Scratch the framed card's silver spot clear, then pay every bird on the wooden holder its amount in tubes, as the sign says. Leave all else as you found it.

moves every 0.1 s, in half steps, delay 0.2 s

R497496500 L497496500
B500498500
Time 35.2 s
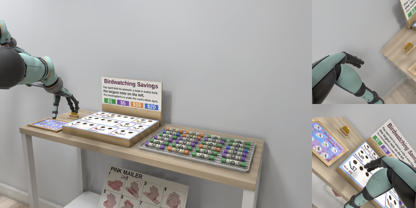C514 R418566483500600500545500589081t513490603i518589604m503590605e420513388 L353533543500600500455500411081t513510603i518411604m503411605e267489533

B502491500
L499498496 B503482500
B505473501
B506465501
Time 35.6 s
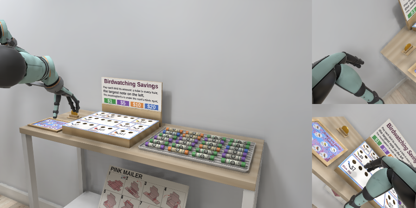C514 R420565482500600500545500589081t513490603i518589604m503590605e422513388 L354533543500600500455500411081t513510603i518411604m503411605e269489532

B507458501
B509451501
B510445501
B511441501
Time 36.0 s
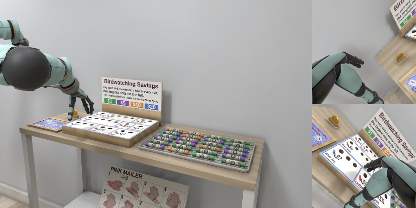C514 R436565477500600500545500590081t513490603i518589604m503590605e436513384 L371533538500600500456500410081t513510603i518411604m503411605e283489528

B511437501
B511434501
B512433501
B512433501
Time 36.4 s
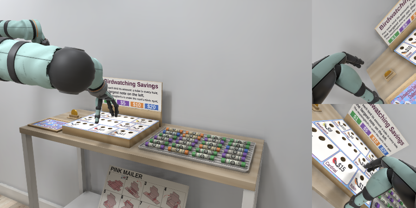C514 R463566470500600500544500590081t513490603i518589604m503590605e462513377 L397533530500600500456500410081t513510603i518411604m503411605e308489520

B512435502
B511437502
B510441501
B510445501
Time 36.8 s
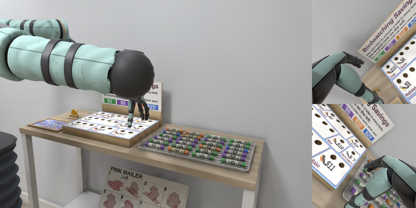C514 R491566462500600500544500590081t513490603i518589604m503590605e491513369 L426533522500600500456500410081t513510603i518411604m503411605e337489512

B509451501
B507458501
B506465500
B505474500
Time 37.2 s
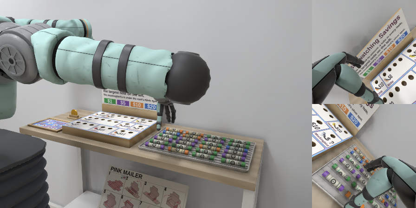C514 R514566456499600500543500590081t513490603i518589604m503590605e515513363 L448533516499600500457500410081t513510603i518411604m503411605e360489505

L493496501 B503482501
B502491500
hold
hold
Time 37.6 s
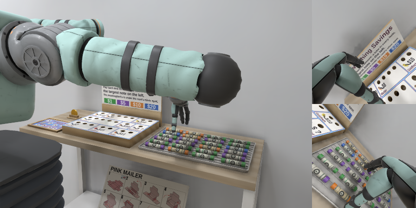C514 R524566453500600500543500590081t513490603i518589604m503590605e527513360 L458533513500600500457500410081t513510603i518411604m503411605e371489502

hold
hold
hold
R500498497
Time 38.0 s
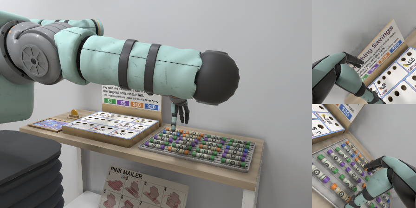C514 R524565454500600500543500590081t513490603i518589604m503590605e528513359 L457533513500600500457500410081t513510603i518411604m503411605e373489501

hold
hold
L480504511t500497501i500503501m500503500
L465514521t500492501i500509501m500509500
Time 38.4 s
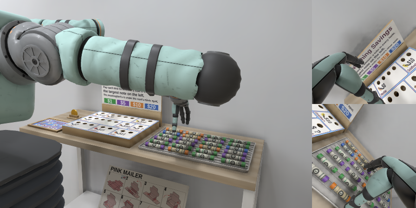C514 R524566453500600500543500590081t513490603i518589604m503590605e527513359 L458533513500600500457500410081t513510603i518411604m503411605e373489501

L451524532t500488501i500511501m500512500
L439530539t500488500i500512500m500512500
L431534546t500489500i500510500m500512500
L430536547t500489500i500511500m500512500
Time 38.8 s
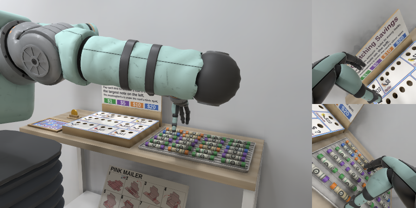C514 R524566453500600500543500590081t513490603i518589604m503590605e527513359 L450538518500600500457500410067t513500605i518422606m503421605e366492504

L429538545500502500500t500487500i500511500m500512500
L429540545t500488500i500511500m500512500
L430542547t500490500i500505500m500505500
L431542546t500497500i500505500m500505500
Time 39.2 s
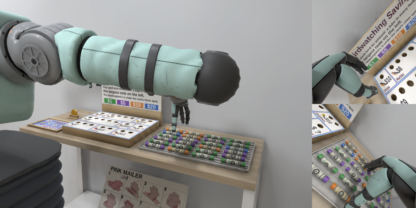C514 R524566453500600500543500590081t513490603i518589604m503590605e527513359 L435547529500600500456500410038t513486605i518435606m504436605e351498506

L431544546t500501500i500502500m500501500
L431546546t500494498i500507498m500504499
L433548544t500498500i500502500m500501500
L438550541t500494499i500504499m500502499
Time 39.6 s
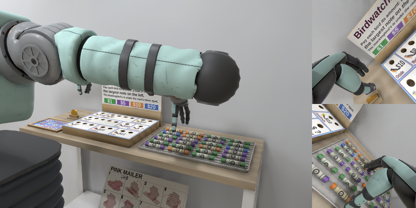C514 R524566453500600500543500590081t513490603i518589604m503590605e527513359 L419557539500600500456500410028t513481605i518441606m504441605e337503505

L450548533500502500500t501489497i500507498m500504499
L461544524t500501500i500498500m500500501
L474536516m500498501
L485526507
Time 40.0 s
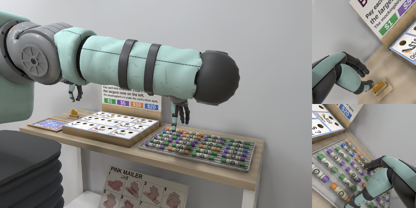C514 R524565453500600500543500590081t513490603i518589604m503590605e527513359 L407568547500600500455500411013t513472603i518448604m504445604e328509503

L494512499m500499500
hold
L499498498
hold
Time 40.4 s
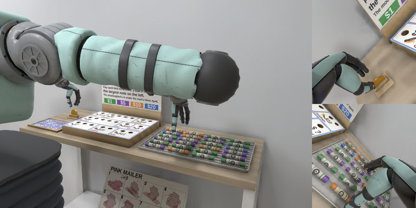C514 R524566453500600500543500590081t513490603i518589604m503590605e527513359 L404573549500600500455500411023t513478604i518442605m504442605e326512502

hold
hold
L499494498
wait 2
L497496497
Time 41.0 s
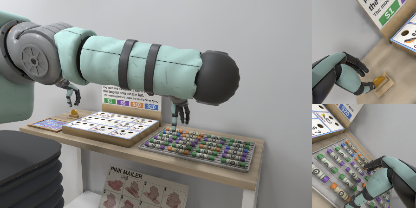C514 R524566453500600500543500590081t513490603i518589604m503590605e527513359 L405573549500600500455500411024t513478604i518442605m504442605e326512502

hold
hold
L500510500t500496501i500504501m500505500
L500526500502498499500
L500536500t500495500i500505500m500505500e511518501
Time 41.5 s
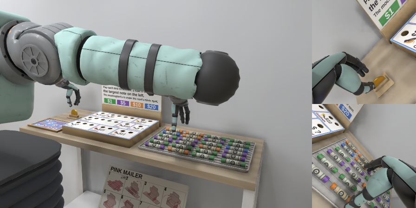C514 R524566453500600500543500590081t513490603i518589604m503590605e527513359 L404573549500600500455500411024t513478604i518442605m504442605e326512502

L502538499499498498500t500494500i500507500m500506500
L500528500500498500500t500494500i500507500m500505500
L499516498t500495500i500507500m500506500
L497506497t500494499i500508499m500506499
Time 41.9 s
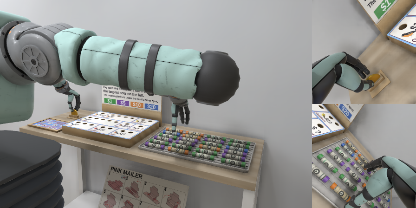C514 R524566453500600500543500590081t513490603i518589604m503590605e527513359 L405581549500600500456500410012t513473605i518448606m504448606e328515502

Lt500499499m500506499
Lt500494498i500505498m500502499
Lt502482493i499511495m500504498
Lt503471486i498517491m500507496
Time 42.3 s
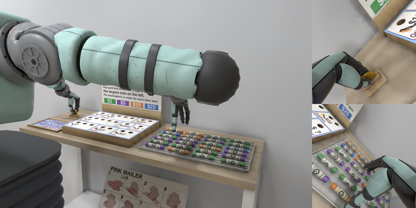C514 R524565453500600500543500590081t513490603i518589604m503590605e527513359 L405583549500600500456500410001t513469605i518455606m503455605e328517502

Lt504470484i498518490m501508495
Li498519490m501509495
hold
Lt504472485
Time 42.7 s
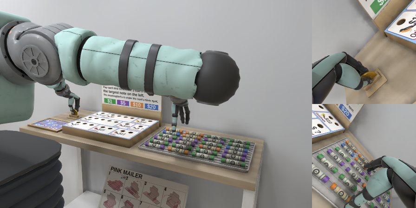C514 R524566453500600500543500590081t513490603i518589604m503590605e527513359 L405584549500600500456500410000t513467604i518456605m503456605e328517502

Li499520489
Lt505472485
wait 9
L499492498
L499486498
L499478498
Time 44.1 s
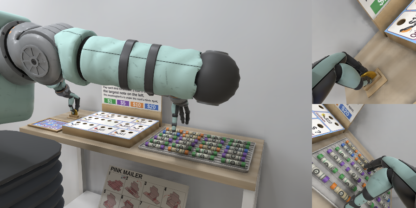C514 R524566453500600500543500590081t513490603i518589604m503590605e527513359 L405583549500600500456500410000t513466604i517456605m503456605e328517502

L496474495
L481470487
L463468474
L440476458
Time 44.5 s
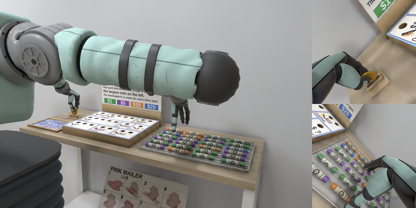C514 R524566453500600500543500590081t513490603i518589604m503590605e527513359 L405580549500600500456500410000t513466604i517456605m503456605e327515502

L423484447
L416494442
L419504442
L430514449497498500500
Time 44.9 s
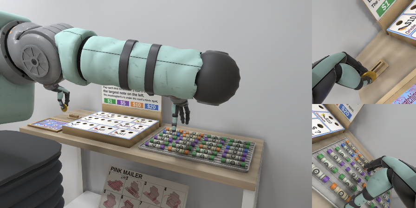C514 R524566453500600500543500590081t513490603i518589604m503590605e527513359 L393575540500600501456501410000t513466604i517456605m503456605e314509497

L444522460
L464526475
L481524487
L495514494
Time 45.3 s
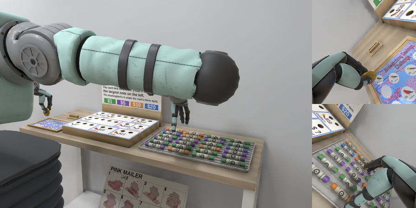C514 R524565453500600500543500590081t513490603i518589604m503590605e527513359 L378578529501600500457501410000t513466604i517456605m503456605e301506489

L499502498
hold
hold
hold
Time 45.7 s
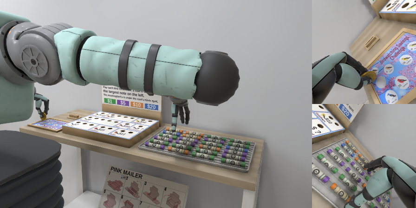C514 R524566454500600500543500590081t513490603i518589604m503590605e527513359 L376582528500600500457500410000t513466604i517456605m503456605e300507488

L499502498
L499506498501502502500
L499504498
L497502497
L489500480
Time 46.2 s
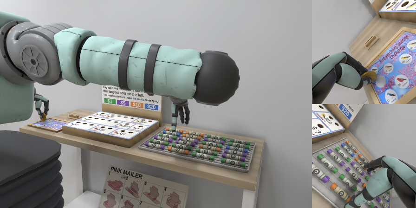C514 R524565453500600500543500590081t513490603i518589604m503590605e527513359 L376583528500600500457500410000t513466604i517456605m503456605e300508488

L482502466
L487500472
L497500490
L510502515
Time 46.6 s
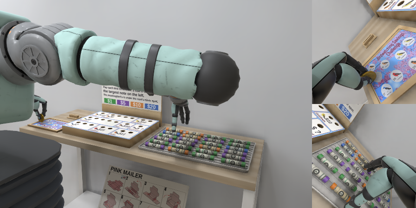C514 R524566453500600500543500590081t513490603i518589604m503590605e527513359 L374583524500600501456500410000t513466604i517456605m503456605e298507487

L518502534
L516500529
L506500508
L491500476
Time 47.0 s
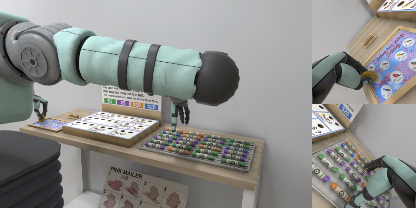C514 R524565453500600500543500590081t513490603i518589604m503590605e527513359 L376583527500600500456500410000t513466604i517456605m503455605e300508488

L479500455
L482500463
L496500485
L512502521
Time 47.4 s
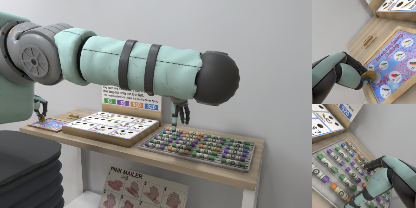C514 R524566454500600500543500590081t513490603i518589604m503590605e527513359 L375583524500600500456500410000t513466604i517456605m503455605e298508487

L524502548
L520500538
L506500508
L486502470
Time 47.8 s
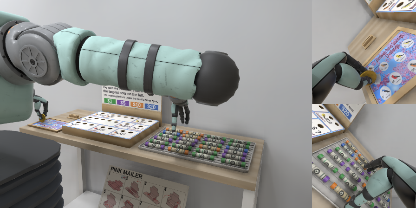C514 R524565453500600500543500590081t513490603i518589604m503590605e527513359 L377583527500600500456500410000t513466604i517456605m503455605e300509488

L474500446
L480500457
L494500487
L514500527
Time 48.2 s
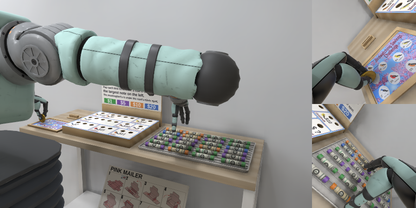C514 R524566454500600500543500590081t513490603i518589604m503590605e527513359 L375583523500600500456500410000t513466604i517456605m503456605e298509487

L527502552
L522500539
L506500508
L485500469
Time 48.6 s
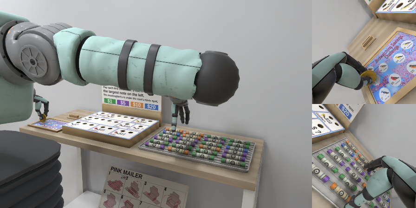C514 R524565453500600500543500590081t513490603i518589604m503590605e527513359 L377583527500600500456500410000t513466604i517456605m503455605e301510489

L470500442
L478500454
L494500487
L517502530
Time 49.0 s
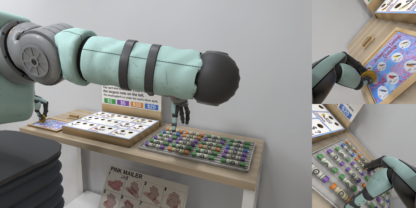C514 R524566454500600500543500590081t513490603i518589604m503590605e527513359 L376583522500600500456500410000t513466604i517456605m503455605e298509487

L530500556
L523500541
L506500508
L483500467
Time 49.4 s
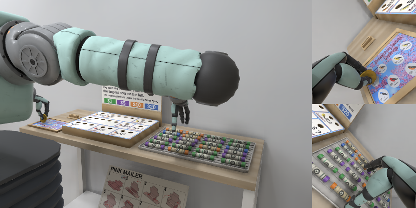C514 R524565453500600500543500590081t513490603i518589604m503590605e527513359 L378583527500600500456500410000t513466604i517456605m503455605e301511489

L469500440
L476500452
L494500487
L517502530
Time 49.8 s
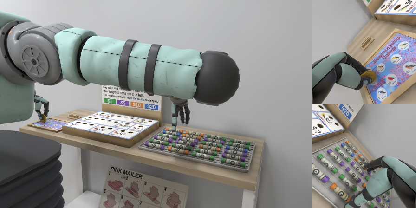C514 R524566453500600500543500590081t513490603i518589604m503590605e527513359 L376583522500600500456500410000t513466604i517456605m503455605e299510487

L531502557
L524500542
L505500509
L482500468
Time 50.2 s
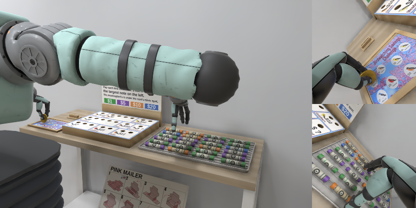C514 R524565453500600500543500590081t513490603i518589604m503590605e527513359 L379583526500600500456500410000t513466604i517456605m503455605e301512489

L468500439
L478500454
L497500487
L516500529
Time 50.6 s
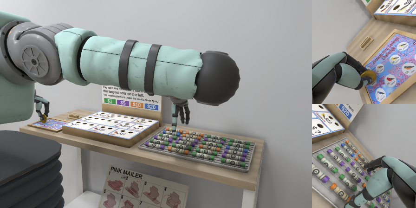C514 R524566454500600500543500590081t513490603i518589604m503590605e527513359 L377583522500600500456500410000t513466604i517456605m503455605e299511487

L528500557
L523500541
L508500506
L483500467
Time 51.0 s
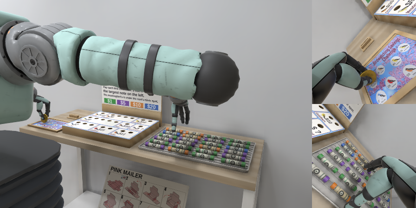C514 R524565453500600500543500590081t513490603i518589604m503590605e527513359 L380583526500600500456500410000t513466604i517456605m503455605e302512489

L469500440
L478500454
L494500487
L516500529
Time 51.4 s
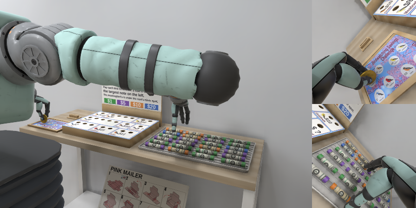C514 R524565453500600500543500590081t513490603i518589604m503590605e527513359 L378583521500600500456500410000t513466604i517455605m503456605e299512487

L529500554
L520500538
L505500506
L485500469
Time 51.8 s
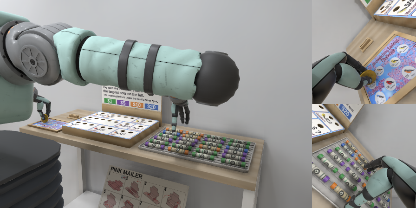C514 R524565453500600500543500590081t513490603i518589604m503590605e527513359 L380583526500600500456500410000t513466604i517456605m503455605e302513489

L473500445
L481498458
L495500488
L513500525
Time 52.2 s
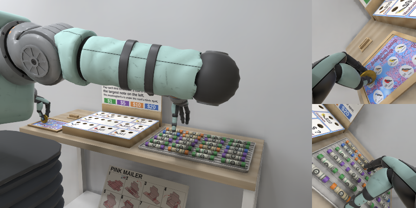C514 R524565453500600500543500590081t513490603i518589604m503590605e527513359 L379583521500600500456500410000t514466604i517455605m503456605e299513487

L525502547
L519500533
L504500505
L486500473
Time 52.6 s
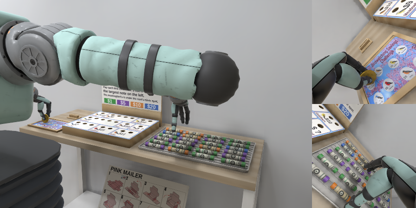C514 R524565453500600500543500590081t513490603i518589604m503590605e527513359 L381583525500600500456500410000t514466604i517455605m503456605e302514489

L475500453
L485500466
L498500491
L512502518
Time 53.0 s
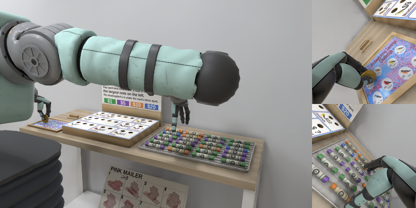C514 R524566453500600500543500590081t513490603i518589604m503590605e527513359 L379583521500600500456500410000t514466604i517455605m503456605e300513487

L519502536
L513500525
L503500503
L489500480
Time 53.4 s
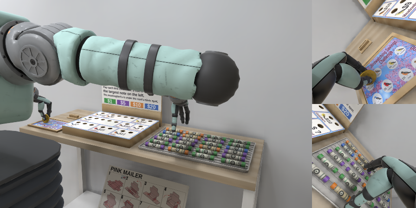C514 R524565453500600500543500590081t513490603i518589604m503590605e527513359 L381583524500600500456500410000t514466604i517455605m503456605e302515489

L482500466
L486500473
hold
hold
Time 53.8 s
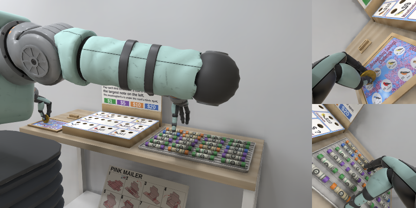C514 R524566453500600500543500590081t513490603i518589604m503590605e527513359 L380583521500600500456500410000t514466604i517455605m503456605e301514488

hold
L497488515
L498478535
L498480558
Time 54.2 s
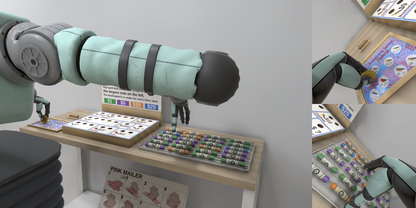C514 R524566453500600500543500590081t513490603i518589604m503590605e527513359 L380583520500600500456500410000t514466604i517455605m503456605e300514487

L497490575500498500500
L499496571
L497498554
L497498528
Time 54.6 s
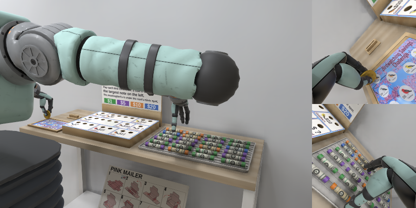C514 R524565453500600500543500590081t513490603i518589604m503590605e527513359 L379581533500600500457499410000t514466604i517455605m503456605e302512489

L498496507502500499500
L499496498
hold
L503496500
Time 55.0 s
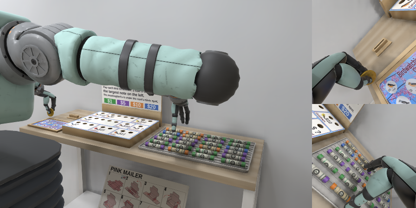C514 R524565454500600500543500590081t513490603i518589604m503590605e527513359 L379581540500600500457500410000t514466604i517455605m503456605e304513491

L521488506500502500500
L543480511500504500500
L565480519498506501500
L581482527497508500500
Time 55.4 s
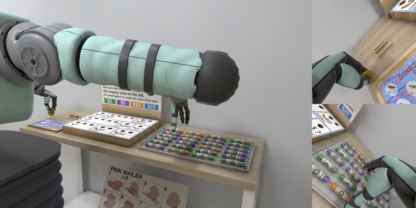C514 R524565453500600500543500590081t513490603i518589604m503590605e527513359 L381580541500600500457500410000t514466604i517455605m503456605e306513492

L583490525497508500500e575512532
L569500521500508500500
L547508513
L524512507500502500500
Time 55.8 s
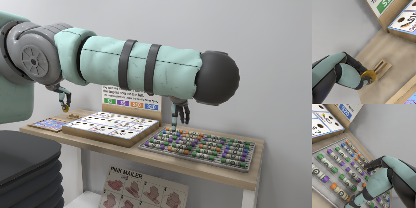C514 R524566454500600500543500590081t513490603i518589604m503590605e527513359 L397577547499600497452497412000t514466604i517455605m503456605e319516499

L507508502500502500500
hold
hold
hold
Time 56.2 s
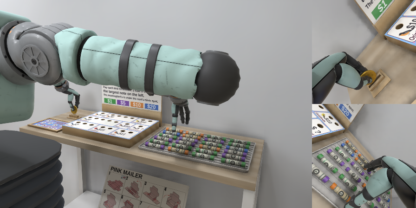C514 R524565453500600500543500590081t513490603i518589604m503590605e527513359 L404580549499600497449497414000t514466604i517455605m503456605e326518501

hold
L499500498500502497500
L499502498
L497502497500502500500
L499500498
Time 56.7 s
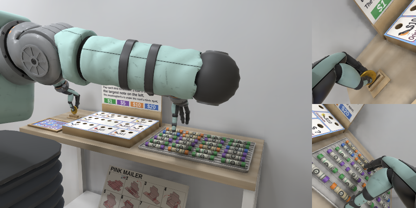C514 R524566453500600500543500590081t513490603i518589604m503590605e527513359 L404580549500600497449498414000t514466604i517455605m503456605e326519500

L500500500
L500498500502500499500
L500498500
L499502498507500496500
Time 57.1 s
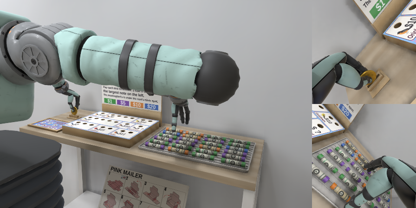C514 R524565453500600500543500590081t513490603i518589604m503590605e527513359 L405581549500600497448498415000t514466604i517455605m503456605e326519500

L495504494516500492500
L494506492520498489500
L496506493516500492500
L496506493511500494500
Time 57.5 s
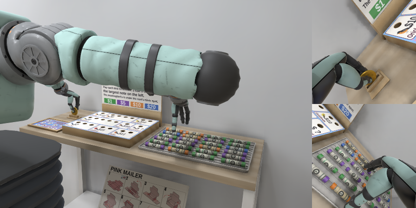C514 R524566453500600500543500590081t513490603i518589604m503590605e527513359 L404582549503600504448505415000t514466604i517455605m504456605e324521499

L497504497506500495500
hold
hold
hold
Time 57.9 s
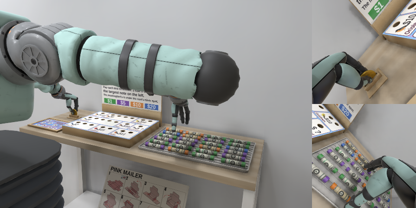C514 R524566453500600500543500590081t513490603i518589604m503590605e527513359 L404584549508599513449515416000t514466604i517455605m504456605e321525497

L497498497t502485494i500511495m500504498
Lt500501500i500501500m500501500
Li499499500m500499500
L499496498t500501500i499499500m500498500
L499484498498498501500t500501499i500498499m500498499
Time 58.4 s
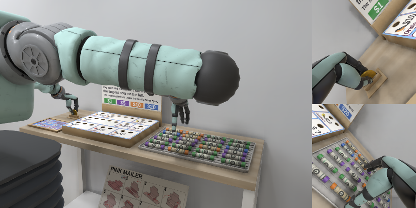C514 R524565453500600500543500590081t513490603i518589604m503590605e527513359 L404584549508599513449515416000t514467604i518454606m503455605e321525497

L497470497497498503500t500502500i500498500m500497500
L491452489495496504500t500509500i500491499m500492500
L485438481493494504500t499514501i500487500m500487501
L475434469491494505500t499517500i500483500m500487500
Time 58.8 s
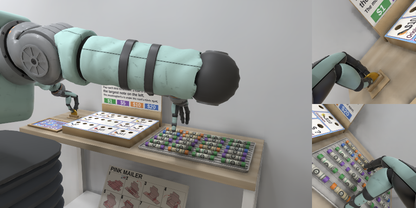C514 R524566454500600500543500590081t513490603i518589604m503590605e527513359 L404580548506599512450513415005t514470604i517451606m503452605e321523498

L465436457489494506500t499513500i501487500m500487500e469446497
L457444447489494506500m500491500
L453456443489494506500
L461468452491494505500i500499500
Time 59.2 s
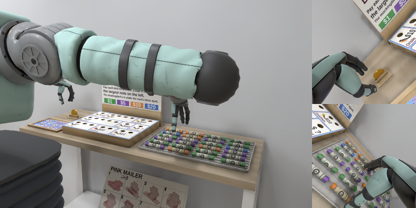C514 R524565453500600500543500590081t513490603i518589604m503590605e527513359 L398566540503600506453506412039t513487604i517434605m503436605e315513497

L469480466493494504500
L484490480
L494496492
hold
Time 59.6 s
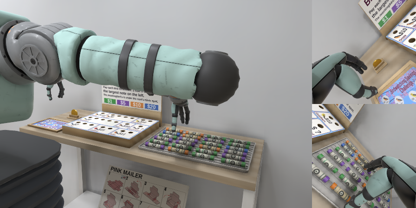C514 R524565453500600500543500590081t513490603i518589604m503590605e527513359 L390560531500600500457500410044t512489604i518432605m503433605e308505494

hold
L499498498
Ri499500500m500494500
Ri497500500m500472495
Ri496500500m501453477
Ri496500500m502458464
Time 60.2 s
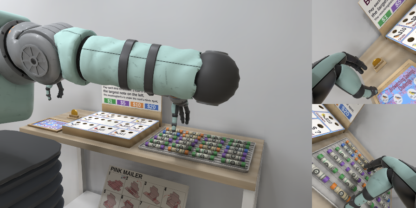C514 R524565453500600500543500590081t513490603i518589604m503588605e527513359 L390561530499600500457500410044t512489604i518432605m503433605e307505494

Rm503477467
hold
hold
Rm500500495
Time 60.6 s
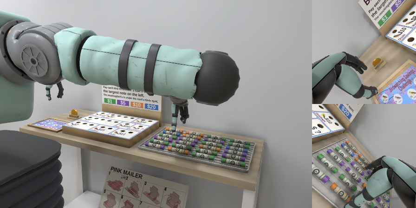C514 R524565453500600500543500590061t513490603i513589604m505538572e527513359 L390561531499600500457500410044t512489604i518432605m503433605e308505494

R498494501t500502501i500493502
R498480510499500496500t500508501i500488501
R496468524495500491500t500512501i500485501
R495474551493500485500t500511501i500489500
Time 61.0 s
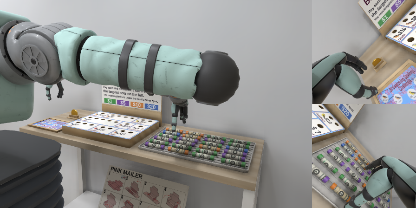C514 R524565454500600500543500590060t513490603i513587604m505537563e527513360 L390561530499600500457500410044t512489604i518432605m503433605e308505494

R491488577491500479500t500509501i500489500
R489504591489500478500t500505499i500489500
R488518595489500478500t500503498i500490500
R486526594489500478500t500506499i500495500
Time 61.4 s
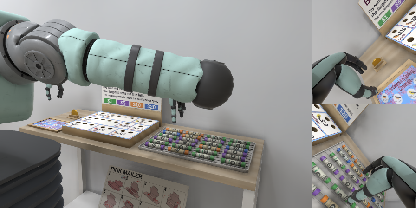C514 R523561464510599495544500590038t513503606i513570606m505537562e528519374 L390561530499600500457500410044t512489604i518432605m503433605e308505494

R487534591491500476500t500509500i500497500
R487542588491498476500t500511500
R489546584491498476500t500502500i500495499
R490550570491500476500t500511498i501486497m500500498
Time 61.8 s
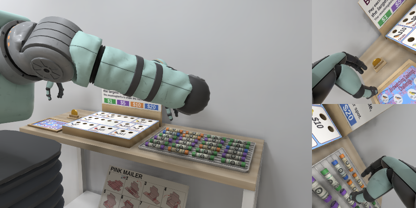C514 R521567485527595486544501590027t513510605i513561606m505537562e522529399 L390561531499600500457500410044t512489604i518432605m503433605e308505494

R492548550491500476500t500504500i500501500m500499500
R494540531495498481500t500509499i500496499m500499500
R497528513497498487500t500499500i500507501m500500501
R500514503t500498500i500505501
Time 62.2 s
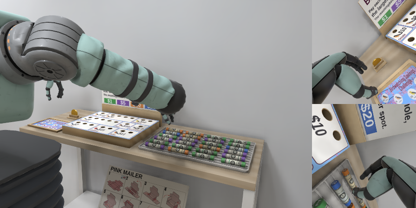C514 R520578501543588478544501590013t513519604i513553604m505537561e511534417 L390561531499600500457499410044t512489604i518432605m503433605e307505494

hold
hold
hold
hold
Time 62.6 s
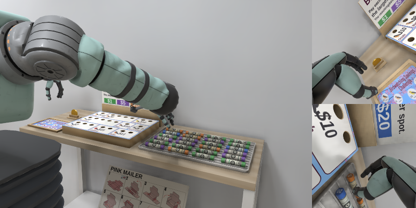C514 R520582503548585477543500590017t513519604i513560605m505537562e508536420 L390561531500600500457500410044t512489604i518432605m503433605e307505494

hold
R501496494
hold
R499496496
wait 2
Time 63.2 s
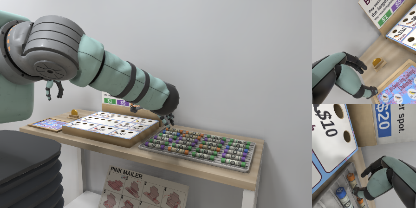C514 R520582503548585478543500590017t513519604i513560606m505537562e508536420 L390561531500600500457500410044t512489604i518432605m503433605e307505494

R503512497t500502500i500497500
R506526498500502500500t500505500i500495500
R505524496i500494500
R502514496t500504500i500494500
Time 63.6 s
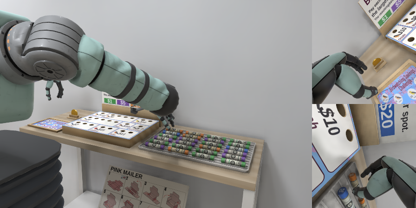C514 R520584503548585477543500590016t513520604i513559606m505537562e508536420 L390561531500600500457500410044t512489604i518432605m503433605e307505494

R500506497t500503501i500494500
Rt500503501i500494500
R500502497498500501500t500504500i501492499
Rt500507499i501491499
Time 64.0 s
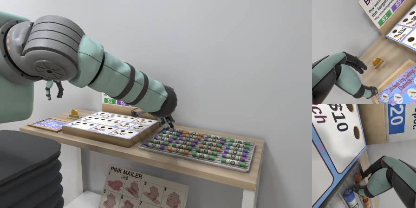C514 R520587503548585477544499590009t512524605i513554606m505537562e507537420 L390561531500600500457500410044t512489604i518432605m503433605e307505494

Rt500507499i501490499
Rt501502500i501493499
Rt502506498i502490496
Rt502511496i502486494m500500497
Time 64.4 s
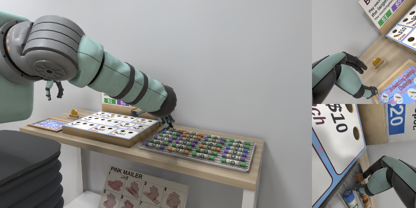C514 R520587503548585477544500590005t512527605i513551607m505537562e507537420 L390561531500600500457500410044t512489604i518432605m503433605e307505494

Rt502514495i503485493m499498497
Ri503485494m499499496
Rt501512497i502489497m499499497
Rm500500497
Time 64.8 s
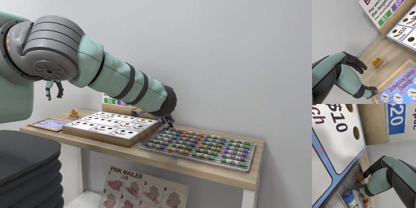C514 R520587503548585477544500590003t512528604i513550606m505536560e507537420 L390561531500600500457500410044t512489604i518432605m503433605e307505494

Rt501511497m500499497
hold
Rm500499498
Ri501493498m500499498
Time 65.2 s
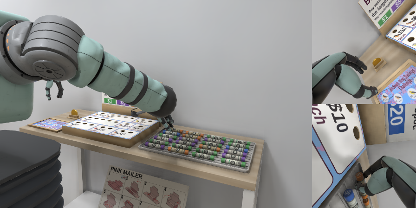C514 R520587503548585477544500590002t512529604i513551606m505535556e507537420 L390561531500600500457500410044t512489604i518432605m503433605e307505494

hold
hold
R490482498505500506500
R474464500510502512500
R453450505518504519500e506492498
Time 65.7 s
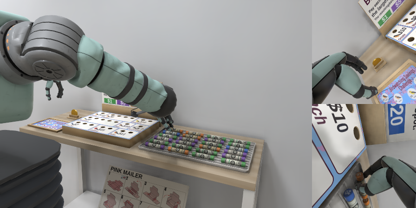C514 R520586503547585477544500590001t512529604i513552607m505534554e507537420 L390561531500600500457500410044t512489604i518432605m503433605e307505494

R429448511523506525500e501496502
R416452517526506528500
R409456525526506528500
R409462531526506528500
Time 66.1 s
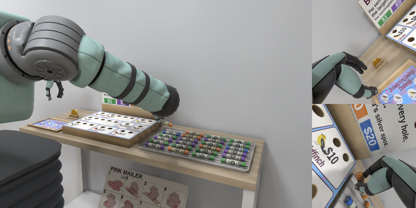C514 R507577505532594489547494588001t512529604i513552607m505534554e508537419 L390561531500600500457500410044t512489604i518432605m503433605e307505494

R409466533526506528500
R407470535526506528500
R408474536526506528500e465510526
R409476541528506528500
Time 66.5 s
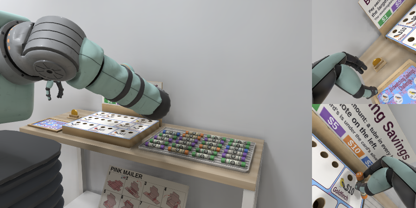C514 R486569513511599507553489584001t512529604i513552607m505534554e503540423 L390561531500600500457499410044t512489604i518432605m503433605e307505494

R412478544528506528500
R414482547526504528500
R414486550527504527500e452506529
R415490554527506527500e449504529
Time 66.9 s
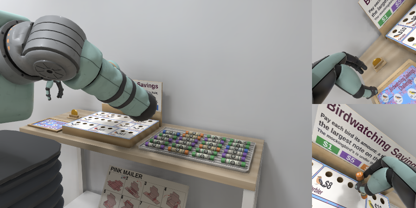C514 R465565523490596526560485579001t512529604i513552607m505534554e493543429 L390561531500600500457500410044t512489604i518432605m503433605e307505494

R421494555528506528500e446504529
R430502550528506528500e451506519
R445508543527504527500
R466514528522504521500
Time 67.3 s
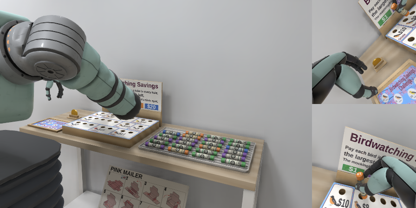C514 R445563536471585545567484573001t512530604i513552607m505534554e482544435 L390561531500600500457500410044t512489604i518432605m503433605e307505494

R483518514514504514500
R494512502509502508500
R500502497504500502500
hold
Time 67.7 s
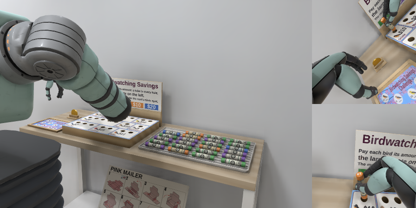C514 R438566542462573556571485568001t512530604i513552607m505534554e474546436 L390561531500600500457500410044t512489604i518432605m503433605e307505494

hold
hold
hold
R502496499
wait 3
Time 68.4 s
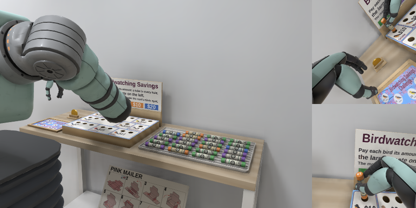C514 R438567542461573557571484568001t512530604i513552607m505534554e474547436 L390561531500600500457500410044t512489604i518432605m503433605e307505494

R498500494504498492500
R496506493507498486500
R498510494505498491500
R502512496502498499500
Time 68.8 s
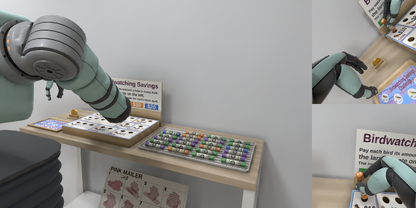C514 R438567542464573558570480569001t512530604i513552607m505534554e474547436 L390561531500600500457500410044t512489604i518432605m503433605e307505494

R509512495504500515500
R516508492511500530500
R521508491514500535500
R521514491512500534500e518516478
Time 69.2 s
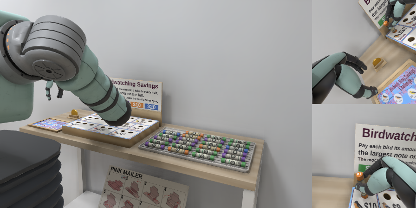C514 R438570542460569560571481568001t512530604i513552607m505534554e474549434 L390561531500600500457500410044t512489604i518432605m503433605e307505494

R512522493506500521500
R503522495
R499512496501500502500
R500502497
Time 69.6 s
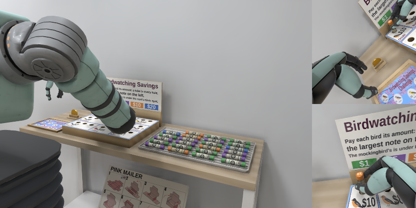C514 R441574541448556564573491567001t512530604i513552607m505534554e478553429 L390561531500600500457500410044t512489604i518432605m503433605e307505494

hold
hold
Rt501507498i501494499
Rt500502499i500498499
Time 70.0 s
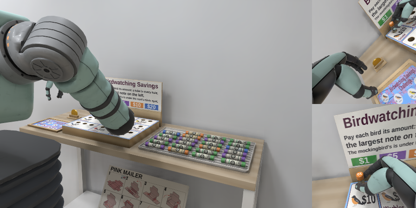C514 R441575541447555564573491567001t512530604i513553607m505534554e477554429 L390561531500600500457500410044t512489604i518432605m503433605e307505494

R502494496t500499500i500500499
R505490493t500498500i500501500
R511482486497500497500t500498500i500502500
R521476475492498491500t500498500i500502500
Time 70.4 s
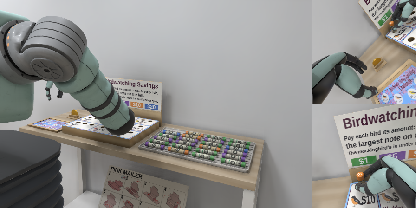C514 R441575540447556564573491567003t512529604i513554606m505534554e477554429 L390561531500600500457500410044t512489604i518432605m503433605e307505494

R535474464486496483500t500495500i499505499m500500501
R544474453480496475500t501491500i500507499m500500503e558474489
R551478445476494473500t501493500i500505499m500502505
R557482443474494472500i500502499m500502506
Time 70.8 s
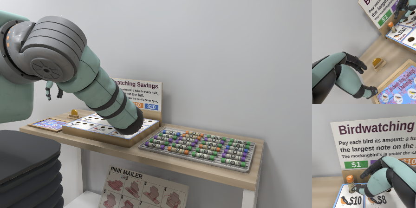C514 R448571534452565559571489569009t512525604i512558606m505534554e484553426 L390561531500600500457500410044t512489604i518432605m503433605e307505494

R558488442476494471500i500499500m500502505
R557490443474494472500e550468482
R558494445473494470500
R560496443473494470500m500501501
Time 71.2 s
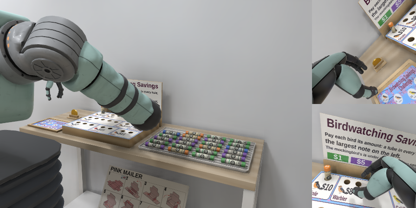C514 R460569522467583544566487574017t513519604i513561605m505536561e496548422 L390561531500600500457500410044t512489604i518432605m503433605e307505494

R558498442474494472500
R557500443474494472500
R558502445474494472500e533470481
R558504445476494471500e533470481
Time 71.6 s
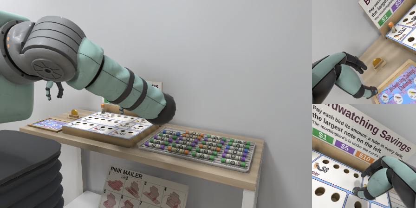C514 R474569509485595526559487579017t513519604i513561606m505537562e506542417 L390561531500600500457500410044t512489604i518432605m503433605e307505494

R558506445476494471500
R557508443473494470500
R558510445473496470500
R557514446474496472500
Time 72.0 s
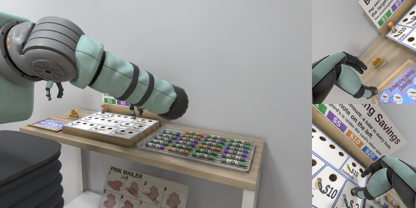C514 R488571497506599509553489584017t513519604i513561606m505537562e514536412 L390561531500600500457500410044t512489604i518432605m503433605e307505494

R555518444474496472500
R552520447474494472500
R546524455476494471500
R536526465477496472500
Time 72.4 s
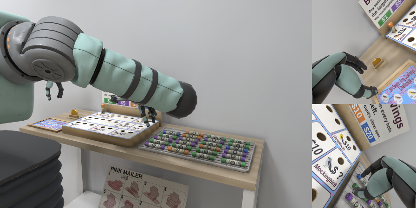C514 R501575485528595491547494588017t513519604i513561606m505537562e518533406 L390561531500600500457500410044t512489604i518432605m503433605e307505494

R521524478481496477500e496500508
R508518488487498485500
R503510495494500492500
hold
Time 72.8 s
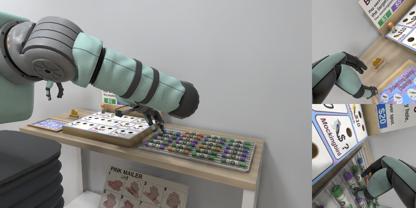C514 R508581478547586479543499590017t513519604i513561606m505537562e519533404 L390561531500600500457500410044t512489604i518432605m503433605e307505494

hold
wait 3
R497498500
hold
hold
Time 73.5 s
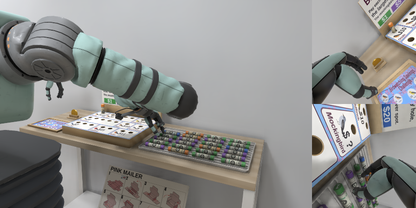C514 R509582478548585477544500590017t513519604i513561606m505537562e518533405 L390561531500600500457500410044t512489604i518432605m503433605e307505494

hold
R496510498t500504500i500494500
R493522501498498501500
R494522502t500504500i500494499
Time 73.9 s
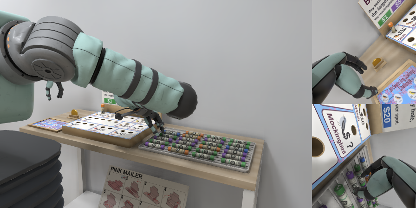C514 R508582478548585477544499590017t513519604i513560606m505537562e518533405 L390561531500600500457500410044t512489604i518432605m503433605e307505494

R496516498t500503500i500493499
Rt500503500i500495500
R500500497t500503500i500496500
Rt500504500i501495500
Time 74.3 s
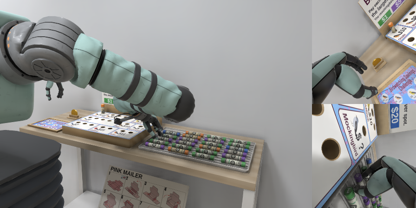C514 R507587478548585477543501590008t513524604i513552605m505537562e517536406 L390561531500600500457500410044t512489604i518432605m503433605e307505494

Rt500499500i500497500
Rt500504499i501495498
Rt501509497i502491496m500500498
Rt501512496i502488495m500500497
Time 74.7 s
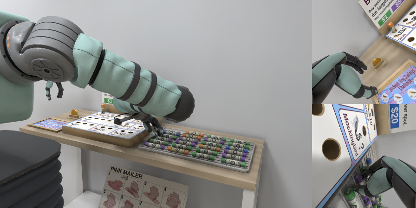C514 R507587479548585477543500590007t513524605i513551606m505537562e517536406 L390561531500600500457500410044t512489604i518432605m503433605e307505494

Rt501511497
Rm500499498
Rm500499497
hold
Rm500499498
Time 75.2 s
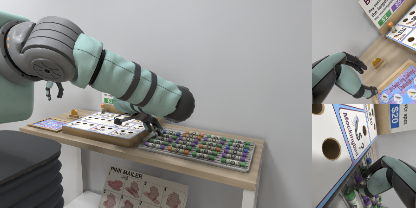C514 R507587479548585477543500590004t513527604i513550605m505537559e517536406 L390561531500600500457500410044t512489604i518432605m503433605e307505494

Rm500498498
hold
Rm500499498
hold
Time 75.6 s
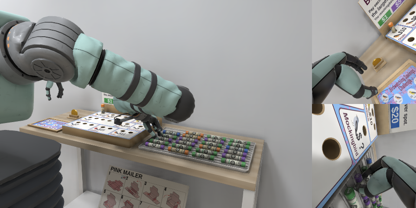C514 R507587479548585477543500590003t513527604i513550605m505535556e517536406 L390561531500600500457500410044t512489604i518432605m503433605e307505494

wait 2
R494480502505502506500
R488464510512504511500
R478454523517504517500
R467452535521504522500
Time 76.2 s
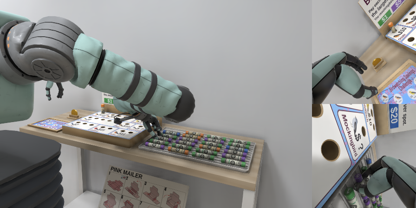C514 R507586479546586478543500590003t513526604i513550605m505534554e517535405 L390561531500600500457499410044t512489604i518432605m503433605e307505494

R457454545522506524500
R451458551523506525500e487496531
R449462552525504524500
R449466555526504525500
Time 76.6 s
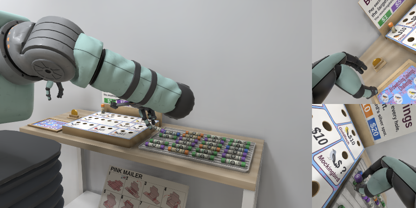C514 R499576487531594489547494588003t513526604i513550605m505534554e516534408 L390561531500600500457500410044t512489604i518432605m503433605e307505494

R449470555524506527500
R448472553523506525500
R446474554525504524500
R446476554526504525500
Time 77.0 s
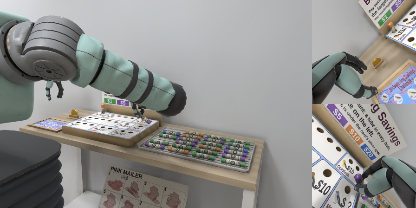C514 R487569500512599506553489584003t513526604i513550605m505534554e512535415 L390561531500600500457500410044t512489604i518432605m503433605e307505494

R446480554526506525500e470508530
R446482554525506524500
R446484554525506524500
R446486554526506525500
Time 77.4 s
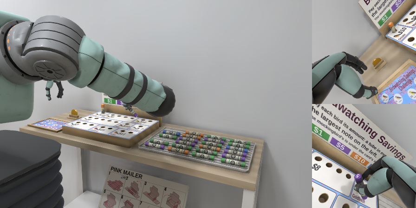C514 R474565513493597523559485580003t513526604i513550605m505534554e505537422 L390561531500600500457500410044t512489604i518432605m503433605e307505494

R445490556526504525500
R446496554526504525500
R453504546526506525500e461516519
R462510536525506524500e468518511
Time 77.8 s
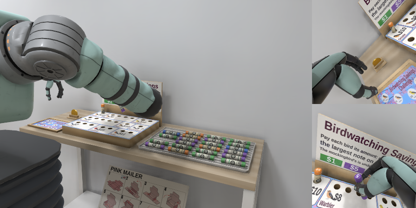C514 R461562526476588540565484574003t513526604i513550605m505534554e496541429 L390561531500600500457500410044t512489604i518432605m503433605e307505494

R475514523520504518500e476520502
R489516512516502513500e485518497
R497510503
hold
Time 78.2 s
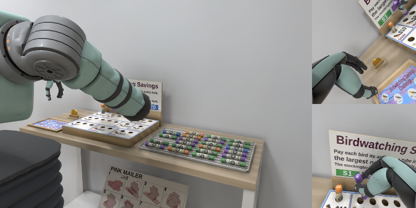C514 R452564536464576554571484569003t513526604i513550605m505534554e489544431 L390561531500600500457500410044t512489604i518432605m503433605e307505494

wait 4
R502496496
hold
hold
hold
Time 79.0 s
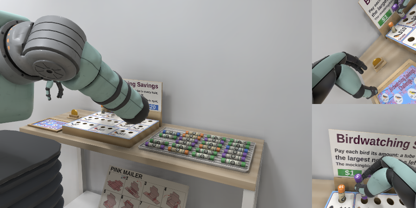C514 R451565536462572557571484568003t513526604i513550605m505534554e488546430 L390561531500600500457500410044t512489604i518432605m503433605e307505494

R503504497500502503500
R503514497
R500516497498500501500
R500514497500500503500
R508512494505500516500
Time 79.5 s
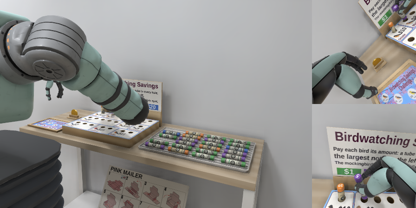C514 R452567536461572557572485568003t513526604i513550605m505534554e488547430 L390561531500600500457500410044t512489604i518432605m503433605e307505494

R516508492511500530500
R522510489512500534500
R520516489511500532500
R512522493508500522500e504510486
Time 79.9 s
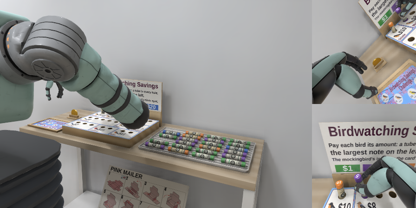C514 R453570536453565560574491567003t513526604i513550605m505534554e489549427 L390561531500600500457500410044t512489604i518432605m503433605e307505494

R505522496
R500512497
hold
hold
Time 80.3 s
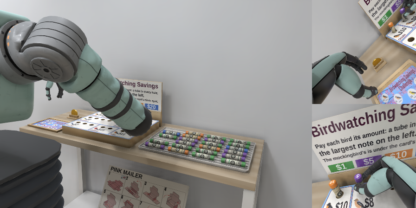C514 R455575535443553563574500567003t513526604i513550605m505534554e490552423 L390561531500600500457500410044t512489604i518432605m503433605e307505494

hold
R500498497t500505499i501494498
Rt500501500i500499500
R500496497t500499500i500501500
R503492495t500499500i500502500
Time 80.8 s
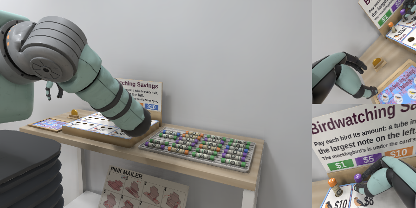C514 R455576535443553563574500567004t513526604i513550605m505534554e490553423 L390561531500600500457500410044t512489604i518432605m503433605e307505494

R510482487496500495500t500498500i500502500
R518476480492498491500t500497500i500503500
R527474470486494483500t500494500i500507500m500501503
R539474463481494474500t500496500
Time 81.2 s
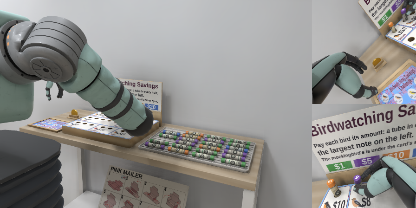C514 R457574533445556561574499567007t513524604i513552605m505534554e491552422 L390561531500600500457499410044t512489604i518432605m503433605e307505494

R544478459479492471500t500497500i499505500m500501506
R546482455476492471500e551450492
R550486454475492469500i500501500m500501504
R550490454475492469500
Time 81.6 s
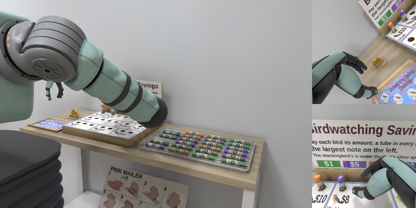C514 R466570525455574550570495571016t513519604i513559605m505535559e501545420 L390561531500600500457500410044t512489604i518432605m503433605e307505494

R549494455475492469500
R549496455475492469500
R549496455476492471500
R549500455476492471500
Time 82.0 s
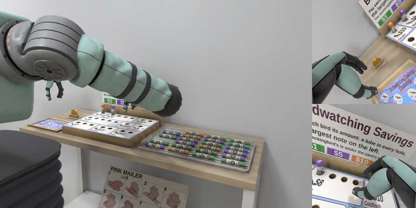C514 R477569515472590533564492576017t513519604i513560605m505536562e510536417 L390561531500600500457500410044t512489604i518432605m503433605e307505494

R550504457475494469500e521466494
R547504456475494469500
R547506456476492471500
R547508456476492471500
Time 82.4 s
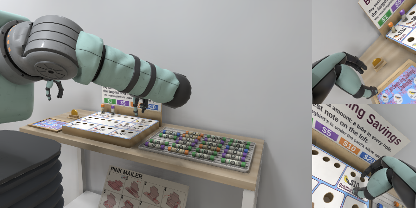C514 R489570505493599516558491581017t513519604i513560605m505536562e515529415 L390561531500600500457500410044t512489604i518432605m503433605e307505494

R547512456476494471500
R545514458476494471500
R545518458476492471500
R542522460476492471500
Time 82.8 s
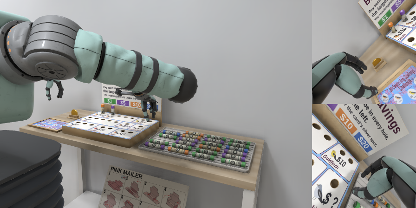C514 R501573496515599498552493585017t513519604i513560605m505536562e519525412 L390561531500600500457500410044t512489604i518432605m503433605e307505494

R535524467475494469500
R528526474477494469500
R516522485484494477500
R504516492487496485500
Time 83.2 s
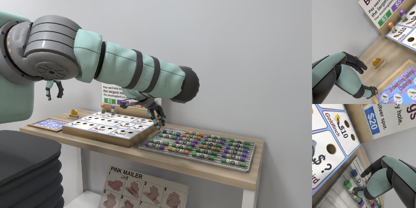C514 R510578488538591483546498589017t513519604i513560605m505536562e520524410 L390561531500600500457500410044t512489604i518432605m503433605e307505494

R502508496
hold
hold
hold
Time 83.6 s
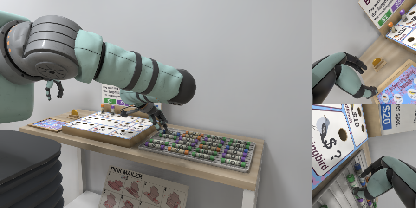C514 R512582486548585477543500590017t513519604i513560605m505536562e518526412 L390561531500600500457500410044t512489604i518432605m503433605e307505494

hold
R497498500
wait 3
R501510494t500505500i500496500e498500504
R501522492
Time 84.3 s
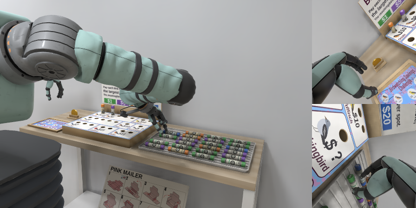C514 R512582486547585477543500590017t513519604i513560605m505536562e518526412 L390561531500600500457500410044t512489604i518432605m503433605e307505494

R501520494t500505500i500496500
R500514497t500504500i500496500
R500506497t500504500i500496500
Rt500504500i500496500
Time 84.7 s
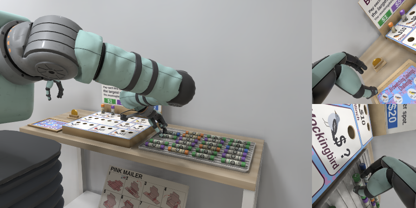C514 R512586486547585477543500590011t513523604i513556605m505536562e518527412 L390561531500600500457500410044t512489604i518432605m503433605e307505494

Rt500504500i500495500
Rt500505500i500495500
Rt500501500i500498500
R500500497499500498500t501505498i501494498
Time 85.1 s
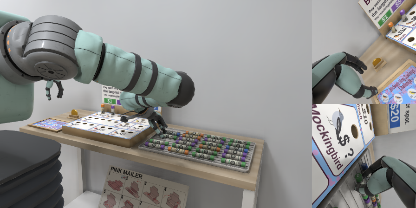C514 R512587486548585477543500590005t512527605i513554606m505536562e517528412 L390561531500600500457500410044t512489604i518432605m503433605e307505494

Rt501509496i502489496m500500498
R500498497500500500500t501512496i502486495m500500497
R499498496m499499497
Rm499499497
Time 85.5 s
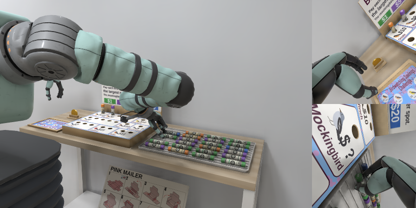C514 R512587486548584477543500590003t513529604i513553606m505536562e517528412 L390561531500600500457500410044t512489604i518432605m503433605e307505494

Ri502488496m500499497
R500498497m500499497
Rm500499497
hold
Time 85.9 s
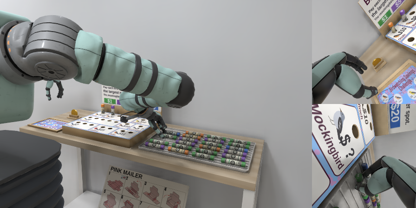C514 R512587486548585477543500590002t512529604i513552605m505535558e517528412 L390561531500600500457500410044t512489604i518432605m503433605e307505494

Rm500499498
hold
hold
hold
R496482501504502505500
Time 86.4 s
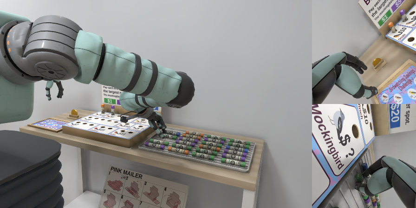C514 R512587486548585477543500590002t512529604i513552605m505534554e517528412 L390561531500600500457500410044t512489604i518432605m503433605e307505494

R492466506510502510500
R481456518517504517500
R467452527522504524500
R460454533523504525500
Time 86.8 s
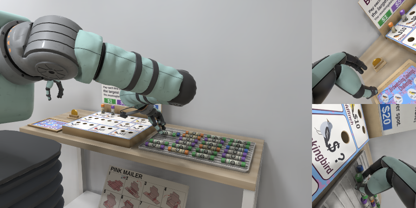C514 R511582487543588481544498590002t512529604i513552605m505534554e518527411 L390561531500600500457500410044t512489604i518432605m503433605e307505494

R456458538523506525500
R455462542523506525500e491496520
R450466543526506525500e489498522
R450470543526506525500
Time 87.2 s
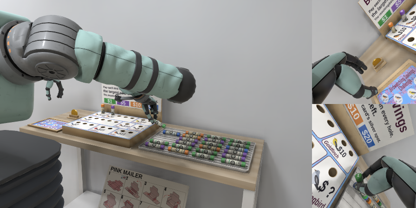C514 R501574496524597495549492587002t512529604i513552605m505534554e518525413 L390561531500600500457500410044t512489604i518432605m503433605e307505494

R450472543523504525500
R450474543523504525500
R449476545526506525500
R447480543525506524500
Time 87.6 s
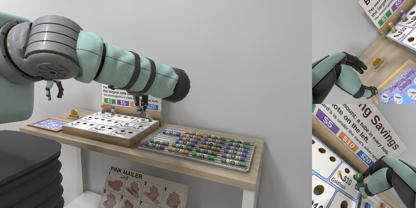C514 R489568506505599512555487583002t512529604i513552605m505534554e515526417 L390561531500600500457500410044t512489604i518432605m503433605e307505494

R447482543525504524500
R449484545526504525500
R449488545524504527500e469520523
R447492546523506525500e465520524
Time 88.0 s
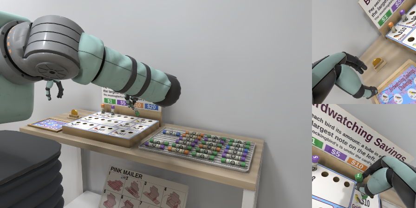C514 R476564517487595530561484578002t512529604i513552605m505534554e510530422 L390561531500600500457500410044t512489604i518432605m503433605e307505494

R449496545525506524500e462526523
R454504538526504525500
R463510530525504524500
R477514516521504519500
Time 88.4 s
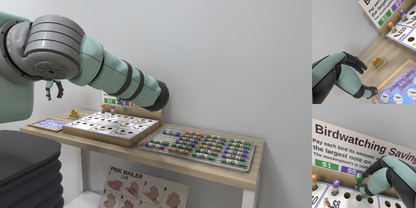C514 R464563528471584546567484572002t512529604i513552605m505534554e502535427 L390561531500600500457499410044t512489604i518432605m503433605e307505494

R489514506514504514500
R496510501508502506500
R499502498
hold
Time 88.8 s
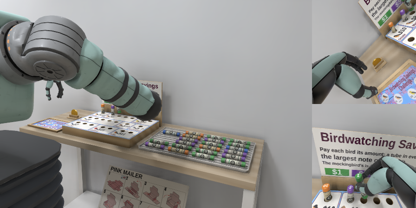C514 R459565532462573557572485568002t512529604i513552605m505534554e497542427 L390561531500600500457500410044t512489604i518432605m503433605e307505494

hold
hold
hold
R502496496
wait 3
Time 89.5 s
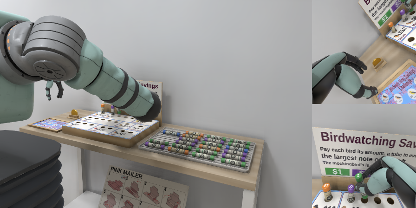C514 R459566532462572557572484568002t512529604i513552605m505534554e496543427 L390561531500600500457500410044t512489604i518432605m503433605e307505494

R499502496
R497510497498500501500
R497514497
R502514496
R511510494504500515500
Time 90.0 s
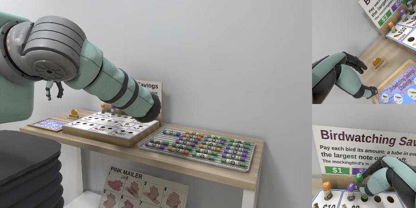C514 R459567532461573557572485568002t512529604i513552605m505534554e496543427 L390561531500600500457500410044t512489604i518432605m503433605e307505494

R516508492511500530500e514510476
R521510491514500535500
R521516491512500534500
R512522493506500521500
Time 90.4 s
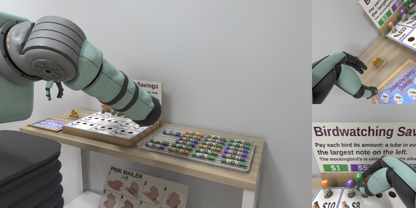C514 R460570532454566559573490568002t512529604i513552605m505534554e497546423 L390561531500600500457500410044t512489604i518432605m503433605e307505494

R505522496
R500512497
hold
hold
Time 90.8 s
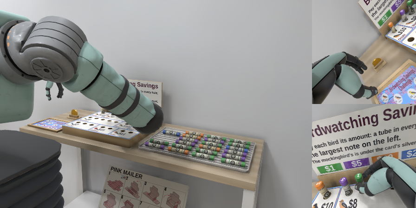C514 R463575531444555562574499567002t512529604i513552605m505534554e498549419 L390561531500600500457500410044t512489604i518432605m503433605e307505494

R500498497t501508497i502491497
Rt500503499i500497499
R500496497t500499500i500501500
R503492495t500499500i500501500
R508484488497500497500t500498500i500502500
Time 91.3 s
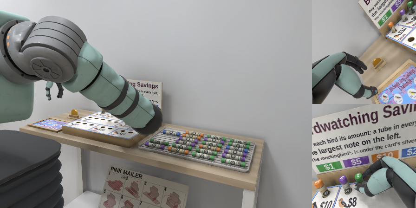C514 R463575531444555562574499567003t512528604i513553605m505534554e497550419 L390561531500600500457500410044t512489604i518432605m503433605e307505494

R514476479494498492500t500498500i500502500
R522474467486496483500t500494500i500505500m500500501
R530474455481494474500t500493500i500505500m500501504e551448492
R533478449479492471500m500502506
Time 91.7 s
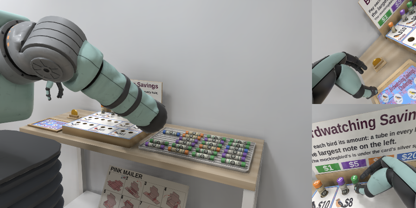C514 R465572528446560560573498568006t512526604i513555605m505534554e500548418 L390561531500600500457500410044t512489604i518432605m503433605e307505494

R535484445476492471500m500502506
R535486445473492470500
R534490444475492469500m500501503
R534494444476492471500
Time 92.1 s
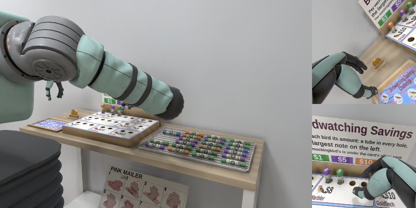C514 R473569516459579546569493572016t512519604i513560605m505535560e511537415 L390561531500600500457500410044t512489604i518432605m503433605e307505494

R534496444476492471500
R534498444475492469500
R534500444473494470500e520462489
R534502444476494471500e517464489
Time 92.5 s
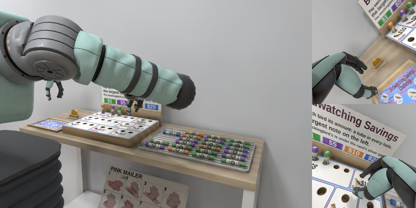C514 R482569504477593529563491577016t512519604i513560605m505536562e518529410 L390561531500600500457500410044t512489604i518432605m503433605e307505494

R533506445476492471500
R533508445475492469500
R533510445475494469500
R533512445476494471500
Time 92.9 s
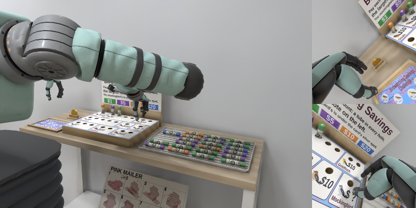C514 R490571491498599512556491582016t512519604i513560605m505536562e522522407 L390561531500600500457500410044t512489604i518432605m503433605e307505494

R531514446476492471500
R531518446476494471500
R529522448475494469500
R523526458475494469500
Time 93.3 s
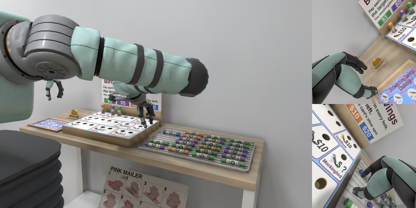C514 R498574479521598495550494587016t512519604i513560605m505536562e524519404 L390561531500600500457500410044t512489604i518432605m503433605e307505494

R517528468477494472500
R509522480482494478500
R502516490487496485500
R501508494492498491500
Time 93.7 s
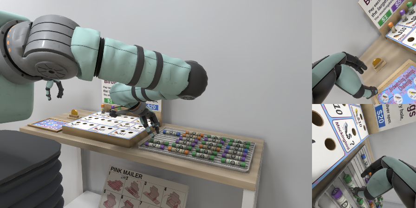C514 R504580470543588480544498590016t512519604i513560605m505536562e523520404 L390561531500600500457500410044t512489604i518432605m503433605e307505494

Re498498510
R499498498
hold
hold
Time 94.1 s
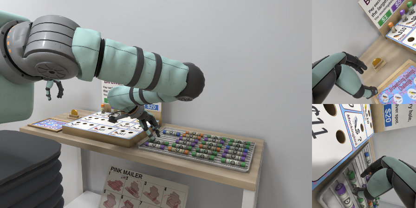C514 R504582470548585477543500590016t512519604i513560605m505536562e522522406 L390561531500600500457500410044t512489604i518432605m503433605e307505494

hold
R499498498
hold
R499498498
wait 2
R497508500t501502500i500497500
R495520504t501504500i500495500
R497518503i500495500
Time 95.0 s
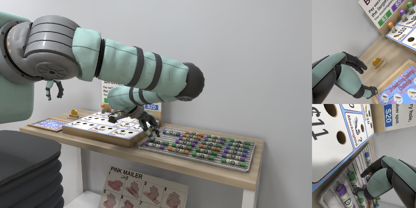C514 R504582470548585477543500590016t512519604i513560605m505536562e522522406 L390561531500600500457500410044t512489604i518432605m503433605e307505494

R499512498t500504500i500495500
R497506497t500503500i500495500
Rt500503500i500495500
Rt500503501i501494500
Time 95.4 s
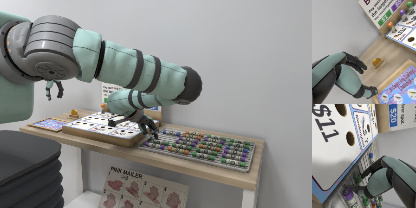C514 R504586471548585477543500590010t513523604i513555606m505536562e521524407 L390561531500600500457500410044t512489604i518432605m503433605e307505494

R500500497t500503500i501493499
Rt500504500i501492499
R500500497t500504499i501494498
Rt501508498i502490497m500500498
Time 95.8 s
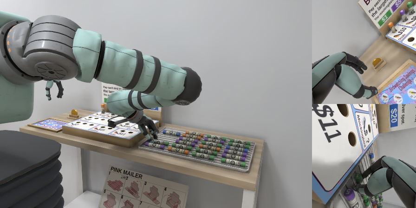C514 R503587471548585477543500590006t513526605i513552606m505536562e521525407 L390561531500600500457500410044t512489604i518432605m503433605e307505494

Rt501512496i502485495m501500497
Rt501513496m500498498
Ri502486495m499500497
Ri502489496m499500497
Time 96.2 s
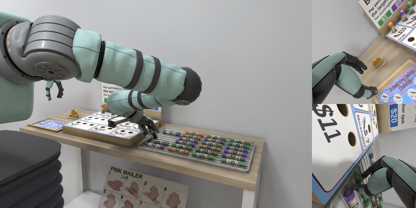C514 R504587471548585477543500590004t513527605i513550606m505536561e521525407 L390561531500600500457500410044t512489604i518432605m503433605e307505494

Rm500500497
Rm500499498
Rm500499498
Rm500499498
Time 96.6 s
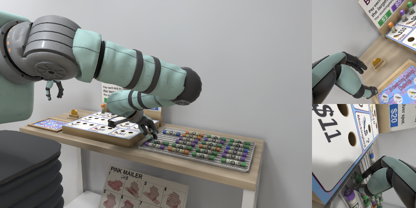C514 R503587471548585477543500590003t513527604i513550606m505536557e521525407 L390561531500600500457500410044t512489604i518432605m503433605e307505494

hold
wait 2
R497482503505502506500
R493464511512504511500
R486452524518504519500
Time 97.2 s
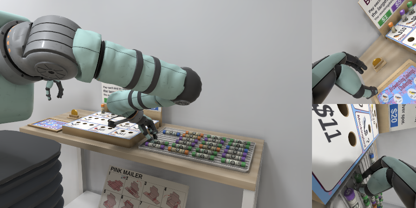C514 R503586471547585478543500590003t513527604i513550606m505535555e521525407 L390561531500600500457500410044t512489604i518432605m503433605e307505494

R476450537523506525500
R471450550526506528500
R466456556526506528500e495488517
R466462559527506527500e492494522
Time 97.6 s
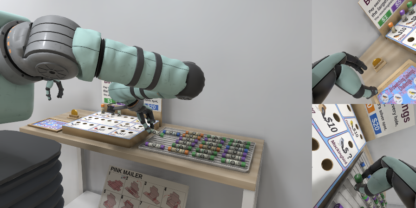C514 R499577478532594489547494588003t513527604i513550606m505535555e522521407 L390561531500600500457500410044t512489604i518432605m503433605e307505494

R464464560528506528500
R463468562528506528500
R463470562527506527500
R461474563527504527500
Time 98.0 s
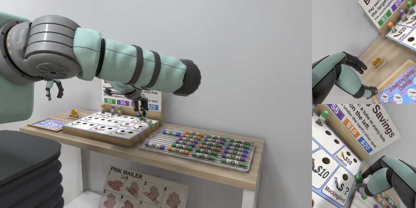C514 R490569492510599507554488584003t513527604i513550606m505535555e521520411 L390561531500600500457500410044t512489604i518432605m503433605e307505494

R461478563528504528500
R461482563528506528500
R461486563527506527500
R459490564527506527500e469526528
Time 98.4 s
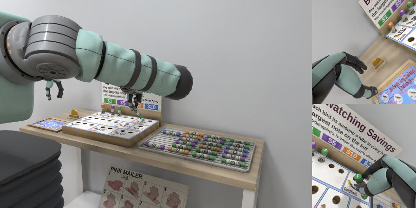C514 R480564508490596527560485578003t513527604i513550606m505535555e517524416 L390561531500600500457500410044t512489604i518432605m503433605e307505494

R461494563528506528500e466528528
R465502555528506528500
R473510543527506527500
R483516527522504521500
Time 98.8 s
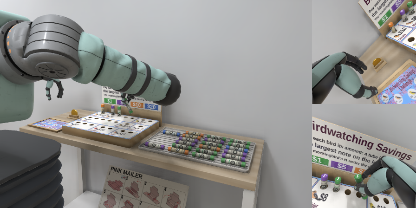C514 R471562523472585545567484572003t513527604i513550606m505535555e510530422 L390561531500600500457500410044t512489604i518432605m503433605e307505494

R492518512517504514500
R497510503
hold
R500498497
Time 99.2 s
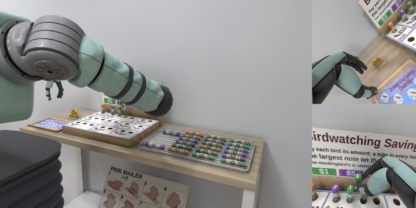C514 R467566529462573557572484568003t513527604i513550606m505535555e504538423 L390561531500600500457500410044t512489604i518432605m503433605e307505494

hold
R500498497
R500504497500500503500
R499510496
R499514496
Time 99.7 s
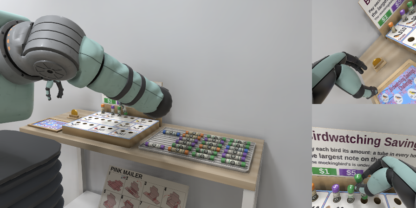C514 R467566529462572557572484568003t513527604i513550606m505535555e504539423 L390561531500600500457500410044t512489604i518432605m503433605e307505494

R500516497500498503500
R509512495505498516500
R519506492511500530500e511512476
R522510489512500534500e511514473
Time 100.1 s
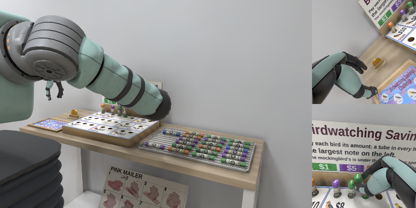C514 R467570529459571557572487568003t513527604i513550606m505535555e503540422 L390561531500600500457500410044t512489604i518432605m503433605e307505494

R518516490511500532500e503520475
R512522493508500522500e495520484
R503522497e491516495
R499512498e493510501
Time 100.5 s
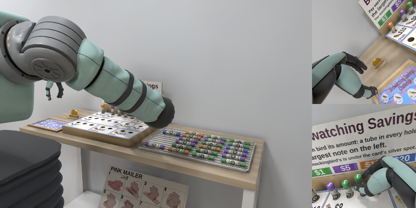C514 R471573527444555562574499568003t512527604i513550606m505535555e505544416 L390561531500600500457500410044t512489604i518432605m503433605e307505494

Re497502503
R500498497
hold
hold
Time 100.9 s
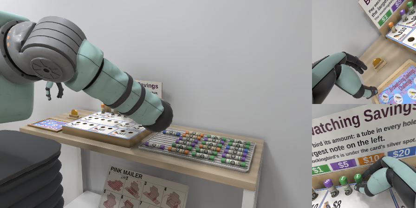C514 R471575527443553562574500568003t513527604i513550606m505535555e504546415 L390561531500600500457500410044t512489604i518432605m503433605e307505494

hold
Rt501506498i501494498
R500500497t499500500i500499500
R500496497t500499500i500501500
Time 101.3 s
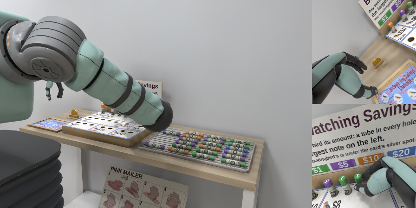C514 R471575527443553562574500568003t513527604i513551606m505535555e504546415 L390561531500600500457500410044t512489604i518432605m503433605e307505494

R503492495t500498500i500501500
R510484487497500497500t500498500i500502500
R515476477494498492500t500497500i500503500
R525474467488496482500t500492500i499509499m500500502
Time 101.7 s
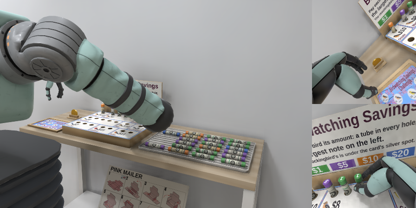C514 R471575527443554562574500568006t513525605i513552606m505535555e505546415 L390561531500600500457499410044t512489604i518432605m503433605e307505494

R534476457483494476500t500494500i499507499m500502504
R538478448478494474500m500501504
R541482446477494472500i500501500e543434483
R540486444477492472500m501500502e539434481
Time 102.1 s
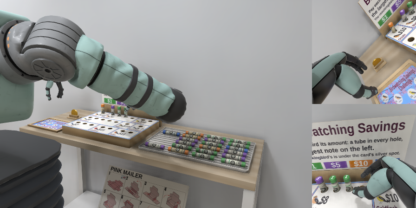C514 R478571519450567555571496570017t512519605i513560605m505536558e512538411 L390561531500600500457500410044t512489604i518432605m503433605e307505494

R540490444477492472500
R540492444476492473500m500500502
R540494444476492473500m500501503
R540496444477494472500m500500502
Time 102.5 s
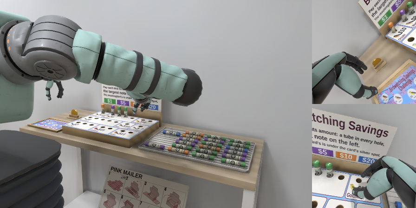C514 R488569507465584540567493574017t512518605i513560605m506536560e521525406 L390561531500600500457500410044t512489604i518432605m503433605e307505494

R541498446477494472500m500501501
R541500446477492472500
R540502444477492472500
R538504446477494472500e509470482
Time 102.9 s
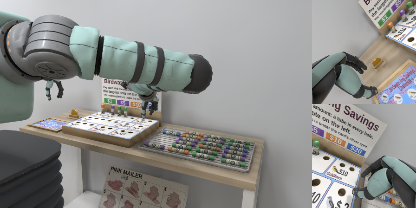C514 R497569494482595524561492579018t512518605i513560605m505536562e525516401 L390561531500600500457500410044t512489604i518432605m503433605e307505494

R538506446477494472500e509472482
R538506446477494472500e507478484
R538508446478494474500
R538510446478494474500
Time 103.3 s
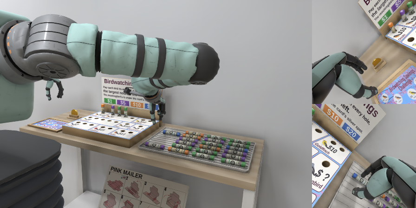C514 R507571482503600508555492583018t512518605i513560605m505537562e528510396 L390561530500600500457499410044t512489604i518432605m503433605e307505494

R537514447477494472500
R537518447477494472500
R533522449477494472500
R529524456479494471500
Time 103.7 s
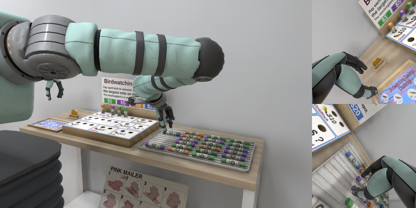C514 R517574470524597492549495587018t512518605i513560605m505537562e529507392 L390561531500600500457500410044t512489604i518432605m503433605e307505494

R522524467480494472500
R512522480484494480500
R504516489489496486500
R501508494
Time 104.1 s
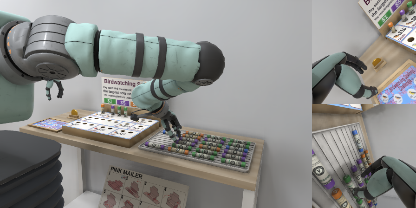C514 R523580461544588480544499590018t512518605i513560605m505537562e529509390 L390561531499600500457500410044t512489604i518432605m503433605e307505494

hold
hold
R499496498500500500500
R500498500t500503500i500497500
R497510503t500505500i500495500
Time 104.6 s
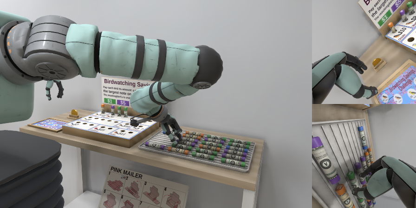C514 R524582460548585477543500590018t512518605i513560605m505537562e529511392 L390561531500600500457500410044t512489604i518432605m503433605e307505494

R495522504t500505500i500495500
R498520501t500505500i500494500
R499514498t500504500i500495500
Rt500504500i500494500
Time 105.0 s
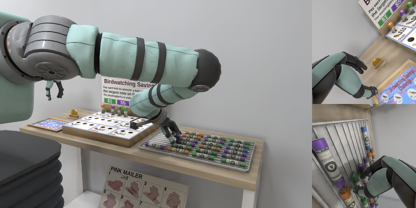C514 R524585461548585477543500590011t513523605i513556605m505537562e528513393 L390561531500600500457500410044t512489604i518432605m503433605e307505494

R499500498t500505500i501494500
Rt500505500i500497500e499496508
Rt501504499i501495498
Rt501508497i501490496m500500498
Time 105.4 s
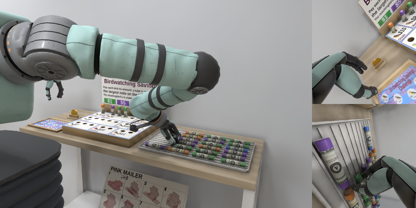C514 R523587461548585477543500590006t512526605i513551606m505537562e528515393 L390561530500600500457500410044t512489604i518432605m503433605e307505494

Rt502512496i503486495m500500497
Rt502513496
Rm500500497
Rm499499497
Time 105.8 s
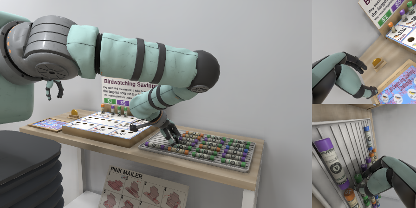C514 R523587461548585477543500590004t512527604i513550605m505537560e528514394 L390561531500600500457500410044t512489604i518432605m503433605e307505494

Ri501490497
Rm499498498
Rm500499498
Rm500499498
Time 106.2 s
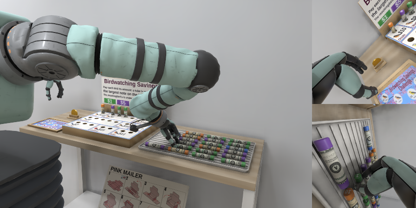C514 R523587461548585477543500590004t513527604i514550606m505536557e528514394 L390561530500600500457500410044t512489604i518432605m503433605e307505494

Rm500499498
Ri501491497m500499498
hold
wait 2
R495480504504502505500
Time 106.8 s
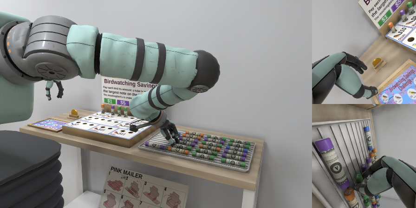C514 R523587461548585477543500590003t512527604i513551606m505534554e528514394 L390561531500600500457500410044t512489604i518432605m503433605e307505494

R489462514510504512500
R477450532518504519500
R466448546523506525500
R458452555526506528500
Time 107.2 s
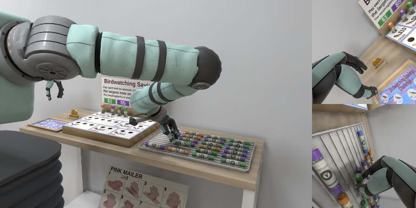C514 R521582464542589481545498589002t513528604i513551606m505534554e528512393 L390561531499600500457500410044t512489604i518432605m503433605e307505494

R453458562527506527500
R451462566527506527500
R450464569527506527500e491504533
R449470567526504528500
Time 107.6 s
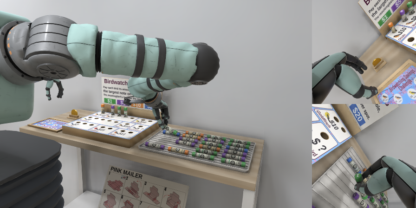C514 R511573478522598497551491586002t513528604i513551606m505534554e528510396 L390561531500600500457500410044t512489604i518432605m503433605e307505494

R449474567526504528500
R448476569528506528500
R449478570528506528500
R449482570527506527500
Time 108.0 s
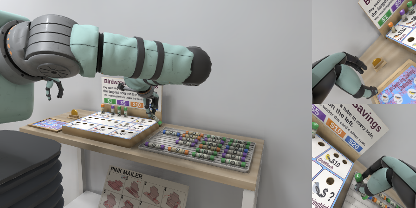C514 R499567494500599516557487581002t513528604i513551606m505534554e525512404 L390561531499600500457500410044t512489604i518432605m503433605e307505494

R448486569527506527500e475532542
R448490569528506528500e470536540
R448494569528506528500e466544538
R453502559529506526500e464550529
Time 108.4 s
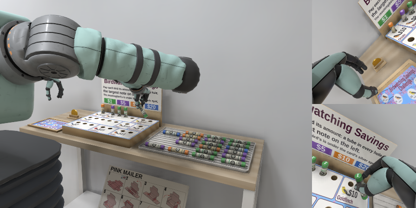C514 R486563510480592535564485576002t513528604i513551606m505534554e520518413 L390561531499600500457500410044t512489604i518432605m503433605e307505494

R463512546527506524500e467554519
R476516530522506521500
R489518514515504516500
R495510504509502508500
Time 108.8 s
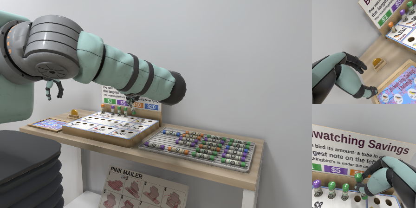C514 R476564523465578552570484570002t513528604i513551606m505534554e513528419 L390561531500600500457499410044t512489604i518432605m503433605e307505494

R499504498504500502500
hold
hold
R499502496505498496500
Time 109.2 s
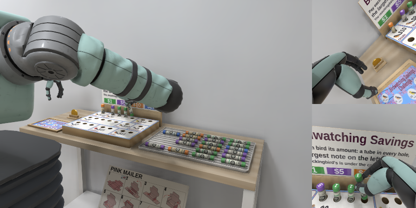C514 R475566525462573557572485568002t513528604i513551606m505534554e510533419 L390561531500600500457500410044t512489604i518432605m503433605e307505494

R498508491509498495500
R499512493
R502514496503500500500
R509512495504500515500
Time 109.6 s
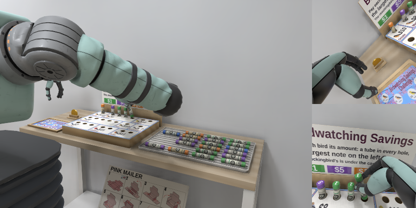C514 R475568524463572559571481568002t513528604i513551606m505534554e510536418 L390561531500600500457500410044t512489604i518432605m503433605e307505494

R515506493510500531500
R520510489514500535500
R521516491514500533500
R512520493508500519500
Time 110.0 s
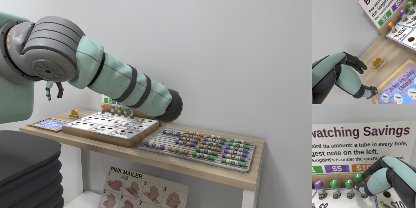C514 R477570524453562562573488567002t513528604i513551606m505534554e510539414 L390561531500600500457500410044t512489604i518432605m503433605e307505494

R502522496502500506500e493508498
R499512498e495500504
Re497500503
R500498497
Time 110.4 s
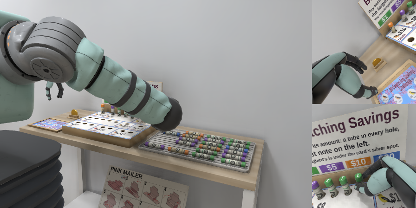C514 R479575523445553565574494567002t513528604i513551606m505534554e510544410 L390561531500600500457500410044t512489604i518432605m503433605e307505494

hold
Rt501508498i501493498
R499498498t500503499i500498499
Rt500499500i500501500
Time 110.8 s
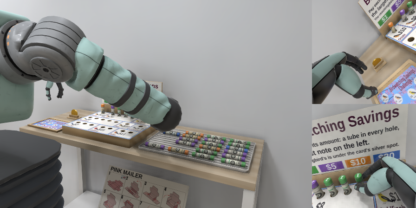C514 R479575523446553565574494567002t513528604i513551606m505534554e509544410 L390561531500600500457500410044t512489604i518432605m503433605e307505494

R500496497t500498500i500501500
R503492495t500498500i500501500
R507484486497498497500t500498500i500502500
R512478480494498492500t500495500i500505500m500500501
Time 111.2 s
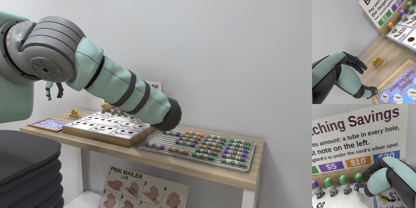C514 R479575523446553565574494567005t513526604i513553606m505534554e509544410 L390561531500600500457500410044t512489604i518432605m503433605e307505494

R514474470486496483500t500493500i500507500m500500503
R515472459480494475500m500501506
R518478449476494471500i500502499m501502506
R520482445473492470500m500502505
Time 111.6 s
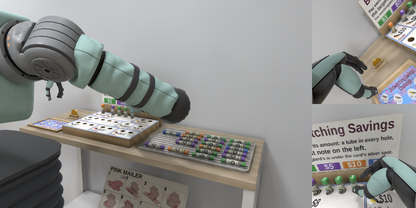C514 R482571518450563559572492569013t513521604i513559606m505534556e514537408 L390561531500600500457500410044t512489604i518432605m503433605e307505494

R517486445473492470500
R517490445476494471500e522442492
R517494445476494471500m500501501e518448493
R516496443473492470500
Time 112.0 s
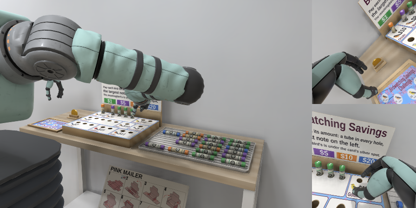C514 R486569506464582544566489574017t513519604i513560605m505536561e522524405 L390561531500600500457500410044t512489604i518432605m503433605e307505494

R514496442473492470500
R514498445473494470500
R514504445473494470500
R514506445476494471500
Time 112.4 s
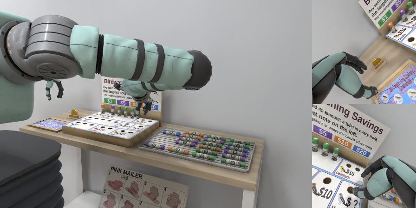C514 R491569493483595527560489579017t513519604i513560605m505537562e525514403 L390561531500600500457500410044t512489604i518432605m503433605e307505494

R513506443476494471500
R513508443475494469500
R513512446473494470500
R511516447473494470500
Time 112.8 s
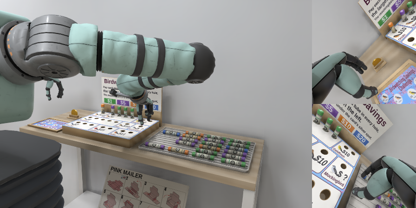C514 R495571480505599509554490584017t513519604i513560605m505537562e526510401 L390561531500600500457500410044t512489604i518432605m503433605e307505494

R511520447475492469500
R511524450476494471500e494504515
R507526458476494471500
R503526469476494471500
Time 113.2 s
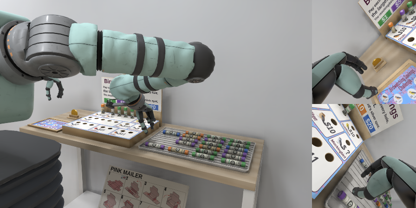C514 R499576468527596491547494588017t513519604i513560605m505537562e526510401 L390561531500600500457500410044t512489604i518432605m503433605e307505494

R500524482481496477500
R501518492487498485500
R499508496492498491500
hold
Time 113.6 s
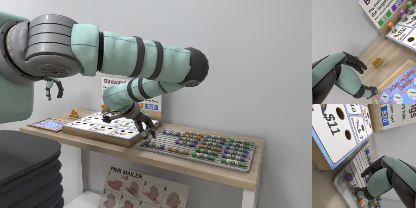C514 R500581462546587479543499590017t513519604i513560605m505537562e524513406 L390561531500600500457500410044t512489604i518432605m503433605e307505494

R499496498500500500500
hold
R499500498t500503500i500499500
R497510500500502500500t500505500i500496500
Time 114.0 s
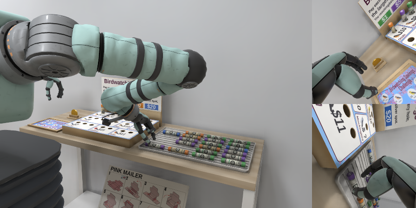C514 R500582462548585477543500590017t513519604i513560605m505537562e523514408 L390561531500600500457500410044t512489604i518432605m503433605e307505494

R496518501
R497518500t500504500i500496500
R499514498t500504500i500496500
Ri500496500
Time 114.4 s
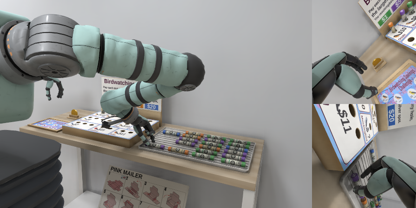C514 R500585463548585477544500590011t513523604i513557605m505537562e522516409 L390561531500600500457500410044t512489604i518432605m503433605e307505494

Rt500504500i500496500
Rt500504500i500496500
Rt500502500i500496500
Ri500498499
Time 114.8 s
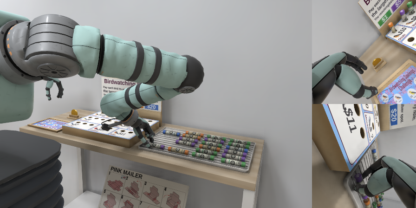C514 R500587462548585477544500590006t512526605i513553605m505537562e522517409 L390561531500600500457500410044t512489604i518432605m503433605e307505494

Rt501507498i501494498m500500499
Rt502512496i502491497m500500497
Rt502513496i502490497
Rm500499498
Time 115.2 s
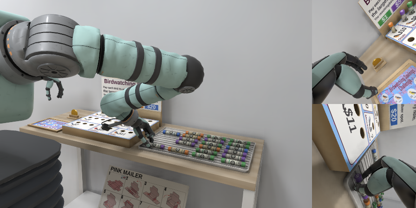C514 R500587462548585477544500590005t512527605i513551605m505537562e522517409 L390561531500600500457500410044t512489604i518432605m503433605e307505494

Rm499499497
hold
Rm500499497
hold
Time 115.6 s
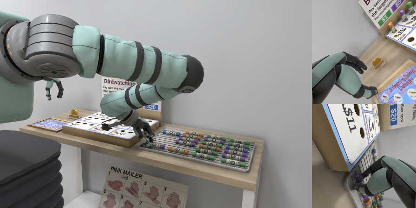C514 R500587462548585477544500590003t513528604i514551605m505536558e522517409 L390561531500600500457500410044t512489604i518432605m503433605e307505494

Rm500499498
Rm500499498
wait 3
R500484503505502506500
R499468508510502512500
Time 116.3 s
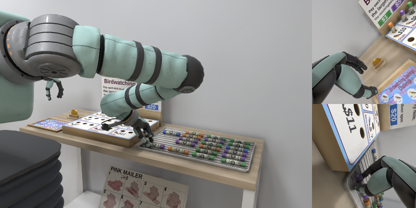C514 R500587462548585477544500590002t513528604i514551605m505534554e522517409 L390561531500600500457500410044t512489604i518432605m503433605e307505494

R498456520518504519500
R497450534523506525500
R493450545526506528500e508470488
R492454553527506527500
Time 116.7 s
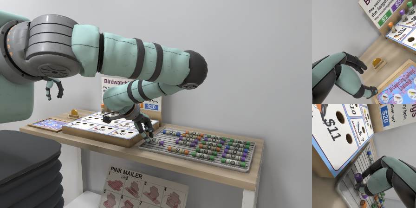C514 R499581465539590483546497589002t513528604i514551605m505534554e524514406 L390561531500600500457500410044t512489604i518432605m503433605e307505494

R490460557527506527500
R491464559527506527500
R491468559527506530500
R490472560528504528500
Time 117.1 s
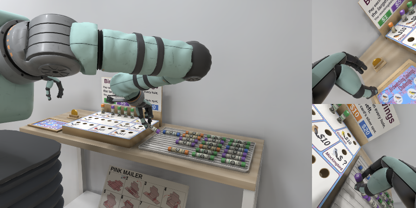C514 R496572478519598500551490585002t513528604i514551605m505534554e525509405 L390561531500600500457500410044t512489604i518432605m503433605e307505494

R490474560527506527500
R488478561527506527500
R488480564528506528500
R488484564528506528500e490522519
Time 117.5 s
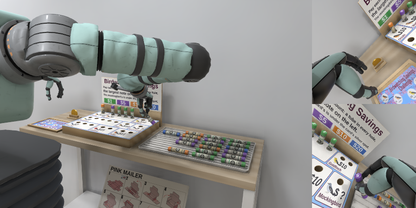C514 R493566492497598519558486580002t513528604i514551605m505534554e525510406 L390561531500600500457500410044t512489604i518432605m503433605e307505494

R489490563527506527500
R489494563527506527500
R490504554528506528500
R491512543527506527500
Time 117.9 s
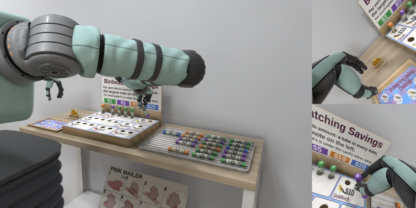C514 R490562508478590538564484575002t513528604i514551605m505534554e522515410 L390561531500600500457500410044t512489604i518432605m503433605e307505494

R493516526522504521500
R499518511515504516500
R500512503
R499502498
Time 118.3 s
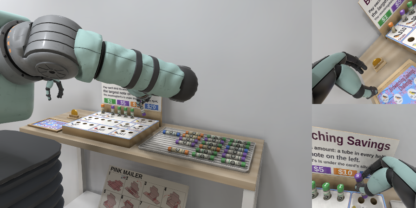C514 R488564518463576554570485570002t513528604i514551605m505534554e519525411 L390561531500600500457500410044t512489604i518432605m503433605e307505494

R497500497503500500500
hold
hold
R499500496498502501500
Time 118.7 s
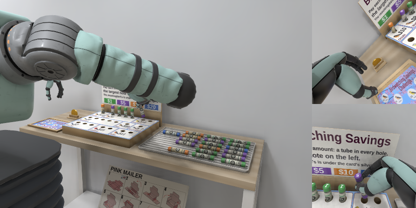C514 R487566519461572557572485568002t513528604i514551605m505534554e518528411 L390561531500600500457500410044t512489604i518432605m503433605e307505494

R499506496497502503500
R499512496
R502514496500500503500
R509512495504500515500
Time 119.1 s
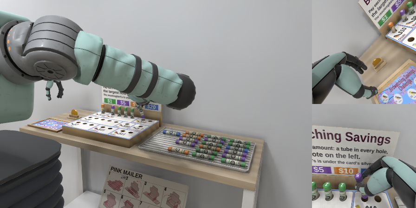C514 R487567519461573557572486568002t513528604i514551605m505534554e518529411 L390561531500600500457500410044t512489604i518432605m503433605e307505494

R516508492510500528500e505512481
R520510489514500535500e504516476
R518516490512500534500
R511520494508500519500
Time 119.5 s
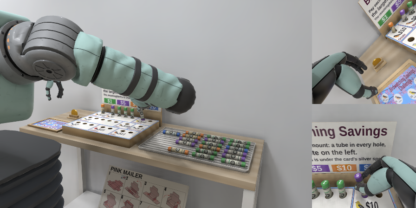C514 R489570518453566559573492567002t513528604i514551605m505534554e518531408 L390561531500600500457500410044t512489604i518432605m503433605e307505494

R503522497504500507500
R499514498
hold
hold
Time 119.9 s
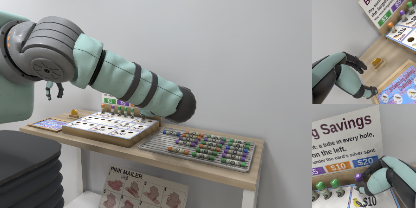C514 R491575517443554562574501567002t513528604i514551605m505534554e517536404 L390561531500600500457500410044t512489604i518432605m503433605e307505494

hold
Rt501506499i501495499
R500498497t500501500i500499500
R500496497t500499500i500501500
R502490496499500498500t500498500i500501500
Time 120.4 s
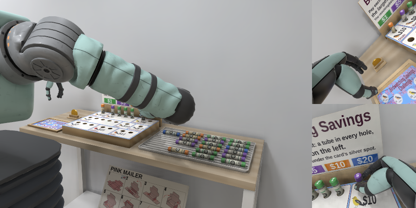C514 R491575517443554562574501567003t513528604i514552606m505534554e517537404 L390561531500600500457500410044t512489604i518432605m503433605e307505494

R505484491496500495500t500498500i500502500
R513478484492498491500t500497500i500503500
R519476476488494482500t500493500i499506500m500501503
R524474470481492474500m500501505
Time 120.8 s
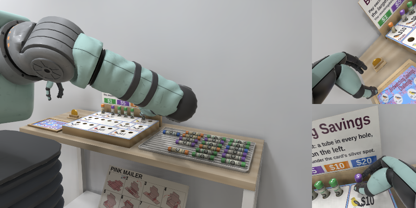C514 R492574516444556561574500567006t512526605i514554606m505534554e518535404 L390561531500600500457500410044t512489604i518432605m503433605e307505494

R529476466477492472500
R534482462476492471500m501501505
R534486462475492469500m501500502
R534488462475492469500m500500502e510436502
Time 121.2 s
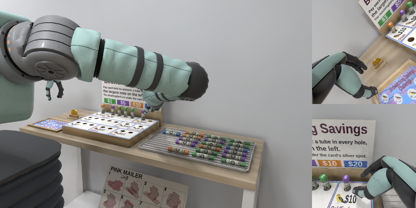C514 R499570509454574549570496571016t512519605i513560606m505535559e524521403 L390561531500600500457500410044t512489604i518432605m503433605e307505494

R534492462476492471500m500501502e505444503
R534494462476492471500m500501501
R534498462475492469500m500501501
R534500462475494469500
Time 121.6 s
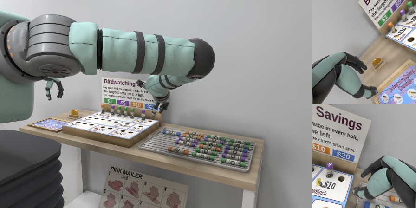C514 R507569501471590533564493576016t512519605i513560606m505536562e526508402 L390561531500600500457500410044t512489604i518432605m503433605e307505494

R532502463476494471500
R532504463476492471500
R532506463477492469500
R532510463477492469500
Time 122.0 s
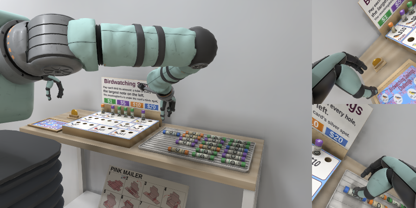C514 R516570492492599515558493581017t512519605i513560606m505536562e527501401 L390561531499600500457500410044t512489604i518432605m503433605e307505494

R532512463476492471500
R532514466476494471500
R530518467476494468500
R526524468477492469500e495504517
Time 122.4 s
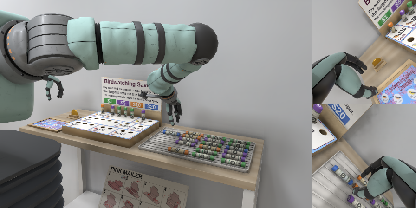C514 R524573484515599498552494585017t512519605i513560606m505536562e527499400 L390561531500600500457500410044t512489604i518432605m503433605e307505494

R520526474476492471500
R513524481477494472500
R507520489483496476500
R503516495489496483500
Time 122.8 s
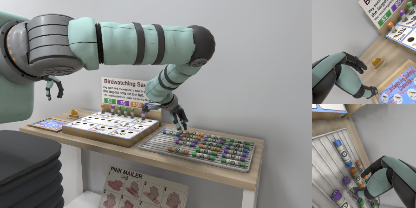C514 R531579478538591482546498589017t512519605i513560606m505536562e526500403 L390561531500600500457500410044t512489604i518432605m503433605e307505494

R500506497494498492500
R497500497
hold
hold
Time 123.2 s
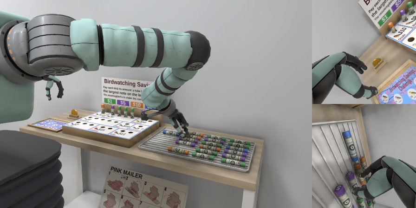C514 R532582477548585477544500590017t512519605i513560606m505536562e525503407 L390561531500600500457500410044t512489604i518432605m503433605e307505494

R498510501t500503500i499496500
R497524503t501506500i500494500
R498522501t500505500i500494500
R498514501t500505500i501493500
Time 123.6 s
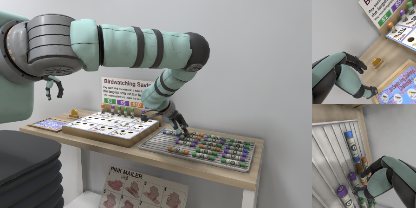C514 R531584477548585476544500590014t512520605i513558606m505536562e524504408 L390561531500600500457500410044t512489604i518432605m503433605e307505494

R499506498t500504500i501493500
Rt500505500i501493500
Rt500500499i501492499
Rt500502499i500494498
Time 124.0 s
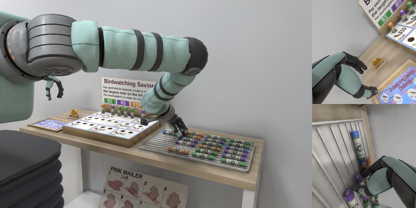C514 R531587478548585477544500590007t513525605i513552606m505536562e524506409 L390561531500600500457500410044t512489604i518432605m503433605e307505494

Rt501507498i502490497m500500499
Rt501513497i502487496m500500497
Rt502515496i503485495
Rm500500497
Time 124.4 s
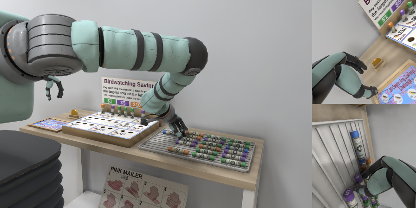C514 R531587478548585477544500590005t513526604i513550606m505536562e524506409 L390561531500600500457499410044t512489604i518432605m503433605e307505494

Ri503484494m499499497
Rt501513496i501488496m499499497
hold
Rm500499498
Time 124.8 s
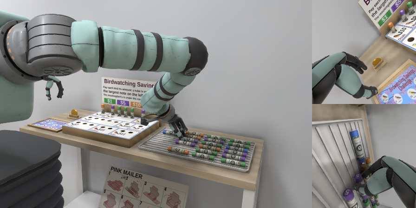C514 R531586477548585477544500590003t513527604i514550607m505536558e524506409 L390561530500600500457500410044t512489604i518432605m503433605e307505494

Rm500499498
Rm500499498
Ri502490497m500499498
hold
hold
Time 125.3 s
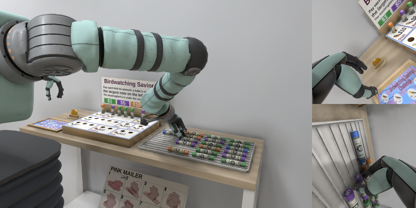C514 R531587478548585477544500590003t512527604i513550606m505535555e524506409 L390561531500600500457500410044t512489604i518432605m503433605e307505494

hold
R497488500507500505500
R496472501512502511500
R491460508517504517500
R483454517521504522500
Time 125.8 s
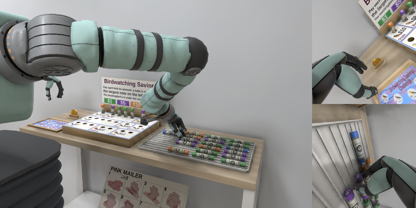C514 R531586478547586478544499590002t512528604i513551607m505534554e524506408 L390561531500600500457499410044t512489604i518432605m503433605e307505494

R476454525523504525500e504476489
R472458528523504525500
R468462531523506525500
R467464532523506525500
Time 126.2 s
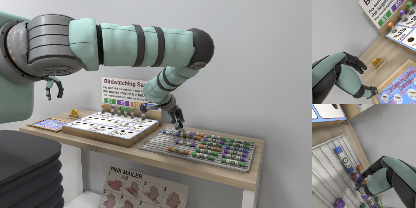C514 R527577482532594490547493588002t512528604i514551607m505534554e526501404 L390561530500600500457500410044t512489604i518432605m503433605e307505494

R465468533523504525500
R467472535524504527500
R467474535524504527500
R464476535523506525500
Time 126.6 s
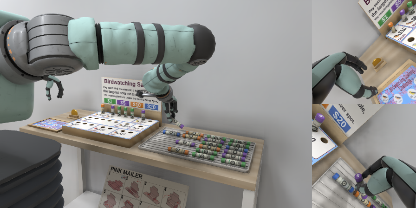C514 R519570490513599506552488584002t512528604i514551607m505534554e526499403 L390561531500600500457499410044t512489604i518432605m503433605e307505494

R462478536525506524500
R464480538526504525500
R464484538524504527500
R462486536523506525500e493524516
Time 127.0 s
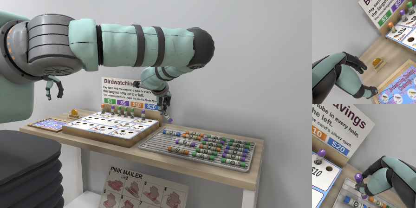C514 R510565499494597524559485580002t512528604i514551607m505534554e526502404 L390561531500600500457500410044t512489604i518432605m503433605e307505494

R461490537525506524500e491530518
R461496537526504525500
R467506532524504527500
R476512525523506525500
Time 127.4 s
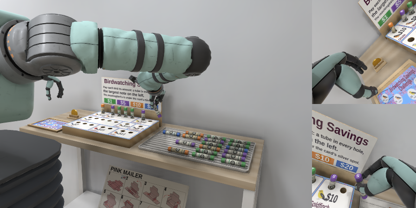C514 R501562508476588541565483574002t512528604i514551607m505534554e525507407 L390561531500600500457500410044t512489604i518432605m503433605e307505494

R485514513520504518500
R493514504514502511500
R497508500508502506500
hold
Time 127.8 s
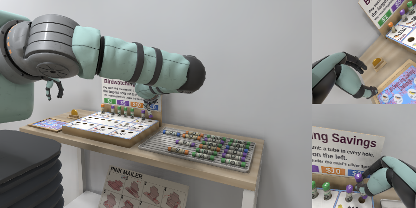C514 R495565514463575555570484569002t512528604i514551607m505534554e523519407 L390561531500600500457499410044t512489604i518432605m503433605e307505494

hold
R502504499497500500500
R502510499496502501500
R502512499496502501500
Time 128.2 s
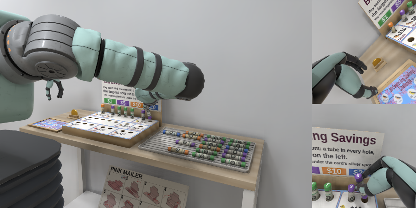C514 R495566515461572557571484568002t512528604i514551607m505534554e522522406 L390561531500600500457500410044t512489604i518432605m503433605e307505494

R500514497500500503500
R506510495505500516500
R515508493510500531500
R521510491512500534500e502518480
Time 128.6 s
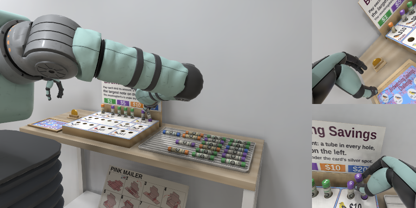C514 R495569515461573556572486568002t512528604i514551607m505534554e521523407 L390561531500600500457500410044t512489604i518432605m503433605e307505494

R521516491511500532500
R511522494506500521500
R502522496
R499512498
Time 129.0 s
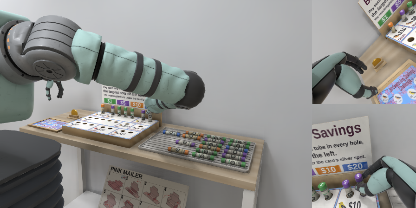C514 R499572514445558561574499568002t512528604i514551607m505534554e522527402 L390561531500600500457500410044t512489604i518432605m503433605e307505494

hold
hold
Rt501509498i501492498
R500498497t500503499i500497499
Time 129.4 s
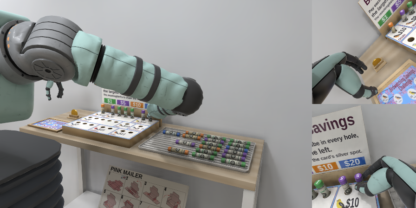C514 R499575514443555561574501568002t512528604i514551607m505534554e521530402 L390561531500600500457500410044t512489604i518432605m503433605e307505494

R500496497t500499500i500501500
R502492496t500498500
R505486491497500497500t500498500i500501500
R509480485494498492500t500498500i500502500
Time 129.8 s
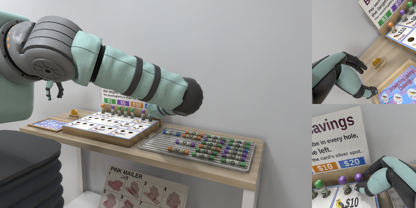C514 R499575514444555561574501567004t512527604i513553607m505534554e521530402 L390561531500600500457500410044t512489604i518432605m503433605e307505494

R512476477488494482500t500495500i499506499m500500501
R519474469481492474500t500491500i499509499m500501503
R522476464476492471500t501494500i500506499m500502505
R524480460476492471500t501497500i500503499m501502506
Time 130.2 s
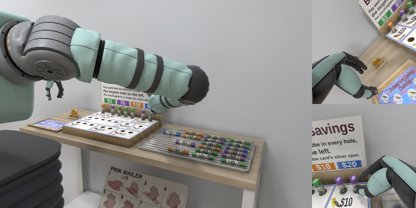C514 R502572510448565556572498569010t512523604i513557606m505534554e524523401 L390561531500600500457500410044t512489604i518432605m503433605e307505494

R524486457476492471500
R524490457475492469500i499499500m500501503
R524492457475492469500i500499500e501444502
R524496457476492471500m500500501e500452500
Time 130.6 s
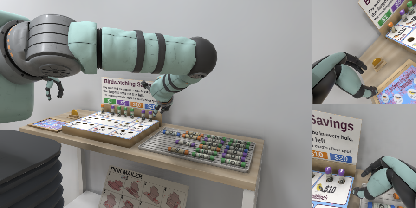C514 R508569501463583541567494574018t513518604i513561605m506536561e527507400 L390561531500600500457500410044t512489604i518432605m503433605e307505494

R521498457476492471500m500500501
R520500458475492469500
R520502458475494469500
R520504458477494469500
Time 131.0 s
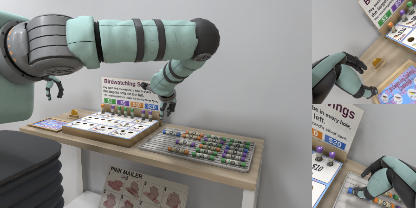C514 R514569491482595523561492579017t513518605i513560605m505536562e527497399 L390561531500600500457500410044t512489604i518432605m503433605e307505494

R521508459477492469500
R521512459476492471500
R518512459476492471500
R517516460476492471500
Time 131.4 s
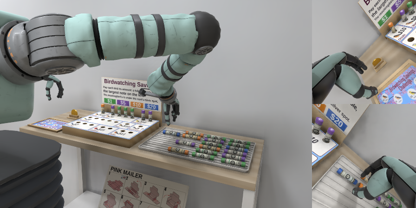C514 R520572482504600506555493583017t513518605i513560605m505536562e527493398 L390561531500600500457500410044t512489604i518432605m503433605e307505494

R518520462476494471500e495502519
R515524465477494469500e495504522
R511526473477492469500e493512529
R508526481477494472500e491516536
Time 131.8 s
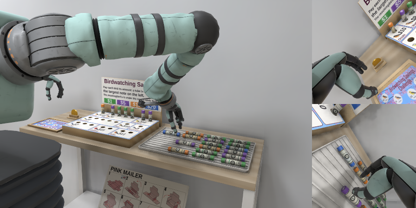C514 R525576473527596490549496587017t513518605i513560605m505536562e527493399 L390561530500600500457500410044t512489604i518432605m503433605e307505494

R503520487482496478500e491516533
R499514496489496483500e492514528
R499506498
hold
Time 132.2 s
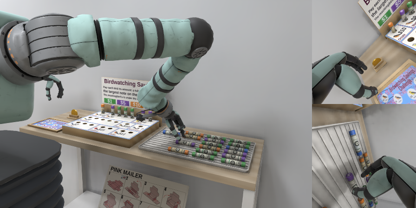C514 R527582469545586478544500590017t513518605i513560605m505536562e525495405 L390561531500600500457499410044t512489604i518432605m503433605e307505494

hold
hold
R499510498499500498500t500503500i500498500
R499520498497500500500t500505500i500495500
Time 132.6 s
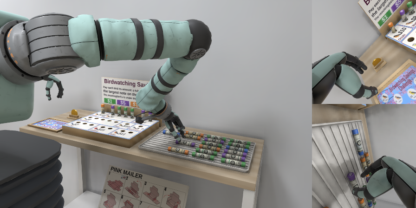C514 R527582469547585478543499590017t513518605i513560605m505536562e525496407 L390561530500600500457500410044t512489604i518432605m503433605e307505494

R499520498t500505500
R499514498t500505500i500495500
R499506498t500504500i500495500
Rt500504500i500495500
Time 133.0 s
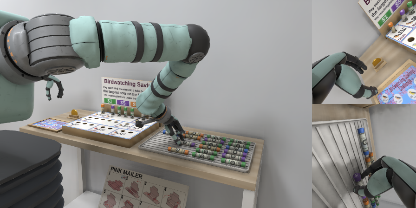C514 R527586469547585476544501590011t513523605i513556605m505536562e524499409 L390561531500600500457499410044t512489604i518432605m503433605e307505494

Rt500505500i500494500
Rt500505500i501493500
Rt500501500i501492500
Ri501490499
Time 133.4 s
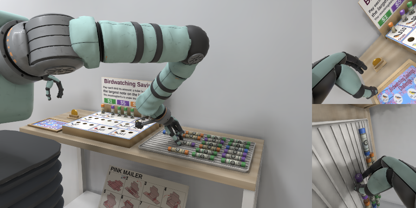C514 R527587469548585477543500590006t512527605i513554606m505536562e524500409 L390561531500600500457500410044t512489604i518432605m503433605e307505494

Rt501506498i502491497
Rt501512496i502488495m500500498
Rt502515496i503486495m499499497
Rt501513496m499499496
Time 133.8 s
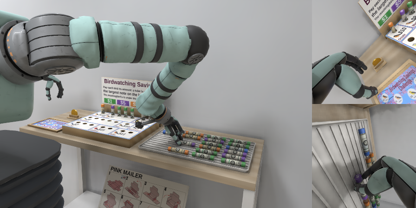C514 R527587469548585477543500590005t512527605i513551607m505536562e524499409 L390561531500600500457500410044t512489604i518432605m503433605e307505494

R499500496i502487495m499500496
Rt501511497i501490497m500500497
Rm500499497
hold
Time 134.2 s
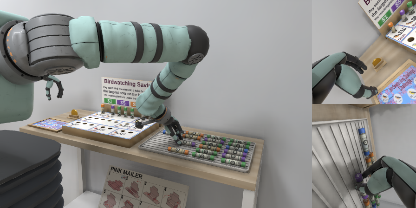C514 R527587469548585477543500590003t512529604i513552606m504536558e524499409 L390561531500600500457500410044t512489604i518432605m503433605e307505494

hold
Rm500499498
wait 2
R490482503504500505500
R476464512509500511500
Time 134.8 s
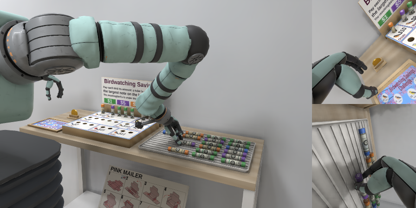C514 R527587469548585477543500590002t512529605i513552607m504534554e524499409 L390561531500600500457500410044t512489604i518432605m503433605e307505494

R457454523514500517500
R437452533516500523500e493476511
R425456541517502524500
R417462544517502524500
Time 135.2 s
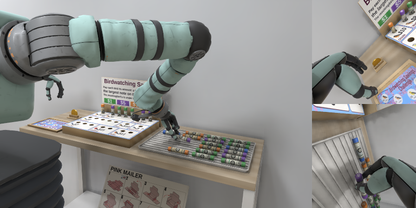C514 R522581472541589482543498590002t512529605i513552607m505534554e524496408 L390561531499600500457500410044t512489604i518432605m503433605e307505494

R416468546519500526500
R417470547520500525500
R416472546520500525500e484502534
R414474547519500526500
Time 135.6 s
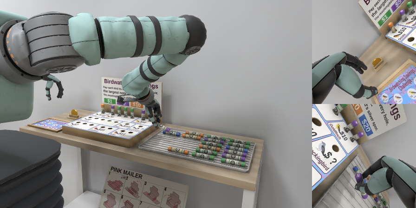C514 R503573482523597494545495589002t512529605i513552607m505534554e522494412 L390561531500600500457499410044t512489604i518432605m503433605e307505494

R414476547519500526500
R414478547520500525500
R414482547520500525500e476520537
R416482546520500525500e472522541
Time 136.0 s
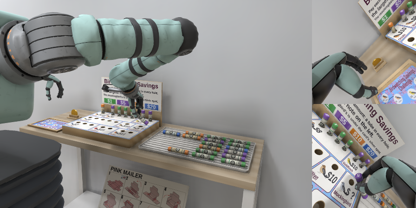C514 R483568493504600508547491588002t512529605i513552607m505534554e518495420 L390561531500600500457500410044t512489604i518432605m503433605e307505494

R414484547520500525500e470528540
R414486547520500525500e468536539
R414488547520502525500e464538538
R414492547520502525500e459544539
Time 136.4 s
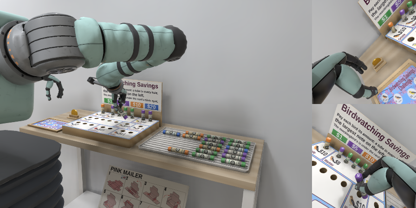C514 R463564505485596522549488586002t512529605i513552607m505534554e512500429 L390561531500600500457499410044t512489604i518432605m503433605e307505494

R414494547522500526500e457546535
R416500546522500526500e454552532
R425502541520500525500
R440510531519500523500
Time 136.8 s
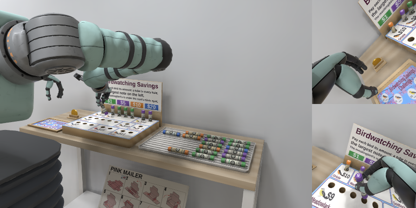C514 R443563516467588535552486584002t512529605i513552607m505534554e503509437 L390561531500600500457500410044t512489604i518432605m503433605e307505494

R461514519516500520500
R479516509511500514500
R493512504508500506500
hold
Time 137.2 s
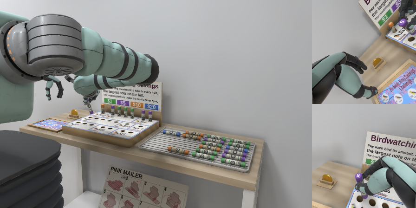C514 R428564524453576545555485582002t512529605i513552607m505534554e494520440 L390561531500600500457500410044t512489604i518432605m503433605e307505494

hold
hold
hold
hold
R502496496
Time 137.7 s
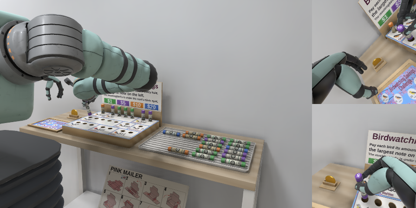C514 R427566524451573548555484582002t512529605i513552607m505534554e493523440 L390561531500600500457500410044t512489604i518432605m503433605e307505494

hold
R503496497
hold
R500496497
hold
R499502498500502500500
R497506497497502500500
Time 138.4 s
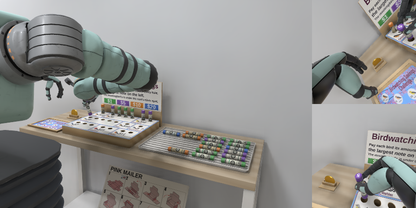C514 R428566524451573548555484582002t512529605i513552607m505534554e494523440 L390561531500600500457500410044t512489604i518432605m503433605e307505494

R497510497
R500514497501500502500
R510512497503500516500e508544475
R519508495503500532500e518556459
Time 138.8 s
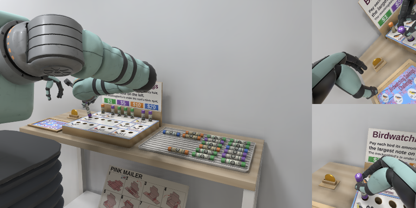C514 R427568524451573547556485581002t512529605i513552607m505534554e493524440 L390561531500600500457500410044t512489604i518432605m503433605e307505494

R523510494505500537500e516560453
R521516494505502535500e510558456
R512520495505502522500
R506522498
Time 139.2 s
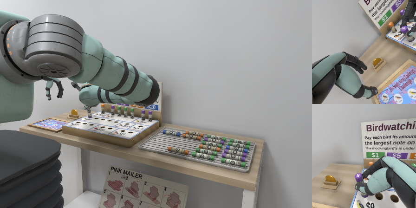C514 R430571524438562548558495581002t512529604i513552607m505534554e496535433 L390561531500600500457500410044t512489604i518432605m503433605e307505494

R500512497
hold
hold
hold
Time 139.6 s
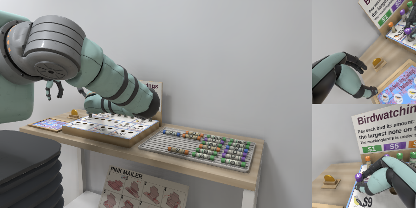C514 R431575524433555550559499581002t512529604i513552607m505534554e496541429 L390561531500600500457500410044t512489604i518432605m503433605e307505494

R502498499t501505499i501495499
Rt501500500i500499500
R502496496t500499500i500501500
R505490493t500498500i500501500
R520482486497498497500t500498500i500502500
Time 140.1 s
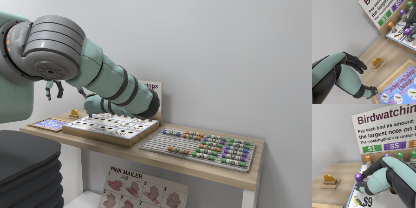C514 R431575524433555550559499581003t512528605i513553607m505534554e495541429 L390561531500600500457500410044t512489604i518432605m503433605e307505494

R536474478494498492500t500498500i500503500
R559474467489498483500t500493500i499507499m500500502e554442490
R575476459484498474500t500492500m501501505e561422486
R586480453482496471500i500504499e559416477
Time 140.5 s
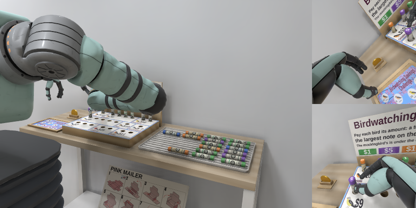C514 R437572521435560547558499581007t512525605i513556607m504534554e500538427 L390561531500600500457500410044t512489604i518432605m503433605e307505494

R592484451482496471500i500501499m500501505e554418471
R594488451482496471500m500502504e547422469
R596492453480496470500e539428468
R596494453479496471500m500501501e532432466
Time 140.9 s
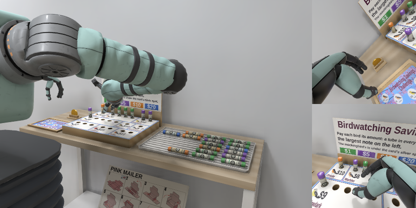C514 R457569511449577538556496583017t512518605i513561605m505535560e513521422 L390561531500600500457500410044t512489604i518432605m503433605e307505494

R594496454479498471500i500499500m500500501e526438466
R594498454480498470500m500500501e520446468
R593500452480496470500e517454468
R593502452480496470500e515460467
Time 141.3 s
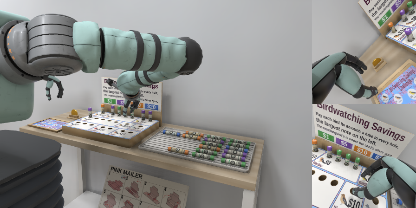C514 R479569501468591525553496584018t512518605i513561605m505536562e521507414 L390561531500600500457500410044t512489604i518432605m503433605e307505494

R594502454480498470500
R593502455480498470500
R593506455480496470500
R593508455482496471500
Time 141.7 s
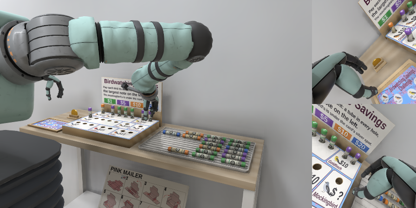C514 R500570491489599511550496586018t512518605i513560605m505536562e525498406 L390561531500600500457500410044t512489604i518432605m503433605e307505494

R591508454482498471500e505486478
R593510455482498471500e503488485
R591514457482498471500
R590516455480498470500
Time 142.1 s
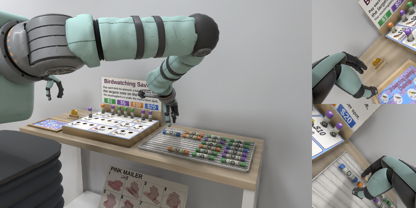C514 R522572481511599498547497588018t512518605i513560605m505536562e527494399 L390561531500600500457500410044t512489604i518432605m503433605e307505494

R588520456480498470500
R575522462483496470500
R560524469484496471500
R539524478487498477500
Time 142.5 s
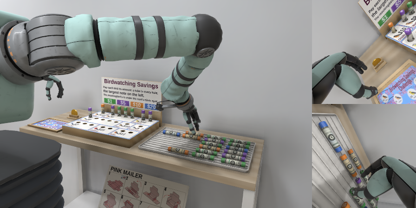C514 R543577472533593484545499589018t512518605i513560605m505536562e528494396 L390561531500600500457500410044t512489604i518432605m503433605e307505494

R521520488490500485500e495510522
R506510495495500491500e495504519
Re498502507
hold
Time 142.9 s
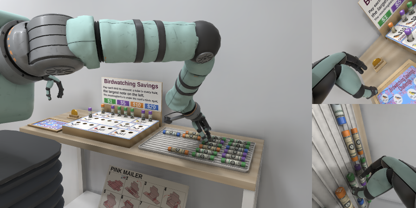C514 R552582468547585477543500590018t512518605i513560605m505536562e528498398 L390561531499600500457500410044t512489604i518432605m503433605e307505494

hold
R499498498
hold
R497498500
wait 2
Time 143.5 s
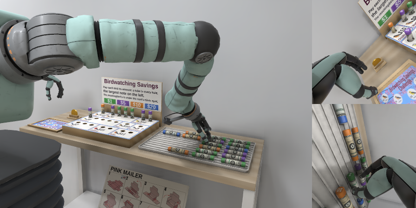C514 R552582468548585477543500590018t512518605i513560605m505536562e527498398 L390561531499600500457500410044t512489604i518432605m503433605e307505494

hold
R496508498t501506500i500495500
R495518497
R497518497t500506500i500495500
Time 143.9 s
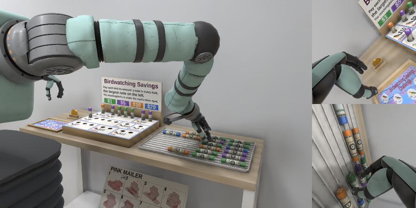C514 R551583468548585477543500590017t512518605i513560605m505536562e527498399 L390561531500600500457500410044t512489604i518432605m503433605e307505494

R500512497t500505500i500495500
R499506498t500505500i500495500
Rt500506500i500495500
Rt501507500i501494500
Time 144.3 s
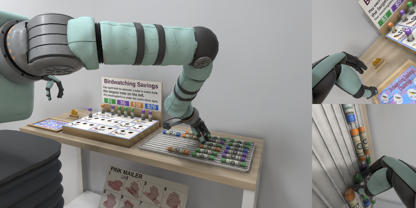C514 R551587468548585477543500590007t512525605i513554605m505536562e527501400 L390561531500600500457500410044t512489604i518432605m503433605e307505494

Rt501502499
Rt501507498i501493498
Rt502512496i502489496m500500498
Rt502515495i502487495m500500497
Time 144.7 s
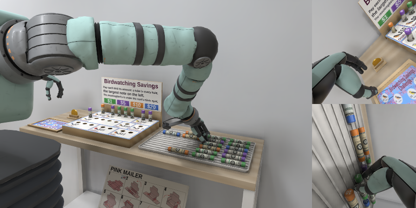C514 R551587468548585477543500590005t512526605i513552607m505536562e527501400 L390561531500600500457500410044t512489604i518432605m503433605e307505494

Rt502515495
Rm499499498
Rm499499497
Ri502489496
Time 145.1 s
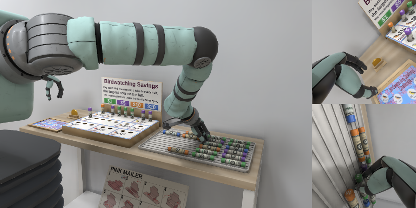C514 R551587468548585477543500590003t512528605i513551606m505537560e527501400 L390561530500600500457500410044t512489604i518432605m503433605e307505494

Rm500499497
hold
Rt502513496m500499498
Rm500499498
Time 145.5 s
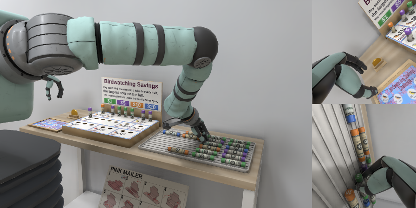C514 R551587468548585477543500590002t512528605i513551606m505535557e527501400 L390561530500600500457500410044t512489604i518432605m503433605e307505494

hold
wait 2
R487482503504500505500
R473464512508500509500
R452454521510502515500
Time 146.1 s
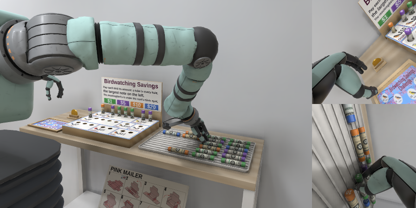C514 R550586468547585478543500590002t512528605i513552606m505534554e527501400 L390561531500600500457500410044t512489604i518432605m503433605e308505494

R433454529515502521500
R420460535518500522500
R414462540518500522500e495486517
R412468541516500523500e493488524
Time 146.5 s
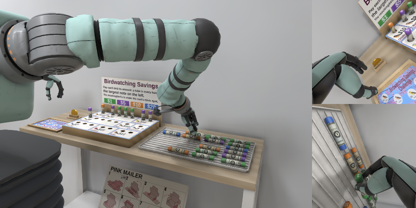C514 R538578474535592486544497590002t512529605i513552606m505534554e528496398 L390561531500600500457500410044t512489604i518432605m503433605e307505494

R411472542516500523500e493496524
R409472541517500524500e492500528
R411474539517500524500
R409478541517500524500
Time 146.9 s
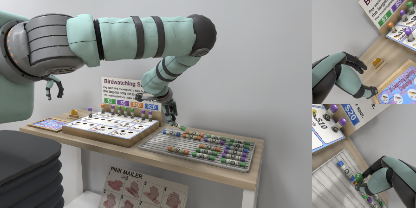C514 R518571483519598498545493589002t512529605i513552606m505534554e526494402 L390561531500600500457500410044t512489604i518432605m503433605e307505494

R409480541518502522500
R409480541518502522500
R409482541519500523500e482516541
R409484541519500523500
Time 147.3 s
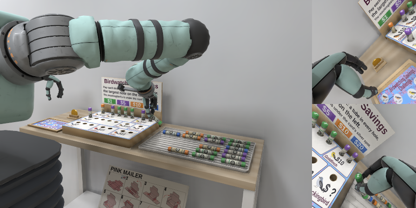C514 R497567493501599510548490587002t512529605i513552606m505534554e524496409 L390561531500600500457500410044t512489604i518432605m503433605e307505494

R409484541517500524500
R409486541517500524500
R409488541519500523500e470532545
R409490541518500522500
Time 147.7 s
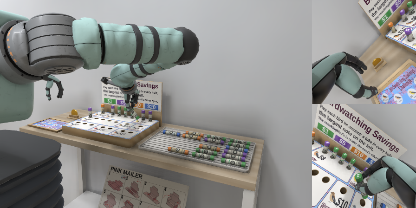C514 R476564502483596523550488586002t512529605i513552606m505534554e519501418 L390561531500600500457500410044t512489604i518432605m503433605e307505494

R408492542518500522500
R409496541519500523500
R411500539519500523500e455550540
R421506533519500523500e457550533
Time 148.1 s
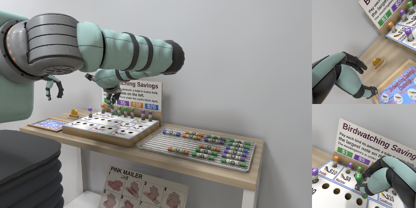C514 R454562512468588535552486584002t512529605i513552606m505534554e512509428 L390561531500600500457500410044t512489604i518432605m503433605e307505494

R435510528518500522500e464556519
R457512517515500519500e472550507
R478516508510500512500
R491510502507502505500
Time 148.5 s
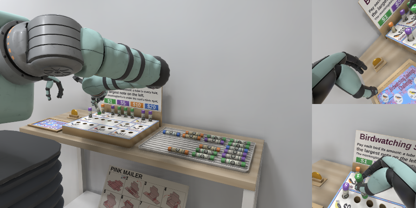C514 R437564520453576545555485582002t512529605i513552606m505534554e502520435 L390561531500600500457500410044t512489604i518432605m503433605e307505494

hold
R503498497501500502500
hold
hold
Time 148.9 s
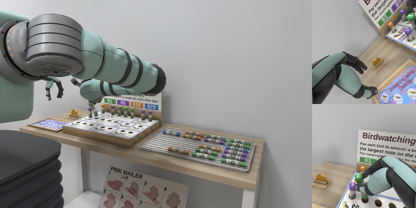C514 R435566521451573548556484581002t512529605i513552606m505534554e500525435 L390561531500600500457500410044t512489604i518432605m503433605e307505494

R500496497
hold
hold
R502494496
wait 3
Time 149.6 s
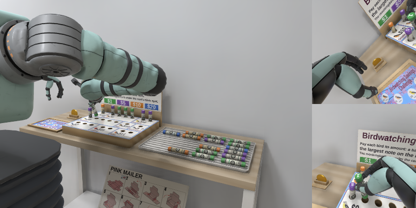C514 R435566521450572548556485581002t512529605i513552606m505534554e500525434 L390561531500600500457500410044t512489604i518432605m503433605e307505494

R500504497
R500512497497500500500
R500514497
R502514496500500503500
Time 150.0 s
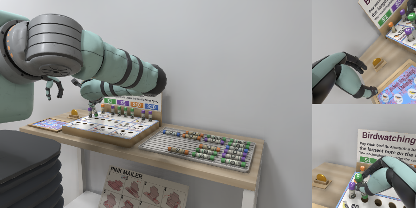C514 R435567521450573548556485581002t512529605i513552606m505534554e500525434 L390561531500600500457500410044t512489604i518432605m503433605e307505494

R509510495501500517500
R519508495504500530500
R523510494505500537500
R521516494504500536500e508550460
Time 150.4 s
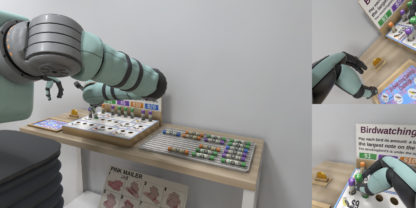C514 R436570521444568547557490582002t512529605i513552606m505534554e501528432 L390561531500600500457500410044t512489604i518432605m503433605e307505494

R513520497502502522500e498544473
R505522496e494526489
R500512497503500500500
R499502498
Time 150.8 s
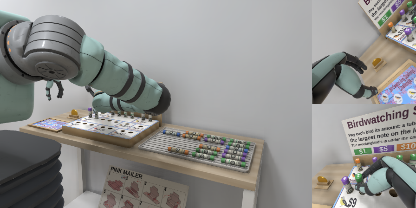C514 R440574520432555549559501581002t512529605i513552606m505534554e503537425 L390561531500600500457500410044t512489604i518432605m503433605e307505494

hold
hold
Rt501510497i501491497
R500498497t500503499i500497499
R502496496t500499500i500501500
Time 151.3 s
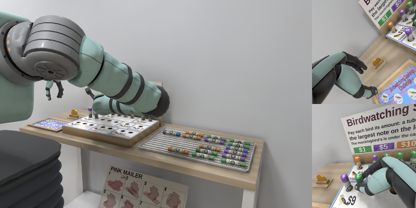C514 R439575520432555549558500581002t512529605i513552606m505534554e502539424 L390561531500600500457500410044t512489604i518432605m503433605e307505494

R506492495t500499500i500501500
R517482486497500497500t500498500i500501500
R531474475494498492500t500498500i500502500
R549472462489498483500t500494500i500505500m500500501
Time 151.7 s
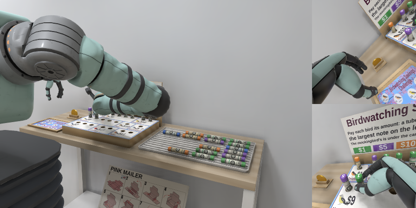C514 R440575520432555549558500581004t512527605i513554606m505534554e503539424 L390561531500600500457500410044t512489604i518432605m503433605e307505494

R567476453484498474500t501492500i500506500m500501503e553418483
R575480446482496471500m500502506e552410478
R580484443482496471500m500502506e546416470
R582488443482496471500m501500502
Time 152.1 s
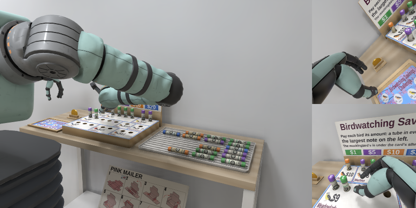C514 R451570513439566544558499582012t512522605i513558606m505534555e512527421 L390561531500600500457500410044t512489604i518432605m503433605e307505494

R581490444480496470500m500500502
R580494443480496470500
R580496443479496471500e519436466
R580496443479496471500m500501501e515440467
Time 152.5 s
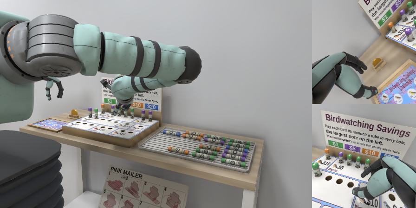C514 R469569500455583533555497583017t512518605i513560606m505535560e522511412 L390561531500600500457500410044t512489604i518432605m503433605e307505494

R581498444480496470500e514452463
R582502443480496470500e511462463
R581502444480498470500e508468465
R580502443480498470500e506474464
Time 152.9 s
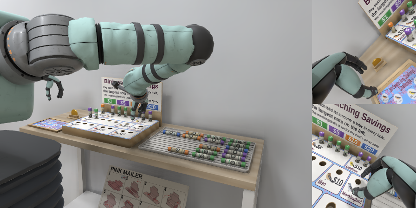C514 R488569488475595519552496585017t512518605i513560606m505536562e526499403 L390561531500600500457499410044t512489604i518432605m503433605e307505494

R580506443480496470500e506478464
R580508443480496470500e505484468
R579508445482498471500e503488472
R579510445482498471500
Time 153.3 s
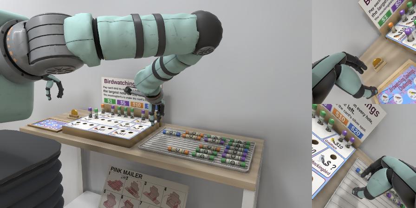C514 R507571476497600506549497587018t512518605i513560606m505536562e528493394 L390561530500600500457500410044t512489604i518432605m503433605e307505494

R577514445480496470500
R575518444480496470500
R575518446483498470500
R566522454483498470500
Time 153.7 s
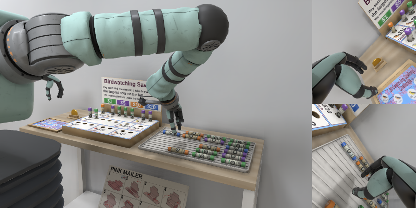C514 R526574463520598492546498589018t512518605i513560606m505536562e529491387 L390561531500600500457500410044t512489604i518432605m503433605e307505494

R551524461482498471500
R532522476487498477500e499512521
R515520487492498484500e499512524
R505510493495500491500e500510516
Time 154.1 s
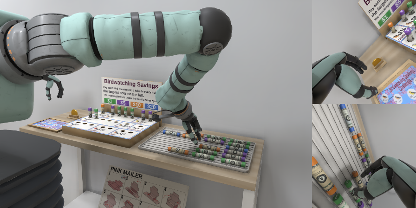C514 R541579453541589480544500590018t512518605i513560606m505536562e530493384 L390561530499600500457500410044t512489604i518432605m503433605e307505494

Re501506502
hold
hold
hold
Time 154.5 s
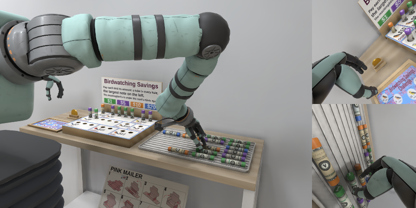C514 R544582451548585477543500590018t512518605i513560606m505536562e529495387 L390561531500600500457499410044t512489604i518432605m503433605e307505494

hold
R498498501
hold
hold
hold
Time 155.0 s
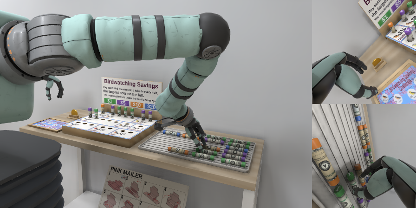C514 R544582451548585477543500590018t512518605i513560606m505536562e530495387 L390561531499600500457500410044t512489604i518432605m503433605e307505494

R496510498t500506500i500493500
R495520497
R496520498t500506500i500493500
R499514498t500505500i500492500
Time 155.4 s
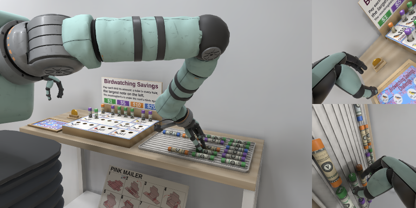C514 R543584452548585477543500590013t513521605i513557606m505536562e530496387 L390561530500600500457500410044t512489604i518432605m503433605e307505494

Rt500505500i500493500
Rt500505500i501493500
Rt500504499i501493498
Rt501508497i502488495m500500498
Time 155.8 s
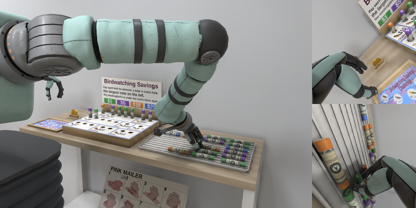C514 R543587452548585477543500590006t512526605i513551607m505536562e529498389 L390561531500600500457500410044t512489604i518432605m503433605e307505494

Rt502512495i503485493m500500497
hold
Rt501514496i502486495m500500497
hold
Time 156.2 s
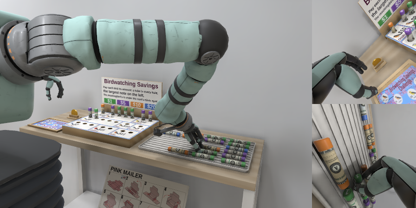C514 R543587452548585477543500590004t513526604i513549606m505536560e529498389 L390561531499600500457500410044t512489604i518432605m503433605e307505494

Rm499499497
Rt502513496i502489496
Rm500498498
Rm500498498
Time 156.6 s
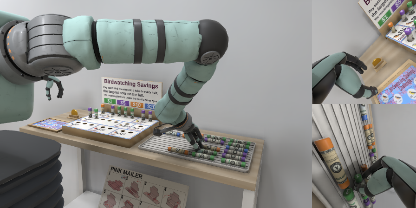C514 R543587451548585477543500590004t512527604i513550606m505536557e530498389 L390561531500600500457500410044t512489604i518432605m503433605e307505494

hold
Rt501513496m500499498
hold
hold
hold
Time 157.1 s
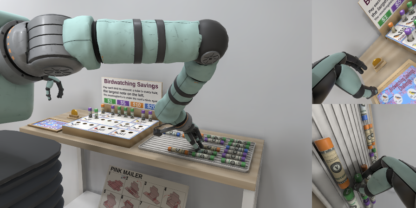C514 R543587451548585477543500590003t513527604i513550606m505534555e529498388 L390561531500600500457500410044t512489604i518432605m503433605e307505494

hold
R488480507504500505500
R474462516509500511500
R455454527513500515500
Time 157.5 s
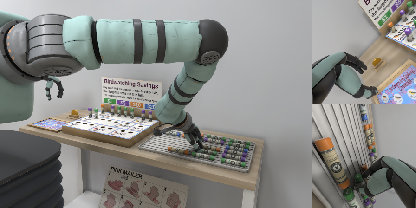C514 R543586452547585477544500590002t512527604i513550606m505534554e529498388 L390561531500600500457500410044t512489604i518432605m503433605e307505494

R436454539518500522500e496480511
R424458549517500524500
R418460554517500524500
R416466556519500526500
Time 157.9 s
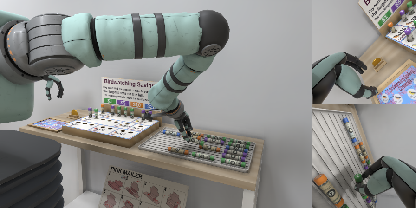C514 R531577459535593487544496590002t512527604i513550606m505534554e529493388 L390560530499600500457500410044t512489604i518432605m503433605e307505494

R416470556519500526500
R416472556520500525500e491504543
R413474555520500525500e490506547
R413476555519500526500e488508549
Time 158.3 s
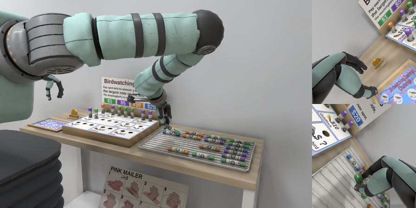C514 R511571472516599500545493589002t512527604i513550606m505534554e528493394 L390561531499600500457499410044t512489604i518432605m503433605e308505494

R413478555519500526500
R413480555520500525500
R413482555520500525500
R413484555520500525500
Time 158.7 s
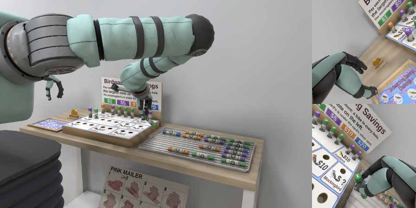C514 R491566485497599514547490588002t512527604i513550606m505534554e526494404 L390561531500600500457500410044t512489604i518432605m503433605e307505494

R413486555520500525500e475530554
R415488557520500525500
R415490557520500525500
R413494555520500525500
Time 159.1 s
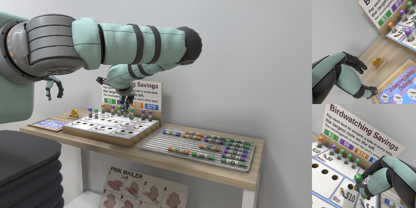C514 R471563498478594527550487586002t512527604i513550606m505534554e521500415 L390561531499600500457500410044t512489604i518432605m503433605e307505494

R415498554522502526500e458554547
R426504548522502526500
R439510539520500525500
R459516526515500519500
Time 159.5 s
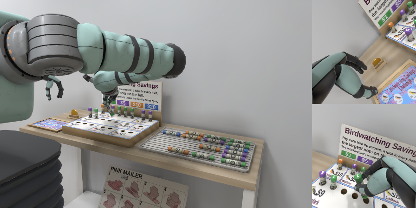C514 R451562511461583540553485583002t512527604i513550606m505534554e513511427 L390561531500600500457500410044t512489604i518432605m503433605e307505494

R479518512511500514500
R493510504
hold
R500498497
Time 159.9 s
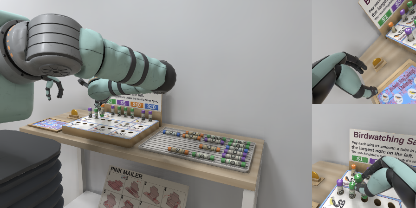C514 R443566517450573547555485582002t512527604i513550606m505534554e507522429 L390561531500600500457500410044t512489604i518432605m503433605e307505494

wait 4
R502496496
hold
hold
hold
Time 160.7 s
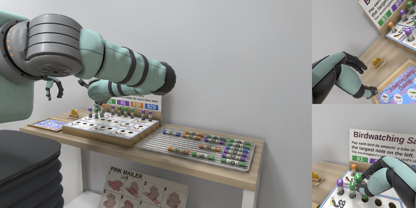C514 R443566517450573547555484582002t512527604i513550606m505534554e507523429 L390561531500600500457500410044t512489604i518432605m503433605e307505494

R504504499498502501500
R506510501498504504500
R503514500498502504500e495504504
R503514497500500503500
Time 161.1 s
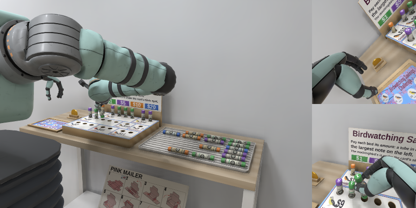C514 R443567517450573547556485581002t512527604i513550606m505534554e507524429 L390561531500600500457500410044t512489604i518432605m503433605e307505494

R510510497501500514500
R517508496504500530500e513536466
R522510495505500537500e513552456
R522516495505500535500
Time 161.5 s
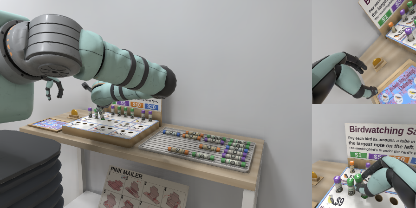C514 R445570517444568548558491581002t512527604i513550606m505534554e507526428 L390561531500600500457500410044t512489604i518432605m503433605e307505494

R512522495503500523500
R505522496
R500512497
hold
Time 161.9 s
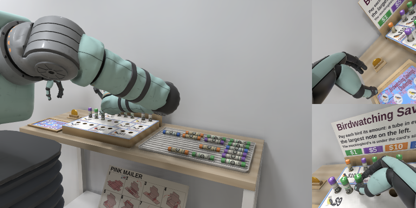C514 R448574517431554549558502581002t512527604i513550606m505534554e509535420 L390561531500600500457500410044t512489604i518432605m503433605e307505494

hold
hold
R499498498t501507498i501494498
Rt499500500i500499500
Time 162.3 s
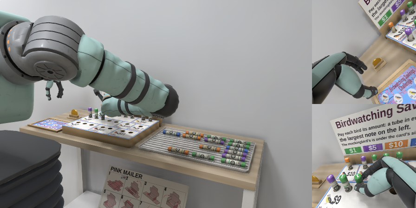C514 R448576517431554549559501581002t512527604i513550606m505534554e508537419 L390561531500600500457500410044t512489604i518432605m503433605e307505494

R502496496t500499500i500501500
R506490495t500498500i500501500
R520482489499500496500t500498500i500502500
R536474481494498489500t500497500i500502500
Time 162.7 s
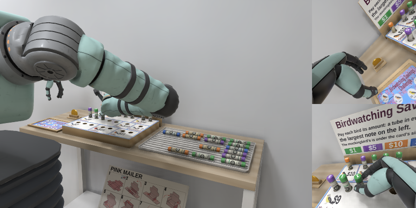C514 R448575516431554549559501581005t512525605i513552606m505534554e508537419 L390561531500600500457500410044t512489604i518432605m503433605e307505494

R557472474488498482500t500492500i499509499m500501503e540420495
R577474471483496473500t501495500i500507499
R588480469481496467500m500502506
R593484468481496467500i500502500m500502506
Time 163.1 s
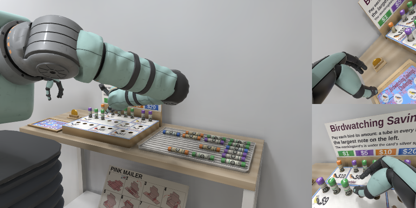C514 R458571513437564545558500582013t512520605i513557606m505534555e514527418 L390561531500600500457500410044t512489604i518432605m503433605e307505494

R597486467478496467500e520406489
R598490469478496467500e512410490
R597494470479496468500e507426489
R595496471478496467500
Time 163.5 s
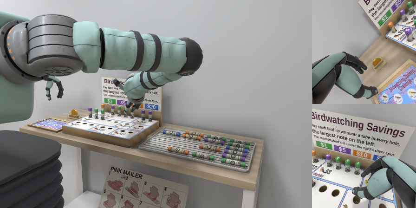C514 R479569506455583532555497583017t513519604i513561605m505536561e521507414 L390561531500600500457500410044t512489604i518432605m503433605e307505494

R594496470478496467500m500500501
R594498470479496465500
R595502471481498467500
R595504471481498467500e496474501
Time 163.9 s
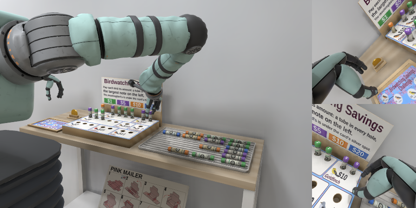C514 R502569500476596518552497585017t513519604i513561605m505536562e523493411 L390561531500600500457500410044t512489604i518432605m503433605e307505494

R594506472478496467500
R594506472478496467500
R592510471481498467500
R594512472481498467500
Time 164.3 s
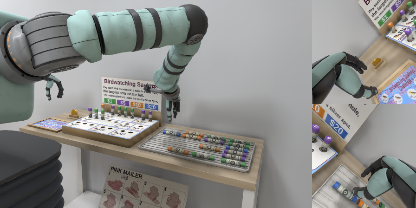C514 R524571493501600503549497587017t513519604i513561605m505536562e522488410 L390561531500600500457500410044t512489604i518432605m503433605e307505494

R592516474481496467500e494510518
R588520475481496467500
R576522476481498467500
R562526481481498467500
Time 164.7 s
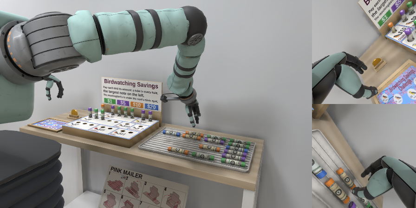C514 R546575488526596489546498589017t513519604i513561605m505536562e522488411 L390561531500600500457500410044t512489604i518432605m503433605e307505494

R540526488486496473500
R519522495492498481500
R507510496497500490500
hold
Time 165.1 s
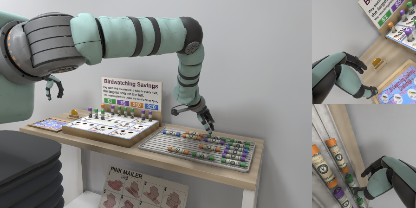C514 R559580484546586478543500590017t513519604i513561605m505536562e521494415 L390561531499600500457500410044t512489604i518432605m503433605e307505494

hold
hold
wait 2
R496498498
hold
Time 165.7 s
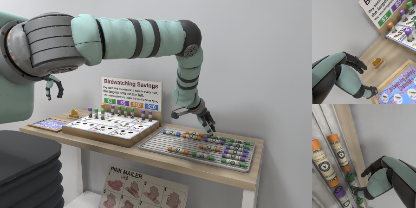C514 R559582484548585477543499590017t513519604i513561605m505536562e520496416 L390561531500600500457500410044t512489604i518432605m503433605e307505494

hold
hold
R499510498t500505500i500495500
R499522498498498501500
R500522497t500505500i500495500
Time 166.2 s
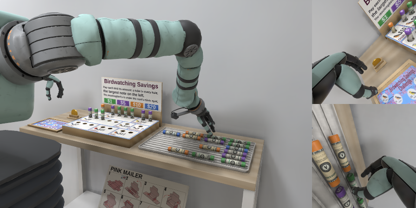C514 R559582484548585477543499590017t513519604i513561605m505536562e520496416 L390561531500600500457500410044t512489604i518432605m503433605e307505494

R499516498t500504500i500495500
Rt500504500i500495500
Rt500504500i500495500
Rt500505500i501494500
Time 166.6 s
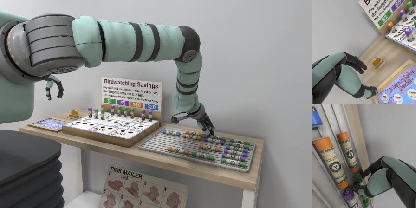C514 R559587484548585477543500590009t513524605i513555605m505536562e520499418 L390561531499600500457500410044t512489604i518432605m503433605e307505494

Rt500501500i501493500
R500500497i501492499
Rt501505499i501494498
Rt501511497i501490496m500500498
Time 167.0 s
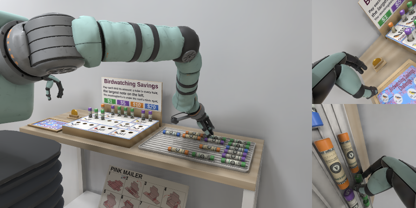C514 R559586484548585477543500590006t512526605i513552607m505536562e520499418 L390561531500600500457500410044t512489604i518432605m503433605e307505494

Rt502516495i503487495m501500497
Rm500499497
Ri502487495m499500496
Ri501491497m499499497
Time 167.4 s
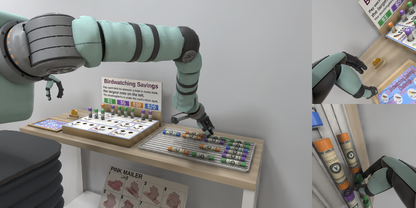C514 R559587484548585477543500590004t512527605i513550606m505536561e520500418 L390561531500600500457500410044t512489604i518432605m503433605e307505494

Rm500499497
Rt502513496
Rm500499498
Rm500499498
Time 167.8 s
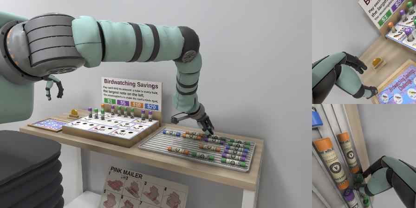C514 R559587484548585477543500590003t512528604i513551606m505535557e520500418 L390561531500600500457500410044t512489604i518432605m503433605e307505494

hold
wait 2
R487482500504500505500
R473464504508502509500e501466494
R452454511511502517500e502462490
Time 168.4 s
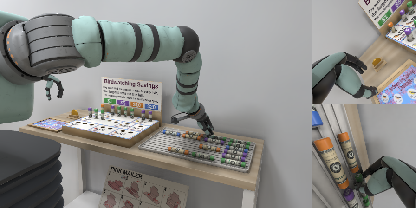C514 R559587484548585477543500590002t513528604i513551606m505534554e520500418 L390561531500600500457500410044t512489604i518432605m503433605e307505494

R433452516516500523500e506468485
R418456520519500526500e503468485
R410462522519502526500
R408466524519502526500
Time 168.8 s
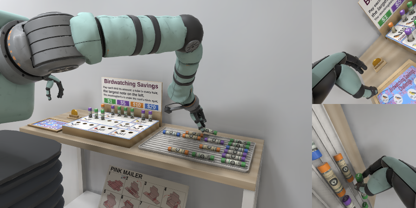C514 R549578487537592485543497590002t513529604i514552606m505534554e521492414 L390561531500600500457500410044t512489604i518432605m503433605e307505494

R408470524519500526500
R407472525519500526500
R407474525519500526500e495494509
R407476525519500526500
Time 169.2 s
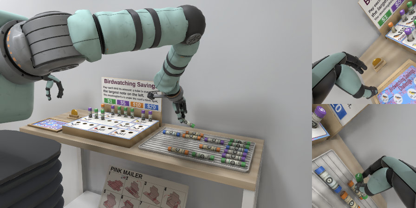C514 R528572492519598498545493589002t513529604i514552606m505534554e522488412 L390561531500600500457499410044t512489604i518432605m503433605e307505494

R405478523519502526500
R405482523519502526500
R407484525519500526500
R407484525520500525500
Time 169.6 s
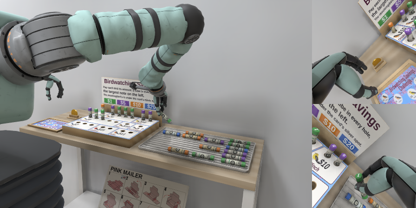C514 R506567498499599512547490587002t513529604i514552606m505534554e521488413 L390561531500600500457500410044t512489604i518432605m503433605e307505494

R404486524520500525500e489530527
R405490523519500526500e486532530
R405492523519500526500e484540531
R404494524520500525500e483550530
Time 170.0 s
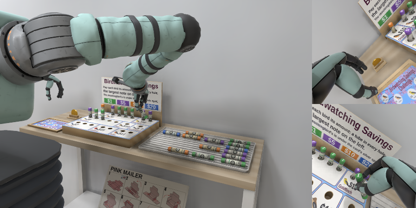C514 R484564505480595526550487585002t513529604i514552606m505534554e519493418 L390561531500600500457500410044t512489604i518432605m503433605e307505494

R407498525520500525500e478560531
R418502520520500525500e479564525
R435510515520500525500e481568515
R456516510516500520500e487562506
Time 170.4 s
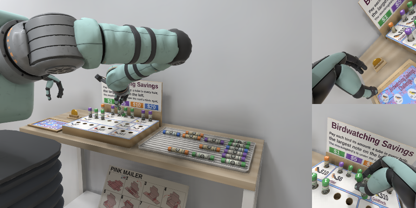C514 R463563511463585538553486583002t513529604i514552606m505534554e515503424 L390561531500600500457500410044t512489604i518432605m503433605e307505494

R475516505511500514500e490556498
R489510499e495538494
hold
hold
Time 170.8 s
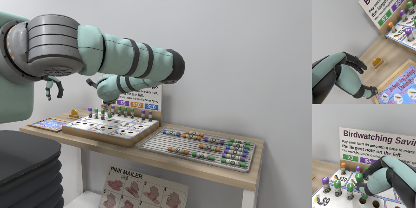C514 R451566514451574547556485582002t513529604i514552606m505534554e512516426 L390561531500600500457499410044t512489604i518432605m503433605e307505494

hold
hold
hold
R503496497
hold
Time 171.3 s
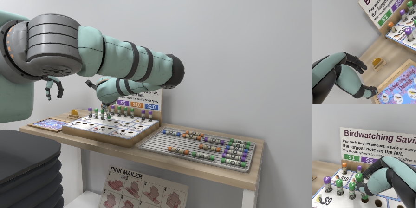C514 R451566514451573547556484582002t513529604i514552606m505534554e512518425 L390561531500600500457500410044t512489604i518432605m503433605e307505494

hold
hold
R499502496
R496508495500502497500
R497512497
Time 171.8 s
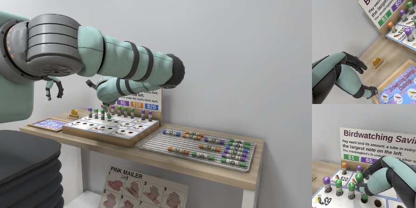C514 R451566513451573548556484582002t513529604i514552606m505534554e512518425 L390561531500600500457500410044t512489604i518432605m503433605e307505494

R500514497501500502500e498526494
R509510495503500516500e505538475
R519508495504500530500e513548459
R522510495505500537500e510554453
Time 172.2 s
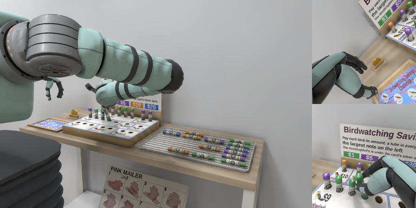C514 R451570513450572548556485581002t513529604i514552606m505534554e511521425 L390561531500600500457499410044t512489604i518432605m503433605e307505494

R522516495506500536500
R512520495505500522500
R503522497
R499512498
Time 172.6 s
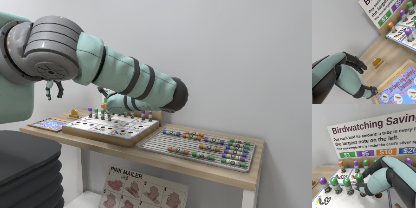C514 R455573513434556550559497581002t513529604i514552606m505534554e514532415 L390561531500600500457500410044t512489604i518432605m503433605e307505494

hold
hold
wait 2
R500498497t501509497i501492498
Rt500503499i500497499
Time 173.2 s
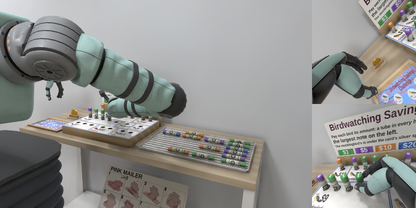C514 R455575513433555550559498581002t513529604i514552606m505534554e513535414 L390561531500600500457500410044t512489604i518432605m503433605e307505494

R500496497t500499500i500501500
R503492495t500499500i500501500
R516482485497500497500t500498500i500501500
R529474476494498492500t500498500i500502500
R545472460488496482500t500494500i500505499m500500501
R559474449483496473500t500493500i499507499m500501504e540406483
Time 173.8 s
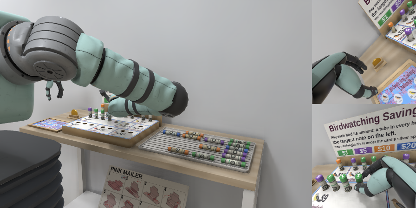C514 R457574511434556550559498581005t513527604i514554606m505534554e514533413 L390561531500600500457499410044t512489604i518432605m503433605e307505494

R567480443480498470500t500494500i499505499m500502506e536402478
R569484439479498468500m500502506
R570488437478496467500
R572492436478496467500
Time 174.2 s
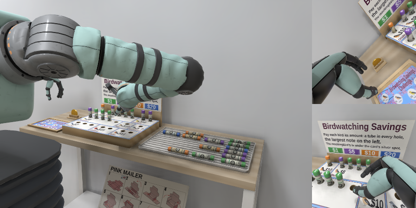C514 R469570501445572542557496582014t512520604i513560605m505535558e523516408 L390561531500600500457500410044t512489604i518432605m503433605e307505494

R572496436479496468500i500499500m500501501
R570496437479496468500e507438468
R571498439476496468500e504446471
R571500439476496468500e503460466
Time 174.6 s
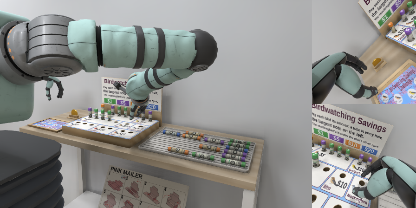C514 R486569488464589529554495584017t512519604i513561605m505536561e527501399 L390561531500600500457500410044t512489604i518432605m503433605e307505494

R570504437479496468500e502470467
R570506437479498468500m500500501
R570508437479498468500
R570508437478496467500
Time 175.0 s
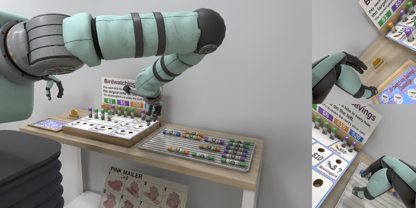C514 R503570474487598513550495586017t512519604i513560605m505537562e529491391 L390561531500600500457500410044t512489604i518432605m503433605e307505494

R570512437478496467500
R569514439479498468500
R569516439479498468500e499494483
R566520441479498468500
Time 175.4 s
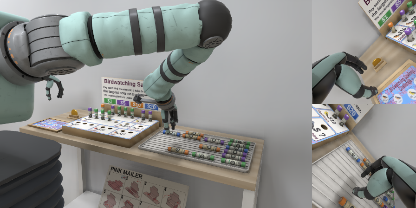C514 R520573460511599498547496588017t512519604i513560605m505536562e529489383 L390561531500600500457500410044t512489604i518432605m503433605e307505494

R556524449481496467500
R544526459482496468500
R527524473484498474500
R513522484489500483500
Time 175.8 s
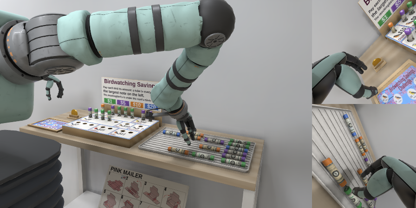C514 R535577447535592484544498590017t512519604i513560605m505536562e529489379 L390561530499600500457500410044t512489604i518432605m503433605e307505494

R505510493495500491500
R500500497
hold
hold
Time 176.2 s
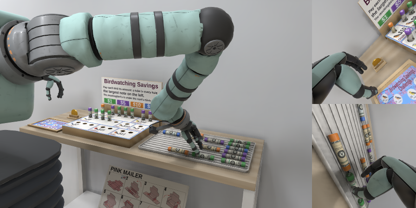C514 R540582443547585478543500590017t512519604i513560605m505536562e530493382 L390561531499600500457499410044t512489604i518432605m503433605e308505494

hold
hold
R497498500
hold
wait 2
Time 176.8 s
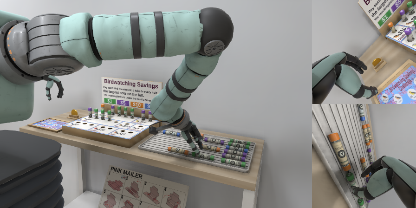C514 R540582443548585477543500590017t512519604i513560605m505536562e530493382 L390561531499600500457500410044t512489604i518432605m503433605e307505494

R496508498t500505500i500496500
R493520498497500500500
R493520498i500496500
R497514497500500500500t500504500i500496500
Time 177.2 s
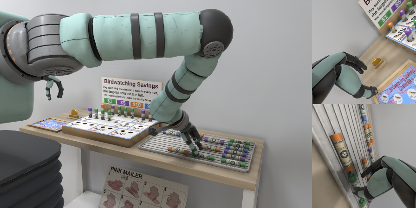C514 R539584443548585477543500590014t513521604i513559605m505536562e530493382 L390561530500600500457500410044t512489604i518432605m503433605e307505494

Ri500496500
R499498498t500504500i500495500
Rt500504500i500495500
Rt500504500i500494500
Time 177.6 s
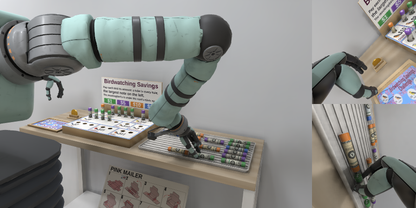C514 R539587443548585477543501590008t513526604i513555605m505536562e530496384 L390561531500600500457500410044t512489604i518432605m503433605e307505494

Rt500501500i500498500
Rt501505499i501493498m500500499
Rt501509497i502489496m500500497
Rt501512496i502487495
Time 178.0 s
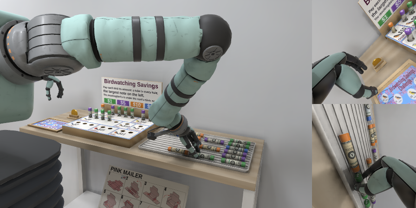C514 R539587443548585477543500590005t512527605i513553606m505536563e530496384 L390561531500600500457500410044t512489604i518432605m503433605e307505494

Rm500499497
Rm500499497
hold
Rm499499497
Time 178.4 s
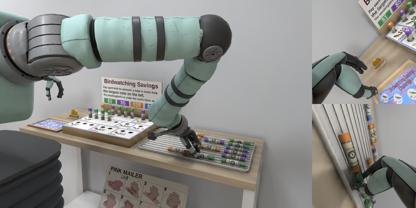C514 R539587443548585477543501590003t513528604i513551605m505536559e530496384 L390561531500600500457500410044t512489604i518432605m503433605e307505494

hold
Rm500499498
Rm500499498
hold
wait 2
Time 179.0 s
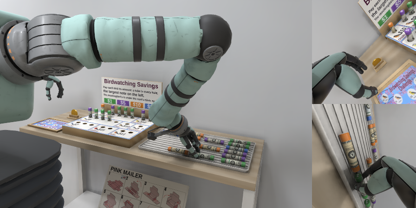C514 R539587443548585477543501590002t513528604i513551605m505534555e530496384 L390561531500600500457500410044t512489604i518432605m503433605e307505494

R489478506504500505500
R479460515509500511500
R461452532515500519500
R446452544519502526500e496476508
R435454556520502528500
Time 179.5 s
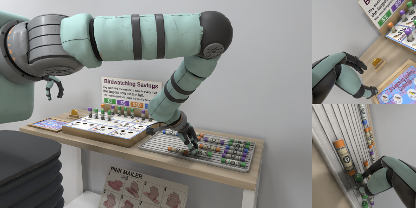C514 R536583445544587479543499590002t513528604i513551605m505534554e530493383 L390561531499600500457499410044t512489604i518432605m503433605e307505494

R429460561522500526500
R427464562522500526500
R426468561521500529500
R424470562521500529500
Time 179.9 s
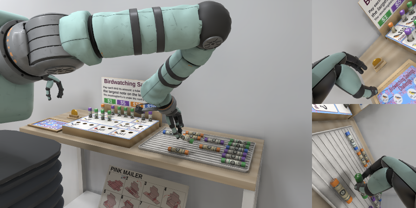C514 R522574457526596493545495589002t513528604i513551605m505534554e529490385 L390561531499600500457500410044t512489604i518432605m503433605e308505494

R424474562520500528500e494502546
R425476564522500526500
R425478564523502528500
R424480562523500528500
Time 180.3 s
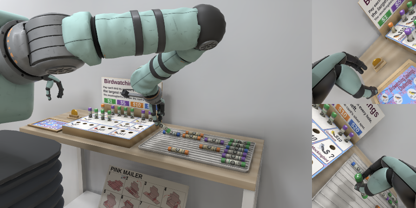C514 R504568472504600507546491588002t513528604i513551605m505534554e528490393 L390561530499600500457500410044t512489604i518432605m503433605e307505494

R424484562522500526500
R424486565523500528500e485532554
R423488563523500528500e482536554
R423492563523500528500e479548551
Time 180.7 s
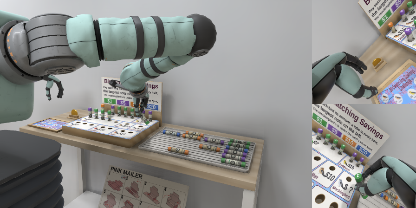C514 R486564487484596523549488586002t513528604i513551605m505534554e526495404 L390561531499600500457500410044t512489604i518432605m503433605e307505494

R425496564523502528500e475558549
R435504553523502528500e476564537
R447510543522500526500
R464514529516500520500
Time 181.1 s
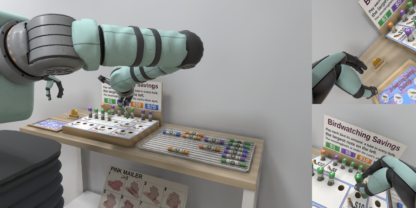C514 R468562502464586537553486584002t513528604i513551605m505534554e521504415 L390561531500600500457500410044t512489604i518432605m503433605e307505494

R481518515513502515500
R493512504
R499502498504500502500
hold
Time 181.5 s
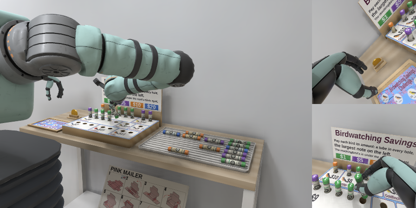C514 R459565509451574547556485582002t513528604i513551605m505534554e517517418 L390561531500600500457500410044t512489604i518432605m503433605e307505494

hold
hold
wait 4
R500504497496502501500
R500510497491502502500
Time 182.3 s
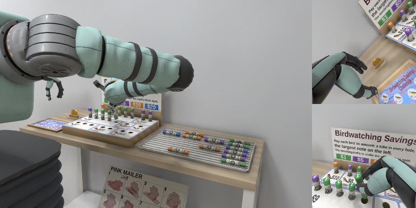C514 R459566510451572548556484581002t513528604i513551605m505534554e517518418 L390561531500600500457500410044t512489604i518432605m503433605e307505494

R500512497494500502500
R502514496498500504500
R510512497501500517500
R517508496504500530500
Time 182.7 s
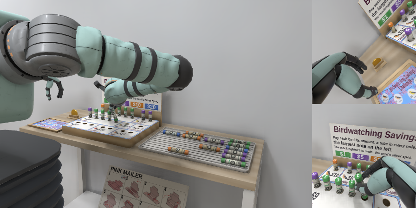C514 R459568509450574545557488581002t513528604i513551605m505534554e517518419 L390561531500600500457500410044t512489604i518432605m503433605e307505494

R521510494505500535500
R521516494505500535500
R513520497503500523500e497544474
R503522497
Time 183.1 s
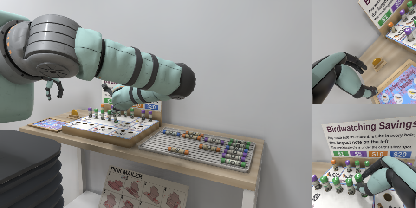C514 R462571509437562546558498581002t512528604i513551605m505534554e518524413 L390561531500600500457500410044t512489604i518432605m503433605e307505494

R500514497
R499502498
hold
hold
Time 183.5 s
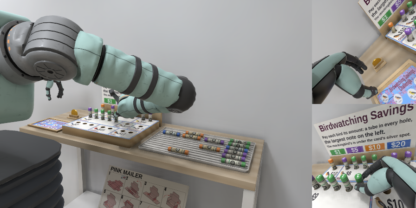C514 R463575509431555547558503581002t512528604i513551605m505534554e518530409 L390561531500600500457500410044t512489604i518432605m503433605e307505494

Rt501509497i502491497
R500498497t500503499i500497499
R500496497t500499500i500501500
R503490495t500499500i500501500
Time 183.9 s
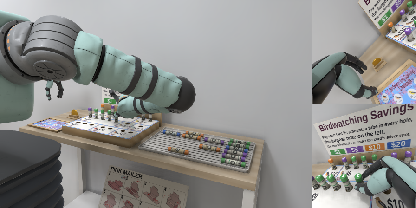C514 R463575509431555547558503581002t512528604i513551605m505534554e518531409 L390561531500600500457500410044t512489604i518432605m503433605e307505494

R511484491497500497500t500498500i500502500
R521478488494500489500t500498500i500502500
R534474482489498480500t500494500i499505500m500500501
R546474478483496473500t501493500i500506500m501501503
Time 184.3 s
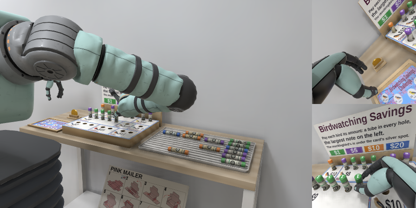C514 R464574508432556547558503581005t512526604i513553605m504534554e519529409 L390561531500600500457500410044t512489604i518432605m503433605e307505494

R556478477479496468500m500502505
R561482476481496467500t500497500m500502506e509402508
R562486475481496467500t500499500i500501500e504412507
R563488476479496468500
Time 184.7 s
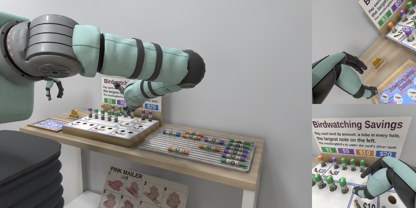C514 R475570504443573539557501582015t513520604i513559605m505535557e523512409 L390561531500600500457500410044t512489604i518432605m503433605e307505494

R563494476478496467500m500501502
R562496478478496467500
R562498478479496468500
R562500478481496467500
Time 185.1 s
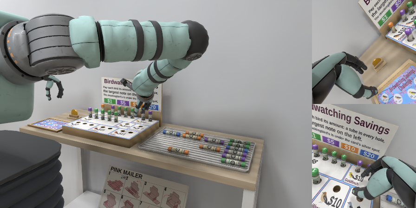C514 R489569499463589526555499584017t513519604i513560605m505536561e523496410 L390561531500600500457500410044t512489604i518432605m503433605e307505494

R562502478481496467500
R560504479481496467500e487474519
R562506481479496465500e488480517
R559508480479496465500e490492519
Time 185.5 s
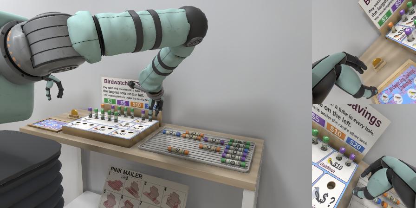C514 R504570494485598511551498586018t513518604i513560605m505537562e522488410 L390561531500600500457500410044t512489604i518432605m503433605e307505494

R559510480481496467500e491496518
R559512480481496467500
R558518479481498467500
R554522481482498468500
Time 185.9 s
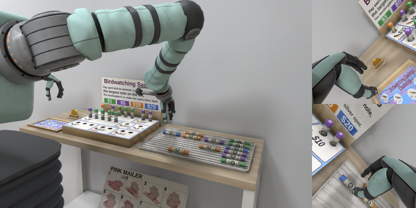C514 R519572490511599497548498588018t513518604i513560605m505537562e520485413 L390561531500600500457500410044t512489604i518432605m503433605e307505494

R545526486482496468500
R534526488482496468500
R519522492484498474500
R509518495490498482500
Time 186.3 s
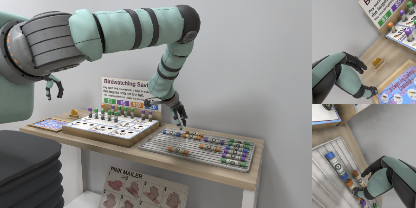C514 R532578486535592483545499589018t513518604i513560605m505537562e519488417 L390561531500600500457500410044t512489604i518432605m503433605e307505494

R502510496495498491500
hold
hold
hold
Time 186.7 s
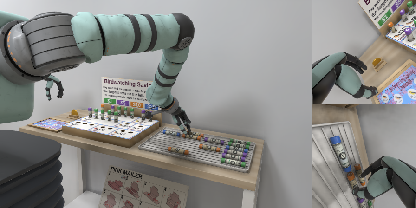C514 R535582485548585477544500590018t513518604i513560605m505537562e516491422 L390561531500600500457500410044t512489604i518432605m503433605e307505494

hold
hold
R500510503t500505500i500495500
R500522503
R500522500t500505500i500495500
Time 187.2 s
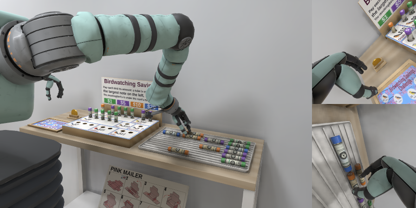C514 R535582485548585477544500590017t513519604i513560605m505537562e516491422 L390561531500600500457500410044t512489604i518432605m503433605e307505494

R502514499t500504500i500495500
R499504498t500504500i500495500
Rt500504500i500495500
Rt500505500i500494500
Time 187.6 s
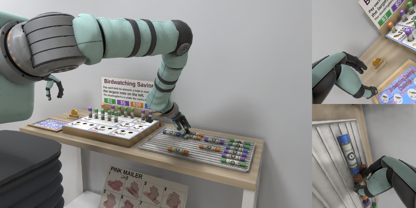C514 R535587486548585477544500590009t513524605i513554606m505537562e516495423 L390561531500600500457500410044t512489604i518432605m503433605e307505494

R500500497t500501500i501493500
Rt501503499i501495499
Rt501508497i501492496m500500498
Rt502514496i502488495m500500497
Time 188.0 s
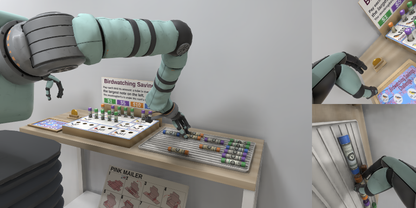C514 R535587486548585477543500590006t512525605i513551607m505537563e516495423 L390561531500600500457500410044t512489604i518432605m503433605e307505494

Ri502487495
Rm500498498
Rm500499497
hold
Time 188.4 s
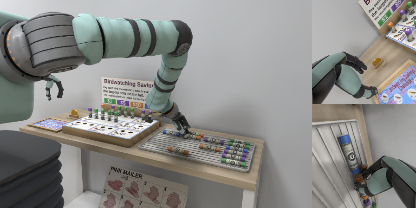C514 R535587486548585477543500590004t512527604i513551605m505537560e516495423 L390561531500600500457500410044t512489604i518432605m503433605e307505494

Rm500499497
hold
Rm500499498
Rm500499498
hold
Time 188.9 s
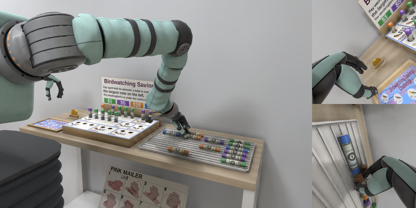C514 R535587486548585477543500590003t512527604i513551605m505535556e516495423 L390561531500600500457500410044t512489604i518432605m503433605e307505494

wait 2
R494482499505500506500
R487464500510500512500
R473454504516500520500
R458450509520502528500
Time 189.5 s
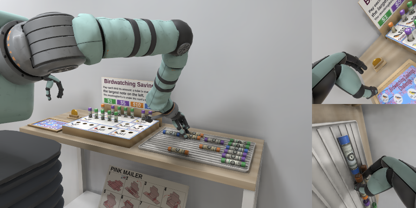C514 R535585486546586478543500590003t513527604i513550605m505534555e516494422 L390561531500600500457499410044t512489604i518432605m503433605e307505494

R445450512523502531500
R437454515523500531500
R436462516523500531500
R433466516524500532500e506492485
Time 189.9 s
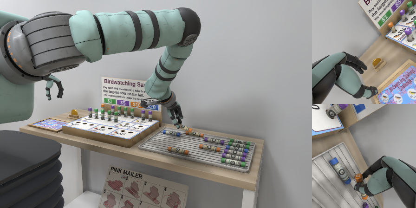C514 R525576488529595491545495589003t513527604i513550605m505534555e520488415 L390561530500600500457500410044t512489604i518432605m503433605e307505494

R431468517524500532500
R430470519523500531500
R429474517523500531500
R429478517524502532500
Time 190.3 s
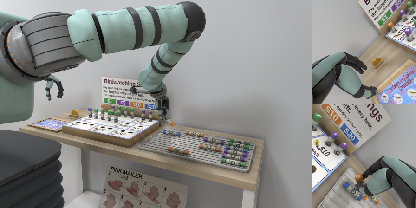C514 R510568493505600508547491588003t513527604i513550605m505534555e522486411 L390561531500600500457499410044t512489604i518432605m503433605e307505494

R427482518524500532500
R427486518525500531500e504532502
R427488518525500531500
R427494518523500531500
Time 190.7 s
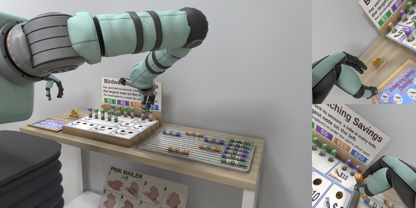C514 R493564497482595524550487586003t513527604i513550605m505534555e523491410 L390561531500600500457500410044t512489604i518432605m503433605e307505494

R437504515523500531500
R449510511524500529500
R467516507520500525500
R483518501514500517500
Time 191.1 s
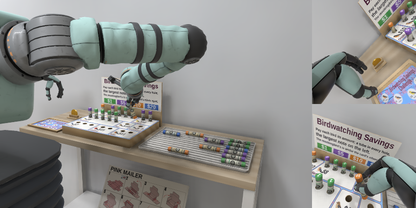C514 R477563502461583540553485583003t513527604i513550605m505534555e523501411 L390561531500600500457500410044t512489604i518432605m503433605e307505494

R494510499508500509500
hold
hold
hold
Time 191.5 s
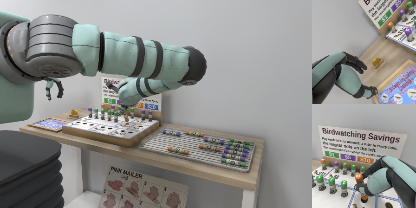C514 R472566503451573548556484582003t513527604i513550605m505534555e523513409 L390561531500600500457500410044t512489604i518432605m503433605e307505494

R499504496502500499500
R497510497e497506505
R499514498500500497500
R500514497500502500500
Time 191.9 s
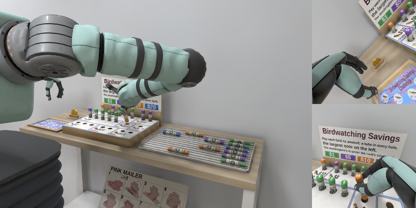C514 R471567503451572548556484581003t513527604i513550605m505534555e523514409 L390561531500600500457500410044t512489604i518432605m503433605e307505494

R509512495503502516500e502532480
R517508496504500530500e504544463
R522510495505500537500e501554458
R521514494505500535500e497556461
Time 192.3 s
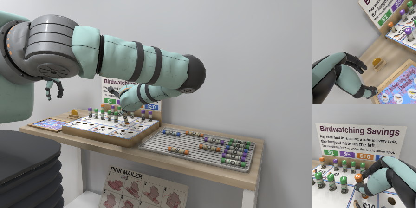C514 R472570503446568549557487581003t513527604i513550605m505534555e523517407 L390561531500600500457499410044t512489604i518432605m503433605e307505494

R512522495505500522500
R504522499
R500512500
R497502497500500500500
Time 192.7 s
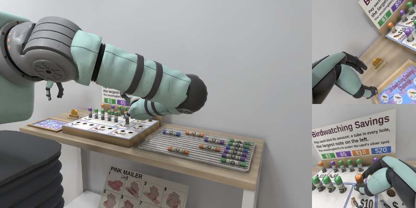C514 R476574503433554550559497581003t513527604i513550605m505534555e523528400 L390561530500600500457500410044t512489604i518432605m503433605e307505494

hold
hold
R499498498t501509498i502491497
Rt500503499i500497499
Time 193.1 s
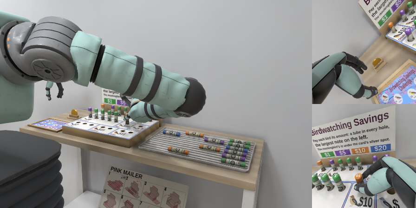C514 R475575503433554551559497581003t513527604i513550605m505534555e522530399 L390561531500600500457500410044t512489604i518432605m503433605e307505494

R500496497t500499500i500501500
R502492496t500499500
R506486495496500495500t500498500i500502500
R509482492494498489500t500498500i500502500
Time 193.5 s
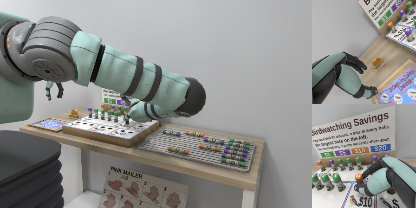C514 R476575503433554551559497581005t513526605i513552606m505534555e522530399 L390561531500600500457500410044t512489604i518432605m503433605e307505494

R518478490489498480500t500495500i500506500m500500501
R524478488483498473500t500494500i500507500m500500502
R530480489480496470500m500501504
R534484491479496468500m500501505e501408533
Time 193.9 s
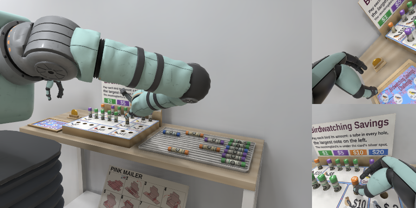C514 R479572501439564546558496582011t513522605i513556606m505534555e524522401 L390561531499600500457500410044t512489604i518432605m503433605e307505494

R536488491478498467500m500501505
R536490491478498467500m500501504
R535492492479496468500m500501501
R535496492479496468500m500501501
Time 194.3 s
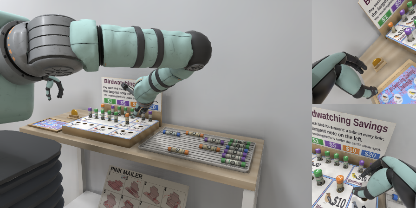C514 R487570499457583534555494584017t513519605i513560606m505535561e525503406 L390561531500600500457500410044t512489604i518432605m503433605e307505494

R535498492479498468500
R533500493479498468500
R532504495478498467500e476466537
R532506495478498467500e473468540
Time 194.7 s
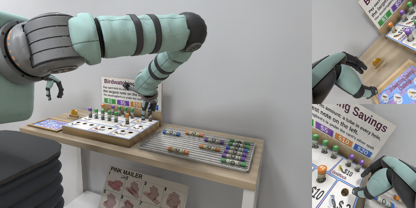C514 R496571497478595520551494586017t513519605i513560606m505536562e522492411 L390561531499600500457500410044t512489604i518432605m503433605e307505494

R533506496479498468500
R532508495479498468500
R532512495479496468500
R530514496479496468500
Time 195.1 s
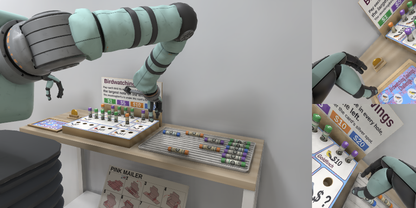C514 R504573496502600504548496587017t513519605i513560606m505536562e517486418 L390561531500600500457500410044t512489604i518432605m503433605e307505494

R527518496481498467500
R526520497481498467500
R519522498480498470500
R512520498480498470500
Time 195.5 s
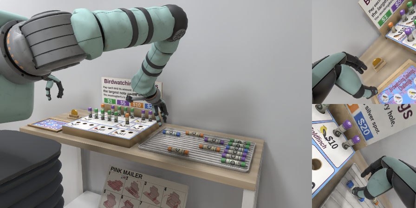C514 R512577495527596489545498589017t513519605i513560606m505536562e512486426 L390561531499600500457500410044t512489604i518432605m503433605e307505494

R506516498485498476500e478532531
R502512499490498482500e490532516
R500506497e493520511
hold
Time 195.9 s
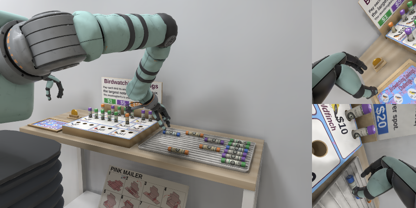C514 R515581495545586478544500590017t513519605i513560606m505536562e507490433 L390561531500600500457499410044t512489604i518432605m503433605e307505494

hold
R500496497500500500500
hold
R500500497t500504500i500496500
R503510495t500506500i500494500
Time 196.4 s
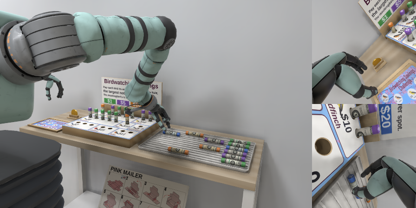C514 R515582495548585477543500590017t513519605i513560606m505536562e506492434 L390561531500600500457500410044t512489604i518432605m503433605e307505494

R509520492t500506500i500494500
R508520494t500505500i500494500
R502514496t500505500i500494500
Rt500505500i500494500
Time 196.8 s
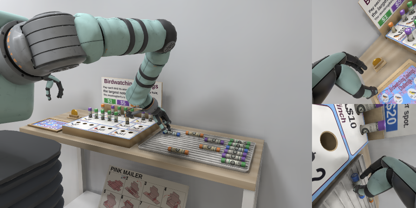C514 R516585494548585477543500590009t513524605i513555606m505536562e506494434 L390561531500600500457500410044t512489604i518432605m503433605e307505494

R499500498t500501499i500497499
Rt501506498i501493497
Rt501510497i502489496m500500497
Rt501513496i502487495
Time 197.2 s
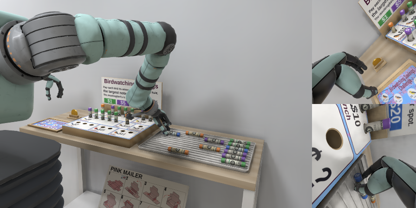C514 R516587494548585477544500590006t512526605i513552606m505537562e506496434 L390561531500600500457500410044t512489604i518432605m503433605e307505494

Rt502513496
Ri502487496m500500497
hold
Rm499499498
Ri502490496m499498498
hold
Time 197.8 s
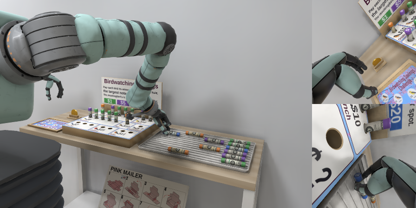C514 R516587494548585477543500590004t512527604i513551606m505537558e506496434 L390561531500600500457500410044t512489604i518432605m503433605e307505494

Rm500499498
Rm500499498
Rm500499498
hold
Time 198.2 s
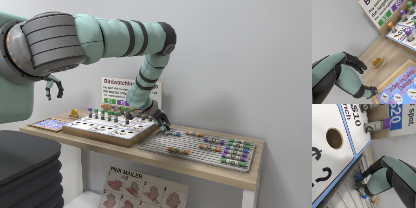C514 R517587494548585477544500590003t513528604i513551605m505535555e506496434 L390561531500600500457500410044t512489604i518432605m503433605e307505494

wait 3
R497488497504500505500
R497478497510500512500
R493466498516500520500
R486460496520500528500
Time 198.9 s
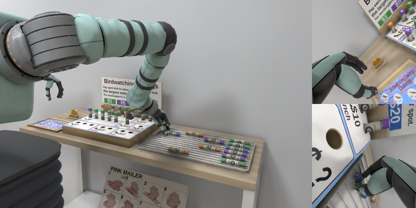C514 R516586494547586478543500590002t513528604i513551605m505534554e507495434 L390561531500600500457499410044t512489604i518432605m503433605e307505494

R481460495523500531500
R476462496524500532500
R473464499523500531500e524484460
R472466500523502531500e519490466
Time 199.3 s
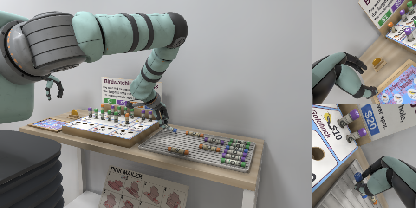C514 R513579494529595491544495590002t513528604i513551605m505534554e514490425 L390561531500600500457500410044t512489604i518432605m503433605e307505494

R469468500524502532500e522498461
R467472498524500532500e522506461
R467472498523500531500
R466474497523500531500
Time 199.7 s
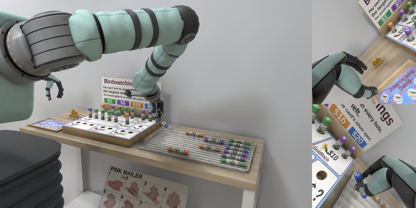C514 R506572495506600508547491588002t513528604i513551605m505534554e519487416 L390561531500600500457499410044t512489604i518432605m503433605e307505494

R465476498524500532500
R463480499524500532500
R460484499523500531500
R463488499523500531500
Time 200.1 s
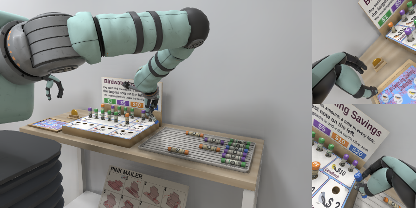C514 R497566496482595525549487586002t513528604i513551605m505534554e524490408 L390561531500600500457500410044t512489604i518432605m503433605e307505494

R466496499524500532500
R473504499524500529500
R483508498519500523500e504554479
R492510496514500517500e501540486
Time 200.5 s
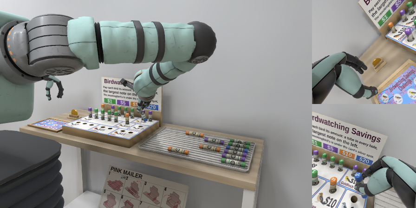C514 R488564496461583540553485584002t513528604i513551605m505534554e527500401 L390561531500600500457500410044t512489604i518432605m503433605e307505494

R497506497e499526493
hold
R499498498
hold
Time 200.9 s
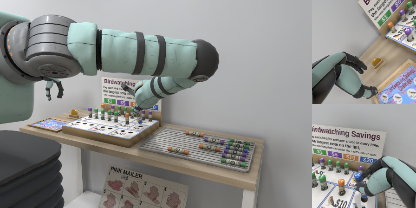C514 R486566496451573547555484582002t513528604i513551605m505534554e528508397 L390561530499600500457499410044t512489604i518432605m503433605e307505494

hold
hold
R500504497500502503500
R500510497
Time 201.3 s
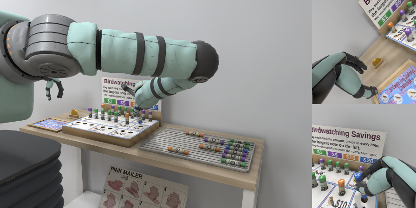C514 R486566496451573547555484582002t513528604i513551605m505534554e528509397 L390561531500600500457500410044t512489604i518432605m503433605e307505494

R500514497
R500516497500500503500
R509510498503502516500
R516508497504502530500
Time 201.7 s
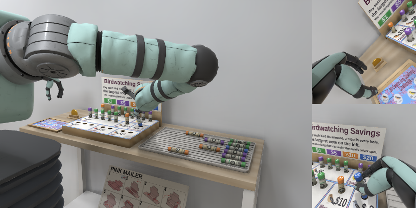C514 R486569496450572548556485582002t513528604i513551605m505534554e527511397 L390561531500600500457500410044t512489604i518432605m503433605e307505494

R519512495505500537500
R519516495504500536500
R512520495504500520500
R503522497502500506500
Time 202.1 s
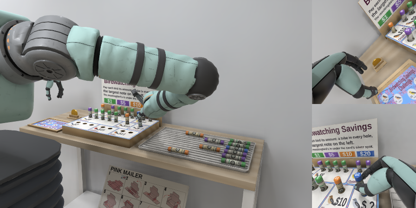C514 R489572496435558549558497581002t513528604i513551605m505534554e527518393 L390561531500600500457500410044t512489604i518432605m503433605e307505494

R499514498
hold
hold
hold
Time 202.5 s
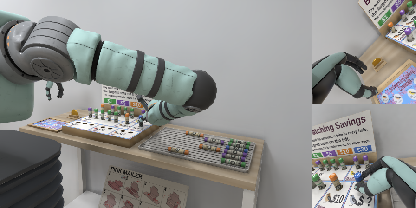C514 R490576496432554549558500581002t513528604i513551605m505534554e526524390 L390561531500600500457500410044t512489604i518432605m503433605e307505494

hold
hold
R497496500
hold
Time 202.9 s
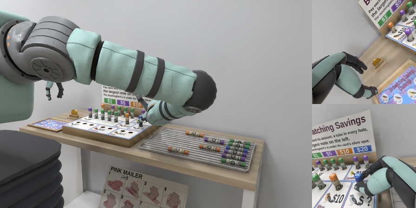C514 R490576496432554550559499581002t513528604i513551605m505534554e526525390 L390561531500600500457500410044t512489604i518432605m503433605e307505494

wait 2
Rt501506498i501495498
Rt501500500i500499500
R500496497t500499500i500501500
R503492495t500498500i500501500
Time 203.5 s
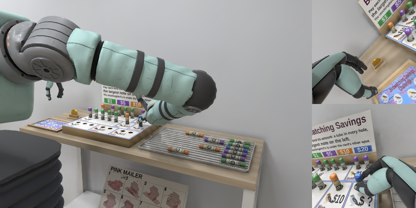C514 R490576496432554550559499581003t513528604i514552605m505534554e526525390 L390561531500600500457500410044t512489604i518432605m503433605e307505494

R511484491497500497500t500498500i500502500
R518478488495498491500t500497500i500503500
R529474484489496480500t500493500i500506500m500501503
R539474481482496471500m501501505
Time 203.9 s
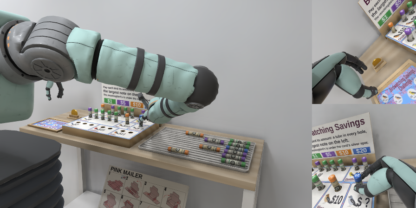C514 R492574495433556549558499581006t513525604i513554605m504534554e527522390 L390561531500600500457500410044t512489604i518432605m503433605e307505494

R548478479479498468500i499504500
R556482480479498468500m500501505
R558486479479496468500m500502504
R558490479478496467500m500500502
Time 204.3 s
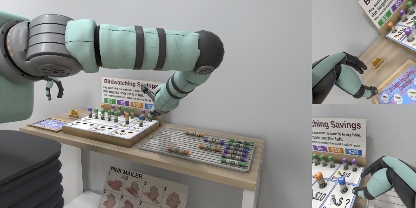C514 R501570491446574540556497582016t513519604i513560605m505535558e529503393 L390561531499600500457500410044t512489604i518432605m503433605e307505494

R556492480478496467500m500501501
R557494482478496467500m500501501
R557498482478496467500
R556500483479496465500
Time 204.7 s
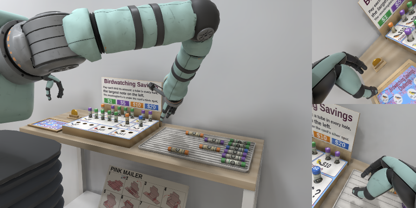C514 R515569486465590526553496584017t513519604i513560605m505536561e526486398 L390561531499600500457500410044t512489604i518432605m503433605e307505494

R557502484479498465500e476466537
R559504483478498467500e479478535
R556506483478496467500e482488535
R554508484479496465500e485496533
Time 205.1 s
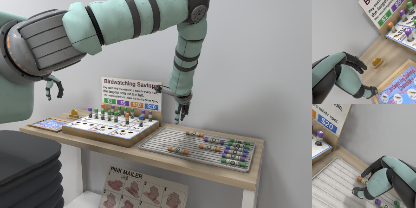C514 R529570483488599512551496586017t513519604i513560605m505537562e522476405 L390561531500600500457499410044t512489604i518432605m503433605e307505494

R554512484479496465500e493510524
R553516483479498468500e498520520
R551520484479498468500e501528520
R550522488479496465500e505538516 Le504502502
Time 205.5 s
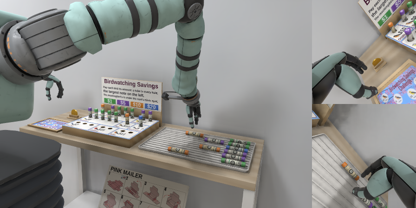C514 R542573479513599496547497588017t513519604i513560605m505537562e519475409 L390561530500600500457500410044t512489604i518432605m503433605e307505494

R541524490481496467500e505546516
R529526492482496468500e506550513
R515524493486498473500e500540518
R506518495490498482500e497530518
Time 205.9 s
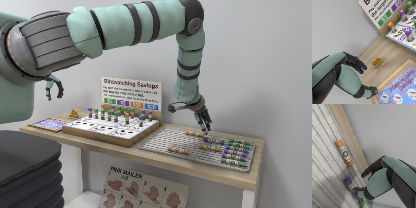C514 R553579476537591482544499590017t513519604i513560605m505537562e520483412 L390561531500600500457500410044t512489604i518432605m503433605e307505494

R500508497495498491500e499520511
R499500498
hold
hold
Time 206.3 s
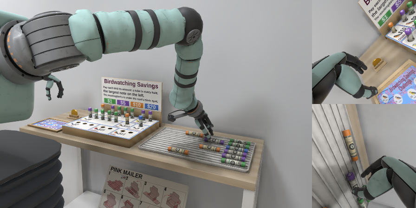C514 R555582476548585477543500590017t513519604i513560605m505537562e520489414 L390561531499600500457499410044t512489604i518432605m503433605e307505494

R497508500t500502500i500497500
R496520501500502500500t500505500i500495500e499526508
R497520500i500495500e503530503
R499514498t500504500i500495500e503524500
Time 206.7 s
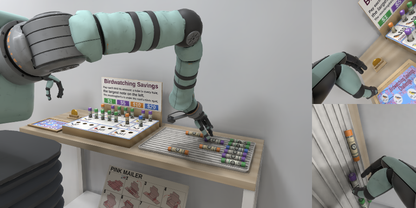C514 R555584476548585477543500590016t513520604i513559605m505537562e520490415 L390561530500600500457500410044t512489604i518432605m503433605e307505494

Rt500504500i500495500e502514499
Ri501494500
R499498498t500504500i501494500
Rt500504500
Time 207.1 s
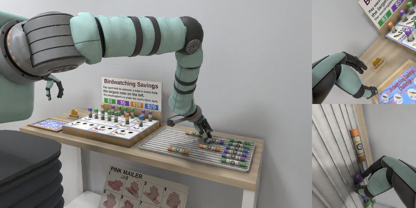C514 R555587476547585477544500590008t513525604i513553606m505537562e521494415 L390561531500600500457500410044t512489604i518432605m503433605e307505494

Rt500503499i500496498
Rt500507498i501491497m500500498
Rt501510497i502489496m500500497
Rt501509497i501491497
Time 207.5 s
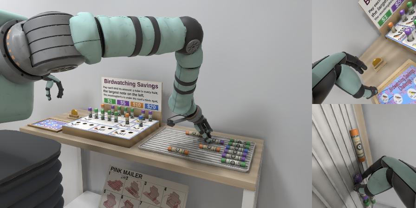C514 R555587476548585477544500590006t513526605i513551606m505537562e521494415 L390561531500600500457500410044t512489604i518432605m503433605e307505494

Rt501509497m499498498
Rm499499497
Ri502491497
Rm500499497
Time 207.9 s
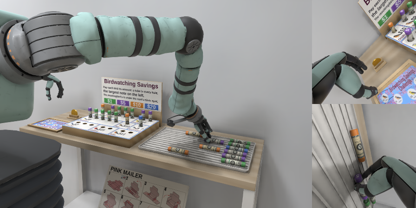C514 R555587476548585477544500590004t513526604i513550605m505536559e521494415 L390561531500600500457500410044t512489604i518432605m503433605e307505494

hold
Rm500499498
Ri501490497m500499498
hold
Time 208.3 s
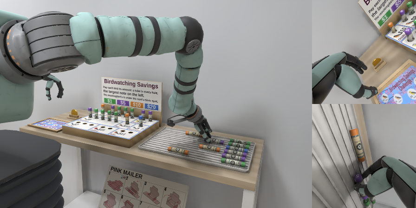C514 R555587476548585477544500590003t513527604i514550605m505535556e521494414 L390561531500600500457500410044t512489604i518432605m503433605e307505494

hold
hold
R489478499503500503500e505492488
R476456502506500508500e511482473
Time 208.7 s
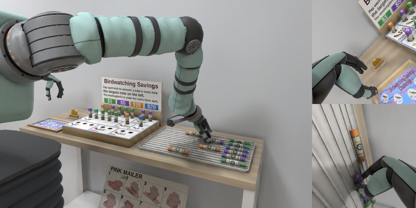C514 R555587476548585477544500590003t513527604i513550606m505534554e521494415 L390561531500600500457500410044t512489604i518432605m503433605e307505494

R455444508510498515500
R433442513514498520500
R416448517515500521500
R407454519513500523500
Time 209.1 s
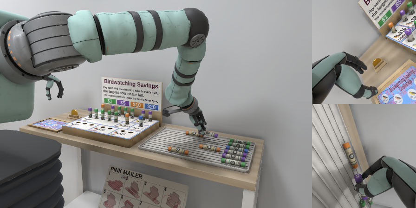C514 R547578478540590482543498590003t513526604i513550606m505534554e523490409 L390561531499600500457500410044t512489604i518432605m503433605e307505494

R404460522513498523500e496480501
R401466521516498523500e494484508
R400470520516500523500e493488511
R398472521515500524500e491492518
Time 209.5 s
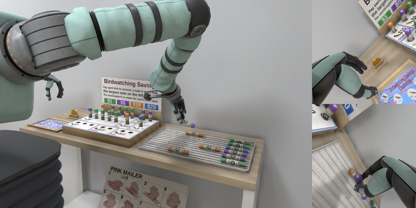C514 R526569482525597493543496590003t513526604i513550606m505534554e523483406 L390561531500600500457499410044t512489604i518432605m503433605e307505494

R398474521513498523500
R398476521515498521500
R398480521516498523500
R398482521516498523500e488508530
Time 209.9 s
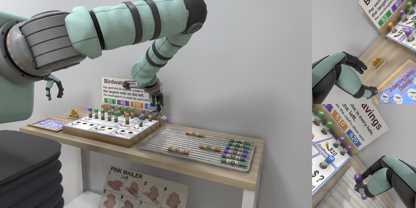C514 R503563487508600504543493590003t513526604i513550606m505534554e521481409 L390561531500600500457500410044t512489604i518432605m503433605e307505494

R398484521516500523500e485506535
R398484521515500521500
R398486521513498523500
R399490518516498523500
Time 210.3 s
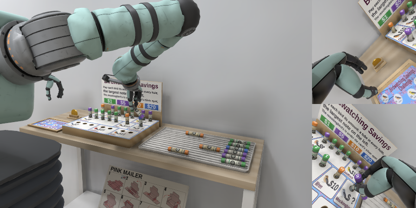C514 R480560492491598515544490589003t513526604i513550606m505534554e518483416 L390561531500600500457500410044t512489604i518432605m503433605e307505494

R397492520516498523500e476532546
R398494521515498521500e468534549
R398496521515498521500e465542549
R398500521516498523500e464550548
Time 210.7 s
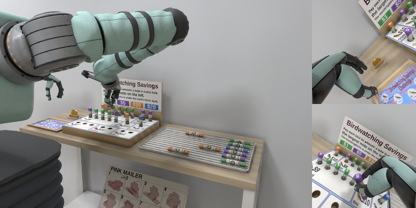C514 R456558497475593525545488588003t513526604i513550606m505534554e513488425 L390561531499600500457500410044t512489604i518432605m503433605e307505494

R400508520516498523500e465572542
R403512520516498523500e463604530
R415518516516500523500e467624514
R434524510518500522500e469624497
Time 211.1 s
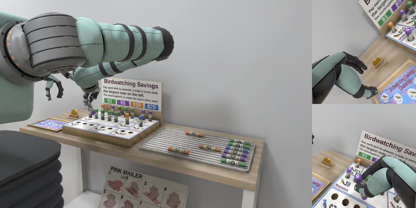C514 R433559503460585534546486588003t513526604i513550606m505534554e505500436 L390561531500600500457500410044t512489604i518432605m503433605e307505494

R461528506514500517500e479602484
R481526502510500512500e488576479
R493516498e495544484
hold
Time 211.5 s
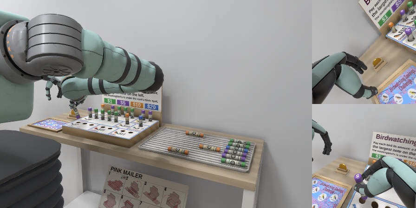C514 R420565505448575542548485586003t513526604i513550606m505534554e498524436 L390561531500600500457500410044t512489604i518432605m503433605e307505494

hold
hold
hold
hold
R503498497
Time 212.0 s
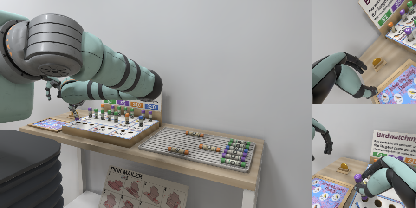C514 R419566505447573543549484586003t513526604i513550606m505534554e497529434 L390561531500600500457500410044t512489604i518432605m503433605e307505494

hold
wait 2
R502502499501500502500
R503506500e500520490
R504510499e498528488
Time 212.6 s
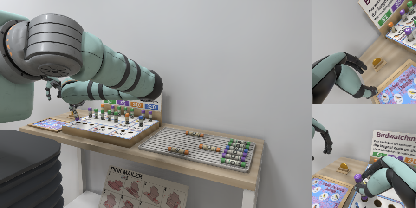C514 R420566505447573543549484586003t513526604i513550606m505534554e498529434 L390561531500600500457500410044t512489604i518432605m503433605e307505494

R504512499503500503500e500526487
R509512498503500516500
R517508496501500530500e518534459
R523510497502500537500e518546446
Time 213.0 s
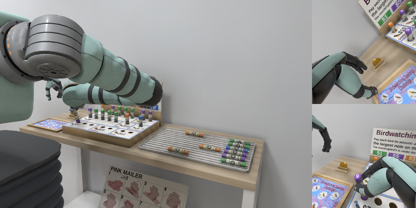C514 R420569506446572544549484586003t513526604i513550606m505534554e498534432 L390561531500600500457499410044t512489604i518432605m503433605e307505494

R522516495502500537500e510552446
R513520497501500523500e497548458
R504522499501500507500
R499514498
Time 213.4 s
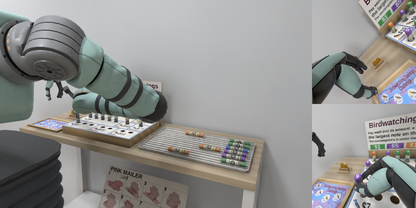C514 R423572506429556544551497586003t513526604i513550606m505534554e501544422 L390561531500600500457500410044t512489604i518432605m503433605e307505494

hold
hold
hold
Rt501504499i501495499
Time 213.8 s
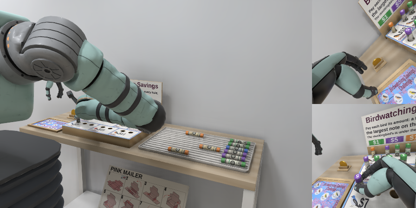C514 R424575506428554544551499586003t513526604i513550606m505534554e500548419 L390561531500600500457500410044t512489604i518432605m503433605e307505494

R502498499t501500500i500499500
R503496497t500499500i500501500
R505490493t500498500i500501500
R519482485499500496500t500498500i500502500
R538476477496500493500t500497500i500503500
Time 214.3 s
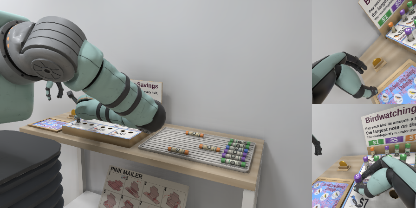C514 R424575506428554544551499586005t513525604i513551606m505534554e500548419 L390561531500600500457500410044t512489604i518432605m503433605e307505494

R557476466491498486500t500494500i500509499m500500502e553446485
R571478457488498479500t500496500m500502504e563428482
R583482453484498474500m501501505e561422473
R589484451484498474500t500499500i500502500m501501505e559422465
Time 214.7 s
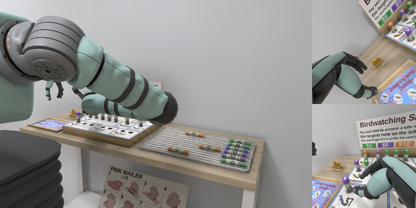C514 R434571500433561541550498586013t513520604i513557605m505534555e507541416 L390561531500600500457500410044t512489604i518432605m503433605e307505494

R589488448486498473500m500501504e551422458
R589490448486498473500e544424456
R589492448484500474500e537426454
R590496449484500474500
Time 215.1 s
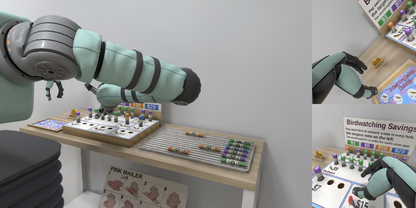C514 R454569489446578533549497587017t513519604i513561605m505536561e520525408 L390561531500600500457500410044t512489604i518432605m503433605e307505494

R590496449483498473500m500500501
R590498449483498473500
R590498449484498474500
R589500448484498474500e508450450
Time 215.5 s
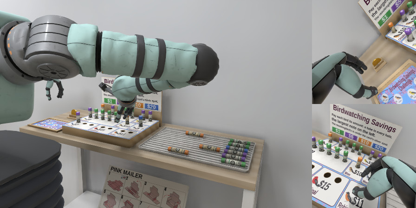C514 R475569478463590523548497588017t513519604i513561605m505536562e528510396 L390561531500600500457500410044t512489604i518432605m503433605e307505494

R588500449484500474500e505450455
R589500451486500473500
R589502451486500473500
R588504449484500474500
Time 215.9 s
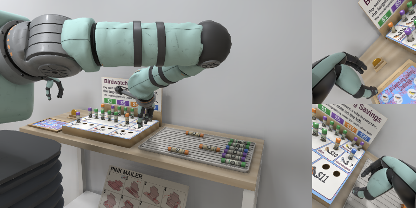C514 R495570467481597513547497588017t513519604i513561605m505536562e530499385 L390561530500600500457500410044t512489604i518432605m503433605e307505494

R588506449484498474500
R586506450484498474500
R586508450486500473500
R586510450486500473500
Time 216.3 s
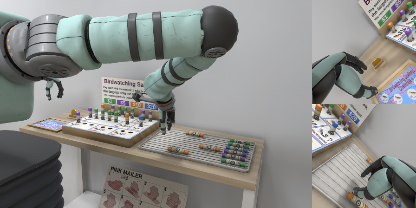C514 R516571456501600502545498589017t513519604i513561605m505536562e530493374 L390561531500600500457500410044t512489604i518432605m503433605e307505494

R586510450484500474500
R586510450484500474500
R586514450486500473500
R583518453486498473500
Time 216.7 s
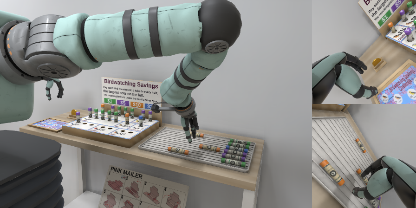C514 R537574446520598491545499589017t513519604i513561605m505536562e529491367 L390561530500600500457500410044t512489604i518432605m503433605e307505494

R572520459486498473500e501504504
R557522466486500473500
R536520478488500479500
R520518486493500485500
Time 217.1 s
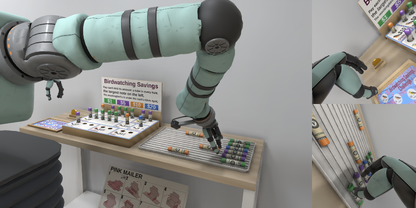C514 R555579436540590481543500590017t513519604i513561605m505536562e528491365 L390561530499600500457500410044t512489604i518432605m503433605e307505494

R508510494
hold
hold
hold
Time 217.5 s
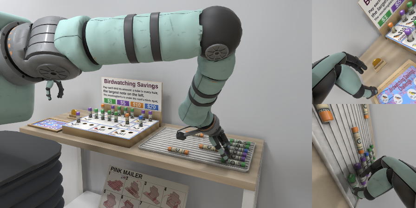C514 R560582433547585477543500590017t513519604i513561605m505536562e529494367 L390561531499600500457500410044t512489604i518432605m503433605e307505494

hold
R497496500
R496496501
hold
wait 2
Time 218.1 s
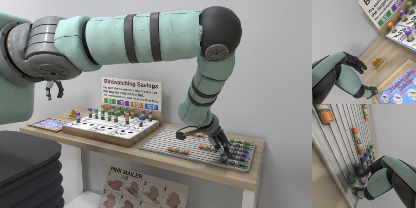C514 R559582434547585477543500590017t513519604i513561605m505536562e529494367 L390561531499600500457500410044t512489604i518432605m503433605e307505494

R501508494499500498500t500504500i499496500
R504518492
R503518495t500504500i500496500
R500514497t500504500i500495500
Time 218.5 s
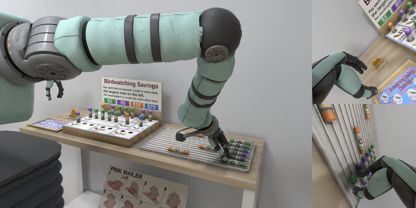C514 R560584433548585477543500590015t513520604i513559605m505536562e529495368 L390561530499600500457500410044t512489604i518432605m503433605e307505494

R499506498i500495500
Rt500503500i500495500
Rt500504500i500494500
Rt500504500i501494500
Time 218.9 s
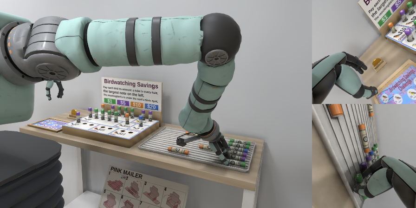C514 R560587433548585477543500590008t512524604i513554606m505536562e529497369 L390561530499600500457500410044t512489604i518432605m503433605e307505494

Rt500504500i501493499
Rt501502499i501494498
Rt501507498i502490497m500500498
Rt501511496i502487495m500500497
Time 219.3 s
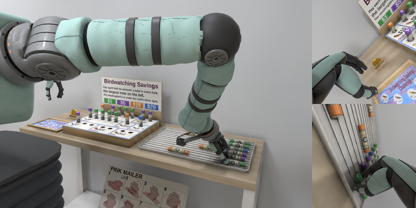C514 R560587433548585477543500590005t512527605i513552606m505536562e529497369 L390561531500600500457500410044t512489604i518432605m503433605e307505494

Rt501512496m499499497
Rm499500496
Rm500500497
Rm500499497
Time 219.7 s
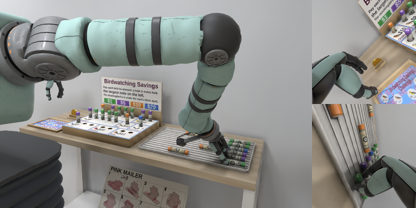C514 R560587433548585477543500590003t513527604i513551605m505536560e529497369 L390561531499600500457500410044t512489604i518432605m503433605e307505494

hold
Rm500499498
Rm500499498
hold
hold
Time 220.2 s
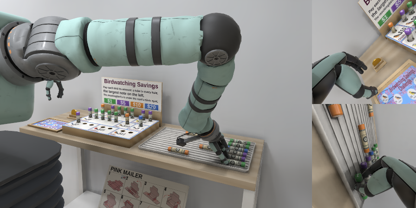C514 R560587433548585477543500590003t513528604i513551605m505535556e529497369 L390561531499600500457500410044t512489604i518432605m503433605e307505494

hold
R487482503501500504500
R472464513505500509500
R451458525510498512500
R433458534512498518500
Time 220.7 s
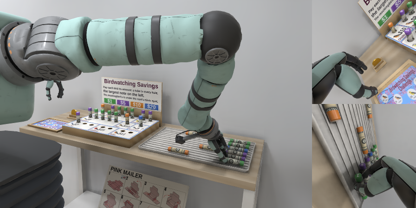C514 R558584434546586478543500590002t513527604i513551605m505534554e529496368 L390561531499600500457499410044t512489604i518432605m503433605e307505494

R420462542514500520500
R416466546514500520500
R413470545515498521500
R413474545515498521500
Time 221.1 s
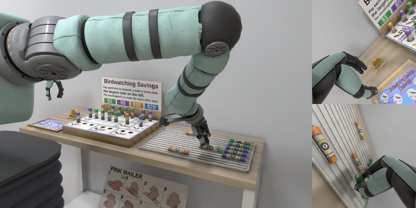C514 R543577442534593486543497590002t513527604i513551605m505534554e529492367 L390561530499600500457500410044t512489604i518432605m503433605e307505494

R411476547514500520500e503502532
R411476547514500520500
R411478547515498521500
R412482544515498521500
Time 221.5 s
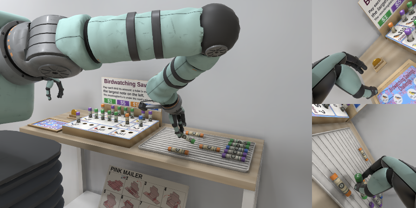C514 R523571453519598497543495590002t513527604i513551605m505534554e529492372 L390560531499600500457500410044t512489604i518432605m503433605e307505494

R412482544514498520500
R411482547514500520500e502520553
R411484547515500521500e498520558
R411484547515498521500
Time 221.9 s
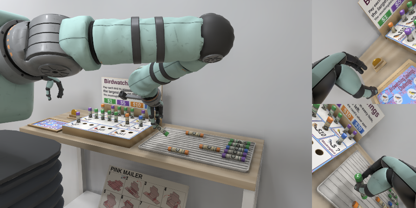C514 R502568463504600507543492590002t513527604i513551605m505534554e530496381 L390561531499600500457500410044t512489604i518432605m503433605e308505494

R412484544514498520500
R412486544514498520500
R410488545515498521500
R411488547515500521500e479536566
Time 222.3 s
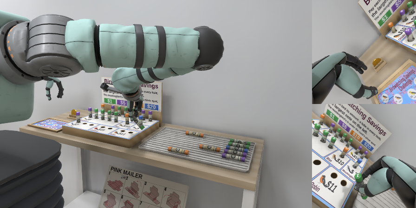C514 R482565474488598517544490589002t513527604i513551605m505534554e529501394 L390561531499600500457500410044t512489604i518432605m503433605e307505494

R411490547515500521500e474536566
R410492545516498520500e468544562
R412494544516498520500e464548560
R412496544514498520500e459552557
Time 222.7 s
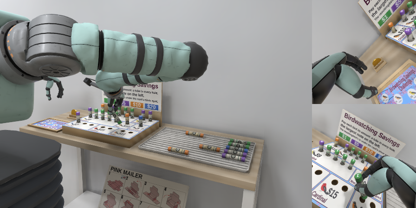C514 R461563484472592527546488588002t513527604i513551605m505534554e524509408 L390561531499600500457500410044t512489604i518432605m503433605e307505494

R411496547515500521500e452552555
R415500544516500520500e450552549
R424506536516498520500e452554536
R437510531514498520500e459552523
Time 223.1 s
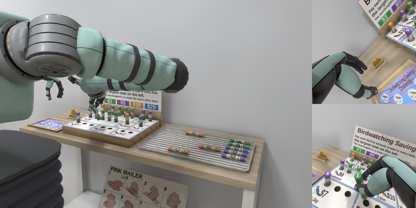C514 R441562495458584536547486587002t513527604i513551605m505534554e514520421 L390561531499600500457500410044t512489604i518432605m503433605e307505494

R458512521513500515500e471542508
R478514511509500511500
R491510502505500506500
hold
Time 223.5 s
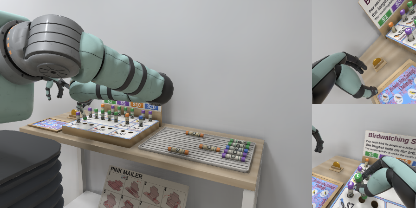C514 R428565501448574542548485586002t513527604i513551605m505534554e505531427 L390561531500600500457500410044t512489604i518432605m503433605e307505494

hold
hold
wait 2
R505496496
hold
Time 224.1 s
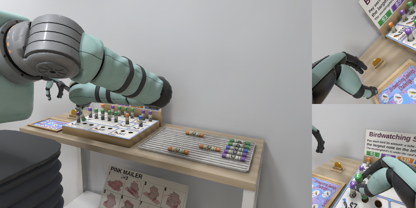C514 R427566502447573543548485586002t513527604i513551605m505534554e504533427 L390561531500600500457500410044t512489604i518432605m503433605e307505494

hold
R500498497
hold
R500498497
R500504500
R500510500
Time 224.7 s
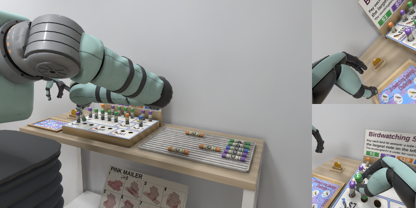C514 R428566502447573543548485586002t513527604i513551605m505534554e504533426 L390561531500600500457500410044t512489604i518432605m503433605e307505494

R502512499
R502512499
R507510496500500516500
R517508496500500531500
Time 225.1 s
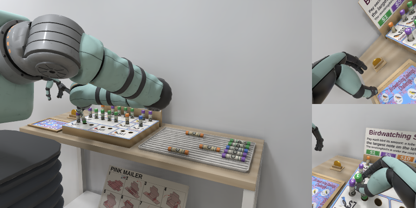C514 R428568502447573543549485586002t513527604i513551605m505534554e504534426 L390561531500600500457500410044t512489604i518432605m503433605e307505494

R523512497502500537500
R520516496502500534500e509540451
R513520497502500522500
R505522496
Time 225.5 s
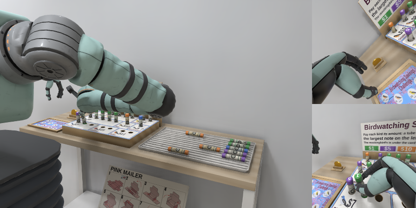C514 R430571502434561543551494586002t513527604i513551605m505534554e507538419 L390561531500600500457500410044t512489604i518432605m503433605e307505494

R500514497
hold
hold
R500496497
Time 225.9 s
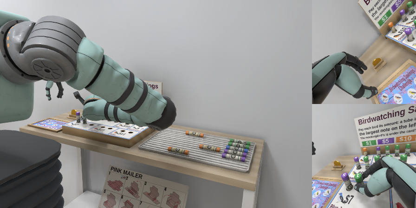C514 R432575502428555543551499586002t513527604i513551605m505534554e506544414 L390561531500600500457500410044t512489604i518432605m503433605e307505494

Rt501508497i502491497
Rt500503499i500497499
R500498497t500499500i500501500
R500496497t500499500
R505490496t500498500i500502500
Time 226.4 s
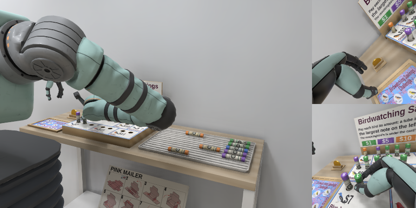C514 R432576502428555543551499586003t513527604i513551605m505534554e506544414 L390561531500600500457500410044t512489604i518432605m503433605e307505494

R518480490497500497500t500498500i500502500
R534472482495500494500t500495500i499506500m500500501
R556468477491498486500t500494500i500507500m500500502
R574468473488498479500m500501504e554414490
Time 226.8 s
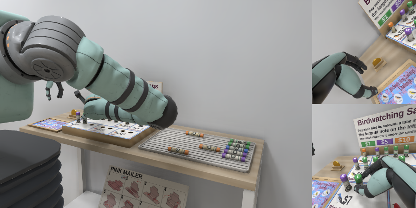C514 R434574501429556543551499586007t513525604i513553605m505534554e508542414 L390561531500600500457500410044t512489604i518432605m503433605e307505494

R585472472487498475500m501501505e553404483
R592480471486498473500m501501505e545408473
R597484470484498474500m500502504e537412470
R597488470484498474500e530418467
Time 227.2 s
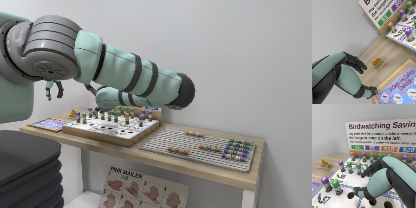C514 R449568496438568538550498587016t512519604i513560606m505535558e519526410 L390561531500600500457500410044t512489604i518432605m503433605e307505494

R597492473484500474500e522426469
R598492474484500474500
R597496473484498474500
R597498473484498474500
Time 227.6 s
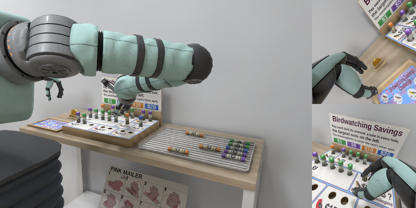C514 R471567490452583529549498587017t512519604i513560606m505537562e526509403 L390561531500600500457500410044t512489604i518432605m503433605e307505494

R595498474486498473500
R593500475486500473500
R593502475484500474500e500468487
R595504474484498474500e500472487
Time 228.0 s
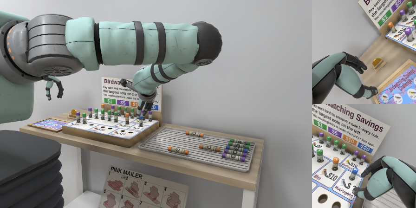C514 R493567485469593519547497588017t512519604i513560606m505537562e528498395 L390561531500600500457500410044t512489604i518432605m503433605e307505494

R595504474486498473500e500484490
R593504475486500473500e499488496
R593506475484500474500
R593508475484500474500
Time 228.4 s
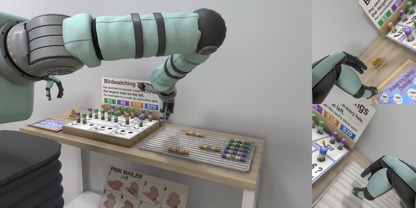C514 R515568479489599508546498589017t512519604i513560606m505537562e529492391 L390561531500600500457500410044t512489604i518432605m503433605e307505494

R593512475486500473500
R593512478486498473500
R592514476486498473500
R592516476486500473500
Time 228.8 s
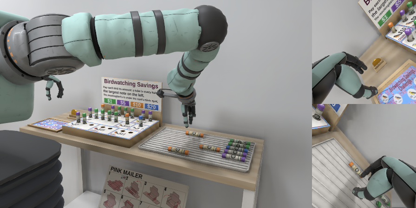C514 R537571474508600497545499589017t512519604i513560606m505537562e529491390 L390561531500600500457500410044t512489604i518432605m503433605e307505494

R592518476486500473500
R588522477486498473500e498518523
R577524481486498473500e497524528
R561524486487500475500e496528527
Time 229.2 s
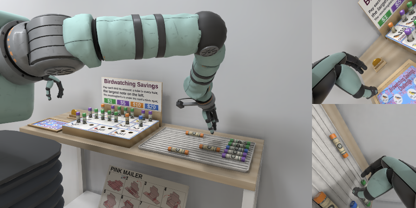C514 R559575469528595486544500590017t512519604i513560606m505537562e529494391 L390561531500600500457500410044t512489604i518432605m503433605e307505494

R539524491491500479500e496530524
R521520494495498484500e496522521
R507510496e497512513
hold
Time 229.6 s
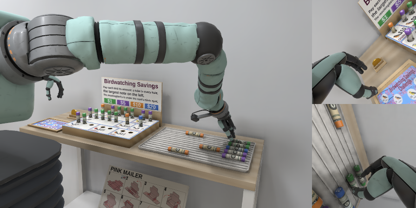C514 R574581466544587478544501590017t512519604i513560606m505537562e528499396 L390561531499600500457500410044t512489604i518432605m503433605e307505494

hold
hold
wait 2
R496498498
R494496499
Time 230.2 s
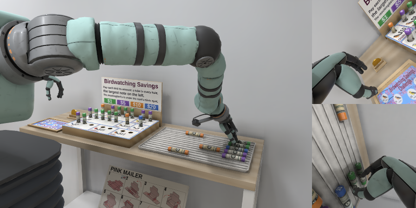C514 R576582466547585477543500590017t512519604i513560606m505537562e528500397 L390561531499600500457500410044t512489604i518432605m503433605e307505494

hold
hold
hold
R497508500499502498500t500504501i499494500
R498518501
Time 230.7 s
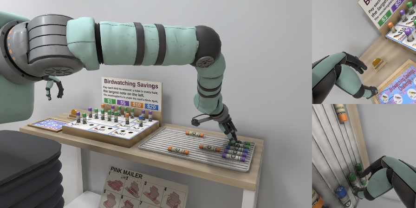C514 R575582466547585477543500590017t512519604i513560606m505537562e528500397 L390561531499600500457500410044t512489604i518432605m503433605e307505494

R498518501t500504500i500494500
R499514498t500505500i501493500
Rt500505500i501493500
R496500498i501493500
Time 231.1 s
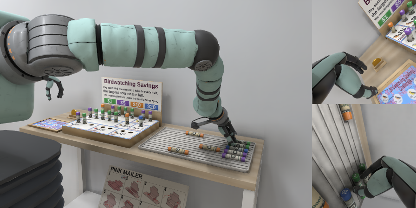C514 R575586466547585476544500590011t513522605i512555606m505537562e528503399 L390561531499600500457500410044t512489604i518432605m503433605e307505494

Rt500506500i501491499
Rt500501500i501490499
Rt501505499i502492498
Rt501510497i502488496m500500498
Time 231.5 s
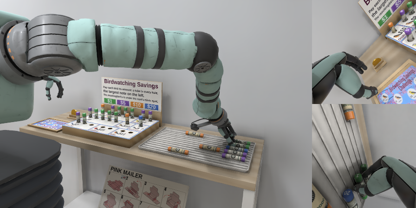C514 R575586466548585477544500590006t512526605i513552607m505537562e527503399 L390561530500600500457500410044t512489604i518432605m503433605e307505494

Rt502515495i503484494m500500497
Ri503484494
Rm499498498
Ri502488496m499499497
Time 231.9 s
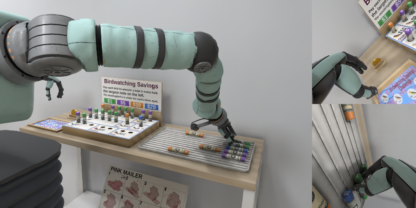C514 R575587466548585477544500590004t512527605i513550607m505537561e527503399 L390561531500600500457500410044t512489604i518432605m503433605e307505494

hold
Rm500499497
Rt502512496
Rm500499498
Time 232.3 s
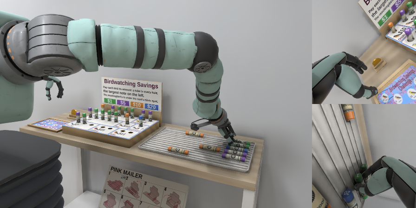C514 R575586466548585477544500590003t512528604i513551607m504536558e527503399 L390561530500600500457500410044t512489604i518432605m503433605e307505494

Ri501491497m500499498
hold
hold
hold
R486484501503500503500
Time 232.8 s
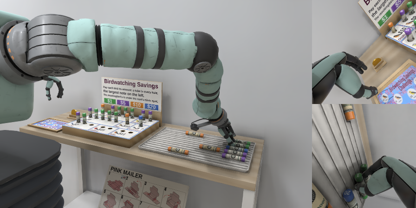C514 R575587466548585477544500590002t512528604i513551607m504534555e527503399 L390561530500600500457500410044t512489604i518432605m503433605e307505494

R468466505506500511500
R445456512510500515500
R422456515514498520500
R409460518515498521500
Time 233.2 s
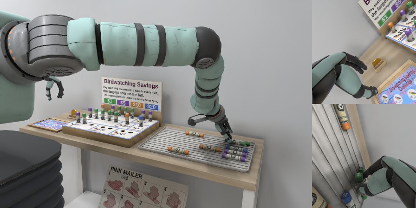C514 R570583468543588479544500590002t513529604i513552607m504534554e528501397 L390561531499600500457499410044t512489604i518432605m503433605e307505494

R403464520515500521500e500474490
R400468523515500524500
R398472524515498524500i501491498
R400474523515498521500
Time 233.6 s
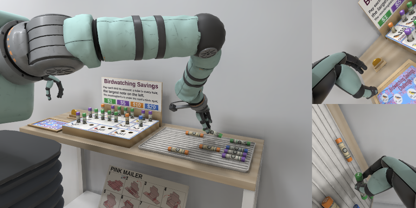C514 R549575472529595490543496590002t513529604i513552607m504534554e529494392 L390561530500600500457500410044t512489604i518432605m503433605e307505494

R398476521516500523500
R398478521515500524500
R397480522513498523500e496500521
R397482522516498523500e496502521
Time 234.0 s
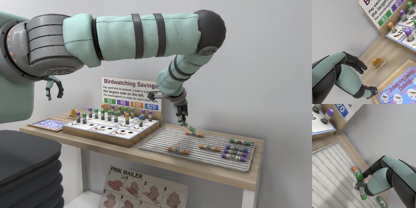C514 R526570477513599501544493590001t513530604i512553607m504534554e529493392 L390561531499600500457500410044t512489604i518432605m503433605e307505494

R397482522516498523500
R398482521513498523500
R398486521515498521500
R398486524516500523500
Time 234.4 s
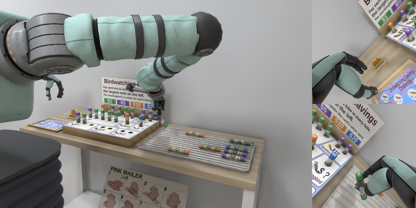C514 R503566483496599512544491589001t513530604i512553607m504534554e528494396 L390561531499600500457500410044t512489604i518432605m503433605e307505494

R398488524516498523500e490526542
R398488521516498523500
R398490521515498521500
R397492522516498523500
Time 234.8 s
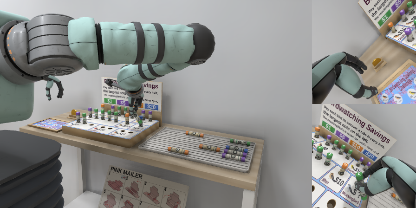C514 R480564488479595523545489589001t513530604i512553607m504534554e526499404 L390561531499600500457499410044t512489604i518432605m503433605e307505494

R397494522516500523500e472550551
R398498521516500523500e465552552
R401500521516498523500
R411506518515498521500
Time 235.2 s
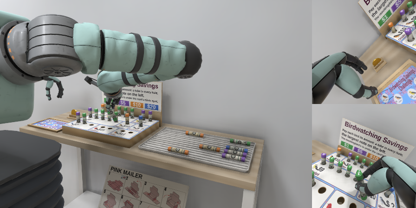C514 R456562494463587533547487587001t513530604i512553607m504534554e521509414 L390561531500600500457500410044t512489604i518432605m503433605e307505494

R428510513515498521500
R452514508514500517500e475552510
R473516504509500511500
R487510500505500506500
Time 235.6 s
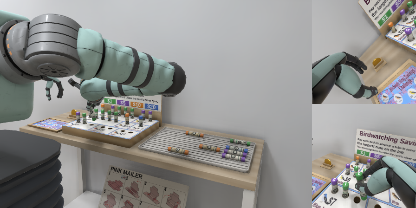C514 R438564498449576541548485586001t513530604i512553607m504534554e513523422 L390561531500600500457499410044t512489604i518432605m503433605e307505494

hold
hold
hold
hold
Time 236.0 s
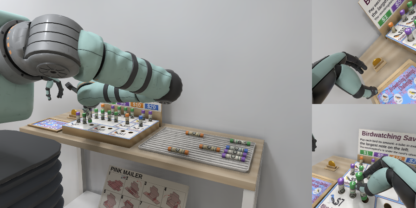C514 R435566498447573543549484586001t513530604i512553607m504534554e510528422 L390561531500600500457500410044t512489604i518432605m503433605e307505494

hold
R503498497
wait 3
R501502494512496493500
R498508491520492486500
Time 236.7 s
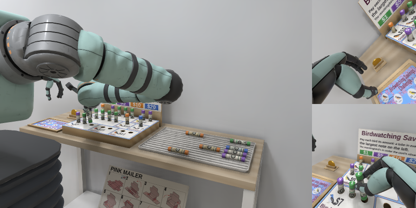C514 R435566498447573543549484586001t513530604i512553607m504534554e511528422 L390561531500600500457500410044t512489604i518432605m503433605e307505494

R498512491514494491500
R502514496506498501500
R509512498503500516500e504528473
R516508497501500530500e509536457
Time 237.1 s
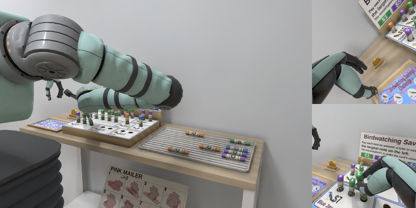C514 R435569497449571548544473586001t513530604i512553607m504534554e511531420 L390561531500600500457500410044t512489604i518432605m503433605e307505494

R520510496501500536500e506546444
R520516496501500536500e496556441
R513522497501500523500e489552455
R506522498e487534477
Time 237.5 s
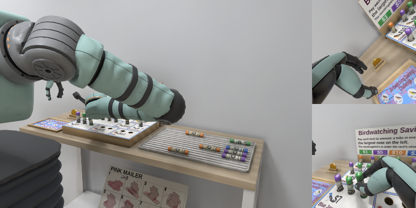C514 R438572497435559548549484586001t513530604i512553607m504534554e512539411 L390561531500600500457500410044t512489604i518432605m503433605e307505494

R502512499501502502500e492516494
hold
hold
hold
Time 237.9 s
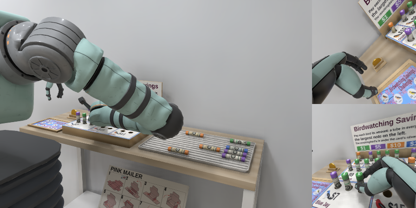C514 R439576497431554549550487585001t513530604i512553607m504534554e510547405 L390561531500600500457499410044t512489604i518432605m503433605e307505494

R500498497t501507498i501492499
Rt500502499i500497499
R500496497t500499500i500500499
R503490495t500499500i500501499
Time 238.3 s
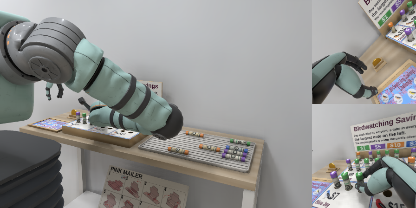C514 R440576497431554549550487585002t513530604i512554608m504534554e510547405 L390561531500600500457500410044t512489604i518432605m503433605e307505494

R514482489497500497500t500499500i499505500
R526476481495500491500t500499500i499507500
R540474473489500480500t500495500i499511499m500500501
R553476464483500473500t500490500i499512499m501501503e547414500
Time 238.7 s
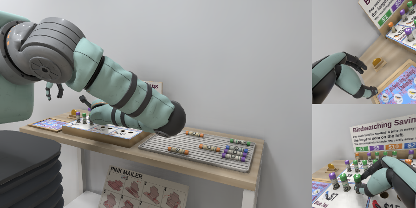C514 R442573496432556548550487585004t513527604i512553607m504534554e512545404 L390561531500600500457500410044t512489604i518432605m503433605e307505494

R564478461480500470500t500493500i500508498m500502505
R568482460479500468500i501500498m500502505
R567488458478500467500m500500503
R567492458478500467500m500500502
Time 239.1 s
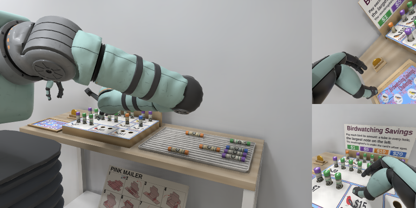C514 R455569488446574541548487587018t512519604i512564606m505536558e521529403 L390561531500600500457500410044t512489604i518432605m503433605e307505494

R570494459477502469500m500500502e519428482
R570496459477502469500i500499500
R568498460478500467500
R568500460478500467500m500501501
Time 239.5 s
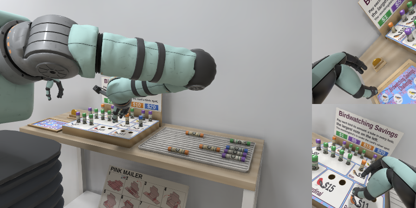C514 R471569480467590528546489588017t512518604i513561605m505536561e527513398 L390561531500600500457500410044t512489604i518432605m503433605e307505494

R568502460479500468500
R568506460479500468500
R568508460478502467500e504472486
R568510460478502467500e501478492
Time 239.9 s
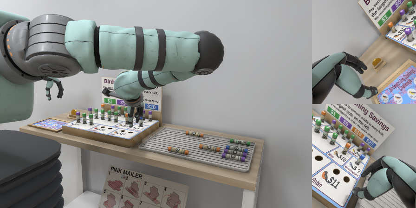C514 R487570471490598514544492590017t512518604i513561605m505536562e529504393 L390561531500600500457500410044t512489604i518432605m503433605e307505494

R566510461479502468500e501482492
R566512461479502468500e501492492
R566518461479502468500e501500494
R563522464479500468500
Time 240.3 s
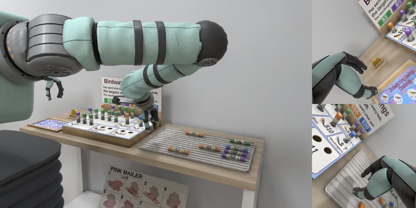C514 R503573462514599499543495590018t512518604i513561605m505536562e529499389 L390561531500600500457500410044t512489604i518432605m503433605e307505494

R554524468479500468500
R541526474479502468500
R524524485484502474500
R512520493490500482500
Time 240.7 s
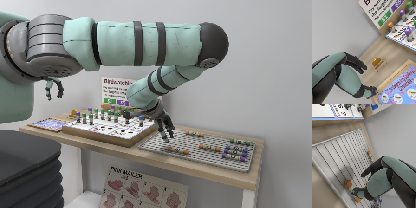C514 R517578454538591483543499590018t512518604i513561605m505536562e530499388 L390561530499600500457500410044t512489604i518432605m503433605e307505494

R505510496495500491500
hold
hold
hold
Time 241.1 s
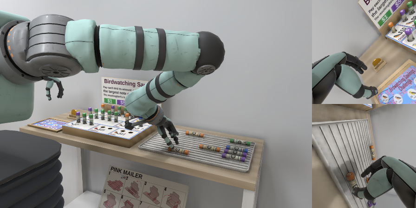C514 R520582453547585477543500590018t512518604i513561605m505536562e529504392 L390561531500600500457500410044t512489604i518432605m503433605e307505494

hold
R497498500
hold
hold
R499496498
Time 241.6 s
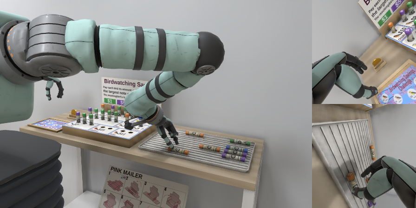C514 R520582453547585477543500590018t512518604i513561605m505536562e529504392 L390561531499600500457500410044t512489604i518432605m503433605e307505494

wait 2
R496510498t500504500i500495500
R495520497499500498500
R496520498t500504500i500495500
R499514498t500503500i500495500
R499506498t500503500i500495500
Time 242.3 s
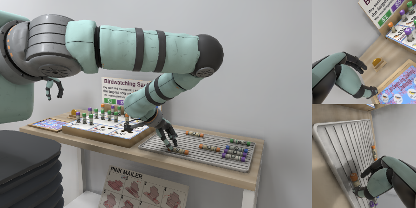C514 R519585453548585477543500590013t512521604i513557605m505536562e529506393 L390561531500600500457500410044t512489604i518432605m503433605e307505494

Rt500503500i500495500
Rt500503500i500494500
Rt500503500i501493499
Rt500504500i501494499
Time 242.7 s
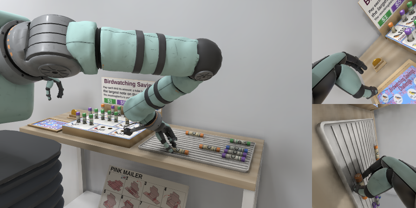C514 R519587453548585477543500590008t513524604i513553606m505536562e528507394 L390561531500600500457500410044t512489604i518432605m503433605e307505494

Rt500502499i501494498
Rt501507498i502490497m500500498
Rt501511496i502486495m500500497
Rm500498498
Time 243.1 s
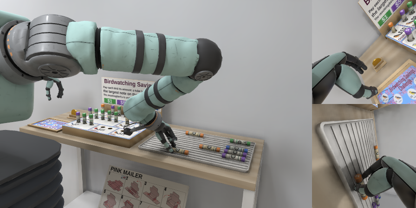C514 R519587453548585477543500590005t513526605i513551606m505537562e528507394 L390561531500600500457500410044t512489604i518432605m503433605e307505494

Rm500499497
Rm500499497
Rm500500497
Rm500499497
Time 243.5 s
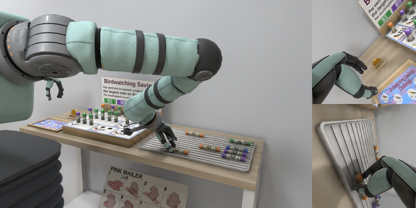C514 R519587453548585477543500590004t513527604i513550606m505536559e528507394 L390561531500600500457500410044t512489604i518432605m503433605e307505494

hold
Rm499499498
hold
hold
hold
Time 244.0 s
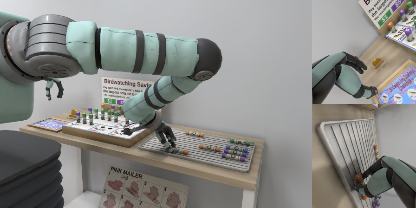C514 R519587453548585477543500590003t513527604i513550606m504534555e528507394 L390561531500600500457500410044t512489604i518432605m503433605e307505494

R493480501505500506500
R482460507510500512500
R466450518515500521500
R448450527518500529500e502470496
R435452535523498531500e498476507
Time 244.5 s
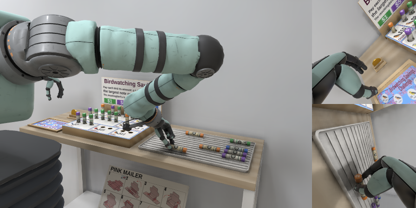C514 R517583454544588480543499590003t513526604i513550606m504534555e529505392 L390561531500600500457500410044t512489604i518432605m503433605e307505494

R429456540523498531500
R428460541521498532500
R426466540521498532500
R425470541524498532500
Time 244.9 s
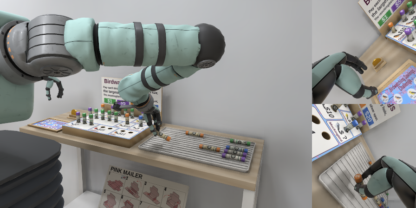C514 R503573462523597495543495590003t513526604i513550606m504534555e529500393 L390561531500600500457500410044t512489604i518432605m503433605e307505494

R423474542524498532500
R423476542521498532500
R423478542521498532500e491522533
R423482542524498532500e490530532
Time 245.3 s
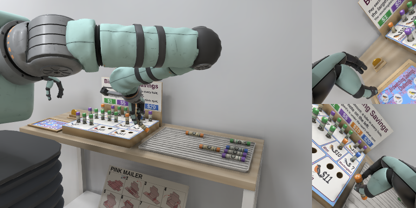C514 R485567472499599511544491589003t513526604i513550606m504534555e528502397 L390561531500600500457500410044t512489604i518432605m503433605e307505494

R422486543524500532500e485540535
R420490542524500532500e482550538
R422494541524498532500
R432502537524498532500
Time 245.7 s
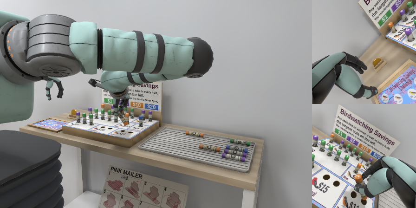C514 R467563482475593526546488588003t513526604i513550606m504534555e525508405 L390561531500600500457500410044t512489604i518432605m503433605e307505494

R446510532523498531500
R464516519517498524500
R481518508514500517500
R493512501
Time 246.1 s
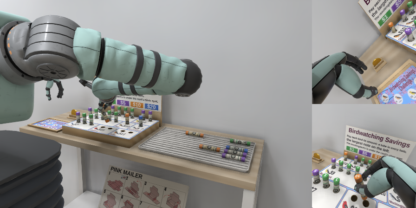C514 R451563491453579539548485587003t513526604i513550606m504534555e521522410 L390561531500600500457500410044t512489604i518432605m503433605e307505494

R499504498503500503500
R499500498501500502500
hold
hold
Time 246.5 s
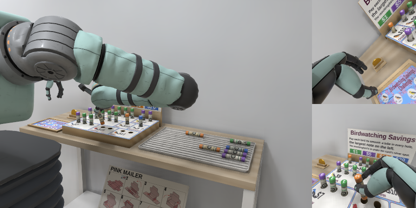C514 R449566492447573544549484586003t513526604i513550606m504534555e519528409 L390561531500600500457500410044t512489604i518432605m503433605e307505494

R500502497
R500508497499498498500e500496503
R500512497e498498501
R503514497501500502500e497506497
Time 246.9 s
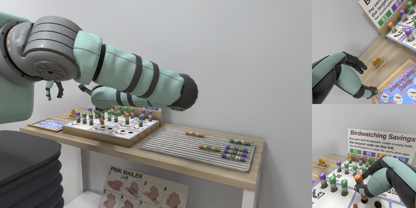C514 R448566492447572544549484586003t513526604i513550606m504534555e519529408 L390561531500600500457500410044t512489604i518432605m503433605e307505494

R510512497501500517500
R519508498500500531500
R522510498501500536500
R520516496502500534500
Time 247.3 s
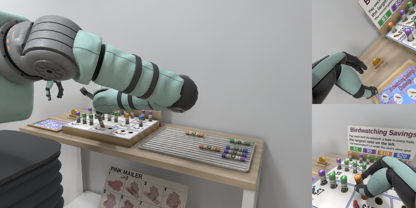C514 R449570492443570543549487586003t513526604i513550606m504534555e519530406 L390561531500600500457499410044t512489604i518432605m503433605e307505494

R513522497502500522500
R503522497
R499512498
R499502498
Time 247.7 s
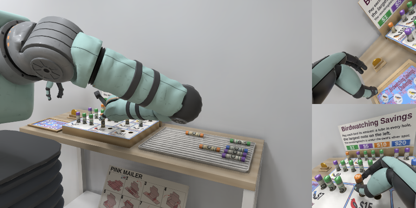C514 R453573492428555543551498586003t513526604i513550606m504534555e520535399 L390561531500600500457500410044t512489604i518432605m503433605e307505494

hold
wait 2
R500498497t501508498i502491497m500500499
Rt500503499i500497499m500500499
R502496499t500499500i500501500m500500501
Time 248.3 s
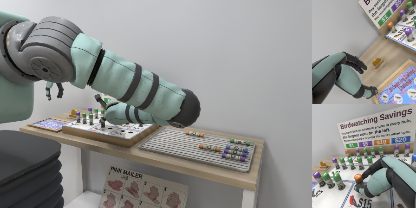C514 R453575492428555544551498586003t513526604i513550606m504534555e519537398 L390561531500600500457500410044t512489604i518432605m503433605e307505494

R505490496t500499500m500500501
R518482488497500497500t500498500i500502500
R536474478494500492500t500498500
R559474467489500480500t500494500i499507500m500500501e535416486
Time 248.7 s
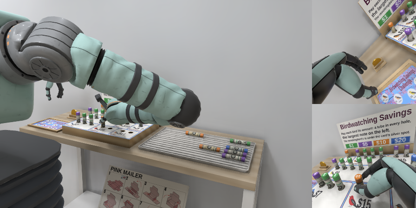C514 R453575492429555544551498586006t512525604i513551606m504534555e520536398 L390561531500600500457500410044t512489604i518432605m503433605e307505494

R575476459484498471500t500494500i499508499m501501503e536394484
R585480456482498468500t501497500e529390476
R593486455481498467500i500503500m500502505e520400471
R596490453481498467500t500500501m500501505e512410467
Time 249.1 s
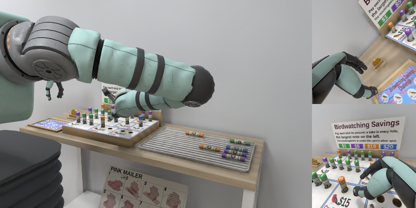C514 R466570485437567539550497586013t512520604i513557605m505535556e527520394 L390561531500600500457500410044t512489604i518432605m503433605e307505494

R596492453479498468500m500501503e505420468
R594494454478498467500m500500502
R594498454479498465500m500501501
R594502454479498465500
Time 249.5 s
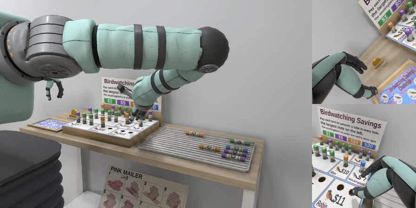C514 R487569476455585528549497587017t513519605i513560605m505536561e530500386 L390561531500600500457500410044t512489604i518432605m503433605e307505494

R594502454481500467500
R594504454481500467500
R593506452479498465500
R591508454479498465500e495482488
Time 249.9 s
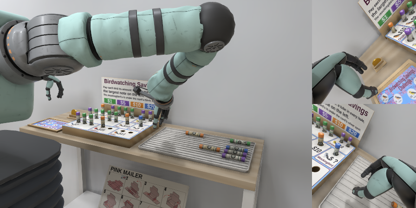C514 R509569466478596515547497588017t513519605i513560605m505537562e529490378 L390561531500600500457500410044t512489604i518432605m503433605e307505494

R593508455481500467500
R591510457481500467500
R591514457481498467500
R591518457481498467500
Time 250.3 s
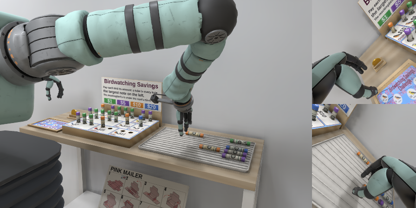C514 R531572456503600501546498589017t512519605i513560605m505537562e529487374 L390561530500600500457500410044t512489604i518432605m503433605e307505494

R588520456482500466500
R575524462482500466500
R560526472481498467500
R539526481486498473500
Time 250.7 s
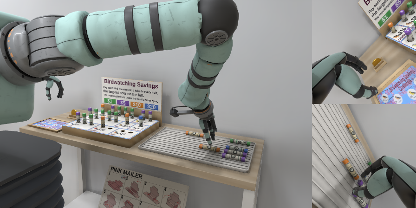C514 R553576446528595487545499590017t512519605i513560605m505537562e529488372 L390561530500600500457500410044t512489604i518432605m503433605e307505494

R520522489490500482500
R506512495495500491500
hold
hold
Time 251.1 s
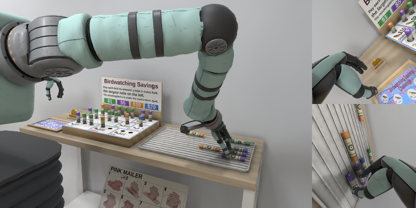C514 R563582441546586477544500590017t512519605i513560605m505537562e530492376 L390561531499600500457500410044t512489604i518432605m503433605e307505494

R496508501500500497500t500504500i500496500
R494518502t500507500i500494500e502510524
R497518503i500494500e501510517
R498512501t500506500i500494500e500508510
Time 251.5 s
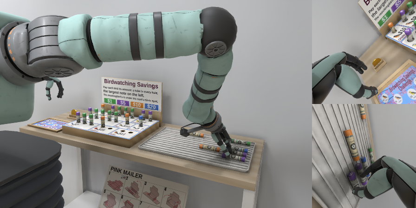C514 R563583442548585477544500590016t513520605i513559606m505537562e530494377 L390561530500600500457500410044t512489604i518432605m503433605e307505494

Rt500506500i500494500
Rt501501500i501494500
R499500498t501503499i501497499
Rt501508497i501493497m500500499
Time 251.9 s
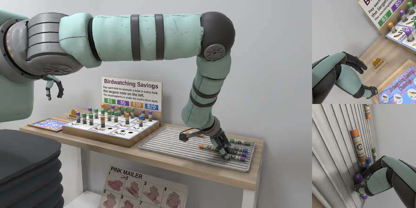C514 R563587442548585477544500590006t512526605i513552606m505537562e530495380 L390561530499600500457500410044t512489604i518432605m503433605e308505494

Rt502513496i502489496m500500497
Rt502514495i502487495
Rt502513496m500500497
R499498498i502487496m500500497
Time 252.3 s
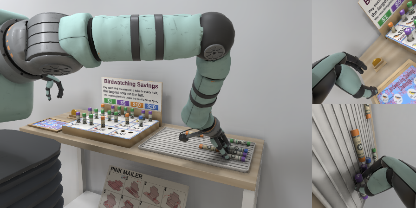C514 R563587442548585477544500590004t512527605i513551605m505537561e530495380 L390561531499600500457500410044t512489604i518432605m503433605e308505494

Rm499499498
Ri502489497m499498498
hold
Rm500498498
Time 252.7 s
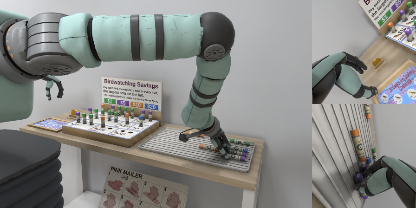C514 R563587442548585477544500590004t512528604i513551605m505537558e530495380 L390561531500600500457500410044t512489604i518432605m503433605e308505494

Rm500499498
Rm500499498
Ri501491497m500499498
hold
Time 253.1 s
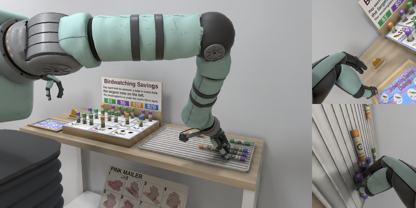C514 R563587442548585477544500590002t512528604i513551606m505535555e530495380 L390561530500600500457500410044t512489604i518432605m503433605e308505494

hold
hold
R487480503504500505500
R472462510506500511500
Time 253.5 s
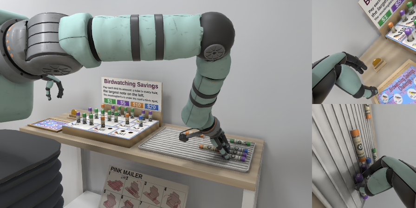C514 R563587442548585477544500590002t512528604i513551605m505534554e530495380 L390561530500600500457500410044t512489604i518432605m503433605e308505494

R452454521511498517500
R433452529516498523500
R419456533519500526500
R411462537519500526500
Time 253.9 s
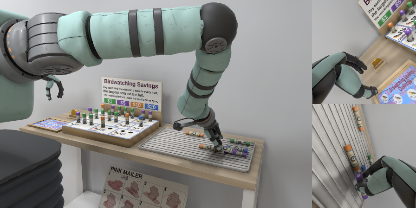C514 R555580446539590483543498590002t512529604i513552606m505534554e529491376 L390561531499600500457500410044t512489604i518432605m503433605e308505494

R411466539517498527500
R409470541517498527500
R408472539519498526500e498492520
R408474539519498526500e501498523
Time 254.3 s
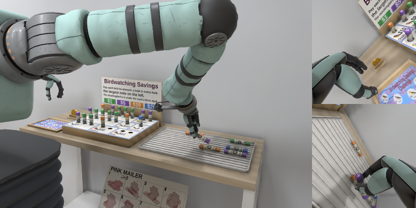C514 R535572454520598496543495590002t512529604i513552606m505534554e529488374 L390561531499600500457500410044t512489604i518432605m503433605e308505494

R406476540517498527500e502506524
R405478539517498527500e501506533
R405482539519498526500
R406482540519498526500
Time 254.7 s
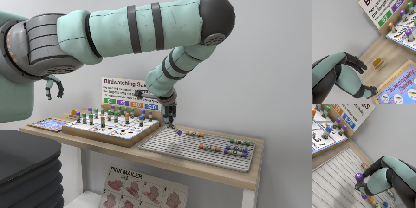C514 R513567463501600509543492590002t512529604i513552606m505534554e529488378 L390561531500600500457500410044t512489604i518432605m503433605e307505494

R408484539517498527500
R408486539517498527500
R406488540519500526500
R405490539519500526500e495544553
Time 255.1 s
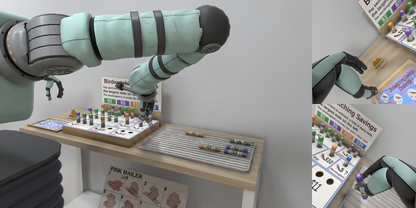C514 R492564473480596522545489589002t512529604i513552606m505534554e529491386 L390561531499600500457500410044t512489604i518432605m503433605e307505494

R405494539519498526500e490548557
R408498539519498526500e486558555
R420504535519498526500e484566544
R435510528519498526500e484568528
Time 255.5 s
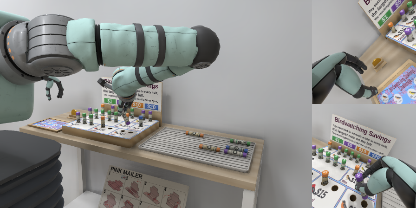C514 R470562482462586533546487588002t512529604i513552606m505534554e528501398 L390561531500600500457500410044t512489604i518432605m503433605e307505494

R457514517516500520500e487560513
R475516507511500514500
R488510502
hold
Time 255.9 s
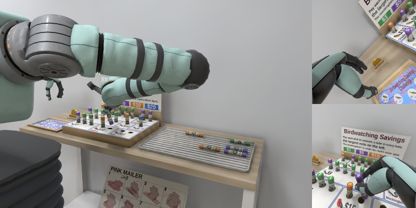C514 R457565488448574542548485586002t512529604i513552606m505534554e524514405 L390561531500600500457500410044t512489604i518432605m503433605e307505494

hold
hold
R500498497
hold
R502498496
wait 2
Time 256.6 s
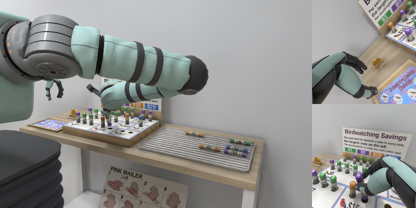C514 R456566488447573543548485586002t512529604i513552606m505534554e524517405 L390561531500600500457500410044t512489604i518432605m503433605e307505494

R499498498
hold
R499500498502500499500
R497506500
R496510498502500499500
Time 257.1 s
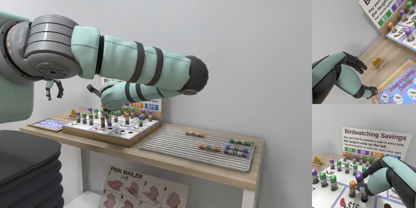C514 R456566488447573543548484586002t512529604i513552606m505534554e524518405 L390561531500600500457500410044t512489604i518432605m503433605e307505494

R497514497
R506512498501500507500
R514508499501500523500e503522469
R519508498502500534500e505534455
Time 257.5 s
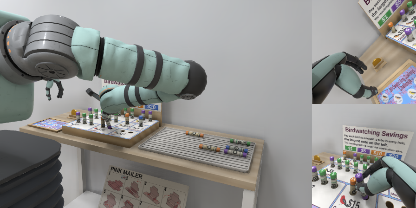C514 R456569488447572544548484586002t512529604i513552606m505534554e523520405 L390561531500600500457500410044t512489604i518432605m503433605e307505494

R522514495502500537500e499546449
R517520496501500530500e494546458
R509522498e491536479
R502518499e492522494
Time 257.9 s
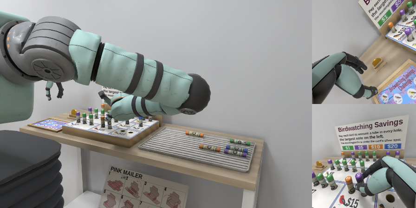C514 R460572488431558544551496586002t512529604i513552606m505534554e524527396 L390561531500600500457500410044t512489604i518432605m503433605e307505494

hold
hold
R499498498
hold
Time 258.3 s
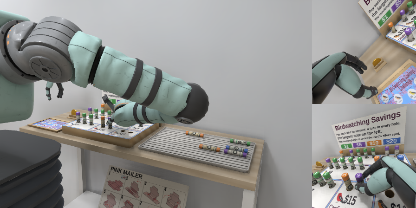C514 R460575488429555544551497586002t512529604i513552606m505534554e523532393 L390561531500600500457500410044t512489604i518432605m503433605e307505494

hold
R499498498t501509497i501493498
Rt500503499i500497499
R500496497t500499500i500501500
R503492495t500498500i500501500
R512482493497500497500t500498500i500501500
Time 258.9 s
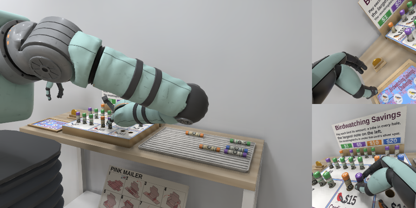C514 R460575488429555544551497586002t512529604i513553606m505534554e522532393 L390561531500600500457500410044t512489604i518432605m503433605e307505494

R522472489495500491500t500498500i500502500
R537466488489498480500t500494500i500505500m500500501
R549466491484498471500t500493500i500506500m500502505
R560470495482498468500m501502506
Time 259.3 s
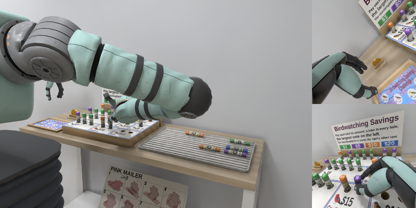C514 R463572487431558543551497586005t512526604i513555606m505534554e525527392 L390561531500600500457500410044t512489604i518432605m503433605e307505494

R567476497481498467500t501496500m501502506
R572482500481500467500e501412520
R571486501481500467500m500501503
R571490504479498468500
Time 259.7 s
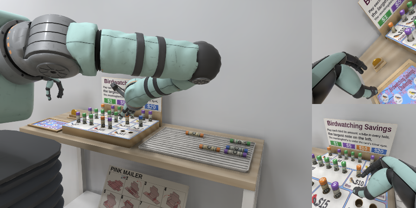C514 R476567486446577534549496587016t512520604i513561606m505535559e528507395 L390561531500600500457500410044t512489604i518432605m503433605e307505494

R569496505479498468500
R569500505481500467500
R568502507481500467500
R568504507481498467500
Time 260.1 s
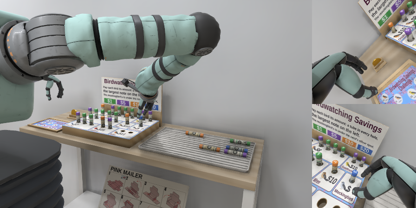C514 R493566487467592521548497588018t513518604i513561606m505536562e527492398 L390561531499600500457500410044t512489604i518432605m503433605e307505494

R569508508482498466500e485478535
R567510510482500466500e483486542
R566512511481500467500
R564516509481500467500
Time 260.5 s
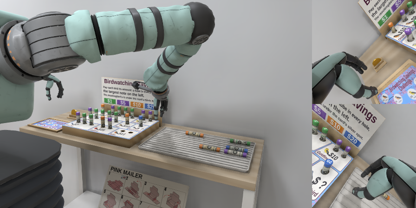C514 R510569489491599508546497589018t513518604i513561606m505536562e524487404 L390561531499600500457500410044t512489604i518432605m503433605e307505494

R564518509482498466500
R563524511482498466500
R560530510482500466500
R549532509482500466500
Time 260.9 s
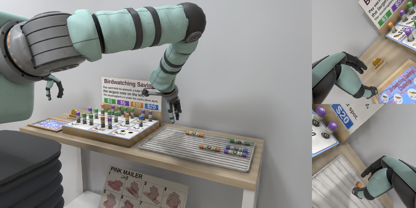C514 R525572491516598494544498590018t513518604i513561606m505536562e521487412 L390561531500600500457500410044t512489604i518432605m503433605e307505494

R536530506482498468500
R521528504487498475500
R507522502492500481500
R502512499
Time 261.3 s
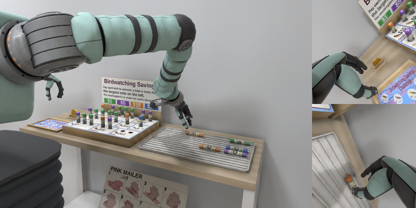C514 R538579493540590480544500590018t513518604i513561606m505536562e517493422 L390561531499600500457500410044t512489604i518432605m503433605e307505494

hold
hold
hold
hold
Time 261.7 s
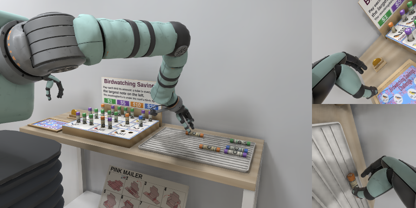C514 R539582493547585477544500590018t513518604i513561606m505536562e515496425 L390561531500600500457500410044t512489604i518432605m503433605e307505494

hold
R497496500
hold
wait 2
R501508494499498498500t500505500i500493499
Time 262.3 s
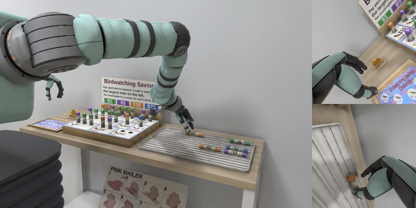C514 R539582494547585477544500590018t513518604i513561606m505536562e514496425 L390561531500600500457500410044t512489604i518432605m503433605e307505494

R502520493e493514511
R502520496i500494500
R499514498t500504500i500496500
Ri500496500
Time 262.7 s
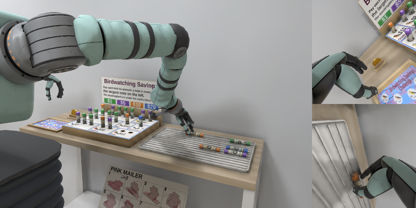C514 R539585493548585477543500590011t513522604i513555605m505536562e514497426 L390561531500600500457500410044t512489604i518432605m503433605e307505494

Rt500504500i501495500
Rt500504500i501495500
Rt500505500i500499500
R500500497t500503499i500495498
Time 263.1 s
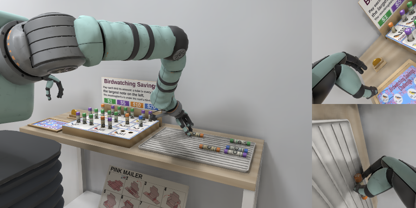C514 R539587493548585477543500590006t513525605i513552606m505536562e514499426 L390561531500600500457500410044t512489604i518432605m503433605e307505494

Rt501508497i502490496m500500498
Rt501511496i502486495m500500497
hold
Rm499498498
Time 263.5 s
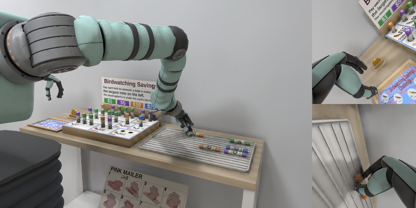C514 R539587493548585477543500590004t513527604i513551605m505537561e513499427 L390561531500600500457500410044t512489604i518432605m503433605e307505494

Rm499499497
hold
Rm500499497
hold
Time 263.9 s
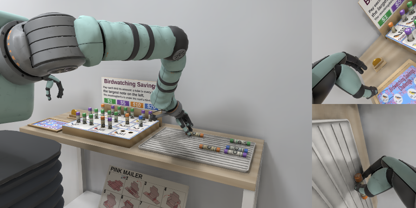C514 R539587493548585477543500590003t513527604i513550605m505536558e514499426 L390561531500600500457500410044t512489604i518432605m503433605e307505494

Rm500499498
Rm500499498
hold
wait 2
R493482495505500506500
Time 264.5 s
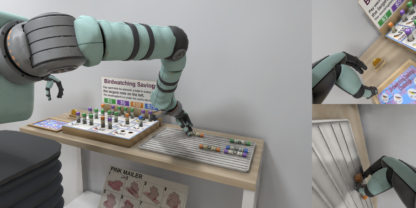C514 R539587493548585477543500590003t513527604i513550605m505534554e514499426 L390561531500600500457500410044t512489604i518432605m503433605e307505494

R484464493509500514500
R468450490515500521500
R451446488518500529500
R439452485521498532500
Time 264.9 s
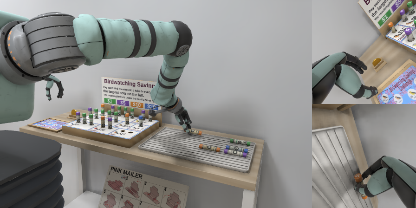C514 R536582493542589481543499590003t512527604i513550605m505534554e515496424 L390561531500600500457499410044t512489604i518432605m503433605e307505494

R432456486521498532500
R427460487521500532500e514476463
R425466484522500533500
R424470482522498533500
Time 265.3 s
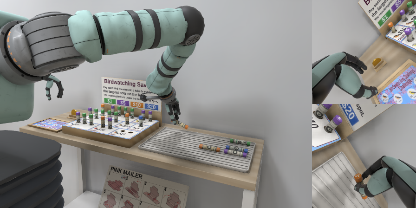C514 R522572490520598496543494590003t512527604i513550605m505534554e521488413 L390561530500600500457500410044t512489604i518432605m503433605e307505494

R422472484522498533500
R420474485522498533500
R422478484521498532500
R420482485519498533500
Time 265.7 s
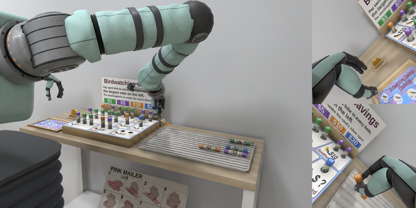C514 R504566487496599513544490589003t512527604i513550605m505534554e525487404 L390561531500600500457500410044t512489604i518432605m503433605e307505494

R419486483522498533500
R419490483522498533500
R420494485522498533500e505546491
R429502486522498533500e505554488
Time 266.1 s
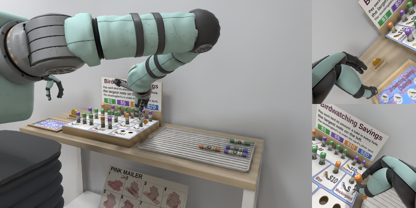C514 R486563484472592528545487588003t512527604i513550605m505534554e527492398 L390561531500600500457500410044t512489604i518432605m503433605e307505494

R442510486521498532500e503566485
R461516490519498526500e502562483
R481518495514500517500
R492510496508500509500
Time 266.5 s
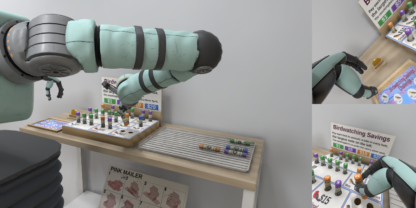C514 R471564482451578540548485587003t512527604i513550605m505534554e528503395 L390561531500600500457500410044t512489604i518432605m503433605e307505494

R497502497
hold
hold
R500504500498500501500
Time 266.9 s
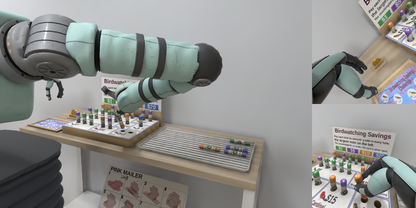C514 R470566481447573544549484586003t512527604i513550605m505534554e528510393 L390561531500600500457500410044t512489604i518432605m503433605e307505494

R500510500498500504500
R502514499
R502514499500500503500
R507512496500500516500e499524483
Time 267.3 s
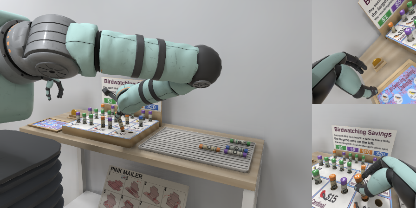C514 R470568482446572543549486586003t512527604i513550605m505534554e528511393 L390561531500600500457500410044t512489604i518432605m503433605e308505494

R516508497501500530500e500538462
R520512496502500537500e496552454
R520516496501502536500e491556458
R513520497501502523500
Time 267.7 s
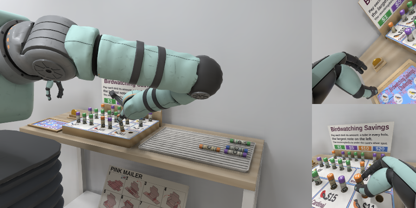C514 R472571482435563543550494586003t512527604i513550605m505534554e528516388 L390561531500600500457500410044t512489604i518432605m503433605e307505494

R503522497
R499514498
hold
hold
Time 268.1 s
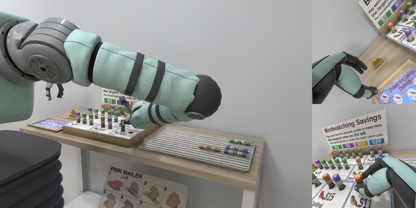C514 R474575481427553543551501586003t512527604i513550605m505534554e527526382 L390561531500600500457500410044t512489604i518432605m503433605e307505494

hold
R499498498t501505498i501494498
Rt501500500i500499500
R500496497t500499500i500501500
R505492496t500499500i500502500
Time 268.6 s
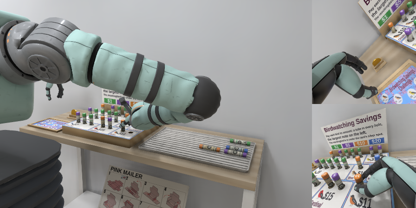C514 R474576482427553543551501586004t512526604i513550605m505534554e526527382 L390561531500600500457500410044t512489604i518432605m503433605e307505494

R516482492499500496500t500498500i500502500
R532474489494498489500t500498500i500503500
R552474488488498479500t500494500i500507500m500500502
R570476487484498471500t500495500m500502504
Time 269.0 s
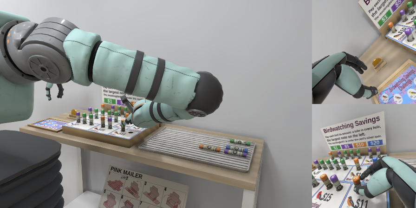C514 R477573481429556542551500586007t512524604i513552605m505534554e527524381 L390561531500600500457500410044t512489604i518432605m503433605e307505494

R581478488482498468500i499505500m500501505
R588482490481498467500m500501505
R590488491479498465500i500501500m500501504
R590492491479498465500
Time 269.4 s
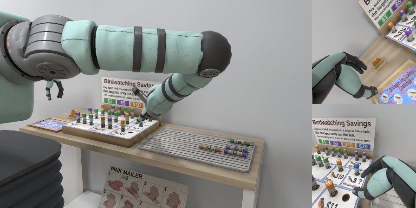C514 R493570478442574534550499587016t512519604i513559605m505535559e530504383 L390561531499600500457500410044t512489604i518432605m503433605e307505494

R590494493481498467500e483422542 Le501500502
R590496493482498466500m500501501e479432551
R590498493481498464500e476440556
R589500495479498465500
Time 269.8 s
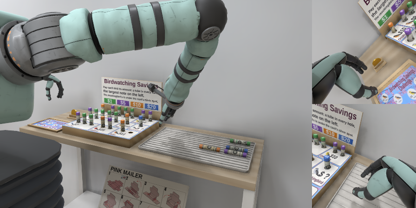C514 R514569477462590523548498587017t512519604i513560605m505536561e528486389 L390561530499600500457500410044t512489604i518432605m503433605e307505494

R589502495478498464500
R590502496480498462500e479482553
R588506497481498464500e491506536
R587510496481498464500e494516533
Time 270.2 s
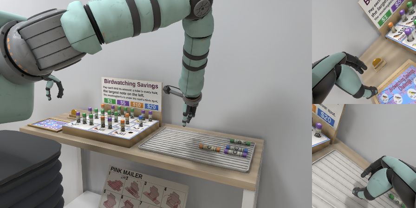C514 R536570476487599509547498588017t512519604i513560605m505536562e523474400 L390561531499600500457500410044t512489604i518432605m503433605e308505494

R586512494481498464500e495524538
R586514497481498464500e498534535
R586518497481498464500e502548527
R581522498482498466500e506560521
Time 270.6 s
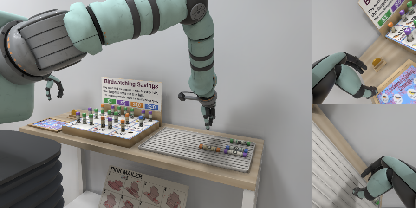C514 R556572475513599495545498589017t512519604i513560605m505536562e521477407 L390561530499600500457500410044t512489604i518432605m503433605e307505494

R571526499482498466500e507566518
R557528497482500466500e504568517
R536528496486500473500e501560517
R517522499490498482500e497542515
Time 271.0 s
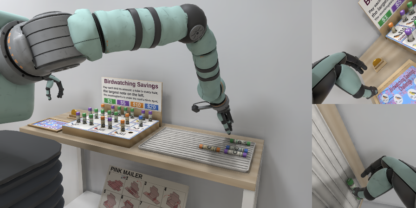C514 R575578474537591482544500590017t512519604i513560605m505536562e522487411 L390561531499600500457500410044t512489604i518432605m503433605e307505494

R504514499495498488500e498528510
R498504501
hold
hold
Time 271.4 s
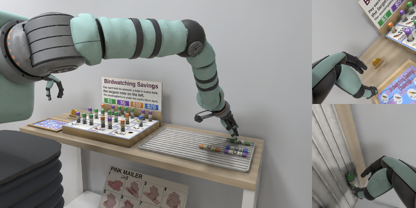C514 R579582474548585477543500590017t512519604i513560605m505536562e522496413 L390561531499600500457500410044t512489604i518432605m503433605e307505494

R496512498501500502500t501502500i500497500
R495524497t501504500i500495500e503532497
R496524495500502500500i500495500e503534495
R499516496t500504500i500495500e500526500
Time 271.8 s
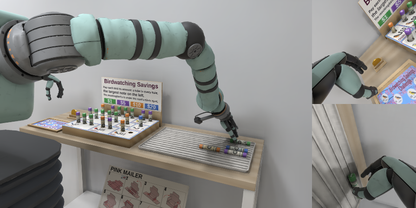C514 R579584475548585478543500590016t513519604i513559605m505536562e522497413 L390561531500600500457500410044t512489604i518432605m503433605e307505494

R499506498500500500500t500503500i500495500
Rt500503500i500495500
Rt500503500i501494500
Rt500504500i501492499
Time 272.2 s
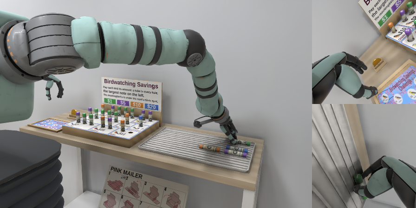C514 R579587475548585477544500590009t513524604i513554606m505536562e522502412 L390561530500600500457500410044t512489604i518432605m503433605e307505494

Rt500504500i501491499
Rt500499500i501491499
Rt500501500
Rt501506498i502491497
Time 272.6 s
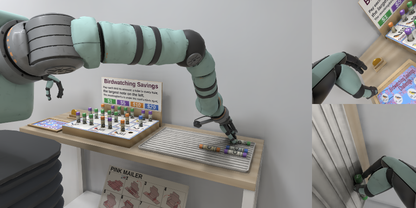C514 R579586475548585477544499590006t513525605i513551607m505536562e522502412 L390561531500600500457500410044t512489604i518432605m503433605e307505494

Rt501510498i502490496m500499497
Rt501509498m500499496
hold
Rm500500497
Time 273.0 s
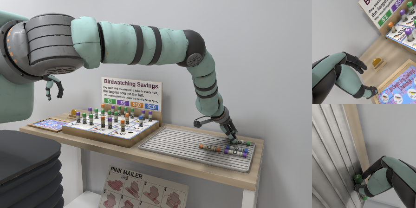C514 R579587475548585477544499590005t513526604i513550606m505536561e522502412 L390561531500600500457500410044t512489604i518432605m503433605e307505494

Rt500507498m500499497
Ri501491497
Rm500499498
Rt501507498m499499498
Rm499499498
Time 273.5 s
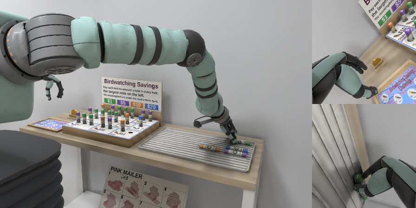C514 R579587475548585477544499590004t512526604i513550606m505535556e522502412 L390561531500600500457500410044t512489604i518432605m503433605e307505494

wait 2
R486482496502500506500
R471464496507498512500i502492498
R449452498514498520500
R429448499517500527500
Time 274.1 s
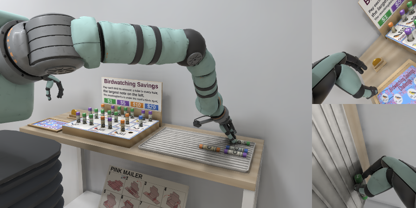C514 R578586474546586478544500590003t513526604i513550606m504534554e523500411 L390561531499600500457499410044t512489604i518432605m503433605e307505494

R413452498520500530500
R405458500520498530500
R403464502518498529500
R402468500518498529500e505478465
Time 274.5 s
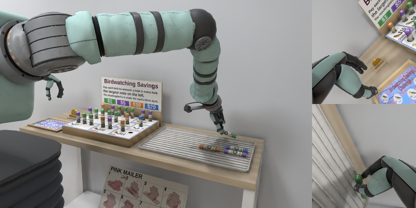C514 R563576475530595489543496590003t513526604i514550606m504534554e526490401 L390561530500600500457500410044t512489604i518432605m503433605e307505494

R399472500520498530500e502482467
R399474500520498530500
R399474503520498530500
R398478501520498530500
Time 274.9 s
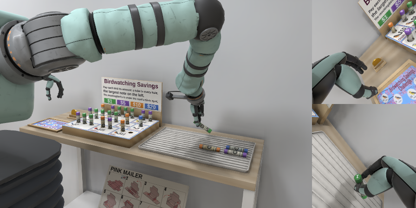C514 R541569475510599504543493590003t513526604i514550606m504534554e527485391 L390561531500600500457499410044t512489604i518432605m503433605e307505494

R399482500520498530500
R399484500518498532500
R398486501520498530500
R396488502520498530500
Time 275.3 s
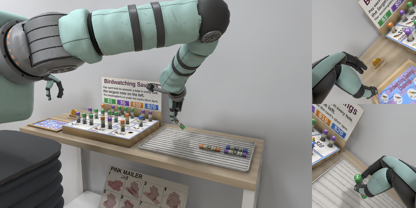C514 R519565476488598518544489589003t513526604i514550606m504534554e529487385 L390561531500600500457500410044t512489604i518432605m503433605e307505494

R398492501520498530500e506534501
R399496500521498532500
R410502501523498531500
R428508500520498528500
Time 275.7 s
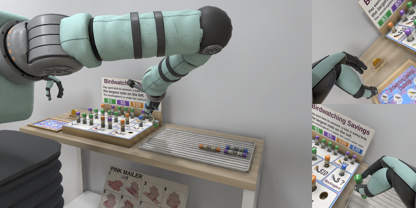C514 R496562477466589531546487588003t513526604i514550606m504534554e530493384 L390561531500600500457500410044t512489604i518432605m503433605e308505494

R452514498516498523500
R472518497511498517500
hold
R496502498
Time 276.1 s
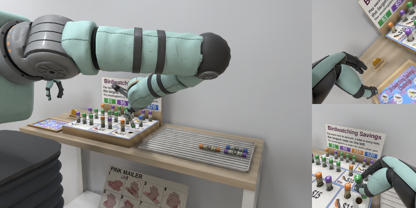C514 R479564477449575542548485586003t513526604i514550606m504534554e530506383 L390561531500600500457500410044t512489604i518432605m503433605e308505494

hold
hold
R501502504496504501500
R501508507491506502500
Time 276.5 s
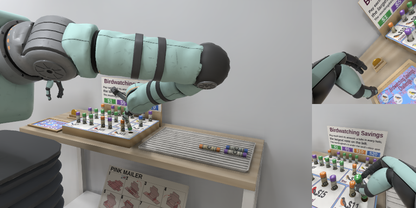C514 R477566477446573543548485586003t513526604i514550606m504534554e530510383 L390561531500600500457500410044t512489604i518432605m503433605e308505494

R501514504493502501500
R502514499497500503500
R507510496500500516500
R517508496501500530500
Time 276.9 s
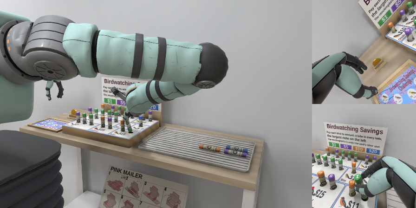C514 R478568478446574541550489586003t513526604i514550606m504534554e530510385 L390561531499600500457500410044t512489604i518432605m503433605e308505494

R520512496502500537500
R520516496501500536500
R512522498499500521500
R503522500501500507500
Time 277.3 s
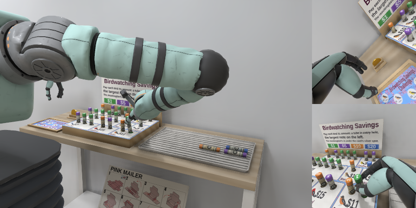C514 R480571478433562541551499586003t513526604i514550606m504534554e529514381 L390561530500600500457500410044t512489604i518432605m503433605e307505494

R499512498
R499502498
R499498498
hold
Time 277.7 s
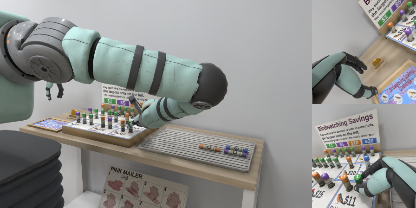C514 R482575478427555540551504586003t513526604i514550606m504534554e528520379 L390561531499600500457499410044t512489604i518432605m503433605e308505494

Rt501505499i501494499
R499498498t500502500i500498500
Rt500499500i500501500
R500496497t500499500
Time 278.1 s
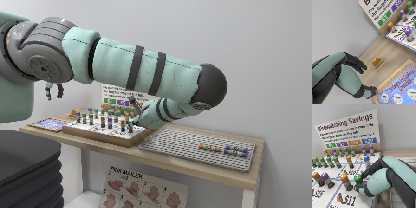C514 R482575478427555540551504586004t513526604i514550607m504534554e528520379 L390561531499600500457500410044t512489604i518432605m503433605e308505494

R502490496t500498499i500502499
R511476491500500497500t500498500i500502500
R519462485496500493500t500494500i499507499m500500501
R521442472493498488500t500489500i499512499m501500503
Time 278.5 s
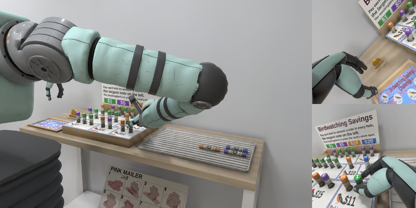C514 R482574478427556540551504586006t513524604i514552606m504534554e528519379 L390561531499600500457500410044t512489604i518432605m503433605e308505494

R518426462490498482500t500485500i499515499m501502505
R506422454488498476500t500483500i499516500m501502506
R495426450487496475500t500482500i499516500m500502505
R493442457488496479500t501484500i500517500
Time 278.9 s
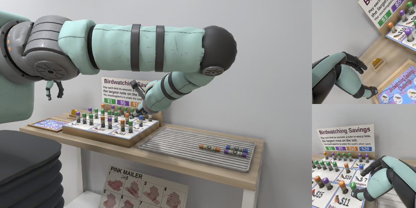C514 R487561471434566537551503586026t512512604i513566606m505535558e530502376 L390561531499600500457500410044t512489604i518432605m503433605e308505494

R493460469490496485500t500486498i500514498m500501502
R496478483i500510498
Rt500496499
R499498498499500498500
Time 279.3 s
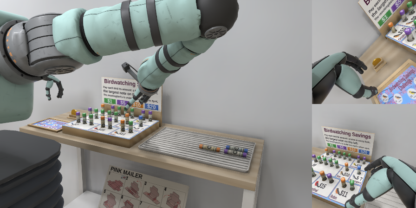C514 R486551463444577531550502587056t513492604i513586605m505536562e528485370 L390561530500600500457500410044t512489604i518432605m503433605e308505494

hold
hold
hold
hold
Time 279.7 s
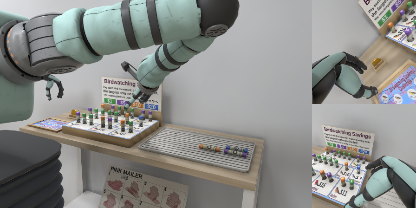C514 R487551463444577530550502587061t513489603i513589604m505537562e528484370 L390561531499600500457499410044t512489604i518432605m503433605e308505494

hold
hold
hold
hold
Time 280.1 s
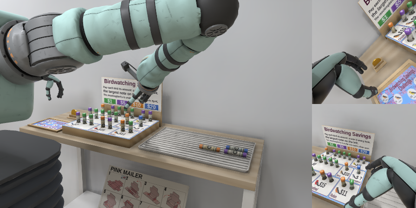C514 R486551463444577530550502587061t513489603i513589604m505537562e528484370 L390561531499600500457500410044t512489604i518432605m503433605e308505494

hold
hold
hold
hold
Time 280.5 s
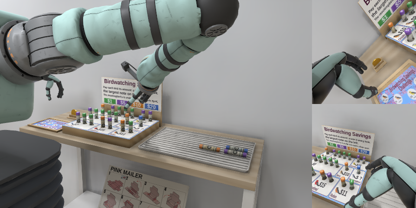C514 R486551463444577530550502587061t513489603i513589604m505537562e528484370 L390561531499600500457500410044t512489604i518432605m503433605e308505494

done
